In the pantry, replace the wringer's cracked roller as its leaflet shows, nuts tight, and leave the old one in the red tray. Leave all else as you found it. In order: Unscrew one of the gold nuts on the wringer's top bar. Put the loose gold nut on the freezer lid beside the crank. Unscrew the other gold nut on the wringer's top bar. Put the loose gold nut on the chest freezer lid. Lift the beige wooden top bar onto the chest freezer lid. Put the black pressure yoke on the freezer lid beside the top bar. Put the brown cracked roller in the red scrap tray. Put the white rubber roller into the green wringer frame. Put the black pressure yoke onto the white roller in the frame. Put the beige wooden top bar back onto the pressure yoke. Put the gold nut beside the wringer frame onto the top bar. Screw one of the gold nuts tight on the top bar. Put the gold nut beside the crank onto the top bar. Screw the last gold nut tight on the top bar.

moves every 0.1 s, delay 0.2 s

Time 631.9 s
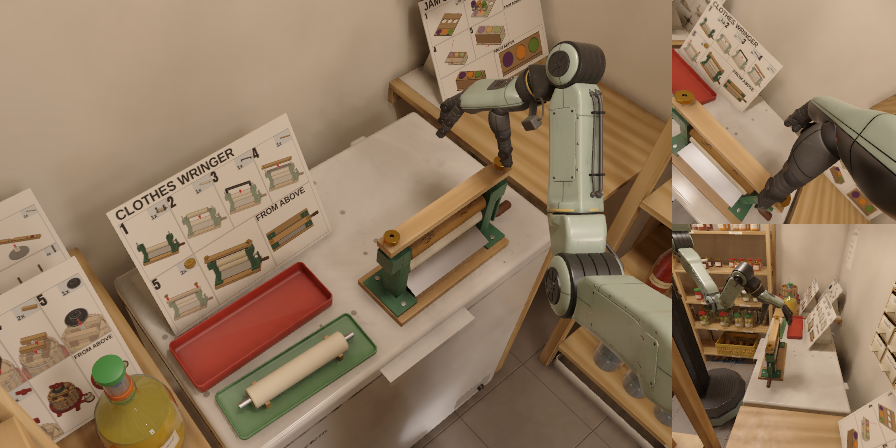C552 R569714474500600500420500560115t519487648i527625649m505626650r484626645e599707390

hold
R501500501500503500500t500503501i500496501m500496500r500496500
R503502502500507500500t500507501i500493501m500493500r500493500
R505503503500511500500t500510501i500491500m500490500r500490500
R507504503500514500500t500511500i500491500m500490500r500490500
R509505504500517500500t500510500i500490500m500489500r500490500
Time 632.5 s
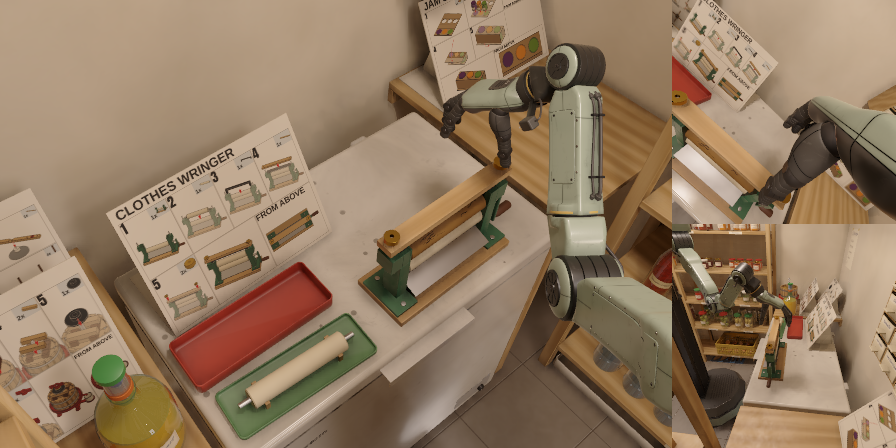C552 R570715475500600500426500567104t520495649i527617650m505619650r484619645e599708389

R509506505500518500500t500510500i500490500m500489500r500490500
R509506505500518499500t500510500i500490500m500489500r500489500
R509506505501519499500t500511500i500490500m500490500r500489500
R509505505501519500500t500510500i500489500m500490500r500489500
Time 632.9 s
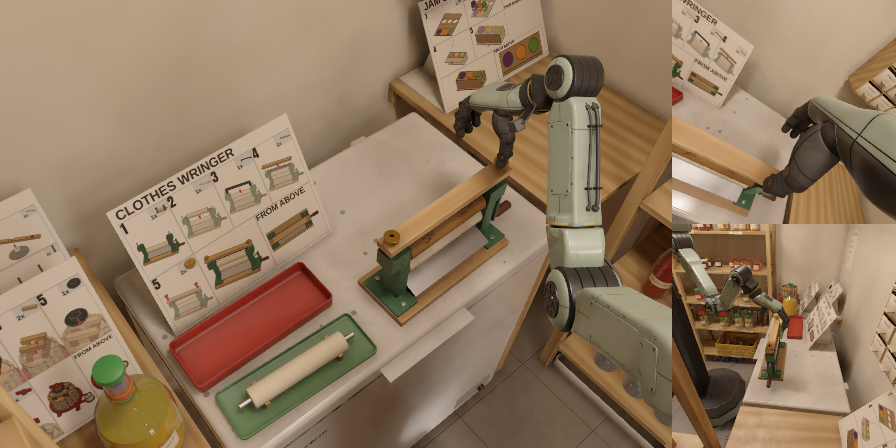C552 R574718477500600499447501585078t520507649i527604650m505604650r484605645e599711386

R509506504500518500500t500510500i500490500m500494500r500495500
R509506505500518499500t500503500i500496500m500495500r500495500
R509505505500519499500t500502500i500497500m500496500r500496500
R509506505500518500500t500498500i500499500m500499500
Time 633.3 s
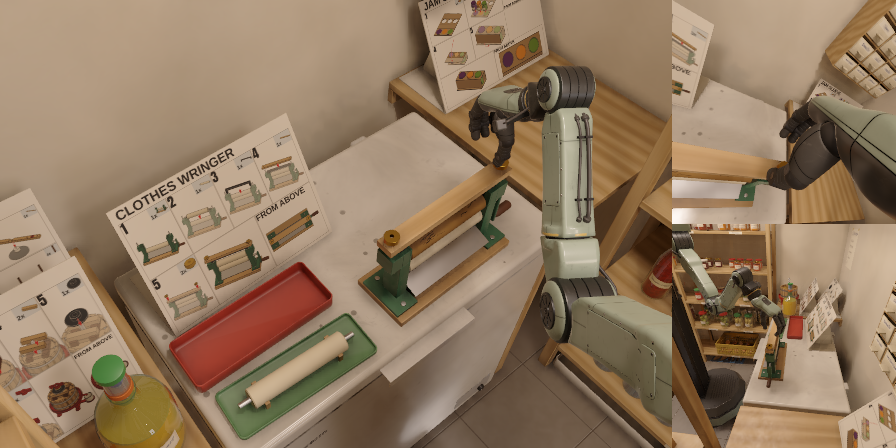C552 R578720480500600500473500596056t520519649i527592650m505595650r484595645e597714383

R509506505501518500500t500511498i500492499m500497499
R509506505501519499500t500501500i500499500m500499500
R508506504500519499500t500504500i500498500m500498500
R507506504500518499500t500497500i500504500
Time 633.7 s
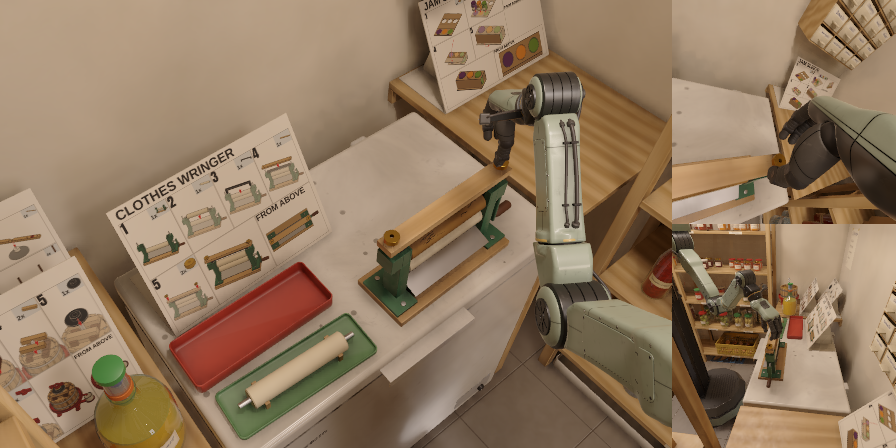C552 R582723482500600500502500600047t520524648i527588650m505591649r484592645e595715382

R508506504500518499500t500499500i500502500
R507506504500517500500
R505505503500515500500m500501500
R504505502500513499500
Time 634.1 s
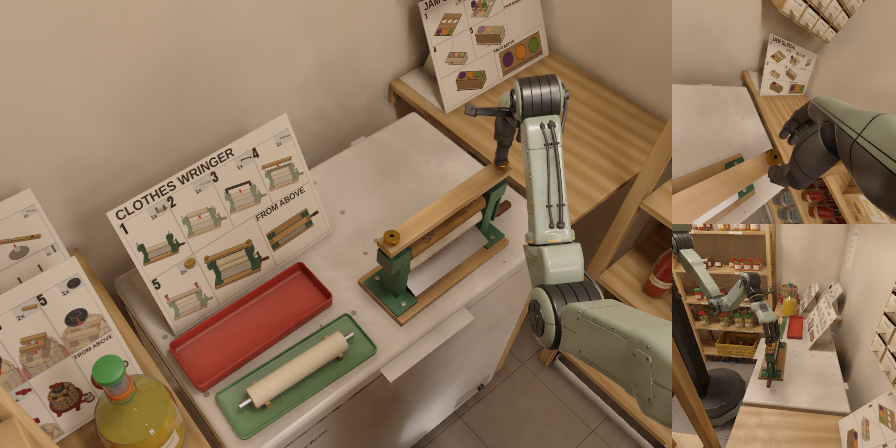C552 R586725484500600500529500596050t519521648i527591650m505591650r484592645e592714382

R503504501500512499500
R501503501500510500500
R501503501500507500500
R501506501500504500500
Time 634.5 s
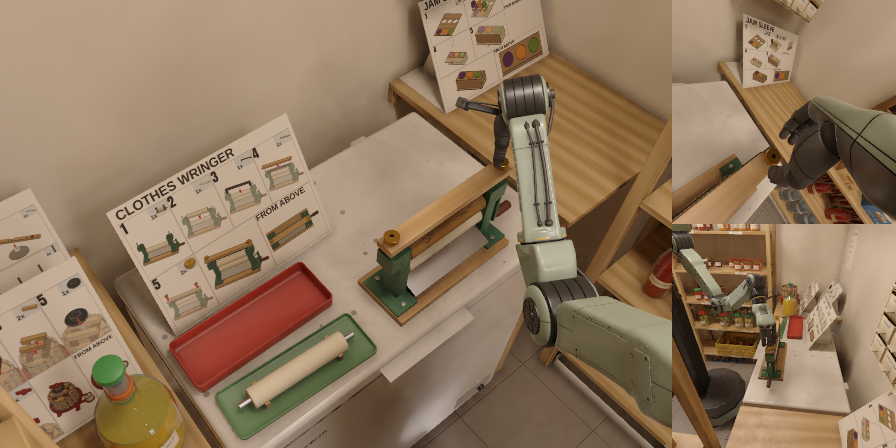C552 R587727485500600500546500589051t519521648i527591650m505592650r484592645e590713383

R501508500500502500500
R500506500
R500502500
hold
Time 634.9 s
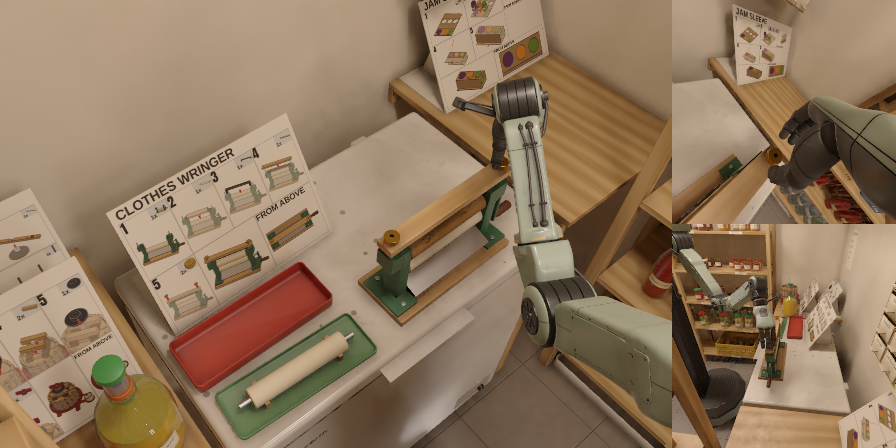C552 R587730485500600500550500587051t519521648i527591650m505592650r484592645e590714382

hold
R500501500
R500503499t500504500i500496500m500496500r500496500
R500506499t500505500i500495500m500495500r500495500
R500509499i500495500m500495500r500495500
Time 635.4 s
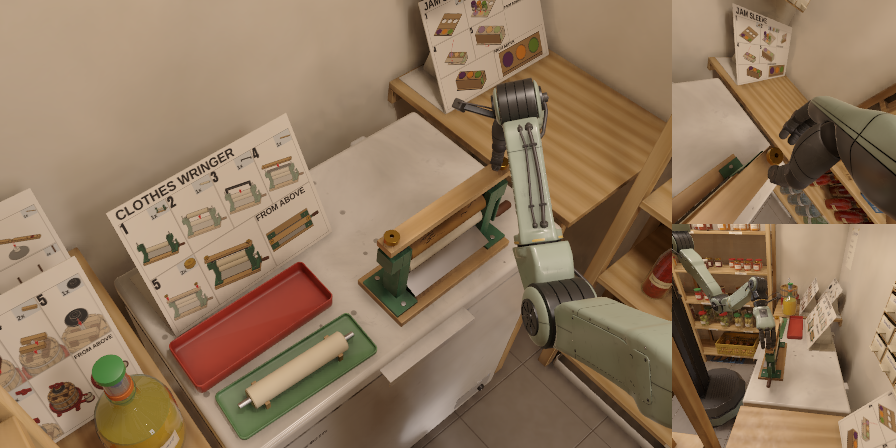C552 R588731485500600500550500587049t519522649i527590650m505591650r484591646e590714382

R500511500t500504500i500495500m500495500r500495500
R500509500t500503500i500495500m500495500r500495500
R500507500t500503500i500495500m500495500r500495500
Rt500504500i500495500m500495500r500495500
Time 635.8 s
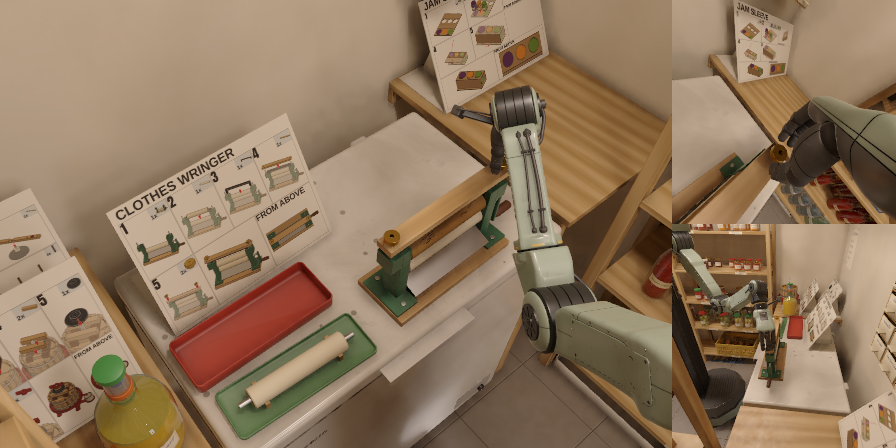C552 R588735485500600500550500587037t520527649i527583650m505584650r484584645e590715381

Rt500504500i500495500m500495500r500495500
Rt500504500i500495500m500495500r500495500
Rt500504500i500499500m500495500r500495500
Rt500504500i500500499m500495500r500495500
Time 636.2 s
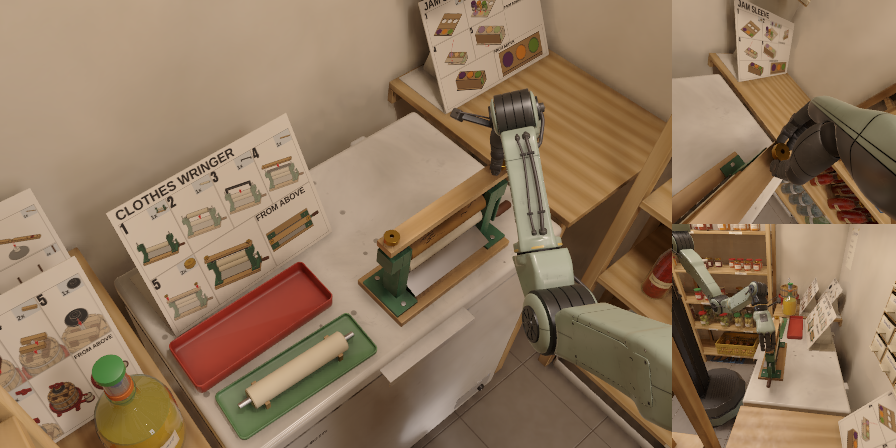C552 R588736485500600500550500587027t520531649i527578650m505577650r484578645e590715380

Rt500499500m500495500r500495500
Rt500506499i500494499m500499500r500496500
Rt501520494i500487497m500496497
Rt502528491i499483495m500493496
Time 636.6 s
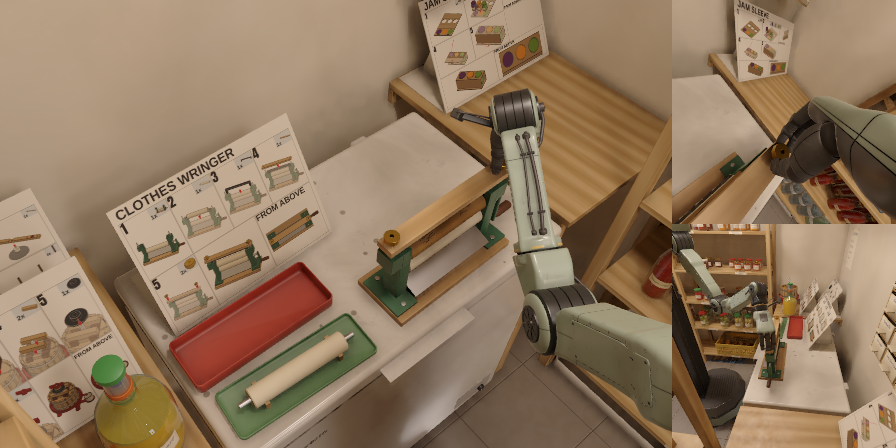C552 R588736485500600500550500587025t520533649i527578650m505574650r484572646e591715380

hold
Ri499483495r500499500
Rt503525492
R500500500500499500500
R500500500500494500500
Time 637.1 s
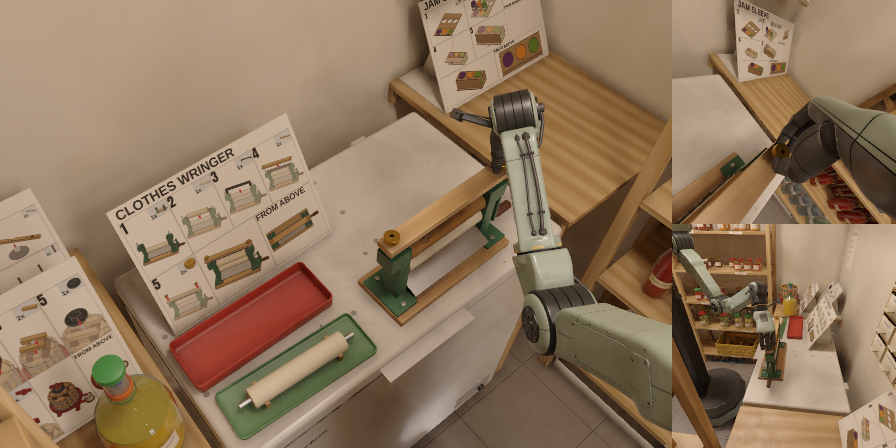C552 R587736485500600500550500587021t519535648i527577650m505573649r484570646e590715380

R500500500500488500500
R500500500500484500500
R500500500500480500500t501529490i500481494m501493498
R500500500500477500500t500532488i500478493m501492497
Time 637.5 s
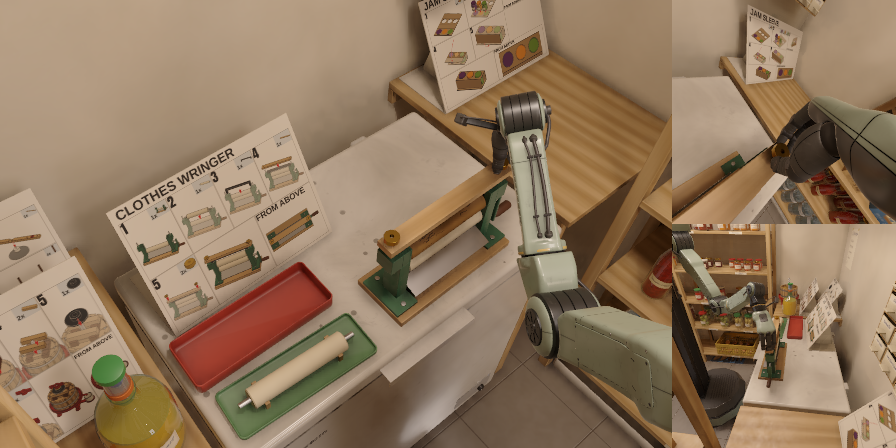C552 R588736485500600500536500593021t522536648i527578650m504573649r484570645e593717379

R500500501500474500500t499535486i499477492m501491497
R499500501500470501500t497533486m502491496
R499500501500467501500t495533486i498477491
R499500501500466501500t494532486i499476491
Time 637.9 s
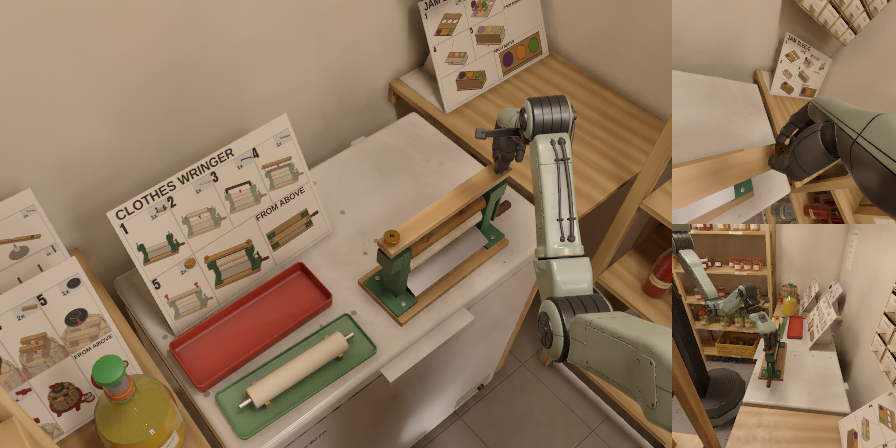C552 R588736484500600500498500600018t526538648i528577650m504571649r484570645e598718378

R499500501500467500500
R499500501500467500500
R500500501500469501500
R500500501499481501500i497479492m501489495
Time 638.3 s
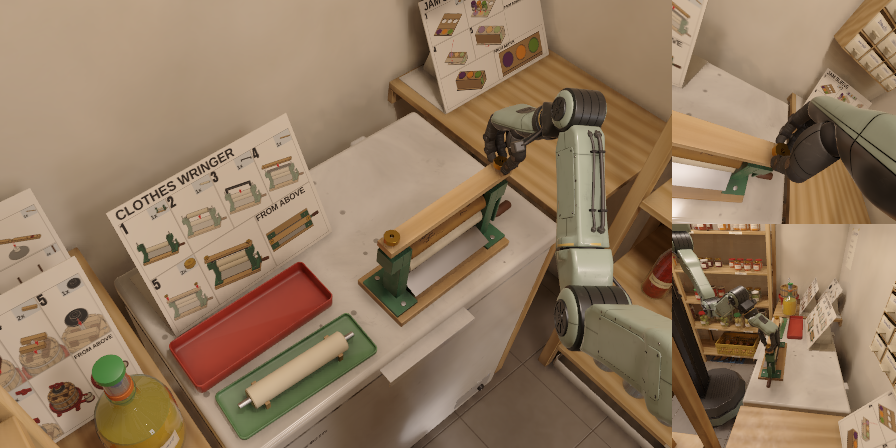C552 R588736484501600501450500586019t520536648i529575650m505574650r484570645e604714383

hold
R500500501500499500500
hold
hold
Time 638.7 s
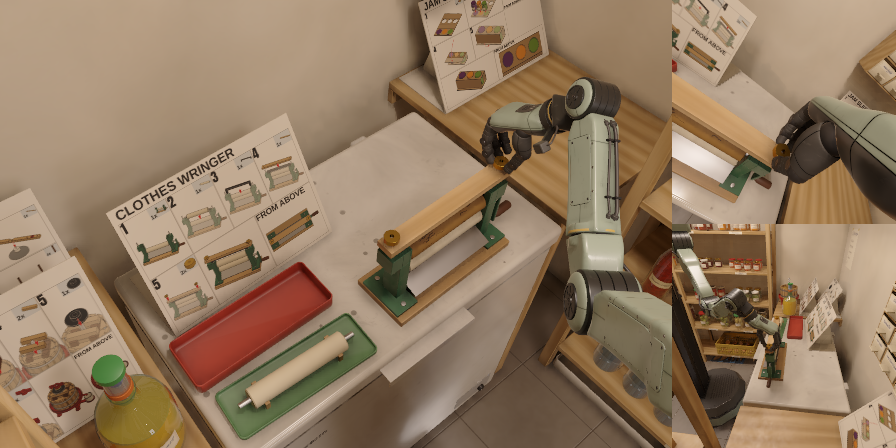C552 R587736484500600500435500576019t520536648i528575650m504574649r484570645e606712385

R500499502t500526491i499484495m501491497
Rt500509498i499495499m500497499
Rt500499500i500501500m500501500
Rr500501500
Ri500501500m500501500r500502500
Rt499501500m500501500r500502500
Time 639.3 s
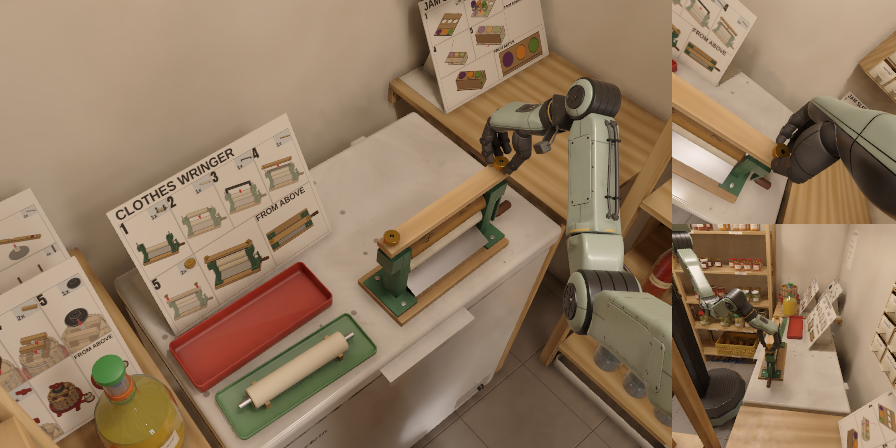C552 R587736485500600500435500576024t520533648i529577650m504575650r484570646e606711385

Rt499499500i500503500m500503500r500504500
Rt499495499i499507499m500508500r500508500
Rt500491499i499511499m501510500r500513500
Rt500491500m501510500r500513500
Rt500495500i499504500r500510500
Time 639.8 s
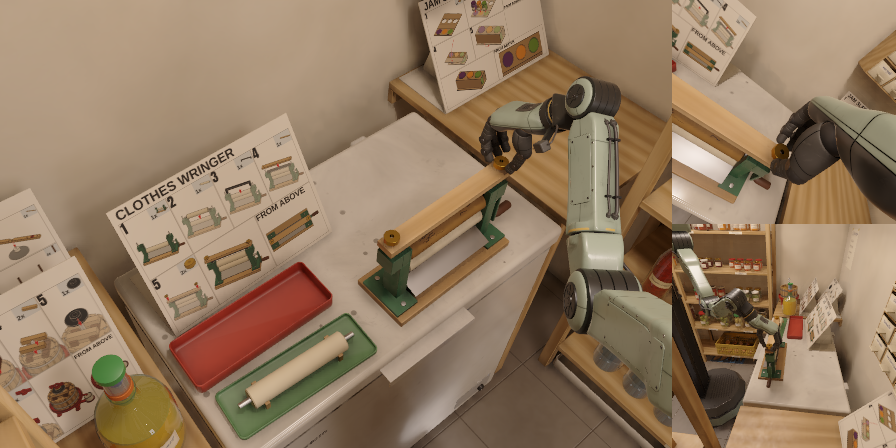C552 R588736485500600500436500576033t519530648i528582650m504581650r484577645e606711386

Rt500499500
Rt500500501
hold
R501500499
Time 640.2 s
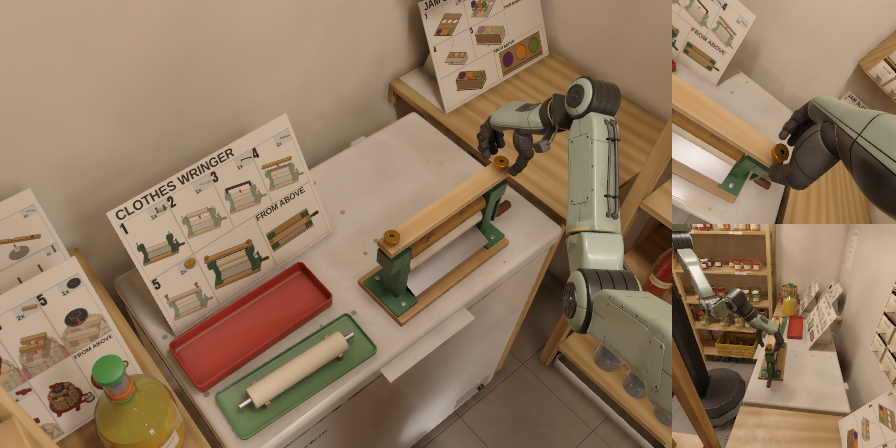C552 R588736485500600500436500576046t519523649i527589650m505589650r484589646e606711386

R505500494
R507500488
R498500484
R487500483
R481500482499500500500
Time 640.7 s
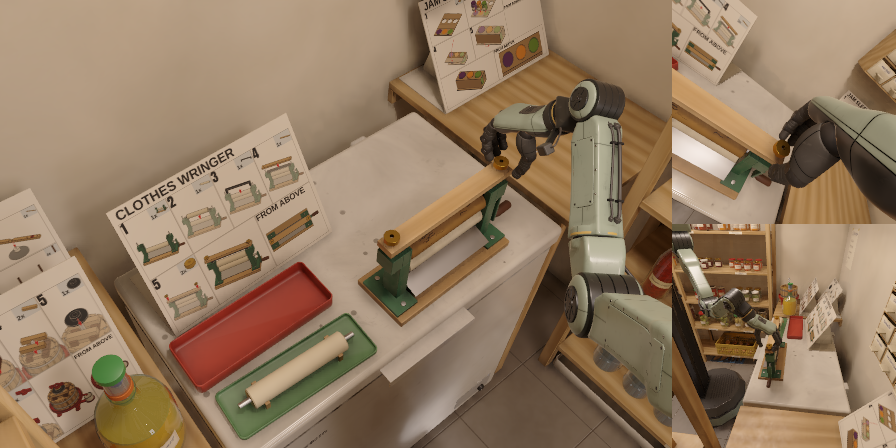C552 R589736482500600501436500577048t519523649i527590650m505590650r484589646e607714382

R482501481m501494499
R487500478m501495499
R496500477m500499500r501494499
R508500482r501493499
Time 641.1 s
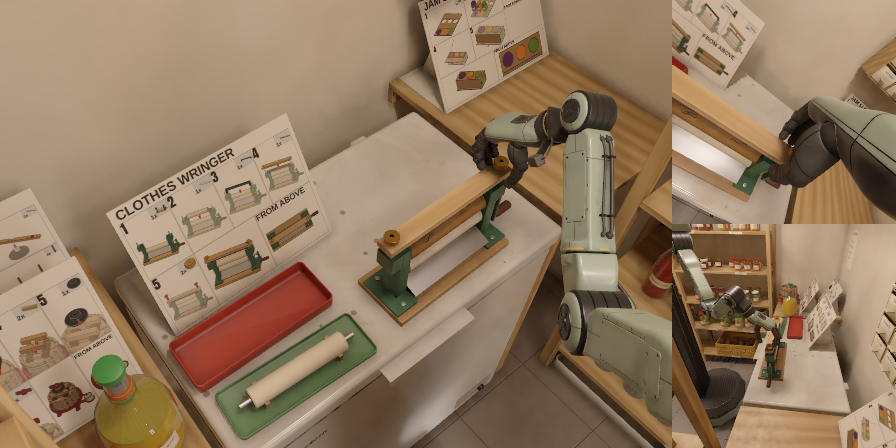C552 R582736475500600501436500577046t519523649i527589650m505588650r483595646e604719377

R519500490m500501500r500492499
R523500501m500501500
R524501511
R522501517
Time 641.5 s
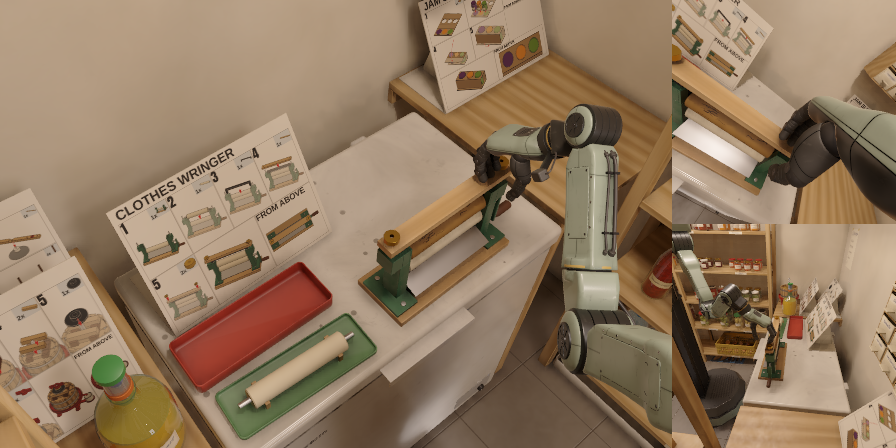C552 R586735468500600501435500576046t519523649i527589650m505588650r485586645e606721374

R520502518r499503501
R521502520m498507502r499503501
R518504520m498509503r500503500
R512503523i500502501m499508503
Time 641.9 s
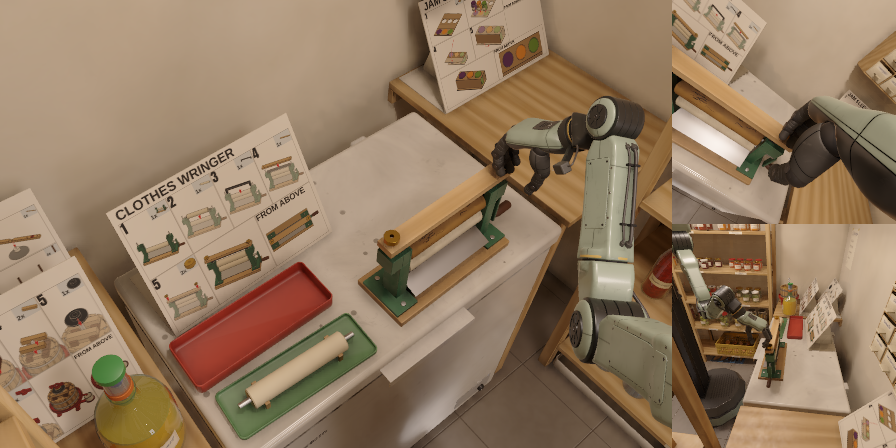C552 R595734474500600501435499576044t519523649i527589650m506583648r484586645e611717379

R504502524i500507502m500501501
R490501518i500508502m500498500
R479501510i501507501
R477500499i501502500m500499499
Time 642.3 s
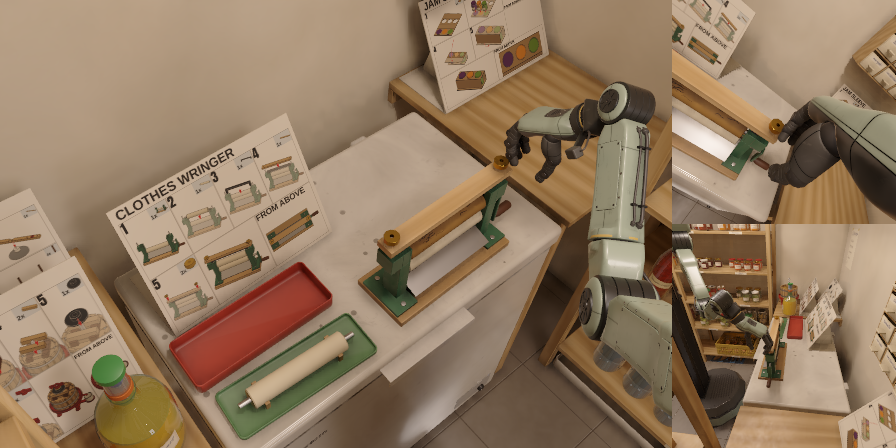C552 R600735483500600500436500577047t519523649i527587650m505591651r484589645e612711385

R476499489
R477499483
R479500482i501495499
R480500482i500497499
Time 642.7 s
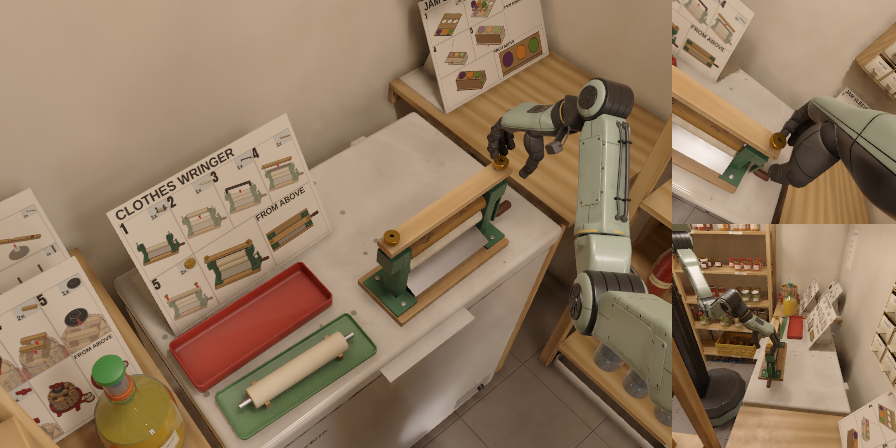C552 R590735482500600500436500577049t519523649i527593651m505589650r484589645e607714383

R482501481m501494499
R488500478m501495499
R496500477m501499500r501495500
R508500481r501493500
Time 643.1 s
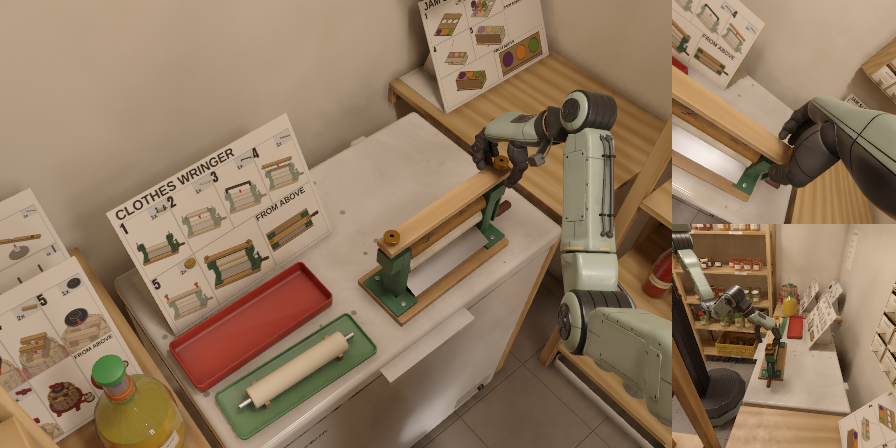C552 R582735475500600501436500577047t519523649i528589650m505589650r483594646e604719377

R519500490m500501500r500493499
R523500502r499496499
R524500511
R522500517r498502501
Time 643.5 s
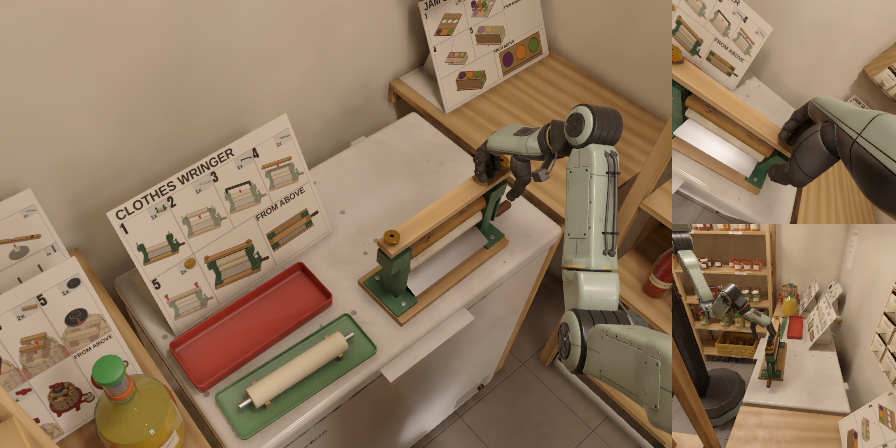C552 R586735468500600501435500576046t519523649i528589650m506588650r485587645e606721374

R520502518r499503501
R521503520m498507502r500503501
R519504520m498509503
R512503523i499502501m498508503
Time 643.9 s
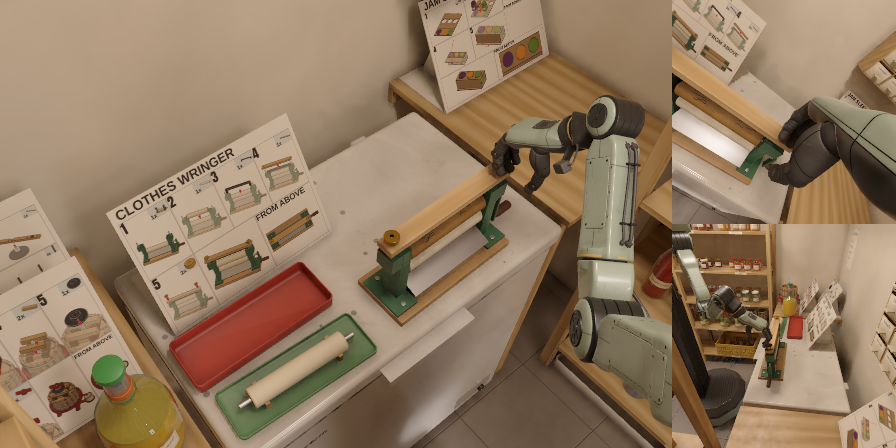C552 R595734474500600501435499576043t519523649i528589650m506583647r483587645e611717379

R504502524i499507502m500501501r500501500
R490502518i499508502m501499500
R480501510i500508501m501498499
R477499499i501502500
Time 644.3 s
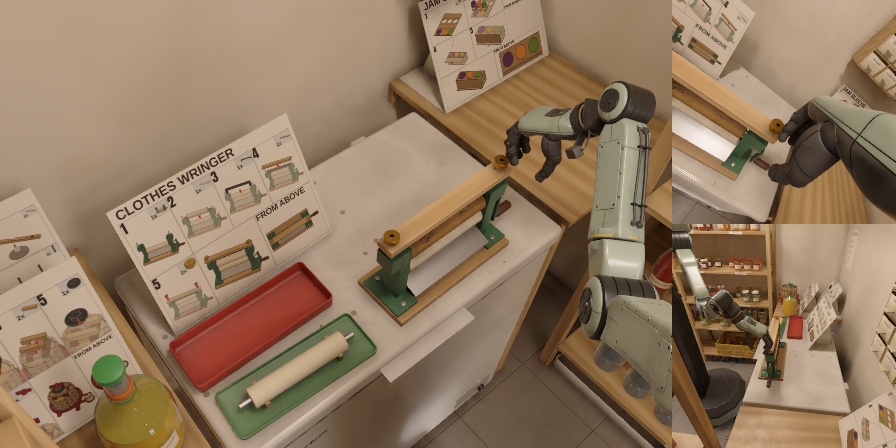C552 R600735483500600500436500577047t519523649i527587650m505591651r483589646e612711385

R477499491
R485499490
Ri501495499
Ri500495499
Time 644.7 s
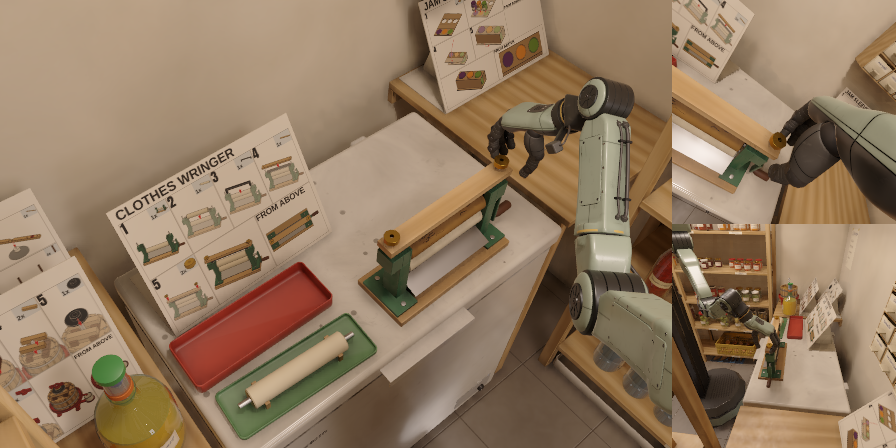C552 R591735483500600500436500577049t519523649i527594651m505589650r483589646e608713384

R500500500i500494499m500498500
R498500498i500494499
R492500492m500498500
R485500486i499494499m501497499
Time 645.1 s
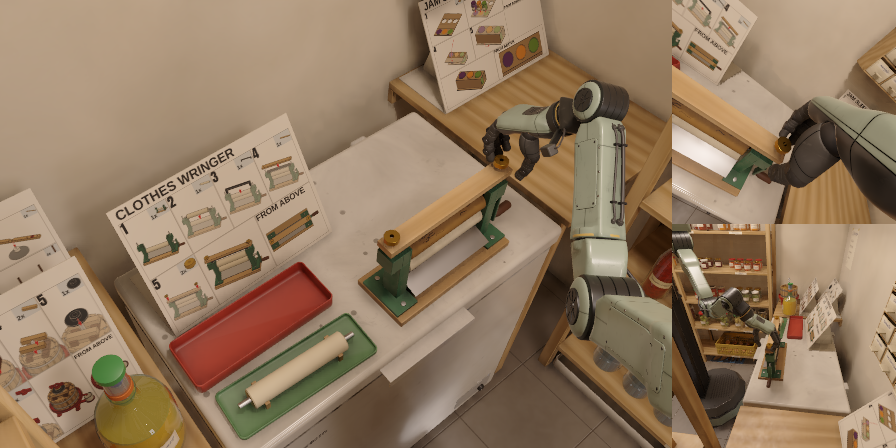C552 R590735482500600500436500577049t519523649i528591650m505590650r483589646e607713384

R482499483
R482500481i500501501m501493499
R488500478i500503501m500494499
R496500476m499500500r501495499
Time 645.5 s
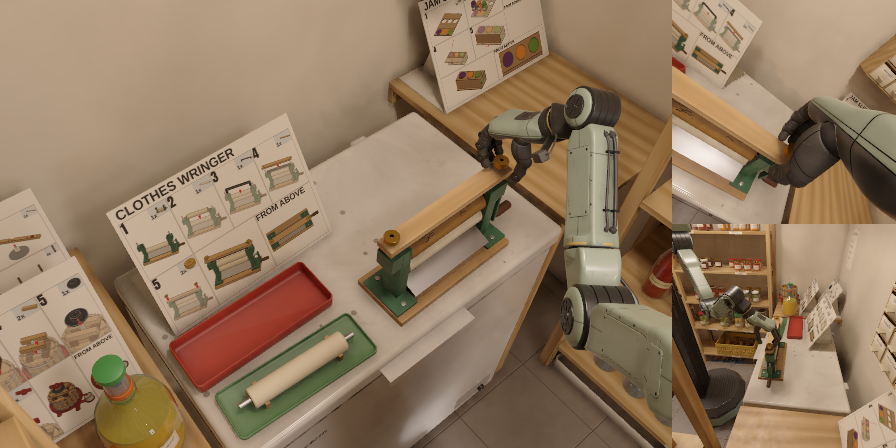C552 R584735477500600501436500577045t519523649i527585649m506589650r483593646e604717379

R508500481m500502500r501492499
R518500490r501492499
R523500501r500496499
R524500511m500501500
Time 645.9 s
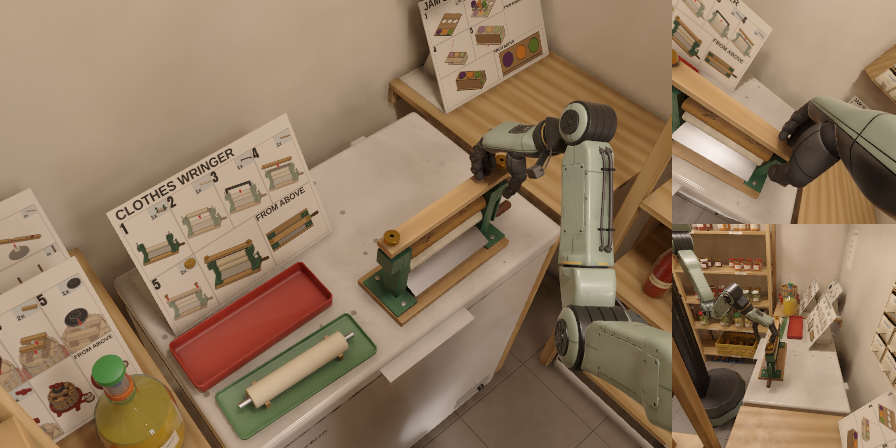C552 R584735468500600501435500576046t519523649i527588650m505588650r484589645e605721374

R523500517r498502500
R520502518r499504501
R521502520
R518504521m498509503r500502501
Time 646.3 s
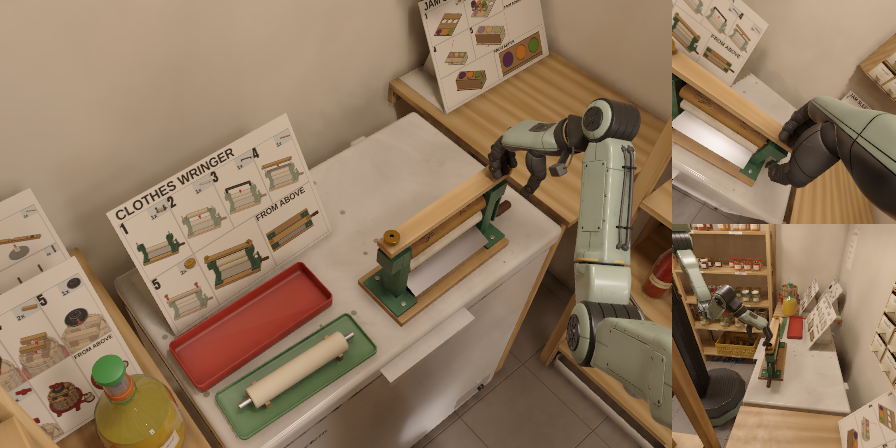C552 R593734472500600501435499576043t519523649i527588650m507582647r484586644e610718378

R512504523m498508503
R504502524i500507501m500502501
R490501518i500509501m501499499
R479500510i500508501m501498499
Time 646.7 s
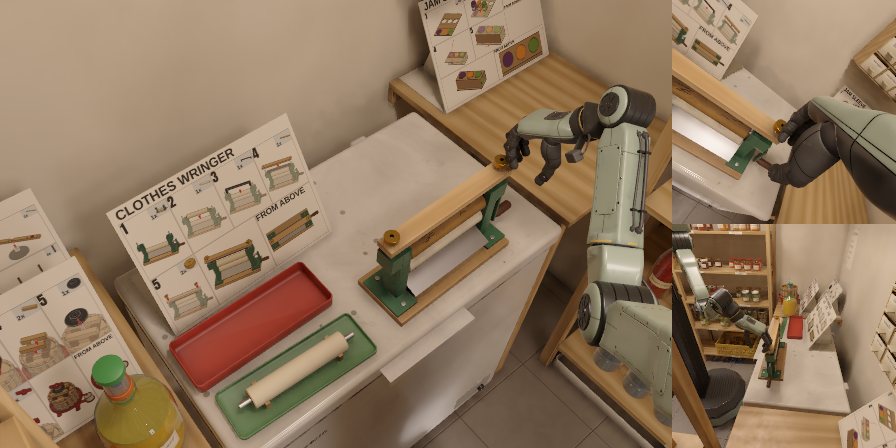C552 R600735481500600500436500576045t519523649i527582649m504591651r484589646e612712384

R476500499i500503500
R476500489m500499500
R477499483i502498500
R479499482i502495500
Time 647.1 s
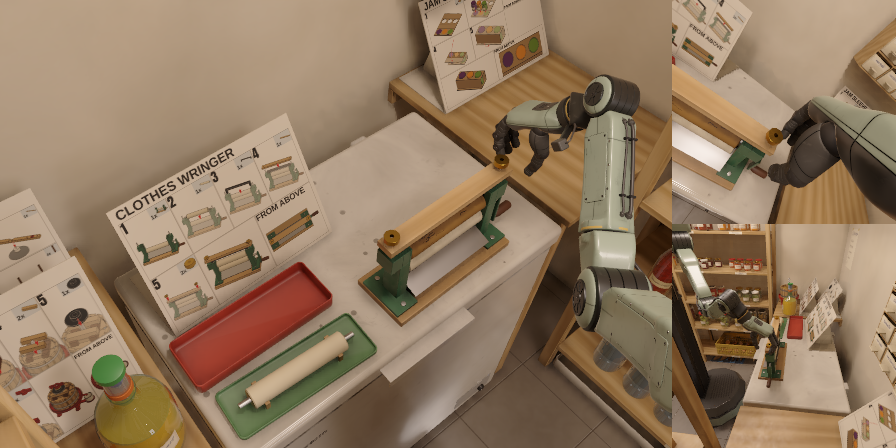C552 R592735484500600500436500577049t519523649i526594650m505589650r484589646e608713384

R480500482i501496500
R483501481i500498500m501494499
R488500479i499499500
R496500477m500499500
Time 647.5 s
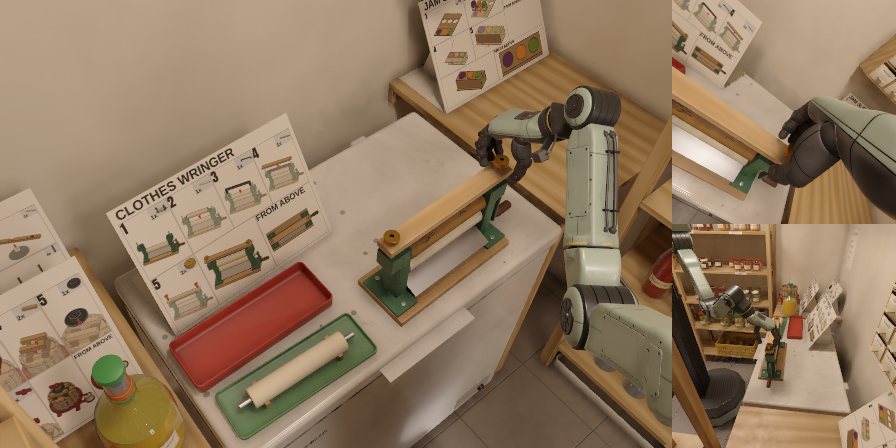C552 R584735477500600501436500577048t519523649i528589650m505590650r483593646e604717379

R508500482r501494499
R518500491m500501500
R522500502r500498499
R523500511
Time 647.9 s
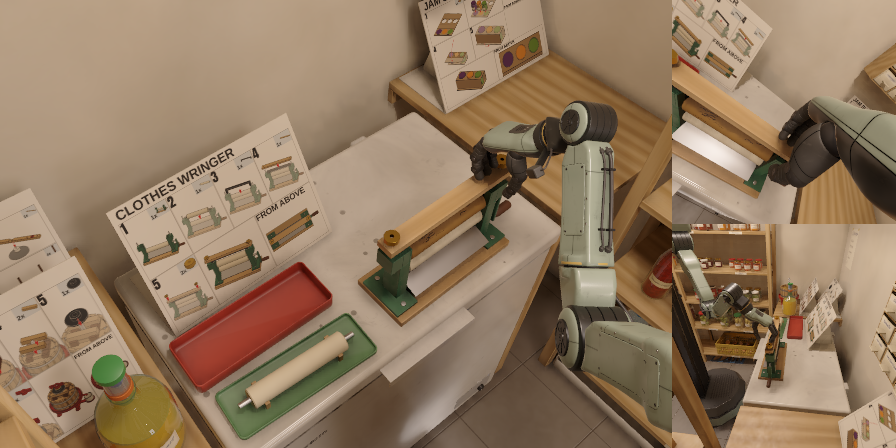C552 R584734468500600501436500576046t519523649i527589650m505588650r485588645e605721374

R521501516r499503501
R520502517r499504501
R521502520m498508503
R518504521m498510503
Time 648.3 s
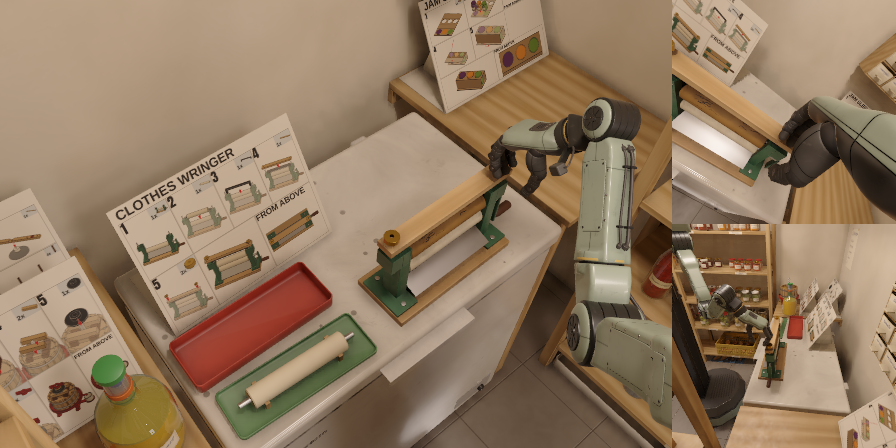C552 R593734472500600501435499576043t519523649i527589650m507581648r484587645e610718378

R511503523m498508502r500501500
R503501523i500507501m500501500
R490501517i500507501m501498500
R480500510i500505500m501497499
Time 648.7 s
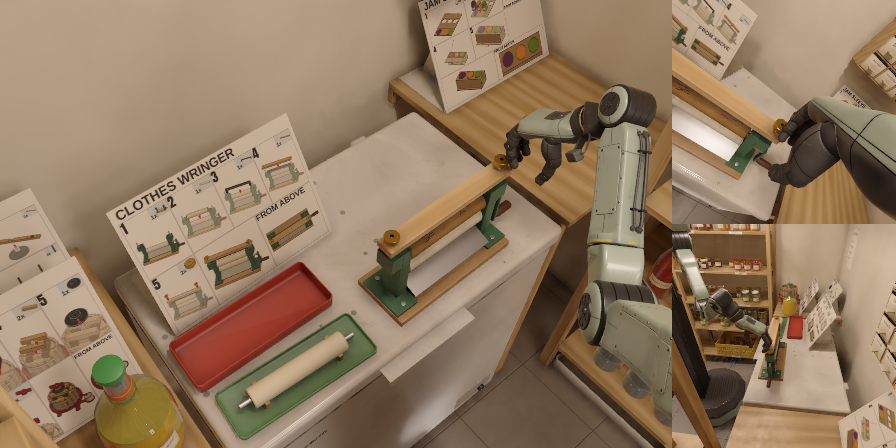C552 R600734481500600500436500577046t519523649i527585650m504592651r484589645e612712384

R477499502i500502500
R477499497i501500500
R482499499i501498500
R488499503i501498500
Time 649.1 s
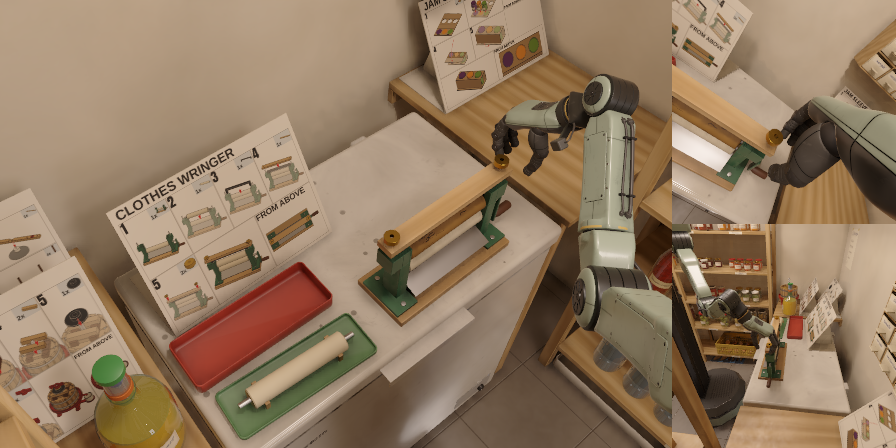C552 R592735484500600500436500577048t519523649i527592650m505589650r484589645e608711385

R494500503i500498500
hold
hold
hold
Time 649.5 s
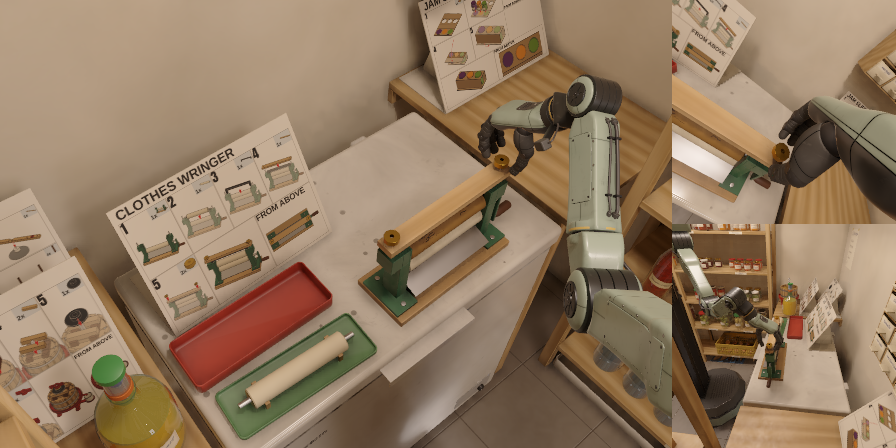C552 R588735485500600500436500577047t519523649i528590650m505589650r484589645e606711386

hold
hold
Rt500504500i500496500m500497500r500497500
Rt500506500i500494500m500495500r500496500
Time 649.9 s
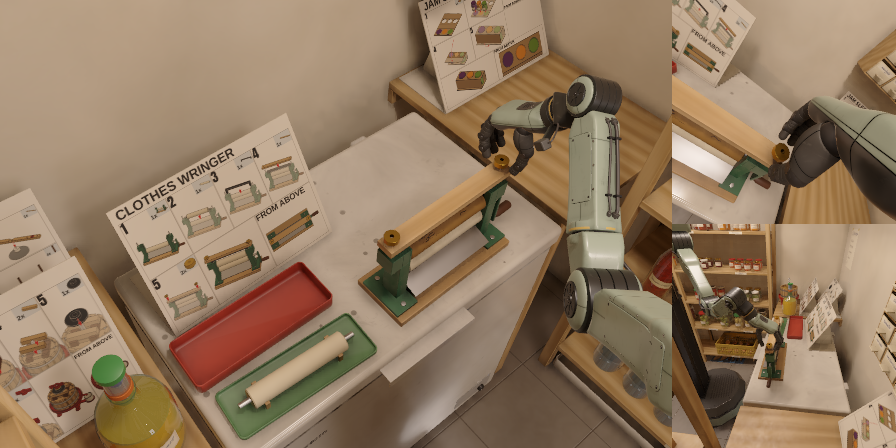C552 R588735485500600500436500577047t519523649i527589650m505589650r484589645e607711386

Rt500506500i500494500r500496500
Rt500506500i500494500m500495500r500496500
Rt500505500i500494500m500495500r500496500
Rt500505500i500494500m500495500r500496500
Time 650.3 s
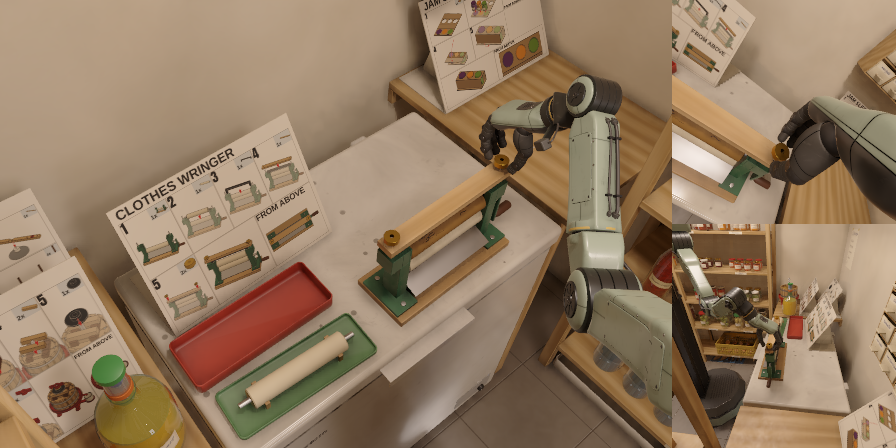C552 R588735485500600500436500577034t519530649i527582650m505583650r484585645e607711386

Rt500505500i500494500m500495500r500496500
R500500500t500500499i500499499m500495500r500496500
Ri500500499m500495500r500496500
Rm500495500r500496500
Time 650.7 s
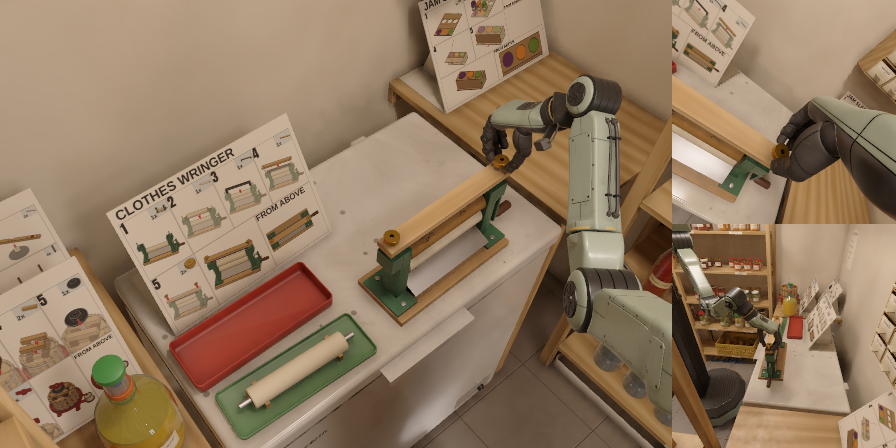C552 R588734485500600500436500577026t519533649i527578651m505577650r484579645e607711386

Rt500506499i500495499m500500499r500494500
Rt501511498i500492499m500500499r500494500
Rt501513498m500499499
Rm500498499
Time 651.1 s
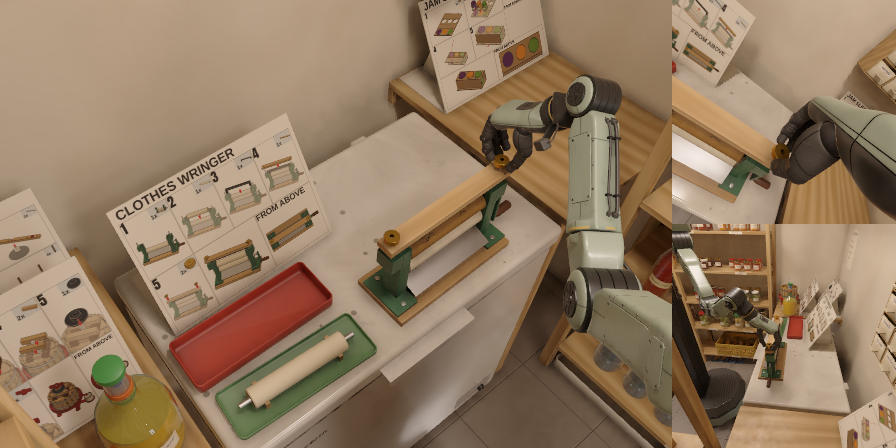C552 R588735485500600500436500577024t519534648i528578650m505576650r484573645e607711386

R500500500500491500500t501510498i499492498
R500500500500475500500m500497499
R500500500500465500500
R500500501500465500500t501512497i499490497
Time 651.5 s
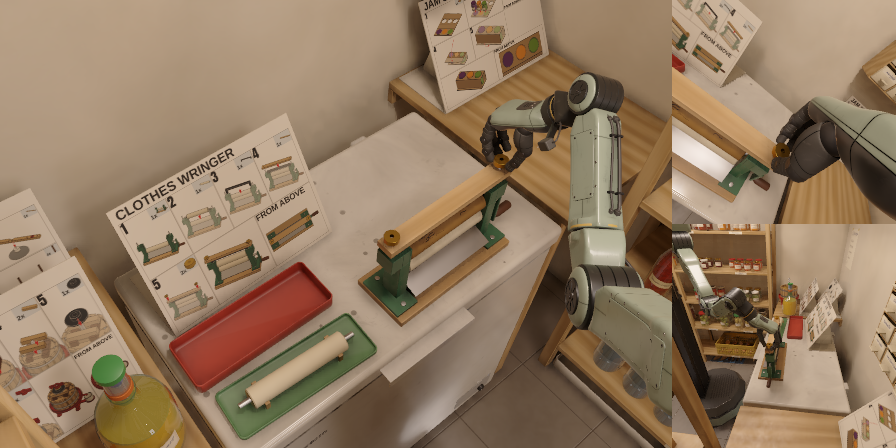C552 R588735485500600500423500564023t519535649i528578651m505576650r484571645e608708389

R500500500499467501500t501513497m501496499
R500499500499473501500t501515496i499489497
R500499500500486500500
R499498500
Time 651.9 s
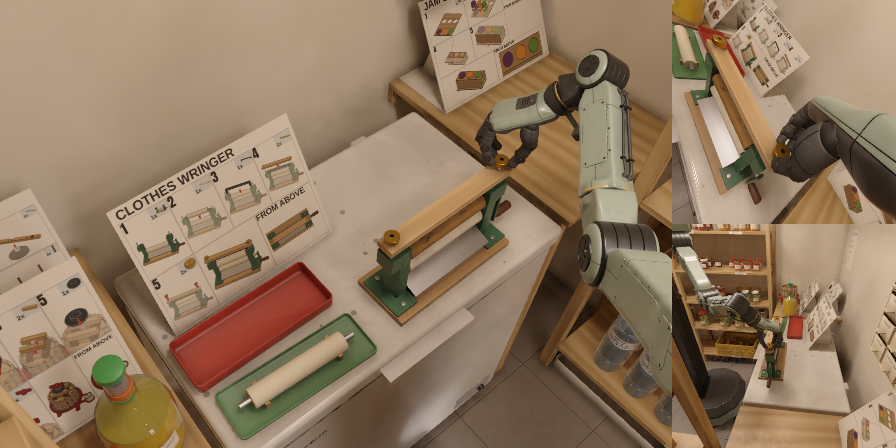C552 R588735485500600500402500520022t519535649i528577650m505575650r484571645e611694400

R499497500m500496498
R500496500t501510498i499492498m500497499
Rm500498499
hold
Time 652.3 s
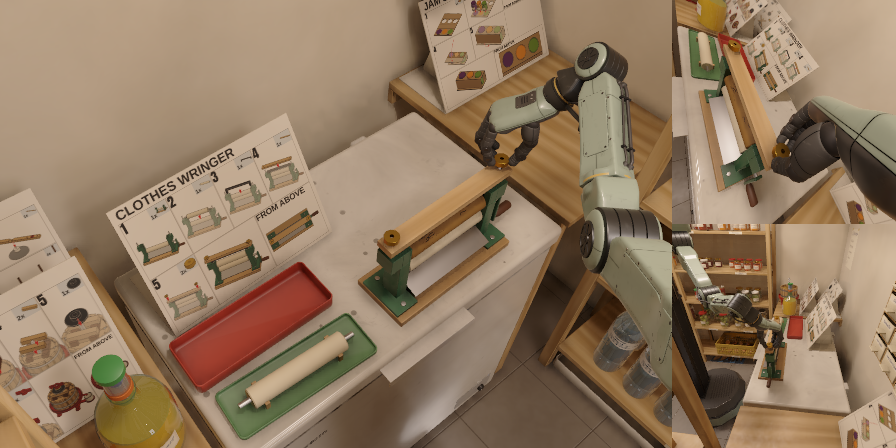C552 R588734485500600500401500517022t519535649i527577650m505575650r484571645e611693401

Rt501510497
hold
R500498500
R501494500
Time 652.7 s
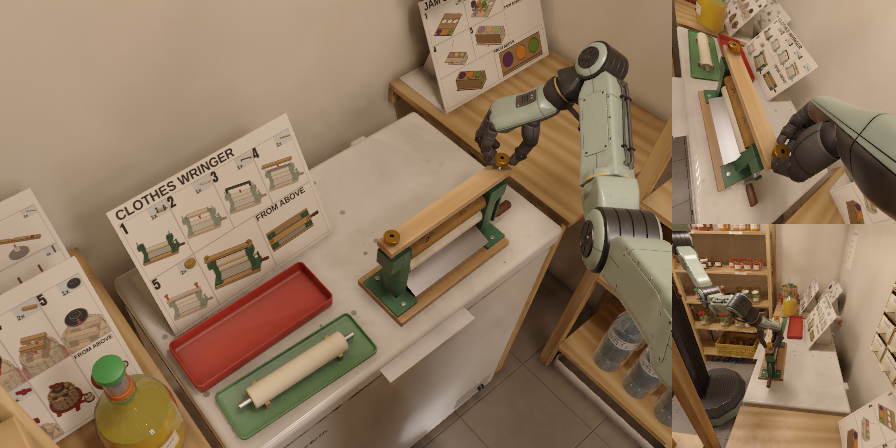C552 R588733485500600500402500517023t519535649i527578650m505575650r484571645e611693401

R502491501500502500500
R503493502500505500500
R506496504500508500500t501511498
R511499507500511500500t501512497i500491497m501497499
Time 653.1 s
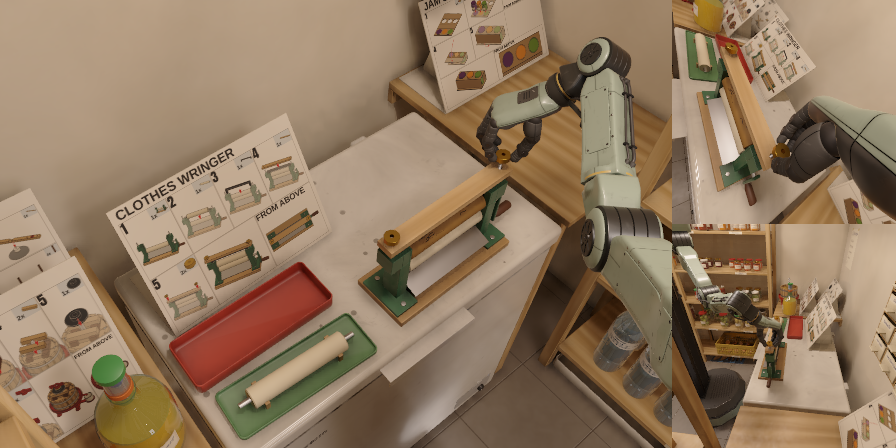C552 R588731485500600500402500521023t519535648i527578650m505575650r484571645e611692401

R517502511500513500500t501514497i500490497
R523507513500515500500t501514496i499489497m501496498
R526513512501517500500m500496498
R524522509501517500500
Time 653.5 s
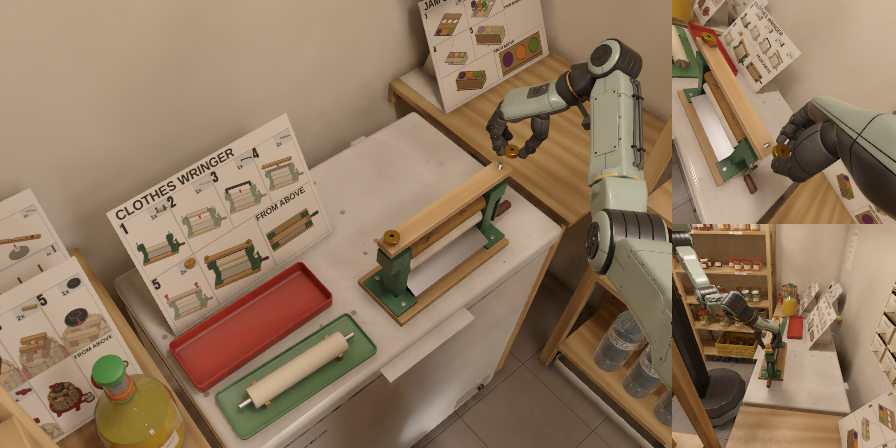C552 R596732490500600499408500540022t519535649i528577650m505575650r484571645e614693400

R520531505500517500500
R517539501500518500500
R515544499501518499500
R513547498501518499500
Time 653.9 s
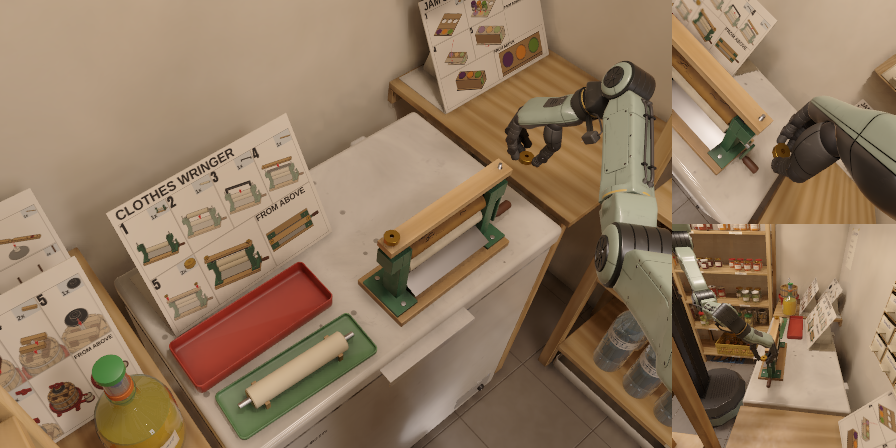C552 R605745493499600499422500563022t519535648i527577650m505575649r484571645e617700395

R512547498501518499500
R512548497501518499500
R511547497501518500500
R509545498501517500500
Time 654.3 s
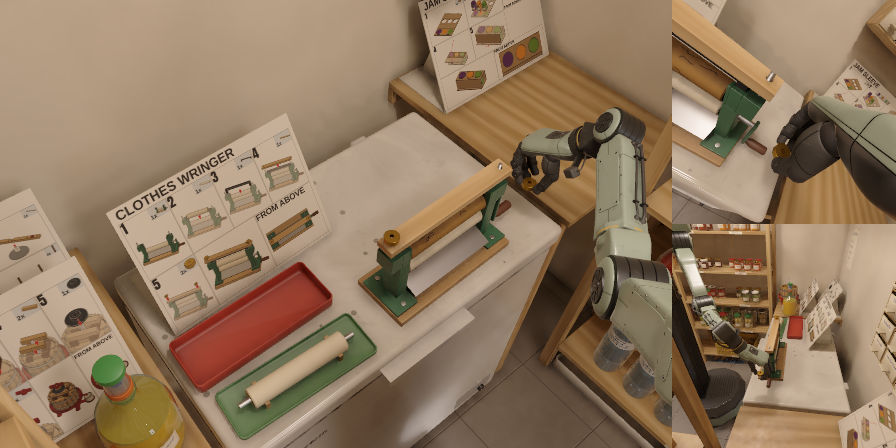C552 R611766492500600499442500581022t519535648i527577650m505575649r484571645e616709386

R507540498501515499500
R504531499501512499500
R501524499501509499500
R500516499
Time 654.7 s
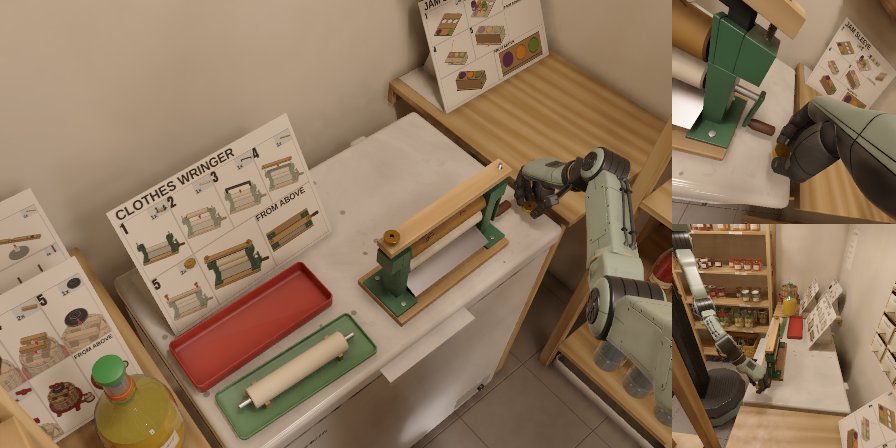C552 R614783492500600499462500592022t519535648i527577650m505575649r484571645e615714382

R500513499500501500500t501512497i500493498r500499500
R500511499m500501502
R500511499
hold
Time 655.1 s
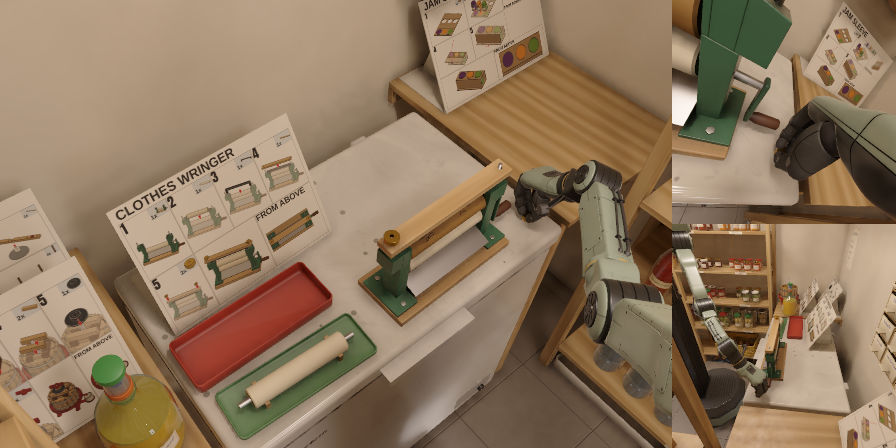C552 R614787492500600501466499594003t521546646i527568648m506567645r484570645e615714382

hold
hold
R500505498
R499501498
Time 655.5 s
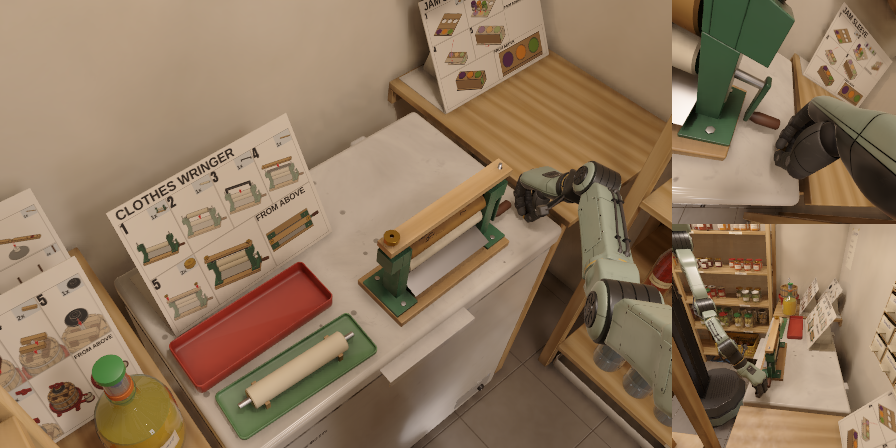C552 R614787492500600501466499594000t522548645i527566647m506564644r484570645e615714382

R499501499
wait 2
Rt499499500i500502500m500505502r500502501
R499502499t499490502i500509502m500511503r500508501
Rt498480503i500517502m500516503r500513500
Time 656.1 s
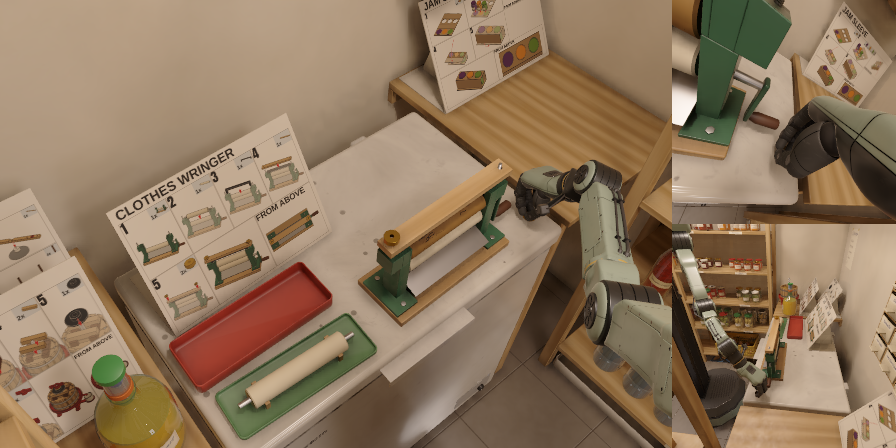C552 R614786492500600501466500594000t521549645i527567648m506567646r484570645e615714382

Rt499479503i500517502m500516503r500515500
Rm500516503
Rm499514503
Rm499513503
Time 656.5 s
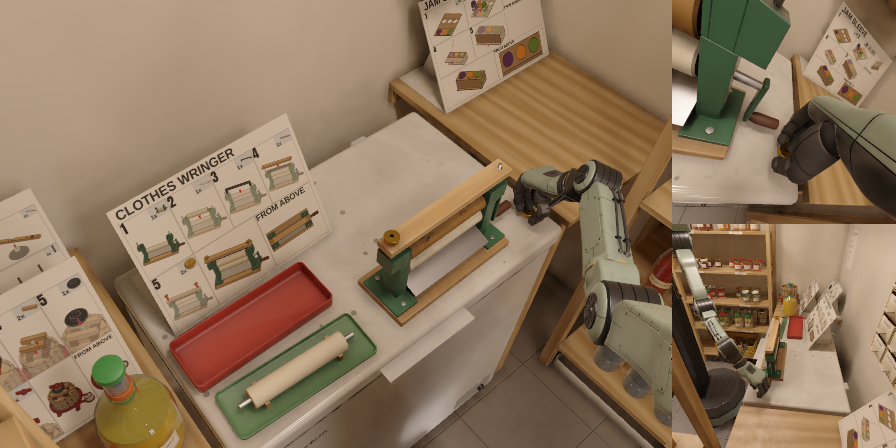C552 R614786492500600501466499594033t520529648i527584650m506579647r484585646e614714381

Rm499511503
Rm500510503
Rm500508503
Rm500507503
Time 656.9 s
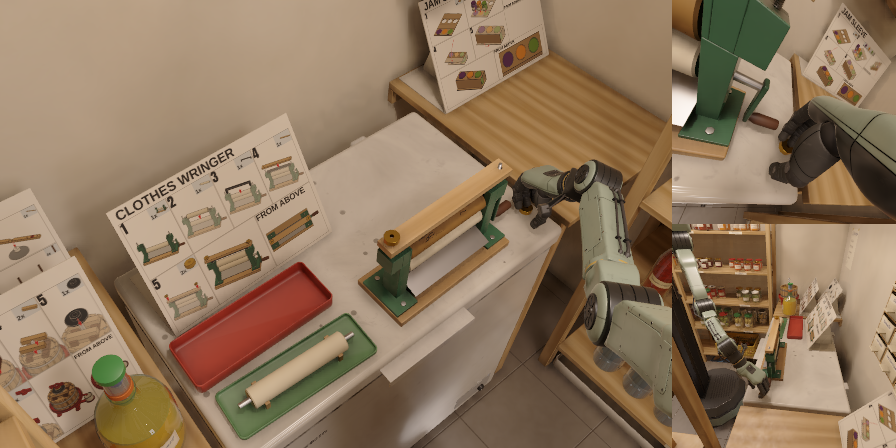C552 R614786492500600501466499594042t520526649i527586650m505587648r484588646e614714381

Rm500506503
R499504499t500498500i500503500m500507503r500502500
R499496498499500500500t500495500i500505500m500510503r500504500
R498486496499502500500
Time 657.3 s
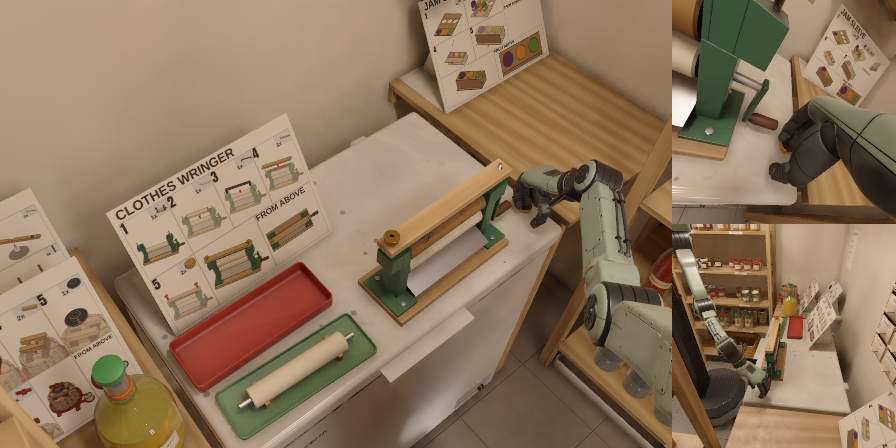C552 R615785492500600501466499594044t520525649i527587650m505589650r484588646e614715381

R495479490499505500500t500497500m500503500
R493477483499507500500m500495498
R492479477499509500500m500493498
R491479473499509500500
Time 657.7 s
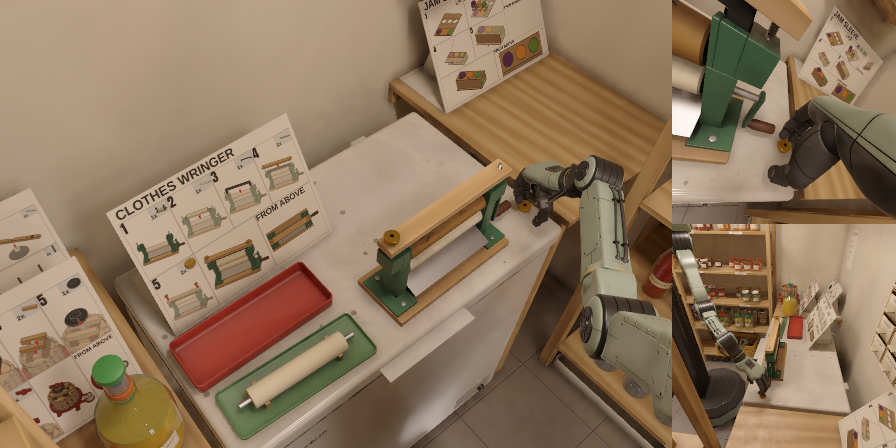C552 R613778488500600501473499596054t519521649i527591650m505597651r484591646e612720374

R490480470499508500500
R487479468499509500500
R483476463499510500500
R478474462499509500500
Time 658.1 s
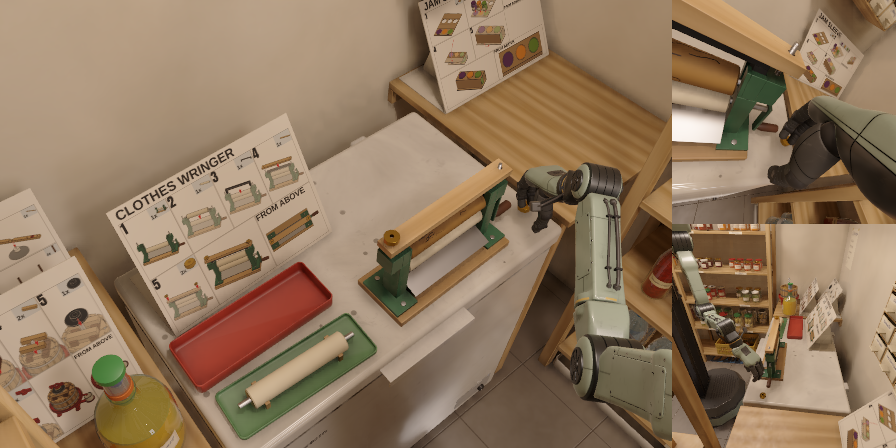C552 R609768475500600501487499599052t519521649i527591650m505592650r484592646e608729361

R472473464499508500500
R468474468499508500500
R465474472498507500500
R463474474498507500500
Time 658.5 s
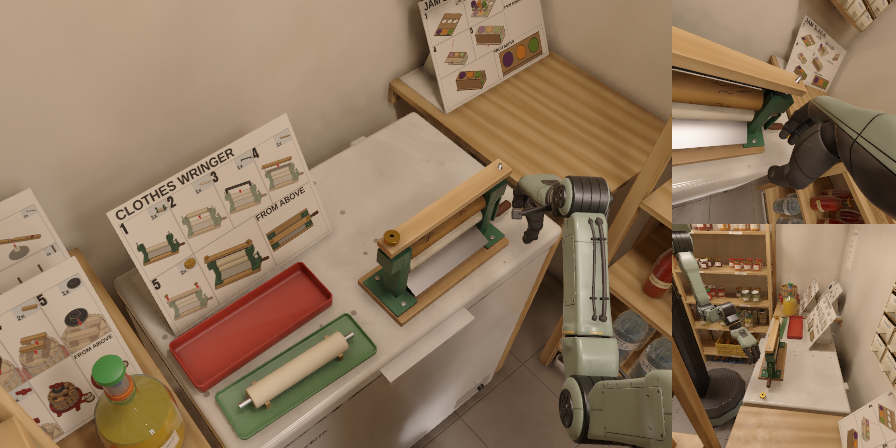C552 R597756459500600502500498600052t519521649i527591650m505592650r484592646e602734349

R461474476499506500500
R460474477499505500500
R460474478498505500500
R459475480498505500500
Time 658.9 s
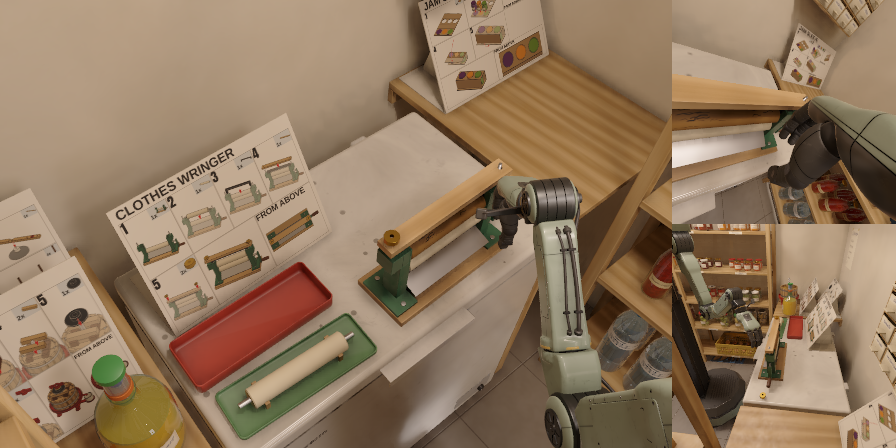C552 R581745448500600501510499599052t519521649i527591650m505592650r484592646e596735346

R457476482499505501500
R455478484499505501500
R452481487499504500500
R450485490499503500500
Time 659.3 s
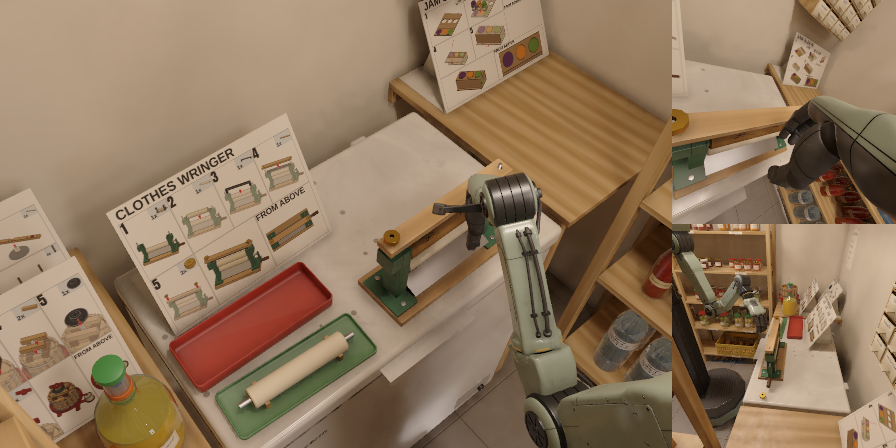C552 R563735440500600501519499598052t519521649i527591650m505592650r484592646e588733349

R449489493499503500500
R452492496499503500500
R457494498500503500500
R466496498500502500500
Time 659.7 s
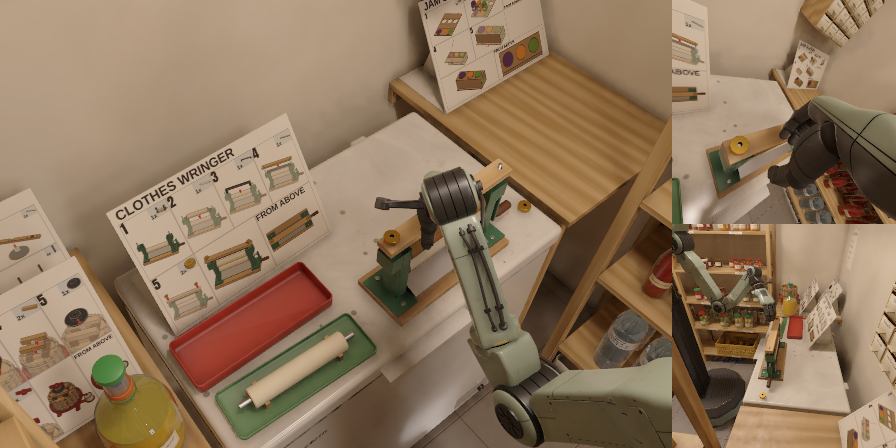C552 R541729436500600500524500597052t519521649i527591650m505592650r484592646e575729353

R476499499500502501500
R486503500500502501500
R494506500
R498506500
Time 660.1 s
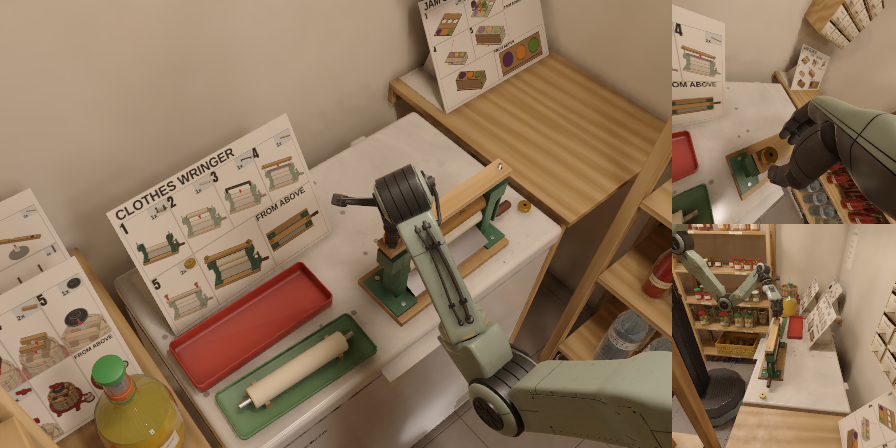C552 R530729436500600500528500596052t519521649i527591650m505592650r484592646e569726354

hold
hold
hold
R500503500t500503500i500497500m500496500r500496500
R500507500t500505500i500495500m500494500r500494500
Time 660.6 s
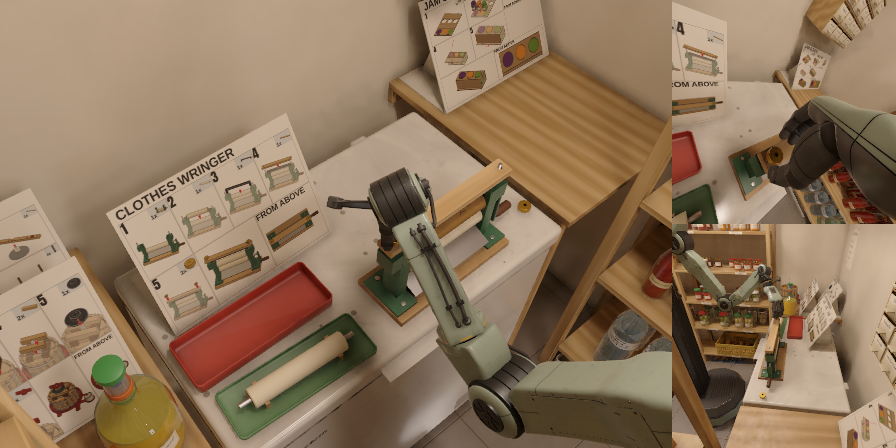C552 R529730436500600500528500596052t519521649i527591650m505592650r484592646e569726354

R500509500i500495500r500494500
R500510500t500504500i500495500m500494500r500494500
R500509500t500504500i500495500m500494500r500494500
R500507500t500504500i500495500m500494500r500494500
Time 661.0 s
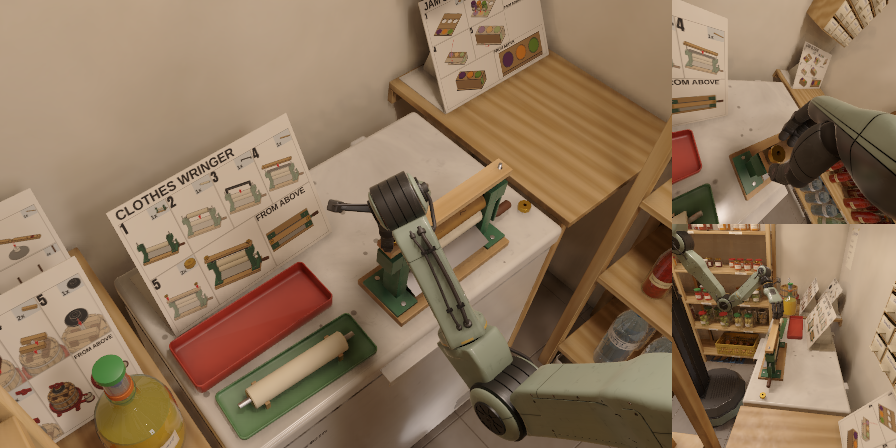C552 R529733436500600500528500596042t520525649i527586650m505586650r484585646e570727352

R500504500t500504500i500495500m500494500r500494500
Rt500504500i500495500m500494500r500494500
Rt500504500i500495500m500494500r500494500
Rt500505500i500499500m500497500r500494499
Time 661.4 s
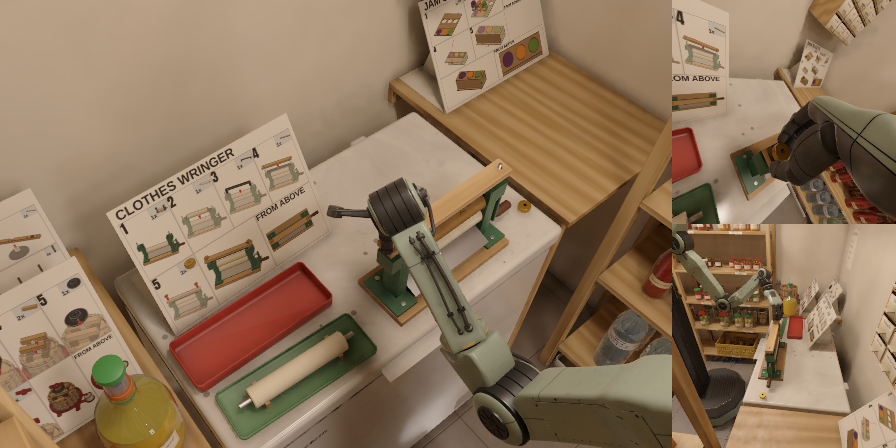C552 R529736436500600500528500596030t520530649i527580650m505578650r484578646e571728352

Rt500505500m500500499r500494499
Rt500506499i500495499m500496499r500497500
Rt501520494i500486496m501492497
Rt503532488i500479493m501487495
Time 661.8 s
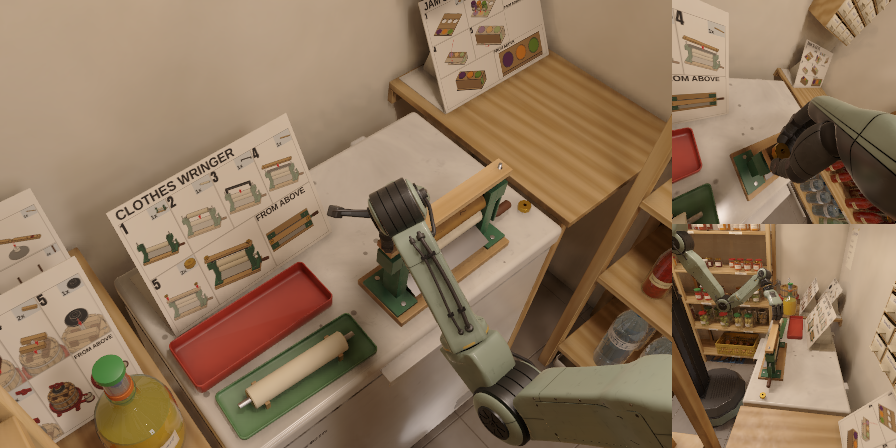C552 R529736436500600500528500596025t520533649i527579650m505576650r484570645e571728352

Rt503535486i499478492m501487494
Rt503535486i499477492m501486495r500499500
Rm501486495
Rr500499500
R500499500500499500500
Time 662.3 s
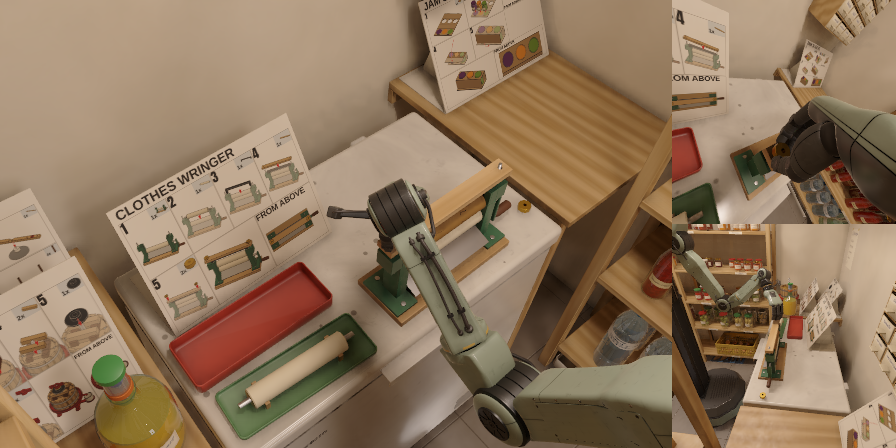C552 R529736436500600500528500596020t520536648i529576650m505574650r484569646e571728352

R500499500500494500500
R500499500500488500500
R500499500499484500500
R499500501499480500500
R499500500500476501500
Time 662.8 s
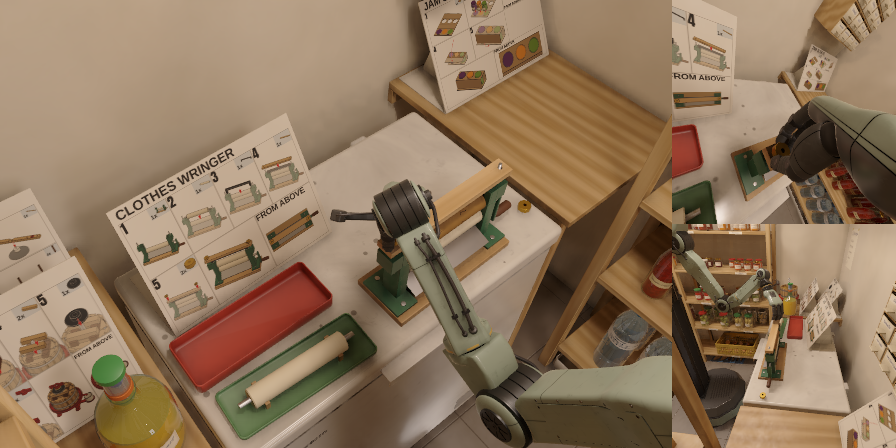C552 R530736436501600500516500599019t523536648i529576650m504573650r484569646e573729351

R499499500500473501500
R498500500500469500500t495534486i498476491m502489495
R498500500500467500500
R498500500500467501500
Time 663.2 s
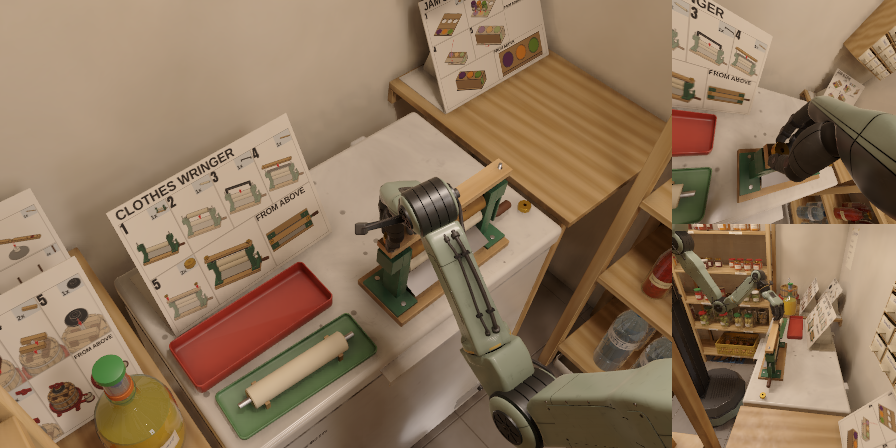C552 R530736436501600500479500598019t526536648i529576650m504572650r484569646e579731351

R499500500500469501500
R500499501499481501500i497479492m501486494
R500499501499493500500
hold
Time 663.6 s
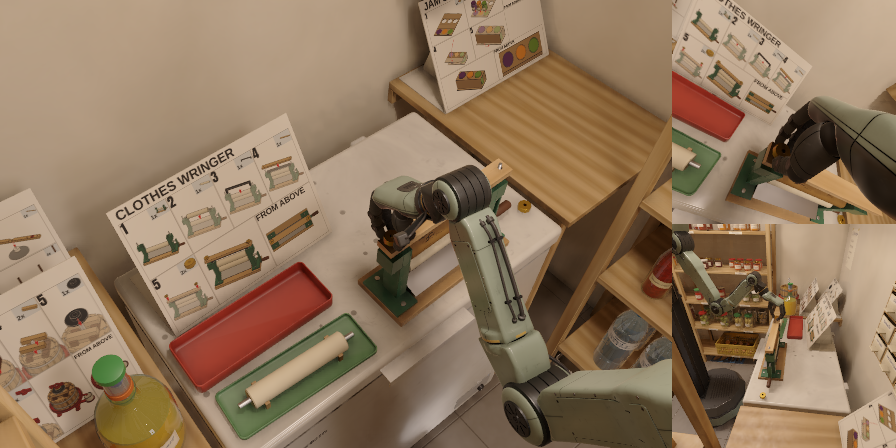C552 R529736436500600501438499578019t518536648i530574650m505574651r484569646e583730354

hold
Rt503527491i498484495m502489496
Rt501509498i499495499m501496499
Rt500499500i500501500m500501500
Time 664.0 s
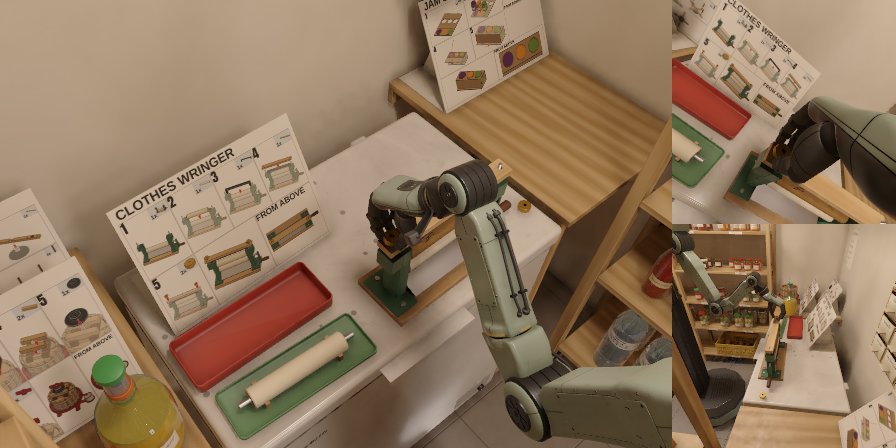C552 R529736436500600500435500576020t518535648i529575650m504574651r484569646e583730354

Rr500501500
R500499500r500502500
Rt500501500i500501500m500501500r500502500
Rt500499500i500503500m500503500r500504500
Rt500495499i500507499m500508499r500508500
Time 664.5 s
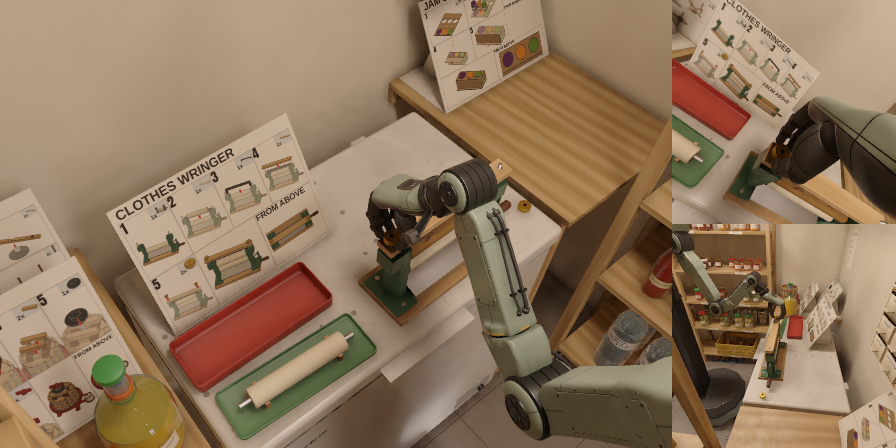C552 R529736436500600500436500576025t518533649i529577650m504576651r484570646e583730354

Rt501492500i499509500m501511499r500512500
Rt501491500i499510500m501510499r500516500
Rt501495500i499505500r500511500
Ri499502500m500502500
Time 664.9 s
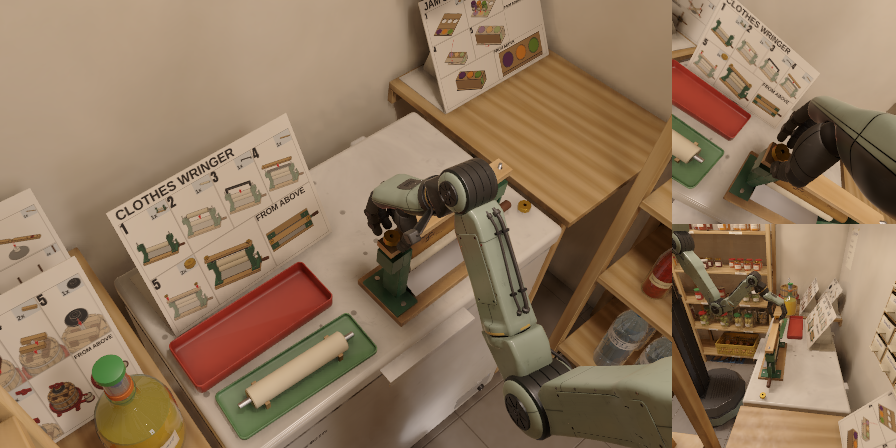C552 R529736436500600500436500577042t519525648i528587650m505587650r484583646e583730354

hold
hold
R505500495
R507501489
R498501485
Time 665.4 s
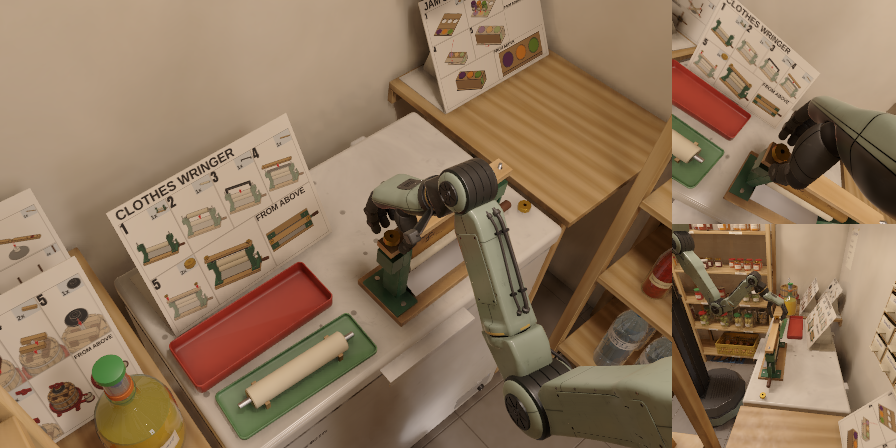C552 R529736436500600500436500577046t519524648i527589650m505589650r484589646e583730354

R487500484
R482500483
R482500481m501495499
R488500478
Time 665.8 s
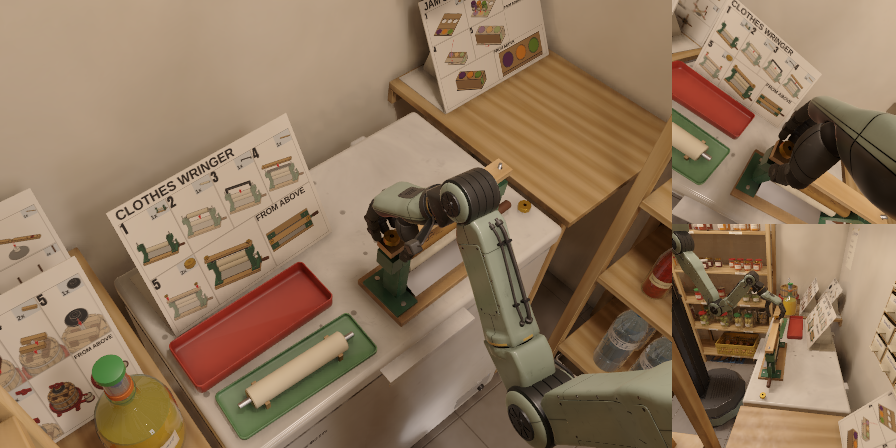C552 R527736430500600500436500577048t519523648i527589650m505593651r484589646e583732350

R496500477m500499500
R508500482r501494499
R519500490r500494499
R523500501r500496499
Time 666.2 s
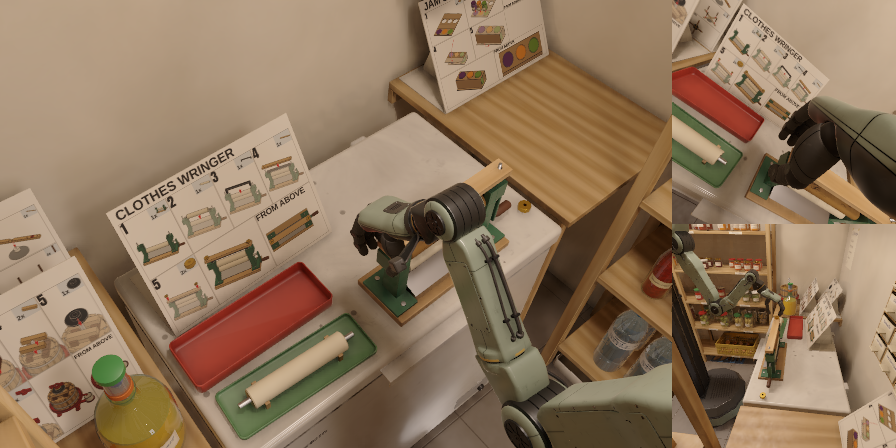C552 R523736421500600500435500576046t519523648i527589650m505588650r484591646e583734345

R524500511r499497499
R523500517r498502500
R520502519r498504501
R520503521m499506502r499503501
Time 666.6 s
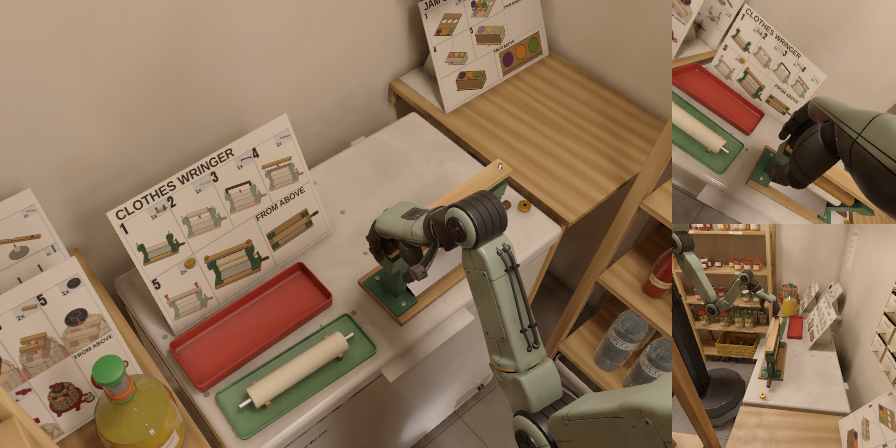C552 R532735421500600501435499576045t519523648i527589650m506586649r485585644e587734345

R518504521m499510503r500502501
R512503523m499509502
R504502525i499507501m500502500
R491502519i500510501m500499499
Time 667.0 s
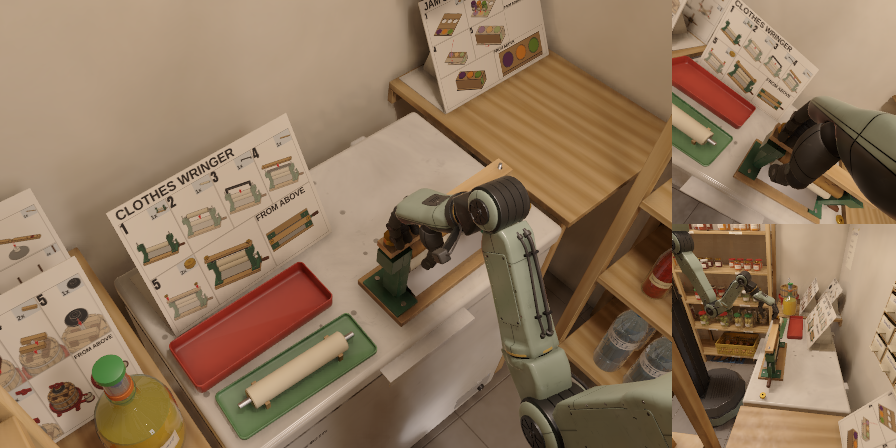C552 R541735429500600500435500576043t519523648i528582649m505590650r483589645e589733349

R481502510i500510501m500498499
R477500499i501506501
R476499489i501504500m500499500
R478499484i501499500
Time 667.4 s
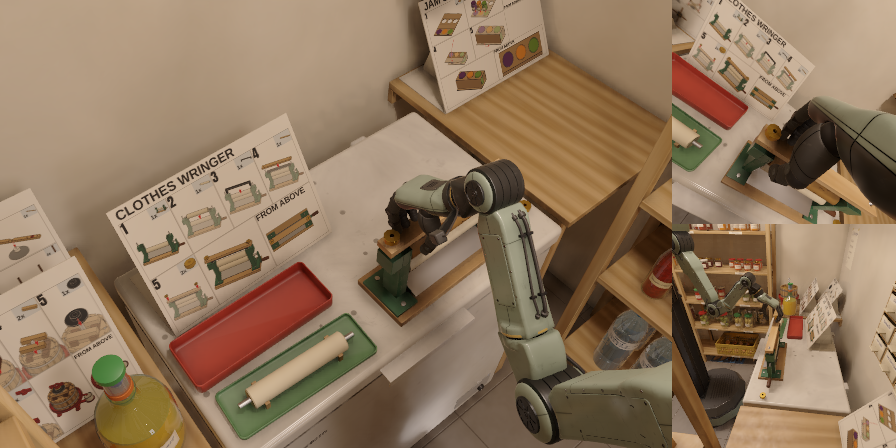C552 R537736436500600500436500577048t519523648i526592650m505590650r483589645e586731353

R480499483i500497499
R481500483i500496500
R482500482i500496500m501494499
R488500478
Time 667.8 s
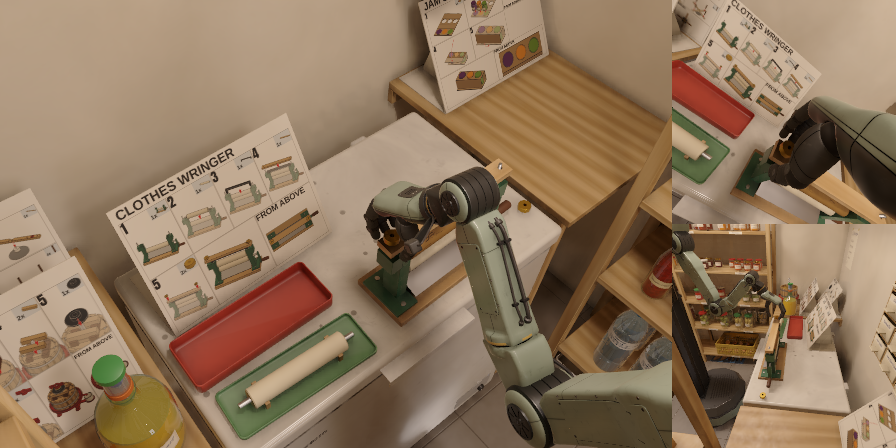C552 R527735430500600500436500577050t519523648i527592650m505593650r483589646e582732350

R496500476m500499500
R508500481m500501500r501493499
R519500490r501493499
R523500502
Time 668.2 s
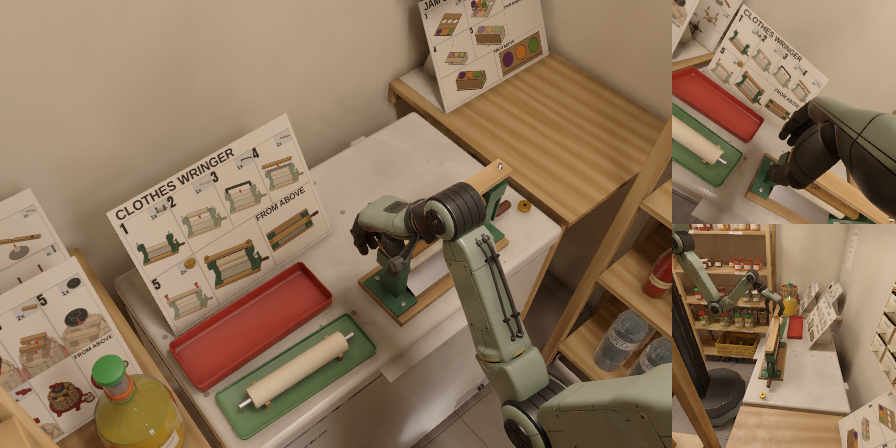C552 R523735421500600500435500576046t519523648i527589650m505588650r484591646e583734345

R523501512
R522501517
R520502518r498505501
R521503520r499503500
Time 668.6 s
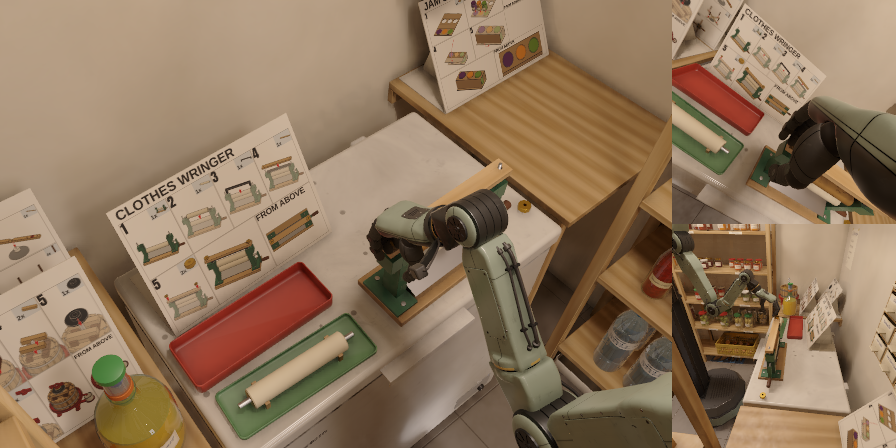C552 R532735421500600501435499576045t519523648i527589650m506586649r485584644e587734345

R519504522m498509503r499502500
R512503524m498508503
R504502525i500507501m500502501r500501500
R491502519i500509501m501499499
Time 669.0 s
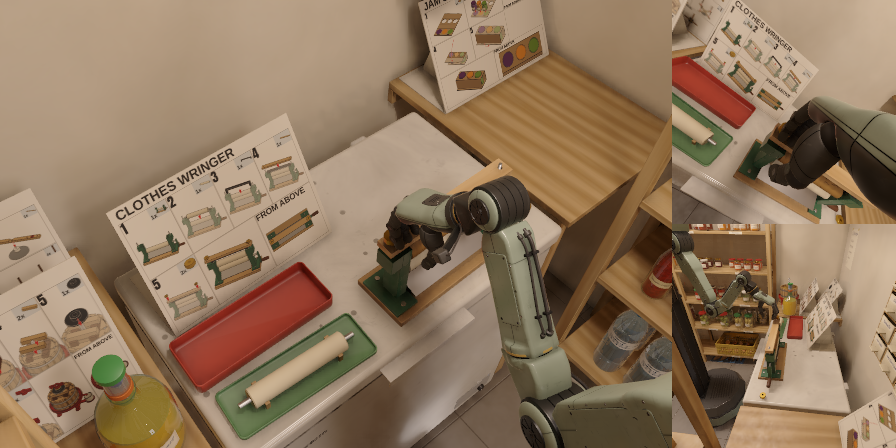C552 R541735429500600500435500576043t519523648i527582649m505589650r483588645e589733350

R480501511i500510501m501498499
R476501499i500509501
R477500490
R486499491i501500500
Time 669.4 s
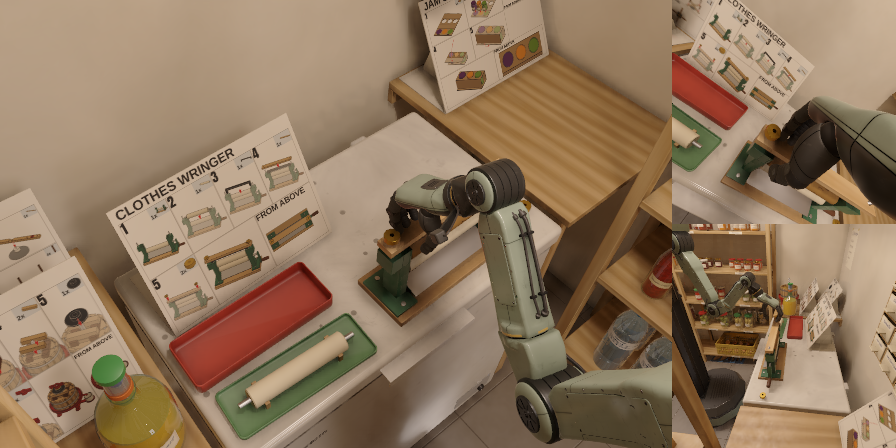C552 R537735436500600500436500577048t519523648i526591650m505589650r484589645e585731353

R496499496i501497499
Ri501495500
Ri500495500
R498500499i500495500m500498500
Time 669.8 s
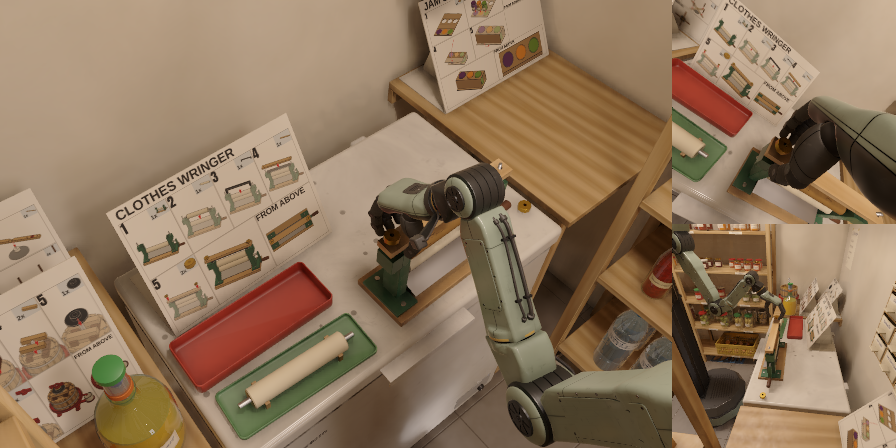C552 R532735433500600500436500577050t519523648i527593650m505590650r484589645e584731352

R492500492i499495499
R485500486i500495499m500499500
R481500482
R482500480i500500501m501495499
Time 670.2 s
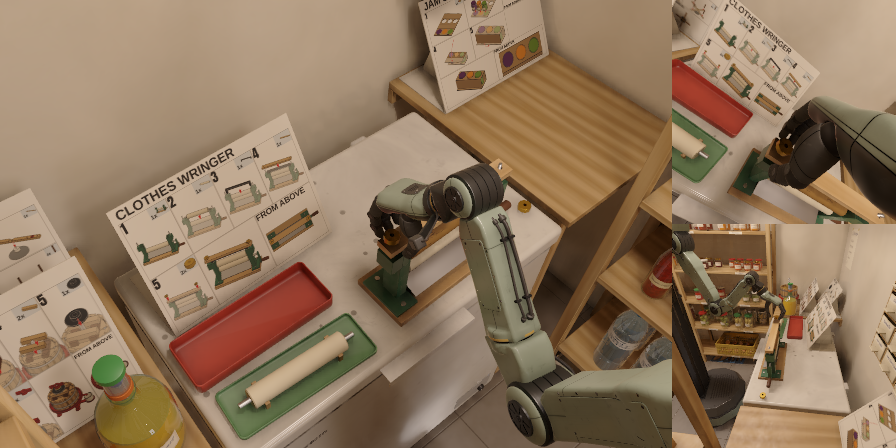C552 R529735432500600500436500577048t519523648i527588650m505592651r484589645e583731351

R488500478i500501500m500496499r501498500
R496500477i500501500m500500499r501495500
R508499482i500501500m500501500r501493500
R519500490r500494499
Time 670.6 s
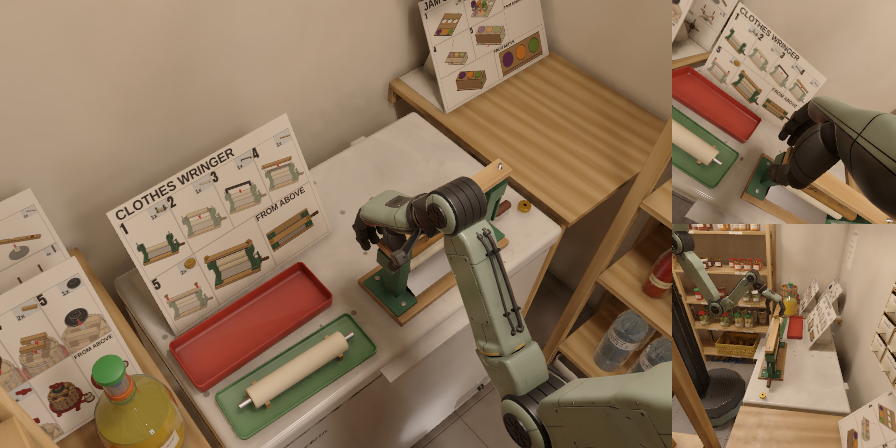C552 R523735423500600500435500576045t519523648i527588650m505588650r484594646e582733346

R523500501r500495499
R524500511
R522501517r498502501
R520502518r498504501
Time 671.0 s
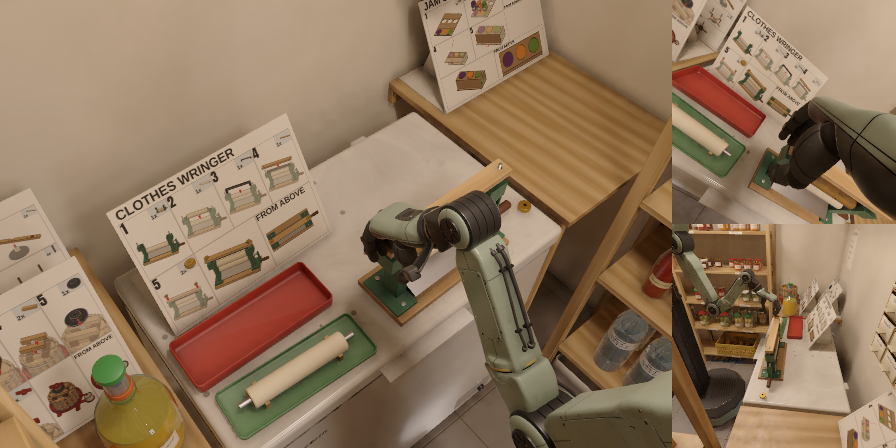C552 R530735420500600501435500576047t519523648i527589650m505589650r485584644e586734345

R521503521r499503501
R519504522m498509503r500503500
R512504523m498509503
R504502524i499508501m499502501
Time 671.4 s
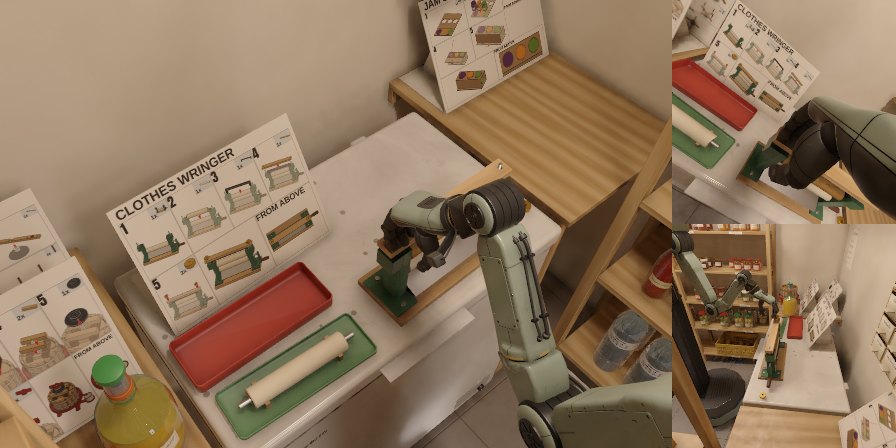C552 R539734427500600501435499576042t519523648i528584649m506586649r483588645e588733348

R491502519i500510501m500499499
R480501511i500510501m501498499
R476501499i501506501
R477499489
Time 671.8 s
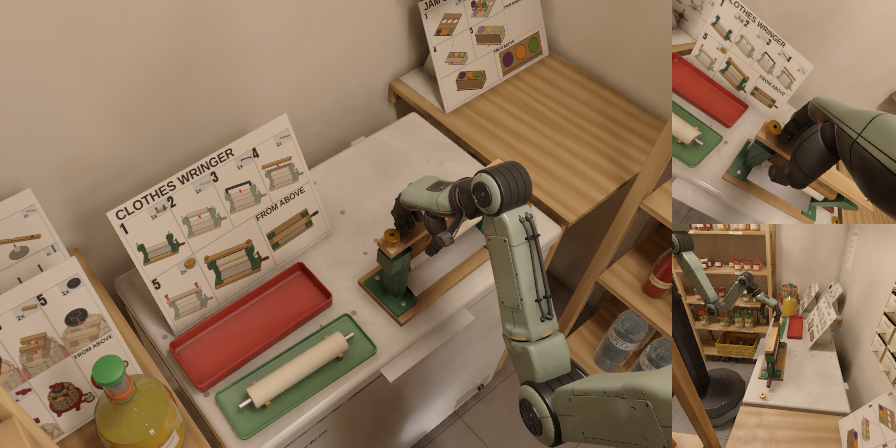C552 R539735435500600500436500577047t519523648i526589650m505590650r484589645e586731354

R479499484
R480499483i501497499
R481500483i500496499
R482500482m501494499
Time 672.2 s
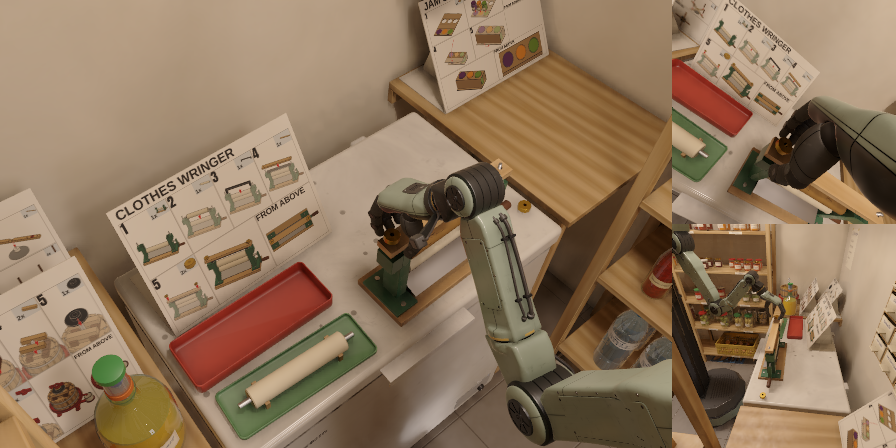C552 R529735431501600500436500577051t519523648i527593651m505593650r484589645e583731351

R488500479i499498500m500495499r501498500
R496500476m500499500r501495500
R508500481i500499500r501493500
R519500490r500494499
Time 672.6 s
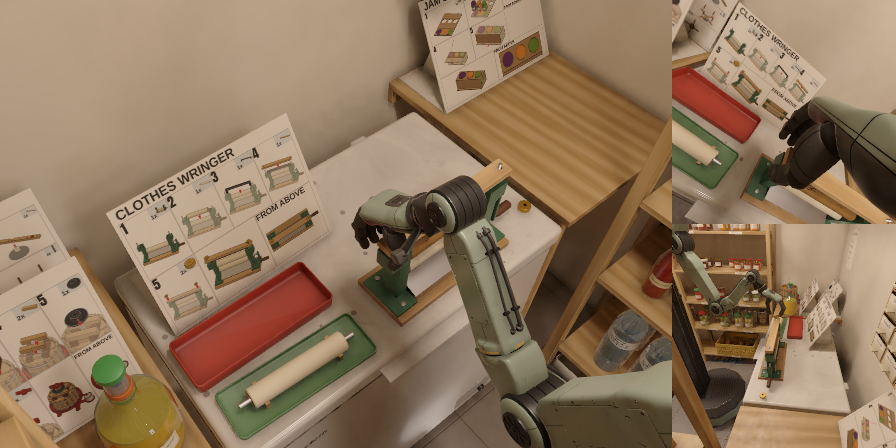C552 R523735423500600500435500576046t519523648i527589650m505587649r484594646e582733347

R523500502m500501500r500496499
R523500512
R522501517r499502501
R520502518r499505501
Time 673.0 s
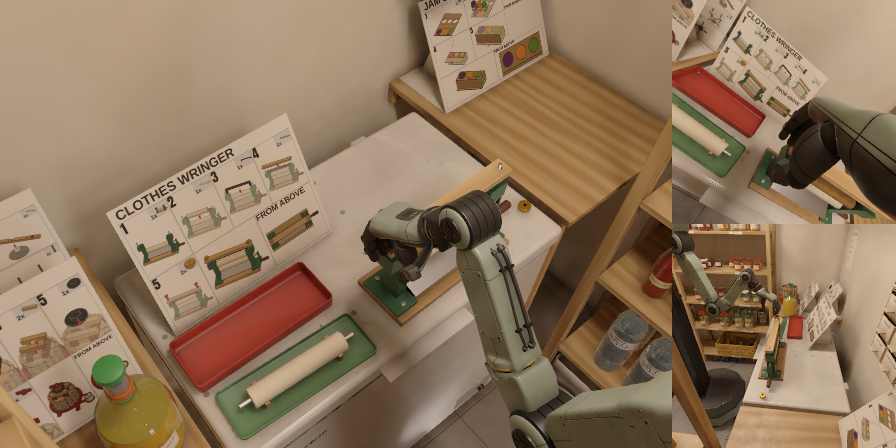C552 R530734420500600501435499576046t519523648i527589650m505588650r485583644e586734345

R521503520m498506502
R518504521m498509503r500503500
R511503523m499508502
R503502524i500507501m500501500
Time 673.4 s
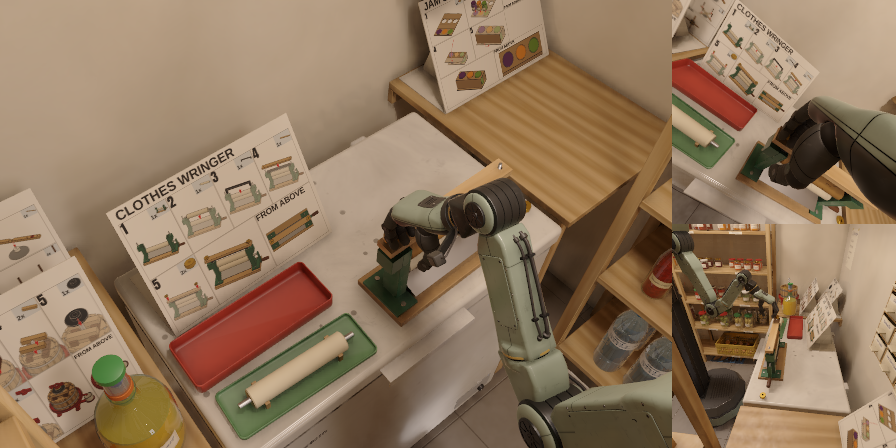C552 R539734427500600501435499576043t519523648i528584649m505587649r484588645e588733348

R491502518i500509502
R481501511i500508501
R477500502m501499500
R477499497
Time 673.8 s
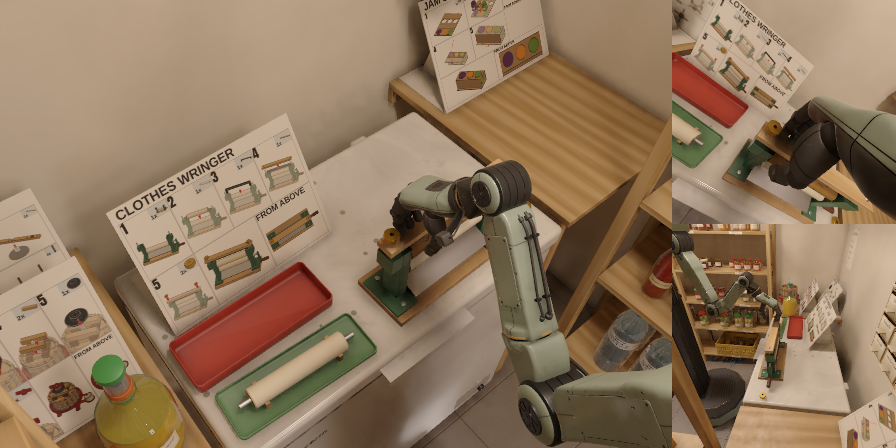C552 R539735435500600500436500577048t519523648i527590650m505590650r484589645e586731354

R483499499i501499500m500499500
R489500503i500497500
R494500503
Ri500497500
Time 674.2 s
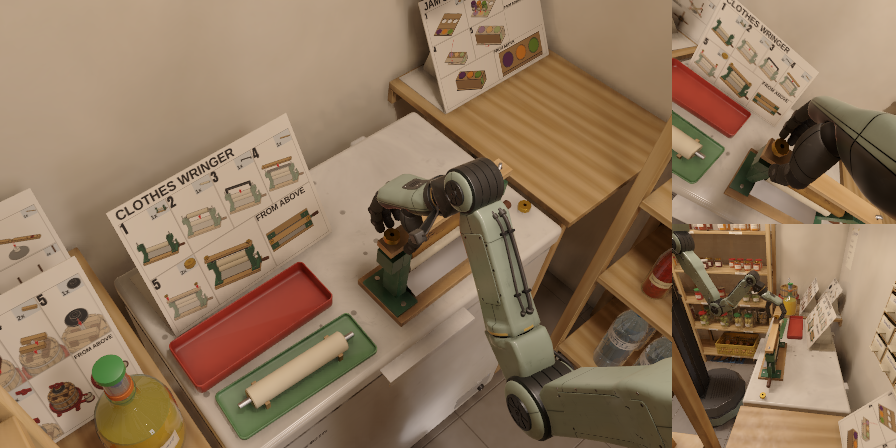C552 R530735435501600500436500577048t519523648i527592650m505589650r484589645e583730355

hold
hold
hold
Rt500501501i500498500m500498500r500499500
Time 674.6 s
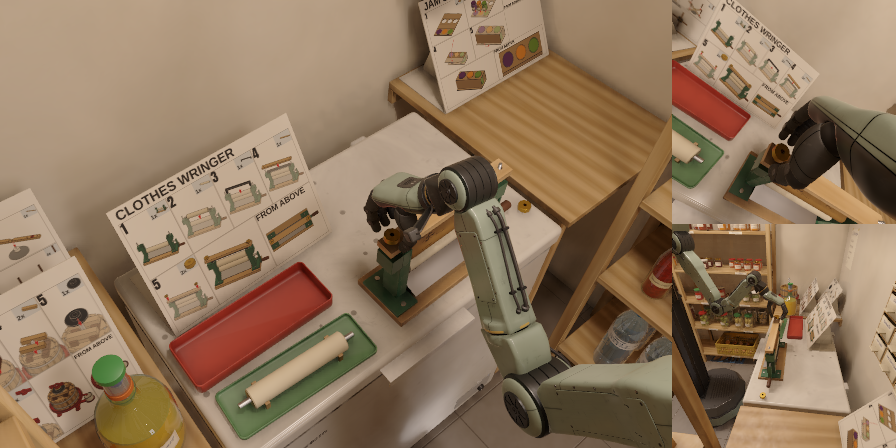C552 R529735436500600500436500577046t519523648i527588650m505589650r484589645e583730355

Rt500504501i500494500m500495500r500496500
Rt500504500m500495500
R500500500t500505500i500494500m500495500r500496500
Rt500505500i500494500m500495500r500496500
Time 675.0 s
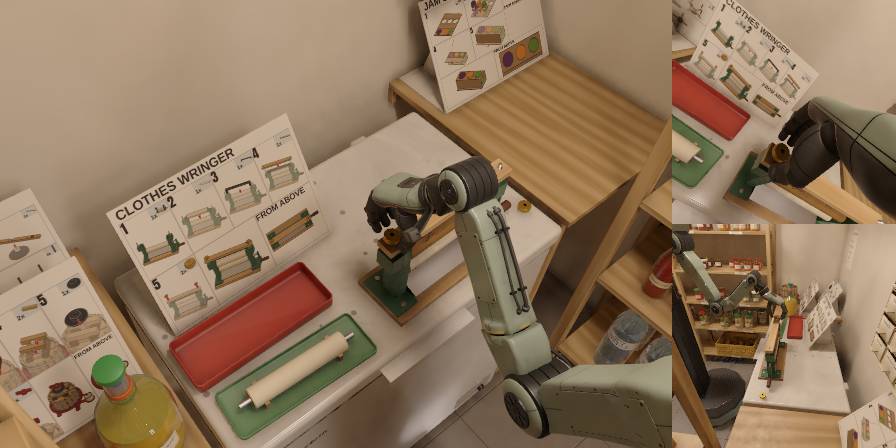C552 R529735436500600500436500577040t520525649i527584650m505585650r484587645e583730355

Ri500494500m500495500r500496500
Rt500505500i500494500m500495500r500496500
Rt500505500i500494500m500495500r500496500
Rt500501500i500499500m500495500r500496500
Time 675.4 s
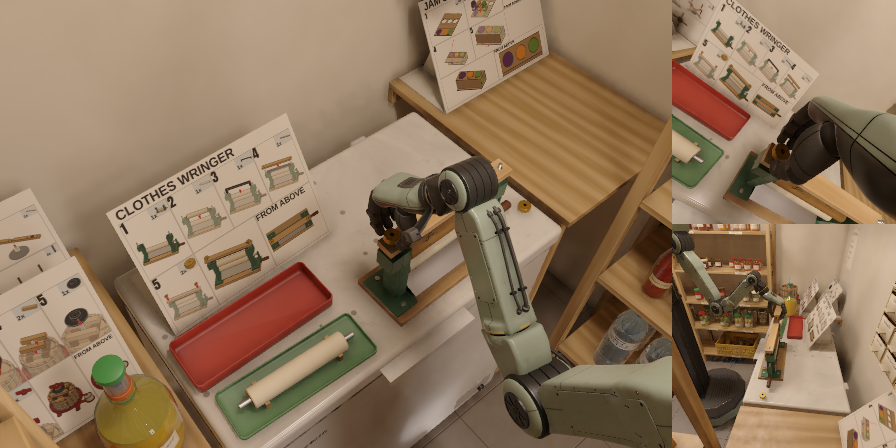C552 R529735436500600500436500577029t520531649i527578650m505579650r484582645e583730355

Ri500500499m500495500r500496500
Rt500505499i500495499m500499500r500495500
Rt500511498i500491498m500499499r500492500
R501500499500497500500t501514497i499490498m500498498r500493500
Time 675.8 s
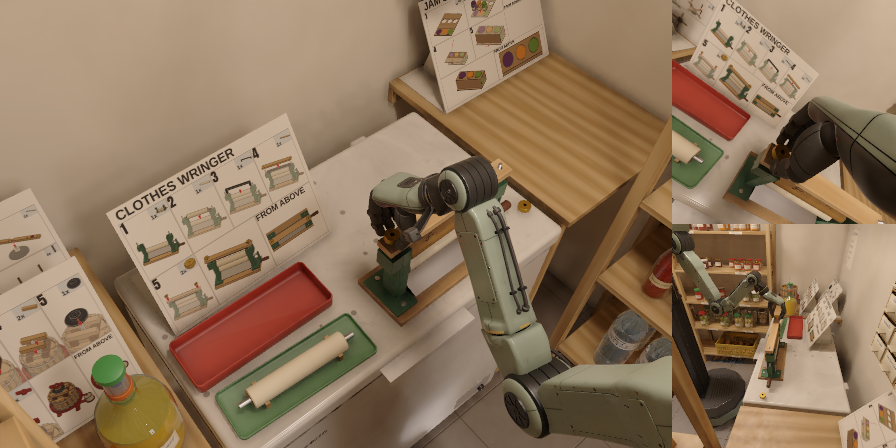C552 R529735436500600500436500577025t520531649i527577650m505575651r484577645e583730355

R500500500500482500500
R500500500500465500500t501513496i499489497m501495498r500497500
R501501501499457500500t502515496
R501500501499457501500t502516496i500488496m501494498
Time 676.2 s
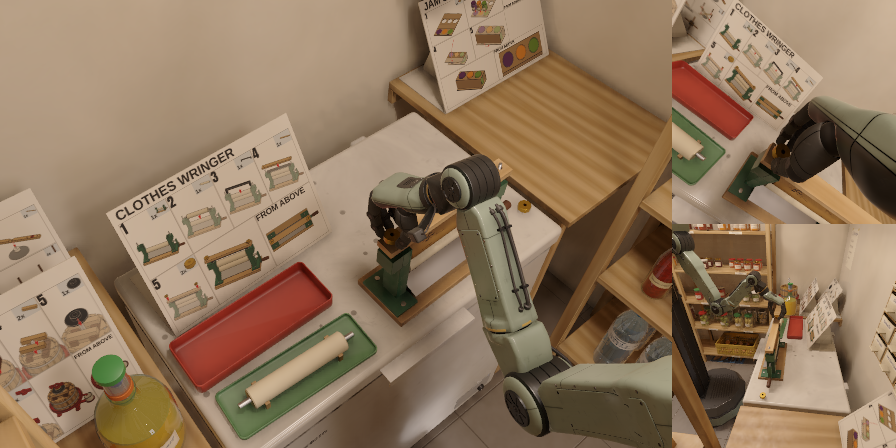C552 R529735436501600500422500563023t519534649i527576651m505576650r484569645e584728359

R501499501500472501500i500488496
R500498500500489500500
R500497500t501517496
R500497500
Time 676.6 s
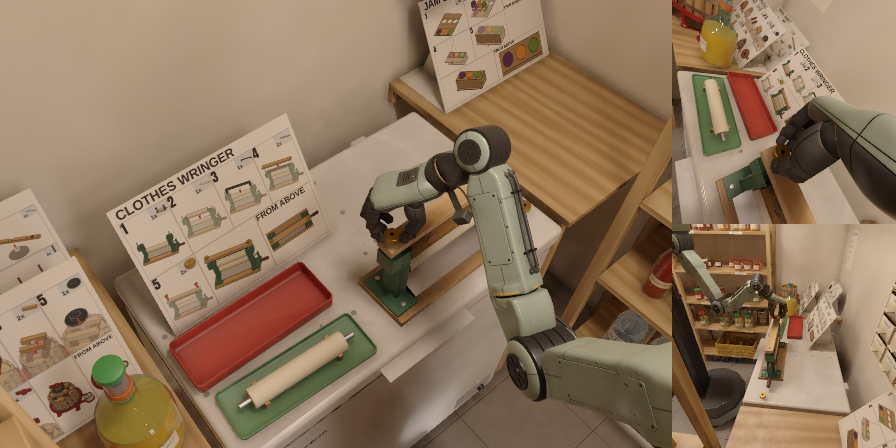C552 R529735436500600500402500518022t520533649i528575650m506575650r484568645e584724367

hold
R500499500
R500499500
hold
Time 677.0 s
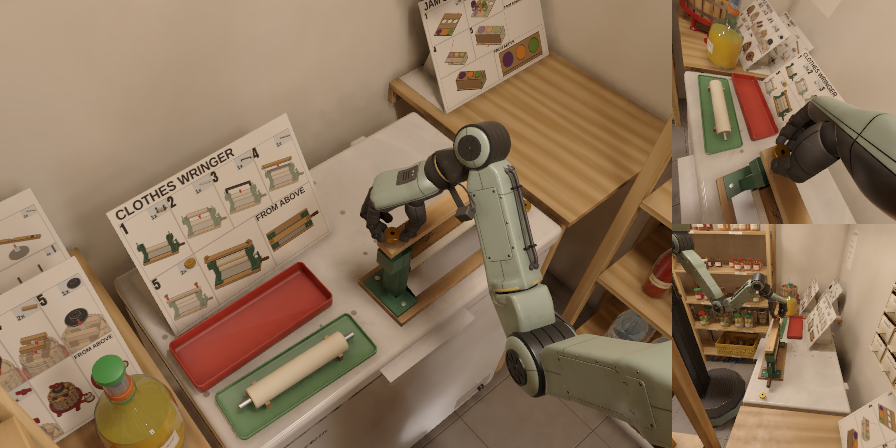C552 R529734436500600500401500517022t519533649i528575650m506575650r484568645e584723368

R500499500
R500495501
R499491502500501500500
R497492503500505500500
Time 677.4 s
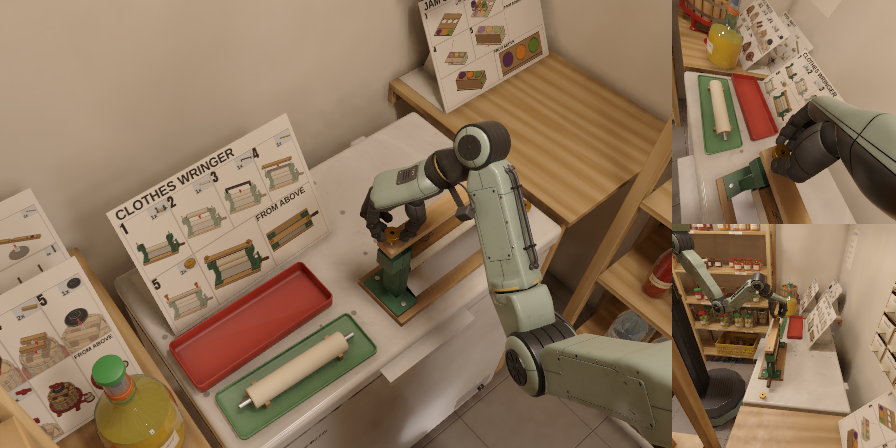C552 R529733436500600500402500517022t519533649i528575650m506575650r484568645e584723368

R496495504500508500500
R491497509500511500500
R486498515500514500500
R481503519500516500500
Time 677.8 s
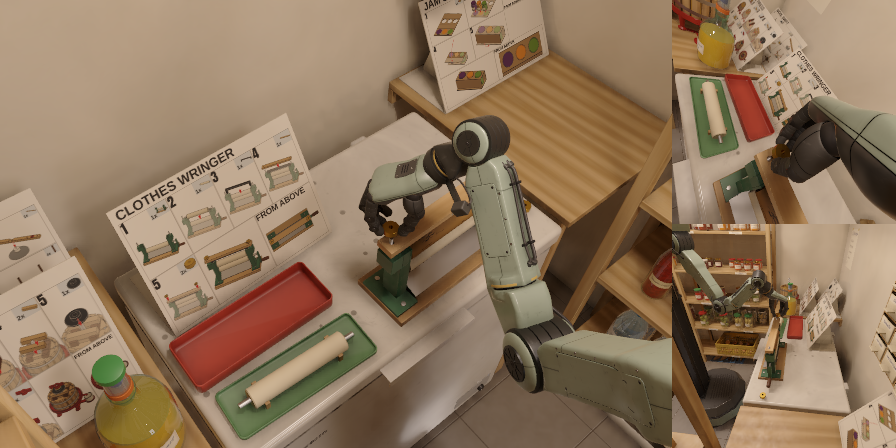C552 R528730438500600500403500526022t519533649i528575650m506575650r484568645e582722369

R477508521501517500500
R477514519501518500500t503517495m500495498
R479519516501519501500
R481524512501519501500
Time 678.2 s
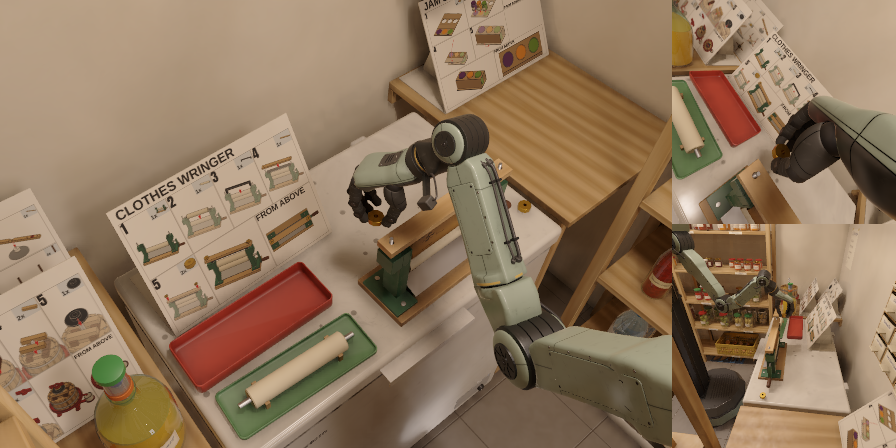C552 R519733446501600499413501549022t519533649i528575650m506575650r484568645e577720369

R483527510501519500500
R484529509501519500500
R485529507501518500500
R486530506502518500500
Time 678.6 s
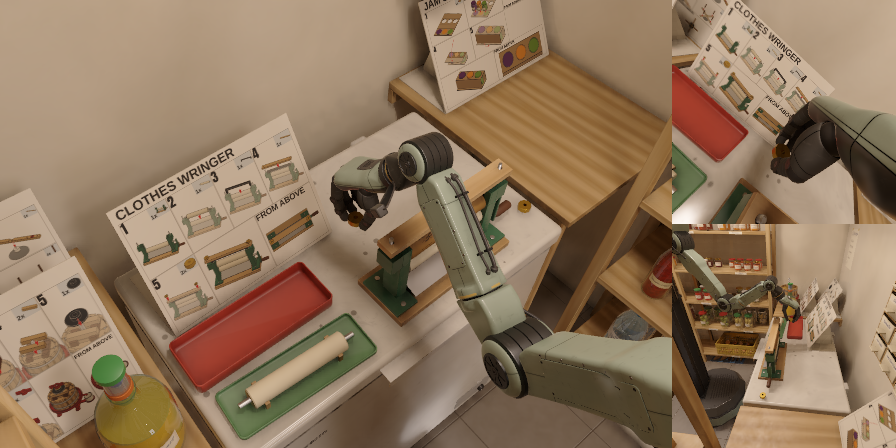C552 R511744452500600499430501572022t520534649i528575650m505575650r484568645e573722365

R487531505502519500500
R489533503501519500500
R492534501501519500500
R495536500501519500500
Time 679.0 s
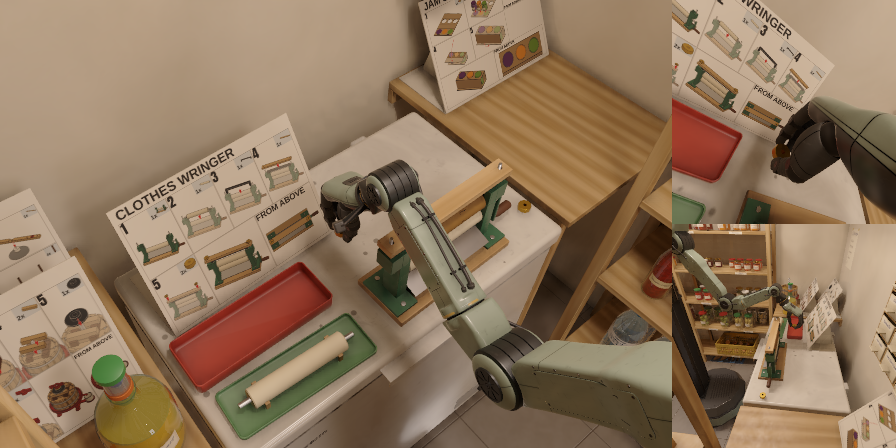C552 R505757454500600499453501588022t520534649i528575650m505575650r484568645e570722362

R498537499501518500500
R501538498501518500500
R503537497501517500500
R503532497500514500500
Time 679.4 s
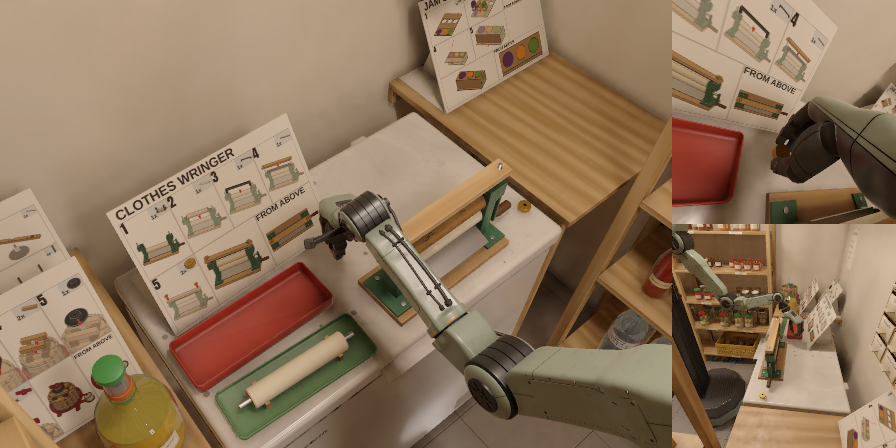C552 R503773455500600500480500598022t520534649i528575650m505575650r484568645e567723359

R503525498500511500500
R502518499501506500500
R501514499
R500510499
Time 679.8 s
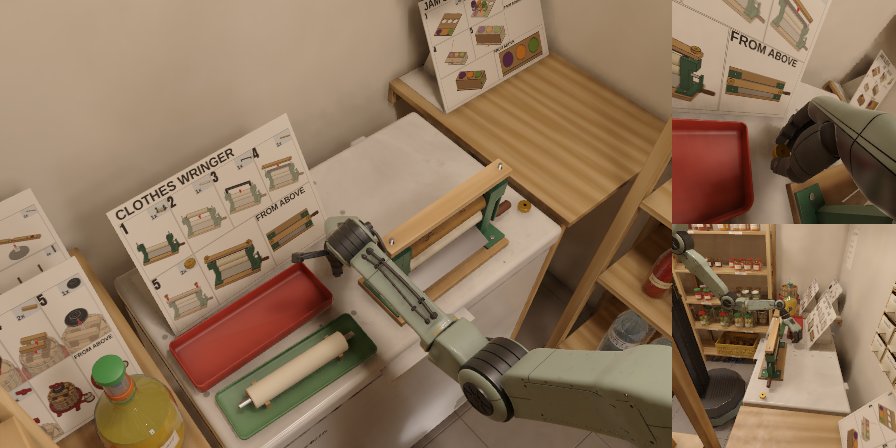C552 R504786454500600500499500600022t520534649i528575650m505575650r484568645e565722358

R500506499
R500502500
hold
hold
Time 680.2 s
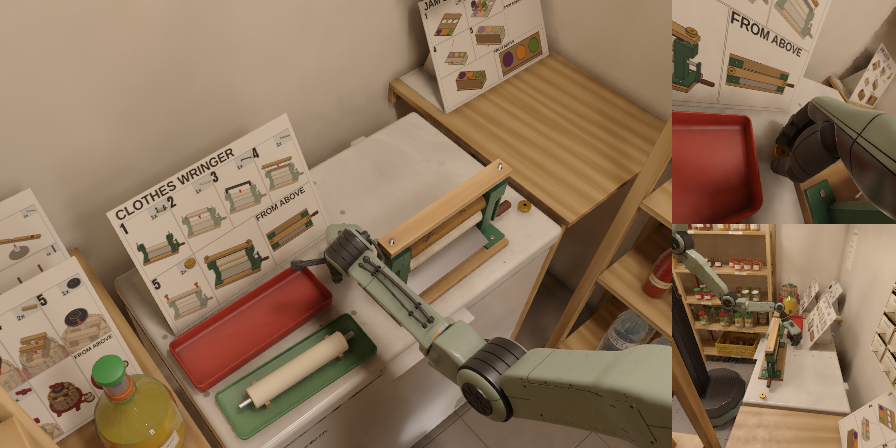C552 R504789454500600500499500600022t520534649i528575650m505575650r484568645e565722358

Rt501509498i499494498m500497499
Rt500501500i500499500m500499500
Rt500499500i500501500m500501500r500501500
hold
Rt500500499i500501500m500501500r500502500
R500500500t500499500i500501500m500501500r500502500
Rt500496500i500504500m500505500r500505500
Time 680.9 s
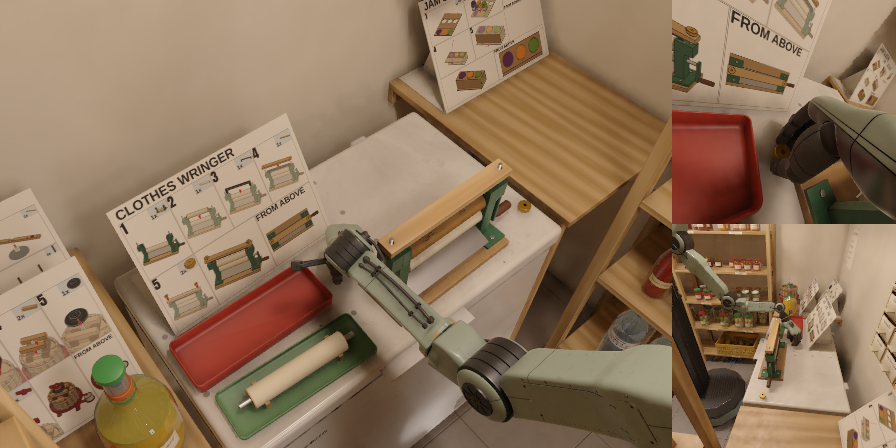C552 R504790454500600500499500600026t520531649i528577651m505576650r484569645e565722358

Rt500493500i500510499m500508500r500511500
Rt500495500i499508499r500513500
Rt500499500i499504500r500511500
R500498500
R500489500t500498500i500503500m500504500r500506500
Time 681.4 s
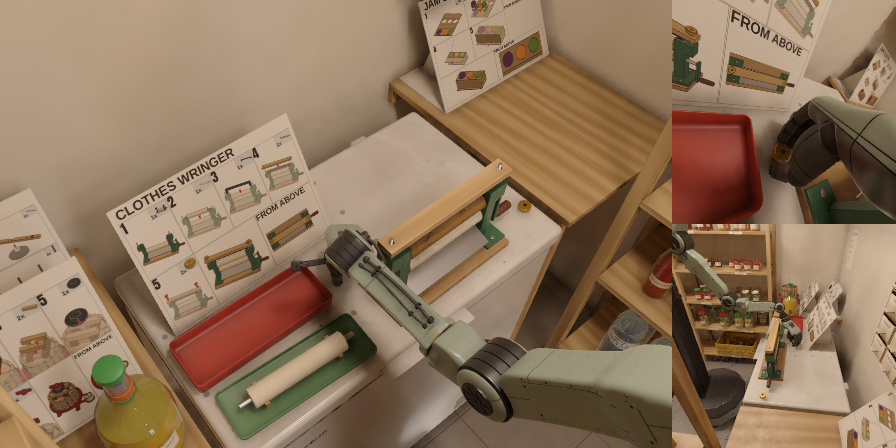C552 R504789454500600500499500600040t520526649i528585650m505584650r484582645e565722358

R500479501t500494500i500506500m500507500r500508500
R500468505500497500500t500491500i500509500m500510500r500510500
R501461508499494500500t500492500i500508500m500509500r500508500
R507456512499491500500
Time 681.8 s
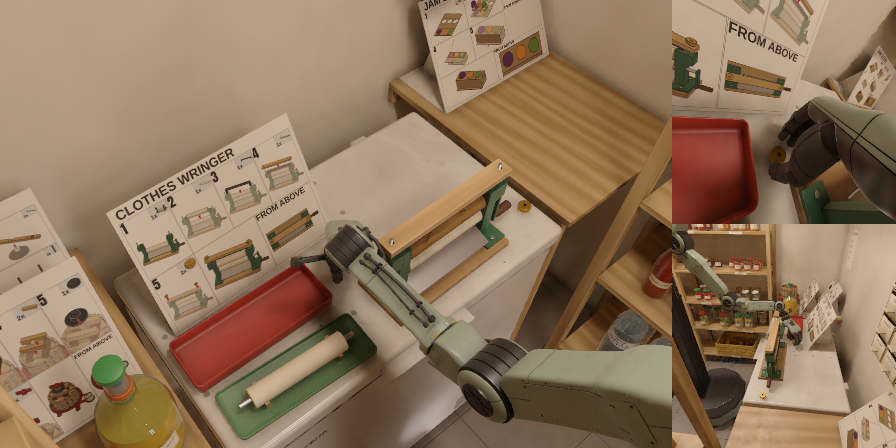C552 R504783454500600501499499600048t520522649i527590650m505590650r484591645e565722358

R514454514500489500500m500502500
R520455514500488500500t500499500
R525457514500488500500
R528458513499488500500
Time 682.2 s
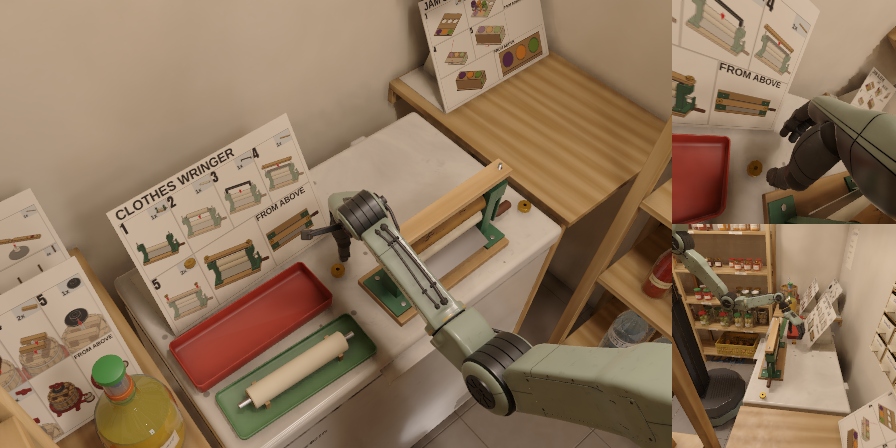C552 R508764459500600501484499599061t520516649i527596650m505597650r484597645e569722362

R530459511499487499500
R532460509500487499500
R535463507500487500500
R539468502499487500500
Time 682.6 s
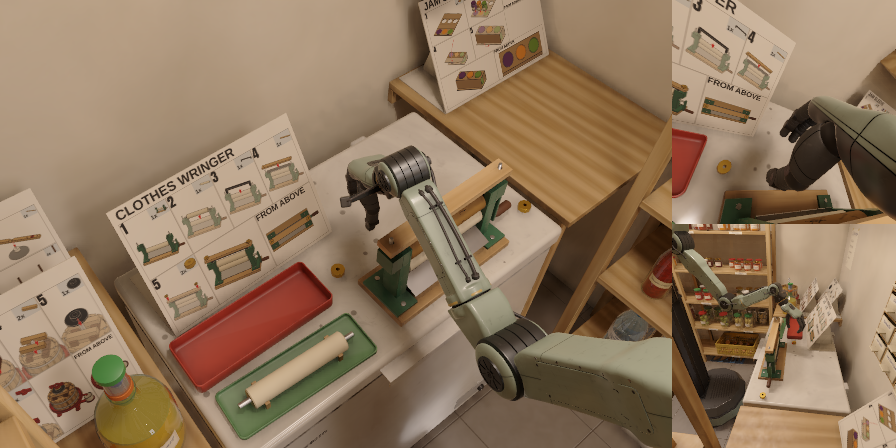C552 R521745465500600501465500594062t520516649i527596650m505597650r484597645e575720368

R543473497499487500500
R547483493499486500500
R548492489499486500500
R543500488499487500500
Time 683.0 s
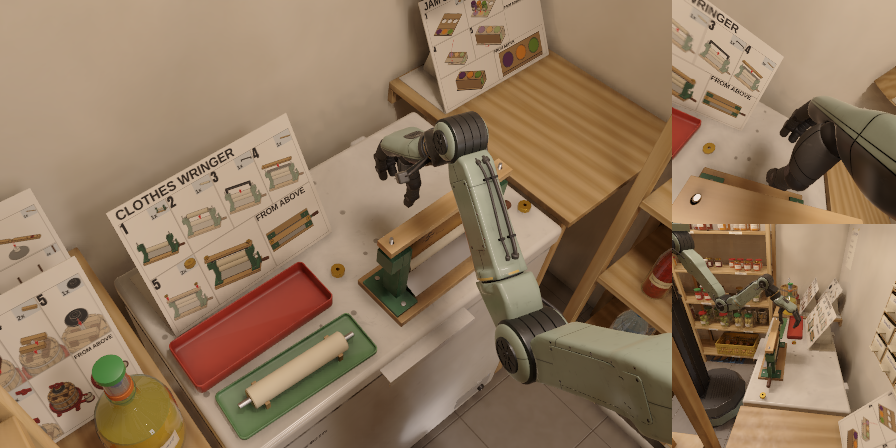C552 R538732465500600501447499585062t520516649i527596650m505597650r484597645e584720372

R535504490499488500500
R522506493499491500500
R511507496498494499500
R504508499499497499500
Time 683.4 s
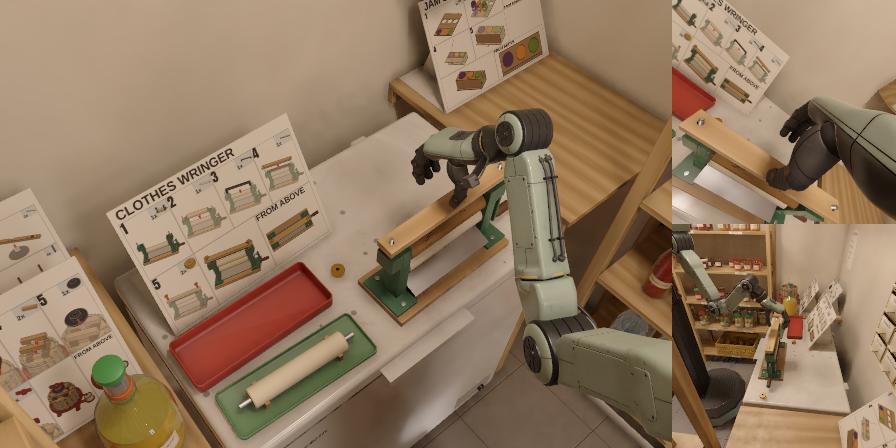C552 R556731460499600501432499573062t520516649i527596650m505597650r484597645e593723371

R501508500
R500505500499500500500
R500501500
hold
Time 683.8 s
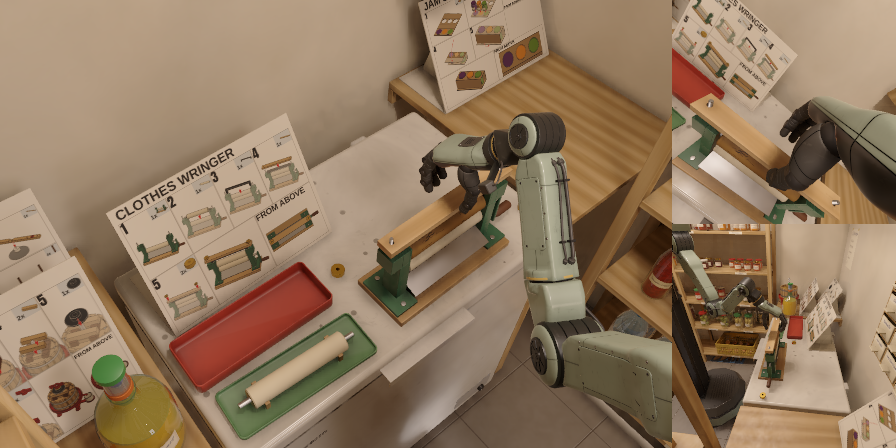C552 R557735460500600500429500570062t520516649i527596650m505597650r484597645e594723370

hold
hold
R500503500t500503500i500497500m500497500r500497500
R500506500t500505500i500495500m500495500r500495500
R500509500t500505500i500495500m500495500
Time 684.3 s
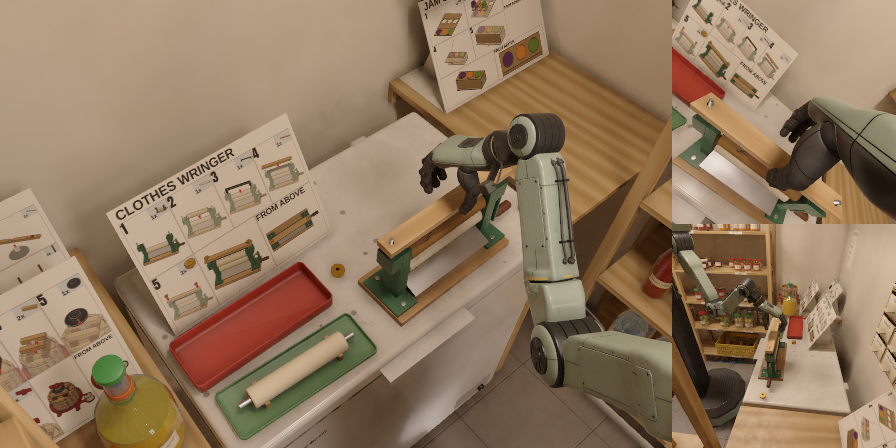C552 R557735460500600500429500570062t520516649i527596650m505597650r484597645e594723370

R500511500t500504500i500495500m500495500r500495500
R500510500t500504500i500495500m500495500r500495500
R500507499t500504500i500495500m500495500r500495500
Rt500504500i500495500m500495500r500495500
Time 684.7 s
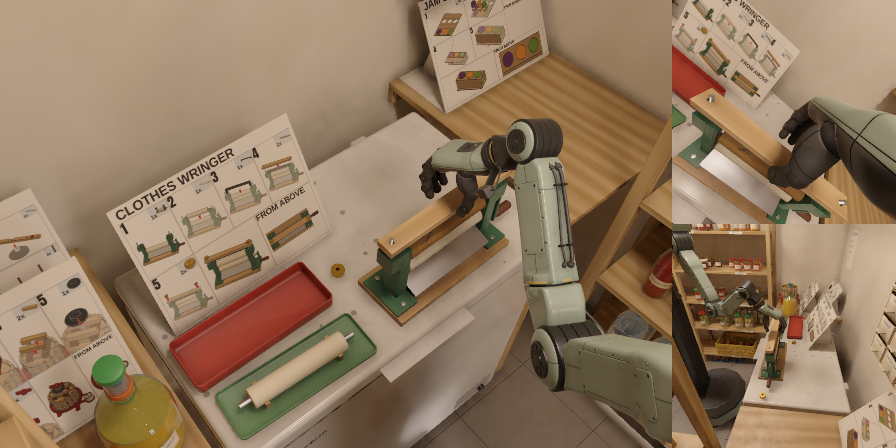C552 R558739460500600500429500570050t520521649i527590650m505590650r484591645e594724369

Rt500504500i500495500m500495500r500495500
Rt500504500i500495500m500495500r500495500
Rt500504500i500499500m500495500r500495500
Rt499500500m500495500r500495500
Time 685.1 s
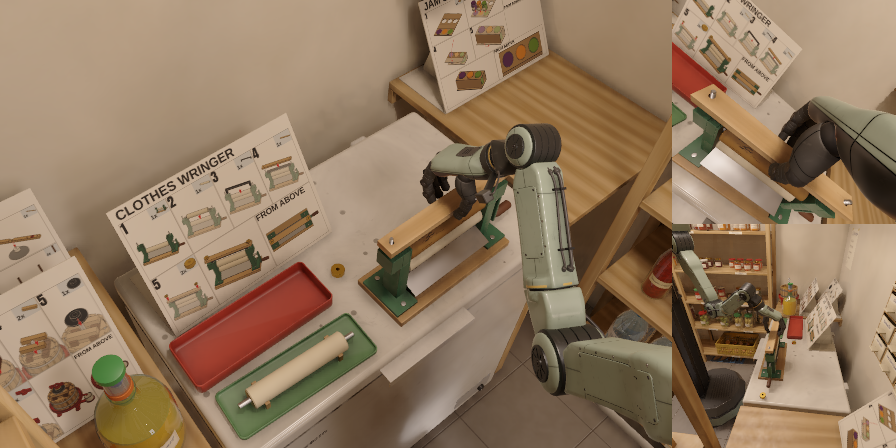C552 R558740460500600500429500570039t520526649i527584650m505584650r484584645e594725368

Rt500506499i500495499m500498499r500495500
R501500500t501518496i500488497m500496498
Rt502530491i499482495m501493496r500496499
Rt503532490i499481495m501491497r500495499
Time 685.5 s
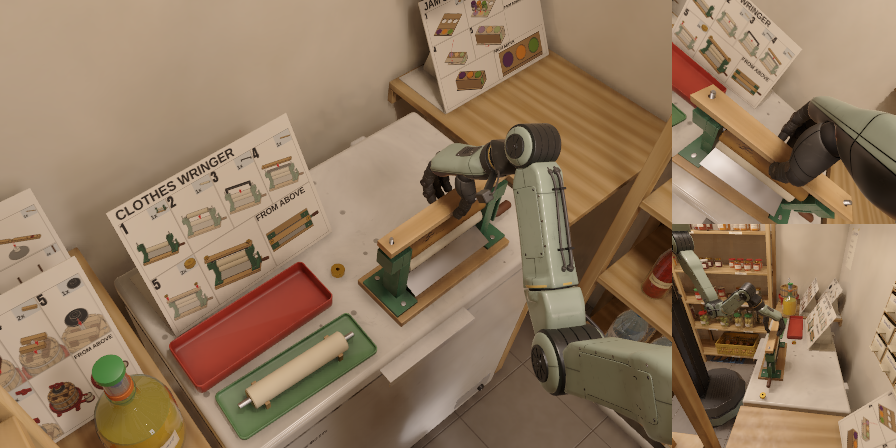C552 R557740460500600500428500570036t520527649i528583650m505581650r484579646e594725368

Rt503532490i499481495
Rm500490497
Rr500494498
R500499500
R500494500
R500488500
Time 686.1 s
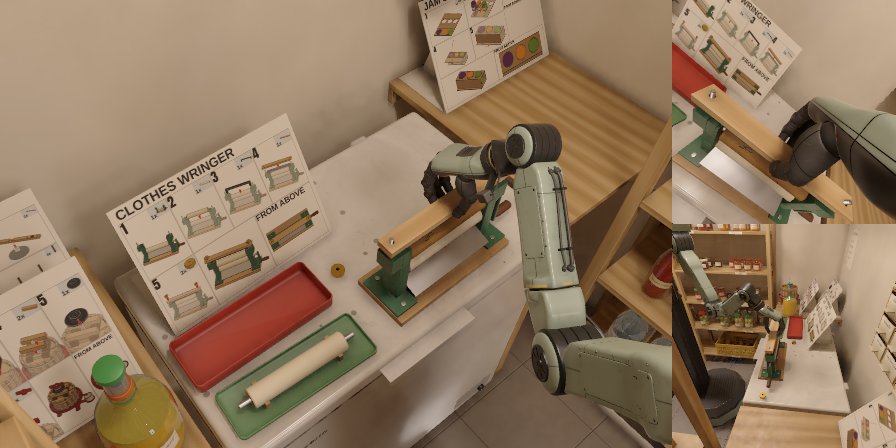C552 R558740460500600500428500570034t520529648i527582650m505581650r484578646e594725368

R500484500
R500482500
R499480500
R498481501
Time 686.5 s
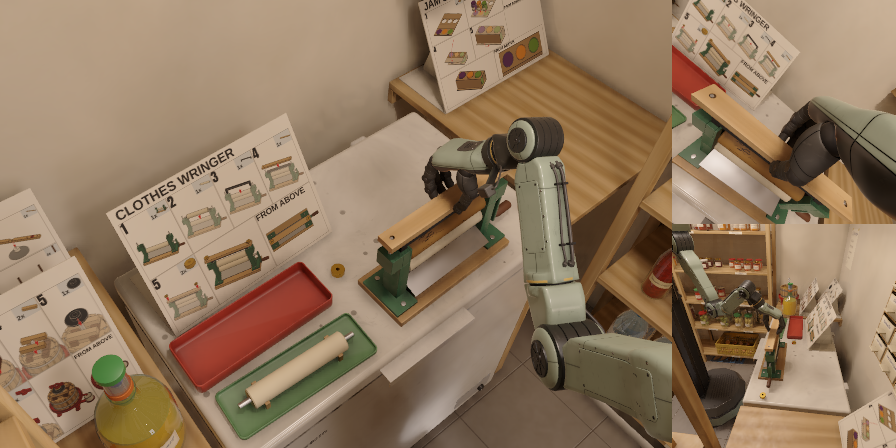C552 R558735460500600500428500570034t520529648i527582650m505581650r483578645e594723371

R495486505
R491492511t500531490i500480494m501491497r501496499
R484503517
R479515522
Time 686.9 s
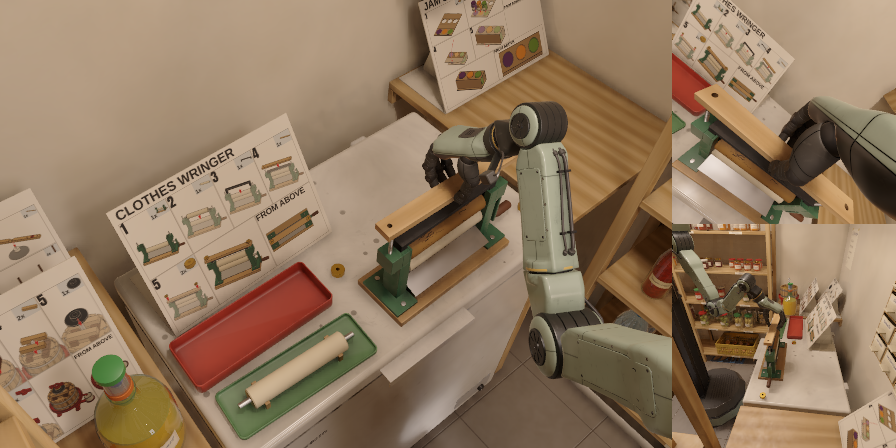C552 R556728462500600500429500570034t521529649i527583650m505580650r484577645e592720375

R477528524
R477537524501502500500
R478542522
R480544520501502500500
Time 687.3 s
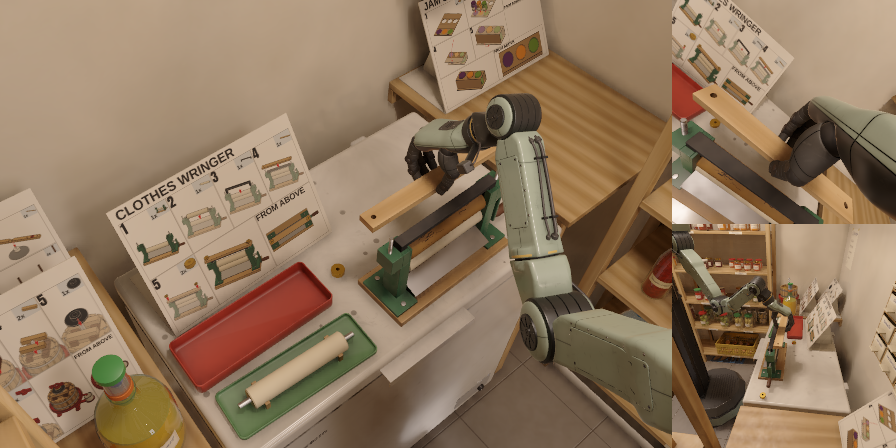C552 R547737471500600499429501570034t521528649i527582650m505580650r484578645e588716379

R481544518502503501500
R482545518502503501500
R484544516501503500500
R485541515
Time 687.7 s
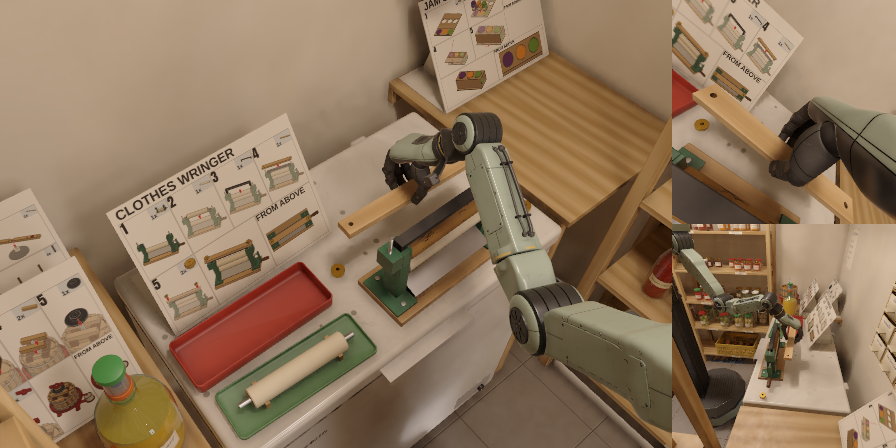C552 R538757480500600499431501573034t521528649i527582650m505580650r484578645e584713381

R488537512502502500500
R491533510502502501500
R492530508502502501500
R494527506
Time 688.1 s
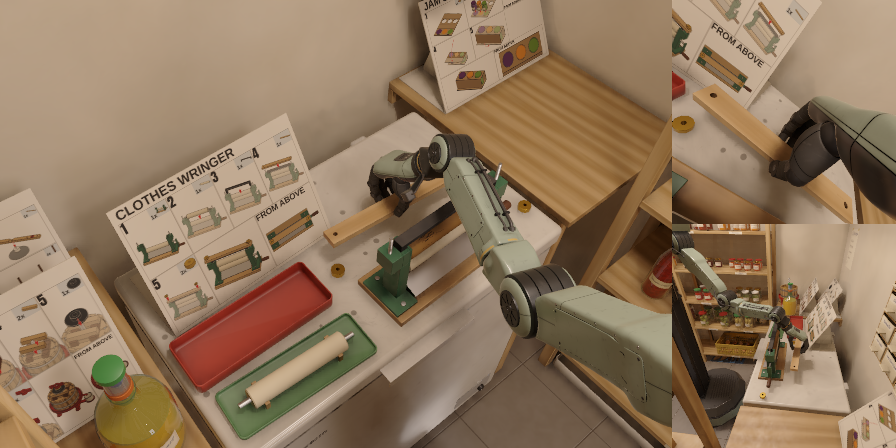C552 R532774486501600498434502575034t521528649i527582650m505580650r484578645e580707386

R496524504501501500500
R498519502
R499514500501501500500
R500509499
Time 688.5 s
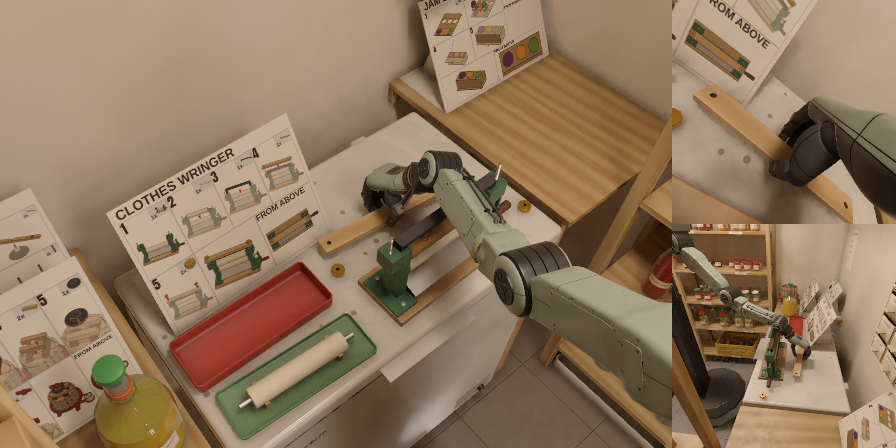C552 R530786488500600499435501576034t521528649i527582650m506580650r484578645e578700392

R500505500
hold
R501501500t499531491r500495498
hold
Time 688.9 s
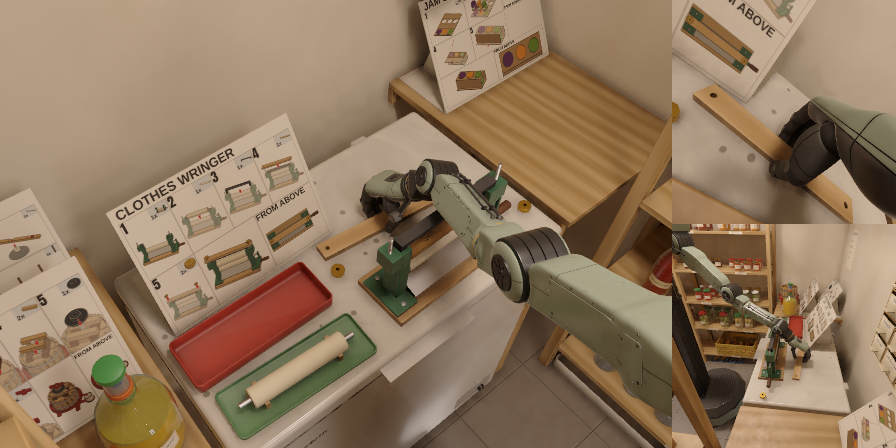C552 R529789488500600500436500576034t521528648i527582650m506580650r484578645e577697394

hold
Rt499518496i500489498m500495499r500497499
R500500500t500502500i500499500m500499500r501500500
Rt500499500i500501500m500501500r500501500
hold
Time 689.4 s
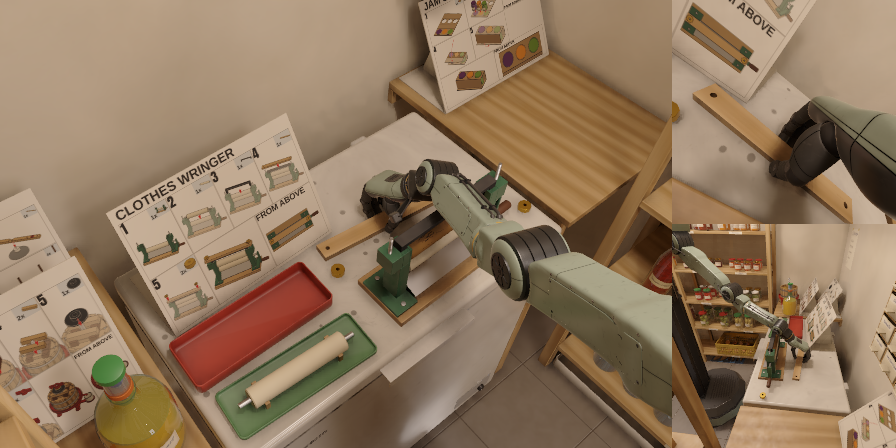C552 R529789488500600500436500577035t521528649i527583650m505581650r484578645e577697394

Ri500501500m500501500r500501500
Rt500500499m500501500r500501500
Rt500496500i500504500m500505500r500504500
Rt499494500i500506500m500507500r500509500
Rt499496500i500505499r500509500
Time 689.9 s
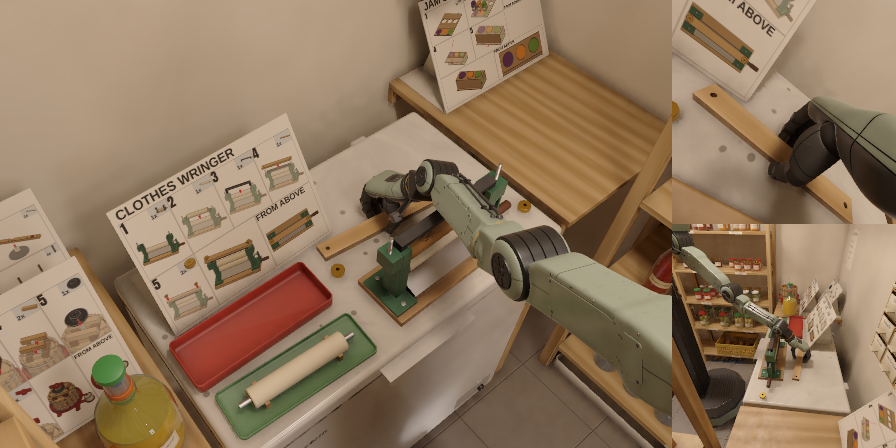C552 R529789488500600500436500576039t521526648i527585650m505583650r484580645e577697394

R500500500t499500500i500501500
R500498500
R500491500i500499500
R501483499
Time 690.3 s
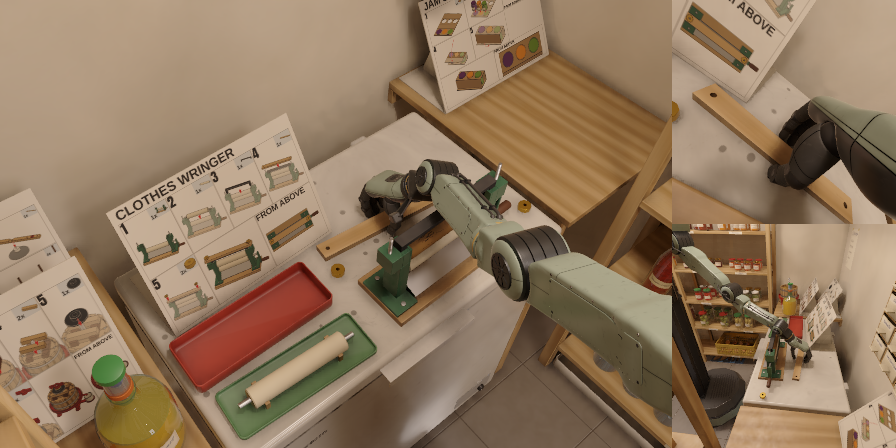C552 R529789489500600500436500576049t520522649i527590650m505589650r484589645e577698394

R502476498500499500500
R504472496
R505469494500498500500
R508466492
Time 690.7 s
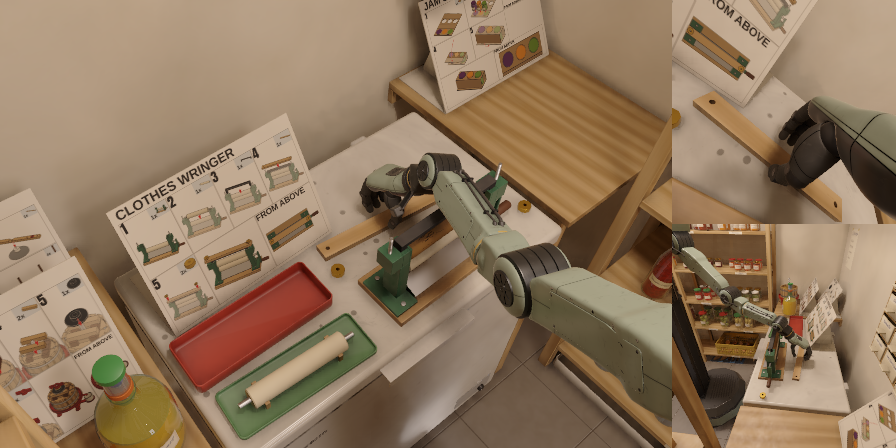C552 R530781488500600500435500576048t520523649i527589650m505589650r484590645e579706387

R510463490499498500500
R512460487499498500500
R515457485499497500500
R518455483499497500500
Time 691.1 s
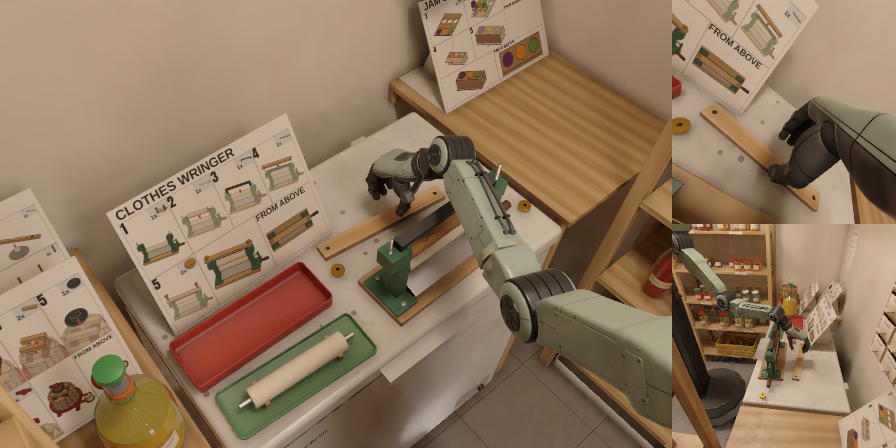C552 R534765484500600501433499574048t520523649i527589650m505590650r484590645e583713381

R519454482499497500500
R519460480
R519467480498498499500
R519476480498498499500
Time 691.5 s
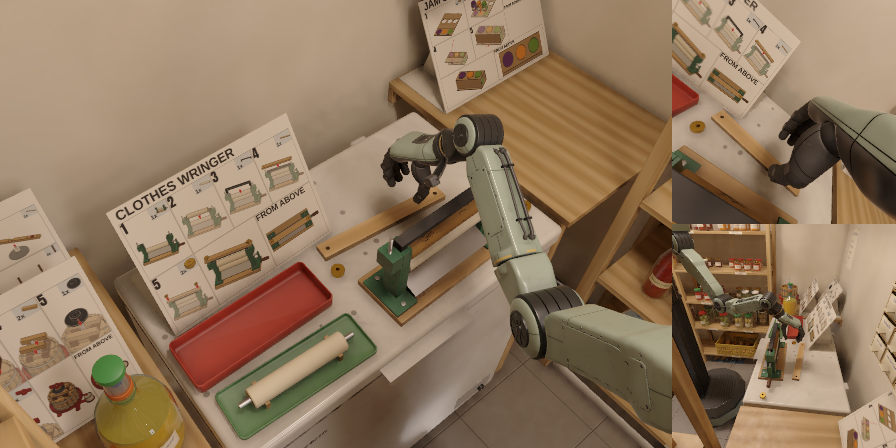C552 R542746477500600502430498572048t520523649i527589650m505590650r484590645e587717378

R519483480498498500500
R519490480499498500500
R519496479499498500500
R517501481499498500500
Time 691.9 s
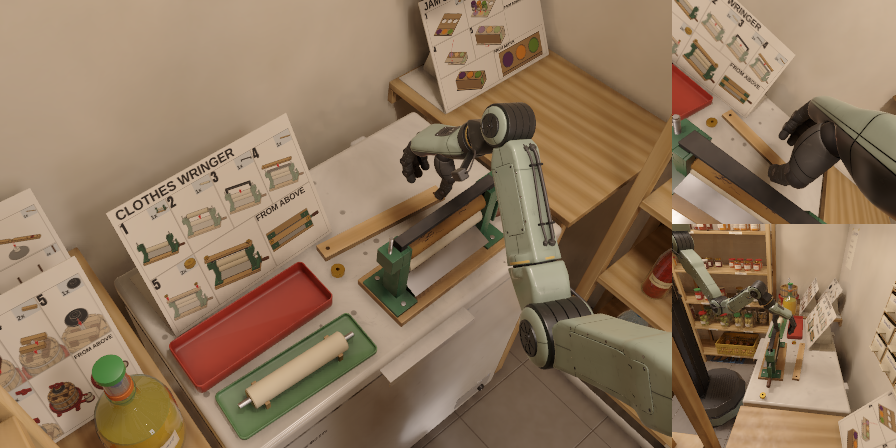C552 R551736468500600501429499570048t520523649i527589650m505590650r484590645e591720374

R513506487
R507508492
R503508497499499500500
R500507500
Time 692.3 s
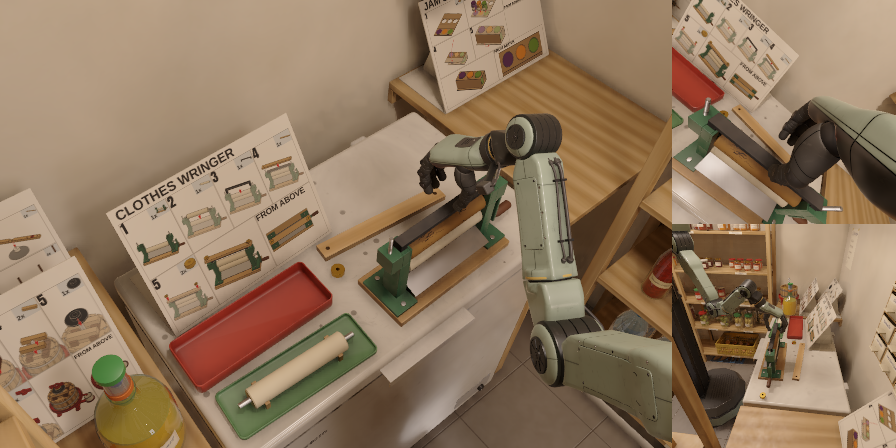C552 R557737460500600501427499569048t520523649i527589650m505590650r484590645e594724369

R500504500
hold
hold
hold
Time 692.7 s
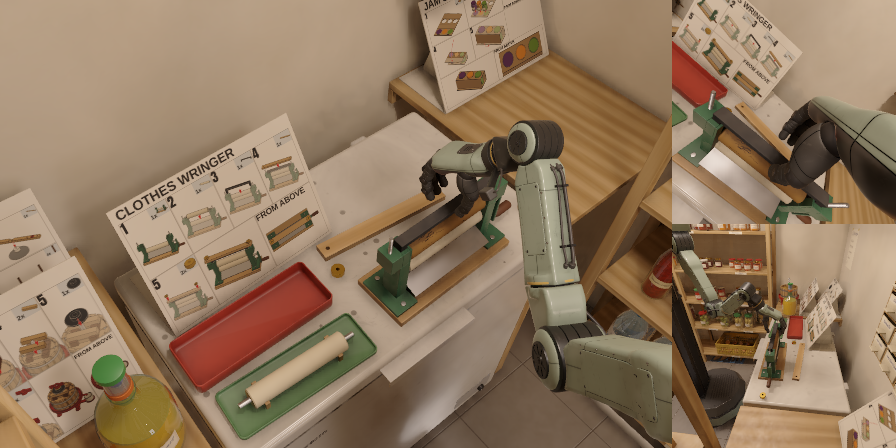C552 R558739460500600500427500568048t520523649i527589650m505590650r484590645e595724369

hold
R500503500t500503500i500497500m500496500r500497500
R500507500t500505500i500495500m500494499r500495500
R500510500i500495500m500494500r500495500
R500511500t500504500i500495500m500495500r500495500
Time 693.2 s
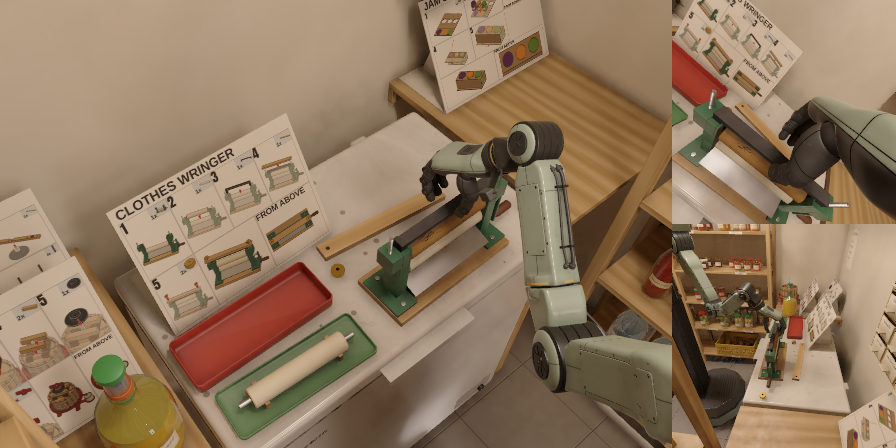C552 R558741460500600500427500568042t520525649i527586650m505586650r484587645e595724368

R500510500t500504500i500495500m500495500r500495500
R500507500t500504500i500495500m500494500r500495500
R500503500t500504500i500495500m500495500r500495500
Rt500504500i500495500m500495500r500495500
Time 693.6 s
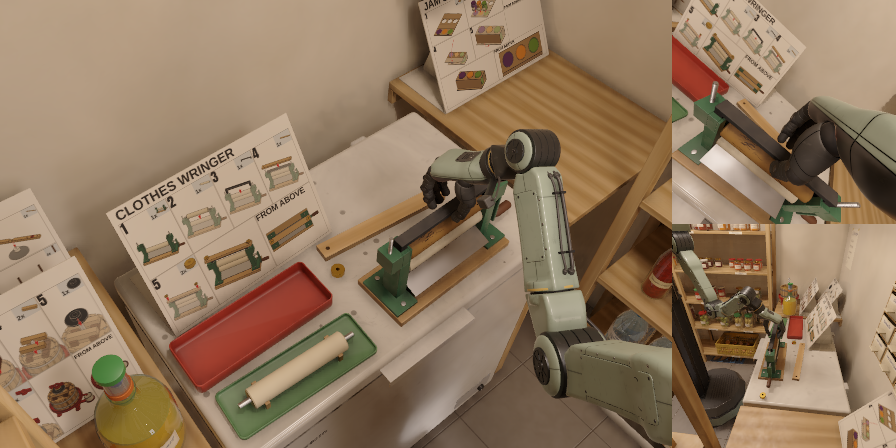C552 R558745460500600500427500568030t520530649i527580650m505579650r484580645e595725367

Rt500505500i500495500m500495500r500495500
Rt500505500i500495500m500495500r500495500
Rt499500500i500499500m500495500r500495500
Rt500502499i500498499m500499499r500495500
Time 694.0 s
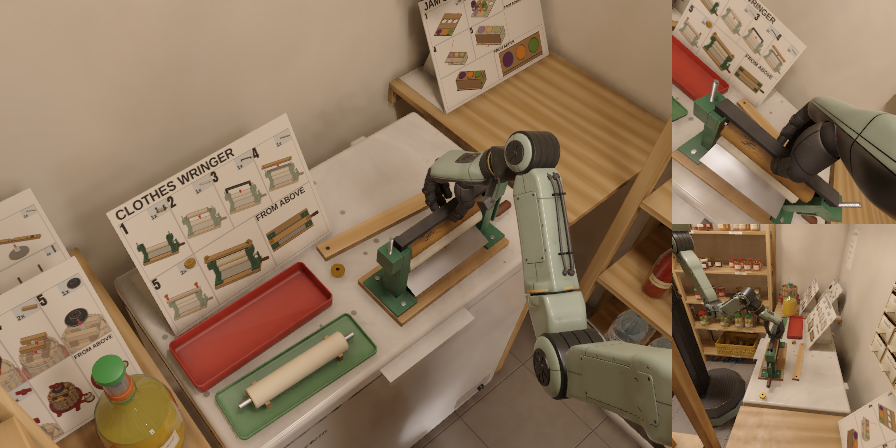C552 R558745460500600500427500568022t520534649i527575650m505573650r484574645e595725367

Rt501516496i500491497m500496498r500495500
Rt503530490i499484494m500493496
Rt504539484i499479492m500490495r500495498
Rt504537485m501489495r501494497
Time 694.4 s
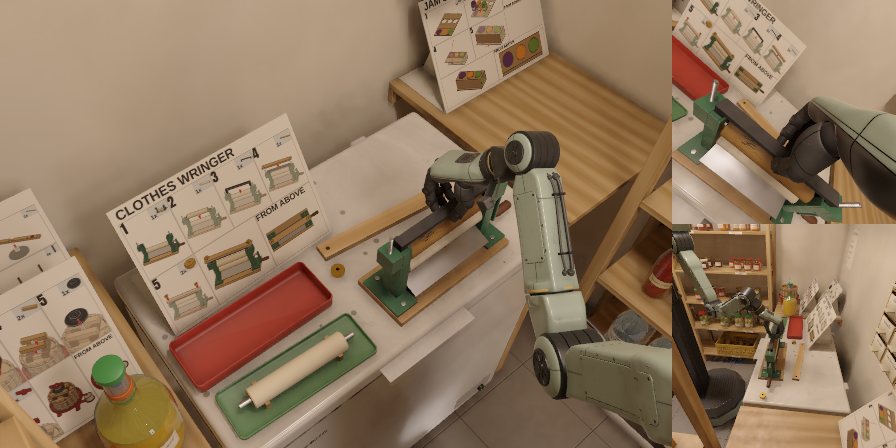C552 R558745460500600500427500568019t520535649i527574650m505572650r484569646e595725367

R500500500i500478492r501493497
Rr501494498
R499499500
R499494500
R499488499
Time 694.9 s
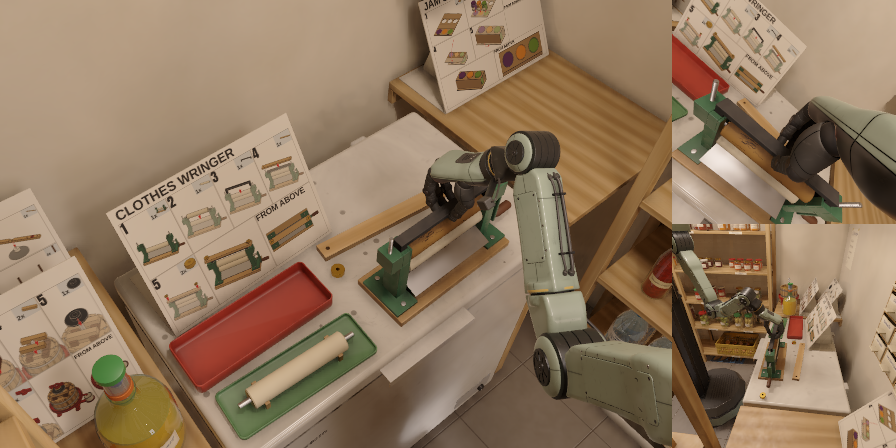C552 R558745460500600500426500568018t520536648i528574650m506572650r484569646e595725367

R500482500
R500479500
R499478501
R498480502
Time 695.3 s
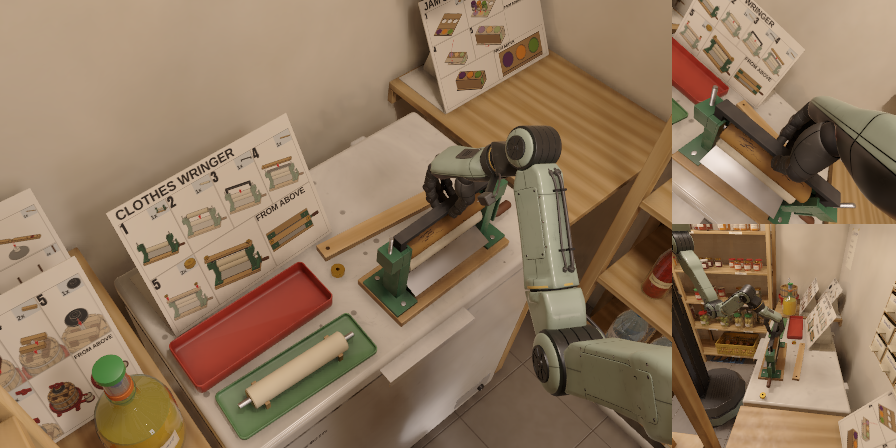C552 R558740460500600500426500568018t521536648i528574650m506572650r484569646e594724369

R492487509500499500500
R485496516
R479509523500499500500
R475522526
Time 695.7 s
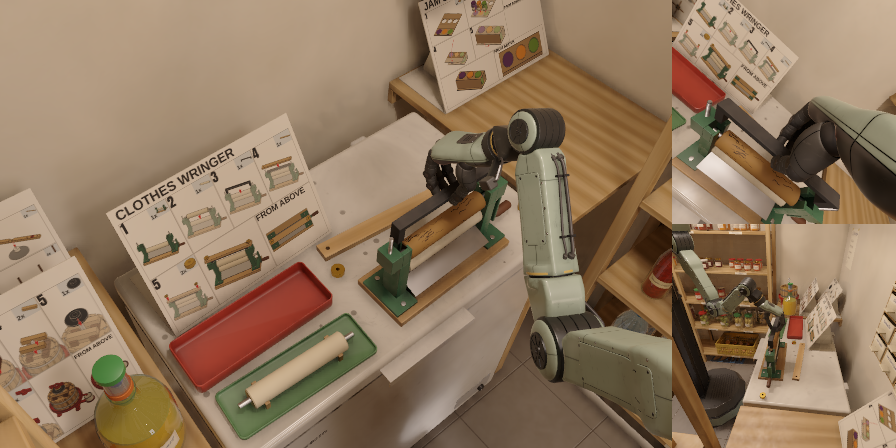C552 R555733463500600500426500567018t521536648i528574650m506572650r484568645e592720375

R476535524500500500500
R481544519501502500500t501536485
R485549515501503500500
R487551512501503500500
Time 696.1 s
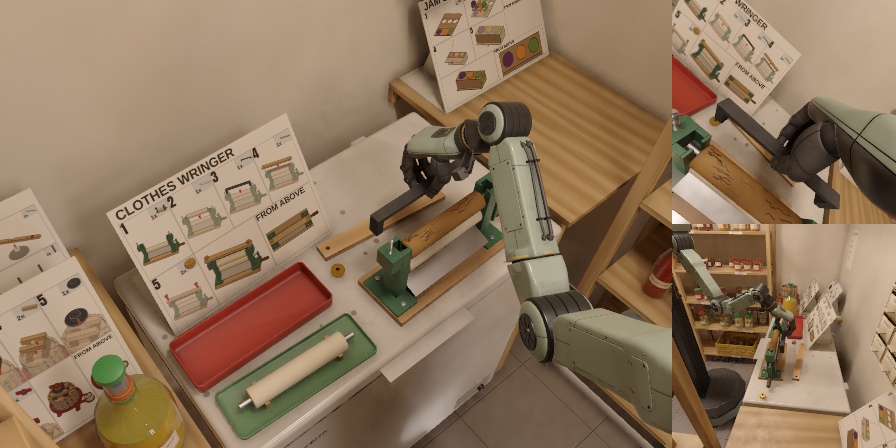C552 R545745473500600499426501567018t521536648i528574650m506572650r484568645e588717378

R489550510502504500500
R491547508502504500500
R494540506501503501500
R497531503501502501500
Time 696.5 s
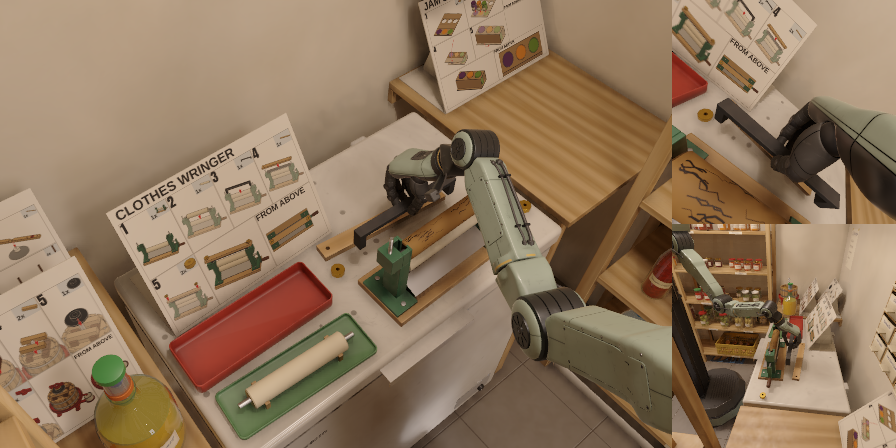C552 R539767479501600499429501571018t521536648i528574650m506572650r484568645e586716379

R499521501
R500514499
R500509499
R500506500
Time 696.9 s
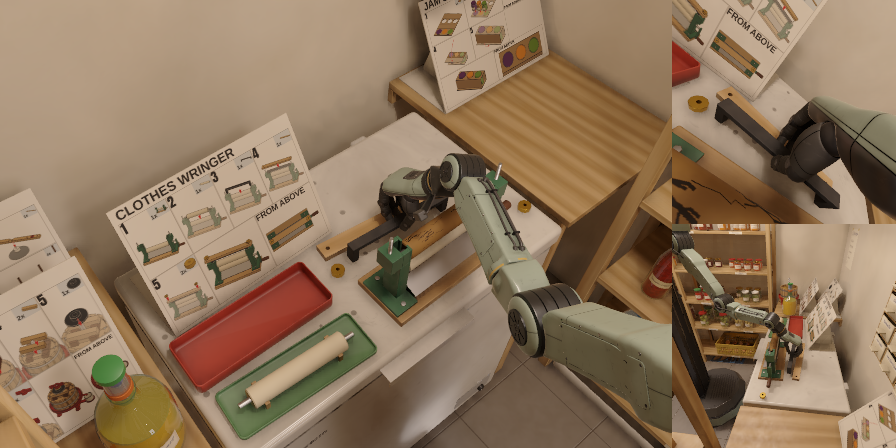C552 R538780480500600499431501572018t521536648i528574650m506572650r484568645e585715379

R500502500
hold
hold
Rt500527490i499483494m500492497
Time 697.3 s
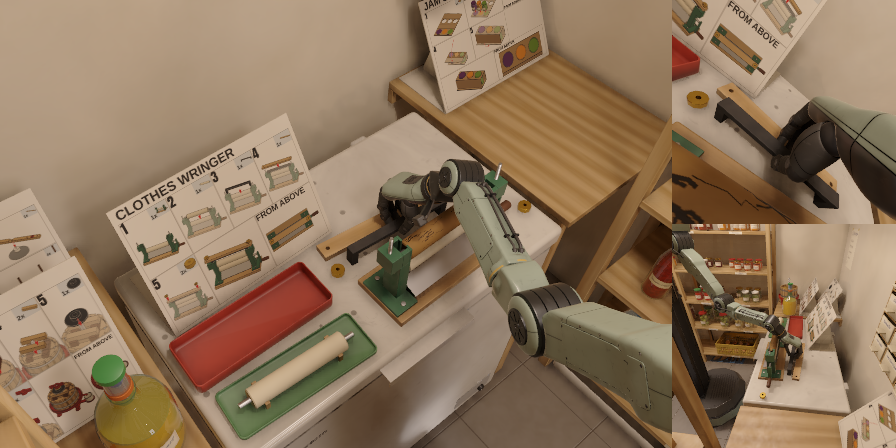C552 R538782480500600500431500572018t521536648i528574650m506572650r484568645e585715380

Rt500510497i500494498m500497499r500498499
Rt500499500i500501500m500501500r500501500
hold
Ri500501500m500501500r500501500
Rt500500499m500501500r500501500
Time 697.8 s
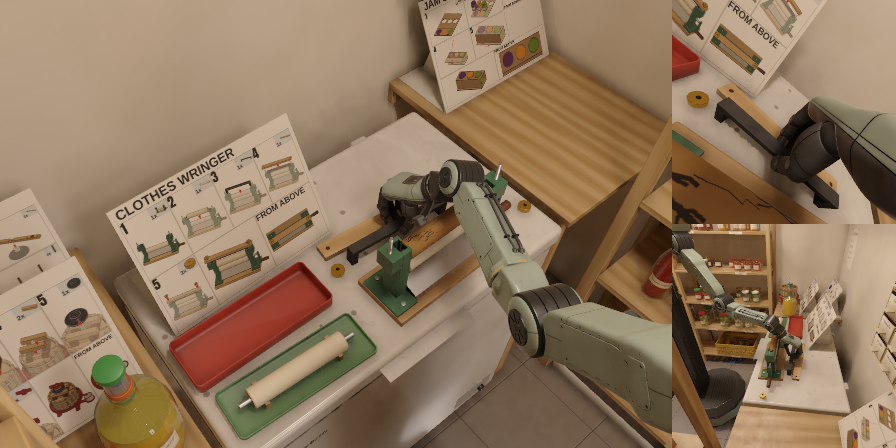C552 R538782480500600500431500572021t521534649i528576650m506573650r484569646e585715379

Rt500498500i500502500m500503500r500503500
Rt499494500i500506500m500508500r500508499
Ri500507499r500512500
R500499500t499497501i500504500
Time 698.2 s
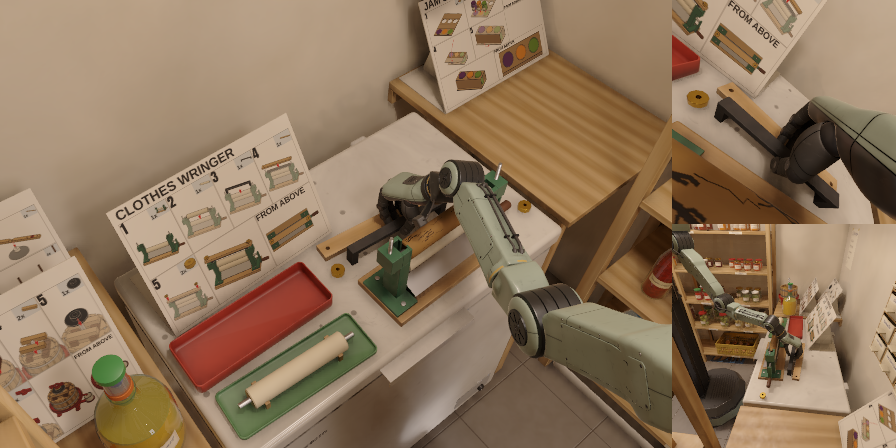C552 R538782480500600500431500572025t521533648i528578650m506576650r484572646e585715379

Rt499501500i499500500r500504500
R500492500t499498500i500502500m500504500r500504500
R500481500t500494500i500505500m500507500r500507500
R500470500t500491500i500509500m500510500r500510500
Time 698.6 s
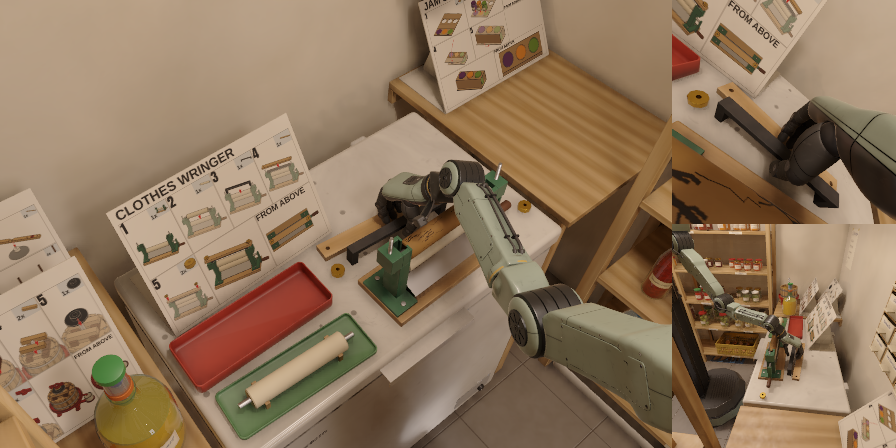C552 R538782480500600500431500572034t520529649i527583650m506582650r484582645e585715379

R500462501t500490500i500510500m500510500r500511500
R503456499t500490500i500510500m500510500r500510500
R506452496i500507500
R512454490t500496500
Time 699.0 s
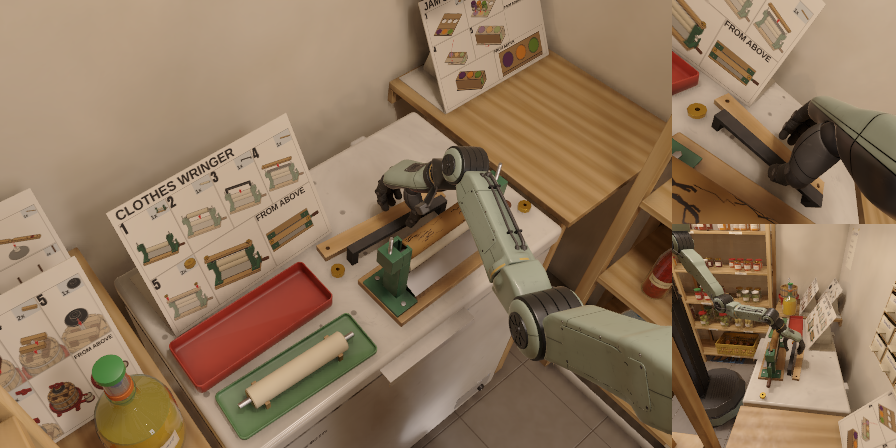C552 R538768480500600500431500572055t520519649i527593650m506594650r484595646e585716379

R517459484
R522468478
R525477474
R526488472
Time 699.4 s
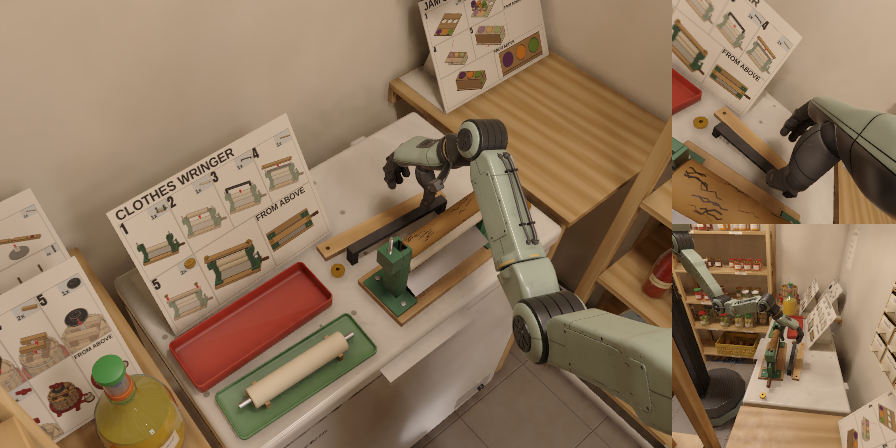C552 R544749475500600501431499572066t519514649i527599650m505599650r484599646e588719376

R526496473
R521503478
R515507484
R508509491
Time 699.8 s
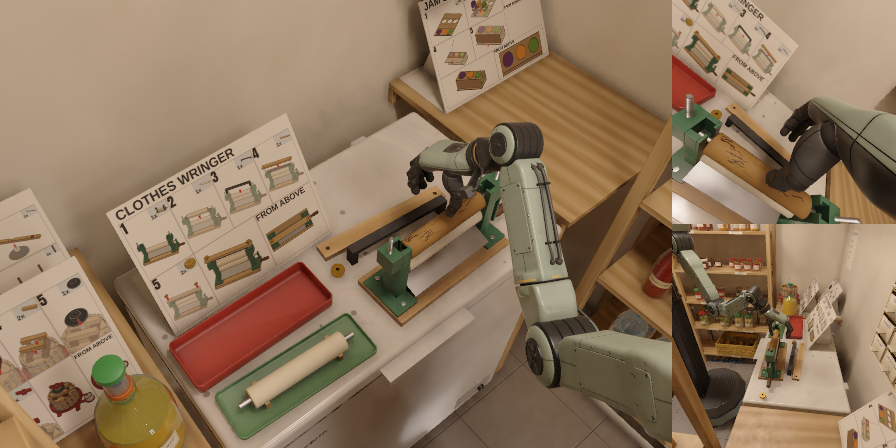C552 R555744463499600501431499573066t519514649i527599650m505599650r484599646e594725367

R503509497
R501506500
R500502500500501500500
R500500500
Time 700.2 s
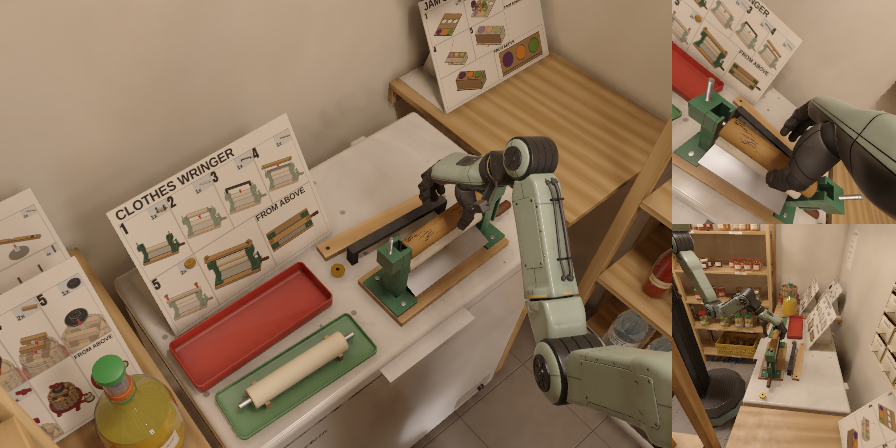C552 R558747460500600500431500572066t519514649i527599650m505599650r484599646e595727365

hold
hold
R500504500t500504500i500498500m500497500r500498500
R500508500t500506500i500495500m500495500r500495500
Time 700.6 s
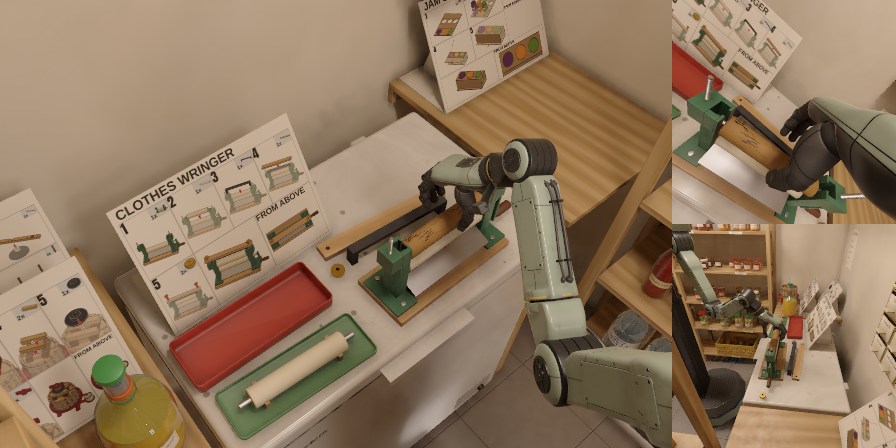C552 R558748460500600500432500573066t519514649i527599650m505599650r484599646e595727364

R500512500m500495500
R500514500t500504500i500495500m500494500r500495500
R500515499t500504500i500495500m500494500r500495500
R500514499i500495500m500494500r500495500
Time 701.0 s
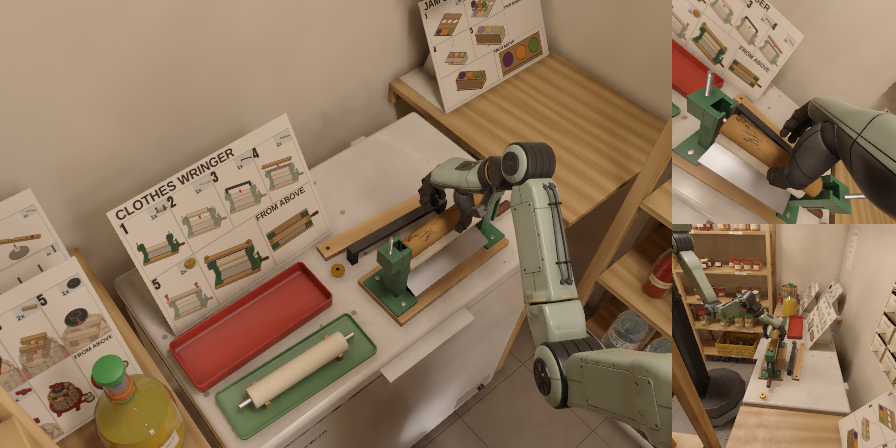C552 R558752460500600500432500573056t520519649i527594650m506594650r484594646e595728363

R500511500t500504500i500494500m500494500r500495500
R500507500t500504500i500494500m500494500r500495500
R500503500t500504500i500494500m500494500r500495500
Rt500504500i500499500m500500499r500495500
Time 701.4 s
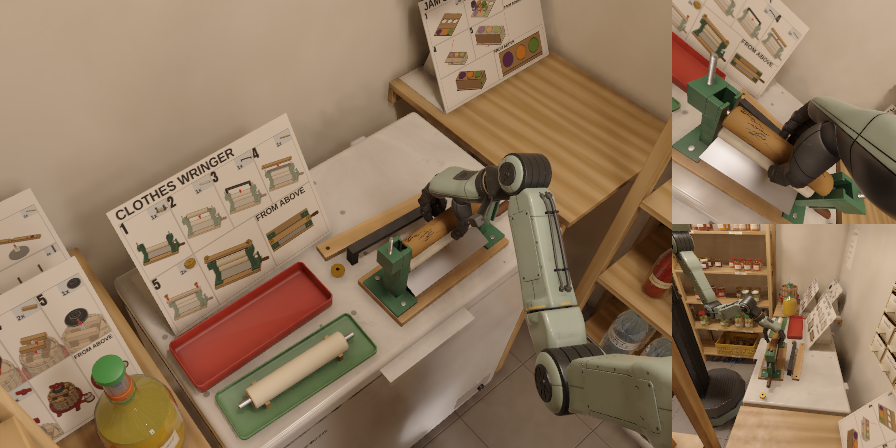C552 R558757460500600500432500573044t520523649i527587650m506586650r484588646e595728361

Rt500505500i500501500r500495500
Rt500501500r500495500
Rt501516496i500487497m500492498r500497499
Rt503532490i499477494m500487497r500494498
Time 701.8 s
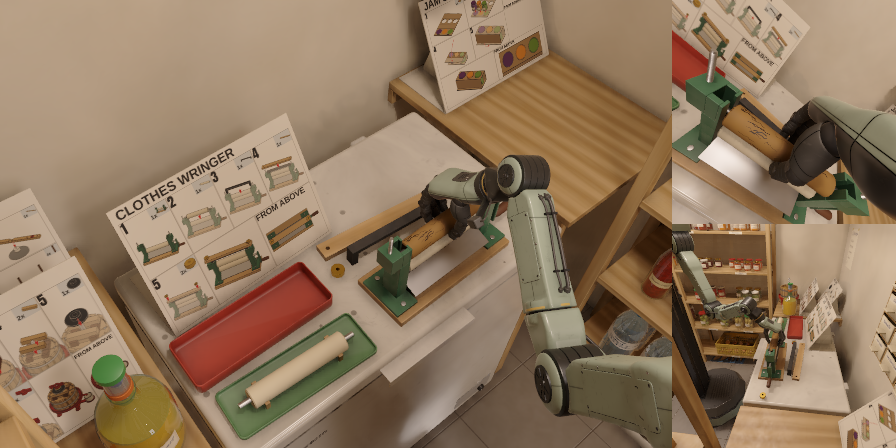C552 R558758460500600500432500573040t520527649i527587650m506586650r484584646e595729361

Rt505545481i499471490m500484495r500492497
Rt504544482i499472491
Rt505544482i500472491m501485495r501493498
hold
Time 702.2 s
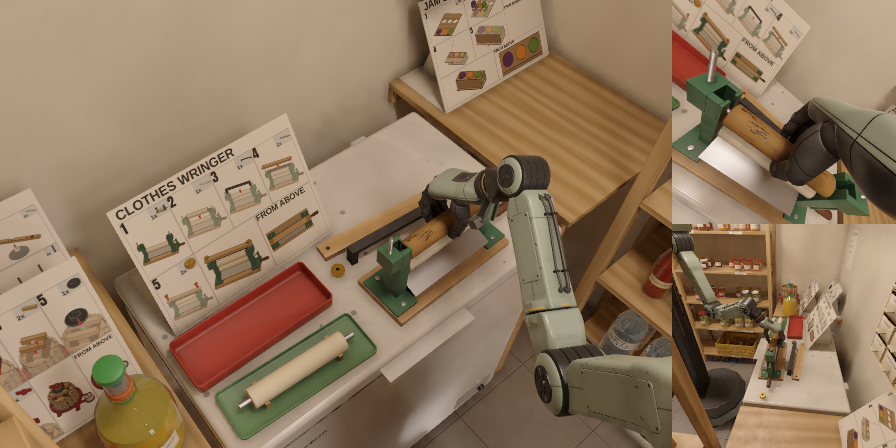C552 R558758460500600500431500573035t520530648i526584650m505583649r483582645e595729361

Rt504544482
hold
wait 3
R500493499
R500486499
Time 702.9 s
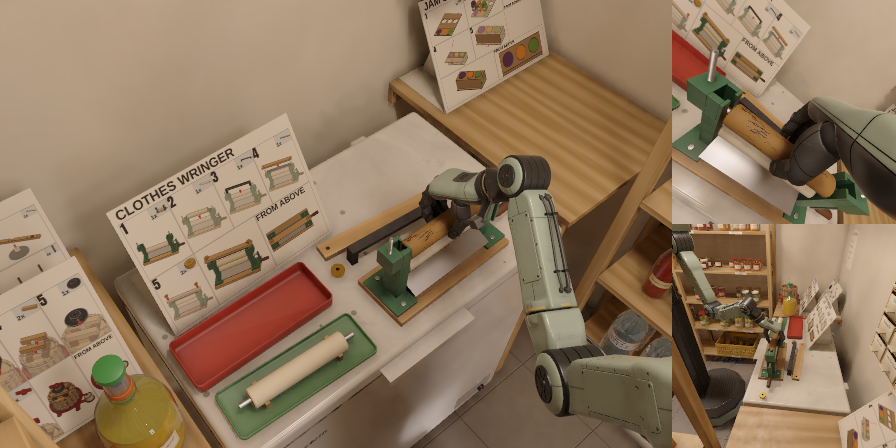C552 R558758460500600500431500573035t520530649i527584650m506583649r484582645e595729361

R500480500
R500477500
R500476500
R499478500
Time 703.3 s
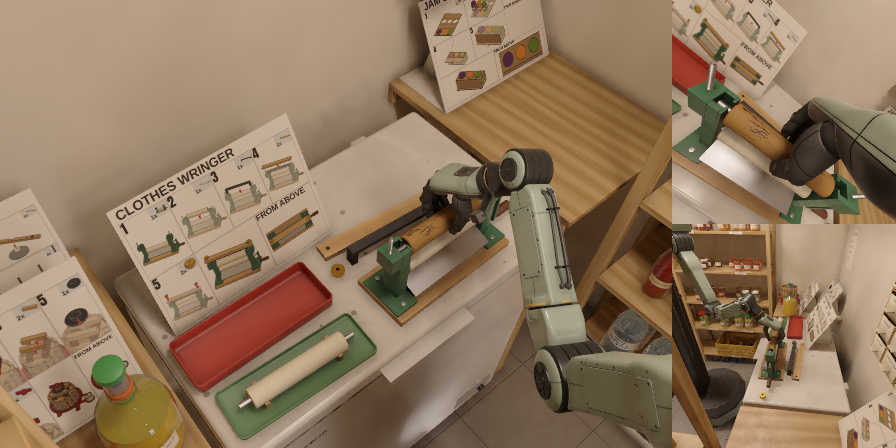C552 R558751460500600500431500573035t520530649i527584650m506583650r484582645e595728363

R499479500
R498479500500501499500
R494482500500503499500
R488485501500505500500
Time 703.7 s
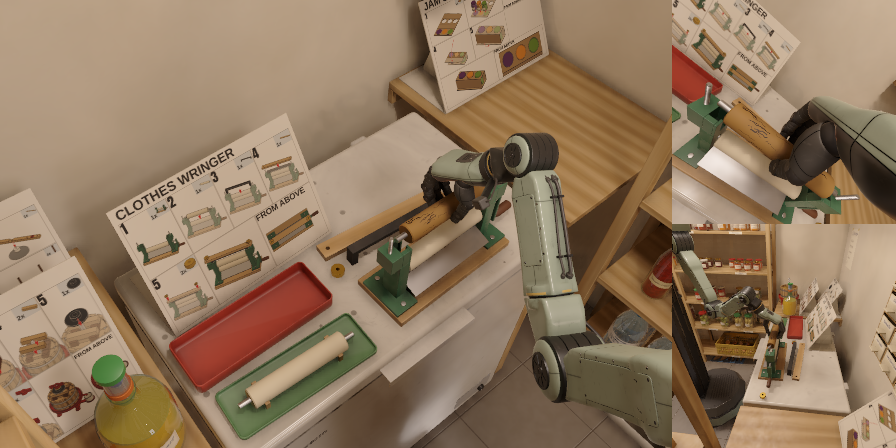C552 R558742460500600500432500573035t521530649i527584650m506583650r484582645e594726366

R478484500500505500500
R469482497500504500500
R461483491
R456484485
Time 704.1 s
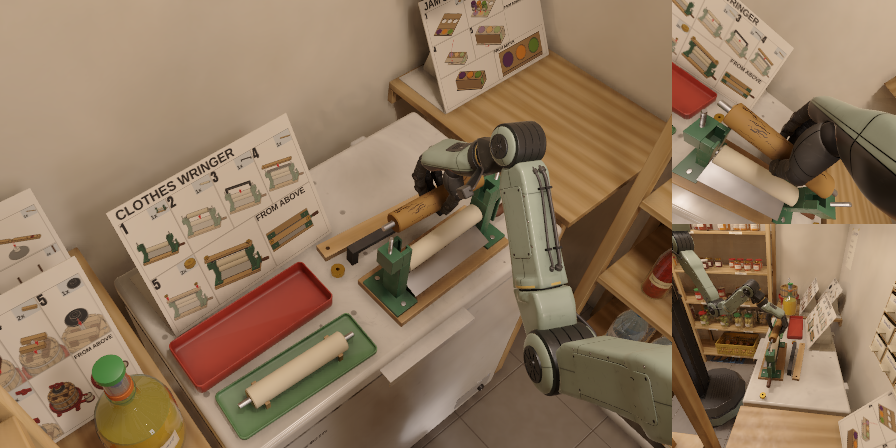C552 R549736460500600500437500578035t521530649i527584650m506583650r484582645e589724369

R453487480
R452491477500498500500
R453497476500497501500
R455501476t502544481
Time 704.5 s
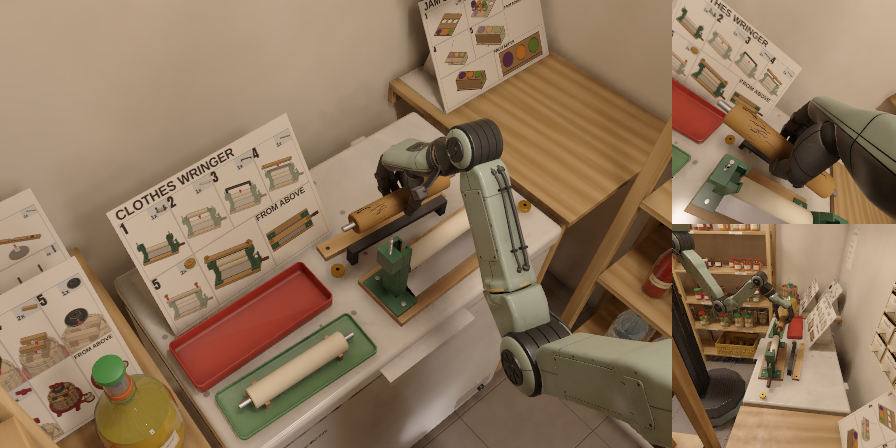C552 R529731452501600500437501577035t521530649i527584650m506583650r484582645e580723367

R457509475500498500500
R457514473500497500500
R458519473
R458522474500498501500
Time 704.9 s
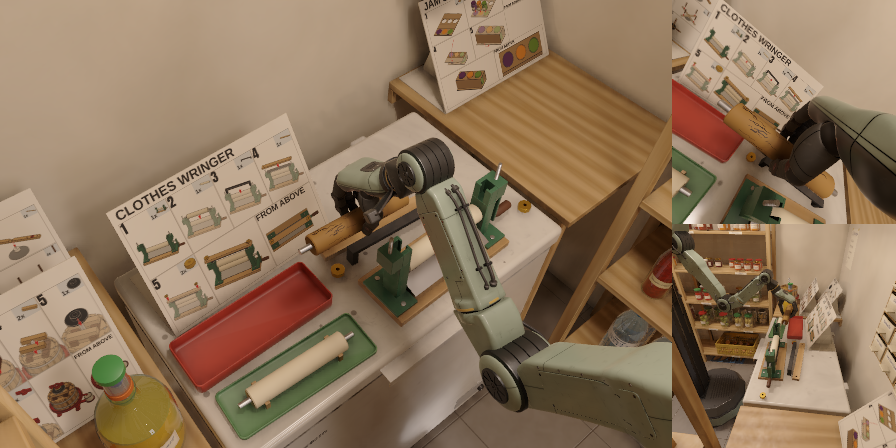C552 R509736441500600500434500575035t521530648i527584650m506583650r484582645e572724361

R458525476
R459526479
R459527480500499500500
R458528482
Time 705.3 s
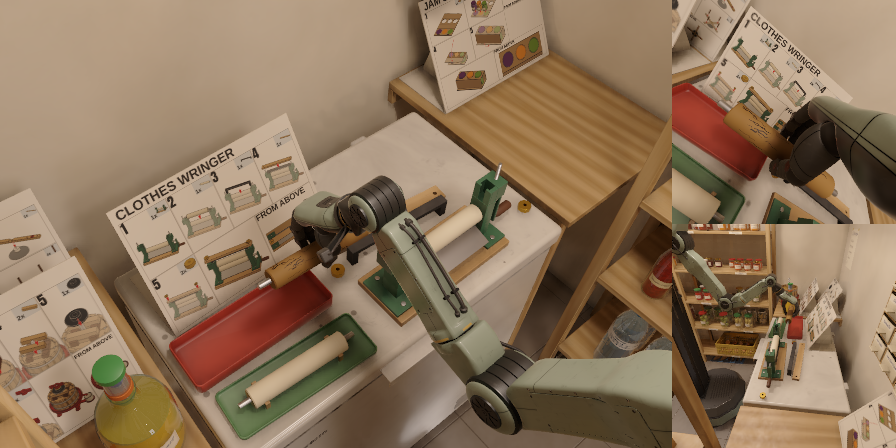C552 R490747430500600500433501574035t521530648i527584650m506583650r484582645e567725353

R458529483501499501500
R460529484
R464528487t501544482
R470526490500499501500
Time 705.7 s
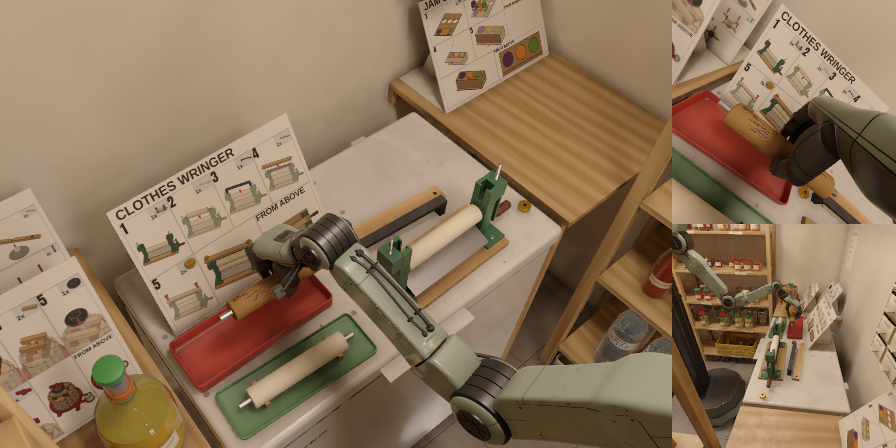C552 R472761422501600500432501573035t521530648i527584650m506583650r484582645e560724350

R479523493
R488520496
R495514498
R499508500
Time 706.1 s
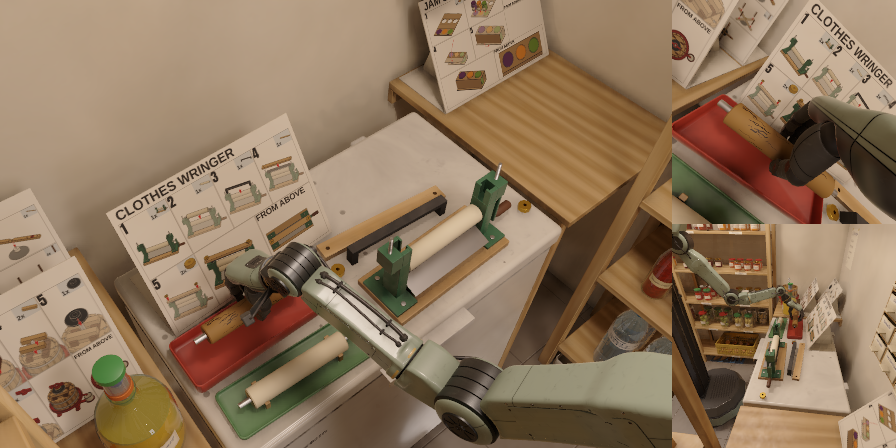C552 R462773418501600499431501572035t521530648i527584650m506583650r484582645e555722349

R501503501
R501500501
hold
hold
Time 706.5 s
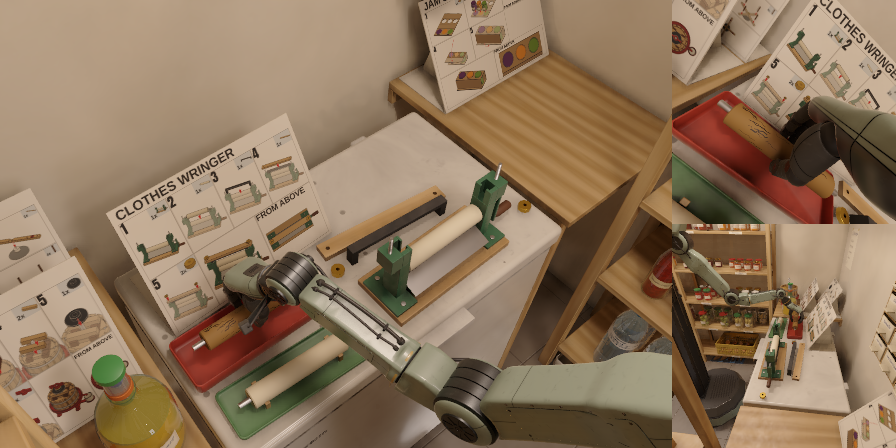C552 R461776418500600500431500572035t521530648i527584650m506583650r484582645e555722349

R501506501
R501515501
R501519501501499500500
R500517501
R501512500
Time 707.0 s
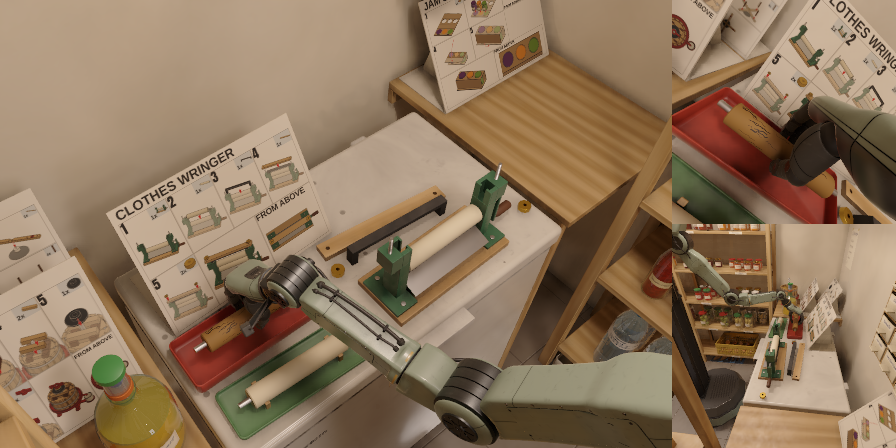C552 R462781419500600500431501572035t521530648i527584650m506583650r484582645e555722349

R501507499
R500504499
R500503499t500544482m500486496
hold
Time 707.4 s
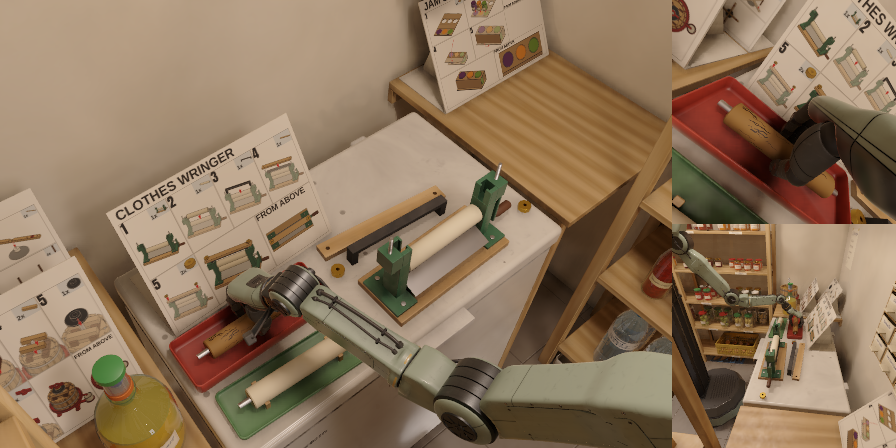C552 R462787419500600500430500572035t521530648i527584650m506583650r484582645e555721350

hold
R500502500t499524494i500485497m500493498r500497499
R500501500t501500500i500499500m501500500r500499500
R501501500t500499500i500501500m500501500r500501500
hold
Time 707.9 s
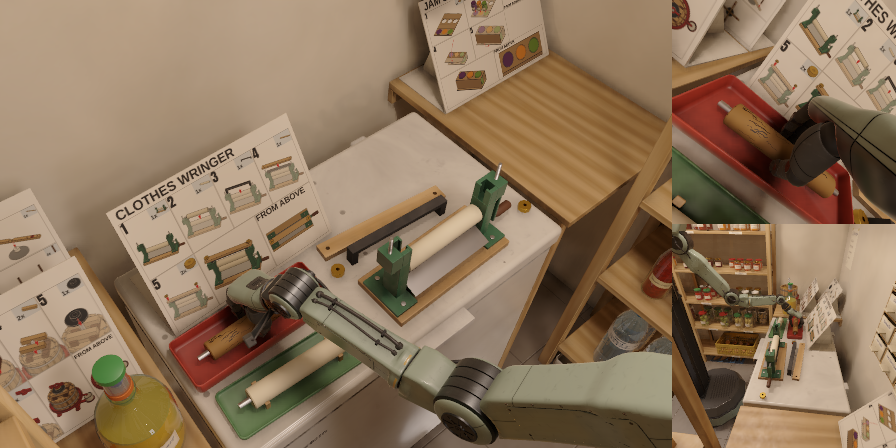C552 R462787419500600501430500572036t520529649i527584650m505583650r484582645e555721350

Ri500501500m500501500r500502500
Rt500500499i500501500m500501500
Rt500496500i500505500m500505500r500505500
Rt499495500i500506500m500506500
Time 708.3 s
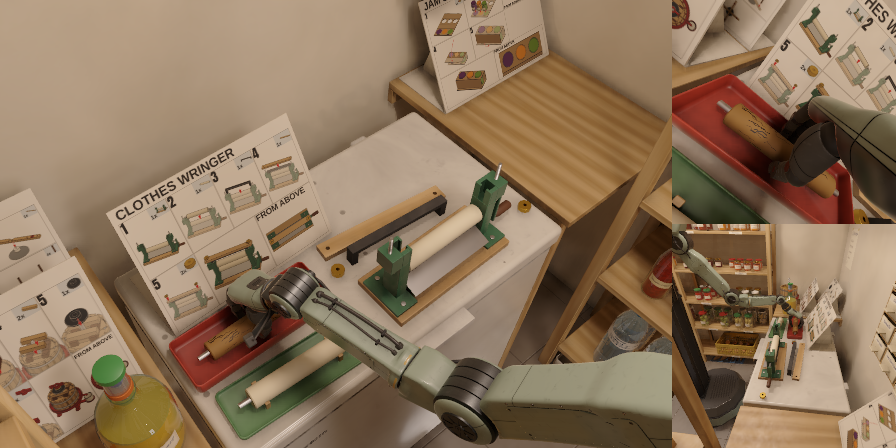C552 R462787419500600500430500572039t521527649i527586650m506585650r484583645e555721350

Rt499497500i500503499m500507499
Rt499500500i500499499
Ri500497500
R500496500t500497500i500503500m500508500r500505500
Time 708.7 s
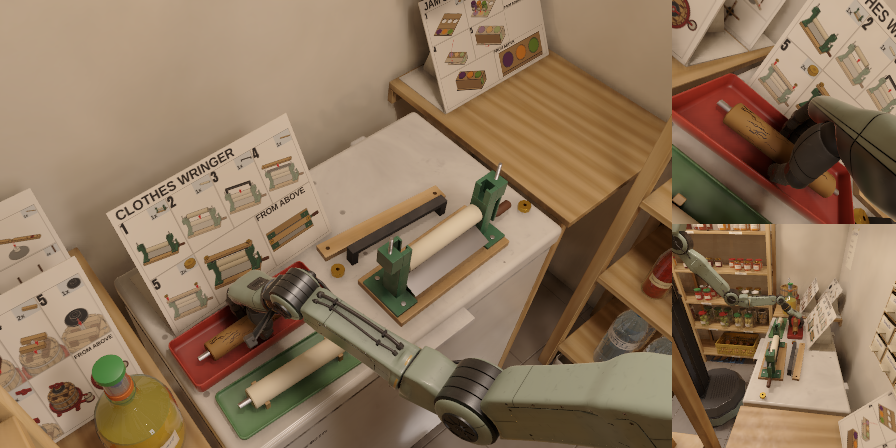C552 R462787419500600500430500572048t520523648i527591650m506590649r484588645e555722349

R500486500t500493500i500507500m499512500r500509500
R501477498t500490500i500509500m499515500r500510500
R504473495499501500500t500493500m500508500
R511475488499502500500m500499501
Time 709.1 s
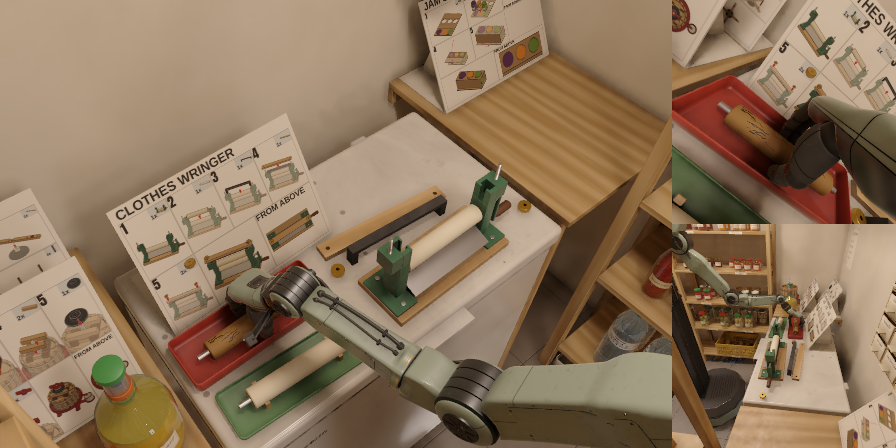C552 R462783419500600501430499572059t520519648i527594650m505600649r484595645e556722349

R520480478500502499500m500494501
R528487469500502499500
R532494464499503499500
R532500464
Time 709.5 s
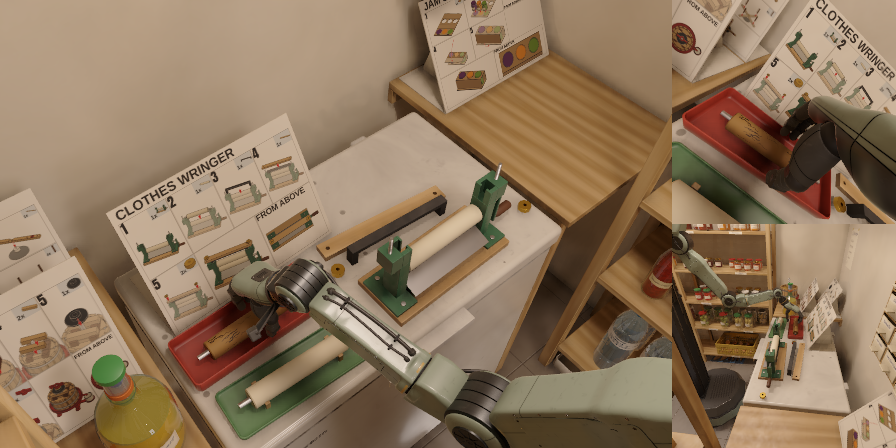C552 R468773412500600501432499574067t520514648i527599650m505600650r484599645e564729342

R528504468499502499500
R523506474500502499500
R516508482500502499500
R510509489
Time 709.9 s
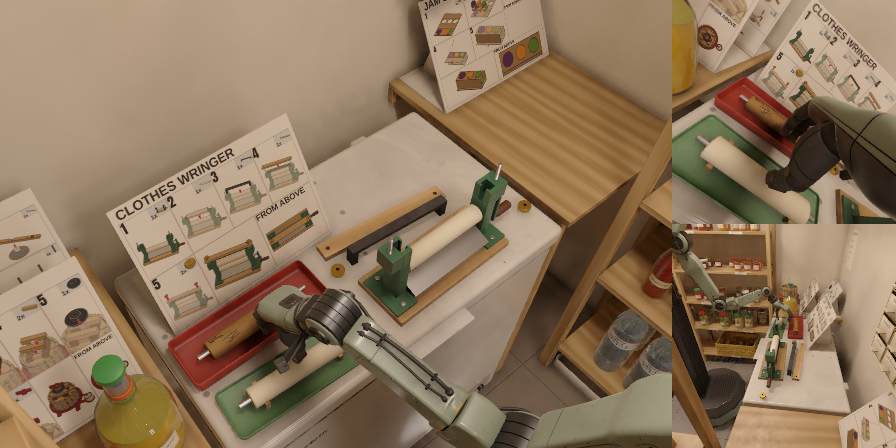C552 R481773397499600501435499576066t520513648i527599650m505599650r484599645e577735331

R504509495
R501507498499500500500
R500504500
hold
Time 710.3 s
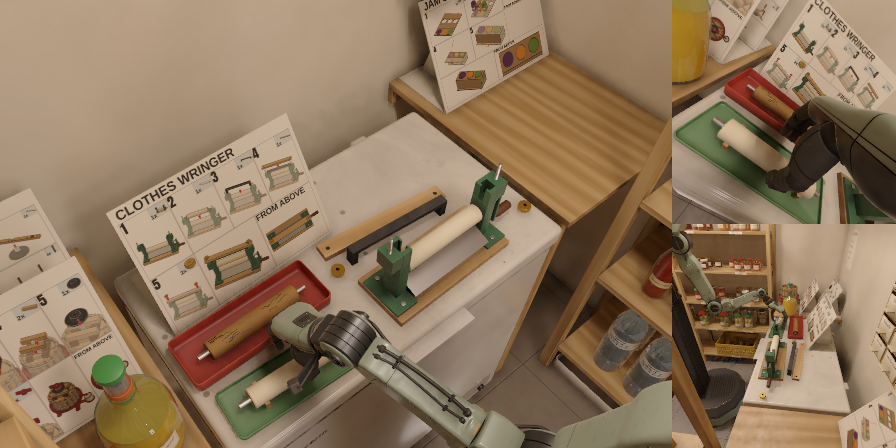C552 R485776393500600501436500577066t520513648i527599650m505599650r484599645e580737329

hold
R501503500t500501500i500499500m500499500r500499500
R501508500t500505500i500495500m500495500r500495500
R500513500
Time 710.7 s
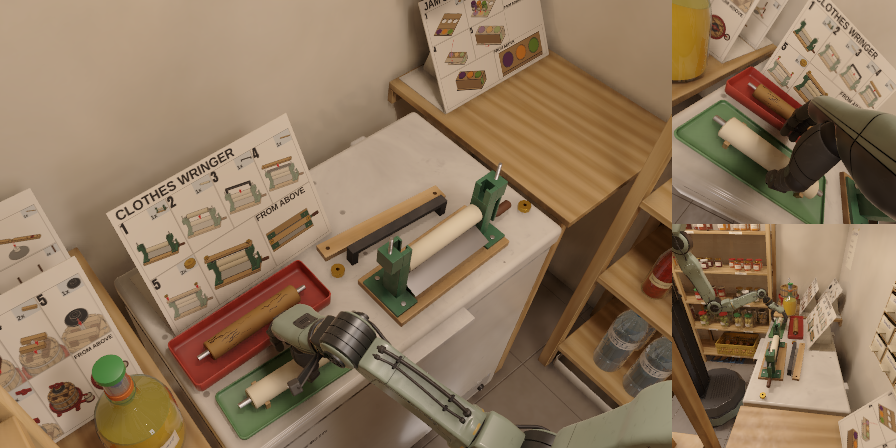C552 R485777393500600500436500577066t520513648i527599650m505599650r484599645e580737329

R500515500t500505500i500495500m500495500r500495500
R501515499t500504500i500495500m500495500r500495500
R501514499t500504500i500495500m500495500r500495500
R500511500t500504500i500495500m500495500r500495500
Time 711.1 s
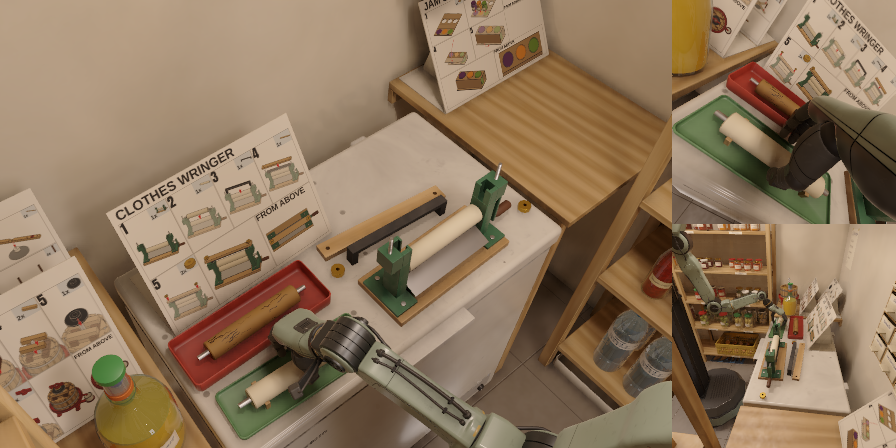C552 R485783393500600500436500577055t520519648i527593650m505593650r484593645e581737328

R500507500t500504500i500495500m500495500r500495500
R500503500t500504500i500495500m500495500r500495500
Rt500504500i500495500m500495500r500496500
Rt499504500i500501500m500495500r500496500
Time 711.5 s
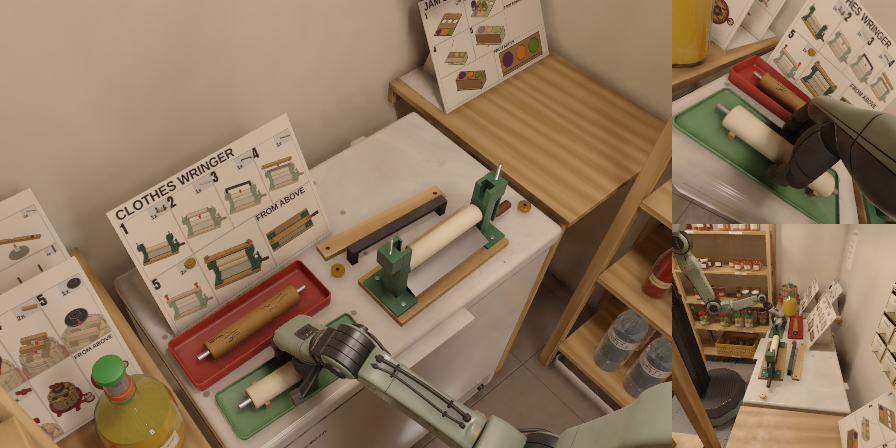C552 R485787393500600500436500577044t520523648i527586650m505587650r484587645e581737328

Rt499504500i500501500m500494500r500496500
Rt500507499i500495499m500497499r500495500
Rt502524494i500484497m501493497r500497499
Rt504541486i499476493m501488495r500494499
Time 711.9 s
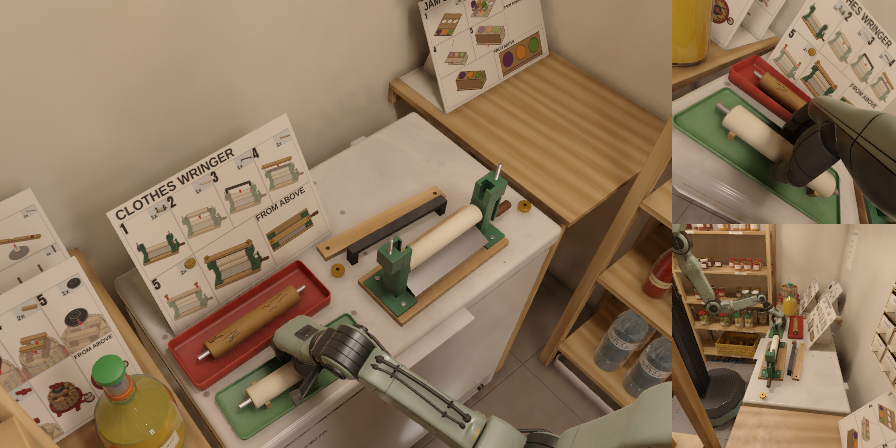C552 R485787393500600500436500577039t520526649i527586650m505583651r484582645e581737328

Rt505545482i499475492m501486495r500493498
Rt505546482i499473492m500485495r500494498
R500500500500501500500i500473491m500484494r501493498
hold
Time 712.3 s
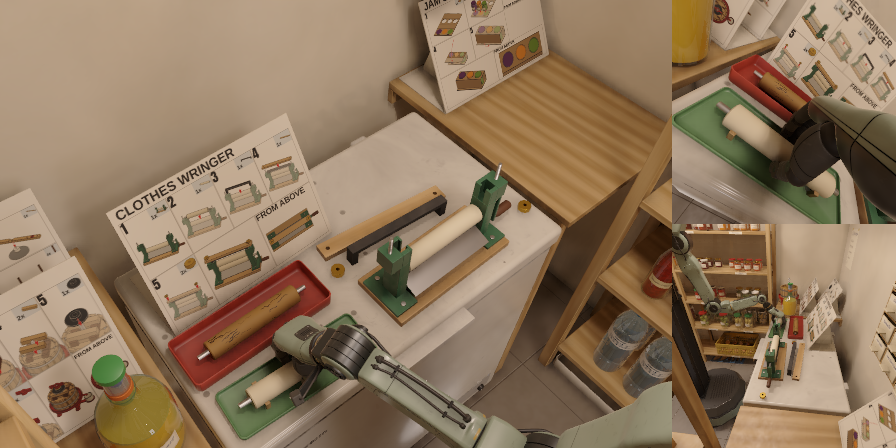C552 R485787393500600500436500577035t520529648i527583650m505582650r483581645e581737328

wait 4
R500501500
hold
hold
R500495500
R500489500
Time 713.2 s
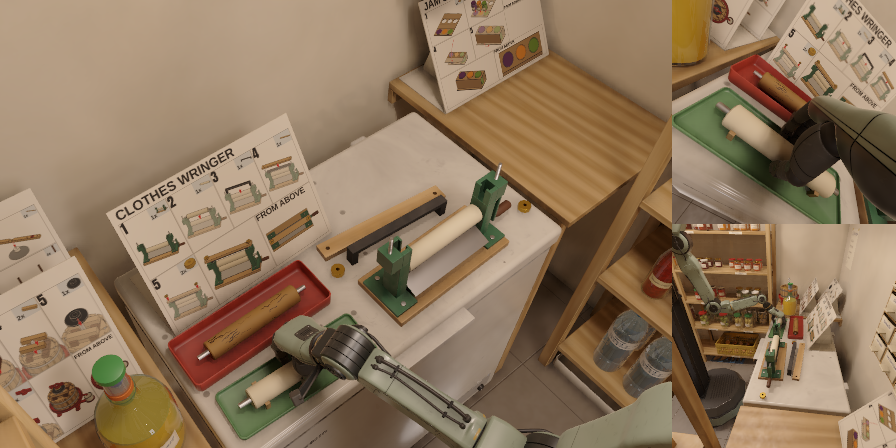C552 R485787393500600500437500577035t520529649i528583650m505582650r484581645e581737328

R500482501
R501478501
R506476502
R511475504500499500500
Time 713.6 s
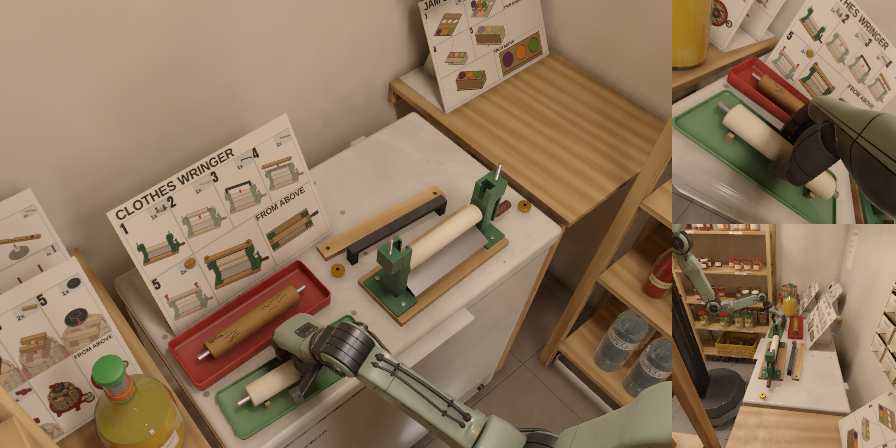C552 R486782393500600500437500577035t521528649i528583650m505581650r484580645e581737328

R520473507
R528470509500499500500
R535468512500498500500
R539467513t503546481m501486495
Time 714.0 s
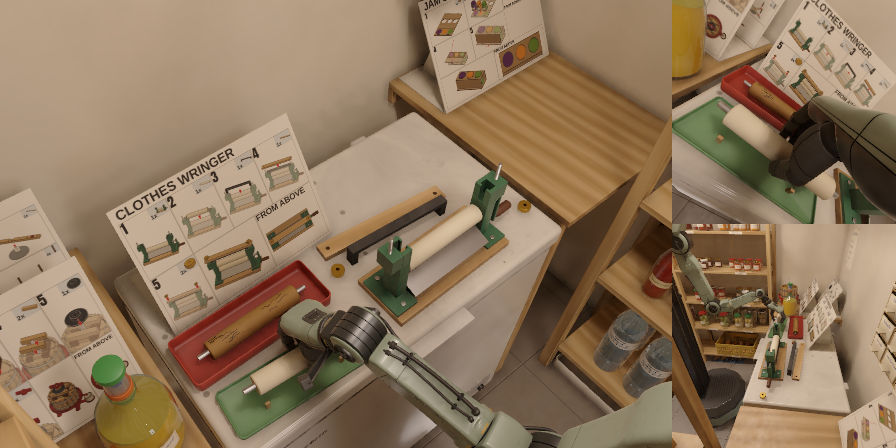C552 R492772396500600500436500577035t521528649i528583650m505581650r484580645e584738328

R541467514500499499500
R542468515500498499500
R542469516
R542470517499498499500
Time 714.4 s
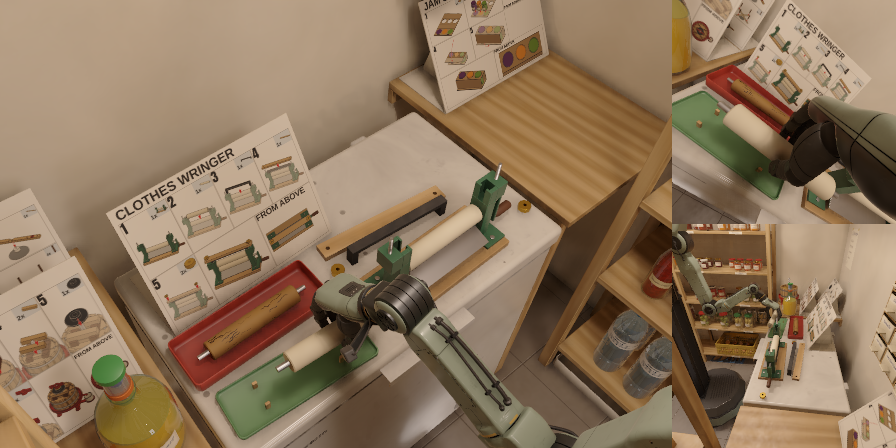C552 R509758402499600501434499575035t521528649i528583650m505581650r484580645e589738328

R542472518
R542474520500498499500
R539478524500497499500
R536482529
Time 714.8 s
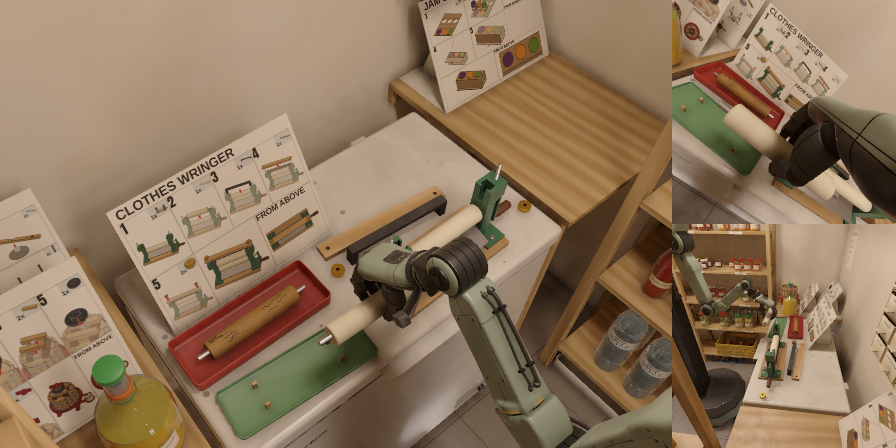C552 R528746409499600500432500573035t521528649i528583650m505581650r484580645e591738333

R535485534500498499500
R533488539500497499500
R530491543500497500500
R528494545500497500500t502546481r500495499
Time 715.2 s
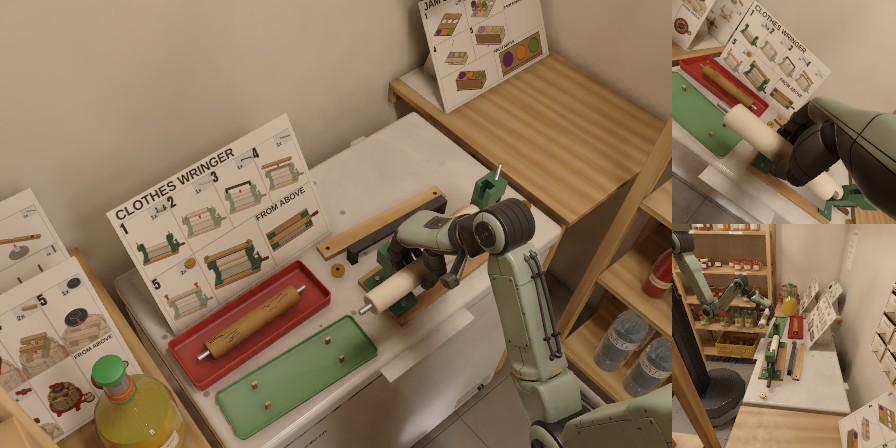C552 R543739423500600500429500570035t521528649i528583650m505581650r484580645e592735344

R525496546
R522498546501499499500
R516501542
R510503536501501500500
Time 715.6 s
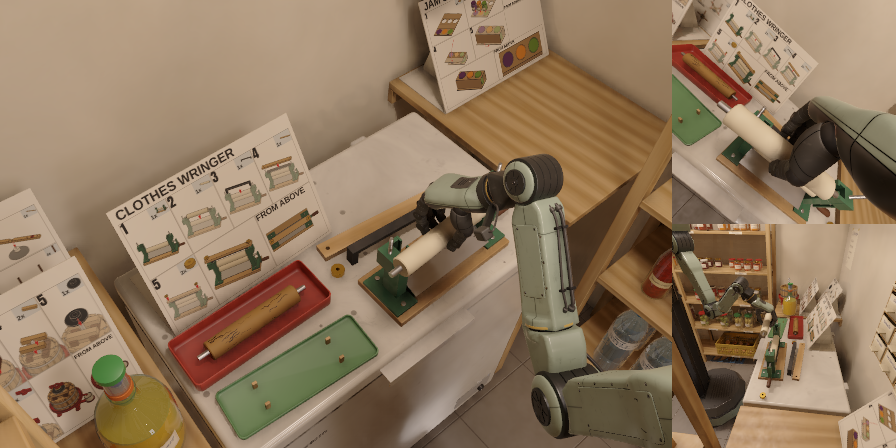C552 R555738443500600499426500567035t521528649i528583650m505581650r484580645e594729360

R504504527501503500500
R501505518501505500500
R499506509501504500500
R498506504501502500500
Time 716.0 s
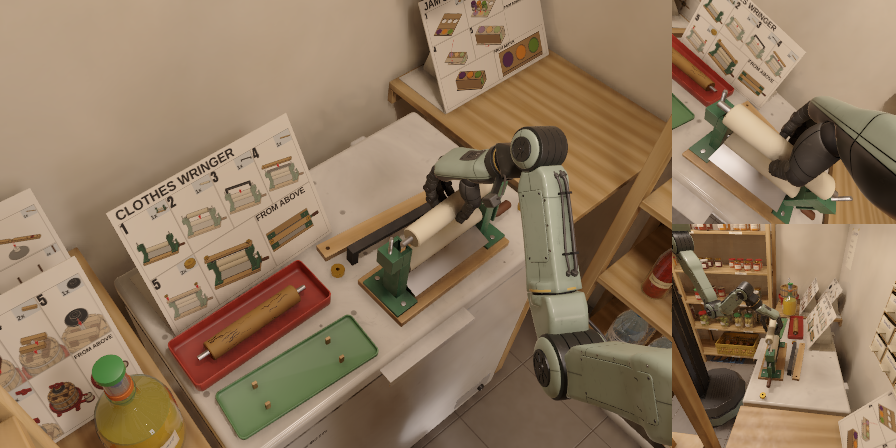C552 R559740458500600499428501569035t521528649i528583650m505581650r484580645e595725367

R498507501501501500500
R499507500
R500505499
R500502499t501546481r501494498
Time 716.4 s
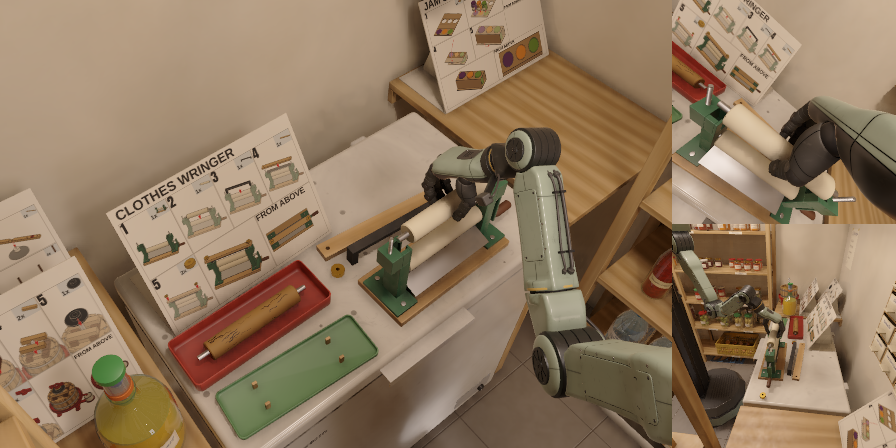C552 R558744460500600500430500571035t521528649i528583650m505581650r484580645e595726366

hold
hold
hold
hold
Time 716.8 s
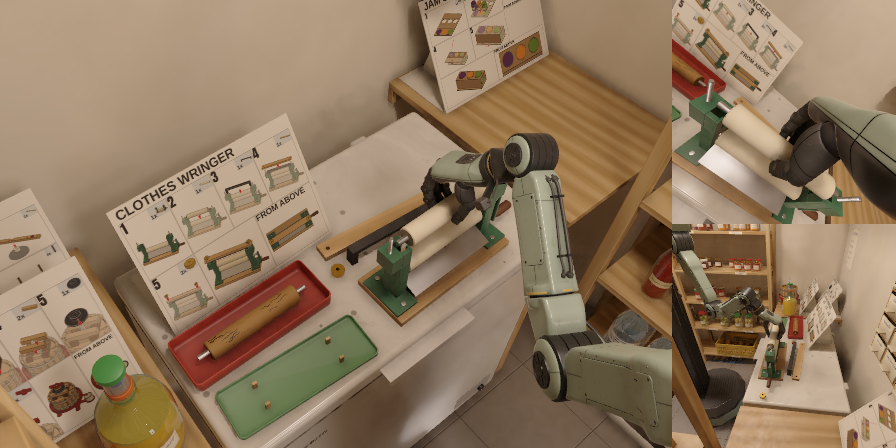C552 R558746460500600500430500571035t521528649i528583650m505581650r484580645e595726366

hold
R500497499
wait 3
R501499500
hold
R501500500
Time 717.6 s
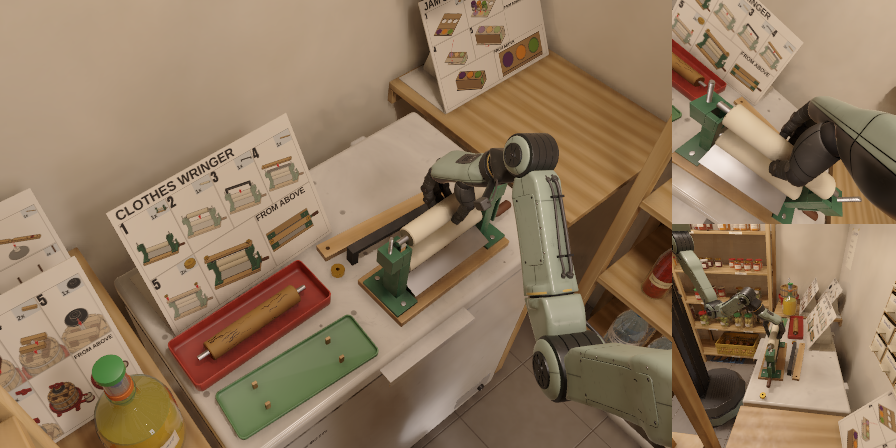C552 R558745460500600500430500571035t521528649i528583650m505581650r484580645e595726366

R500500500
R500501500
R500502499
R500502499
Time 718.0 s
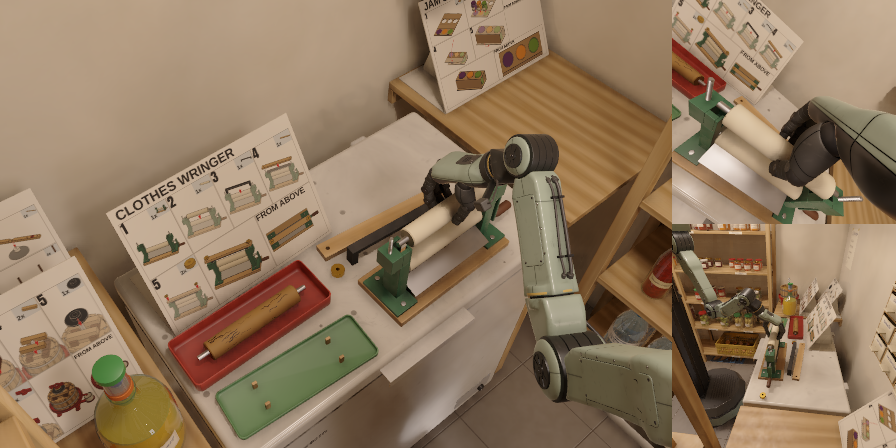C552 R558747460500600500430500571035t521528649i528583650m505581650r484580645e595726366

R500502500
hold
R500499499
hold
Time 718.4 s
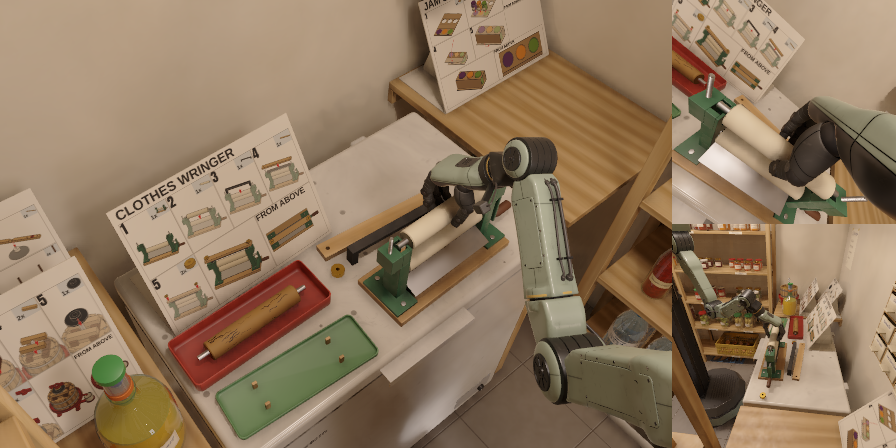C552 R558748460500600500430500571035t521528649i528583650m505581650r484580645e595726365

hold
R500498500
hold
R501499500
R501503499
R500509499
R500513499
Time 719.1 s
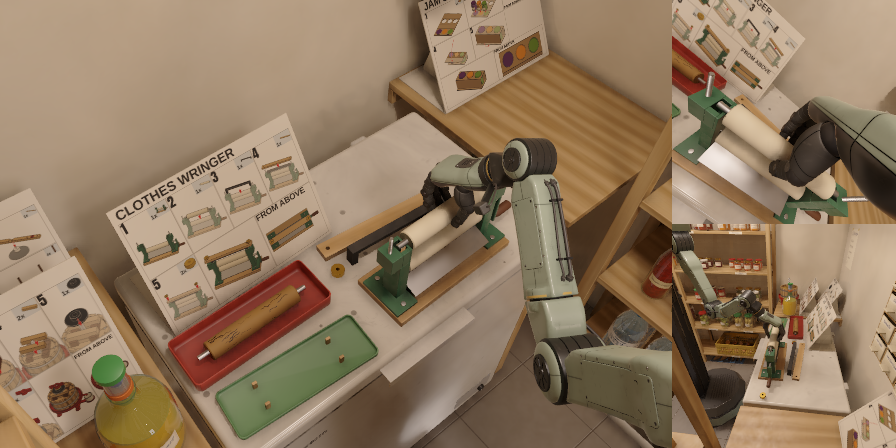C552 R559749460500600500430500571035t521528649i528583650m505581650r484580645e595727365

R500513499
R500511499
R500509500
R500506500
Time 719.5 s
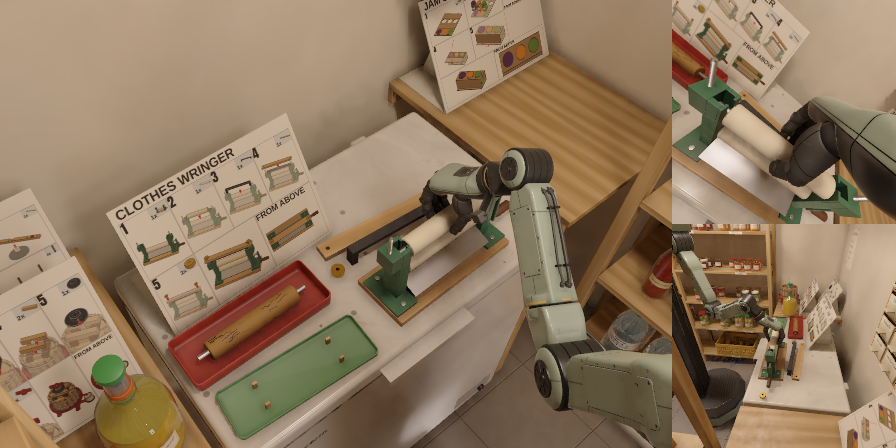C552 R558756460500600500430500571035t521528649i528583650m505581650r484580645e595728363

R500503499
R500501499
hold
hold
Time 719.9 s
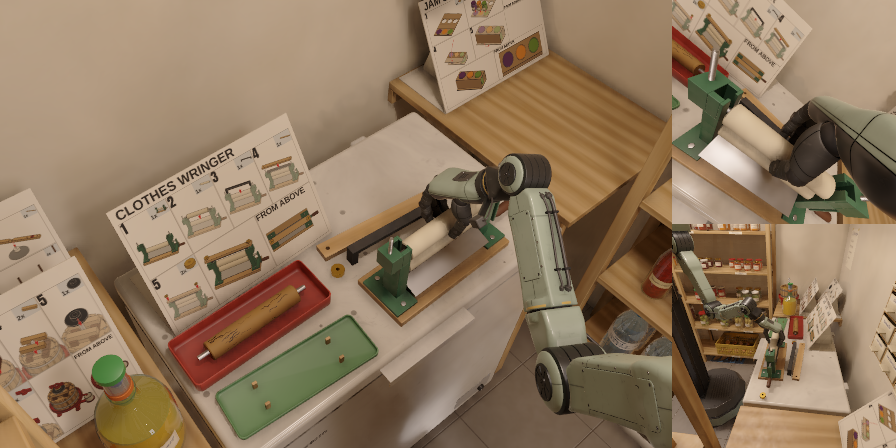C552 R558758460500600500430500571035t520528649i528583650m505581650r484580645e595728362

R500502499t500525494i499486497m501493498r500497499
Rt500499500i500499500m500499500r500499500
R500501499i500501500m500501500r500501500
hold
Rt500500499i500501500m500501500r500501500
Rm500501500r500501500
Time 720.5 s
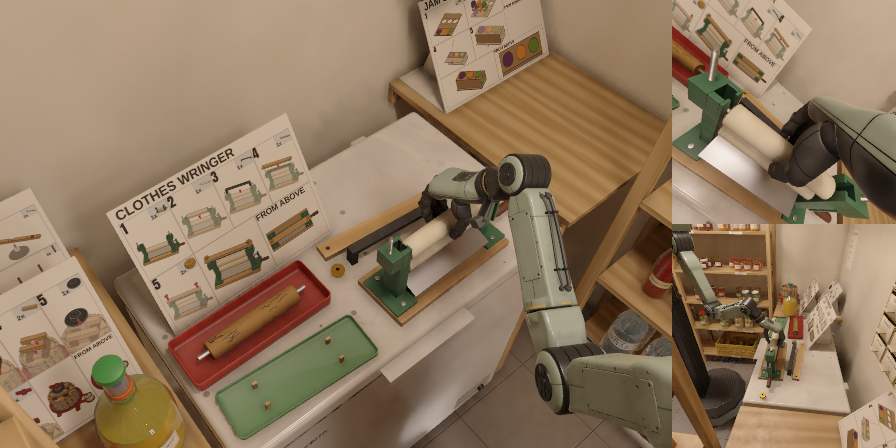C552 R558758460500600500430500571039t521526649i528585650m505583650r484582645e595728362

Rt500496500i500504500m500505500r500505500
Rt499494500i500508499m500507499r500509500
R500500500t499496500r500507500
Rt499499500i500502500m500502500r500503500
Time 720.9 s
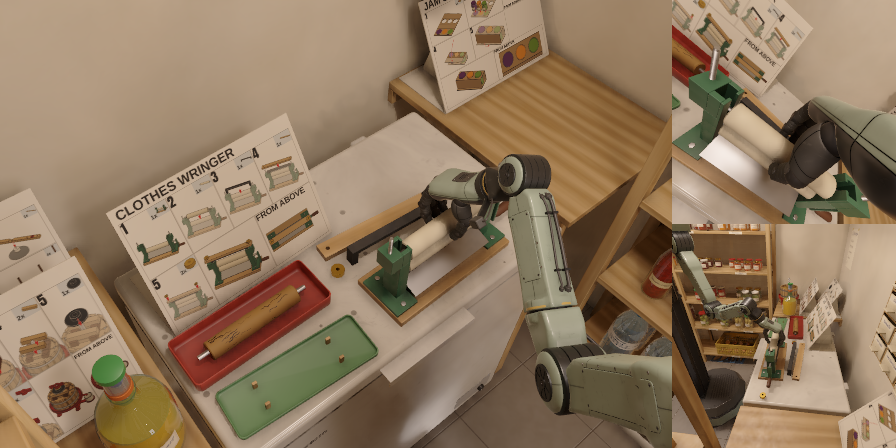C552 R558758460500600500430500571047t520523648i528589650m505588650r484587645e595728362

Rt500501500i500498500m500499500
Ri499497500
R500499500t500501500
R500493500i500499500
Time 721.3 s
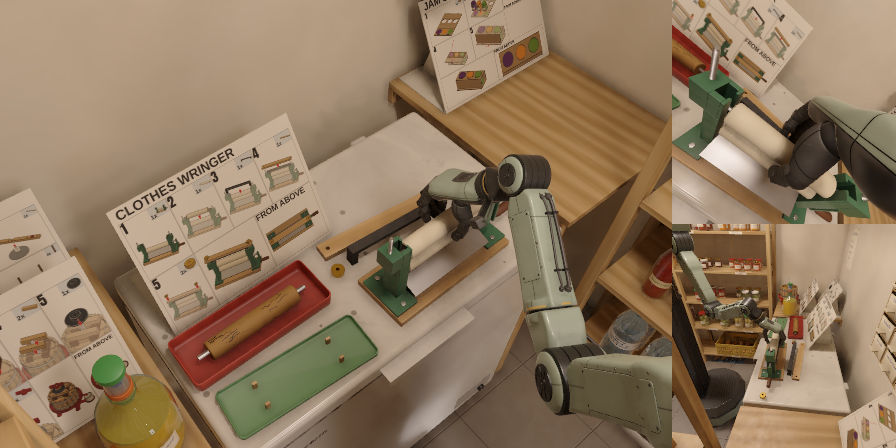C552 R558758460500600500430500571049t520522648i528591649m505590650r484590645e595728362

R500484500
R500480501
R499480501
R496482504
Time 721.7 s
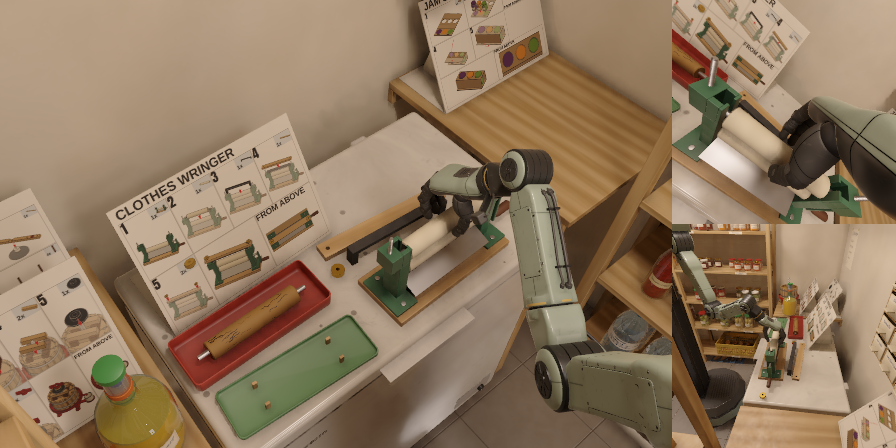C552 R558752460500600500430500571048t520522648i527590649m505589650r484590645e595727364

R492483508
R487487513499501500500
R484492516
R481499518500501500500
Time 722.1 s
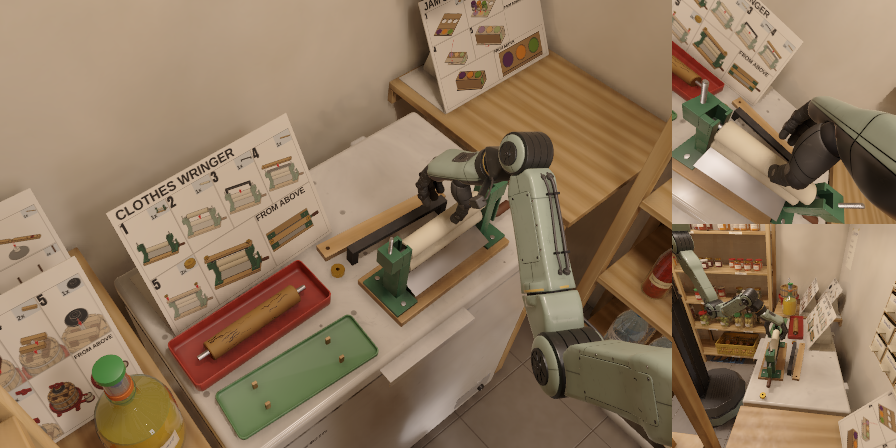C552 R555745464500600500430500572048t520522648i527590649m505589650r484590645e593724369

R481505519501501500500
R481513519501501500500
R481520518501501500500
R482528517501502500500
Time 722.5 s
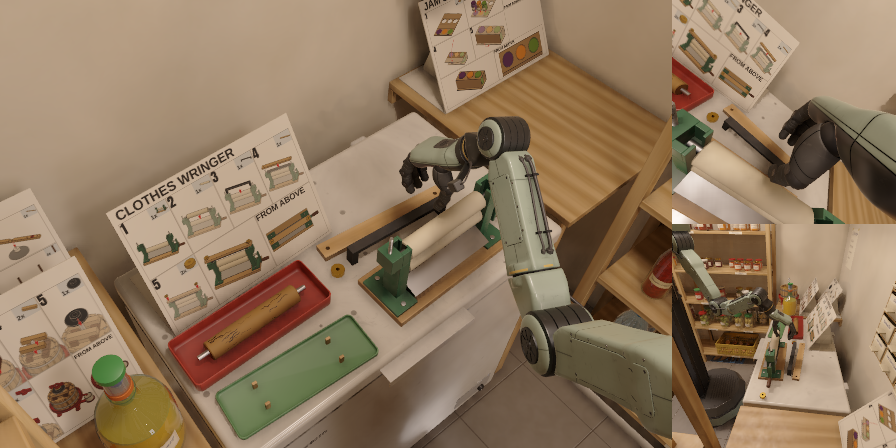C552 R547747472500600499431501573048t520522648i527590649m505589650r484590645e589719375

R484535515
R487540512501501501500
R491541508501502501500
R495536504
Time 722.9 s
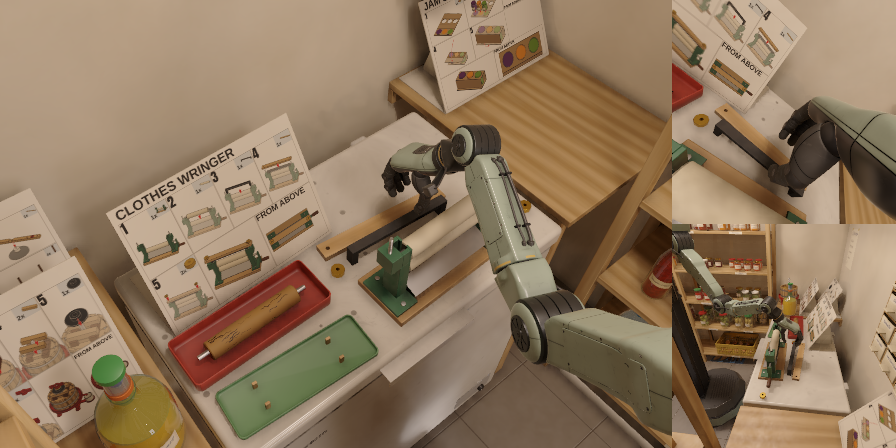C552 R539762479500600499433501574048t520523648i527590649m505589650r484590645e586716378

R497527502502501500500
R499519500
R500513499
R500507500
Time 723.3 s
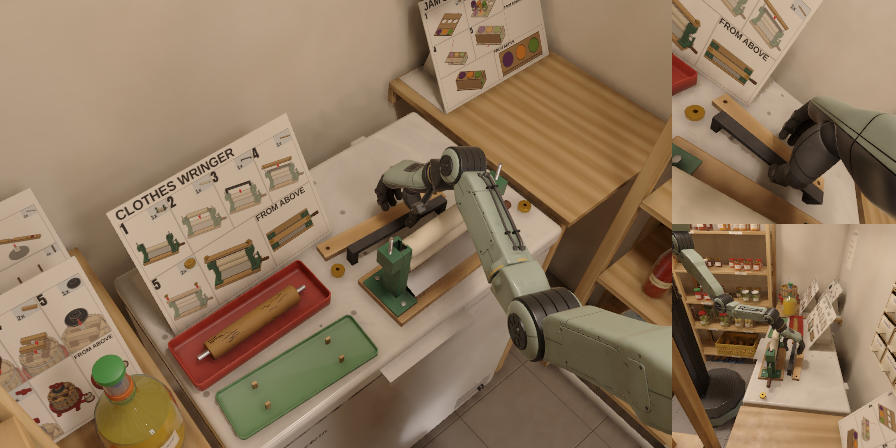C552 R538774480500600500434501575048t520523648i527590649m505589650r484590645e585716378

hold
hold
R500503500r500499500
R500508500500499500500t500504500i500497500m500496500r500496500
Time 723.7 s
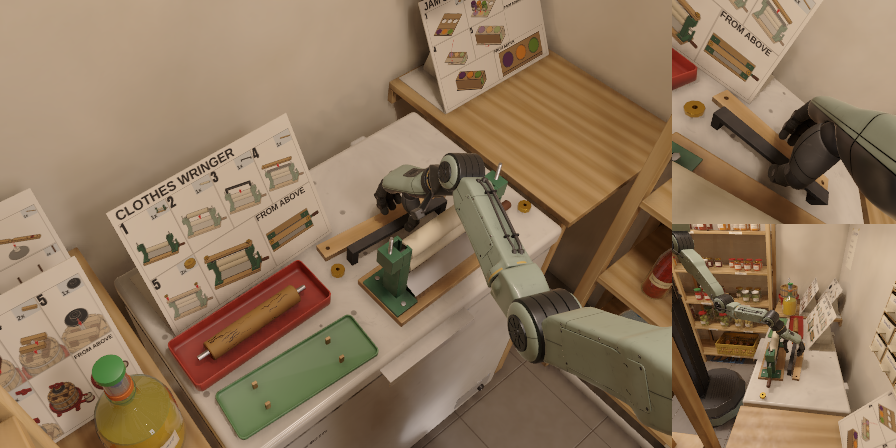C552 R538776480500600500434500575048t520523648i527590649m505589650r484590645e585716378

R500511500i500496500r500495500
R500512500t500504500m500495500r500495500
R500510500t500503500i500497500m500495500r500495500
R500507500t500503500i500497500m500495500r500495500
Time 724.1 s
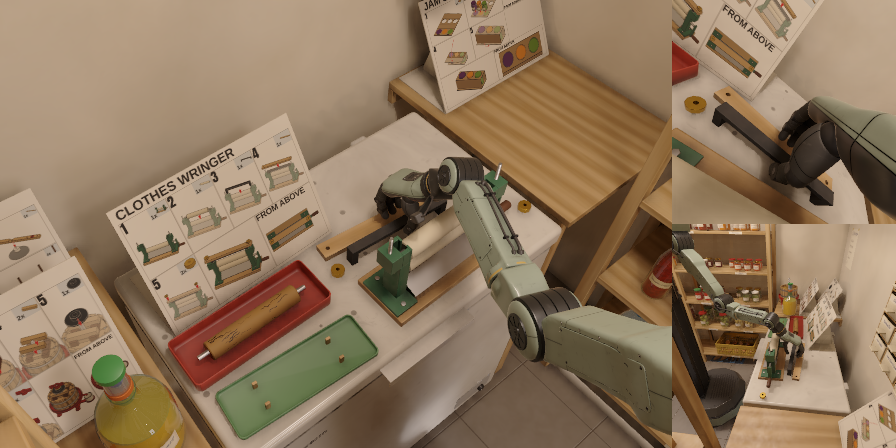C552 R538781480500600500433500574040t520526648i527586649m505585650r484585645e585716378

R500503500t500503500i500497500m500495500r500495500
R500501500t499503500i500497500m500495500r500495500
Rt499503500i500497500m500495500r500495500
Rt500503500i500497500m500495500r500495500
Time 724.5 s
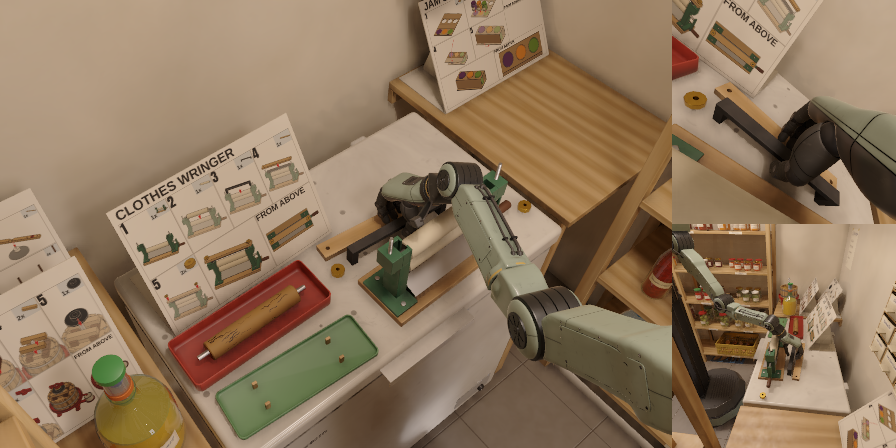C552 R538782480500600500433500574032t520529648i527583649m505579650r484579645e585716379

Rt500504500i500497500m500495500r500495500
Rt500504500i500497500m500495500r500495500
Rt500504500i500497500m500499500r500495500
Rt500499500i500497500m500501499r500495500
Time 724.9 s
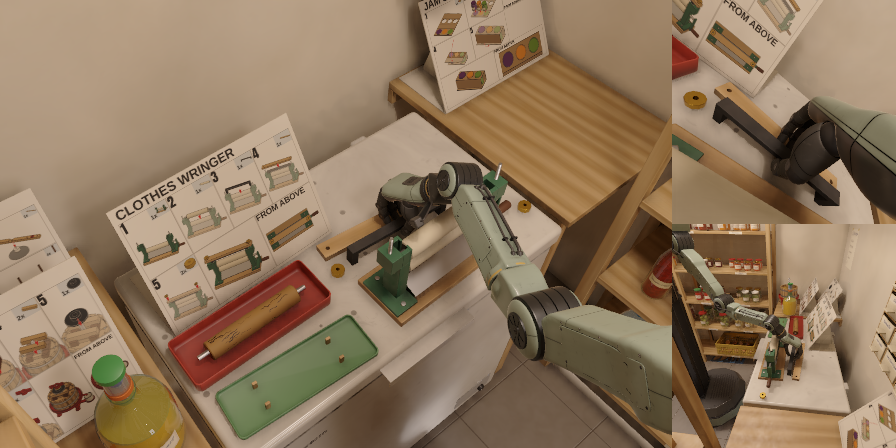C552 R538783480500600500433500574024t519533648i527579649m505573650r484573645e585716379

R500500500i500497500r500495500
Ri500497500r500500499
Ri500497500
Ri500496500m500501501r500502500
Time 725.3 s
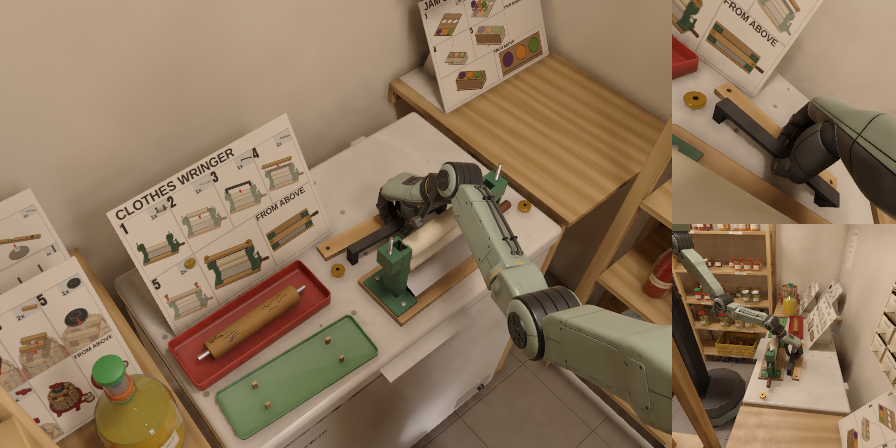C552 R538782480500600500433500574024t519532649i527575650m505574649r484569646e585716379

Rt501514497i500495498m500498499r500499500
Rt503528492i499488496m500494498r500498499
Rt504538486i499482493m501490496r500496498
Rt504535486i499480492r500495498
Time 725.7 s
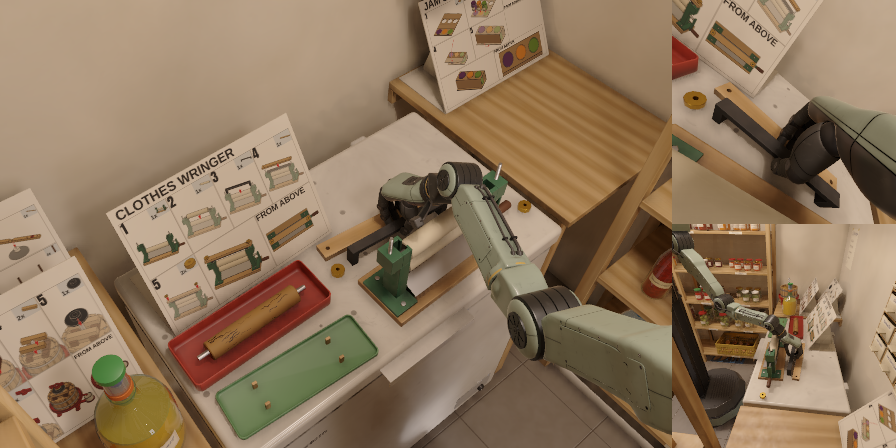C552 R538783480500600500433500574019t520536648i527575650m505573649r484570645e585716379

Rt504535486i500478491m501490496
hold
Rt503535486i499478492
R500499500
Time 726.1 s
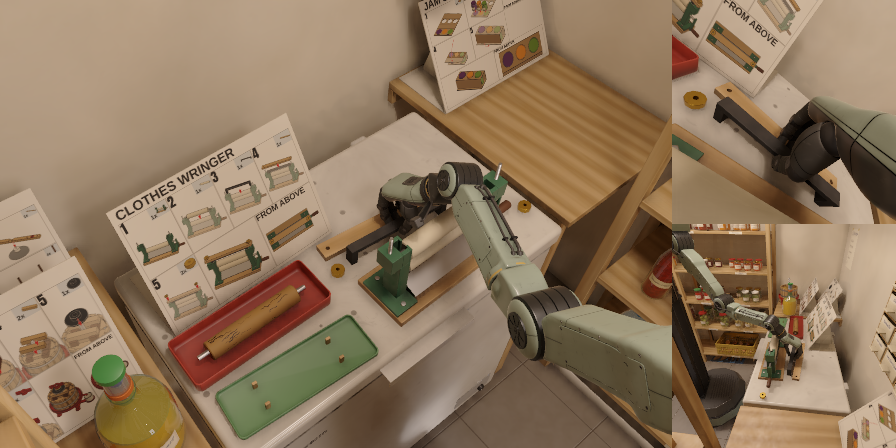C552 R538783480500600500433500574018t520537648i528574649m506572649r484569645e585716379

R500494500
R500487500
R501478499499499500500
R502470497498498499500
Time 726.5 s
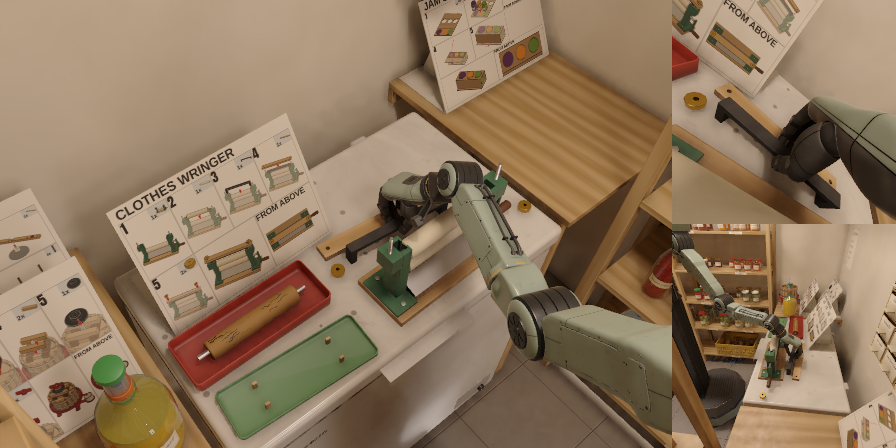C552 R538780480500600500433500574018t520537648i526575650m506572649r484569645e585716378

R505460496498497499500
R507454494498496498500
R509450492498496498500
R511448490497496498500
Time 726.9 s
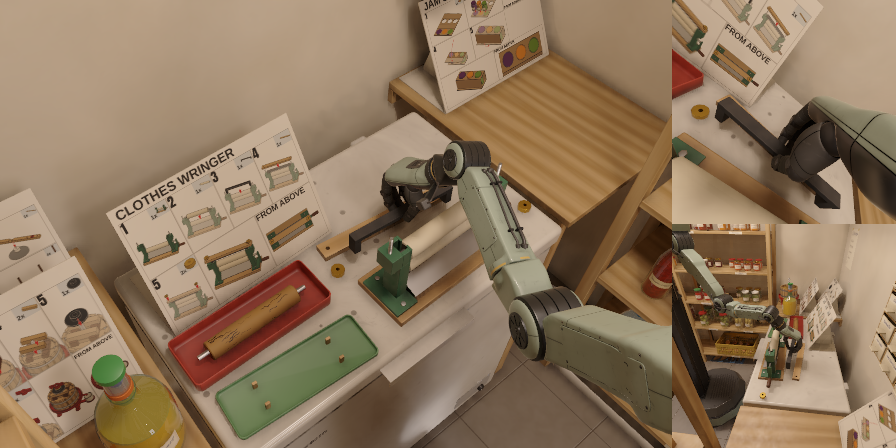C552 R540765478502600498430503571018t520537648i526575650m506572649r484569645e586716379

R513449488496496498500
R516451486496496498500
R519457481496497498500
R521463477497497498500
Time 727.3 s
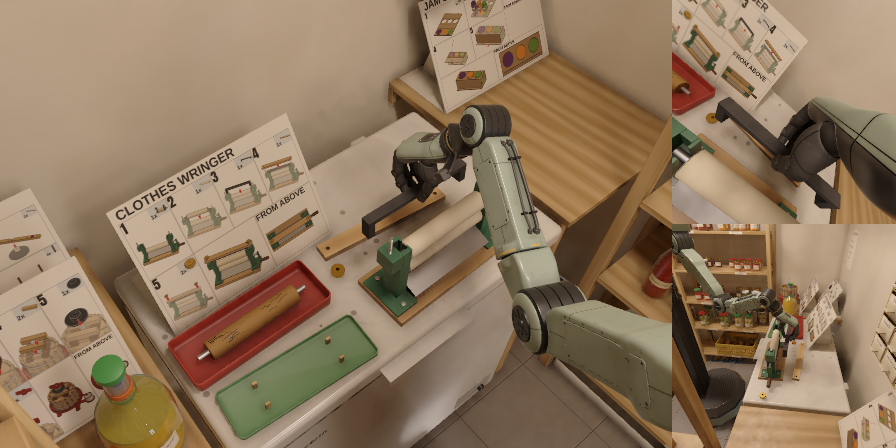C552 R546743473505600494426507567018t520537648i526575650m506572649r484569645e587714381

R522476476497498498500t501535485i500477491r501496499
R520487478497499498500
R514497484497500498500
R508503491497500498500
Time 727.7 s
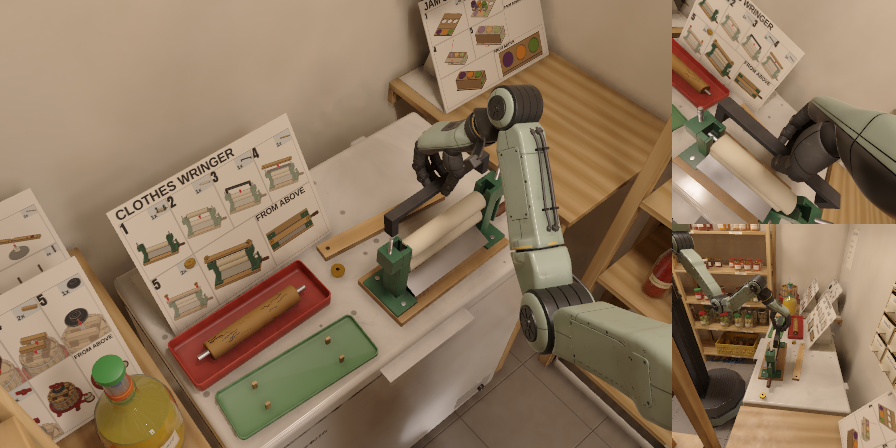C552 R555732463507599492425511565018t520537648i527575650m506572649r484569645e590716380

R504507495
R501507498
R500504499
R500502499
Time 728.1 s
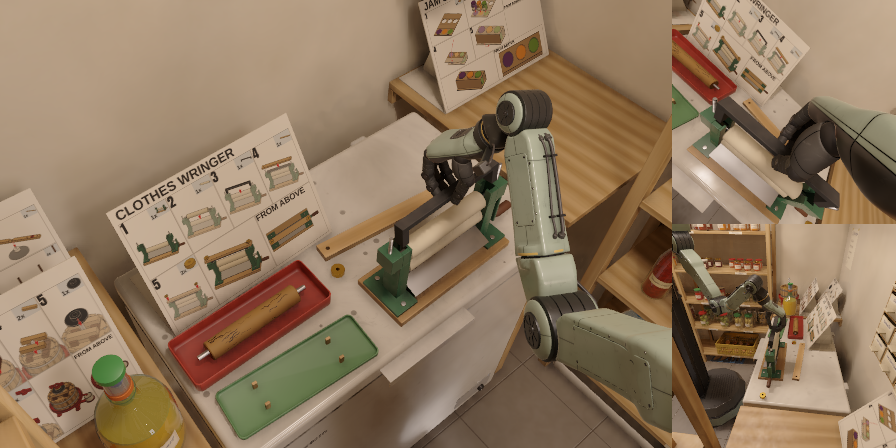C552 R557735461509599489425514565018t520537648i527575650m506572649r484569645e591717378

hold
hold
hold
R501501500
R501503500500501500500
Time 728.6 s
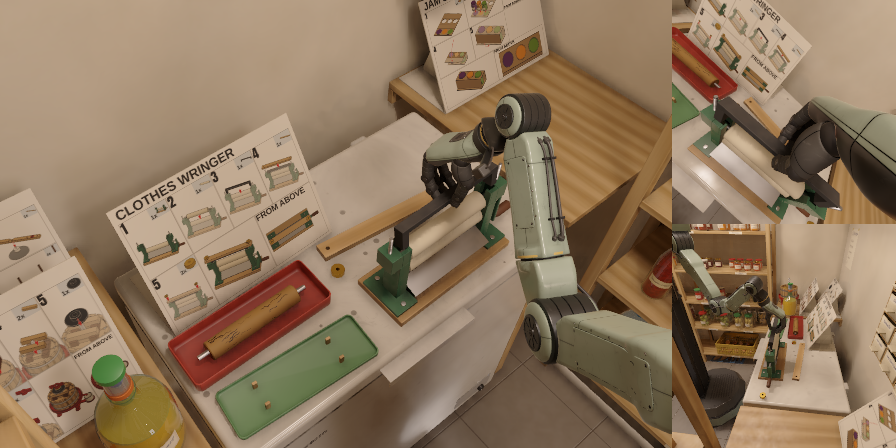C552 R557735460509599489425514565018t520537648i527575650m506572649r484569645e591718378

R501504500t501534486
R500504501
R500504500
R500503500
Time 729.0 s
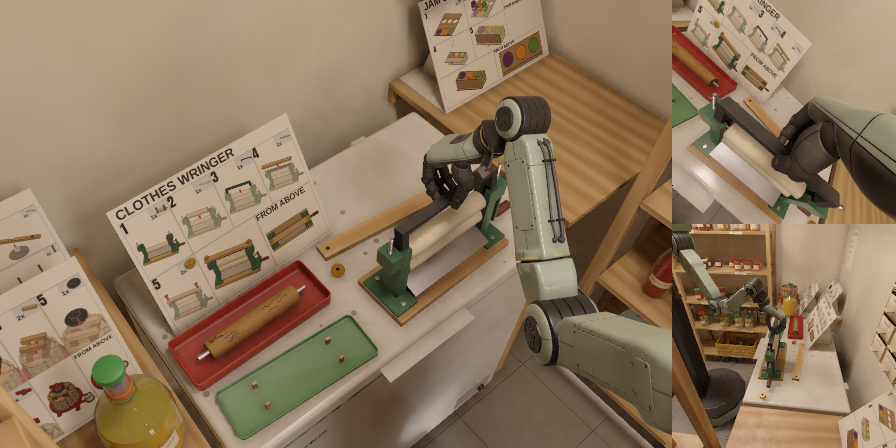C552 R558737461509599489425514565018t520537648i527575650m506572649r484569645e591718377

R500502501
R499502502
R497502502
R497503503501501500500
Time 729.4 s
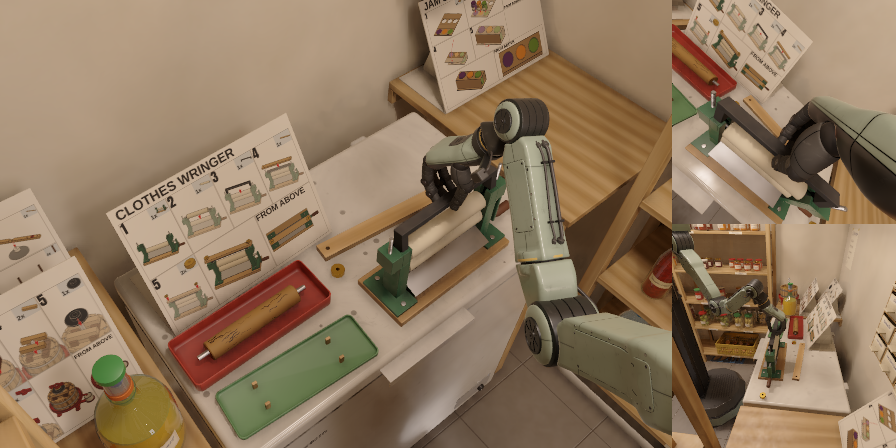C552 R557739461509599489425514565018t520537648i527575650m506572649r484569645e591718377

R499502501503501502500
R502501497505500504500
R504502495507500506500
R504503494508500507500
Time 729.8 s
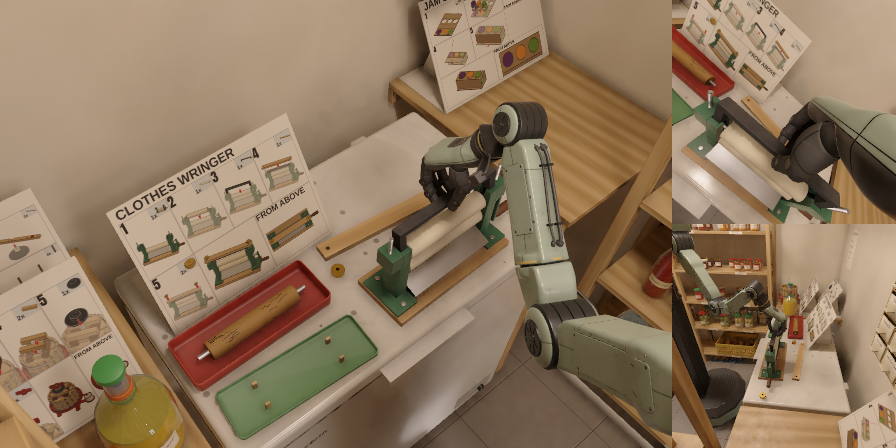C552 R557740461506600492426510566018t520537648i527575650m506572649r484569645e592720374

R503501496505500504500
hold
hold
hold
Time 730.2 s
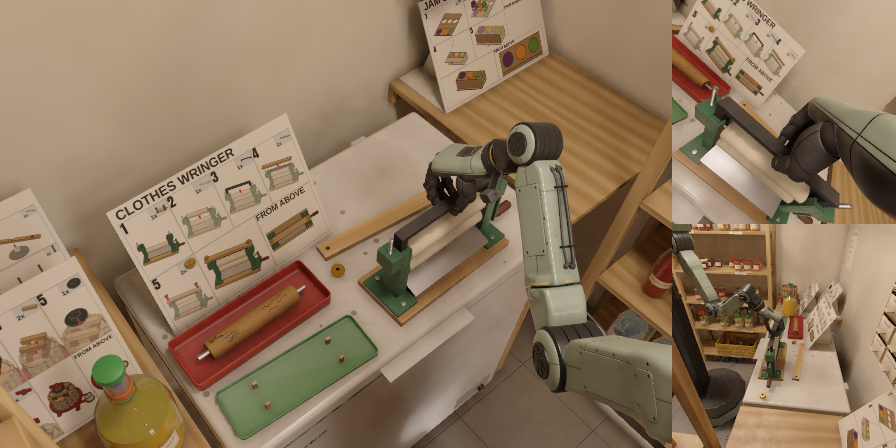C552 R558741460500600500425500567018t520537648i527575650m506572649r484569645e595724369

hold
R500504499
R500508499
R500509500t500534486r501495498
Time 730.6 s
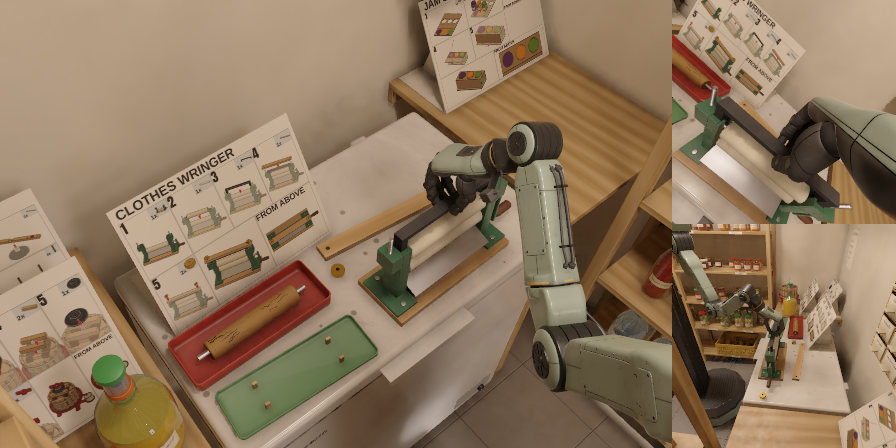C552 R558742460500600500425500567018t520537648i527575650m506572649r484569645e595724369

R500507500
R500505500
R500503499
hold
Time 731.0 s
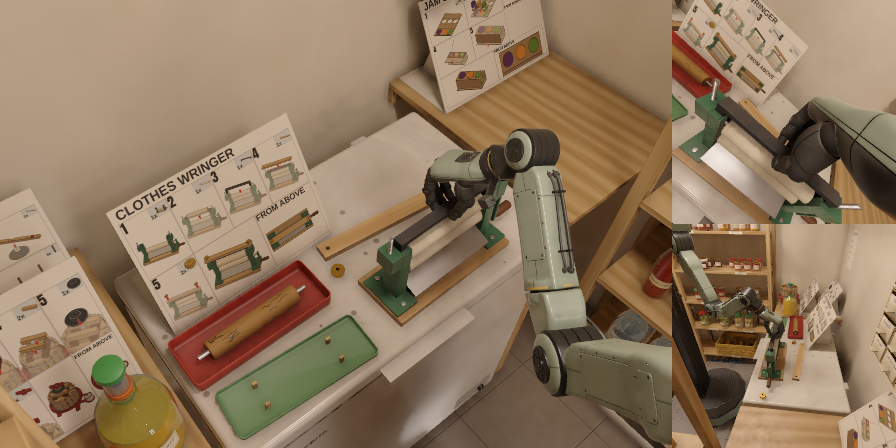C552 R558745460500600500425500567018t520537648i527575650m506572649r484569645e595725367

hold
R500501500
hold
R500502500t499526491i500483494m500493497r500496499
R500501500t500509497i500494498m500498499r500499500
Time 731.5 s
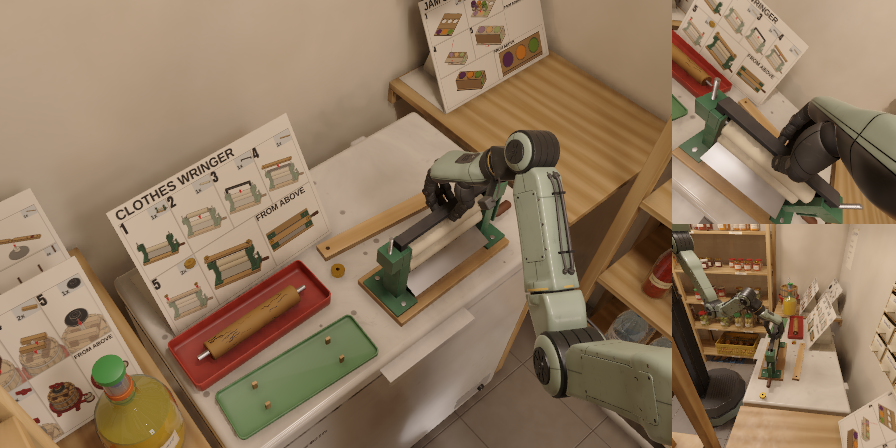C552 R558746460500600500425500567018t520537648i527575650m506572649r484569645e595725367

Rt500499500i500501500m500501500r500501500
hold
Ri500501500m500501500r500501500
Rt500500499i500501500m500501500r500501500
Rt500498500i500503500m500503500r500503500
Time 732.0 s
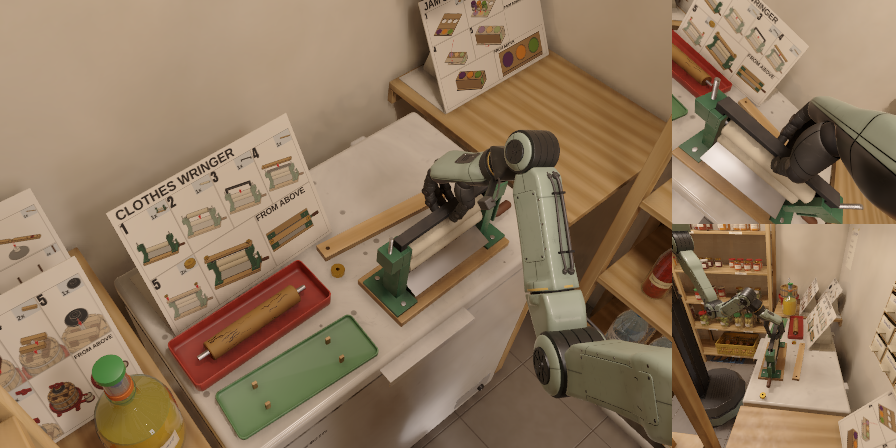C552 R558746460500600500425500567022t520534648i527577650m505574649r484571645e595725367

Rt500494500i500507500m500507500r500509500
Ri500506500r500511500
Rt500497500i500502500m500505501
Rt499500500
R500495500t500498500i500502500m500504500r500505500
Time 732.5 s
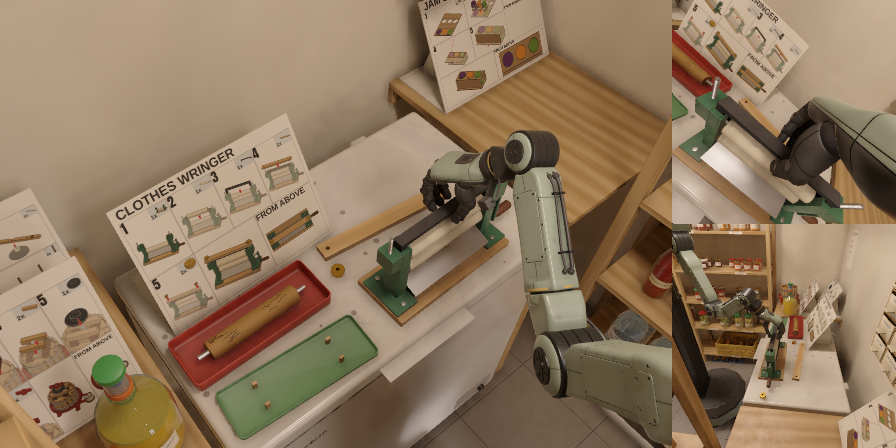C552 R558746460500600500425501567034t520529648i527583650m505581649r484581645e595725367

R500488500t500494500i500507500m500507500r500507500
R498483502t500491500i500510500m500510500r500510500
R496482504500501500500t500489500i500511500m500511500r500510500
R493484507m500508500r500508500
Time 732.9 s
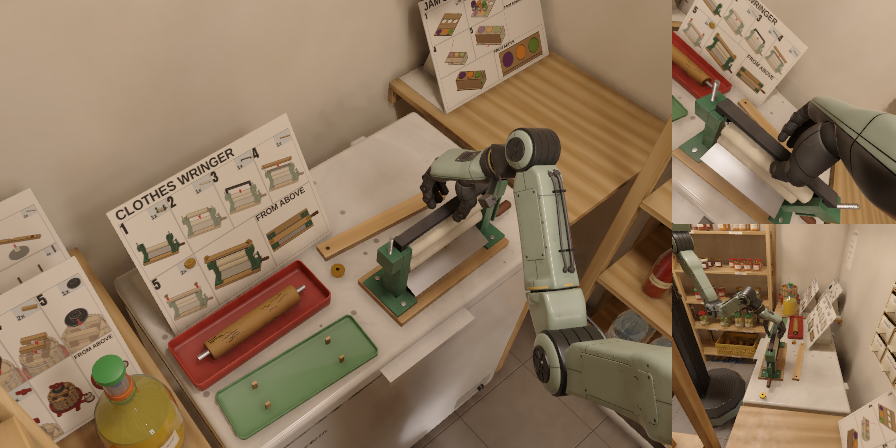C552 R558742460500600500425500567043t520525648i527587650m505587650r484588645e595724369

R488487512500502500500i500504500
R484492516
R482497519500502500500
R481504520
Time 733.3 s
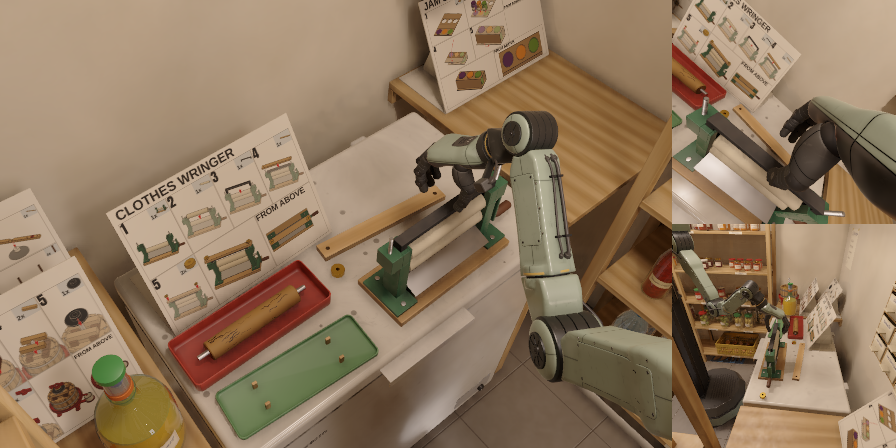C552 R554736465500600500427500568061t520516648i527596650m505596650r484597645e592720375

R481510520501502500500
R480518520501502500500
R480527520501503501500
R480536520501503501500
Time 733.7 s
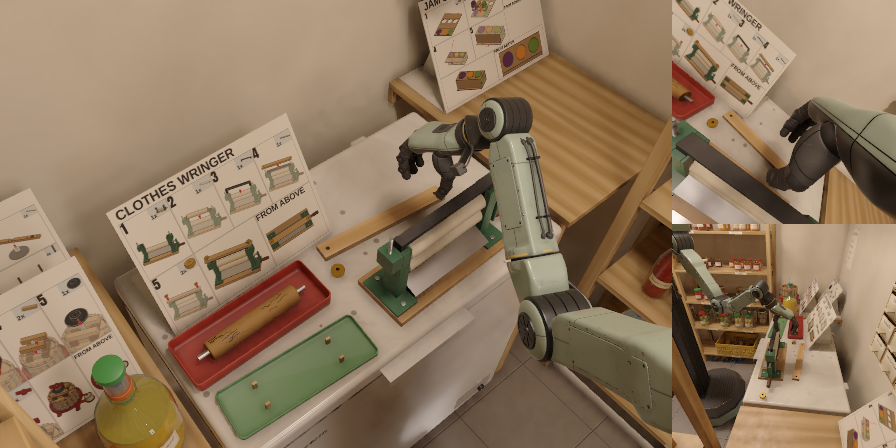C552 R545739473501600499429501570061t520516648i527596650m505596650r484597645e587715380

R480544519501503500500
R482546518502503500500
R483546516502503500500
R486545513501503501500
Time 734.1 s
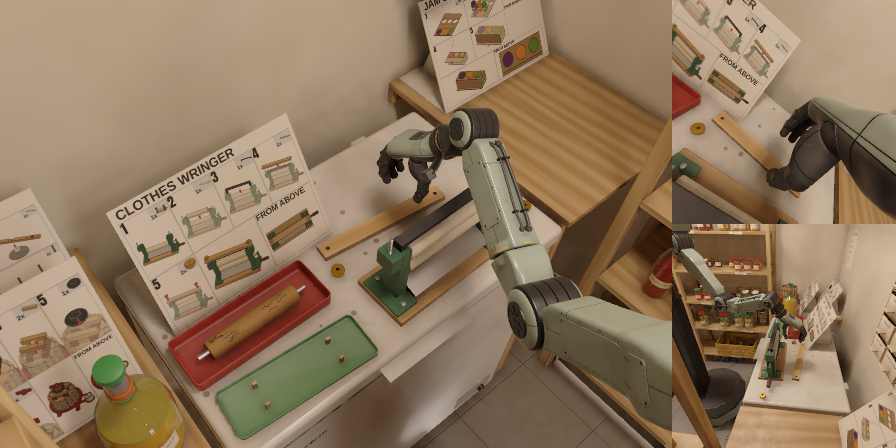C552 R536755482501600499432501573061t520516648i527596650m505597650r484597645e583712383

R489541511502503501500
R492537508502503500500
R495530504
R497522502
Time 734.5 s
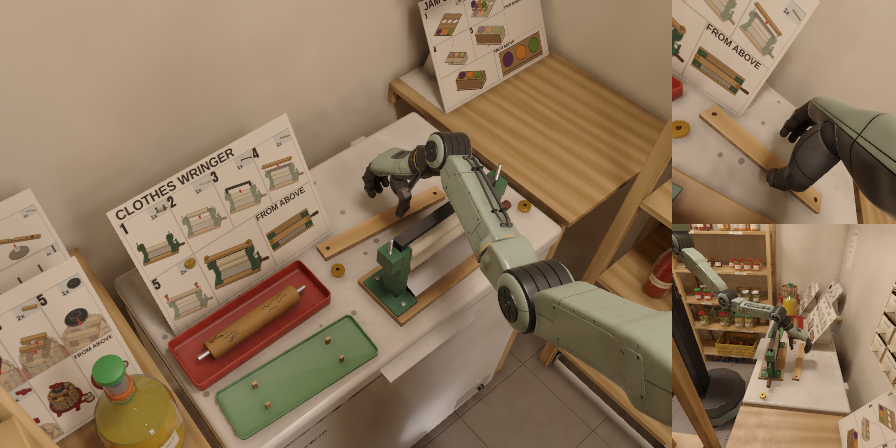C552 R530774487500600499435501576061t520516648i527596650m505597650r484597645e579706388

R499516501501501501500
R500510500
hold
hold
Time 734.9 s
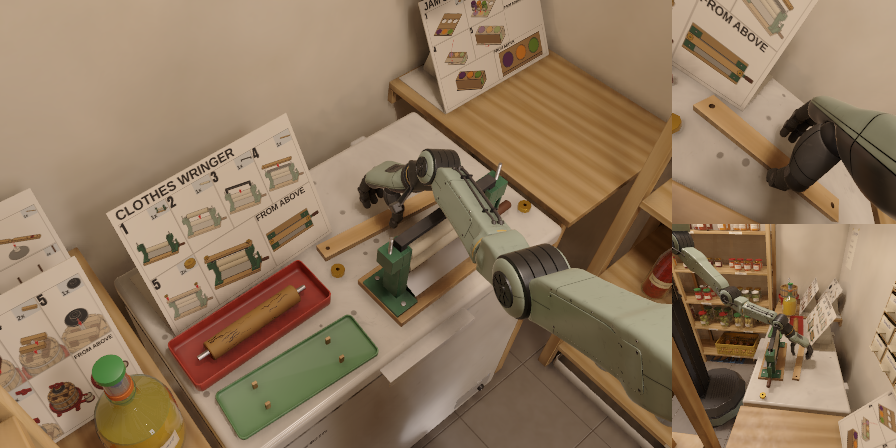C552 R529783488500600499436501577061t520516648i527596650m505597650r484597645e578703390

hold
hold
hold
R500500501
hold
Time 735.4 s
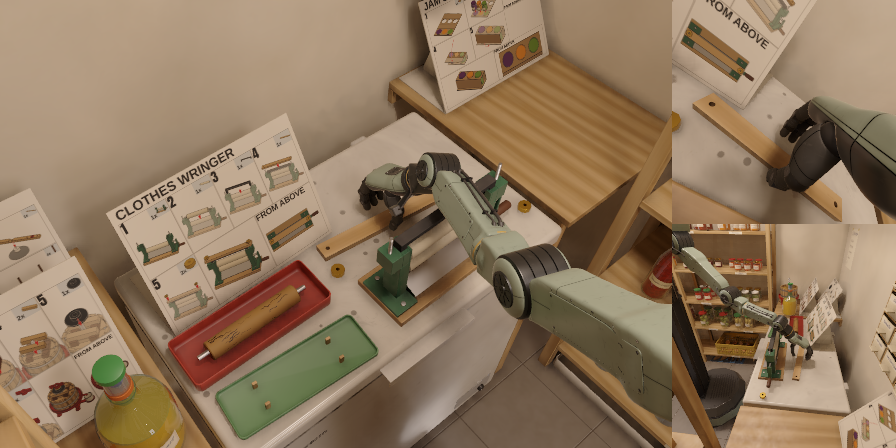C552 R529784488500600500436500577061t520516648i527596650m505597650r484597645e578703390

R500500501
hold
hold
R501503500t500502500i500499500m500499500r500499500
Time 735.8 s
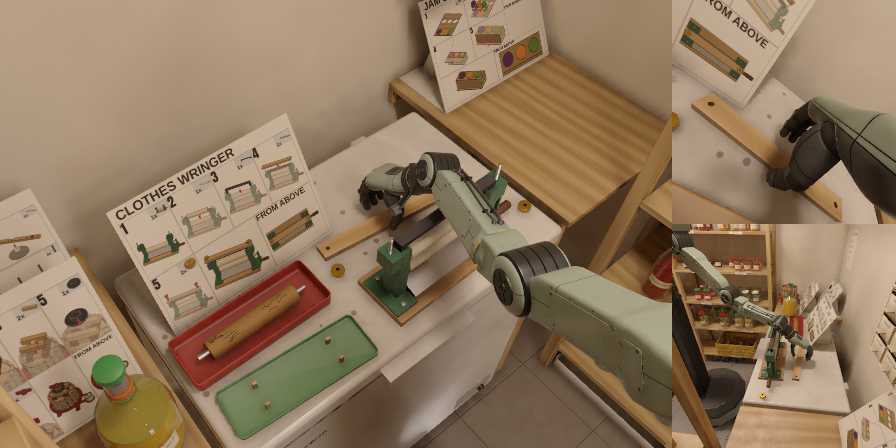C552 R529784489500600500436500577061t520516648i527596650m505597650r484597645e578702390

R501507499500501500500t500505500i500496500m500496500r500496500
R500510499t500506500i500495500m500495500r500495500
R500510500i500495500m500495500r500495500
R500508500t500503500i500495500m500495500r500495500
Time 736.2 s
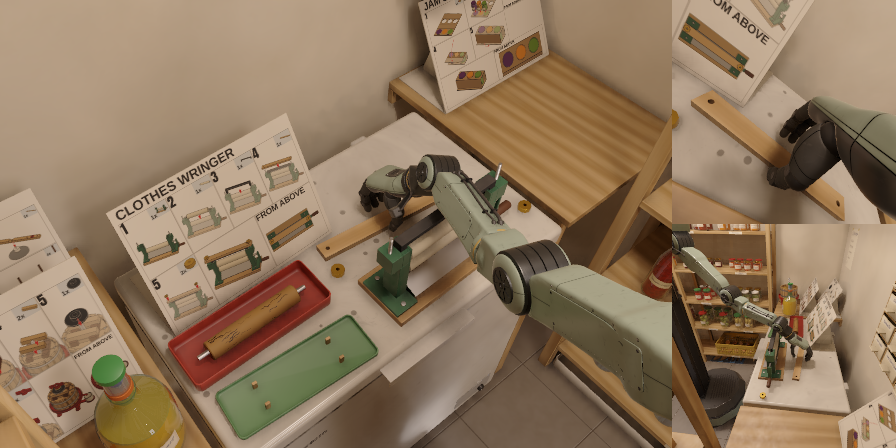C552 R530787488500600500437500578054t520520648i527593650m505593650r484594646e578701391

R501507500t500503500i500495500m500495500r500495500
R500504500t500503500i500495500m500495500r500495500
Rt500503500i500495500m500495500r500495500
Rt500503500i500495500m500495500r499495500
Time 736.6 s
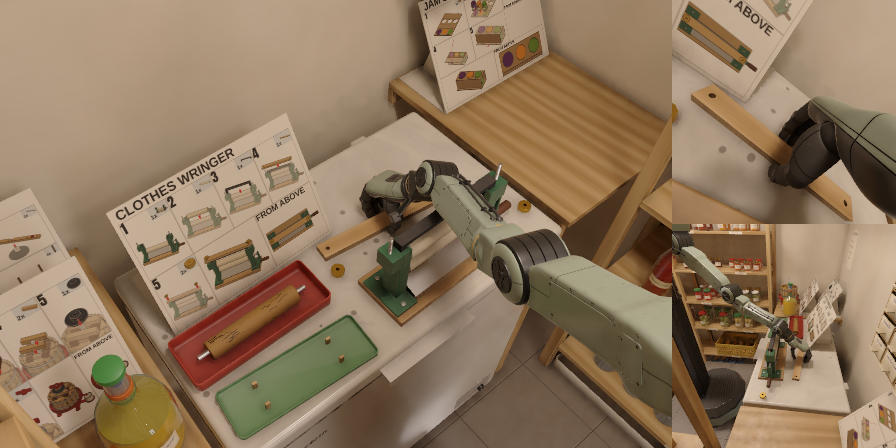C552 R530790489500600500437500578044t520524648i527587650m505587650r484588646e577698393

Rt500503500i500495500m500495500r499495500
Rt500504500i500499500m500495500r500495500
Rt500499500m500495500r500495500
Rt500505499i500495499m500499499r500495500
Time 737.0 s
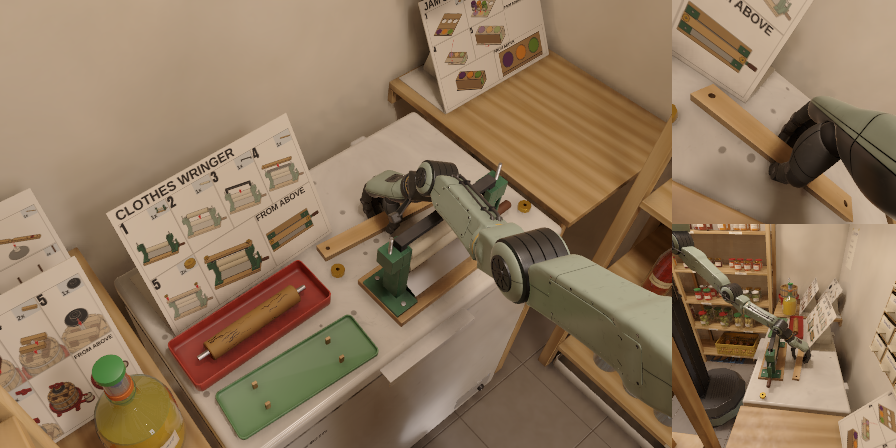C552 R529790489500600500437500578037t520526649i527583650m505581650r484581646e577698393

Rt501518496i500488497m500496498
Rt502530492i500483495m500493497
Rt503532491i499482495m500492497r501495498
Ri499482495m500491497r501494498
hold
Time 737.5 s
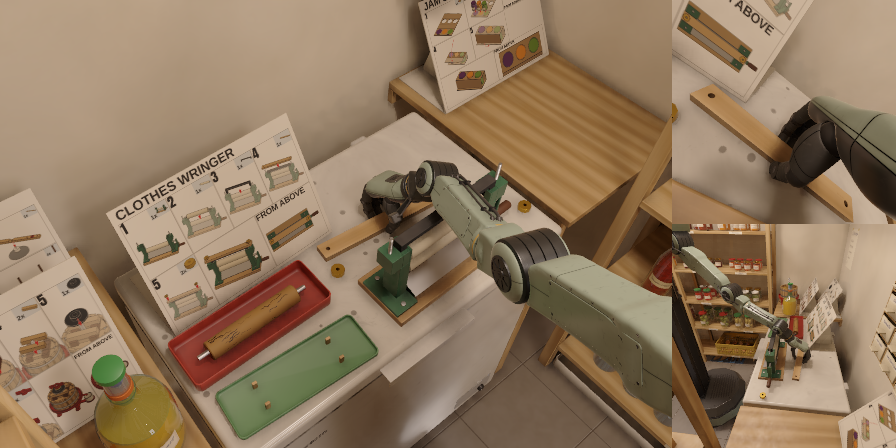C552 R530790488500600500437500578034t520528648i527581650m505580649r484578646e577698393

R500499500r500495499
R500494500i500482495
R500488500
R502479499
R504474496500499500500
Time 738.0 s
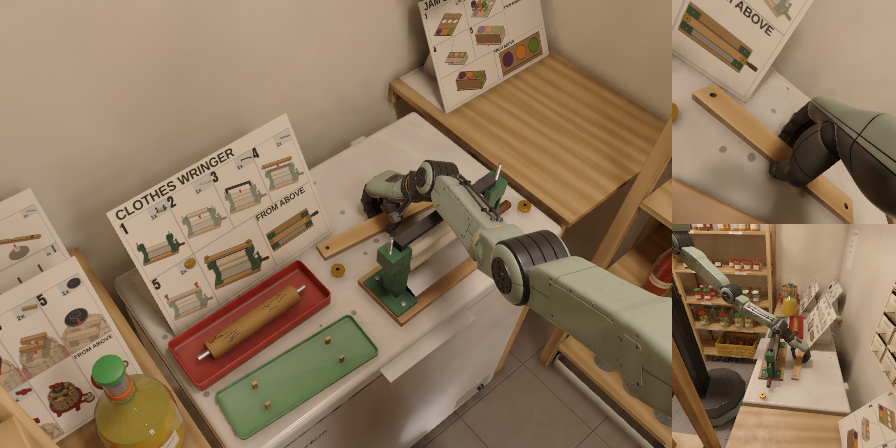C552 R530788488500600500437500578034t521527648i527582650m505579649r484577646e578701391

R506469494500498500500
R508466492500498500500t501531491r501495498
R510464490500498500500
R512461487499497500500
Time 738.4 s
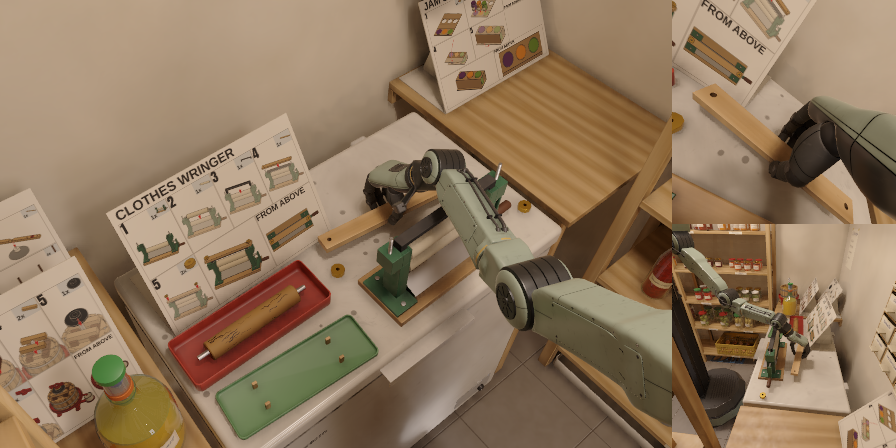C552 R532776487500600500436500576034t521527648i527582650m505579649r484577646e581710384

R514458485499497500500
R516455484499497499500
R518453482499497499500
R519453481499496500500
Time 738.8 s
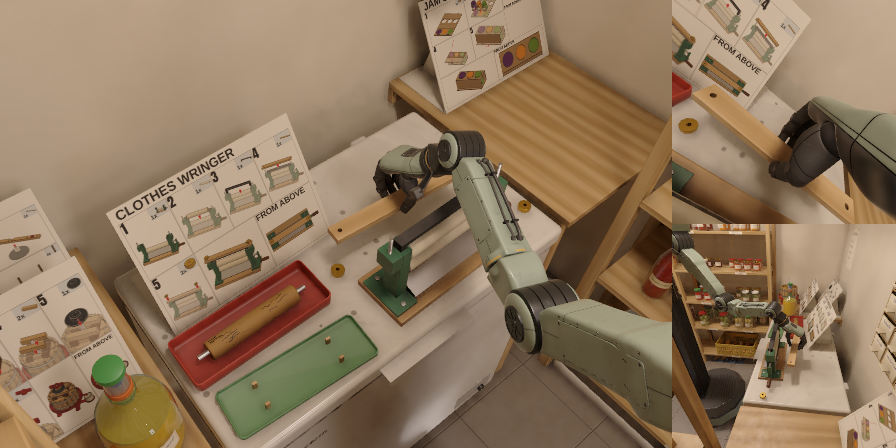C552 R537759481500600501433499574034t521527648i527581650m505579649r484576645e585716379

R520454480499496500500
R521457478
R522460476498498500500t500532491m501493498r500496499
R523471476498498500500
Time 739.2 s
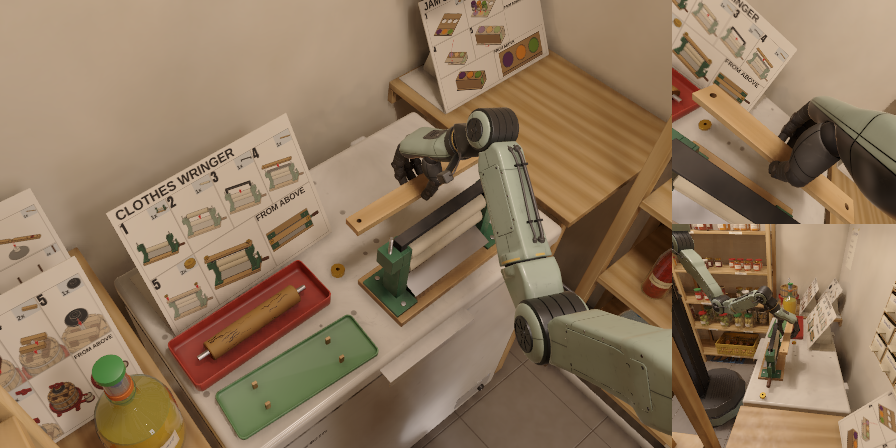C552 R546739472500600501429499571034t521527648i527581650m505579649r484576645e589718377

R521482477
R516494483499499499500
R509502490
R504507495
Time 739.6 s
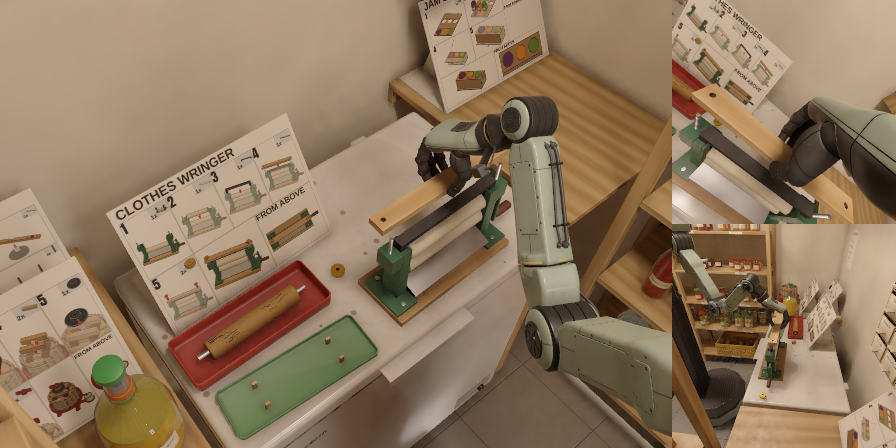C552 R556728462499600501428499570034t520528649i527582650m506580650r484577646e593721374

R502508498
R501506500
R500503500
R500501500
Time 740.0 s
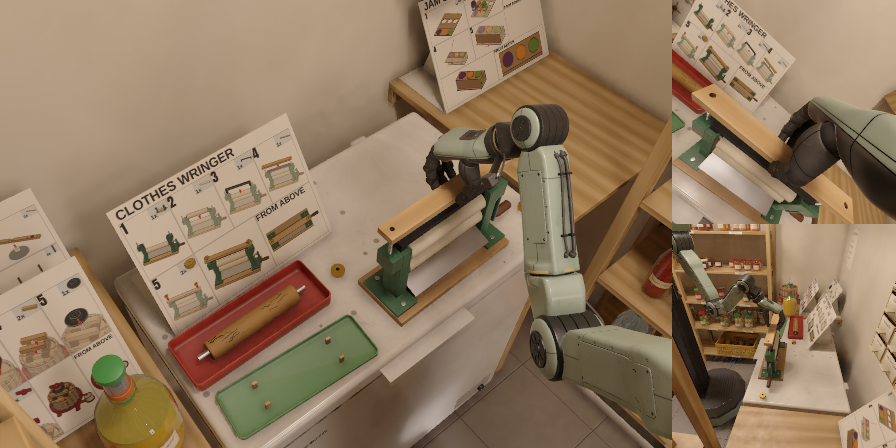C552 R558731460500600500428500569034t520528649i527582650m506580650r484577646e594722372

hold
hold
R499500500
R499501500499499501500
R500502500
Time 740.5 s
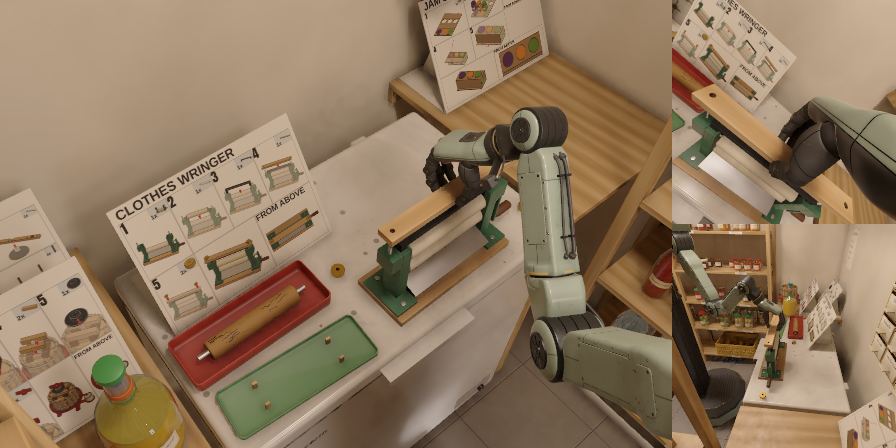C552 R558732460500600500428500569034t520528649i527582650m506580650r484577646e594722372

R500502500500499500500
R500503500500499500500
R500504499
R500504499t499531490m500492497
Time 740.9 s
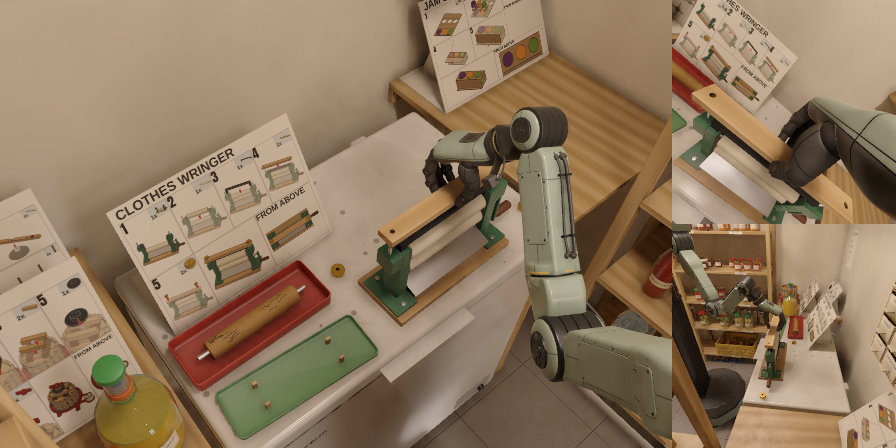C552 R557733460499600499427500568034t520528649i527582650m506580650r484577646e594722372

R500504500
R500503500
hold
hold
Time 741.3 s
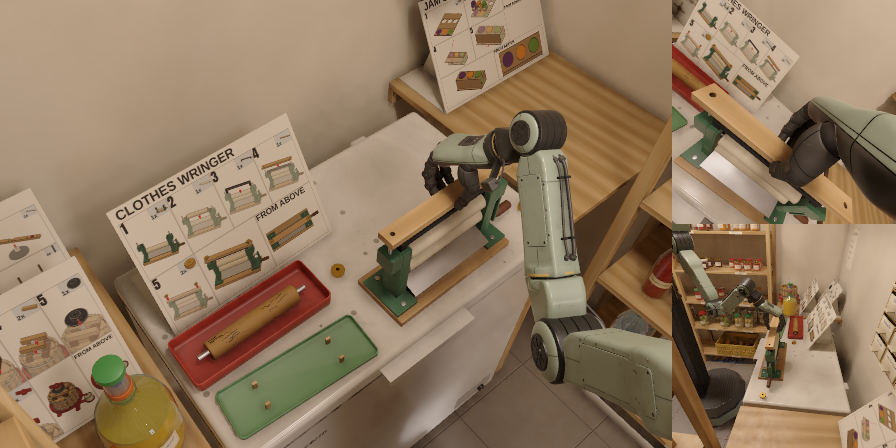C552 R557735460499600499427500568034t520528649i527582650m505580650r484577646e594723371

hold
hold
R500505500
R500510500
R500511499
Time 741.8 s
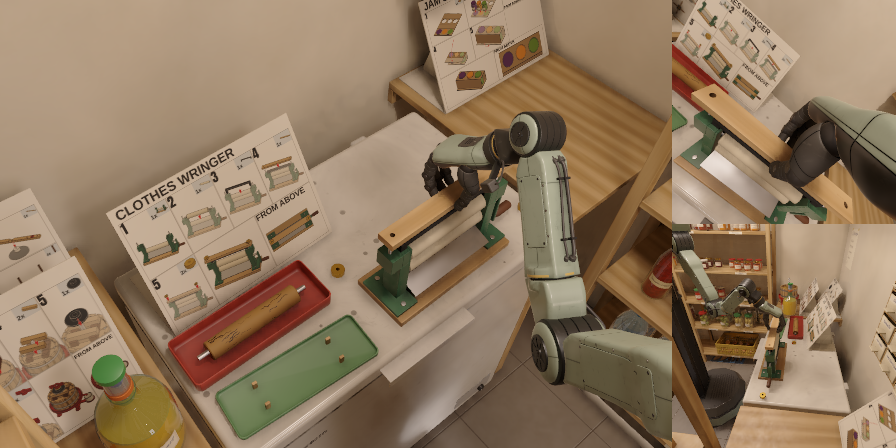C552 R557735460499600499427500568034t520528648i527582650m505580650r484577646e594723371

R500509499
R500507500
R500504500
hold
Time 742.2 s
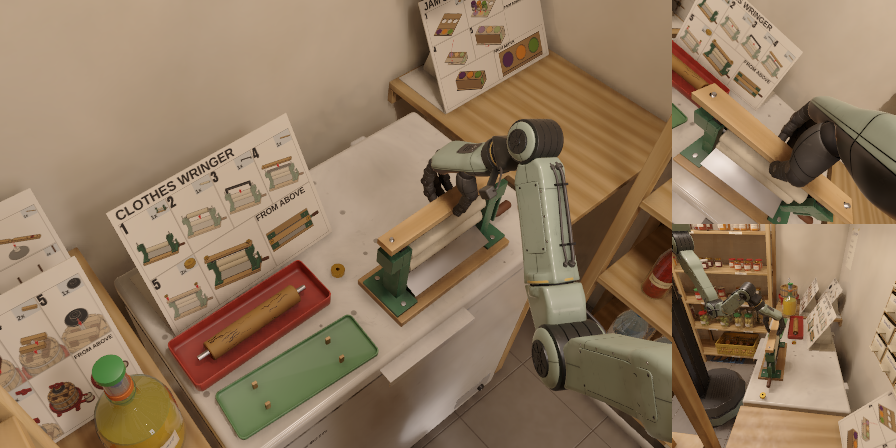C552 R557740460499600499427500568034t520528648i527582650m505580650r484577646e594724369

hold
Rt499516497i500491498m500496499r500497499
Rt500499500i500499500m500499500r500499500
Ri500501500m500501500r500501500
hold
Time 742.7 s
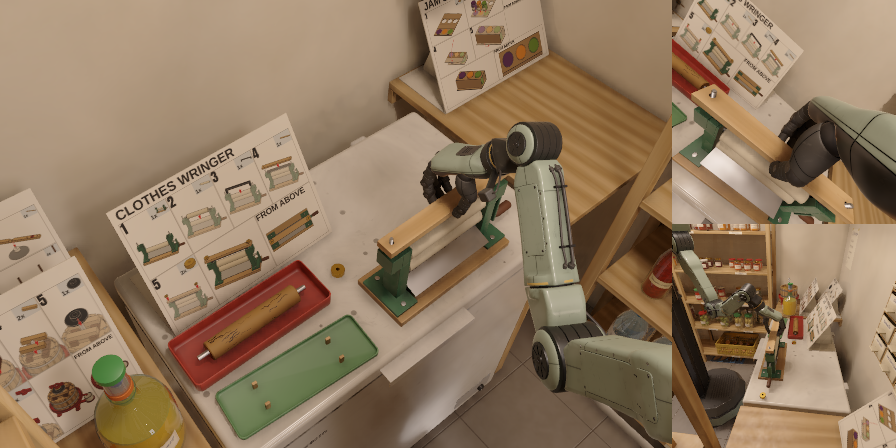C552 R557740460499600499427500568036t520526649i527582650m505580650r483577646e594724369

Rt500501500i500501500m500501500r500502500
Rt499500500i500501500m500502500r500502500
Rt500496500i500505500m500506500r500505500
Rt499495500i500507500m500508500r500509500
Rt499497500i500504500m500506500r500509500
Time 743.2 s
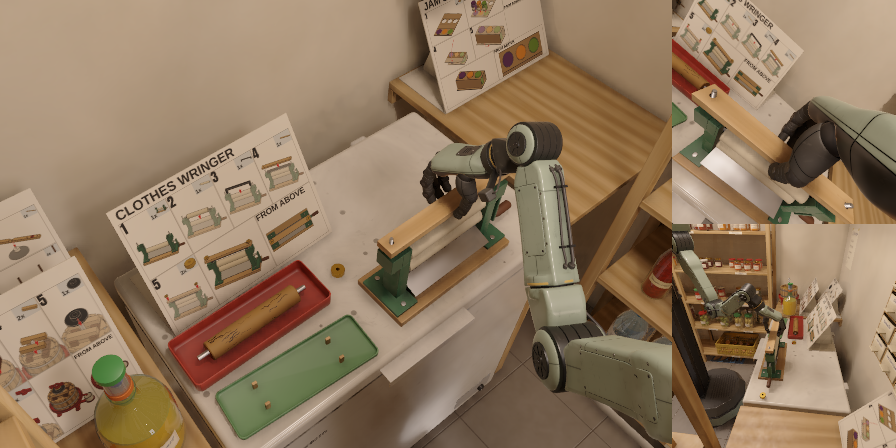C552 R557741460499600499427500568041t520524649i527585650m505583650r483581646e595724369

Rt500502500i500499500m500501500r500505500
R499493500t500500499i500501500m500502500r500505500
R498483500500501500500t500499500i500502500m500502500
R492481502500504500500
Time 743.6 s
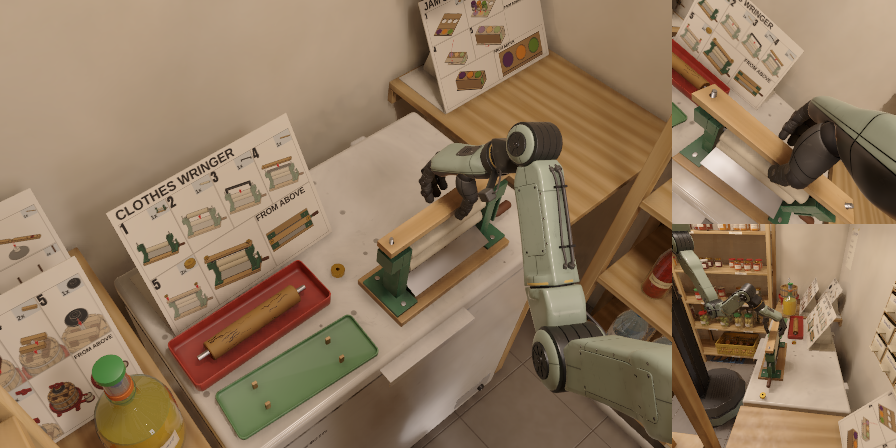C552 R557740460499600499427500568047t520523649i527588650m505589650r483590646e594724369

R485484504500509500500m500501500
R473488507500512500500
R460492510500514500500
R453501510501515500500
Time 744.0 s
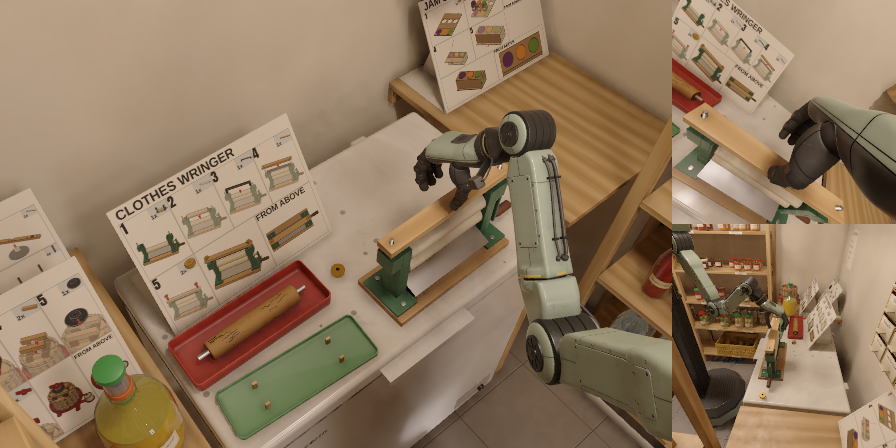C552 R551732462499600499435500576051t519520649i527591650m505591650r483592646e590722372

R452511507501515499500
R455521502501514499500
R459529498501514500500
R463535495501514500500
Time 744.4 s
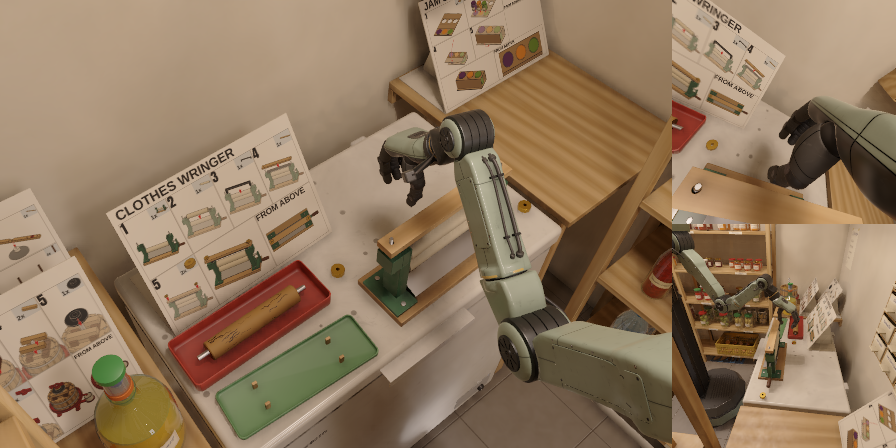C552 R530737465500600499454501589052t519520649i527591650m505591650r483592646e578720371

R465538493501514500500
R468540490501514500500
R470542488501513500500
R473543487501513500500
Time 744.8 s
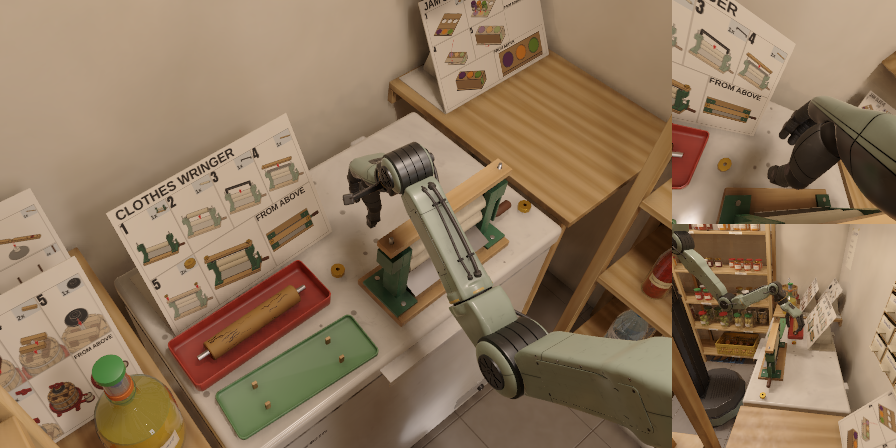C552 R515753462500600499474501597052t519520649i527591650m505591650r483592646e571721365

R476544487501513500500
R483542488501511500500
R490538490501509500500
R496531493501506500500
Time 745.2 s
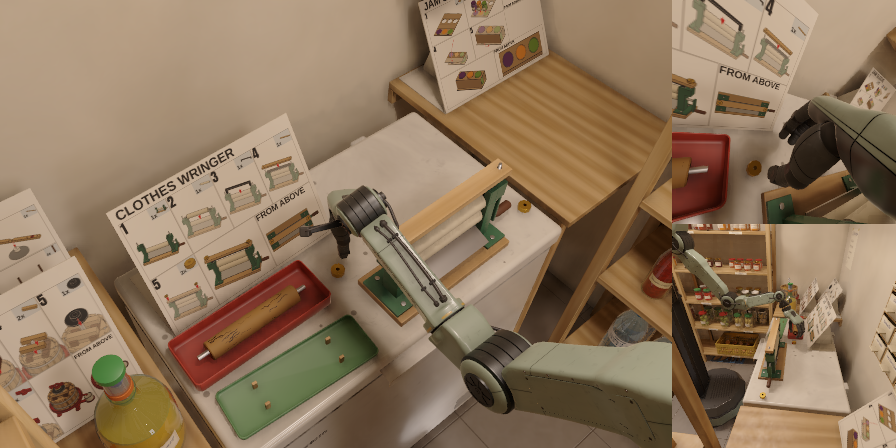C552 R505771456500600499493501600052t519520649i527591650m505591650r483592646e565721360

R500524496500504500500
R501517497
R500511499
R500506500
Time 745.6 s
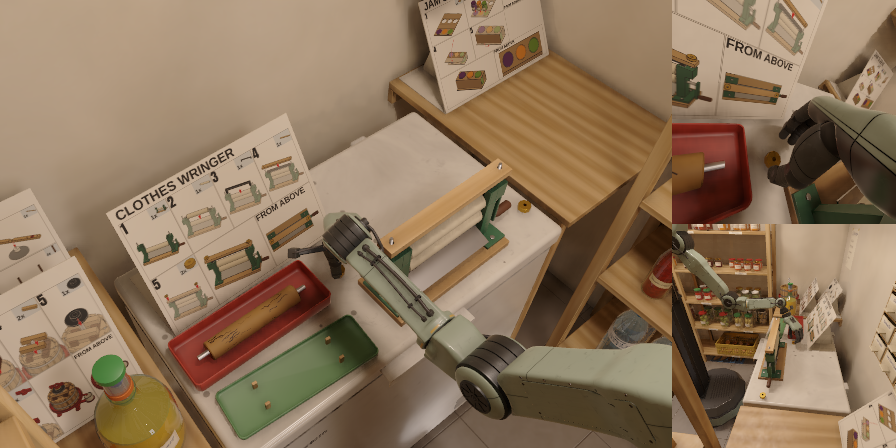C552 R504782454501600499500501600052t519520649i527591650m505591650r483592646e564722359

hold
hold
R501503499t500501500i500498500m500499500r500499500
R500507499t500505500i500495500m500496500r500495500
R500509500t500506500i500494500m500495500r500494500
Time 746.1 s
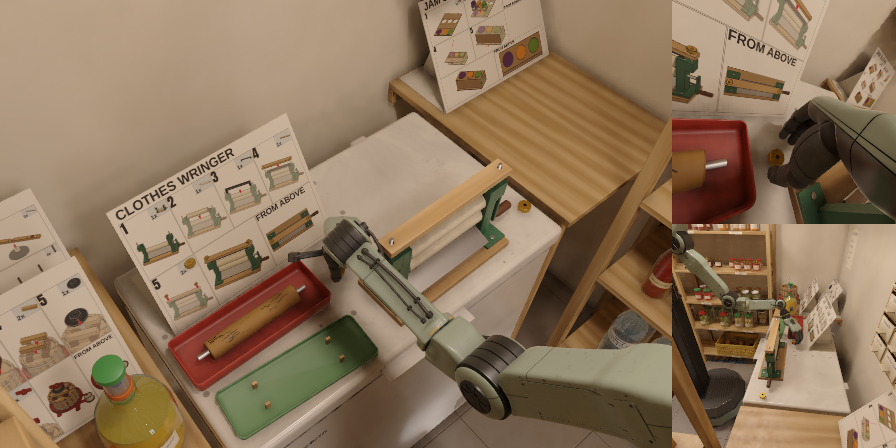C552 R504784454500600500500500600051t519520649i527591650m505591650r483592646e564722359

R500509500t500505500i500494500m500495500r500494500
R500509500t500504500i500494500m500495500r500494500
R500507500t500504500i500494500m500495500r500494500
Rt500504500i500494500m500495500r500494500
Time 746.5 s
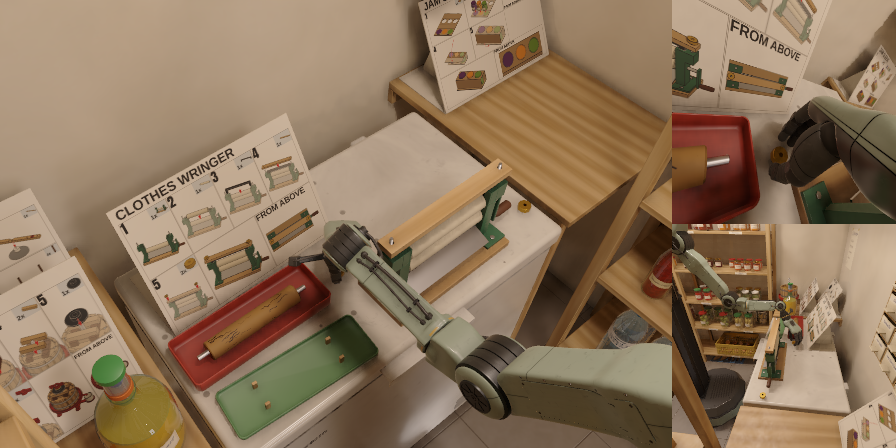C552 R504788454501600499500501600039t520526649i527584650m505585650r483585646e564721359

R500501500t500505500i500494500m500495500r500494500
Rt500505500i500494500m500495500r500494500
Rt500505500i500494500m500495500r500494500
Rt499500500i500498500m500495500r500494500
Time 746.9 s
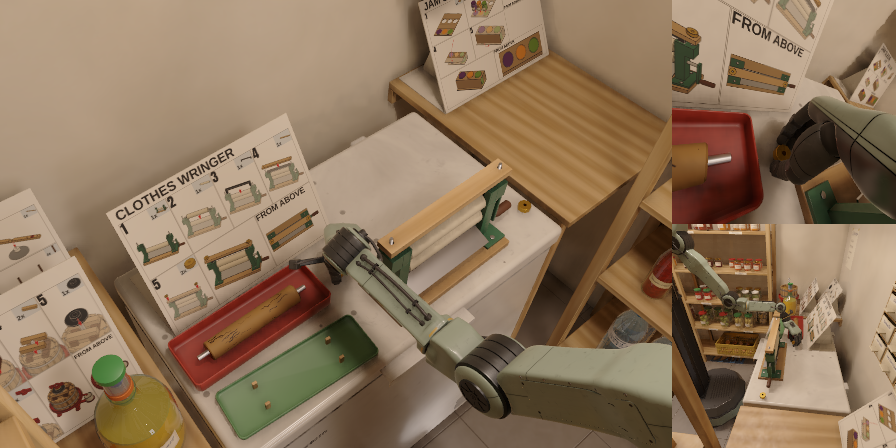C552 R504789454500600500500500600027t520531649i527576650m505579650r483578646e564721359

Ri500499499m500498500r500494500
Rt500508498i500494498m500499499
Rt501515497i500492498m500498499
hold
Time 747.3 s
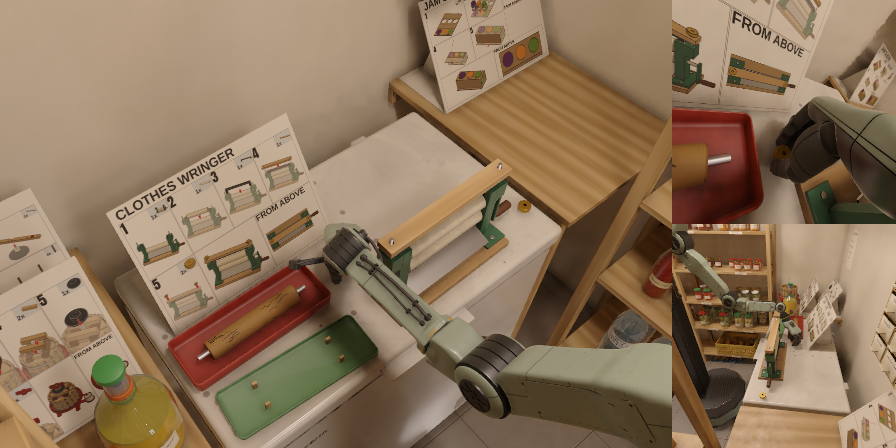C552 R504789454500600500500500600025t519531649i527574650m505575650r483570646e564721359

Ri499492498m500496499
hold
hold
R500494500t502513496m501496498
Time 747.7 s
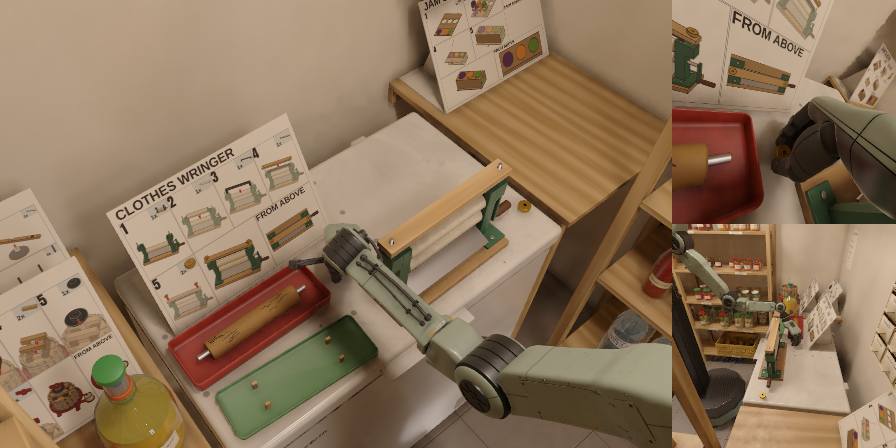C552 R504789454500600500500500600022t519534649i527573651m505576650r483569646e564721359

R500487500500499500500i500491497
R499480499501495501500t502514496
R499474498500490500500m500495498
R499467497500486500500t502515496i499490497
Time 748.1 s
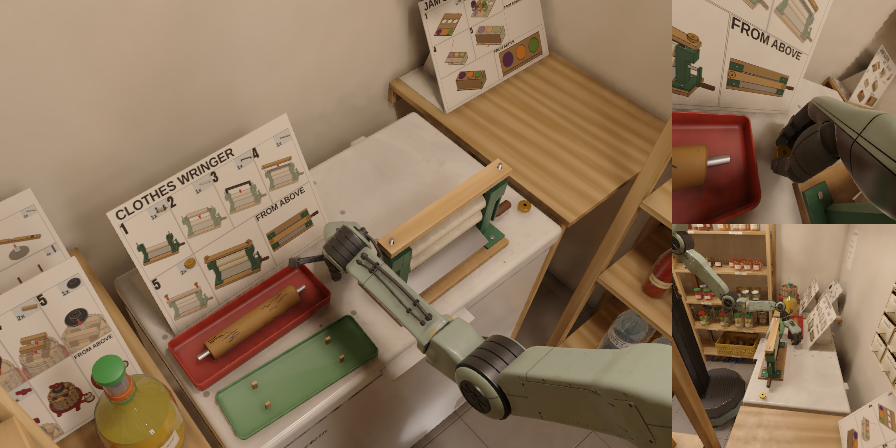C552 R504786454500600500498500600022t520534648i528573650m505576650r483569646e565722358

R498461497500483500500t502516496
R499460496499482500500
R500460496499481500500
R502463495500481500500
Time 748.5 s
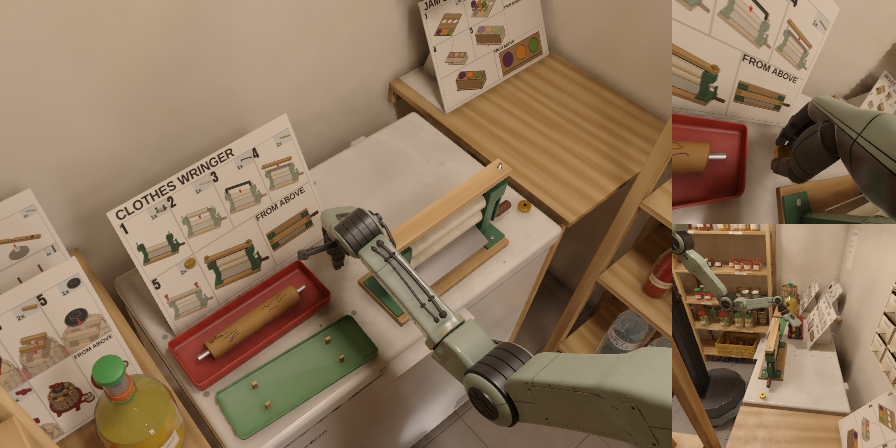C552 R503771453500600501476499597021t520534648i527573650m505576650r483569646e568724358

R504465494500482500500
R507467493499482500500
R509468494499481500500
R511470494499481500500
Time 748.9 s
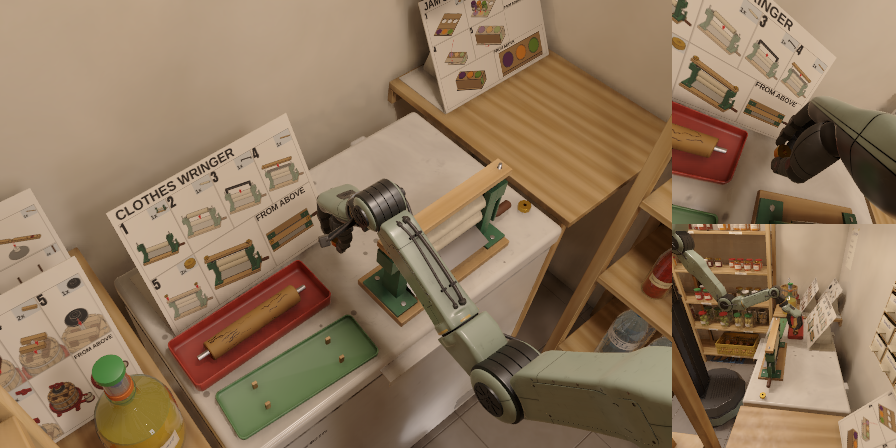C552 R504755450500600501450499586021t520534648i527573651m505576650r483569646e571724360

R512471494499481500500
R512473494499482500500
R512476494499483500500
R512480493499485500500
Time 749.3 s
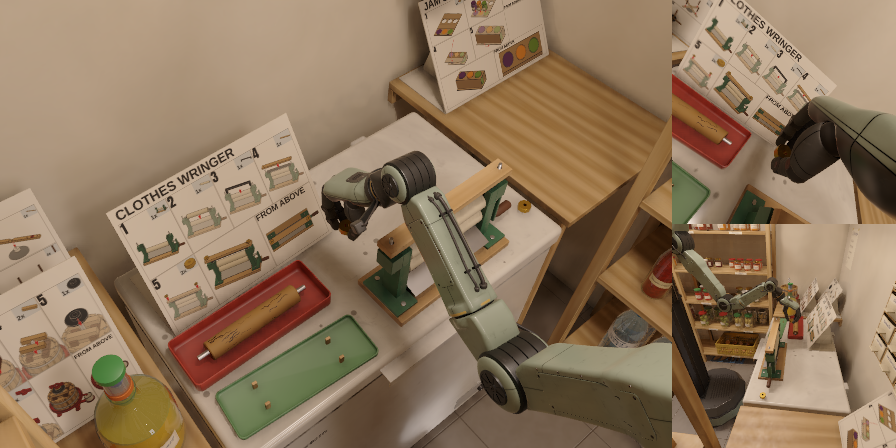C552 R509741447500600501427499569021t520534648i527573651m505576650r483569646e574723364

R512484493499486500500
R512486494499487500500
R512488493499488500500
R512490493499488499500
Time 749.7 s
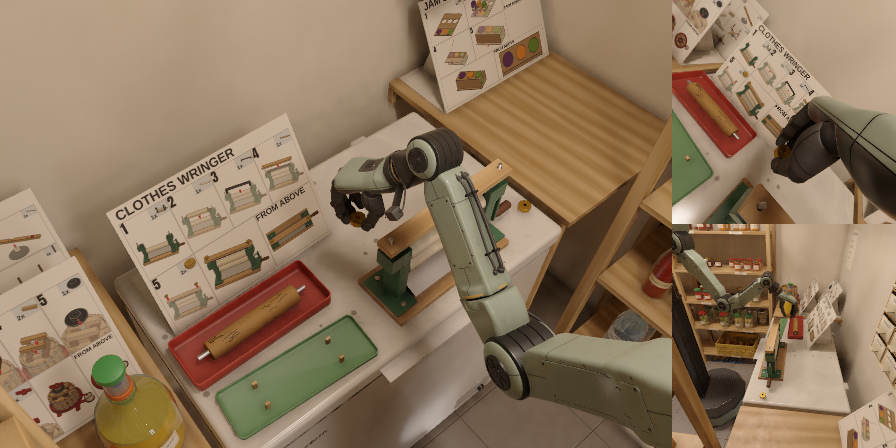C552 R514733444500600501413499550021t520534648i527573651m505576650r483569646e576721368

R512491493499488499500
R512493493499489500500
R512496492499489500500
R512498492499490500500
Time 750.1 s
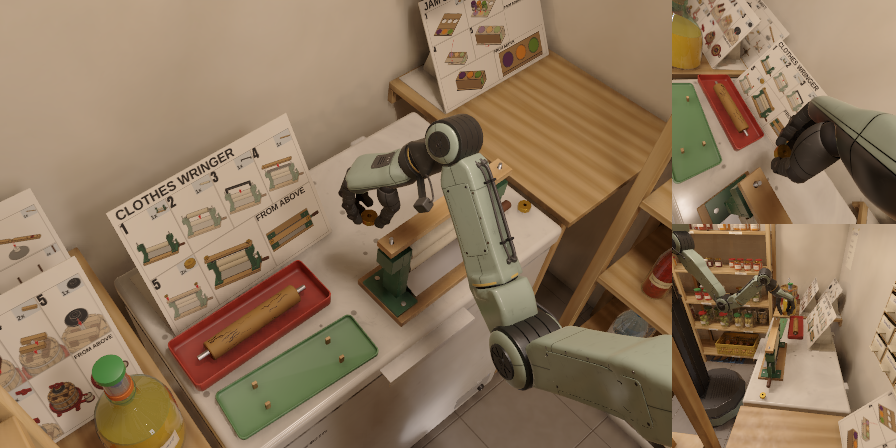C552 R520729441500600501406500533021t520534648i527573651m505576650r483569646e579720370

R511498493499490500500
R510499494499490500500
R509500494500491500500
R507501495500492499500
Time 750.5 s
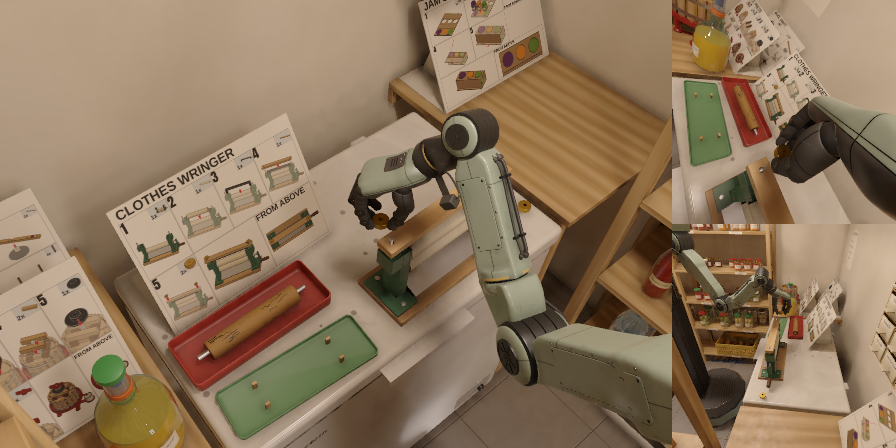C552 R525728438500600500402500518021t520534648i527573651m505576650r483569646e581720372

R506501496499493499500
R504501498499495500500
R503501499500495500500
R502500499500495500500
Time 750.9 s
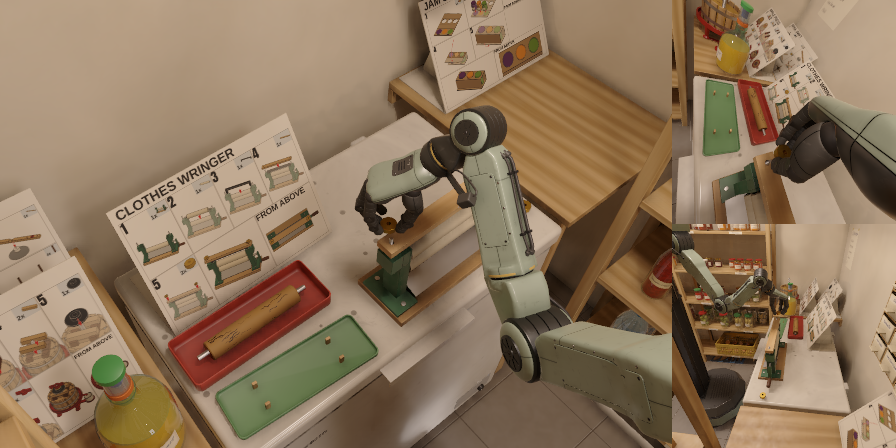C552 R528729436500600500400500506021t520534648i527573651m505576650r483569646e582720372

R501500499500496500500
R501503499500497500500
R501505499500498500500
R500506499
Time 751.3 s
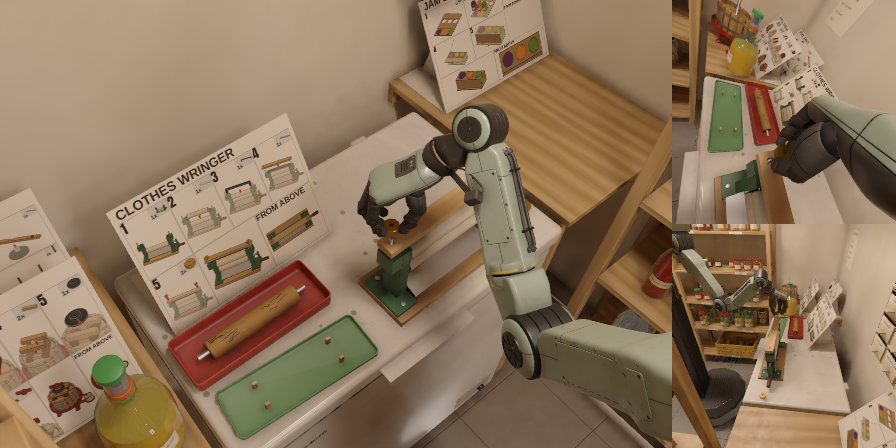C552 R529729436500600500400500500021t520534648i527573651m505576650r483569646e583719373

R500505499
R500503499
hold
hold
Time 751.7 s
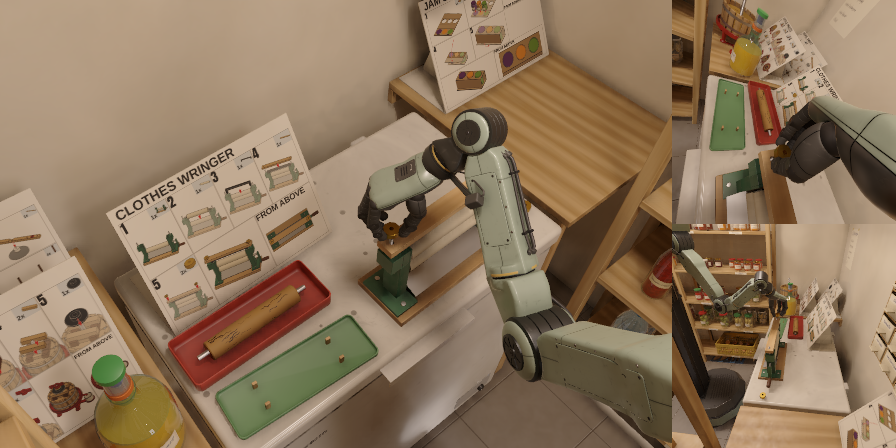C552 R529732435500600500400500499021t520534648i527573651m505576650r483569646e583720372

R501501499
R502503498
R501504499
R500504499
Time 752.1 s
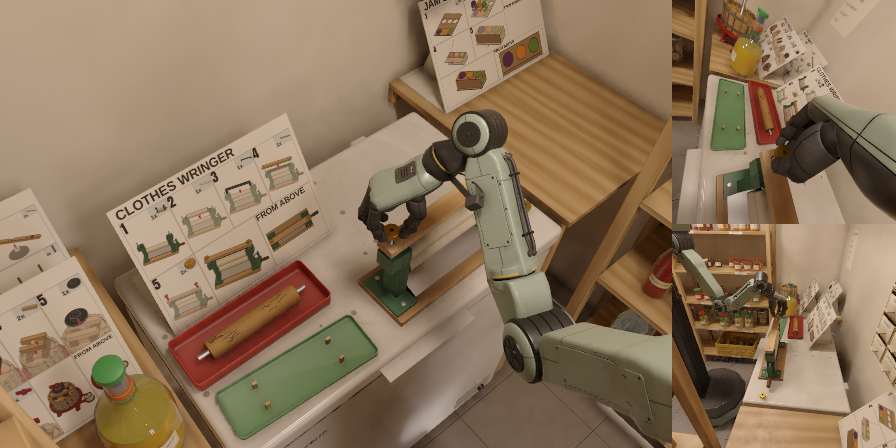C552 R529732435500600500400500499021t520534648i527573651m505576650r483569646e583721371

R500505499
R500505500
R500504500
R500502500t502515496i499489496m501494497
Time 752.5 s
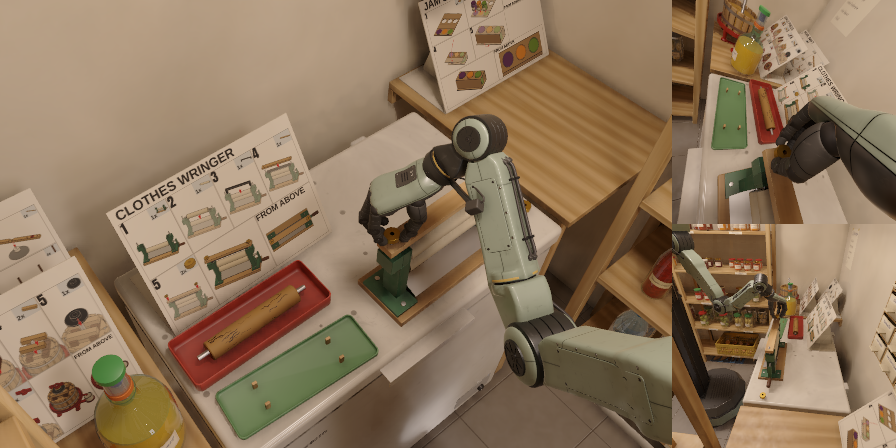C552 R529735435500600500400500499021t520534648i527573650m505576650r483569646e584721370

hold
R500501500
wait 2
R500501500500507500500
R500501500500516500500
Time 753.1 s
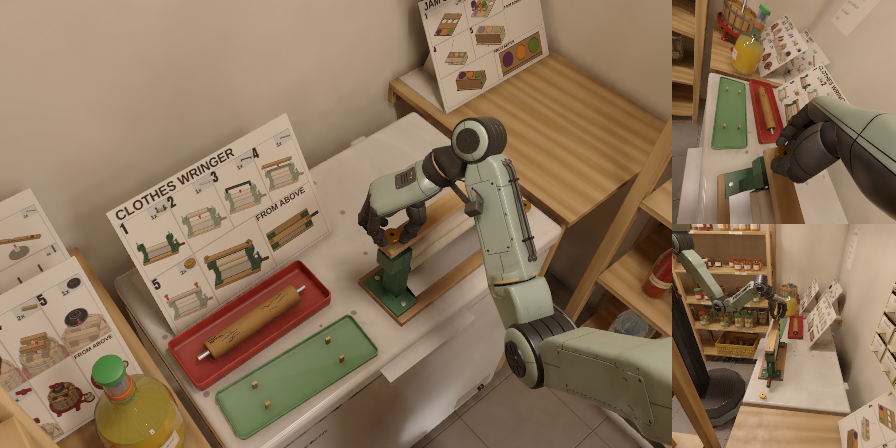C552 R529735435500600500400500499021t520534648i527572650m505576649r483569646e584722370

R499501500500524500500
R499501501500530500500
R499501501500533500500
R499501501500533500500
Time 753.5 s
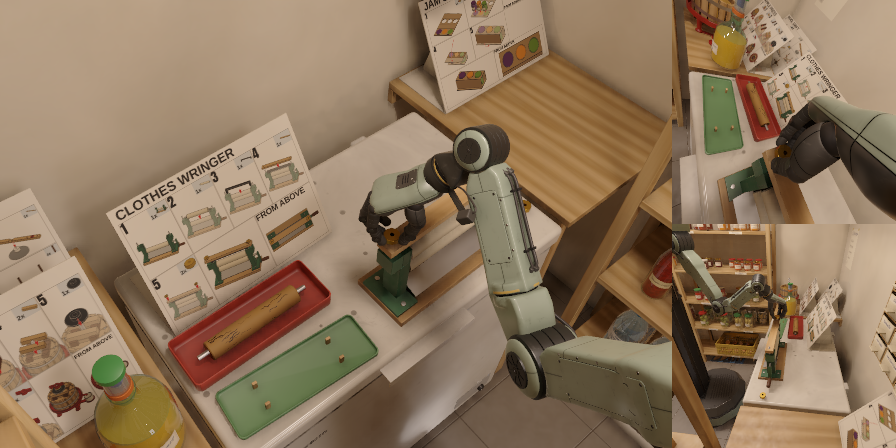C552 R529735435500600500403500526021t520534648i527572650m506576649r483569646e584726363

R499501501500533500500
R499500501501531499500
R500500501501519499500
hold
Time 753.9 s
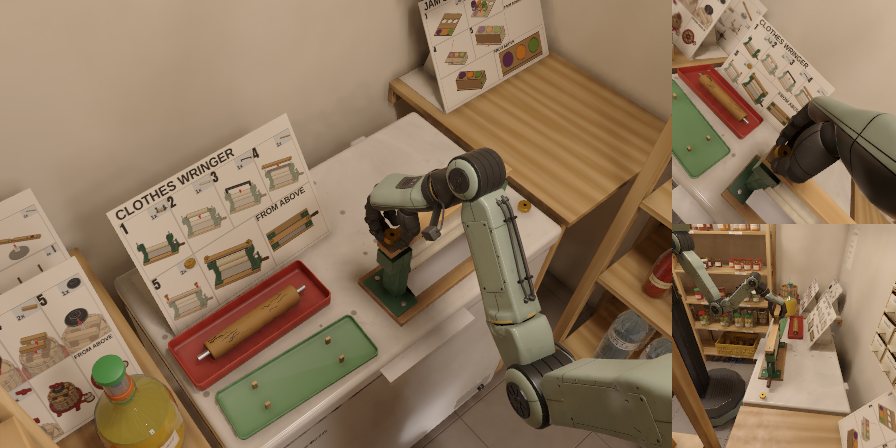C552 R528735435500600500428500569021t520534648i527572650m506576649r483569646e583730355

R500500500500501500500
hold
hold
Rt501512497i500493498m500496499
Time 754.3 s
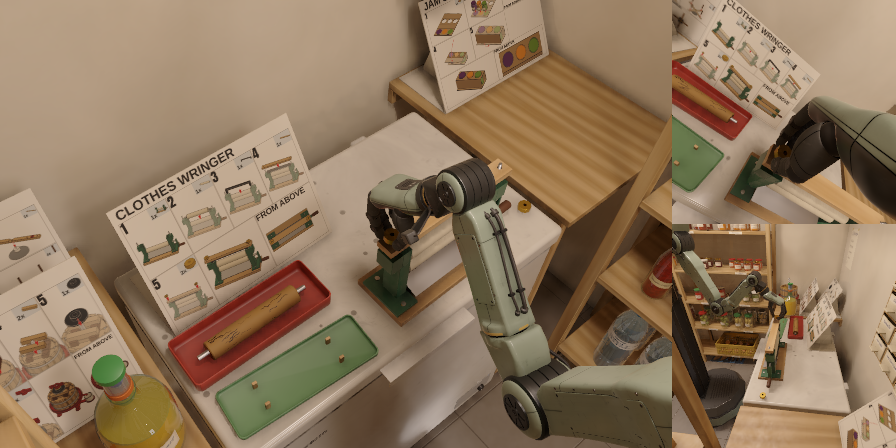C552 R528735435500600500436500577021t520534648i527572650m506576649r483569646e582730354

Rt500504499i500498499m500499499
Rt500499500i500501500m500501500
Rr500501500
Rt500499500i500501500m500501500r500502500
Rr500502500
Rt500497500i500503500m500503500r500504500
Rt500493500i500509500m500506500r500508500
Rt500491500i500513500m500510500r500512500
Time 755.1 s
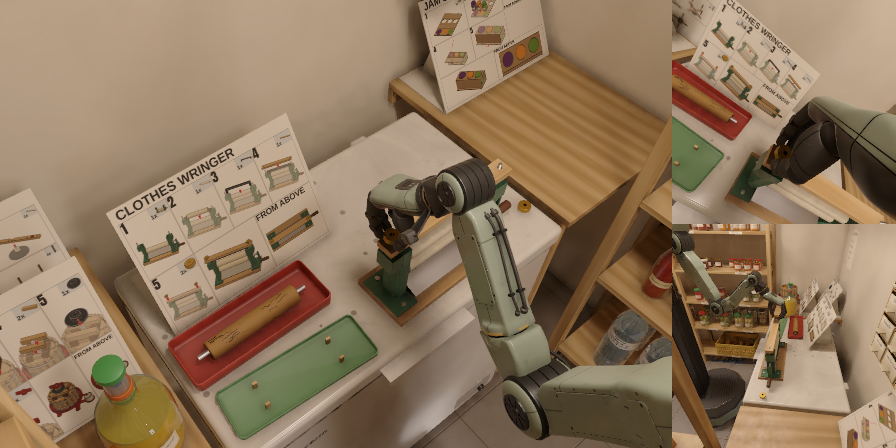C552 R528735435500600500436500577025t519532649i527575650m505578649r483571646e582730354

Ri500511500r500516500
Rt500498500
hold
hold
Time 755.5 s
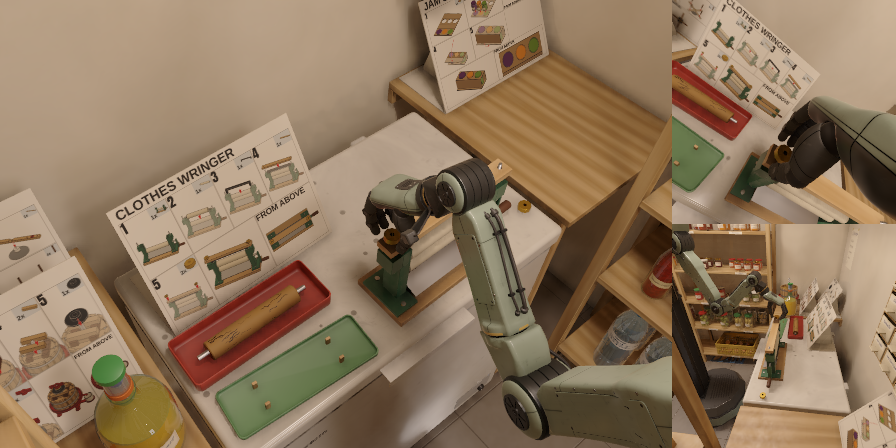C552 R528735435500600500436500577046t519523649i527588650m505588649r483586646e582730354

hold
R507499496
R514498493
R519499499
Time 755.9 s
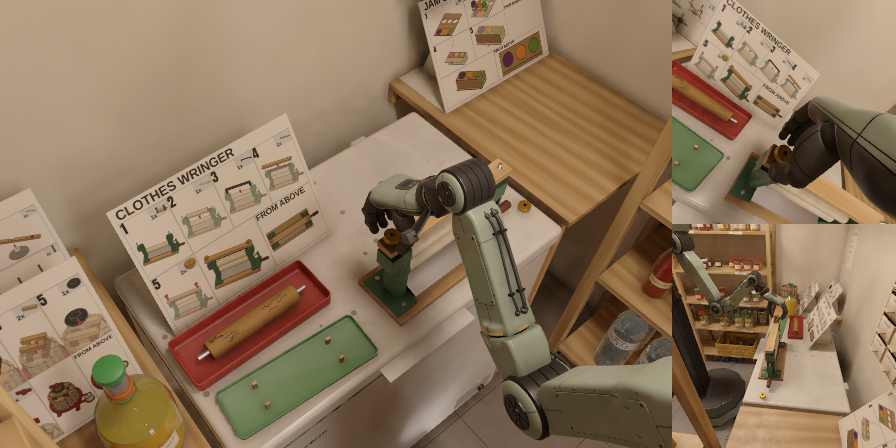C552 R529735435500600500436500577046t519524649i527589650m505588649r483590646e583730354

R520500506
R523501504i499495499
R522501496i499492499
R513500485i500492499
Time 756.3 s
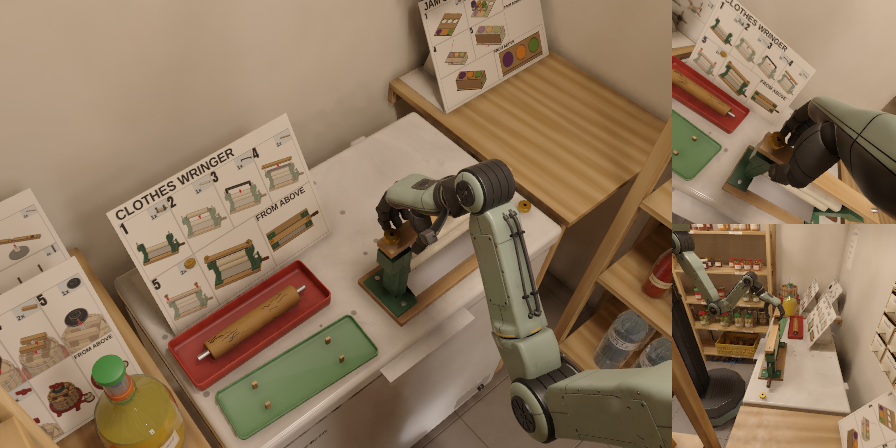C552 R538735436500600500436500577049t519524649i527594650m505588649r483590646e587731353

R501499478i500495499
R490500478i501497500
R481501480
R478502483i501504501
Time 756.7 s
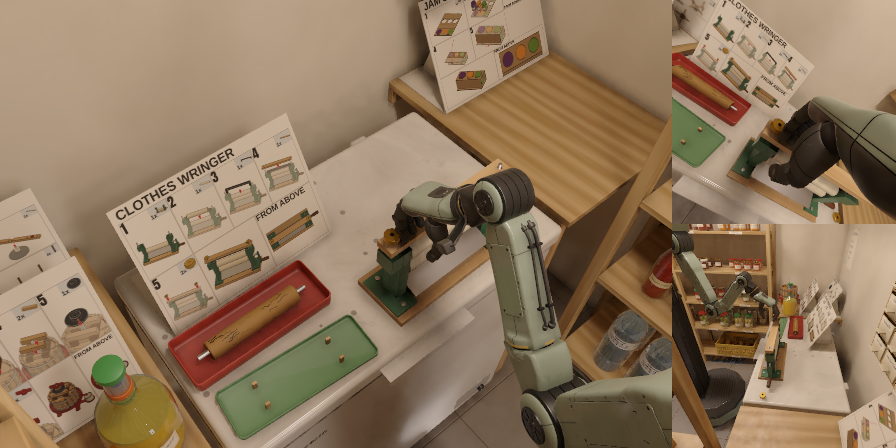C552 R540734428500600501436499577043t519524649i526583649m505588649r483590646e588733348

R478502484i501506501
R476504485m501507503
R475504488i500502500m501509503
R474503496m501508503
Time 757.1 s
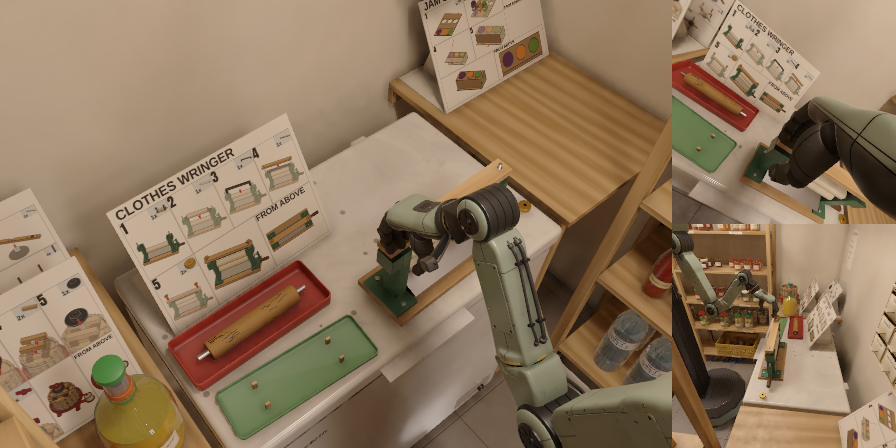C552 R532734421500600501437499577043t519524649i528587650m505584648r483587645e586734344

R476503505m500501500r501506501
R486503516m500498499r500508501
R498502523r500509501
R510501523r499508501
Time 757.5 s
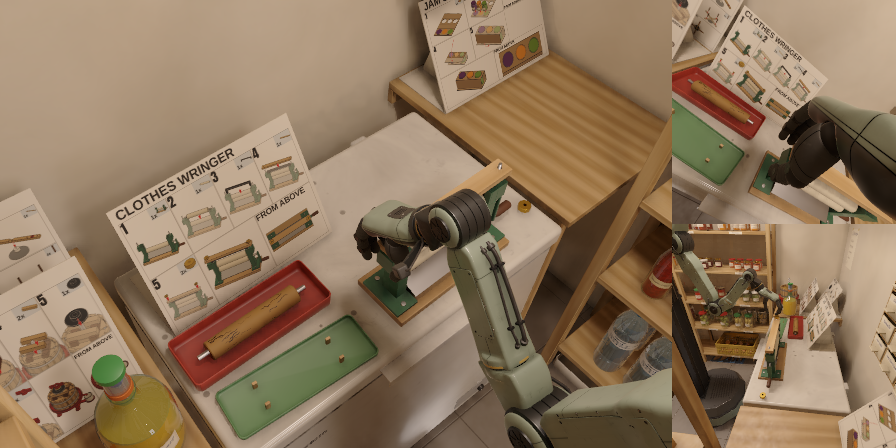C552 R523735422500600501436500577046t519524649i527588650m506590650r485586645e582733347

R518500521
R521500518r499499500
R520500516r500497500
R521500514m499496499r500496500
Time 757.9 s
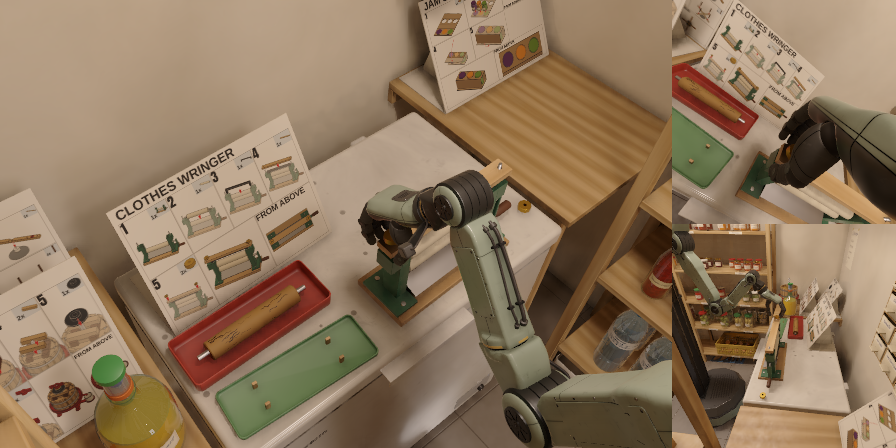C552 R529735431500600500435500576048t519524649i527588650m506593650r484594646e583731351

R522500512m499495499
R524500505r500498500
R523500496i499493500
R513500485i499492499m500501500
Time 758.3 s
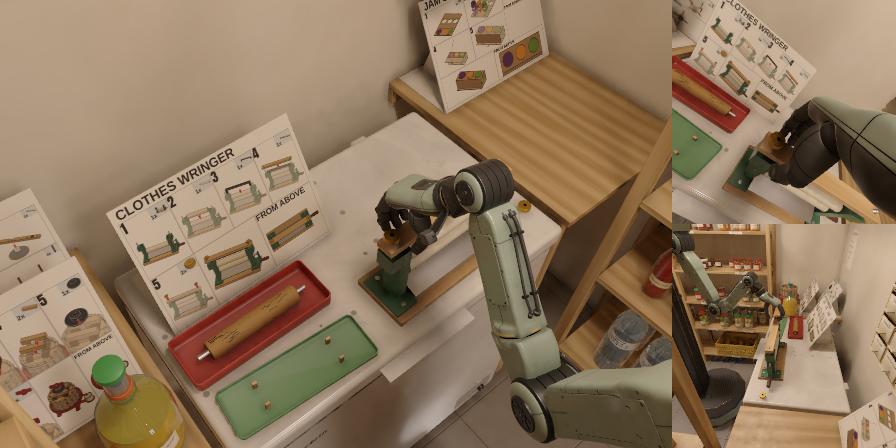C552 R538735436500600500436500577048t519524649i528594650m505588649r484590646e587731353

R500500478
R489500478i500499500
R482501481
R478502484i502505501
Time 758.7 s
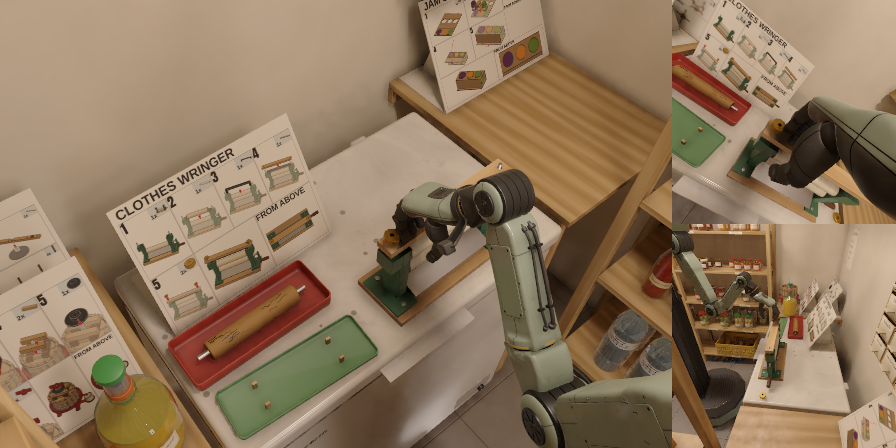C552 R540735428500600501436499577043t519524649i526583649m505589649r484590646e589734348

R477502485i502506501
R475504484m501506502
R475505487i500501500m501508503
R475503497m501507503
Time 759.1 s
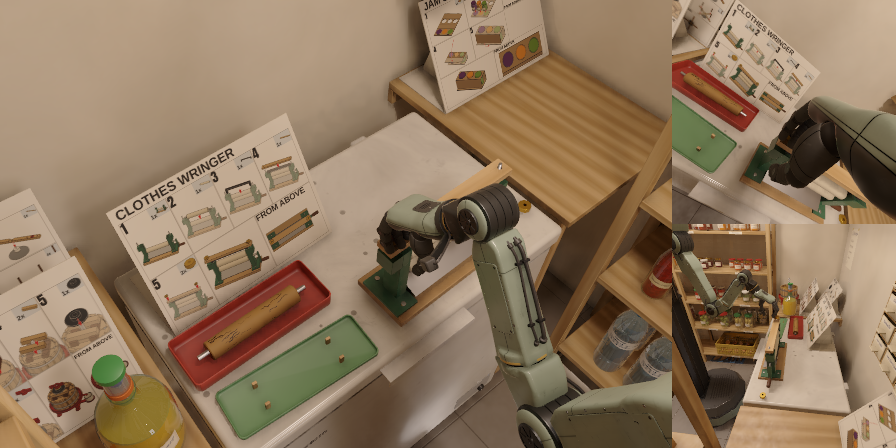C552 R532734421500600501437499577044t519524649i528589650m505585648r484587645e586734344

R477502506m500501501r500506501
R486502516m500499500r500508501
R498502522m500498499r499509501
R509502523r499508501
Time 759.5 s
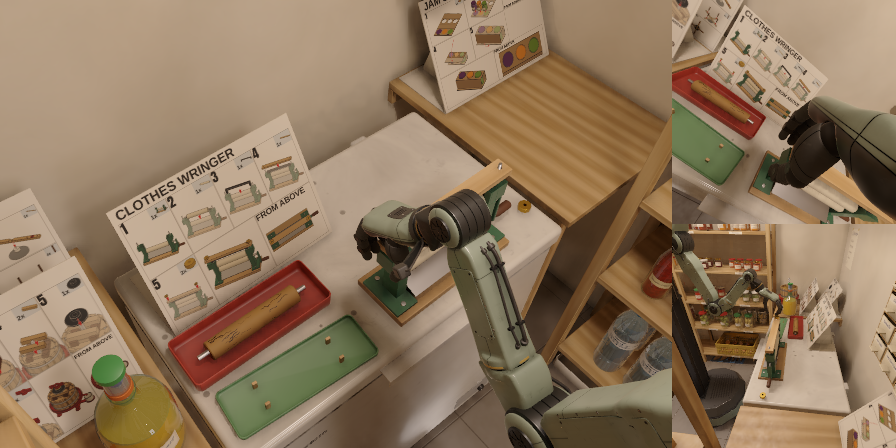C552 R523735422500600500436500577047t519524649i528589650m505590651r485585644e582733346

R518501522r498504501
R522499519r498499500
R519499515r500497500
R511500508m499495499r500496500
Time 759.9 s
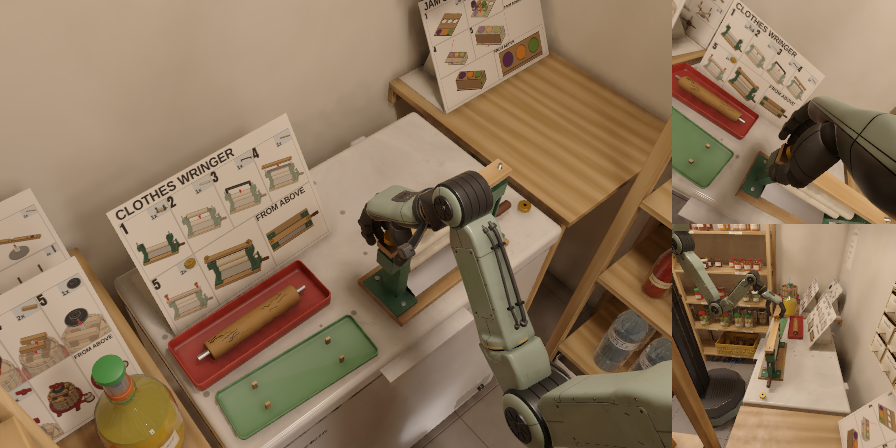C552 R529735431500600500435500576048t519524649i528589650m506593651r483594646e583731351

hold
Rm500496499r500498500
Ri499497500m500496499
R503500501
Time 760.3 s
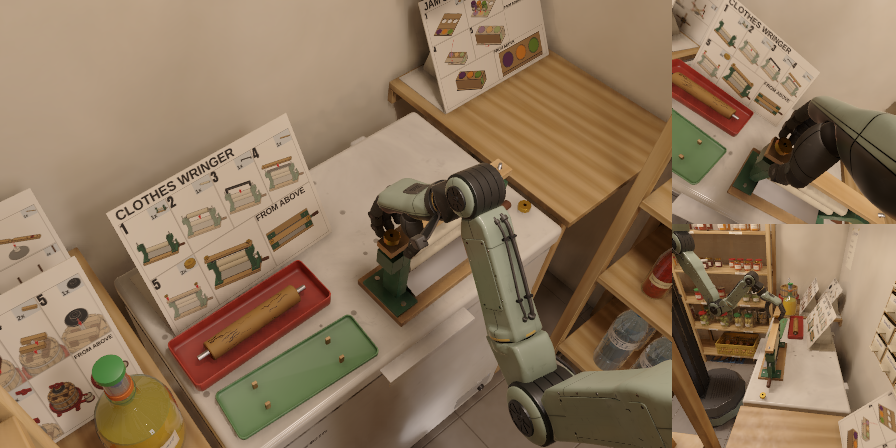C552 R531735433500600500436500577048t519524649i528591650m505590650r483590646e584731352

R510500505i499496500
R518500509
R523500504i498493499
R523500495i499491499m500502501
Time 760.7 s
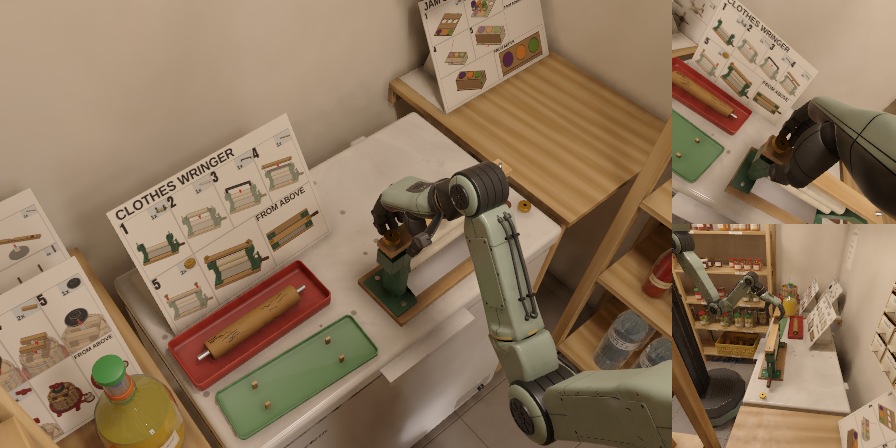C552 R535735435500600500436500577047t519524649i528594651m505587649r483590646e586731353

R513500485i499491499
R500500479i500497499
R489500479i501502500
R482502481i502505501
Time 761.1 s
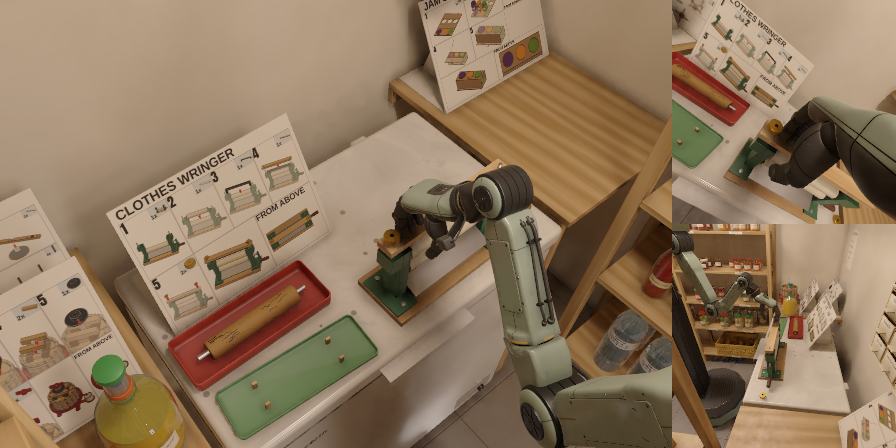C552 R541735431500600500436499577043t519524649i526583649m505588650r483590646e589733349

R479502484i502507501
R478502484i501508501m501502500
R475504484
R474505488i500501500m502509502
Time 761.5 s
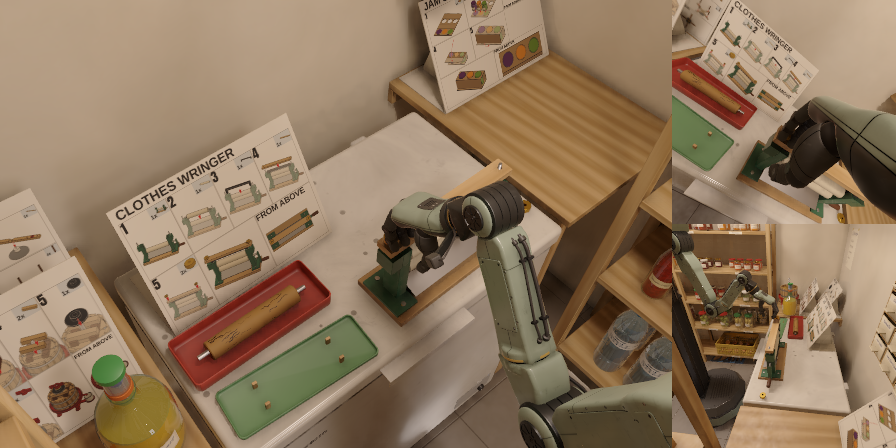C552 R535734423500600501437499577043t519524649i528589650m504582648r483590646e587734345

R475503497i500499500m501507502
R477502506m500501500r501506501
R486502516r500508501
R498502522m499498500r500509501
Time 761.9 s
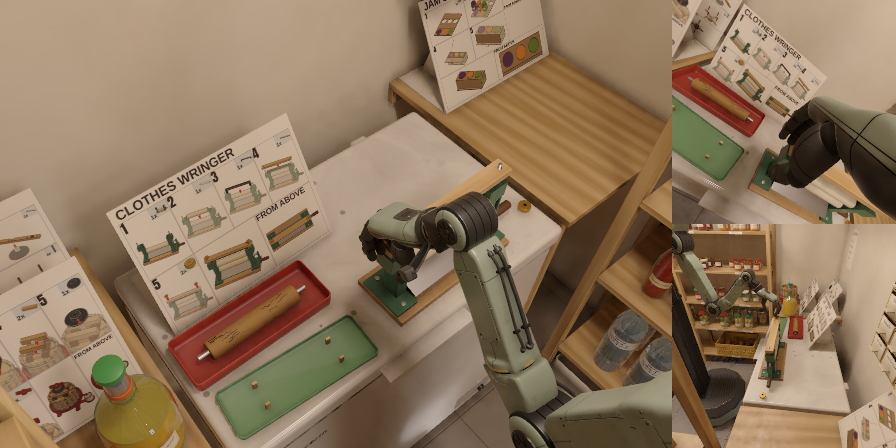C552 R525735420500600501436500577047t519524649i527589650m506591650r484583644e583734345

R509501523r499509502
R518501522m500499500
R522500519
R519500516r499497499
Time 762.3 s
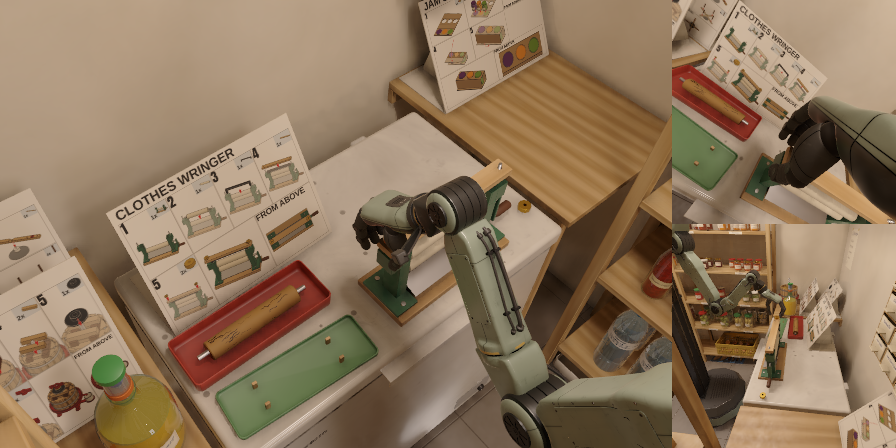C552 R527736429500600500435500576046t519524649i527589650m505589650r484594646e583732350

R510501513r500496499
R501501510m500495499
R495500507i499498500m500499500r500498500
R494500505
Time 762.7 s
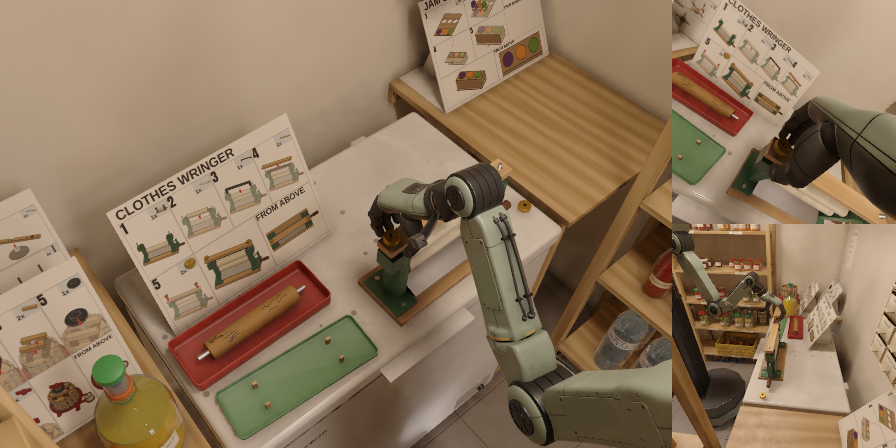C552 R531736435500600500436500577046t519524649i528590650m505589650r484590645e584731353

R496500502
hold
hold
hold
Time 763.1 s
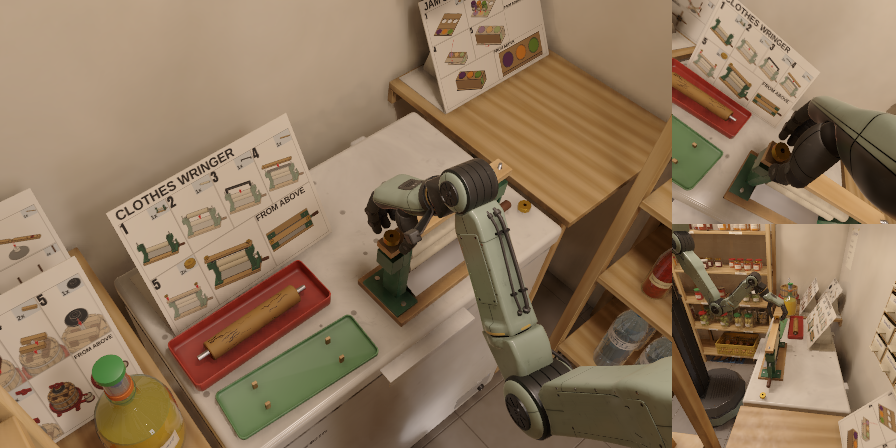C552 R529736436500600500436500577046t519524649i527589650m505588650r484590645e583730354

R500500500500484500500t500501500i500498500m500498500r500498500
R499500500500468500500t500505500i500495500m500495500r500495500
R500500501500463500500i500495500m500495500r500495500
R501500501499463500500t500504500i500495500m500495500r500495500
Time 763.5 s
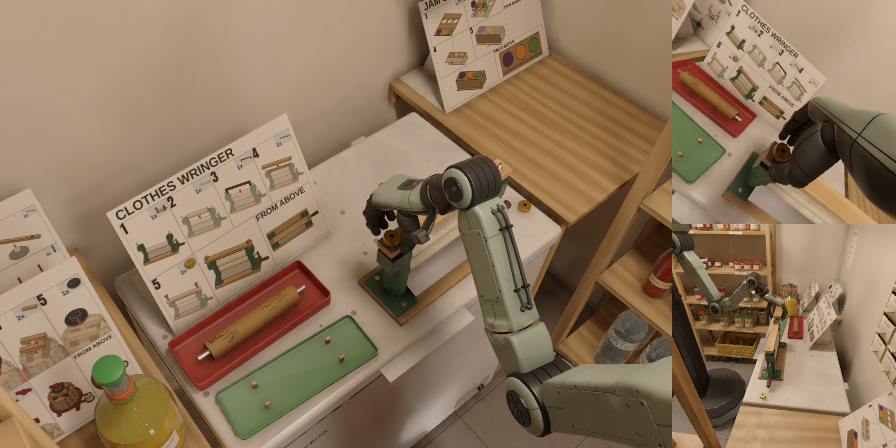C552 R529736436500600500420500560042t519525649i527586650m505586650r484587645e584729358

R501499501499463501500t500504500i500495500m500495500r500495500
R500499500500465501500t500504500i500495500m500495500r500495500
R500499500500478500500t500504500i500494500m500495500r500495500
Rt500504500i500494500m500495500r500495500
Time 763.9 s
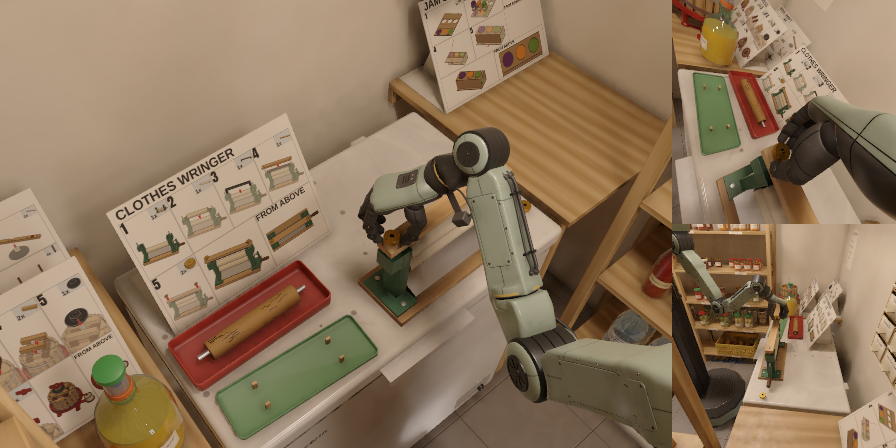C552 R529736436500600501400500509030t519530649i527580650m505580650r484581645e584723368

Rt500505500i500499500m500495500r500495500
R501500500500501501500t500499500m500495500r500495500
R501500500500509501500t500502500i500497499m500499500r500495500
R500500500500518500500t501515496i500488497m500497498r500495500
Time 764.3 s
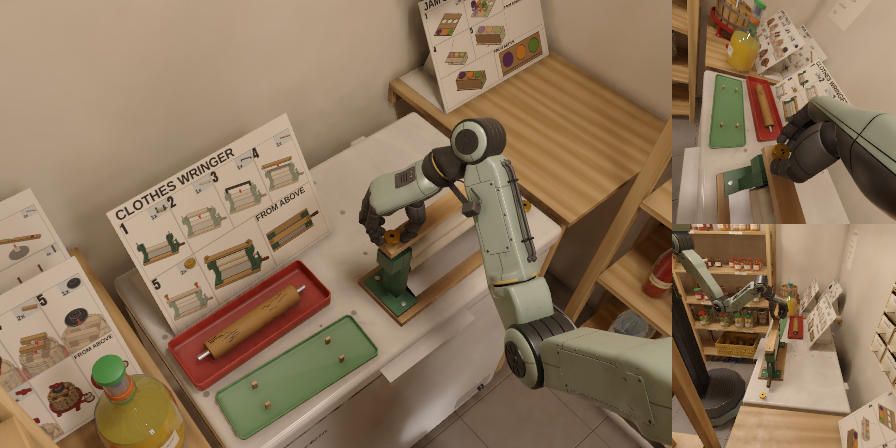C552 R529736436500600500400500502025t519532649i527579651m505574650r484574645e584722370

R500500499500526499500t503528491i500482494m500493496
R500500499500532500500t505538485i499476491m500490495
R500499499500536500500
R499499499500540500500i499476492r500499500
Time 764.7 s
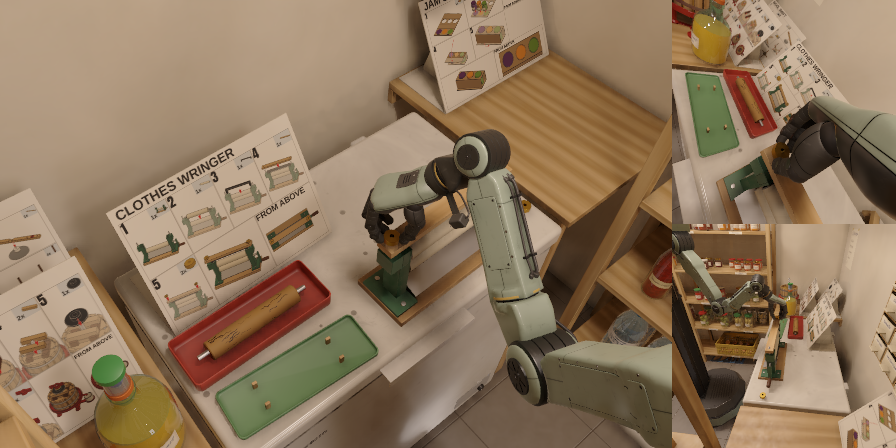C552 R530736436500600500408500539020t517535648i528577650m505573649r484569645e585727362

R499499500501541500500
R499499500501541499500t508536486
R499500500500542499500
R499500500500542499500
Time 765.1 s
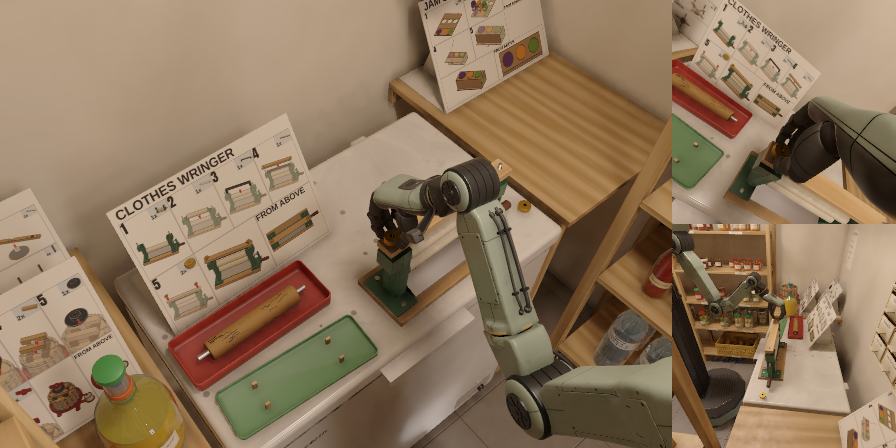C552 R530736436500600499447500585019t516536648i529576651m505573649r484569645e582730353

R499499500501541499500
R499499500501541499500
R499500500500542499500t510536486i497476491
R499499501500539499500
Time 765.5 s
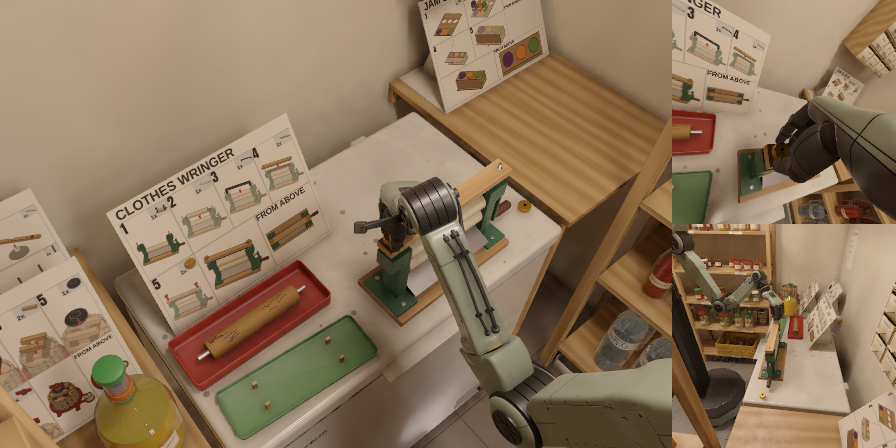C552 R530736436499600500508500600019t517536648i529576651m505572649r484569645e575730350

R499499501500524499500
hold
hold
Rt507528490i499481493m501494498
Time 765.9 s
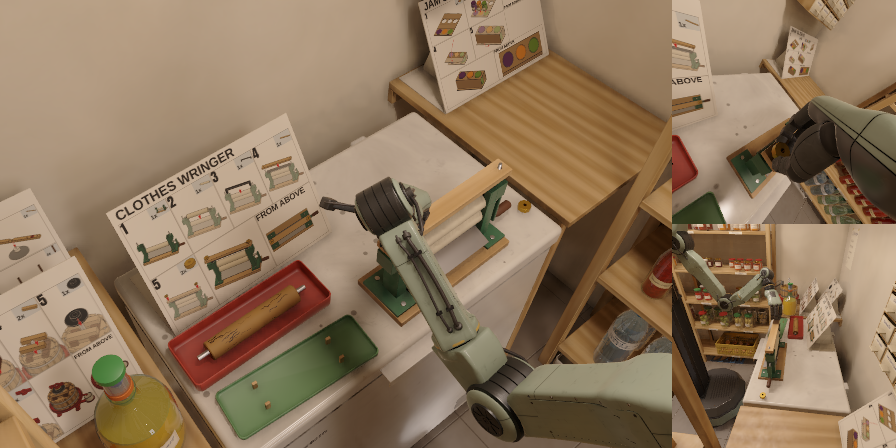C552 R530736436500600501544500590020t518536648i527577651m504572649r484569645e568726353

R499498501t502510497i500493498m500498499
Rt499500500i500501500m500501500
Rt499499500r500501500
R499499501500497500500m500501500r500502500
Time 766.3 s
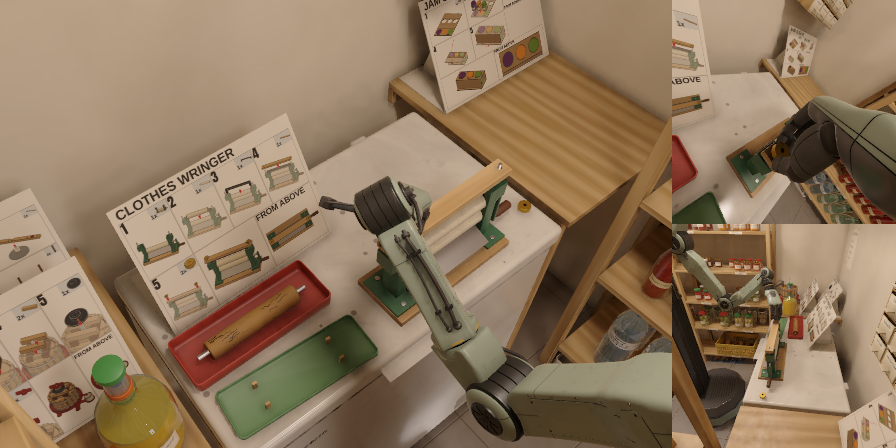C552 R530736436500600500544500590022t518534649i527578651m504573649r484569645e568726353

R499500500500493500500t501500500i500501500m500501500r500502500
R500501500499485500500t501499500i500503500m500503500r500504500
R500501500499476500500t501495500i500506500m500508500r500508500
R501500500500466500500t501495499i500505499m501509500r500512500
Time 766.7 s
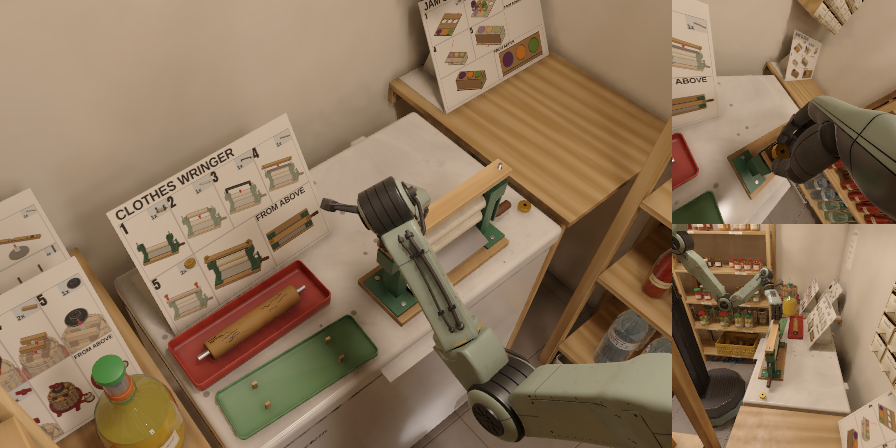C552 R529736436500600500532500595026t518532649i527580651m504575649r484571645e570727352

R501500499500460500500i500502499m501506500
R501500499500458501500t501500500i500499500
R500500500500457501500m500500501
R500500500500457501500i500499500
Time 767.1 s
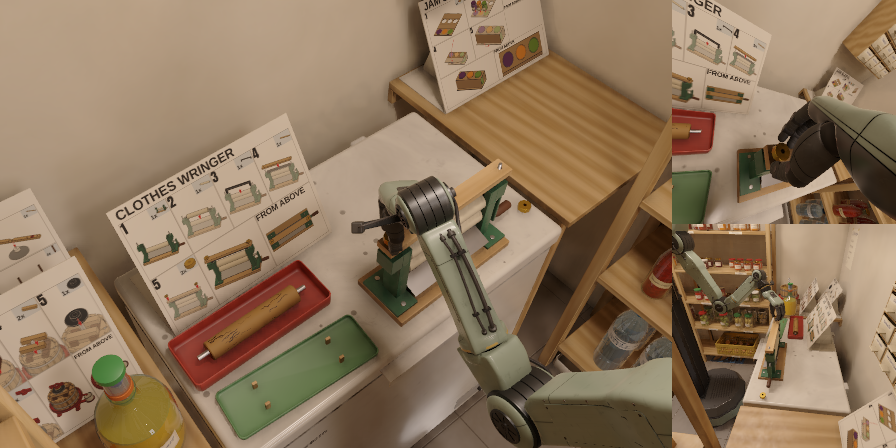C552 R529736436501600500476500597037t519528648i527584650m505583649r484583645e578730351

R500501500500457501500t500501500
R501501501499457501500
R501500501499456501500
R500499500499455501500
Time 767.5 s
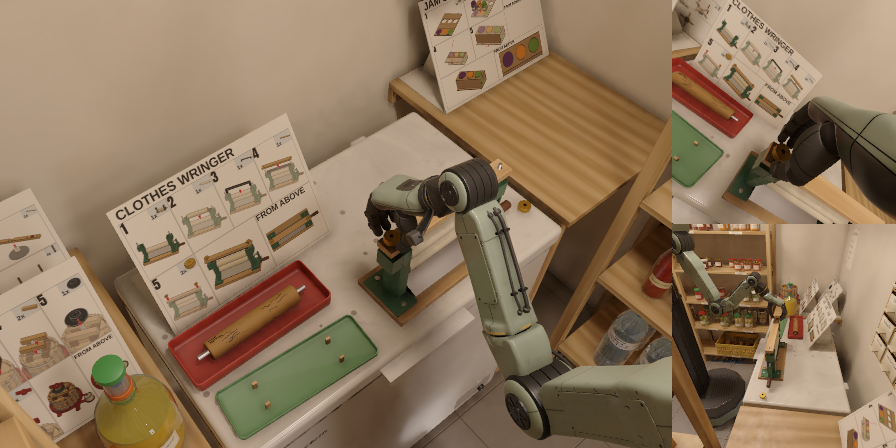C552 R529736436501600500422500562035t519529649i527583650m505583650r484583645e584729357

R500500500499454500500
R500500500499455500500
R500499500499469501500
hold
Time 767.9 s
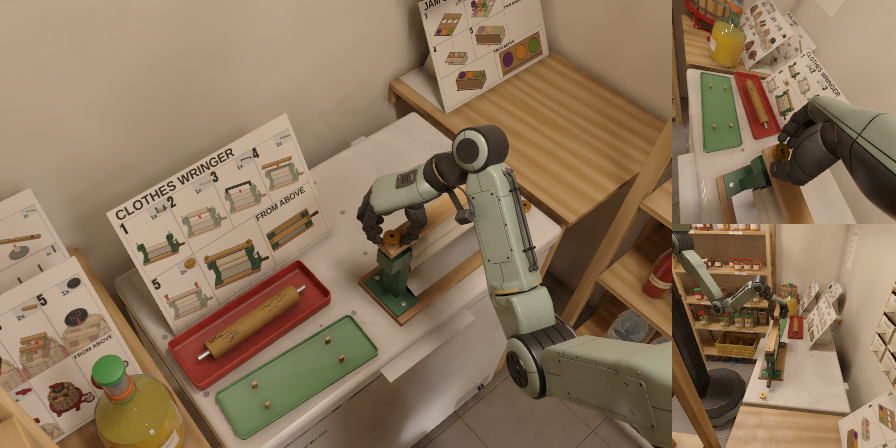C552 R529736436501600501400501498035t519529648i527583650m505583650r484583645e583721371

R501499499500498500500
R501499499
hold
Ri500499500m500498500r500499500
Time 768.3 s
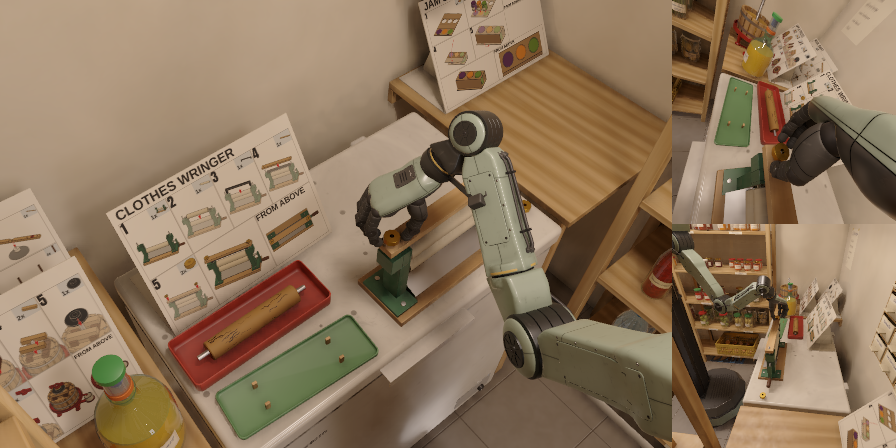C552 R529736436500600501401500488035t519529648i527583650m505583650r484583645e583719373

Rt500504500i500495500m500495500r500495500
Ri500495500m500494500
Rt500504500i500495500m500494500r500495500
Rt500499500i500494500m500494500r500495500
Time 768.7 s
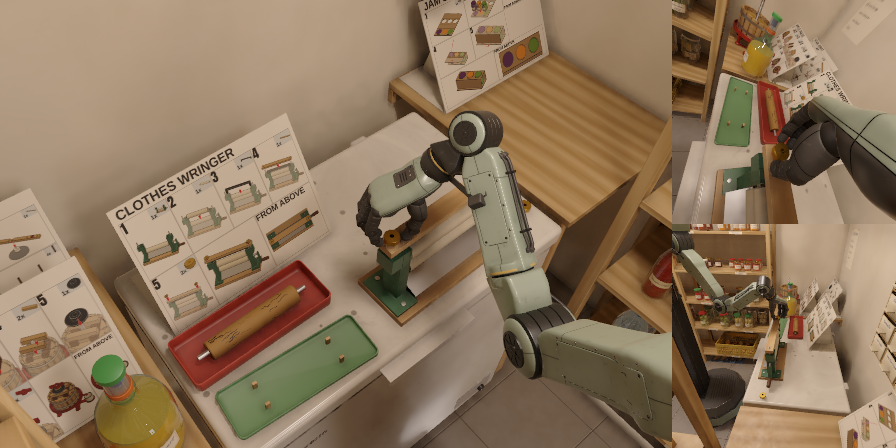C552 R529736436500600500401500488028t519532649i527579650m505579650r484579646e583719373

Ri500499500m500494500r500495500
Rt501501500i500498499m500499499r500494500
Rt502513497i500493497m500498498r500495500
Rt503526493i500486496m500495497
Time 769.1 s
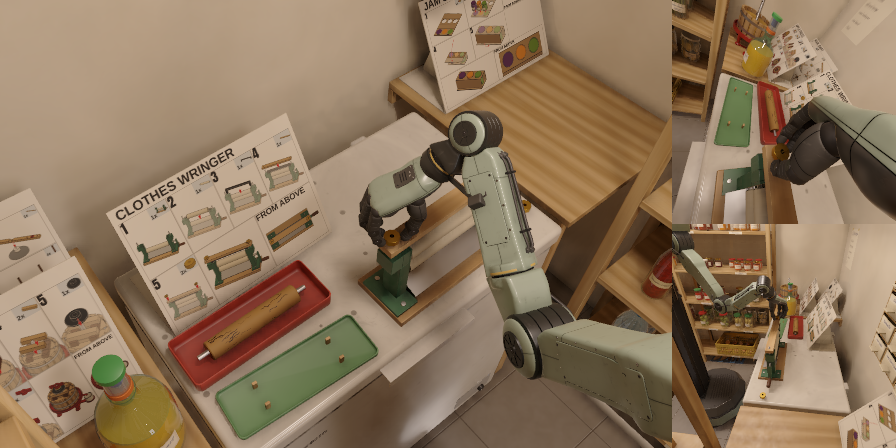C552 R529736436500600500401500488026t519530649i527577650m505574651r484573646e583719373

Rt503528491i499484495m501493497
R500499500500501500500t503526492
R499500500500510500500i499483495m501492497r500499500
R499500500500522500500
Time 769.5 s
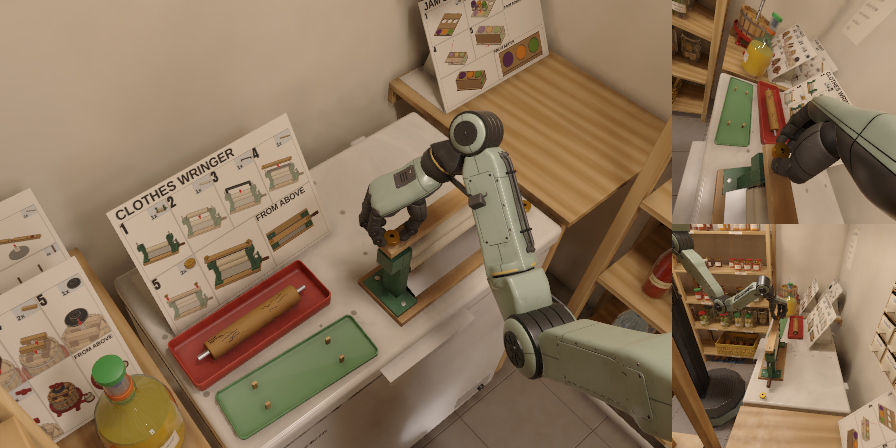C552 R530736436500600500401500488022t519535648i527577650m505574650r484570646e583720373

R500500499500529500500t503527491i499482494m500492497
R500500499500529500500t503531489i499480493m500491497
R499500500500519500500t504534487i499478492m500490496
Rt506536486i499477491m501489495
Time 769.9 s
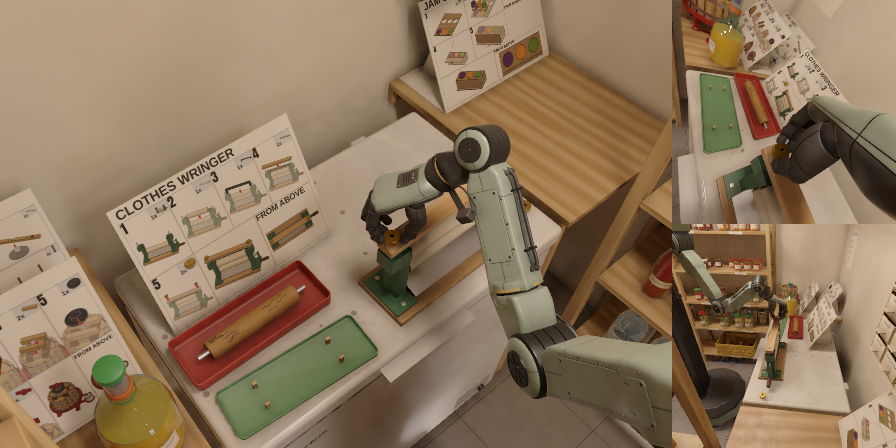C552 R529736436500600500404500526022t518534648i527576650m505574650r484569646e585725365

Ri499478492
hold
R500500500500501500500
R500500500500511500500
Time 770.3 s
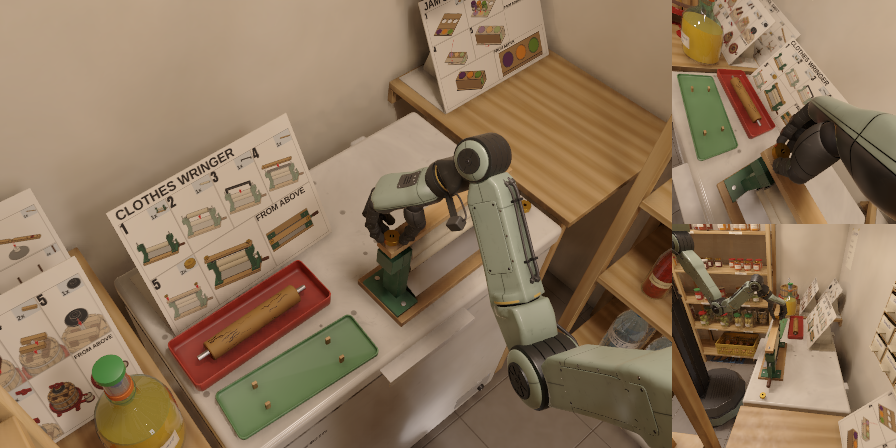C552 R529736436500600500405500532021t517535648i527576650m505574650r484569646e585726364

R500500500500523499500
R499500500500529499500
R500500500501529500500t509535486
R500500501501519500500
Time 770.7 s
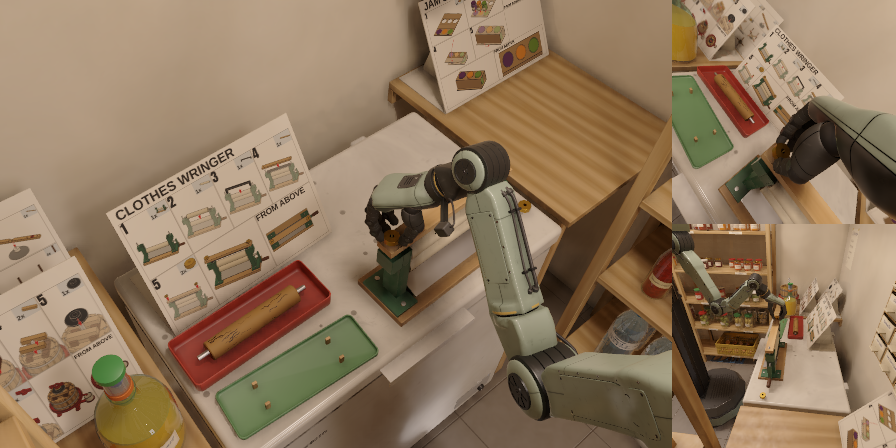C552 R529736436500600499418500557021t515535648i528575650m505575650r484569646e584728358

R500500501500508500500t513536486m500486495
hold
hold
R500500501500513499500t515536486m502488495
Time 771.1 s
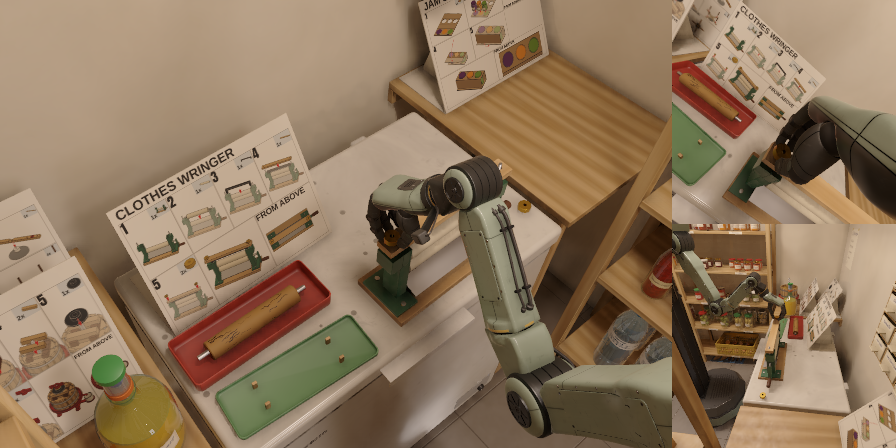C552 R529736436499600500429500571020t513535648i528575650m504574650r484569646e584730355

R500500501500523499500t515542481i498475490m502487494
R500499501500517499500t515544480i498474489
Rt509543480m501485493
Ri498474489
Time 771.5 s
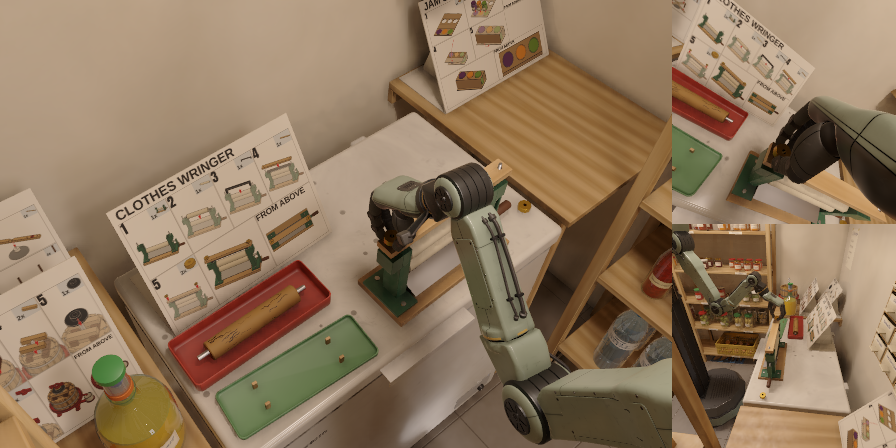C552 R529736435500600500446500584019t520536648i529574650m504575650r484569646e582731353

hold
Rt507533487i497481492m502489495
R501499502501498500500t502511497i498493498m501496499
R501499502500495500500t499500500i499500500m500501500
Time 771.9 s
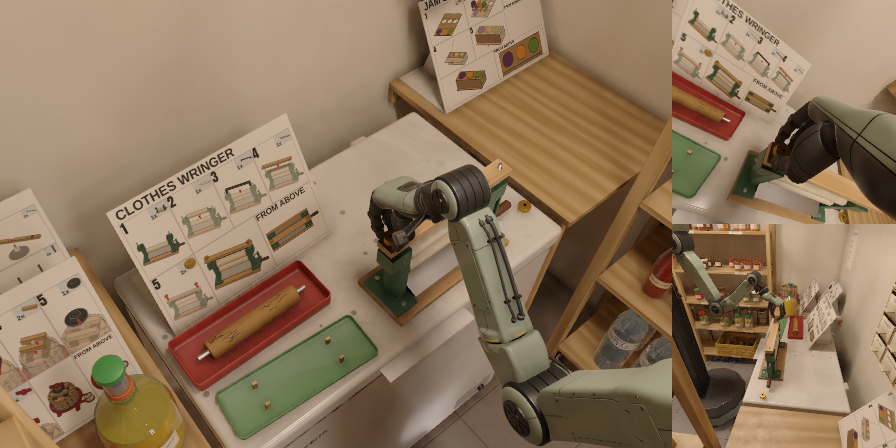C552 R529736436500600500447500584019t520536648i530574650m504574650r484569646e582731353

R501499502500493500500t499500500i500501500r500501500
R501499502500493500500t499500500m500502500r500502500
Rt499501499i500501499r500502500
Rt500499499i500502500m500503500r500504500
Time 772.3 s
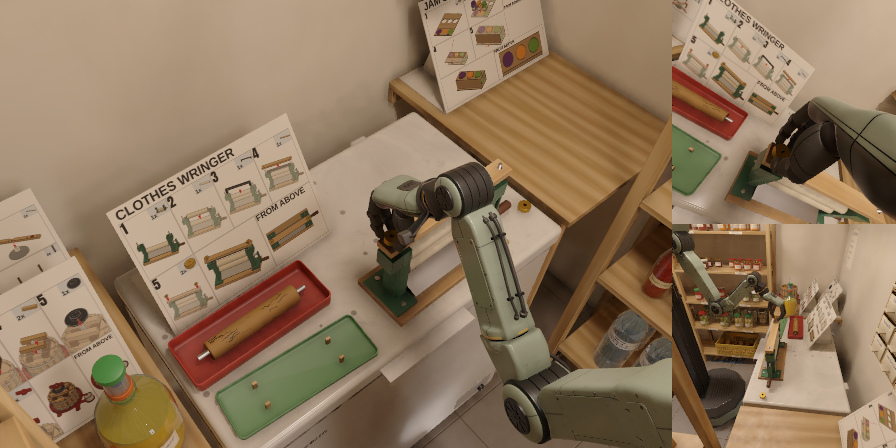C552 R529736436500600500439500580024t520533649i530576650m504575650r484570645e583730354

Rt499496499i499506500m500507500r500508500
Rt499492500i499511500m501509500r500512500
Rt500494501i498507500r500512500
R500500499t500500501i499501500m501501500r500506500
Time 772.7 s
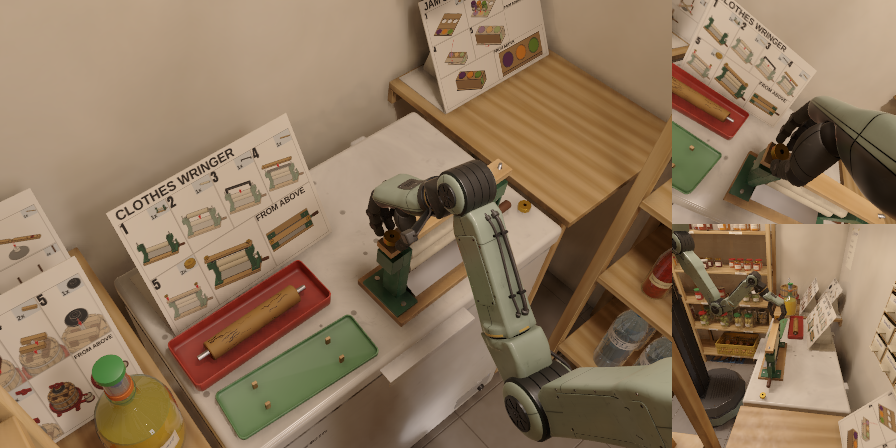C552 R529736436500600500439500579035t519528648i529583650m504582650r484578645e583730354

R500494499t500499501i499501500m501503500r500505500
R501487500t500496500i499505500m500506500r500506500
R504486504500501500500t500494500r500507500
R509490507500503500500t500496500m500504500
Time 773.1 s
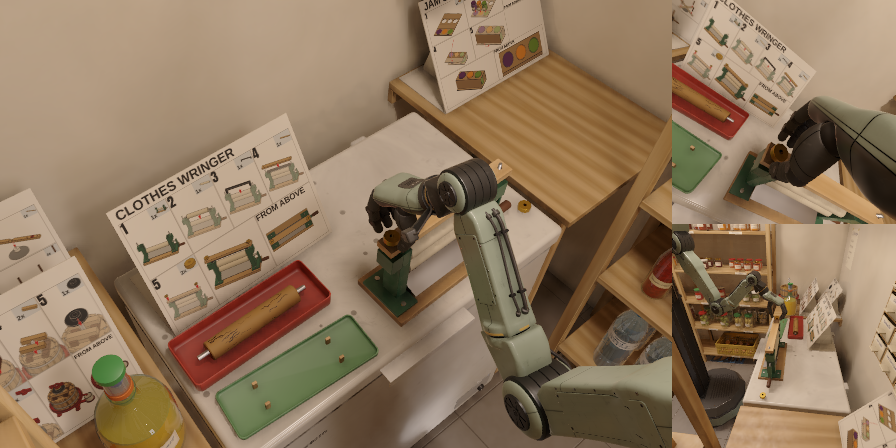C552 R530733436500600500439500579043t519525649i527587650m505587650r484588646e582729355

R517493514500505500500
R526495520500506500500
R534496526499506500500
R538497530500507500500
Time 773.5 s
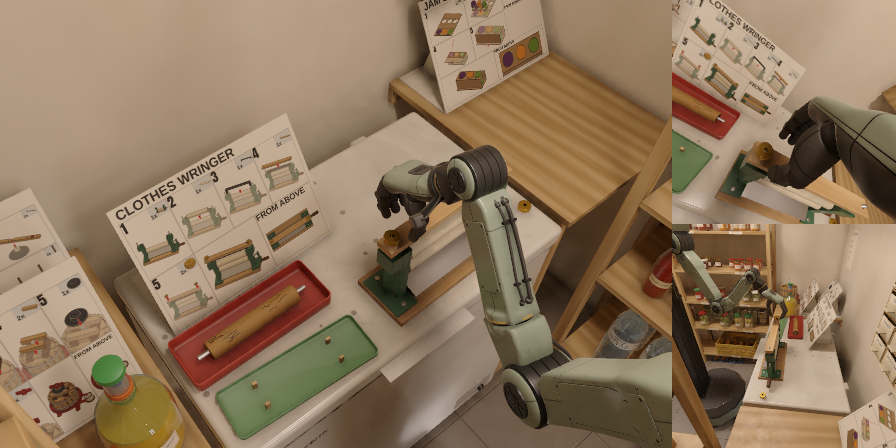C552 R537729442500600500444500583051t519521649i527591650m505591650r483592646e584728359

R541498532500507500500
R541498531500506499500
R541498531501506499500
R541498532501506500500
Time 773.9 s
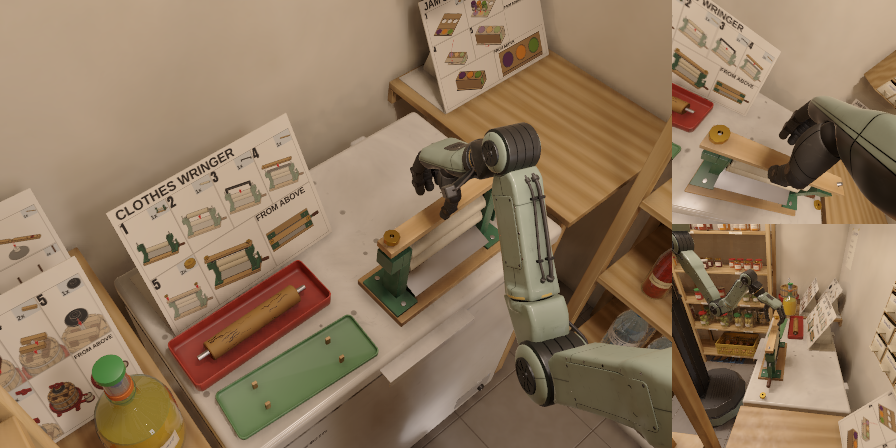C552 R554729456500600499452501588051t519521649i527591650m505591650r483592646e589725367

R541500532500506500500
R541500532501506499500
R541502531501505499500
R541503530501505500500
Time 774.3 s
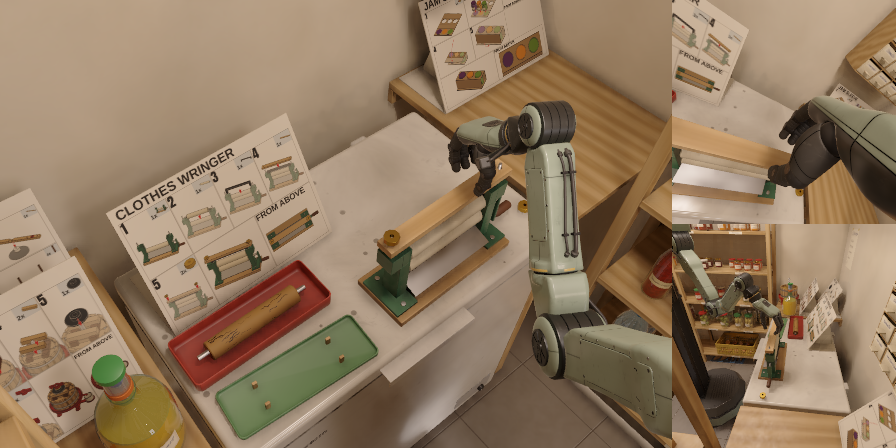C552 R572728470500600499461500592051t519521649i527591650m505591650r483592646e596720375

R540506529501505500500
R540511528501505499500
R538518525501505499500
R533525522501504500500
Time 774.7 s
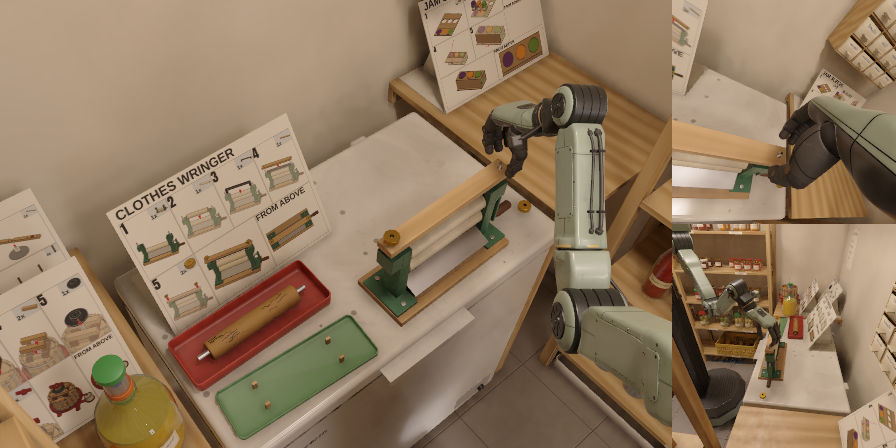C552 R590731484500600499467501595051t519521649i527591650m505591650r483592646e604715382

R528533518501504500500
R523540516501503499500
R520544515501503499500
R518546514501503500500
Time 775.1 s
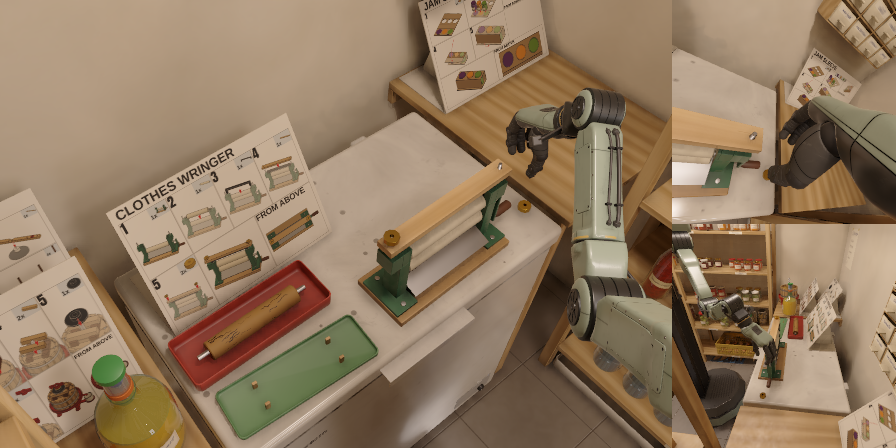C552 R603745492500600499473501596051t519521649i527591650m505591650r483592646e609713384

R517548513502503500500
R515549512
R512545509501502499500
R509539507501502499500
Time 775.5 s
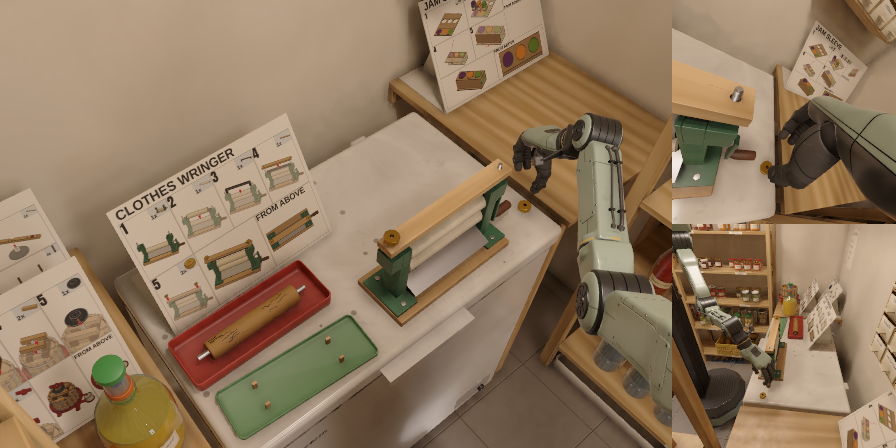C552 R611766499500600499476501597051t519521649i527591650m505591650r483592646e612711386

R505532505
R501524503502501500500
R499517500
R499512499
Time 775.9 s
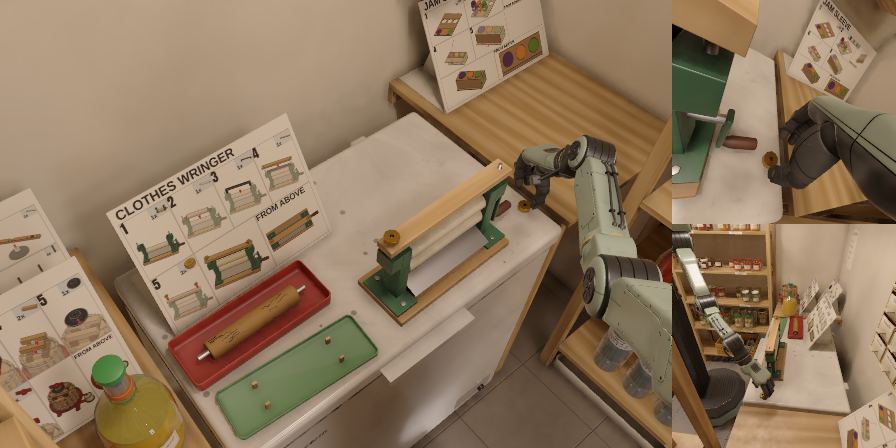C552 R614780501500600499479501598051t519521649i527591650m505591650r483592646e614707389

R499506500
hold
hold
hold
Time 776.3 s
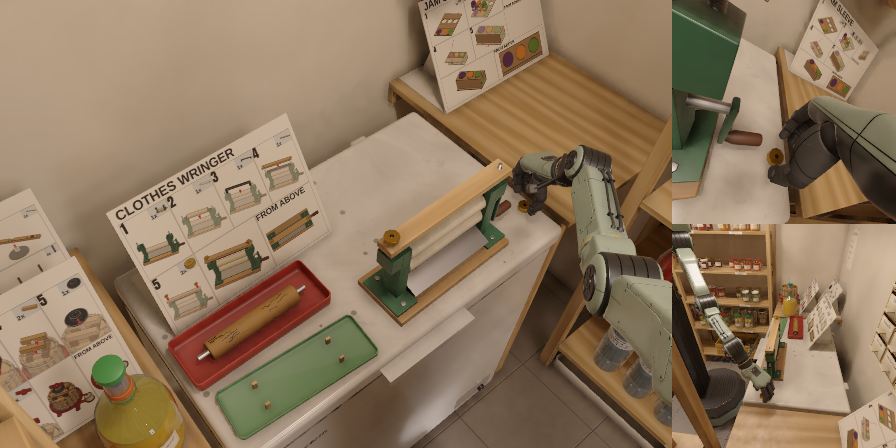C552 R614784501500600500479500598051t519521649i527591650m505591650r483592646e613707390

R499503500t500504500i500498500m500497500r500497500
R499506499t500507500i500495500m500495500r500495500
R499509499m500495500r500495500
R499510500t500505500i500495500m500494500r500495500
R500509500t500504500i500495500m500494500r500495500
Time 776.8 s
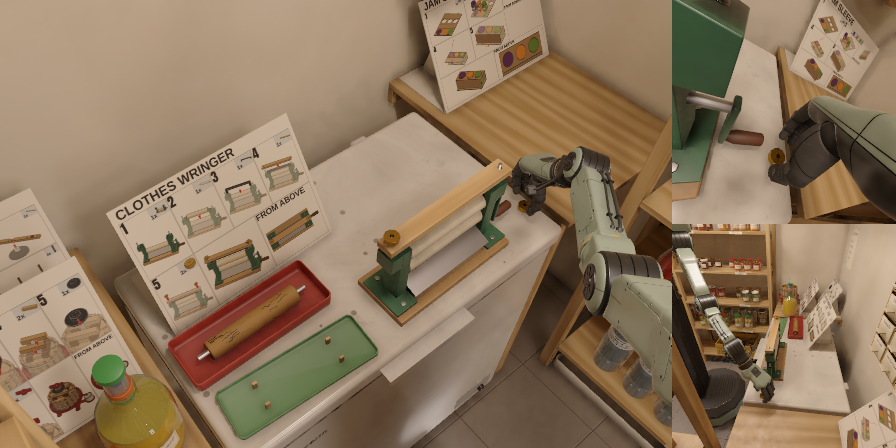C552 R614785501500600500479500598043t519526649i527587650m505588650r484588646e613706390

R500507499t500504500i500495500m500494500r500495500
Rt500505500i500495500m500494500r500495500
Rt500505500i500495500m500494500r500495500
Rt500505500i500495500m500494500r500495500
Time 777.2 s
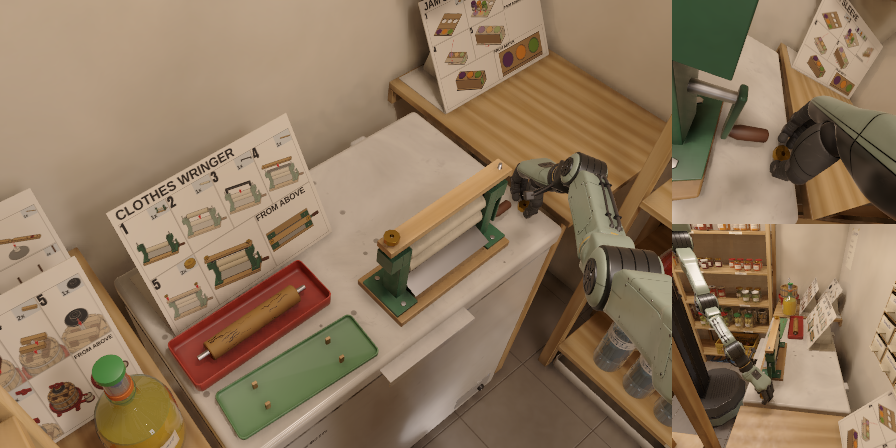C552 R614789501500600500479500598031t519531649i527581650m505580650r484582646e614705391

R500500500t500500499i500495500m500499500r500495500
Rt500504499i500498500m500498499r500494500
Rt501511497i500496498m500497498r500495500
R500500500t501514497i500496498m500496498
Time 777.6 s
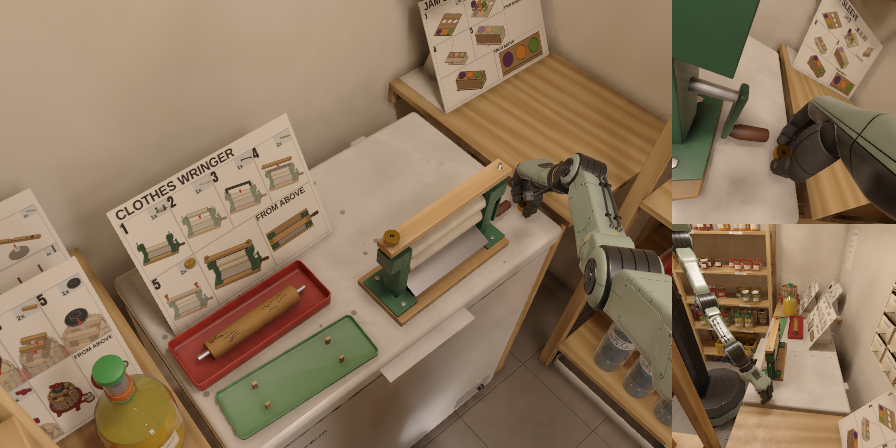C552 R614789501500600500479500598026t520532649i527577650m505577651r484576646e614705391

Ri500495498
Rt500511498
Ri500494499
Rm501495499
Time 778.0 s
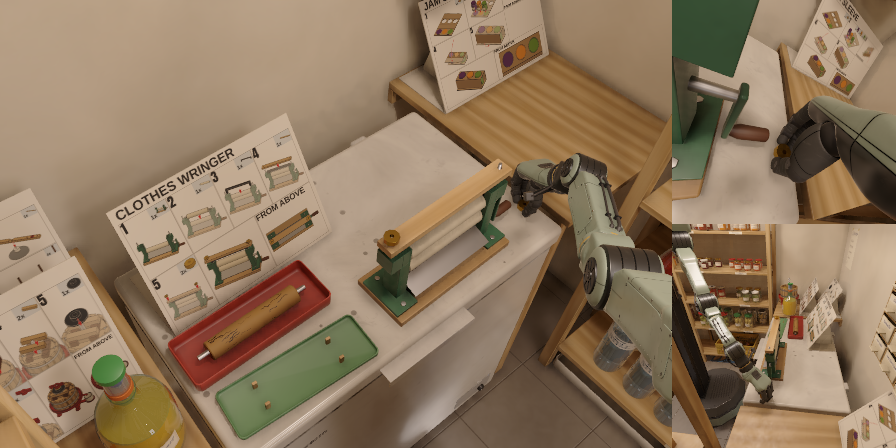C552 R614789501500600500479500598023t520535649i527577650m505577650r484572646e614704391

hold
R500499500
R500494500
R499489500500498500500
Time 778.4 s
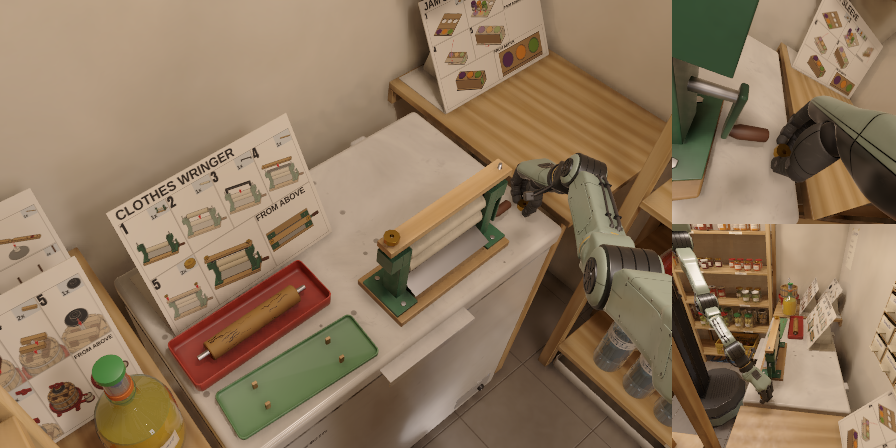C552 R614789501500600500479500598023t520535649i528577650m505577651r484572646e614704391

R498483499500494500500
R498479498499490500500
R496473498499486500500t500511497i499494498m500494498
R495467499500483500500t500513496i499493497m500493497
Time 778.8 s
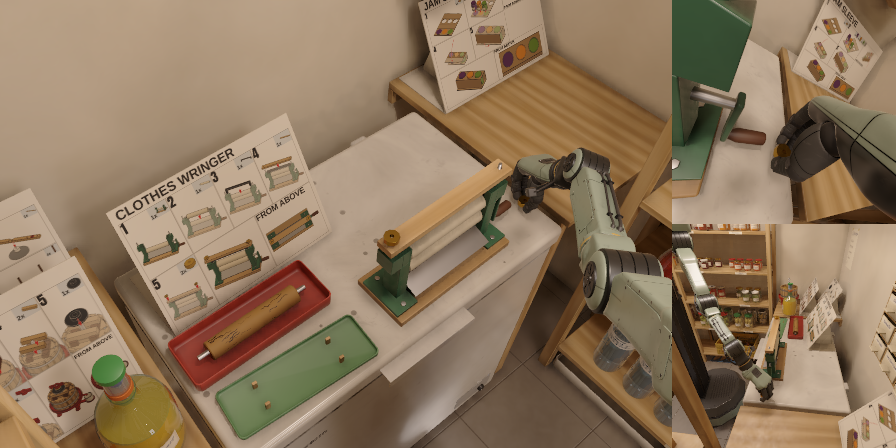C552 R613783501500600500473500596023t520535649i528577650m505577651r484572646e614706390

R493465498500482500500t500514496i499492498
R492464497500481500500
R491464496499481501500t500514496
R491463496499481501500
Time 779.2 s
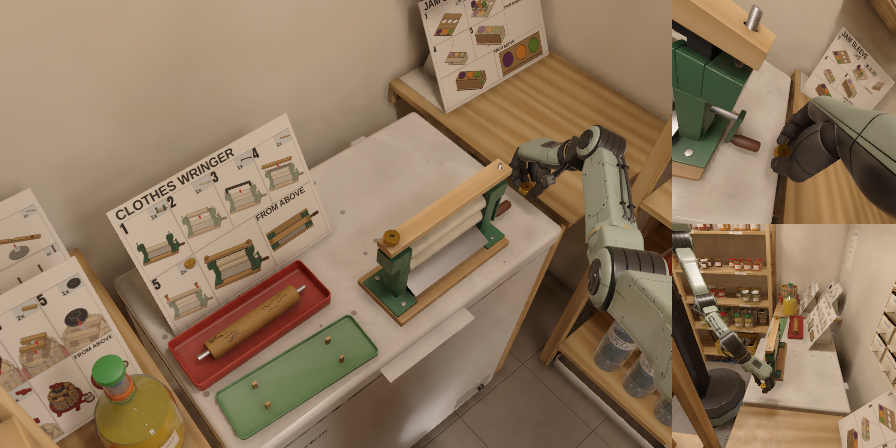C552 R611770500501600501449500586022t520535649i527577650m504577650r484572646e616704392

R490463496499481500500
R490463497499481500500
R489463496499481501500
R488464495499481501500
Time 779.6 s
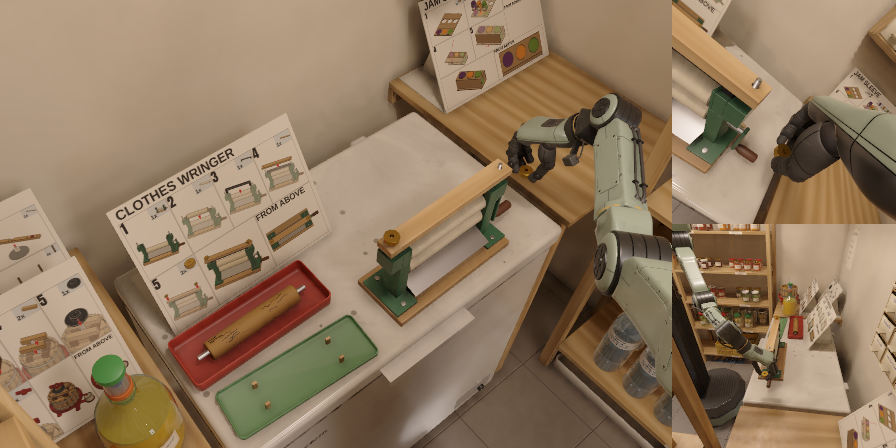C552 R607754498501600501427500568022t520536648i527577650m504577650r484572646e617697397

R487465494499481500500
R485466493499481500500
R483471490499480500500
R481477487499481500500
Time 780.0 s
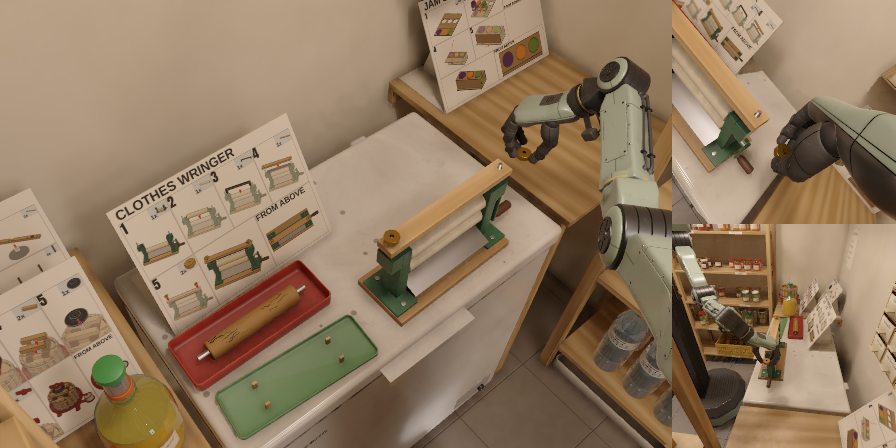C552 R601739496500600501411500545022t520536648i527577650m504577650r484572646e617688403

R479483484499481501500
R479488483500481501500
R483494484499483500500
R486499487499486500500
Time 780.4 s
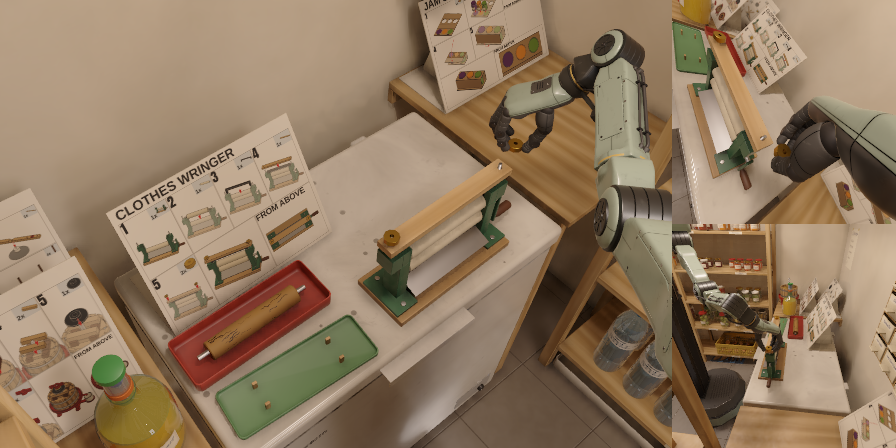C552 R593729490500600501401500517022t520536648i527577650m504577650r484572646e613685405

R491500491499488500500
R495501495499491500500t499513496i500492497m501493497
R498503497500494500500
R498505497500496500500
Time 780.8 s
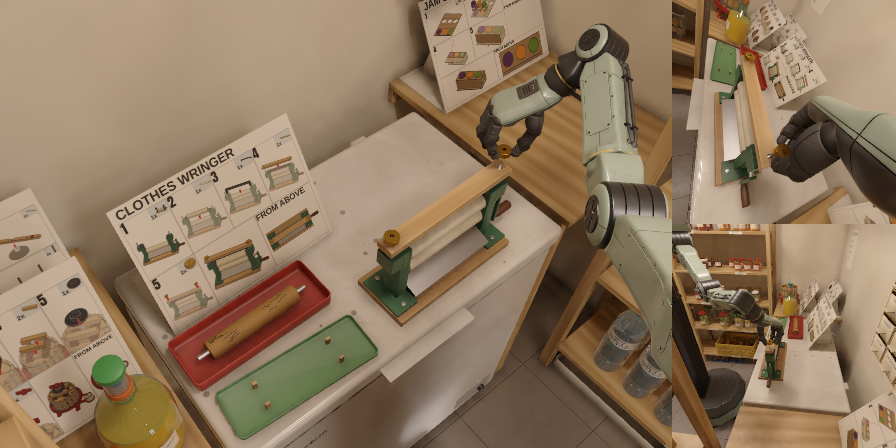C552 R588729485500600500400500496022t520536648i527577650m504577650r484572646e611682406

R498505498
R499504500
hold
hold
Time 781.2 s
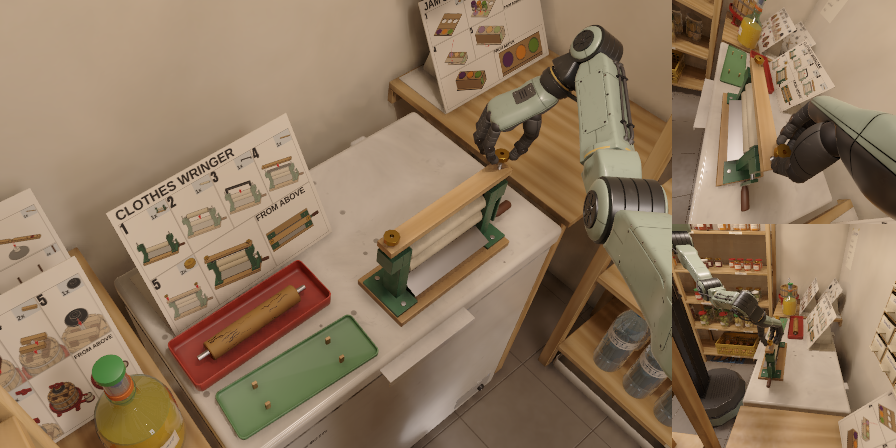C552 R587731484500600500400500491022t520535648i528576649m504576650r484572646e610682407

hold
R501501498
R502503498
R502504498
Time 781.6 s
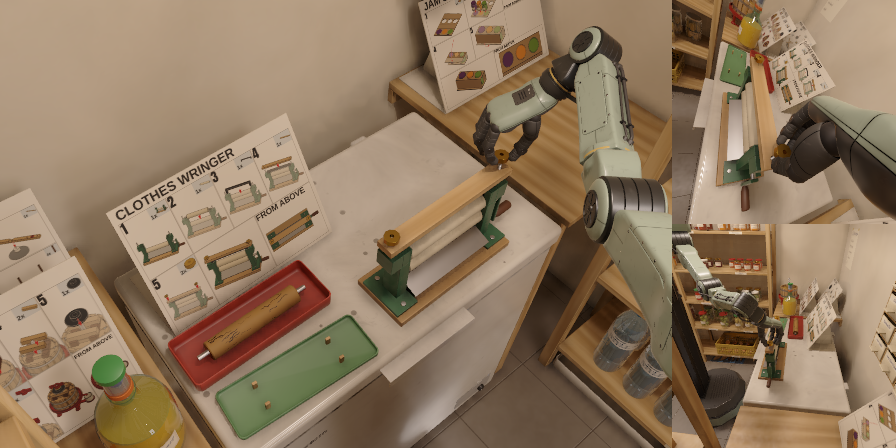C552 R587732484500600500400500491022t520535648i528576649m504576650r484572646e610682406

R501504499
R501505500
R500505500
R500506500
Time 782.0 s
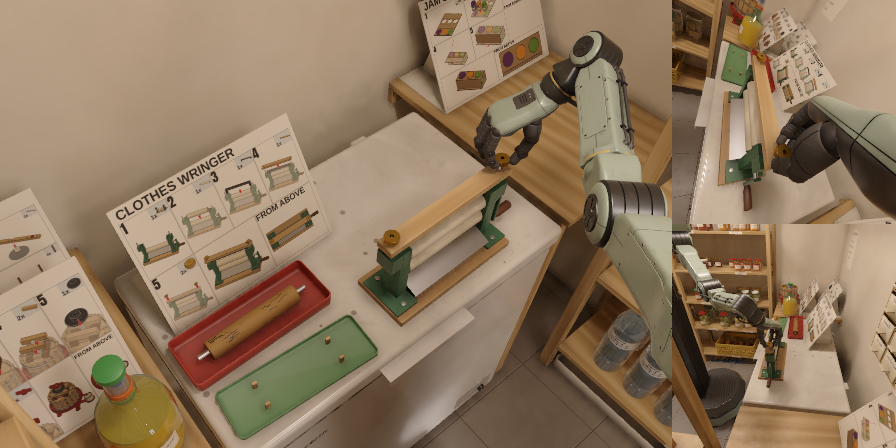C552 R588733483500600500400500491022t520535648i528576649m504576650r484572646e611683406

R500507500
hold
hold
hold
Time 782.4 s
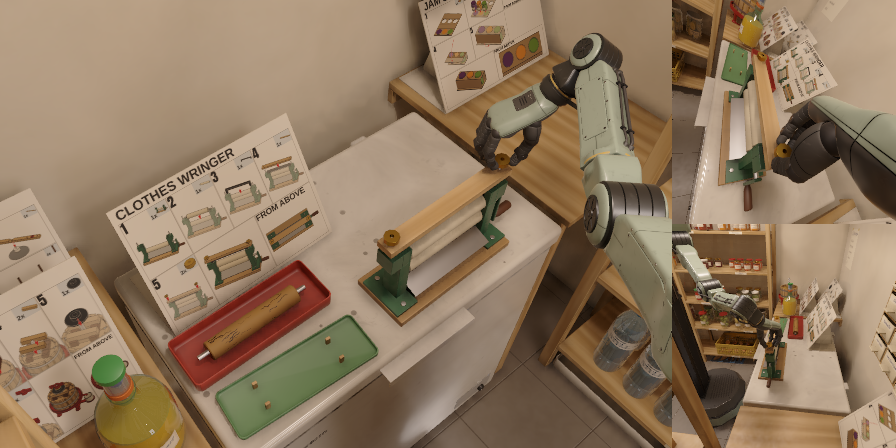C552 R588735484500600501400500492022t519535648i528575649m504577650r484572646e610684406

hold
R502501499
R504501500
hold
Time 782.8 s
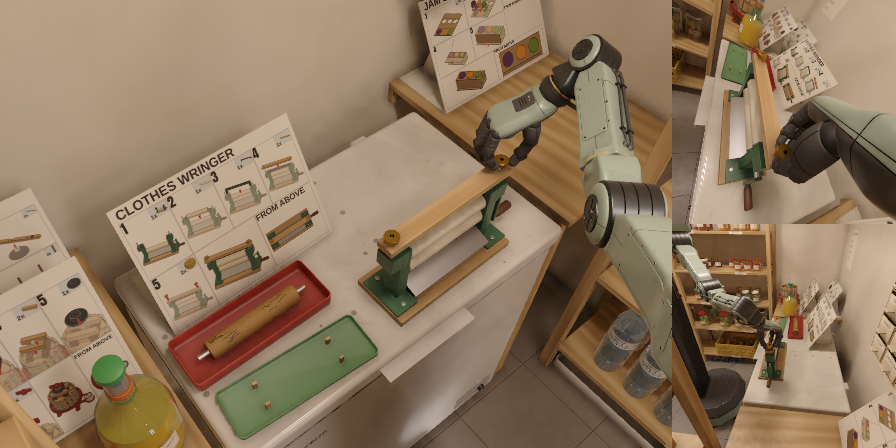C552 R588735484500600500400500492022t518535648i528575649m504577650r484572646e611683406

hold
hold
R502501499500508500500
R501501499500516500500
R501501499500522500500t502513497m502492497
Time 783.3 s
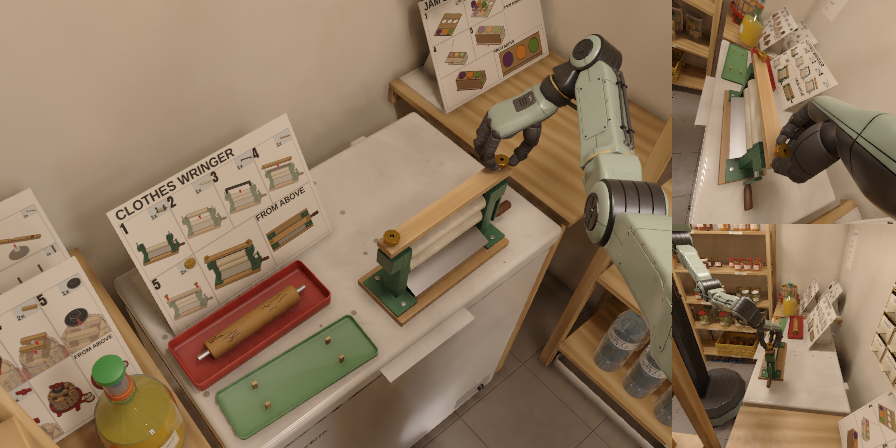C552 R588735484500600500400500493022t518536648i528576649m504577650r484572646e611685405

R501501499500527500500
R501501500500531499500
R501501500500534499500
R500501500500536500500
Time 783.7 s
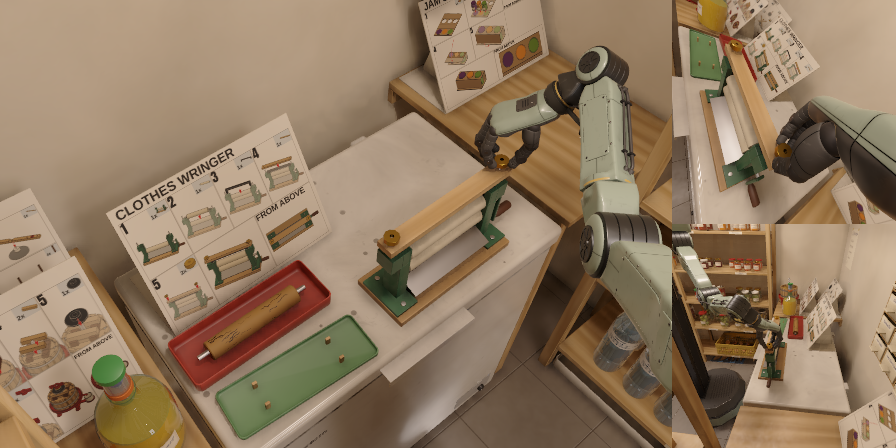C552 R588735484500600500404500528022t519536648i528576649m505578650r484572646e610700396

R500501500500537500500
R501501500500528500500
R501501500500513500500
hold
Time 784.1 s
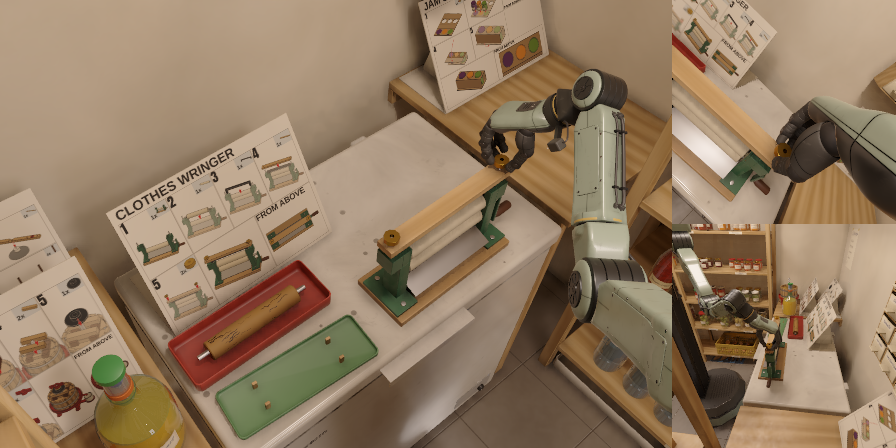C552 R587735484500600500431500572022t519536648i528576649m505578650r484572646e607711386

hold
Rt502509498i499495499m500494498
R502500499t500503500i500498500m500498500
Rt499500500i500501500m500501500
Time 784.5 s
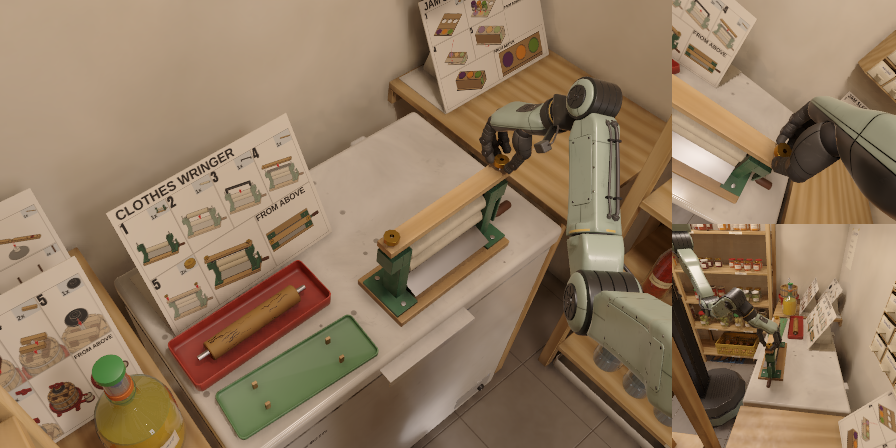C552 R587735484499600500436500576022t520536648i528576649m505578650r484572646e607712385

Rt499499500r500501500
Rm500501499r500502500
Rt500498500i500500499r500502500
Rt500496500i500502500m501503500r500504500
Rt500492500i499507500m501507500r500509500
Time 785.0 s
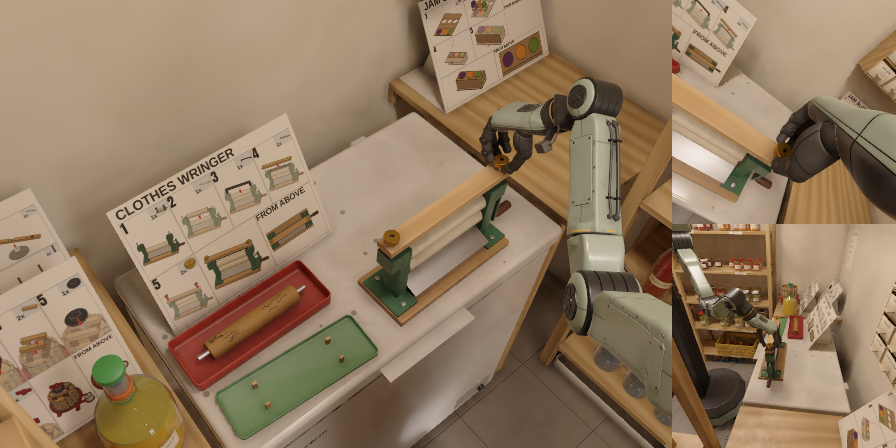C552 R588735484500600500436500576026t519534649i529579649m505580650r484573646e607712385

Rt500491500i498512500m501511500r500513500
Ri498511500m500507500r500512500
Ri500504500m499502500
Ri500498501
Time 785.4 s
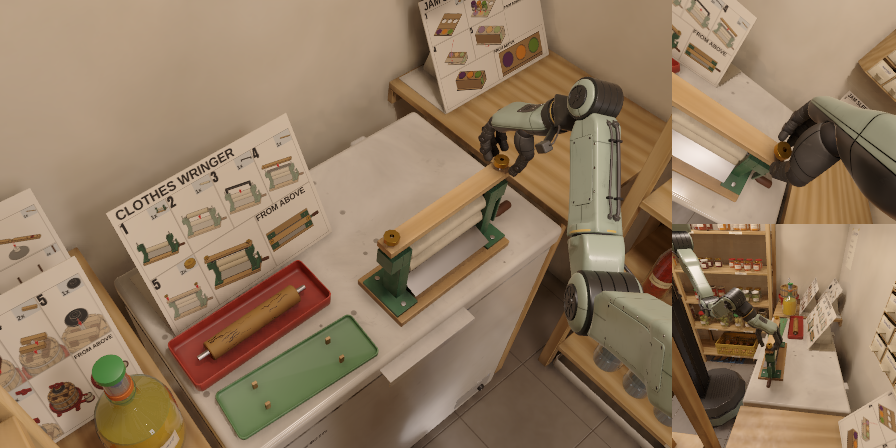C552 R588735484500600500436500577046t519525649i527590649m506590650r484586646e607712385

hold
hold
R504499496
R510499494
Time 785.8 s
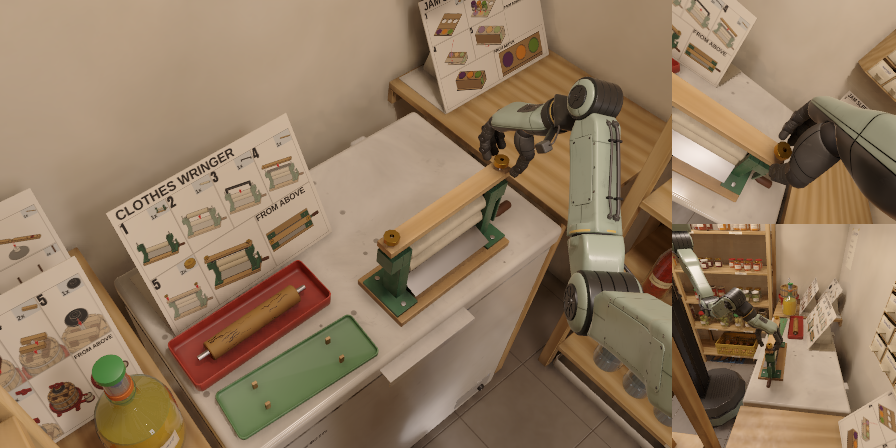C552 R588735484500600500436500577046t519524649i527589650m505589650r483589646e607712385

R516499500
R520500507i500498499
R523500504i500494499
R523500495i500492499
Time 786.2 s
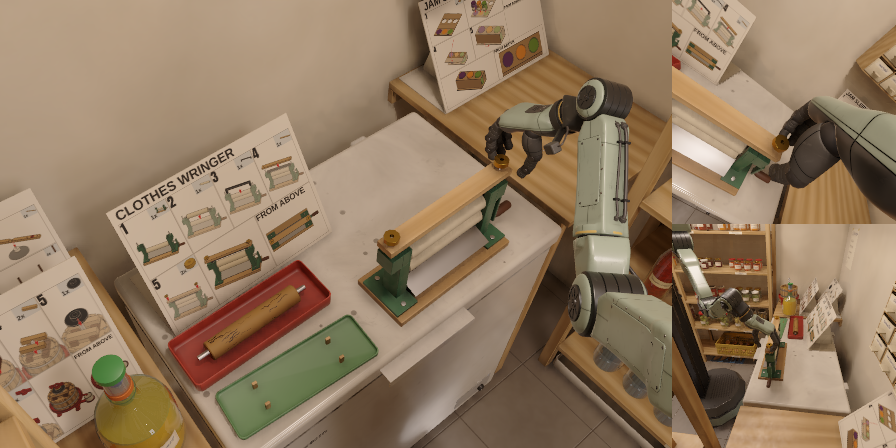C552 R593735484500600500435500576049t519524649i527594651m505589650r484589646e609711385

R513500485i500491499
R501499478i500493499
R490500478i500498499
R481501481i501500500
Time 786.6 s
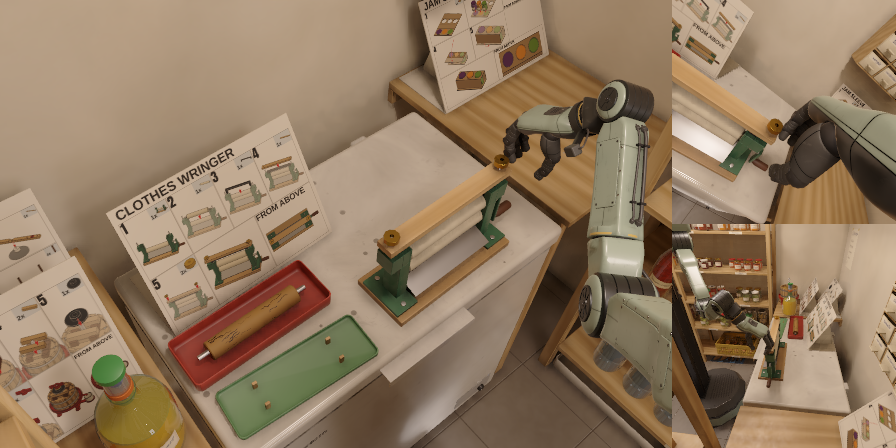C552 R600735479500600500436500577044t519524649i526585649m505589650r483589646e612714382

R478502483i501504501
R478502484i501505501
R475504485i500503501
R474505488m502508502
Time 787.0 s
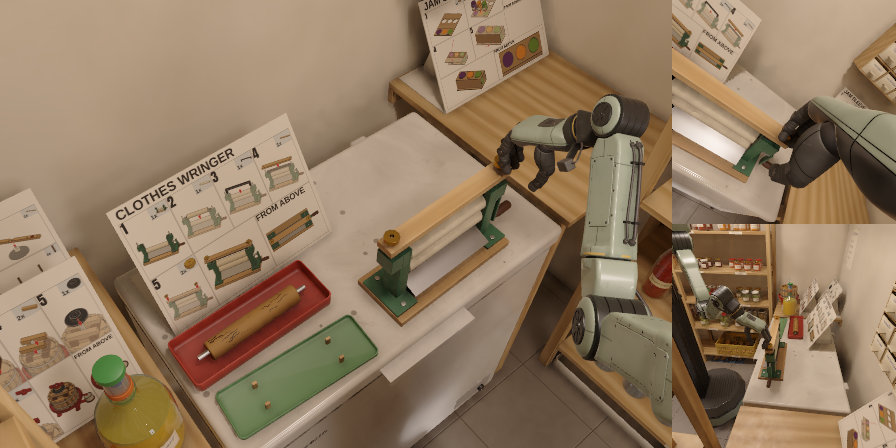C552 R593734471499600501437499577042t519524649i528586650m504583648r484589646e609719376

R475504497m501507502
R477503505m500501500r501506501
R487503515r500508502
R498502522m500498500r500509502
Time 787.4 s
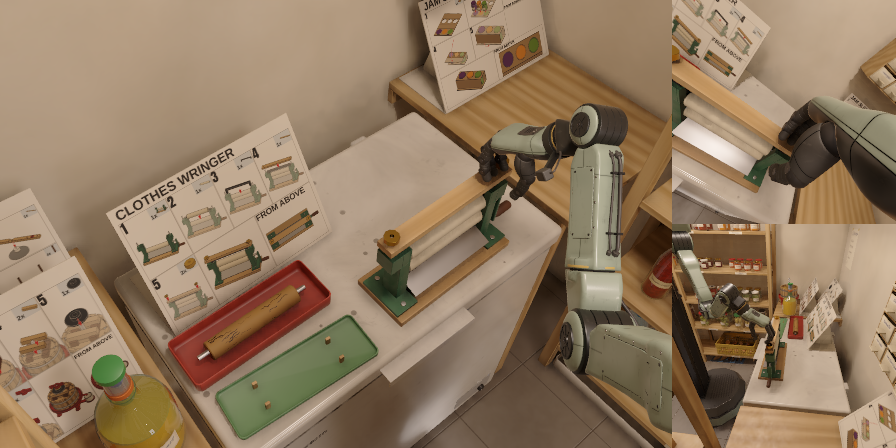C552 R583734469500600501436499577046t519524649i527588650m506591650r484584644e604721374

R509502524m500499500r499508501
R518501522500501500500r498504500
R523500518
R522499516r499497500
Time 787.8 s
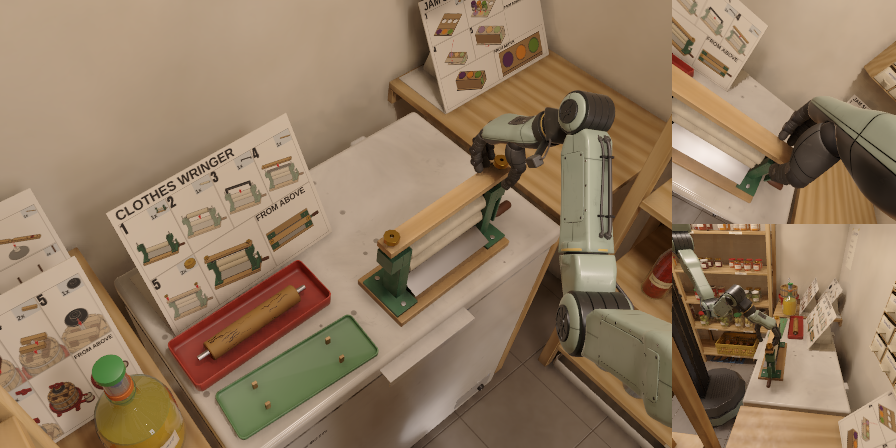C552 R585735478500600500436500576046t519524649i527588650m505589650r484594646e605716381

R521499514m499495499r500496500
R521500511
R524500505i499495499
R524500496i499492499
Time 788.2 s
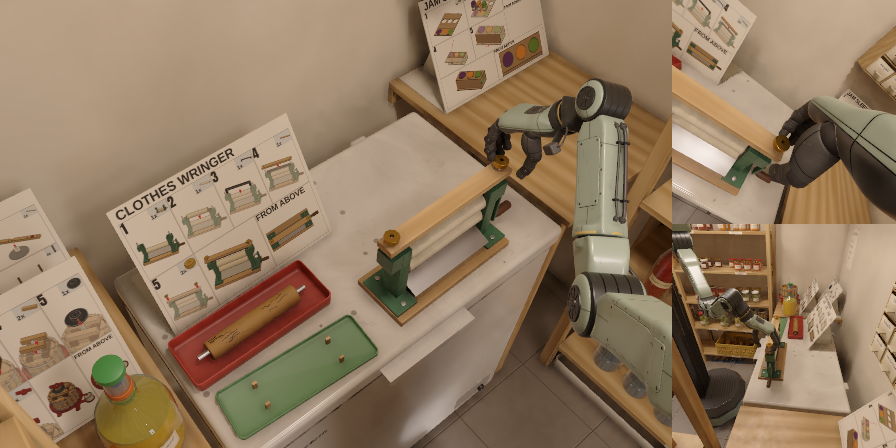C552 R593735484500600500436500576049t519524649i528594651m505589650r483590646e609711385

R514499485i499491498
R501499478i500495499m500501500
R489500478i501500500
R482501482i501503501
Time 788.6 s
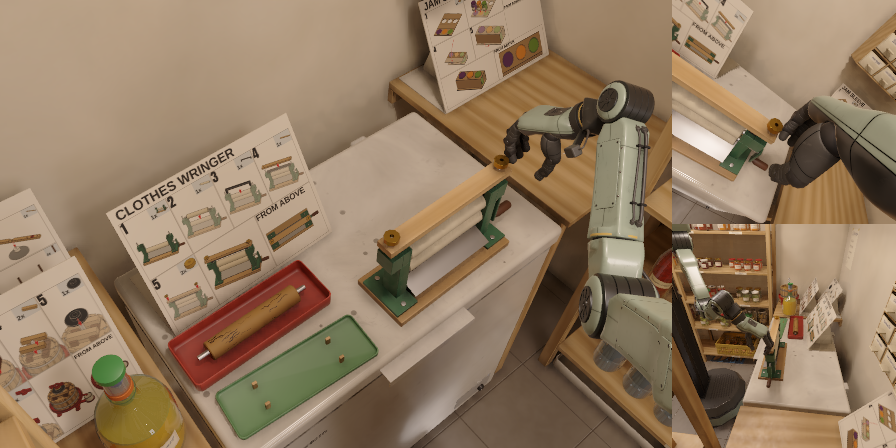C552 R600735479500600501436499577044t519524649i526585649m505588650r484590646e612714382

R478502484i501505501
R478503485i501506501
R474504485i500502500
R473504487m502508502
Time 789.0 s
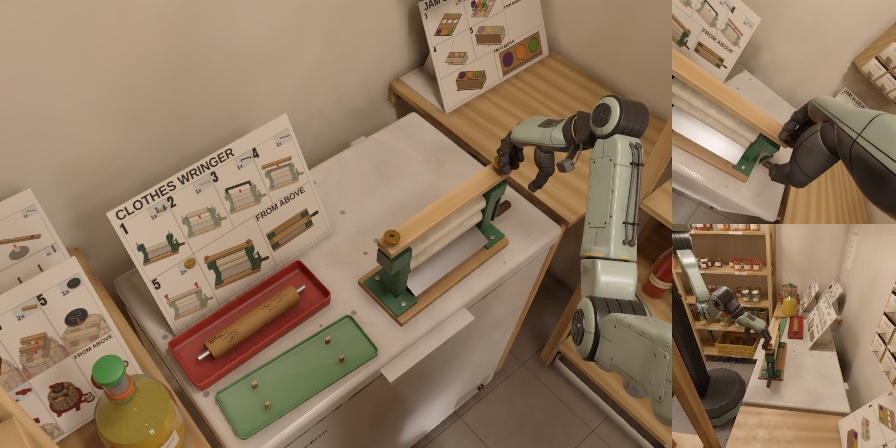C552 R593734472500600502437499578042t519524649i527588650m504583648r484590646e609719376

R475504497m501507502
R478503506m500501500
R487503516r500507501
R498502523m500498500r500509501
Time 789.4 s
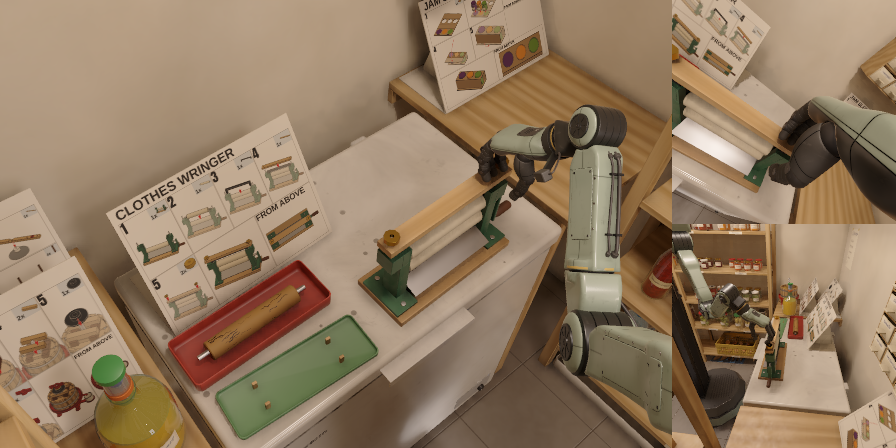C552 R583735469500600501436499577047t519524649i527589650m506591650r484584644e604721374

R510502524r499509501
R519501522m500499500r498505501
R523500518
R520499515r499497500
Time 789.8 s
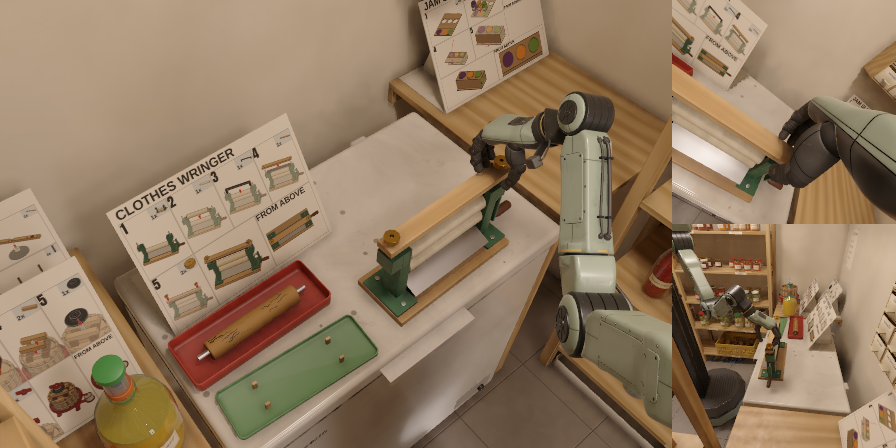C552 R585736478500600500436500576046t519524649i527589650m505589650r484594646e605716381

R512499508r500496500
Rm500494499
Ri499497500m500495499
Ri499496500m500495499
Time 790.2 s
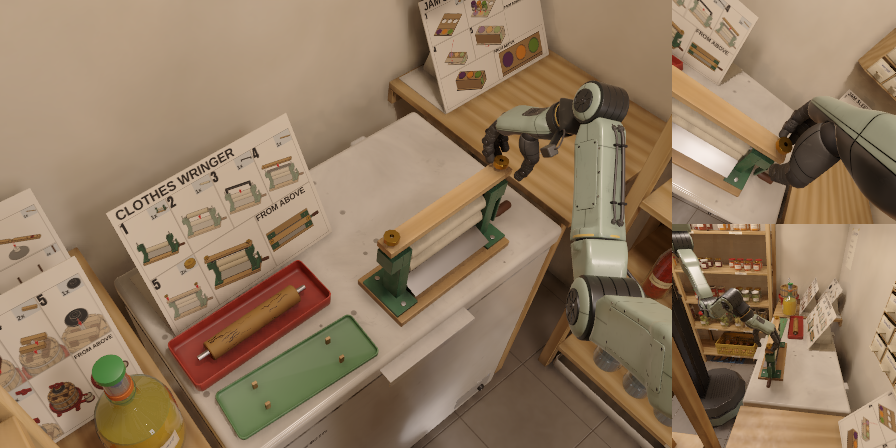C552 R590736482500600500436500577048t519524649i528591650m505591650r483590646e608713384

Rm500495499
Ri499495500m500495499
hold
R503500501i499494499m500495498
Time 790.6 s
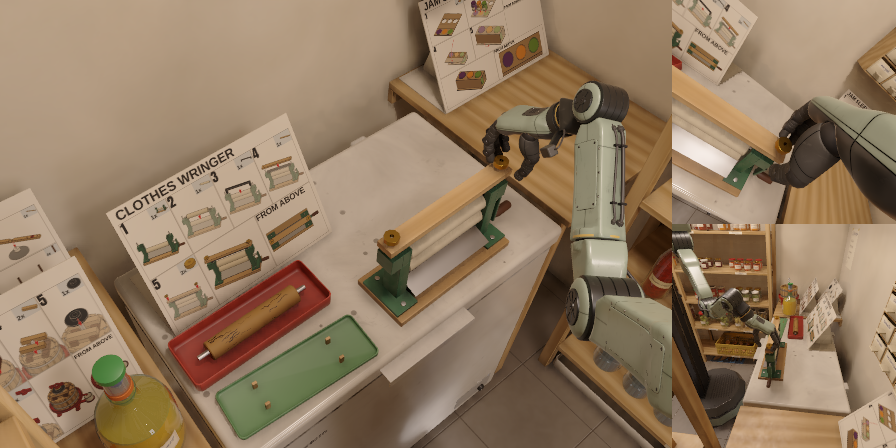C552 R590735482500600500436500577048t519524649i527591650m505590650r483590646e608713383

R511500505m500495498
R519500508i500494499
R524500504i500491499m500499500
R524500495m500503501
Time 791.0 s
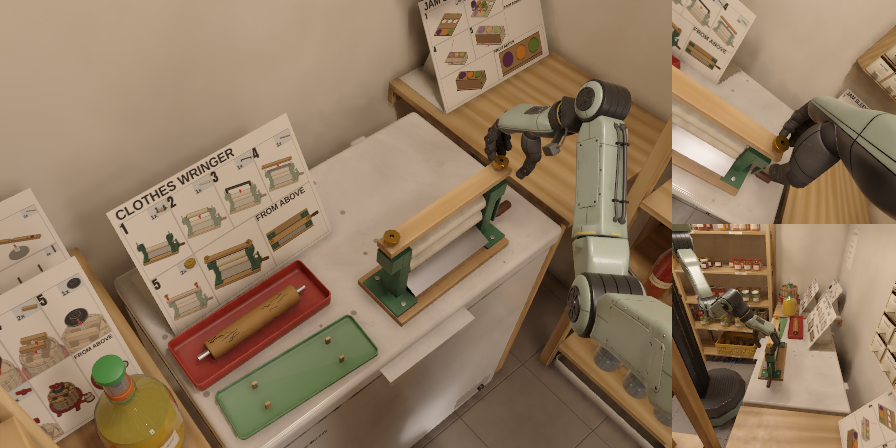C552 R593736484500600500436500577046t519524649i527593650m505585648r483590646e609712385

R513500484i500490498
R501499478i500494499
R489500479i500502500
R482501482i500505501
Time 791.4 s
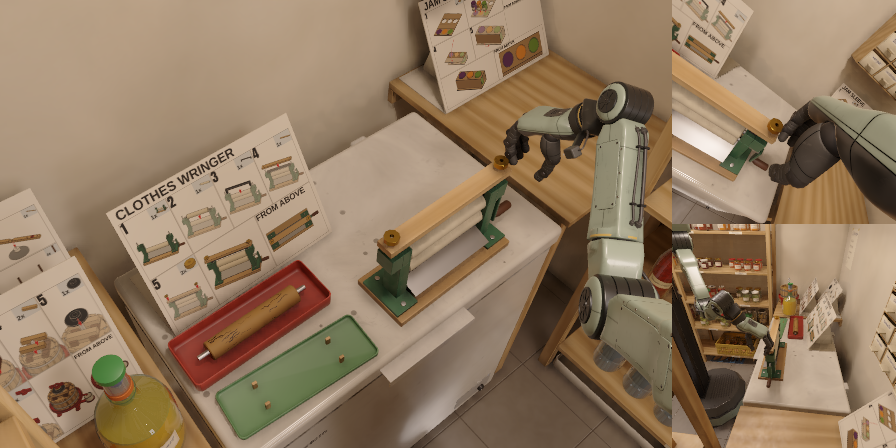C552 R600735479500600500436499577042t519524649i527582649m505588649r484590646e612715381

R480501484i501508501
R479503485i501508501m501502501
R475504485i500503501m502506502
R473504487m502508503
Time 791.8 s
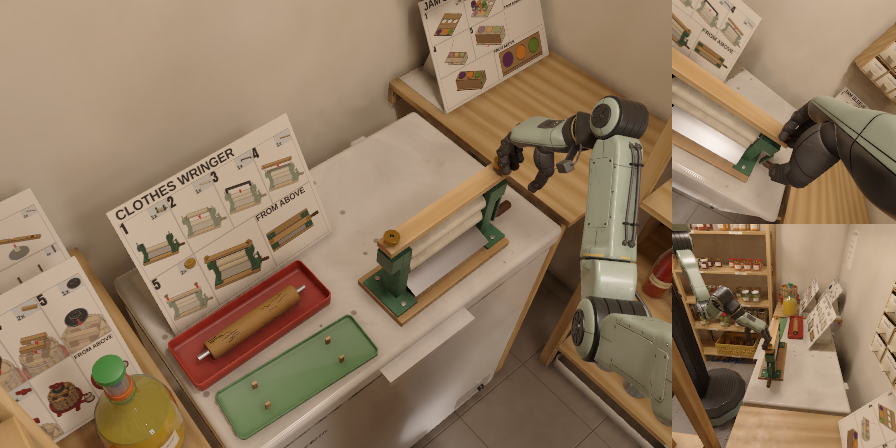C552 R593735472500600502437499578042t519524649i527589650m504582648r484590646e609720376

R475503497i500499500m501507502
R478503506m500501500
R487503516m499499499r500507501
R498502523r500508501
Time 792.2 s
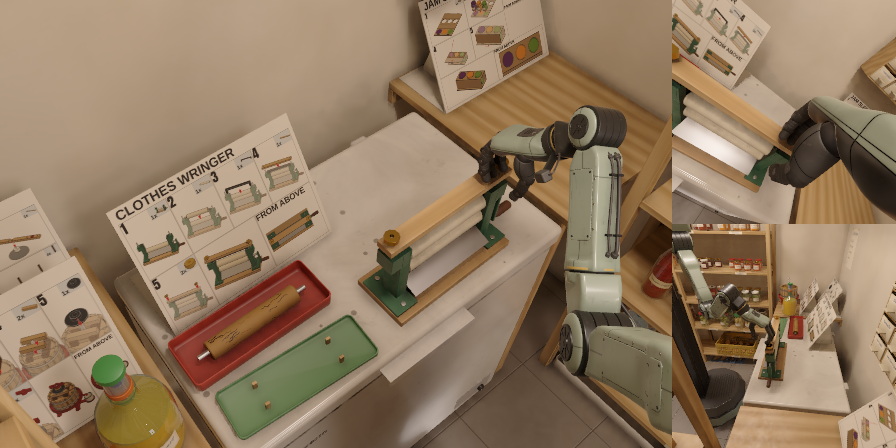C552 R583735469500600501436499577047t519524649i527589650m506591650r484584645e604721374

R509502524r499509501
R519501522
R523500519r498500500
R520499516m500499500r499497500
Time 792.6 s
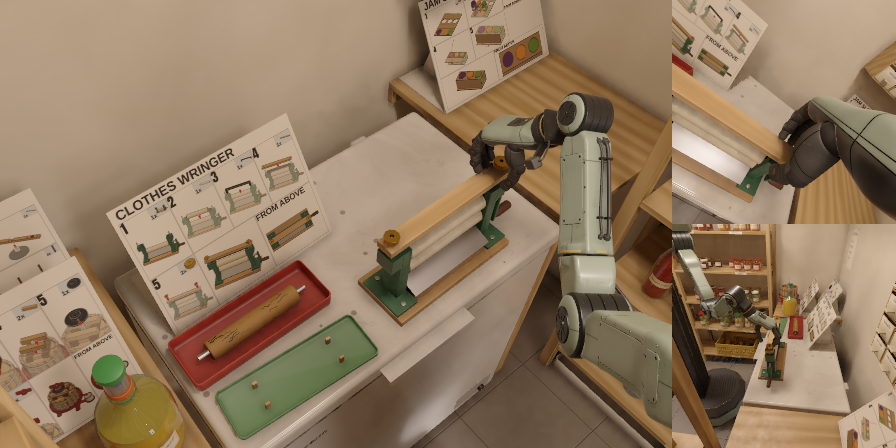C552 R585736478500600500436500576046t519524649i527589650m505589650r484594646e605716380

R510499513r500496500
R500500510m500494499
R496500508i499498500m500498500
R494501505
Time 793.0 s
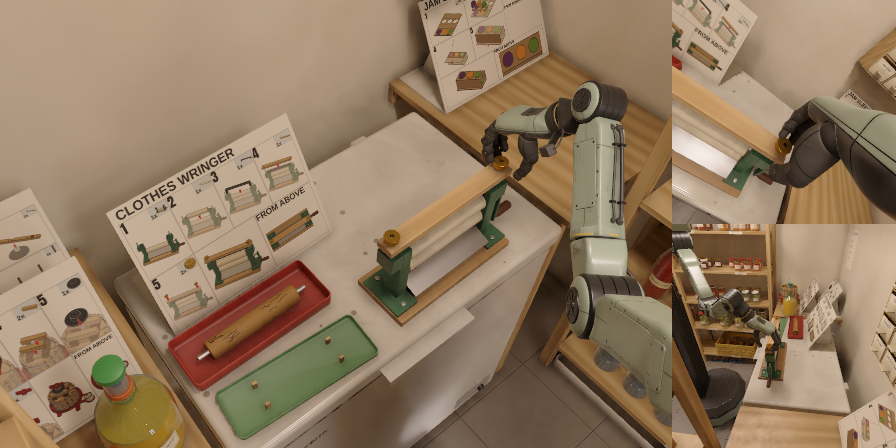C552 R589736483500600500436500577046t519524649i528590650m505589650r483590646e607712385

Rm500501500r500499500
hold
R500499500
hold
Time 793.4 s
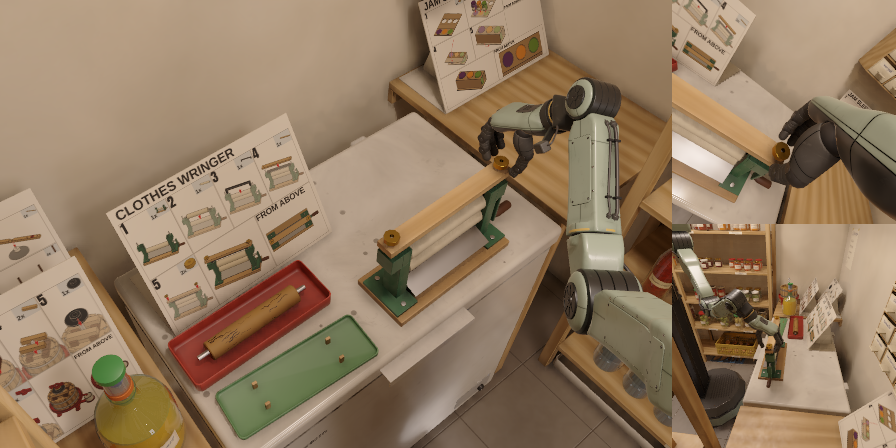C552 R588736485500600500436500577046t519524649i527589650m505588650r484589646e607712385

R500500500500499500500t500501500i500498500m500499500r500498500
R500500500500492500500t500505500i500494500m500496500r500494500
R500499500500486500500
R500499500500490500500t500504500i500494500m500496500r500494500
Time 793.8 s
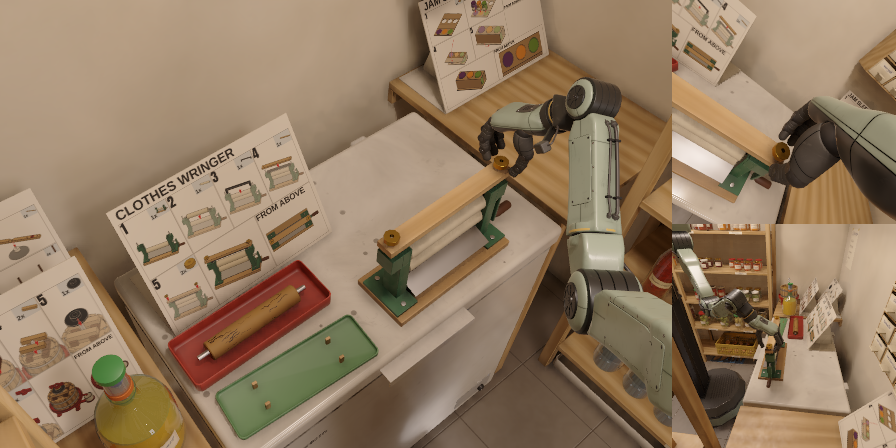C552 R588736485500600500432500573042t519525649i527586650m505587650r484587646e607711386

Rt500504500i500494500m500496500r500494500
Rt500504500i500494500m500496500r500494500
Rt500504500i500494500m500496500r500494500
Rt500504500i500499499m500496500r500494500
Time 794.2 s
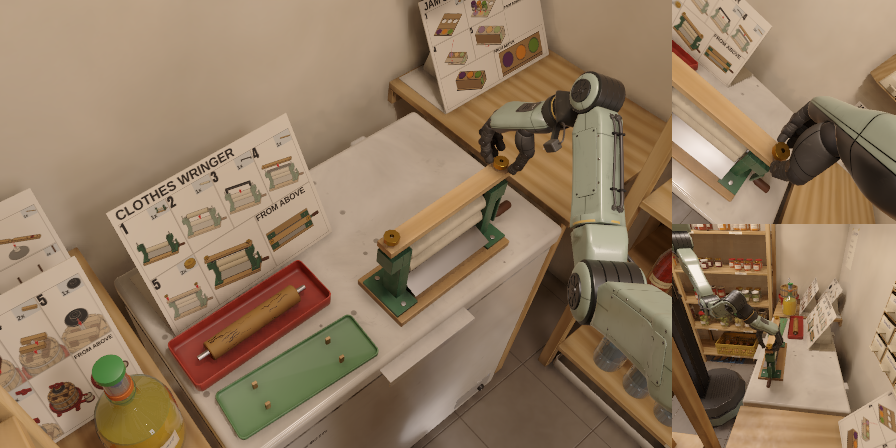C552 R588736485500600500426500567031t519531649i527579650m505582650r484579646e608709388

Rt501500500i500500499m500496500r500494500
Rt500499500m500496501r500494500
R500500500500501500500m500496500r500494500
R500500500500508500500i500501500m500495500r500494500
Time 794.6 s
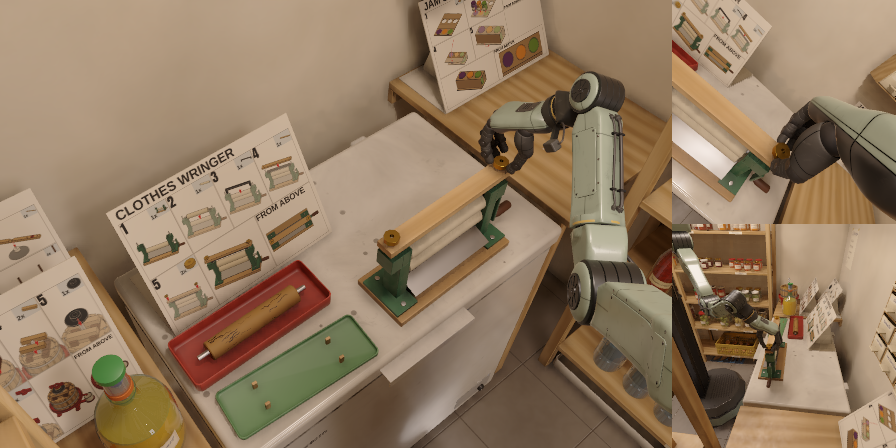C552 R588736485500600500426500567027t520532649i527579650m505577650r484571646e608709388

R500500500500518500500t500508498i500497499m500498499r500503500
R500500499500526500500t502523494i500489497m500495497
R500500499500532500500t504534488i500481494m500492496
R499500499500535500500t505535486i499479493m501491496
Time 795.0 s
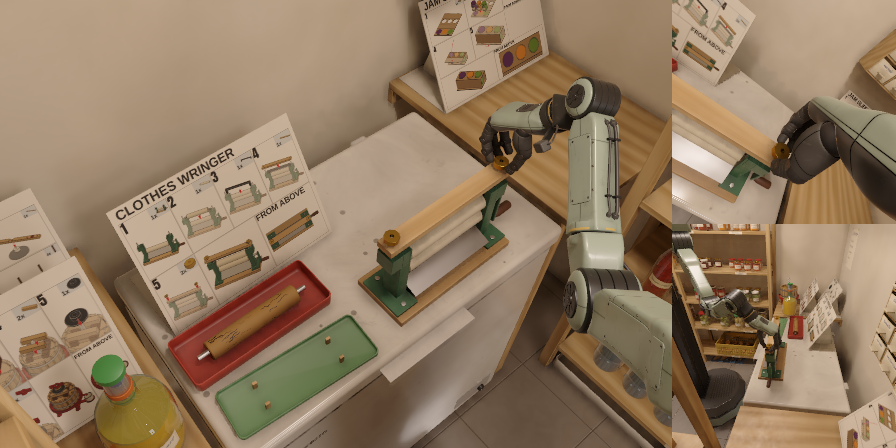C552 R588736485500600500445500583022t519535648i527579650m505574649r484571646e606713384

R498499500500537499500t506534487i499478493m501490497
R498499501500537499500m501490496r500499500
R498499501501538499500t507533487
R499499501500539499500t508534486
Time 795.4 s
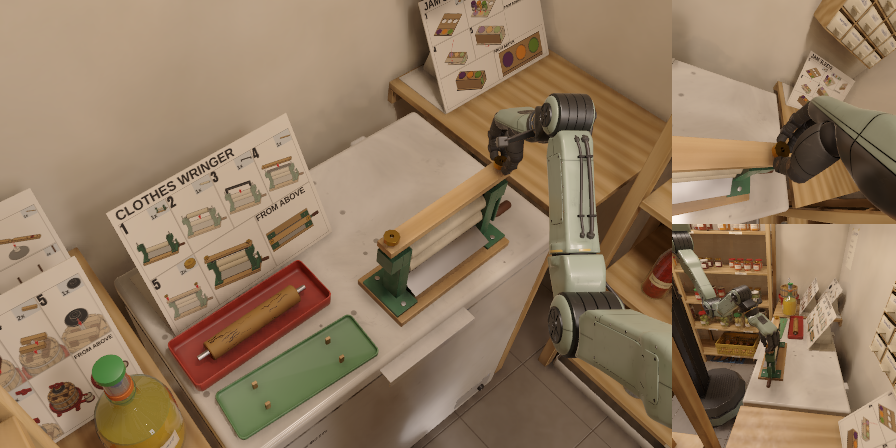C552 R588736485499600499497501600019t517537648i529577650m505573649r484572646e599718378

R499500501500539499500
R499500501500539499500
R499499501500540499500
R499499502499540499500t509534486
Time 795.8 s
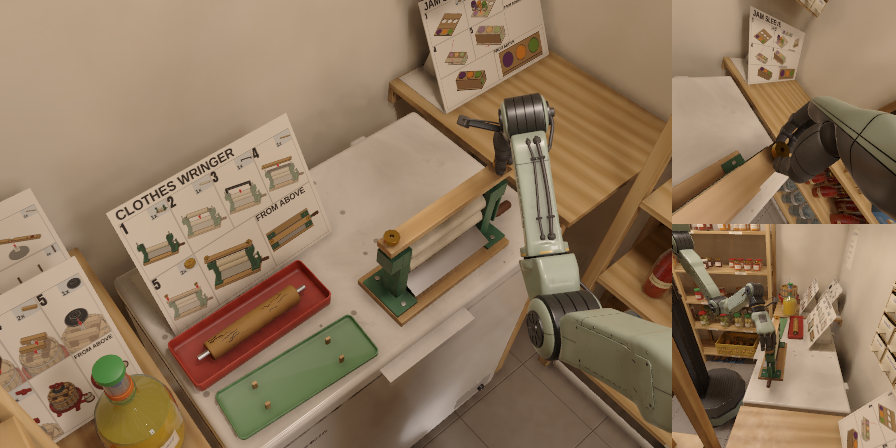C552 R588736484499600500553500585019t517537648i529577650m505573649r484571646e590716380

R499499502499539499500
R500499502500526499500
R500499502500510499500
hold
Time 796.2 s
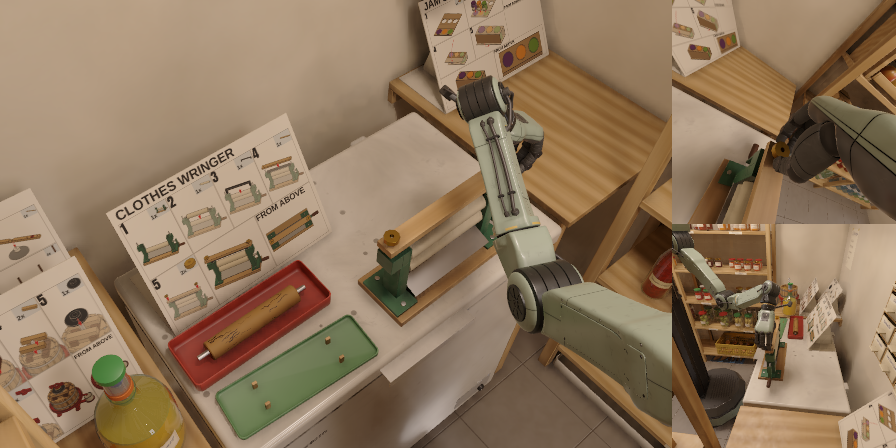C552 R588736484500600500588500547019t517537648i529577650m505573649r484571646e583707387

Rt510534486i497478492m500491496
Rt509530489i498481493m500492497
Rt503513497i499492498m500497499
R501498502t499500500i501500500m501501500
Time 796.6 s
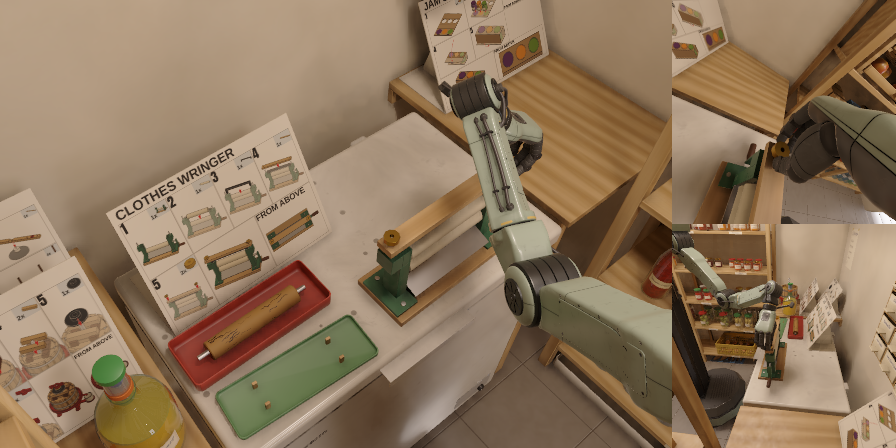C552 R588736484501600500589499545020t518536648i527578650m505572649r484571646e583706388

Rt499500500i501500500r500501500
R500499501t500500499i501501500m500501500r500502500
R500500501500497501500t500501499m500501500r500502500
R500500500500494500500t500500499i500502500m500503500r500503500
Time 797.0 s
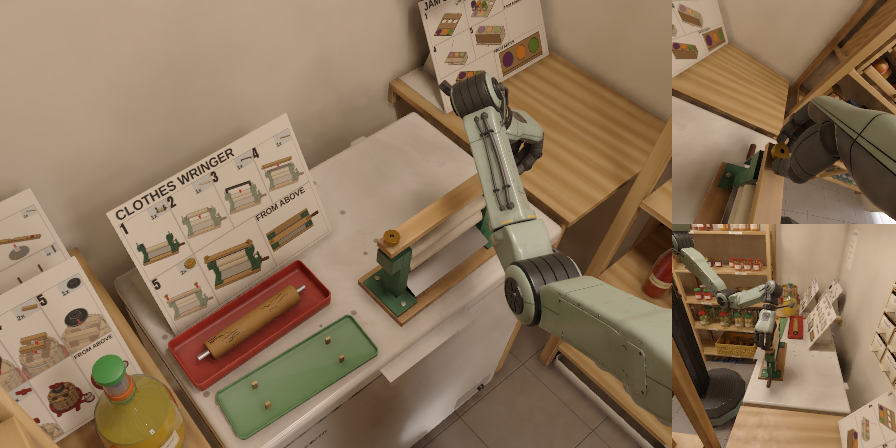C552 R588736485501600500589499545024t517533649i529579650m505574649r484572646e583706388

R500500500500486500500t501496500i500506500m500508500r500507500
R500500500500477500500t502496500i499504500m500509500r500509500
R500501499499469500500i499502500m500505501r500508500
R500501499500463500500t501499501i499499500
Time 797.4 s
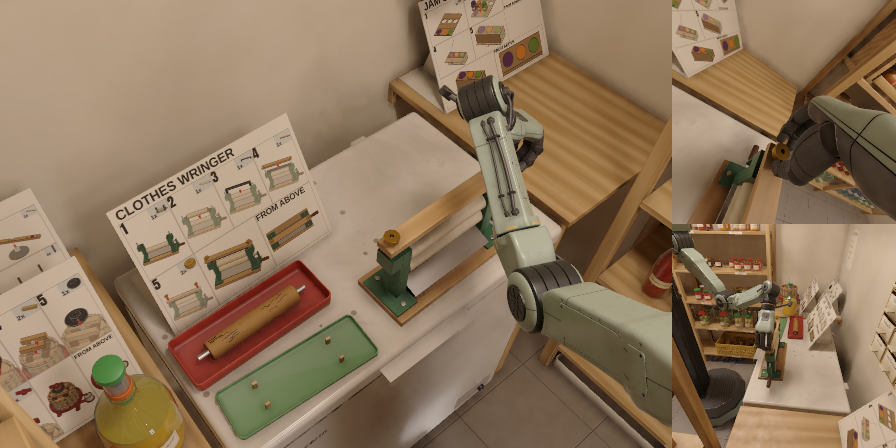C552 R588736485500600500578500563034t518530648i529584650m505581649r484579646e586711385

R500500500500461501500
R500500500500461501500
R501500500500461501500t501501500
R501501499500461501500
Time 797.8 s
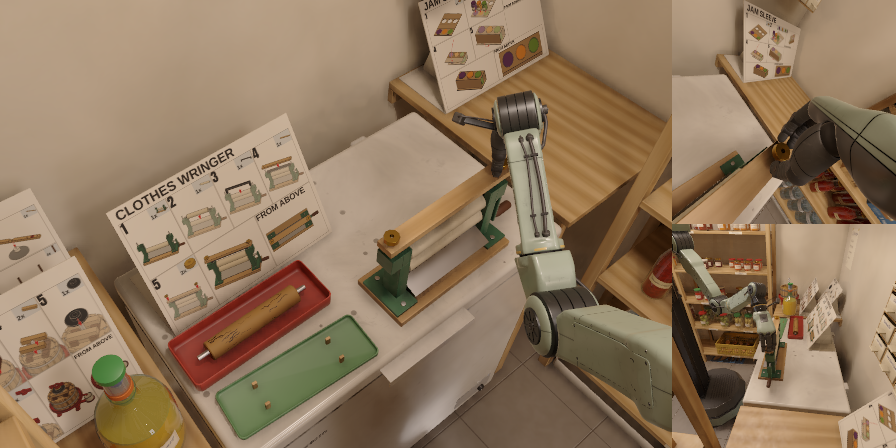C552 R588736485501600500531500595035t519529649i528583650m505582650r484584646e593717379

R500499500500461501500
R500499500500461501500
R500500500500461501500
R500501500500462501500
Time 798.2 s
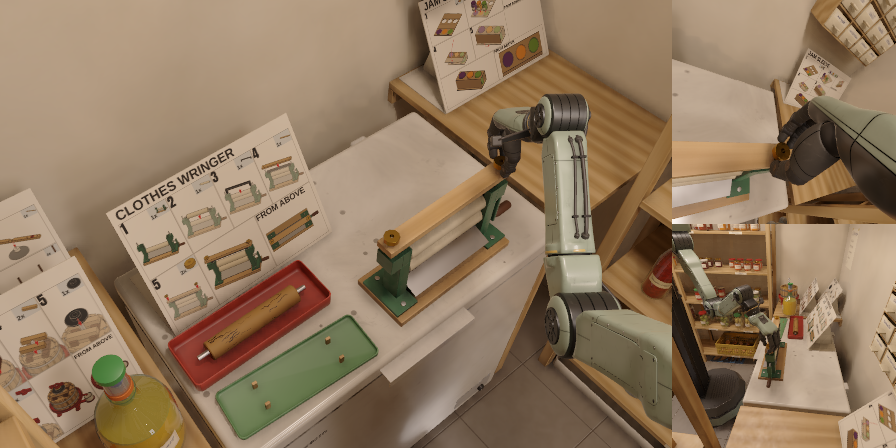C552 R588736485501600500472500596034t520529649i528583650m505582650r484584646e601716380

R501500500500461501500
R501499500499460501500
R500499500499462501500
R500499500499465501500
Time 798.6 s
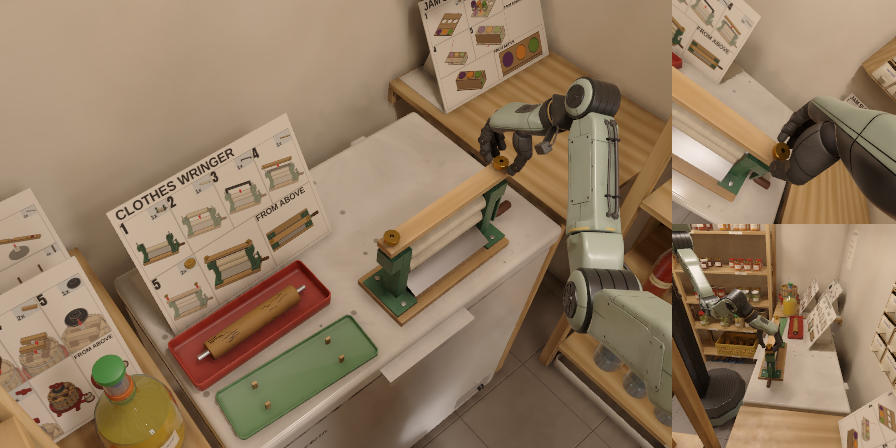C552 R588736485501600501423501563034t520529649i528583650m505582650r484584646e608708389

R500500499499468501500
R500499499499472501500
R500499500500478501500
R500499500500483500500
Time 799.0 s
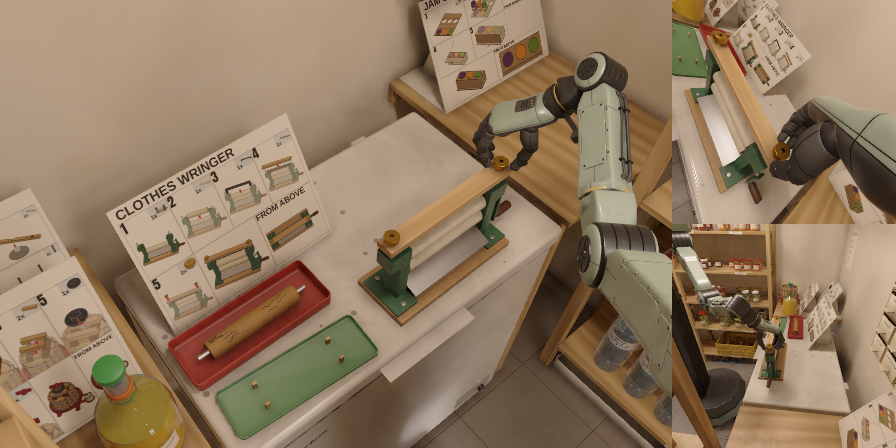C552 R588736485500600500402500519034t520529649i528583650m505582650r484584646e611694400

R500499500500485500500
R499499500500485500500
R499500500500485500500
R500499500500487500500
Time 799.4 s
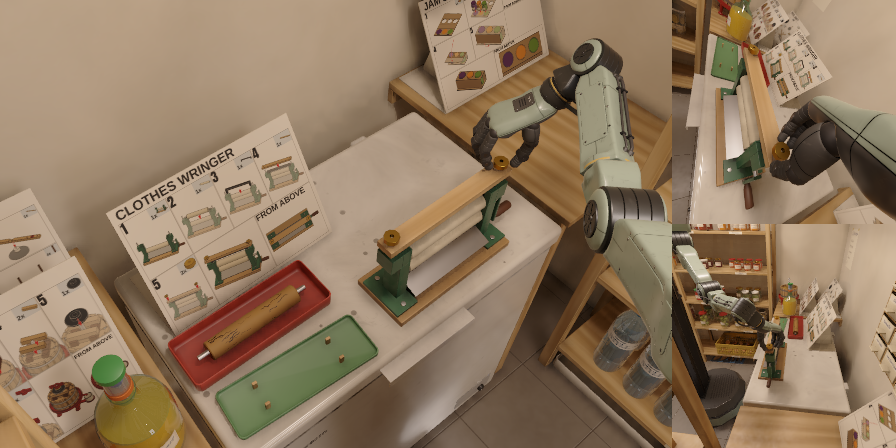C552 R588736485500600500400500494034t520529649i528583650m505582650r484584646e611682406

R500499499500492499500
hold
hold
hold
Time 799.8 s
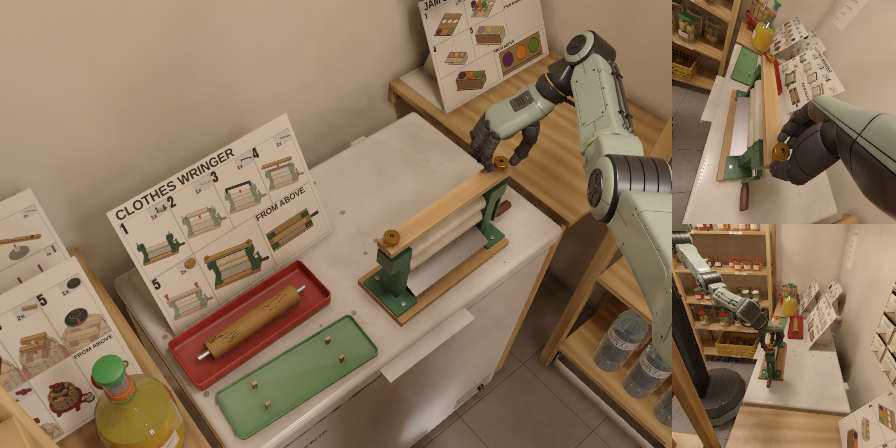C552 R588736485500600500402500481034t520529649i528583650m505582650r484584646e610674410

hold
Rt500502500i500498500m500497500r500497500
Rt500505500i500495500m500494500r500494500
Rt500505500i500495500r500494500
Rt500505500i500495500m500494500r500494500
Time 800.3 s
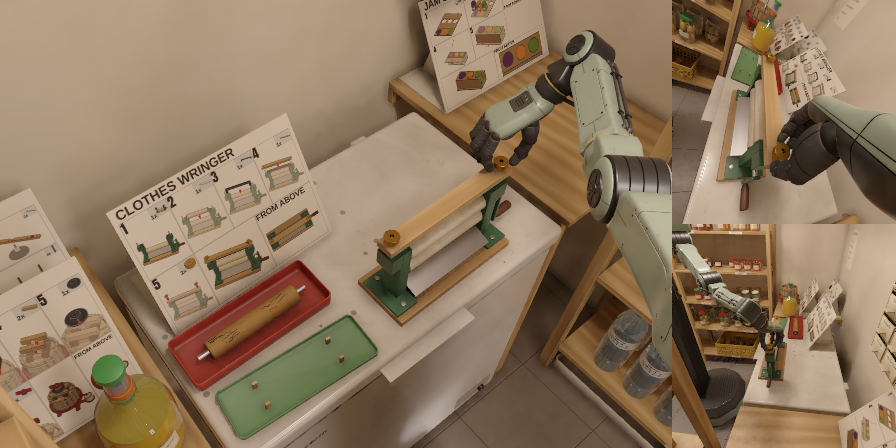C552 R588736485500600500402500481030t520531649i528581650m505579650r484581646e610674410

Rt500499500i500495500m500494500r500494500
Rt500501500i500499500m500499500r500494500
R500500500t501517495i499492497m500496497
Rt503532489i499485494m500493496
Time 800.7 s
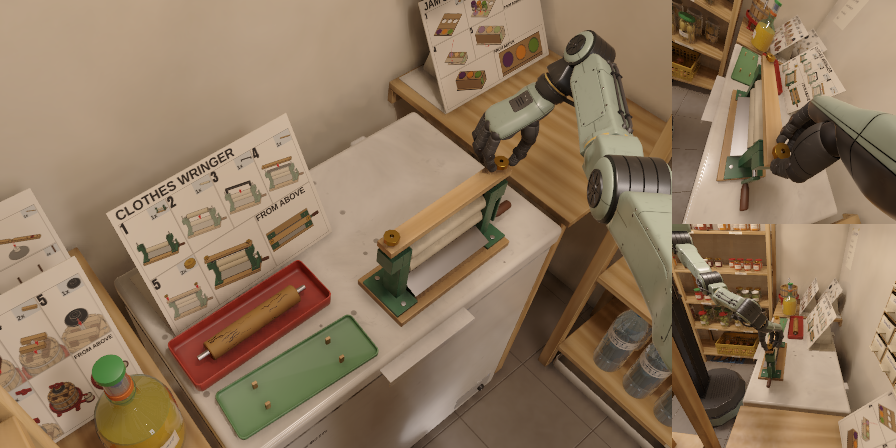C552 R588736485500600500402500481026t520531649i528577651m505575651r484573646e610674410

R500500500500502500500t504539484i499479492m501490495
R499499501500507500500t504537486
R499499500500513500500m501489496
R499499500500515500500
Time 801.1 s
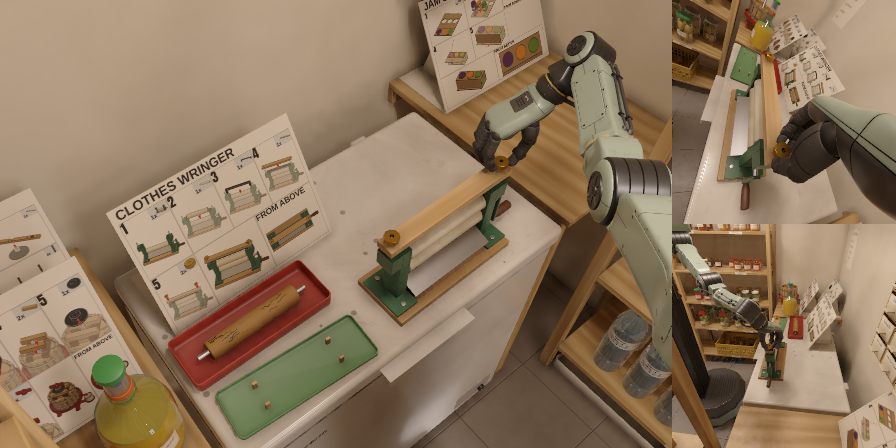C552 R588736485500600500401500486021t520535648i527577650m505575650r484571646e610677409

R499499500500517500500
R499499500500521500500
R499499500500523501500
R499499500501516501500
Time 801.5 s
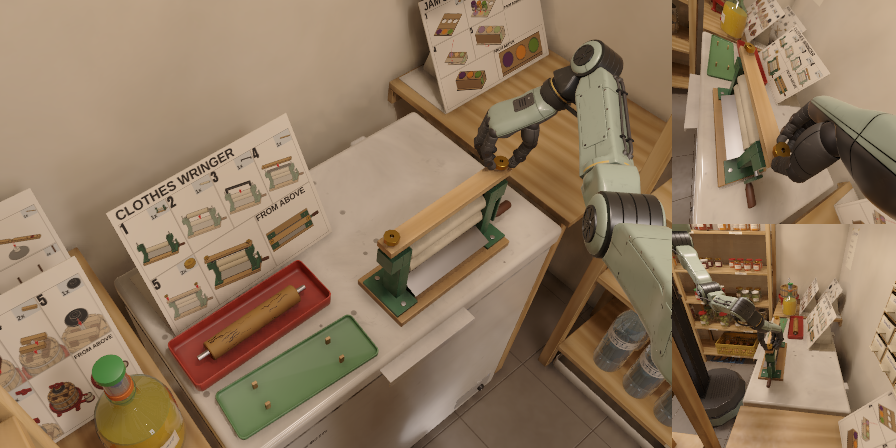C552 R588736485501600500401501512021t519535648i528577650m505575650r484571646e611691402

hold
hold
hold
R499499501500512500500
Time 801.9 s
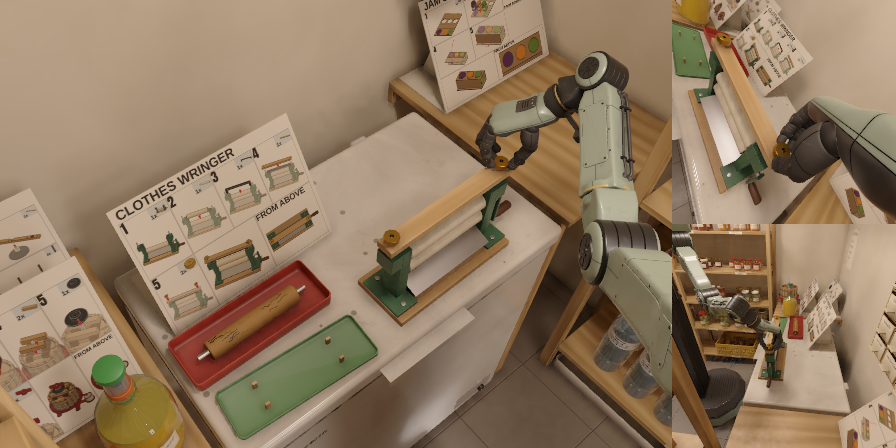C552 R588736485500600500403500526021t519535648i528577650m505575650r484571646e611697398

R499499501500525500500
R499499500500530500500
R499499500500528500500
R499499501500517500500
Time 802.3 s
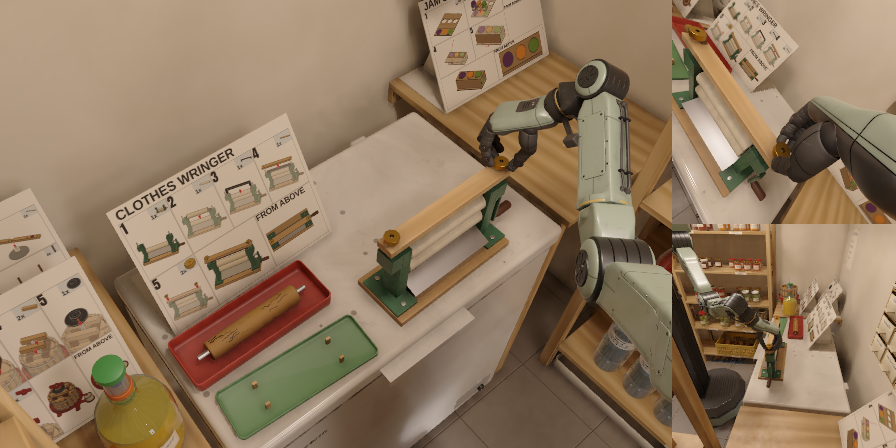C552 R588736485500600500415500553021t519535648i528577650m505575650r484571646e609705391

hold
hold
R499499501500513499500
R499499501500526499500
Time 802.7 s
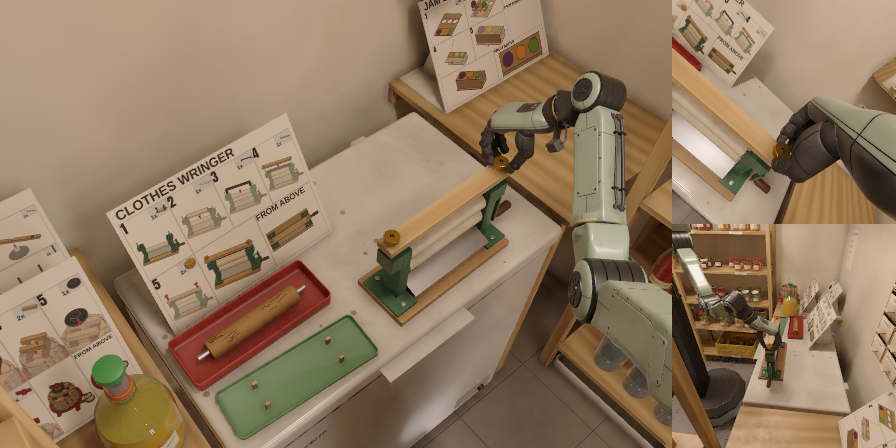C552 R588736485500600500424500565021t519535648i527577650m505575650r484571646e608708388

R499499500501530500500
R499499501501528500500
R500499501500517500500
R500499501500506500500
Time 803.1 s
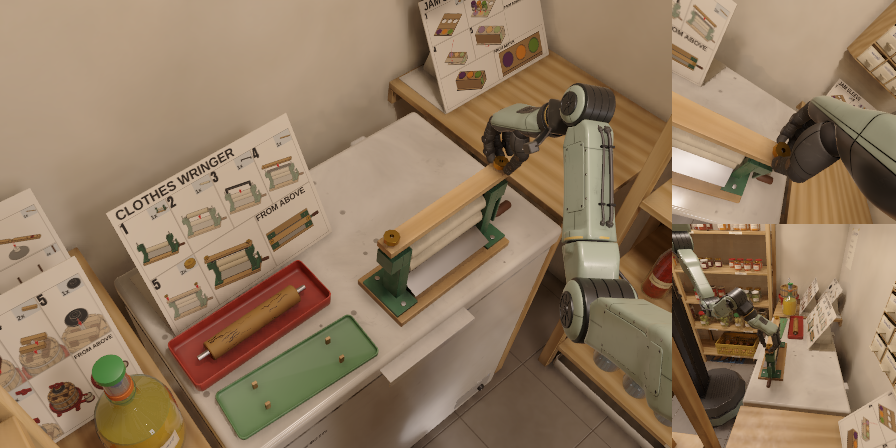C552 R588736485500600500456500590021t519535648i527577650m505575650r484571646e604715382

hold
hold
R500499501500513499500
R500499501500525499500
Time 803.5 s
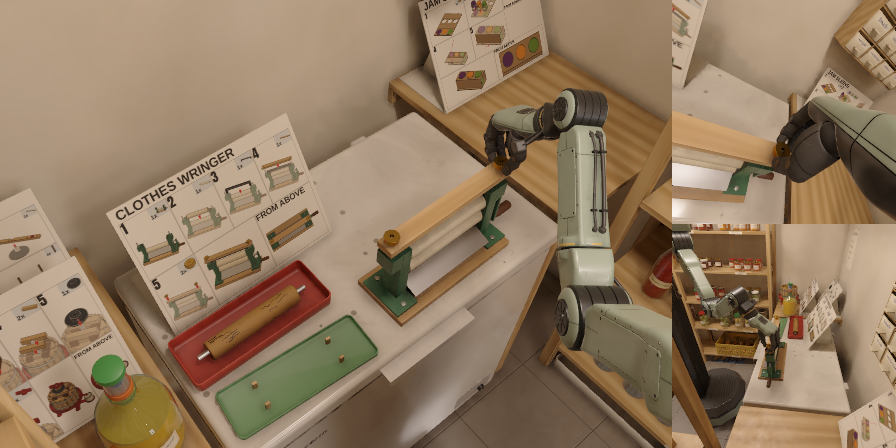C552 R588736485500600500461500592021t519536648i527577650m505575650r484571646e603716381

R500499501501530500500
R500499501501528500500
R500499501500517499500
R501499501500506499500t507536486m501487495
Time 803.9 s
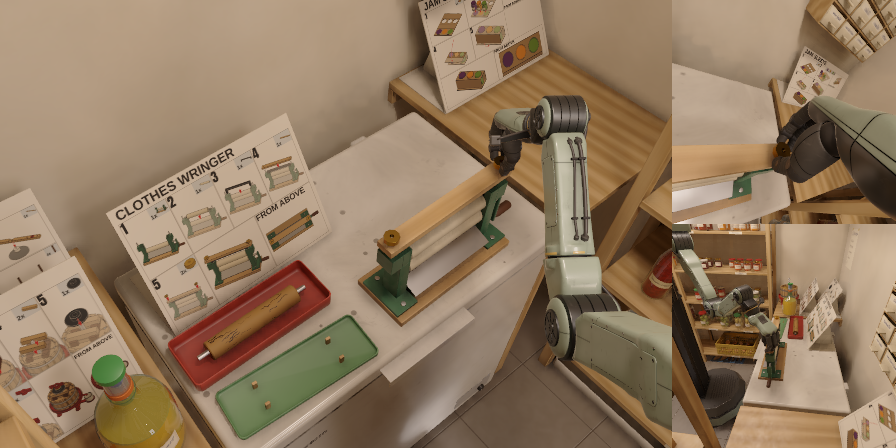C552 R587736484499600500500500600022t518536648i528577650m505576650r484571646e598718378

hold
hold
R501499501500513500500
R501499501500526500500t508536485m500487494
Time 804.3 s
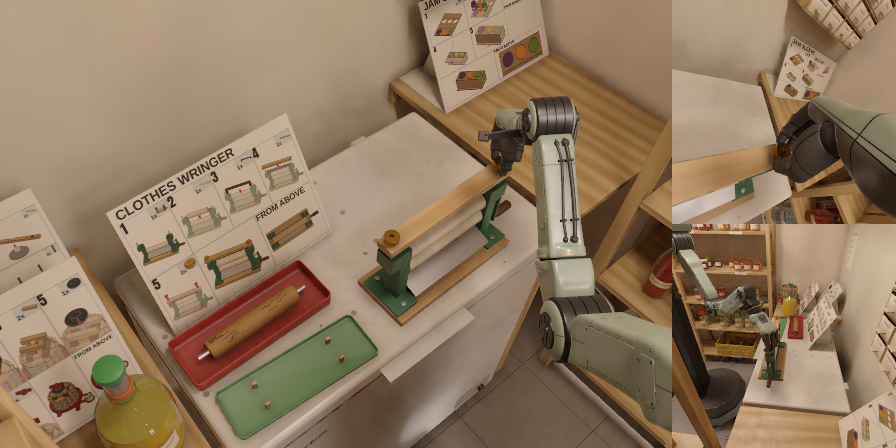C552 R587736485500600500505500600022t517535648i528576650m506576650r484571646e597718378

R501499501500531499500
R501499501500529499500
R503499500500518499500
Rt507534486m501484493
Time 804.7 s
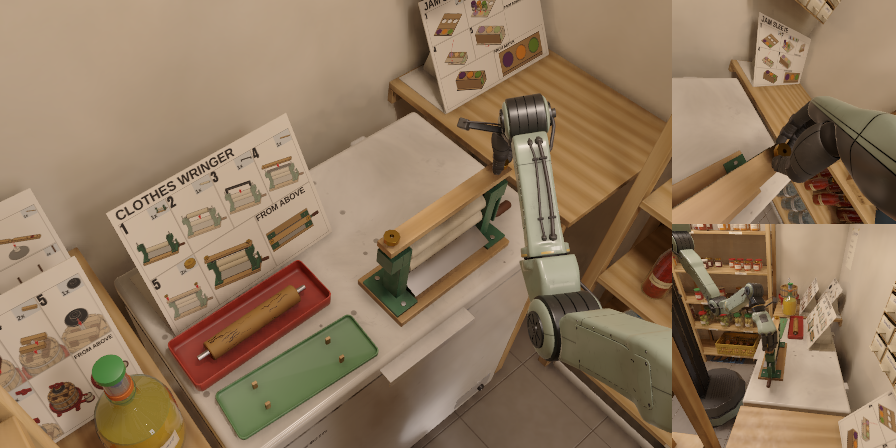C552 R587736485500600500544500590020t519537648i528574649m505577650r484571646e591716379

hold
hold
R504499500500513500500t509540482i498478491m502483493
R504499500500525500500t509542481i498477491
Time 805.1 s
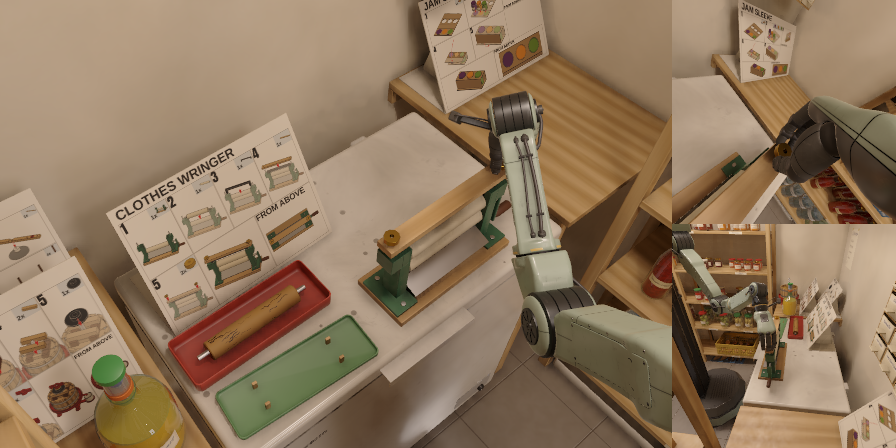C552 R587736485500600500548500588020t518537648i528574649m504577650r484571646e590716379

R504499499499530500500m502482492
R504499499499528499500t510542480
R504499498500518499500t512542480
hold
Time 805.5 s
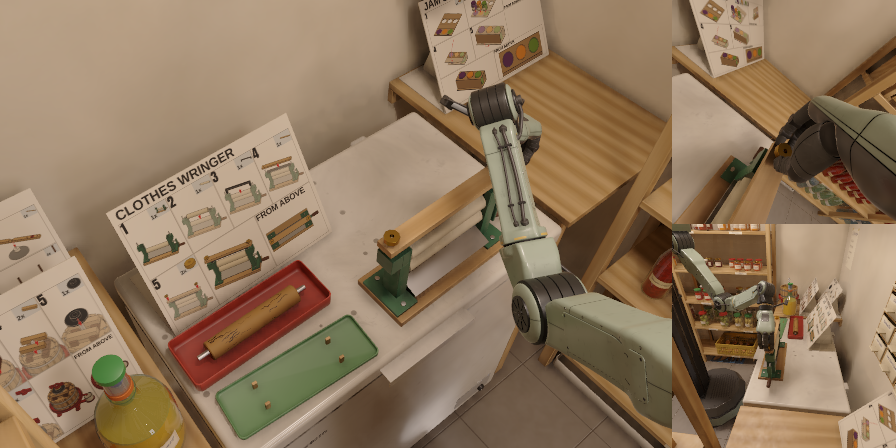C552 R587736485500600500578500563019t514537648i529573649m505577650r484571646e585710385

Rt517543480m501480491
hold
Rt516538484i497481492m501482492
R503498499499500500500t508519495i498491497m500492497
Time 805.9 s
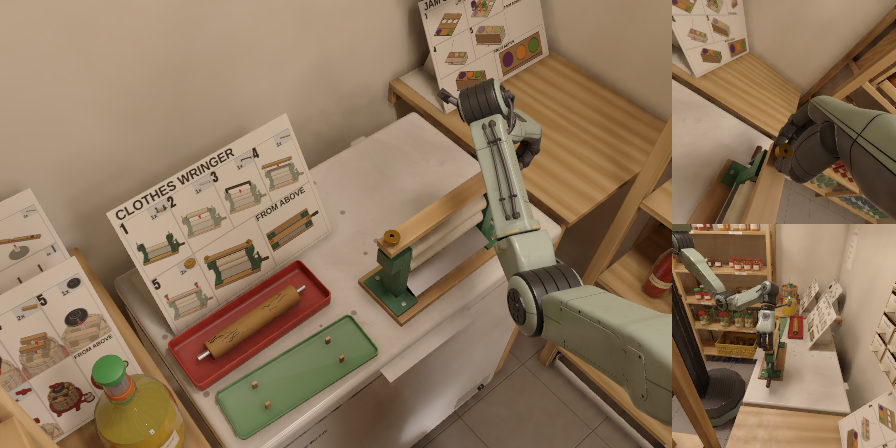C552 R587736485500600501581499559019t513537647i529572649m505578650r484571646e585710385

R503498499499497500500t499500500i500501500m500499500
R504498498500494500500t500499500m500501500r500501500
R503498498500494500500i500501500
R502499498500496500500t500501499m500502500r500502500
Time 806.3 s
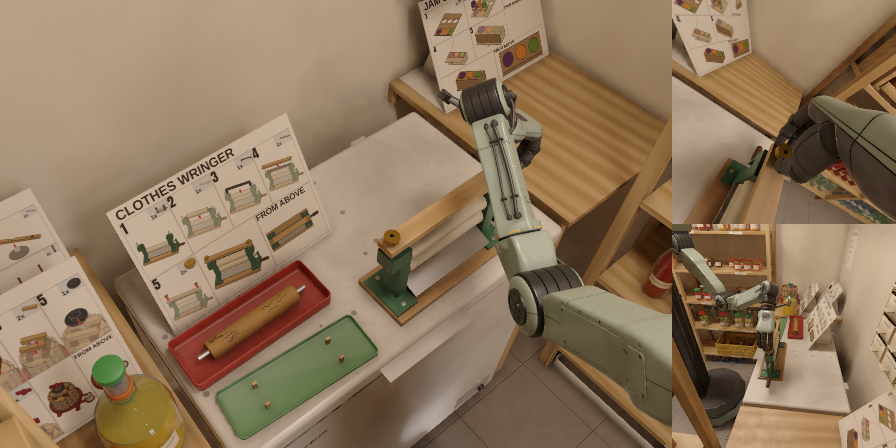C552 R587736485500600500578500563023t513534648i530574649m505579651r484571646e586711384

R501500499t500500499i500501500m500502500r500503500
Rt501496500i500505500m500505500r500507500
Rt504492500i499510500m500507500r500512500
Rt506492501i498510500r500511500
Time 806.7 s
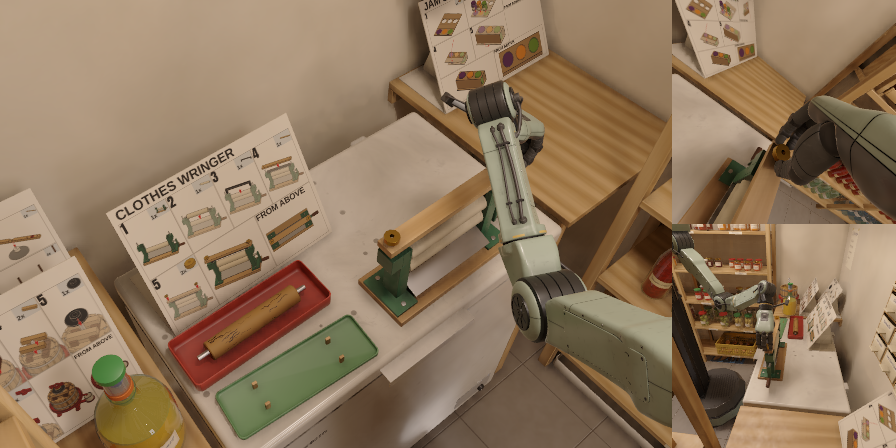C552 R588736485500600501575499566028t513532648i530577650m505581650r483575646e586711384

Rt504496500i498505500m500502499
Rt502500500
R499500500t501501500
R499500499
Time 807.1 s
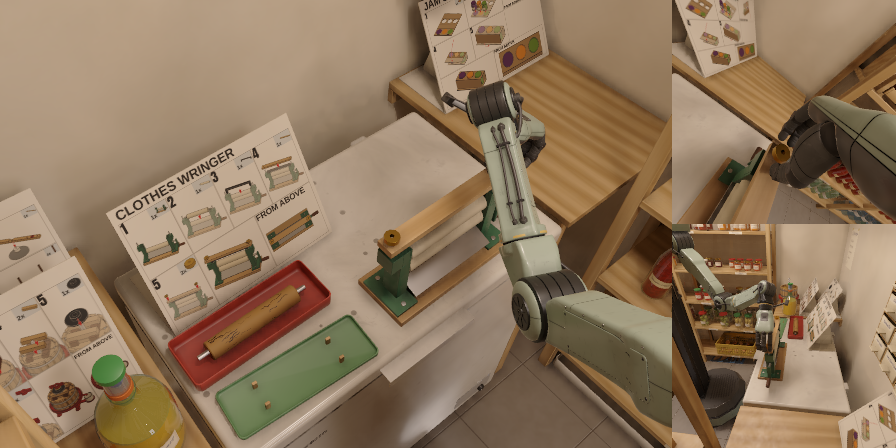C552 R588736485500600500575500566041t518526648i528586650m505586650r483586646e586711384

R499500499
hold
hold
R500496500499497500500t501497500i500503500m500503500r500504499
R501490499500493500500t501493500i500507500m500507500r500508500
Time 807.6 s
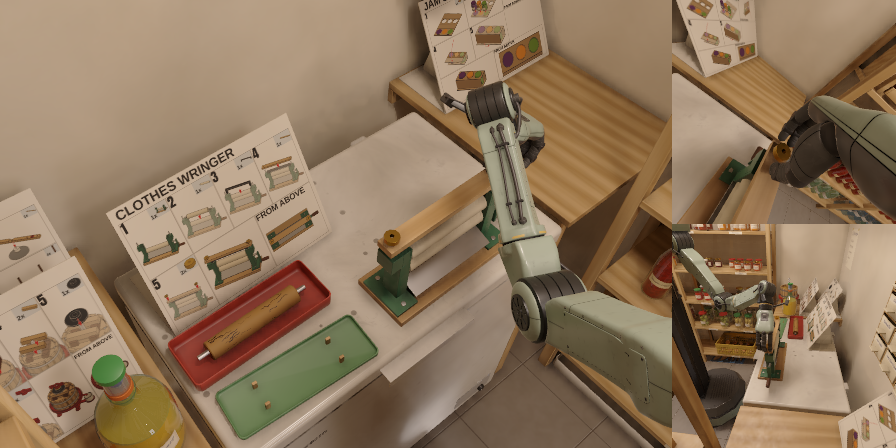C552 R588736485500600500575500566041t519526648i528586650m505586650r483586646e586711384

R502485498500490500500t500490500i500510500m500510500r500510500
R504481496500488500500t500489500i500511500m500511500r500511500
R506477493500486500500t500489500i500510500m500510500r500510500
R508474490500485500500
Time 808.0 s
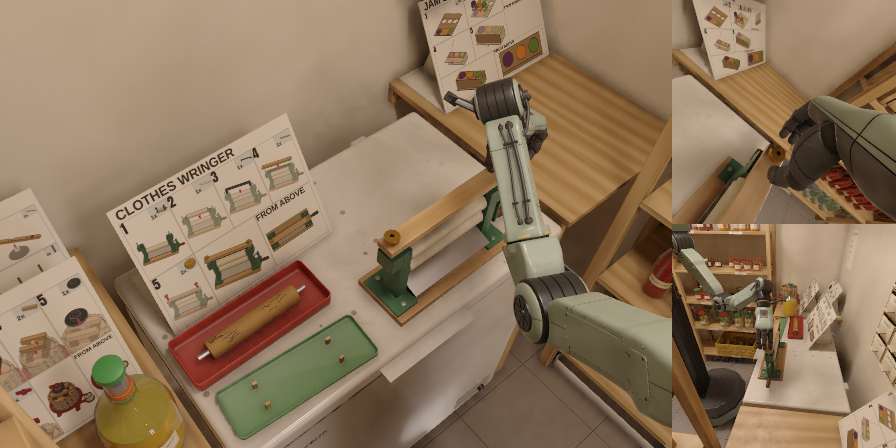C552 R588730484500600500565500576061t519516648i528596650m505597650r483597646e588712383

R509472487500485500500
R511472486499485500500
R510476488499486500500
R509481491499489501500
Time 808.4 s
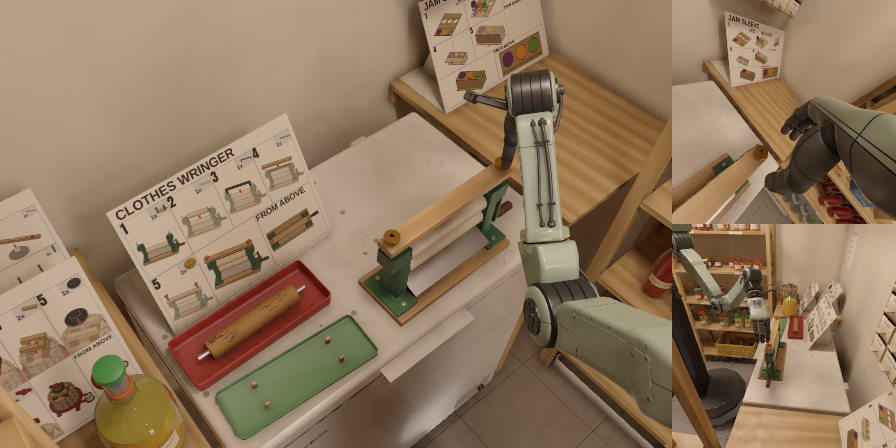C552 R592718479501600500546499589074t520509648i528602650m505603650r483603646e592714382

R506486493500492501500
R504490495500494500500
R502495497
R501498499499499500500
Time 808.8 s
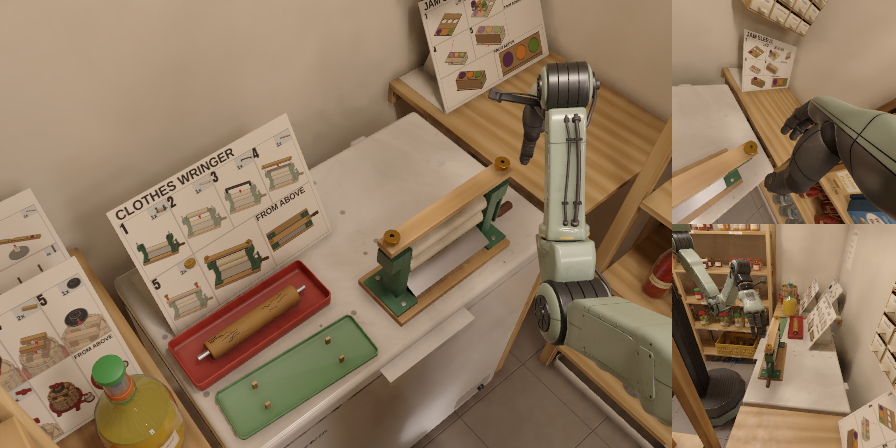C552 R595711475500600501533499594075t520509648i528602650m505603650r483603646e596714383

hold
hold
hold
hold
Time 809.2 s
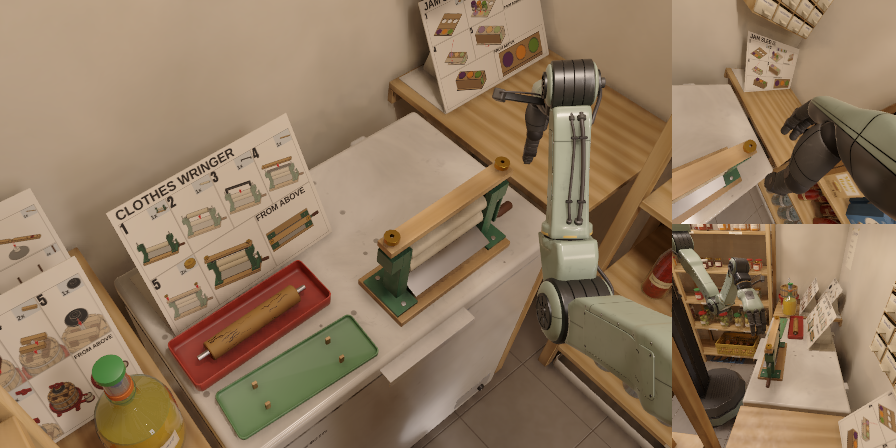C552 R596711475500600500532500595075t520509648i528602650m505603650r483603646e596713383

hold
hold
hold
hold
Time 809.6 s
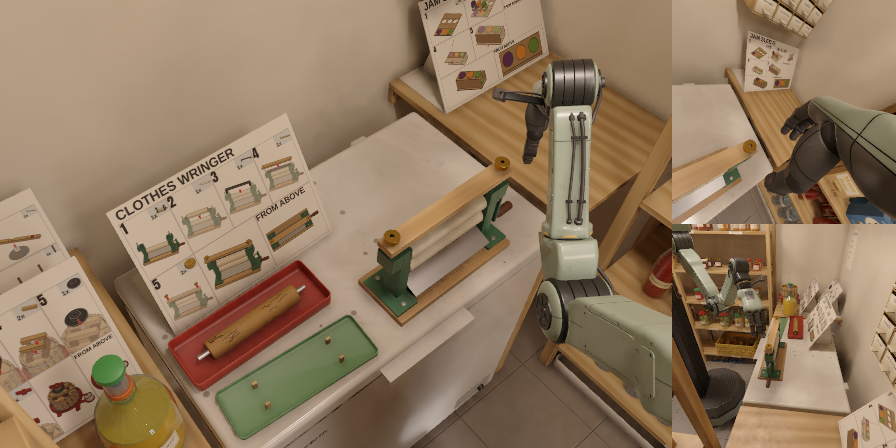C552 R596711475500600500532500595075t520509648i528602650m505603650r483603646e596713384

hold
hold
hold
hold
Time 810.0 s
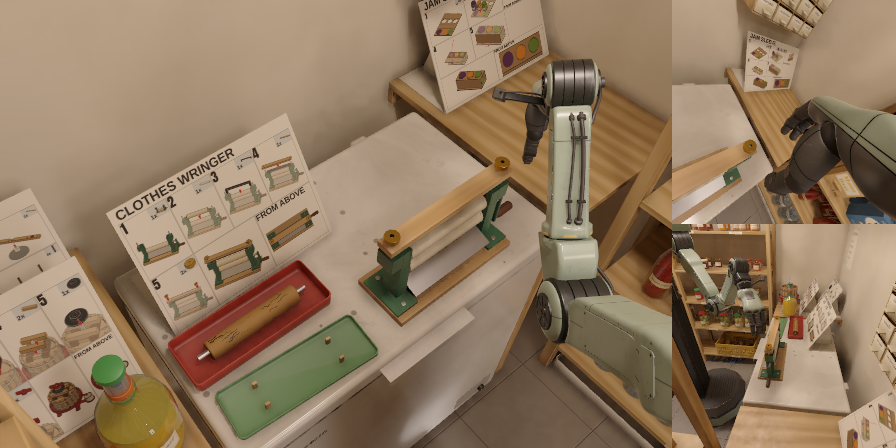C552 R596711475500600500532500595075t520509648i528602650m505603650r483603646e596713384

done
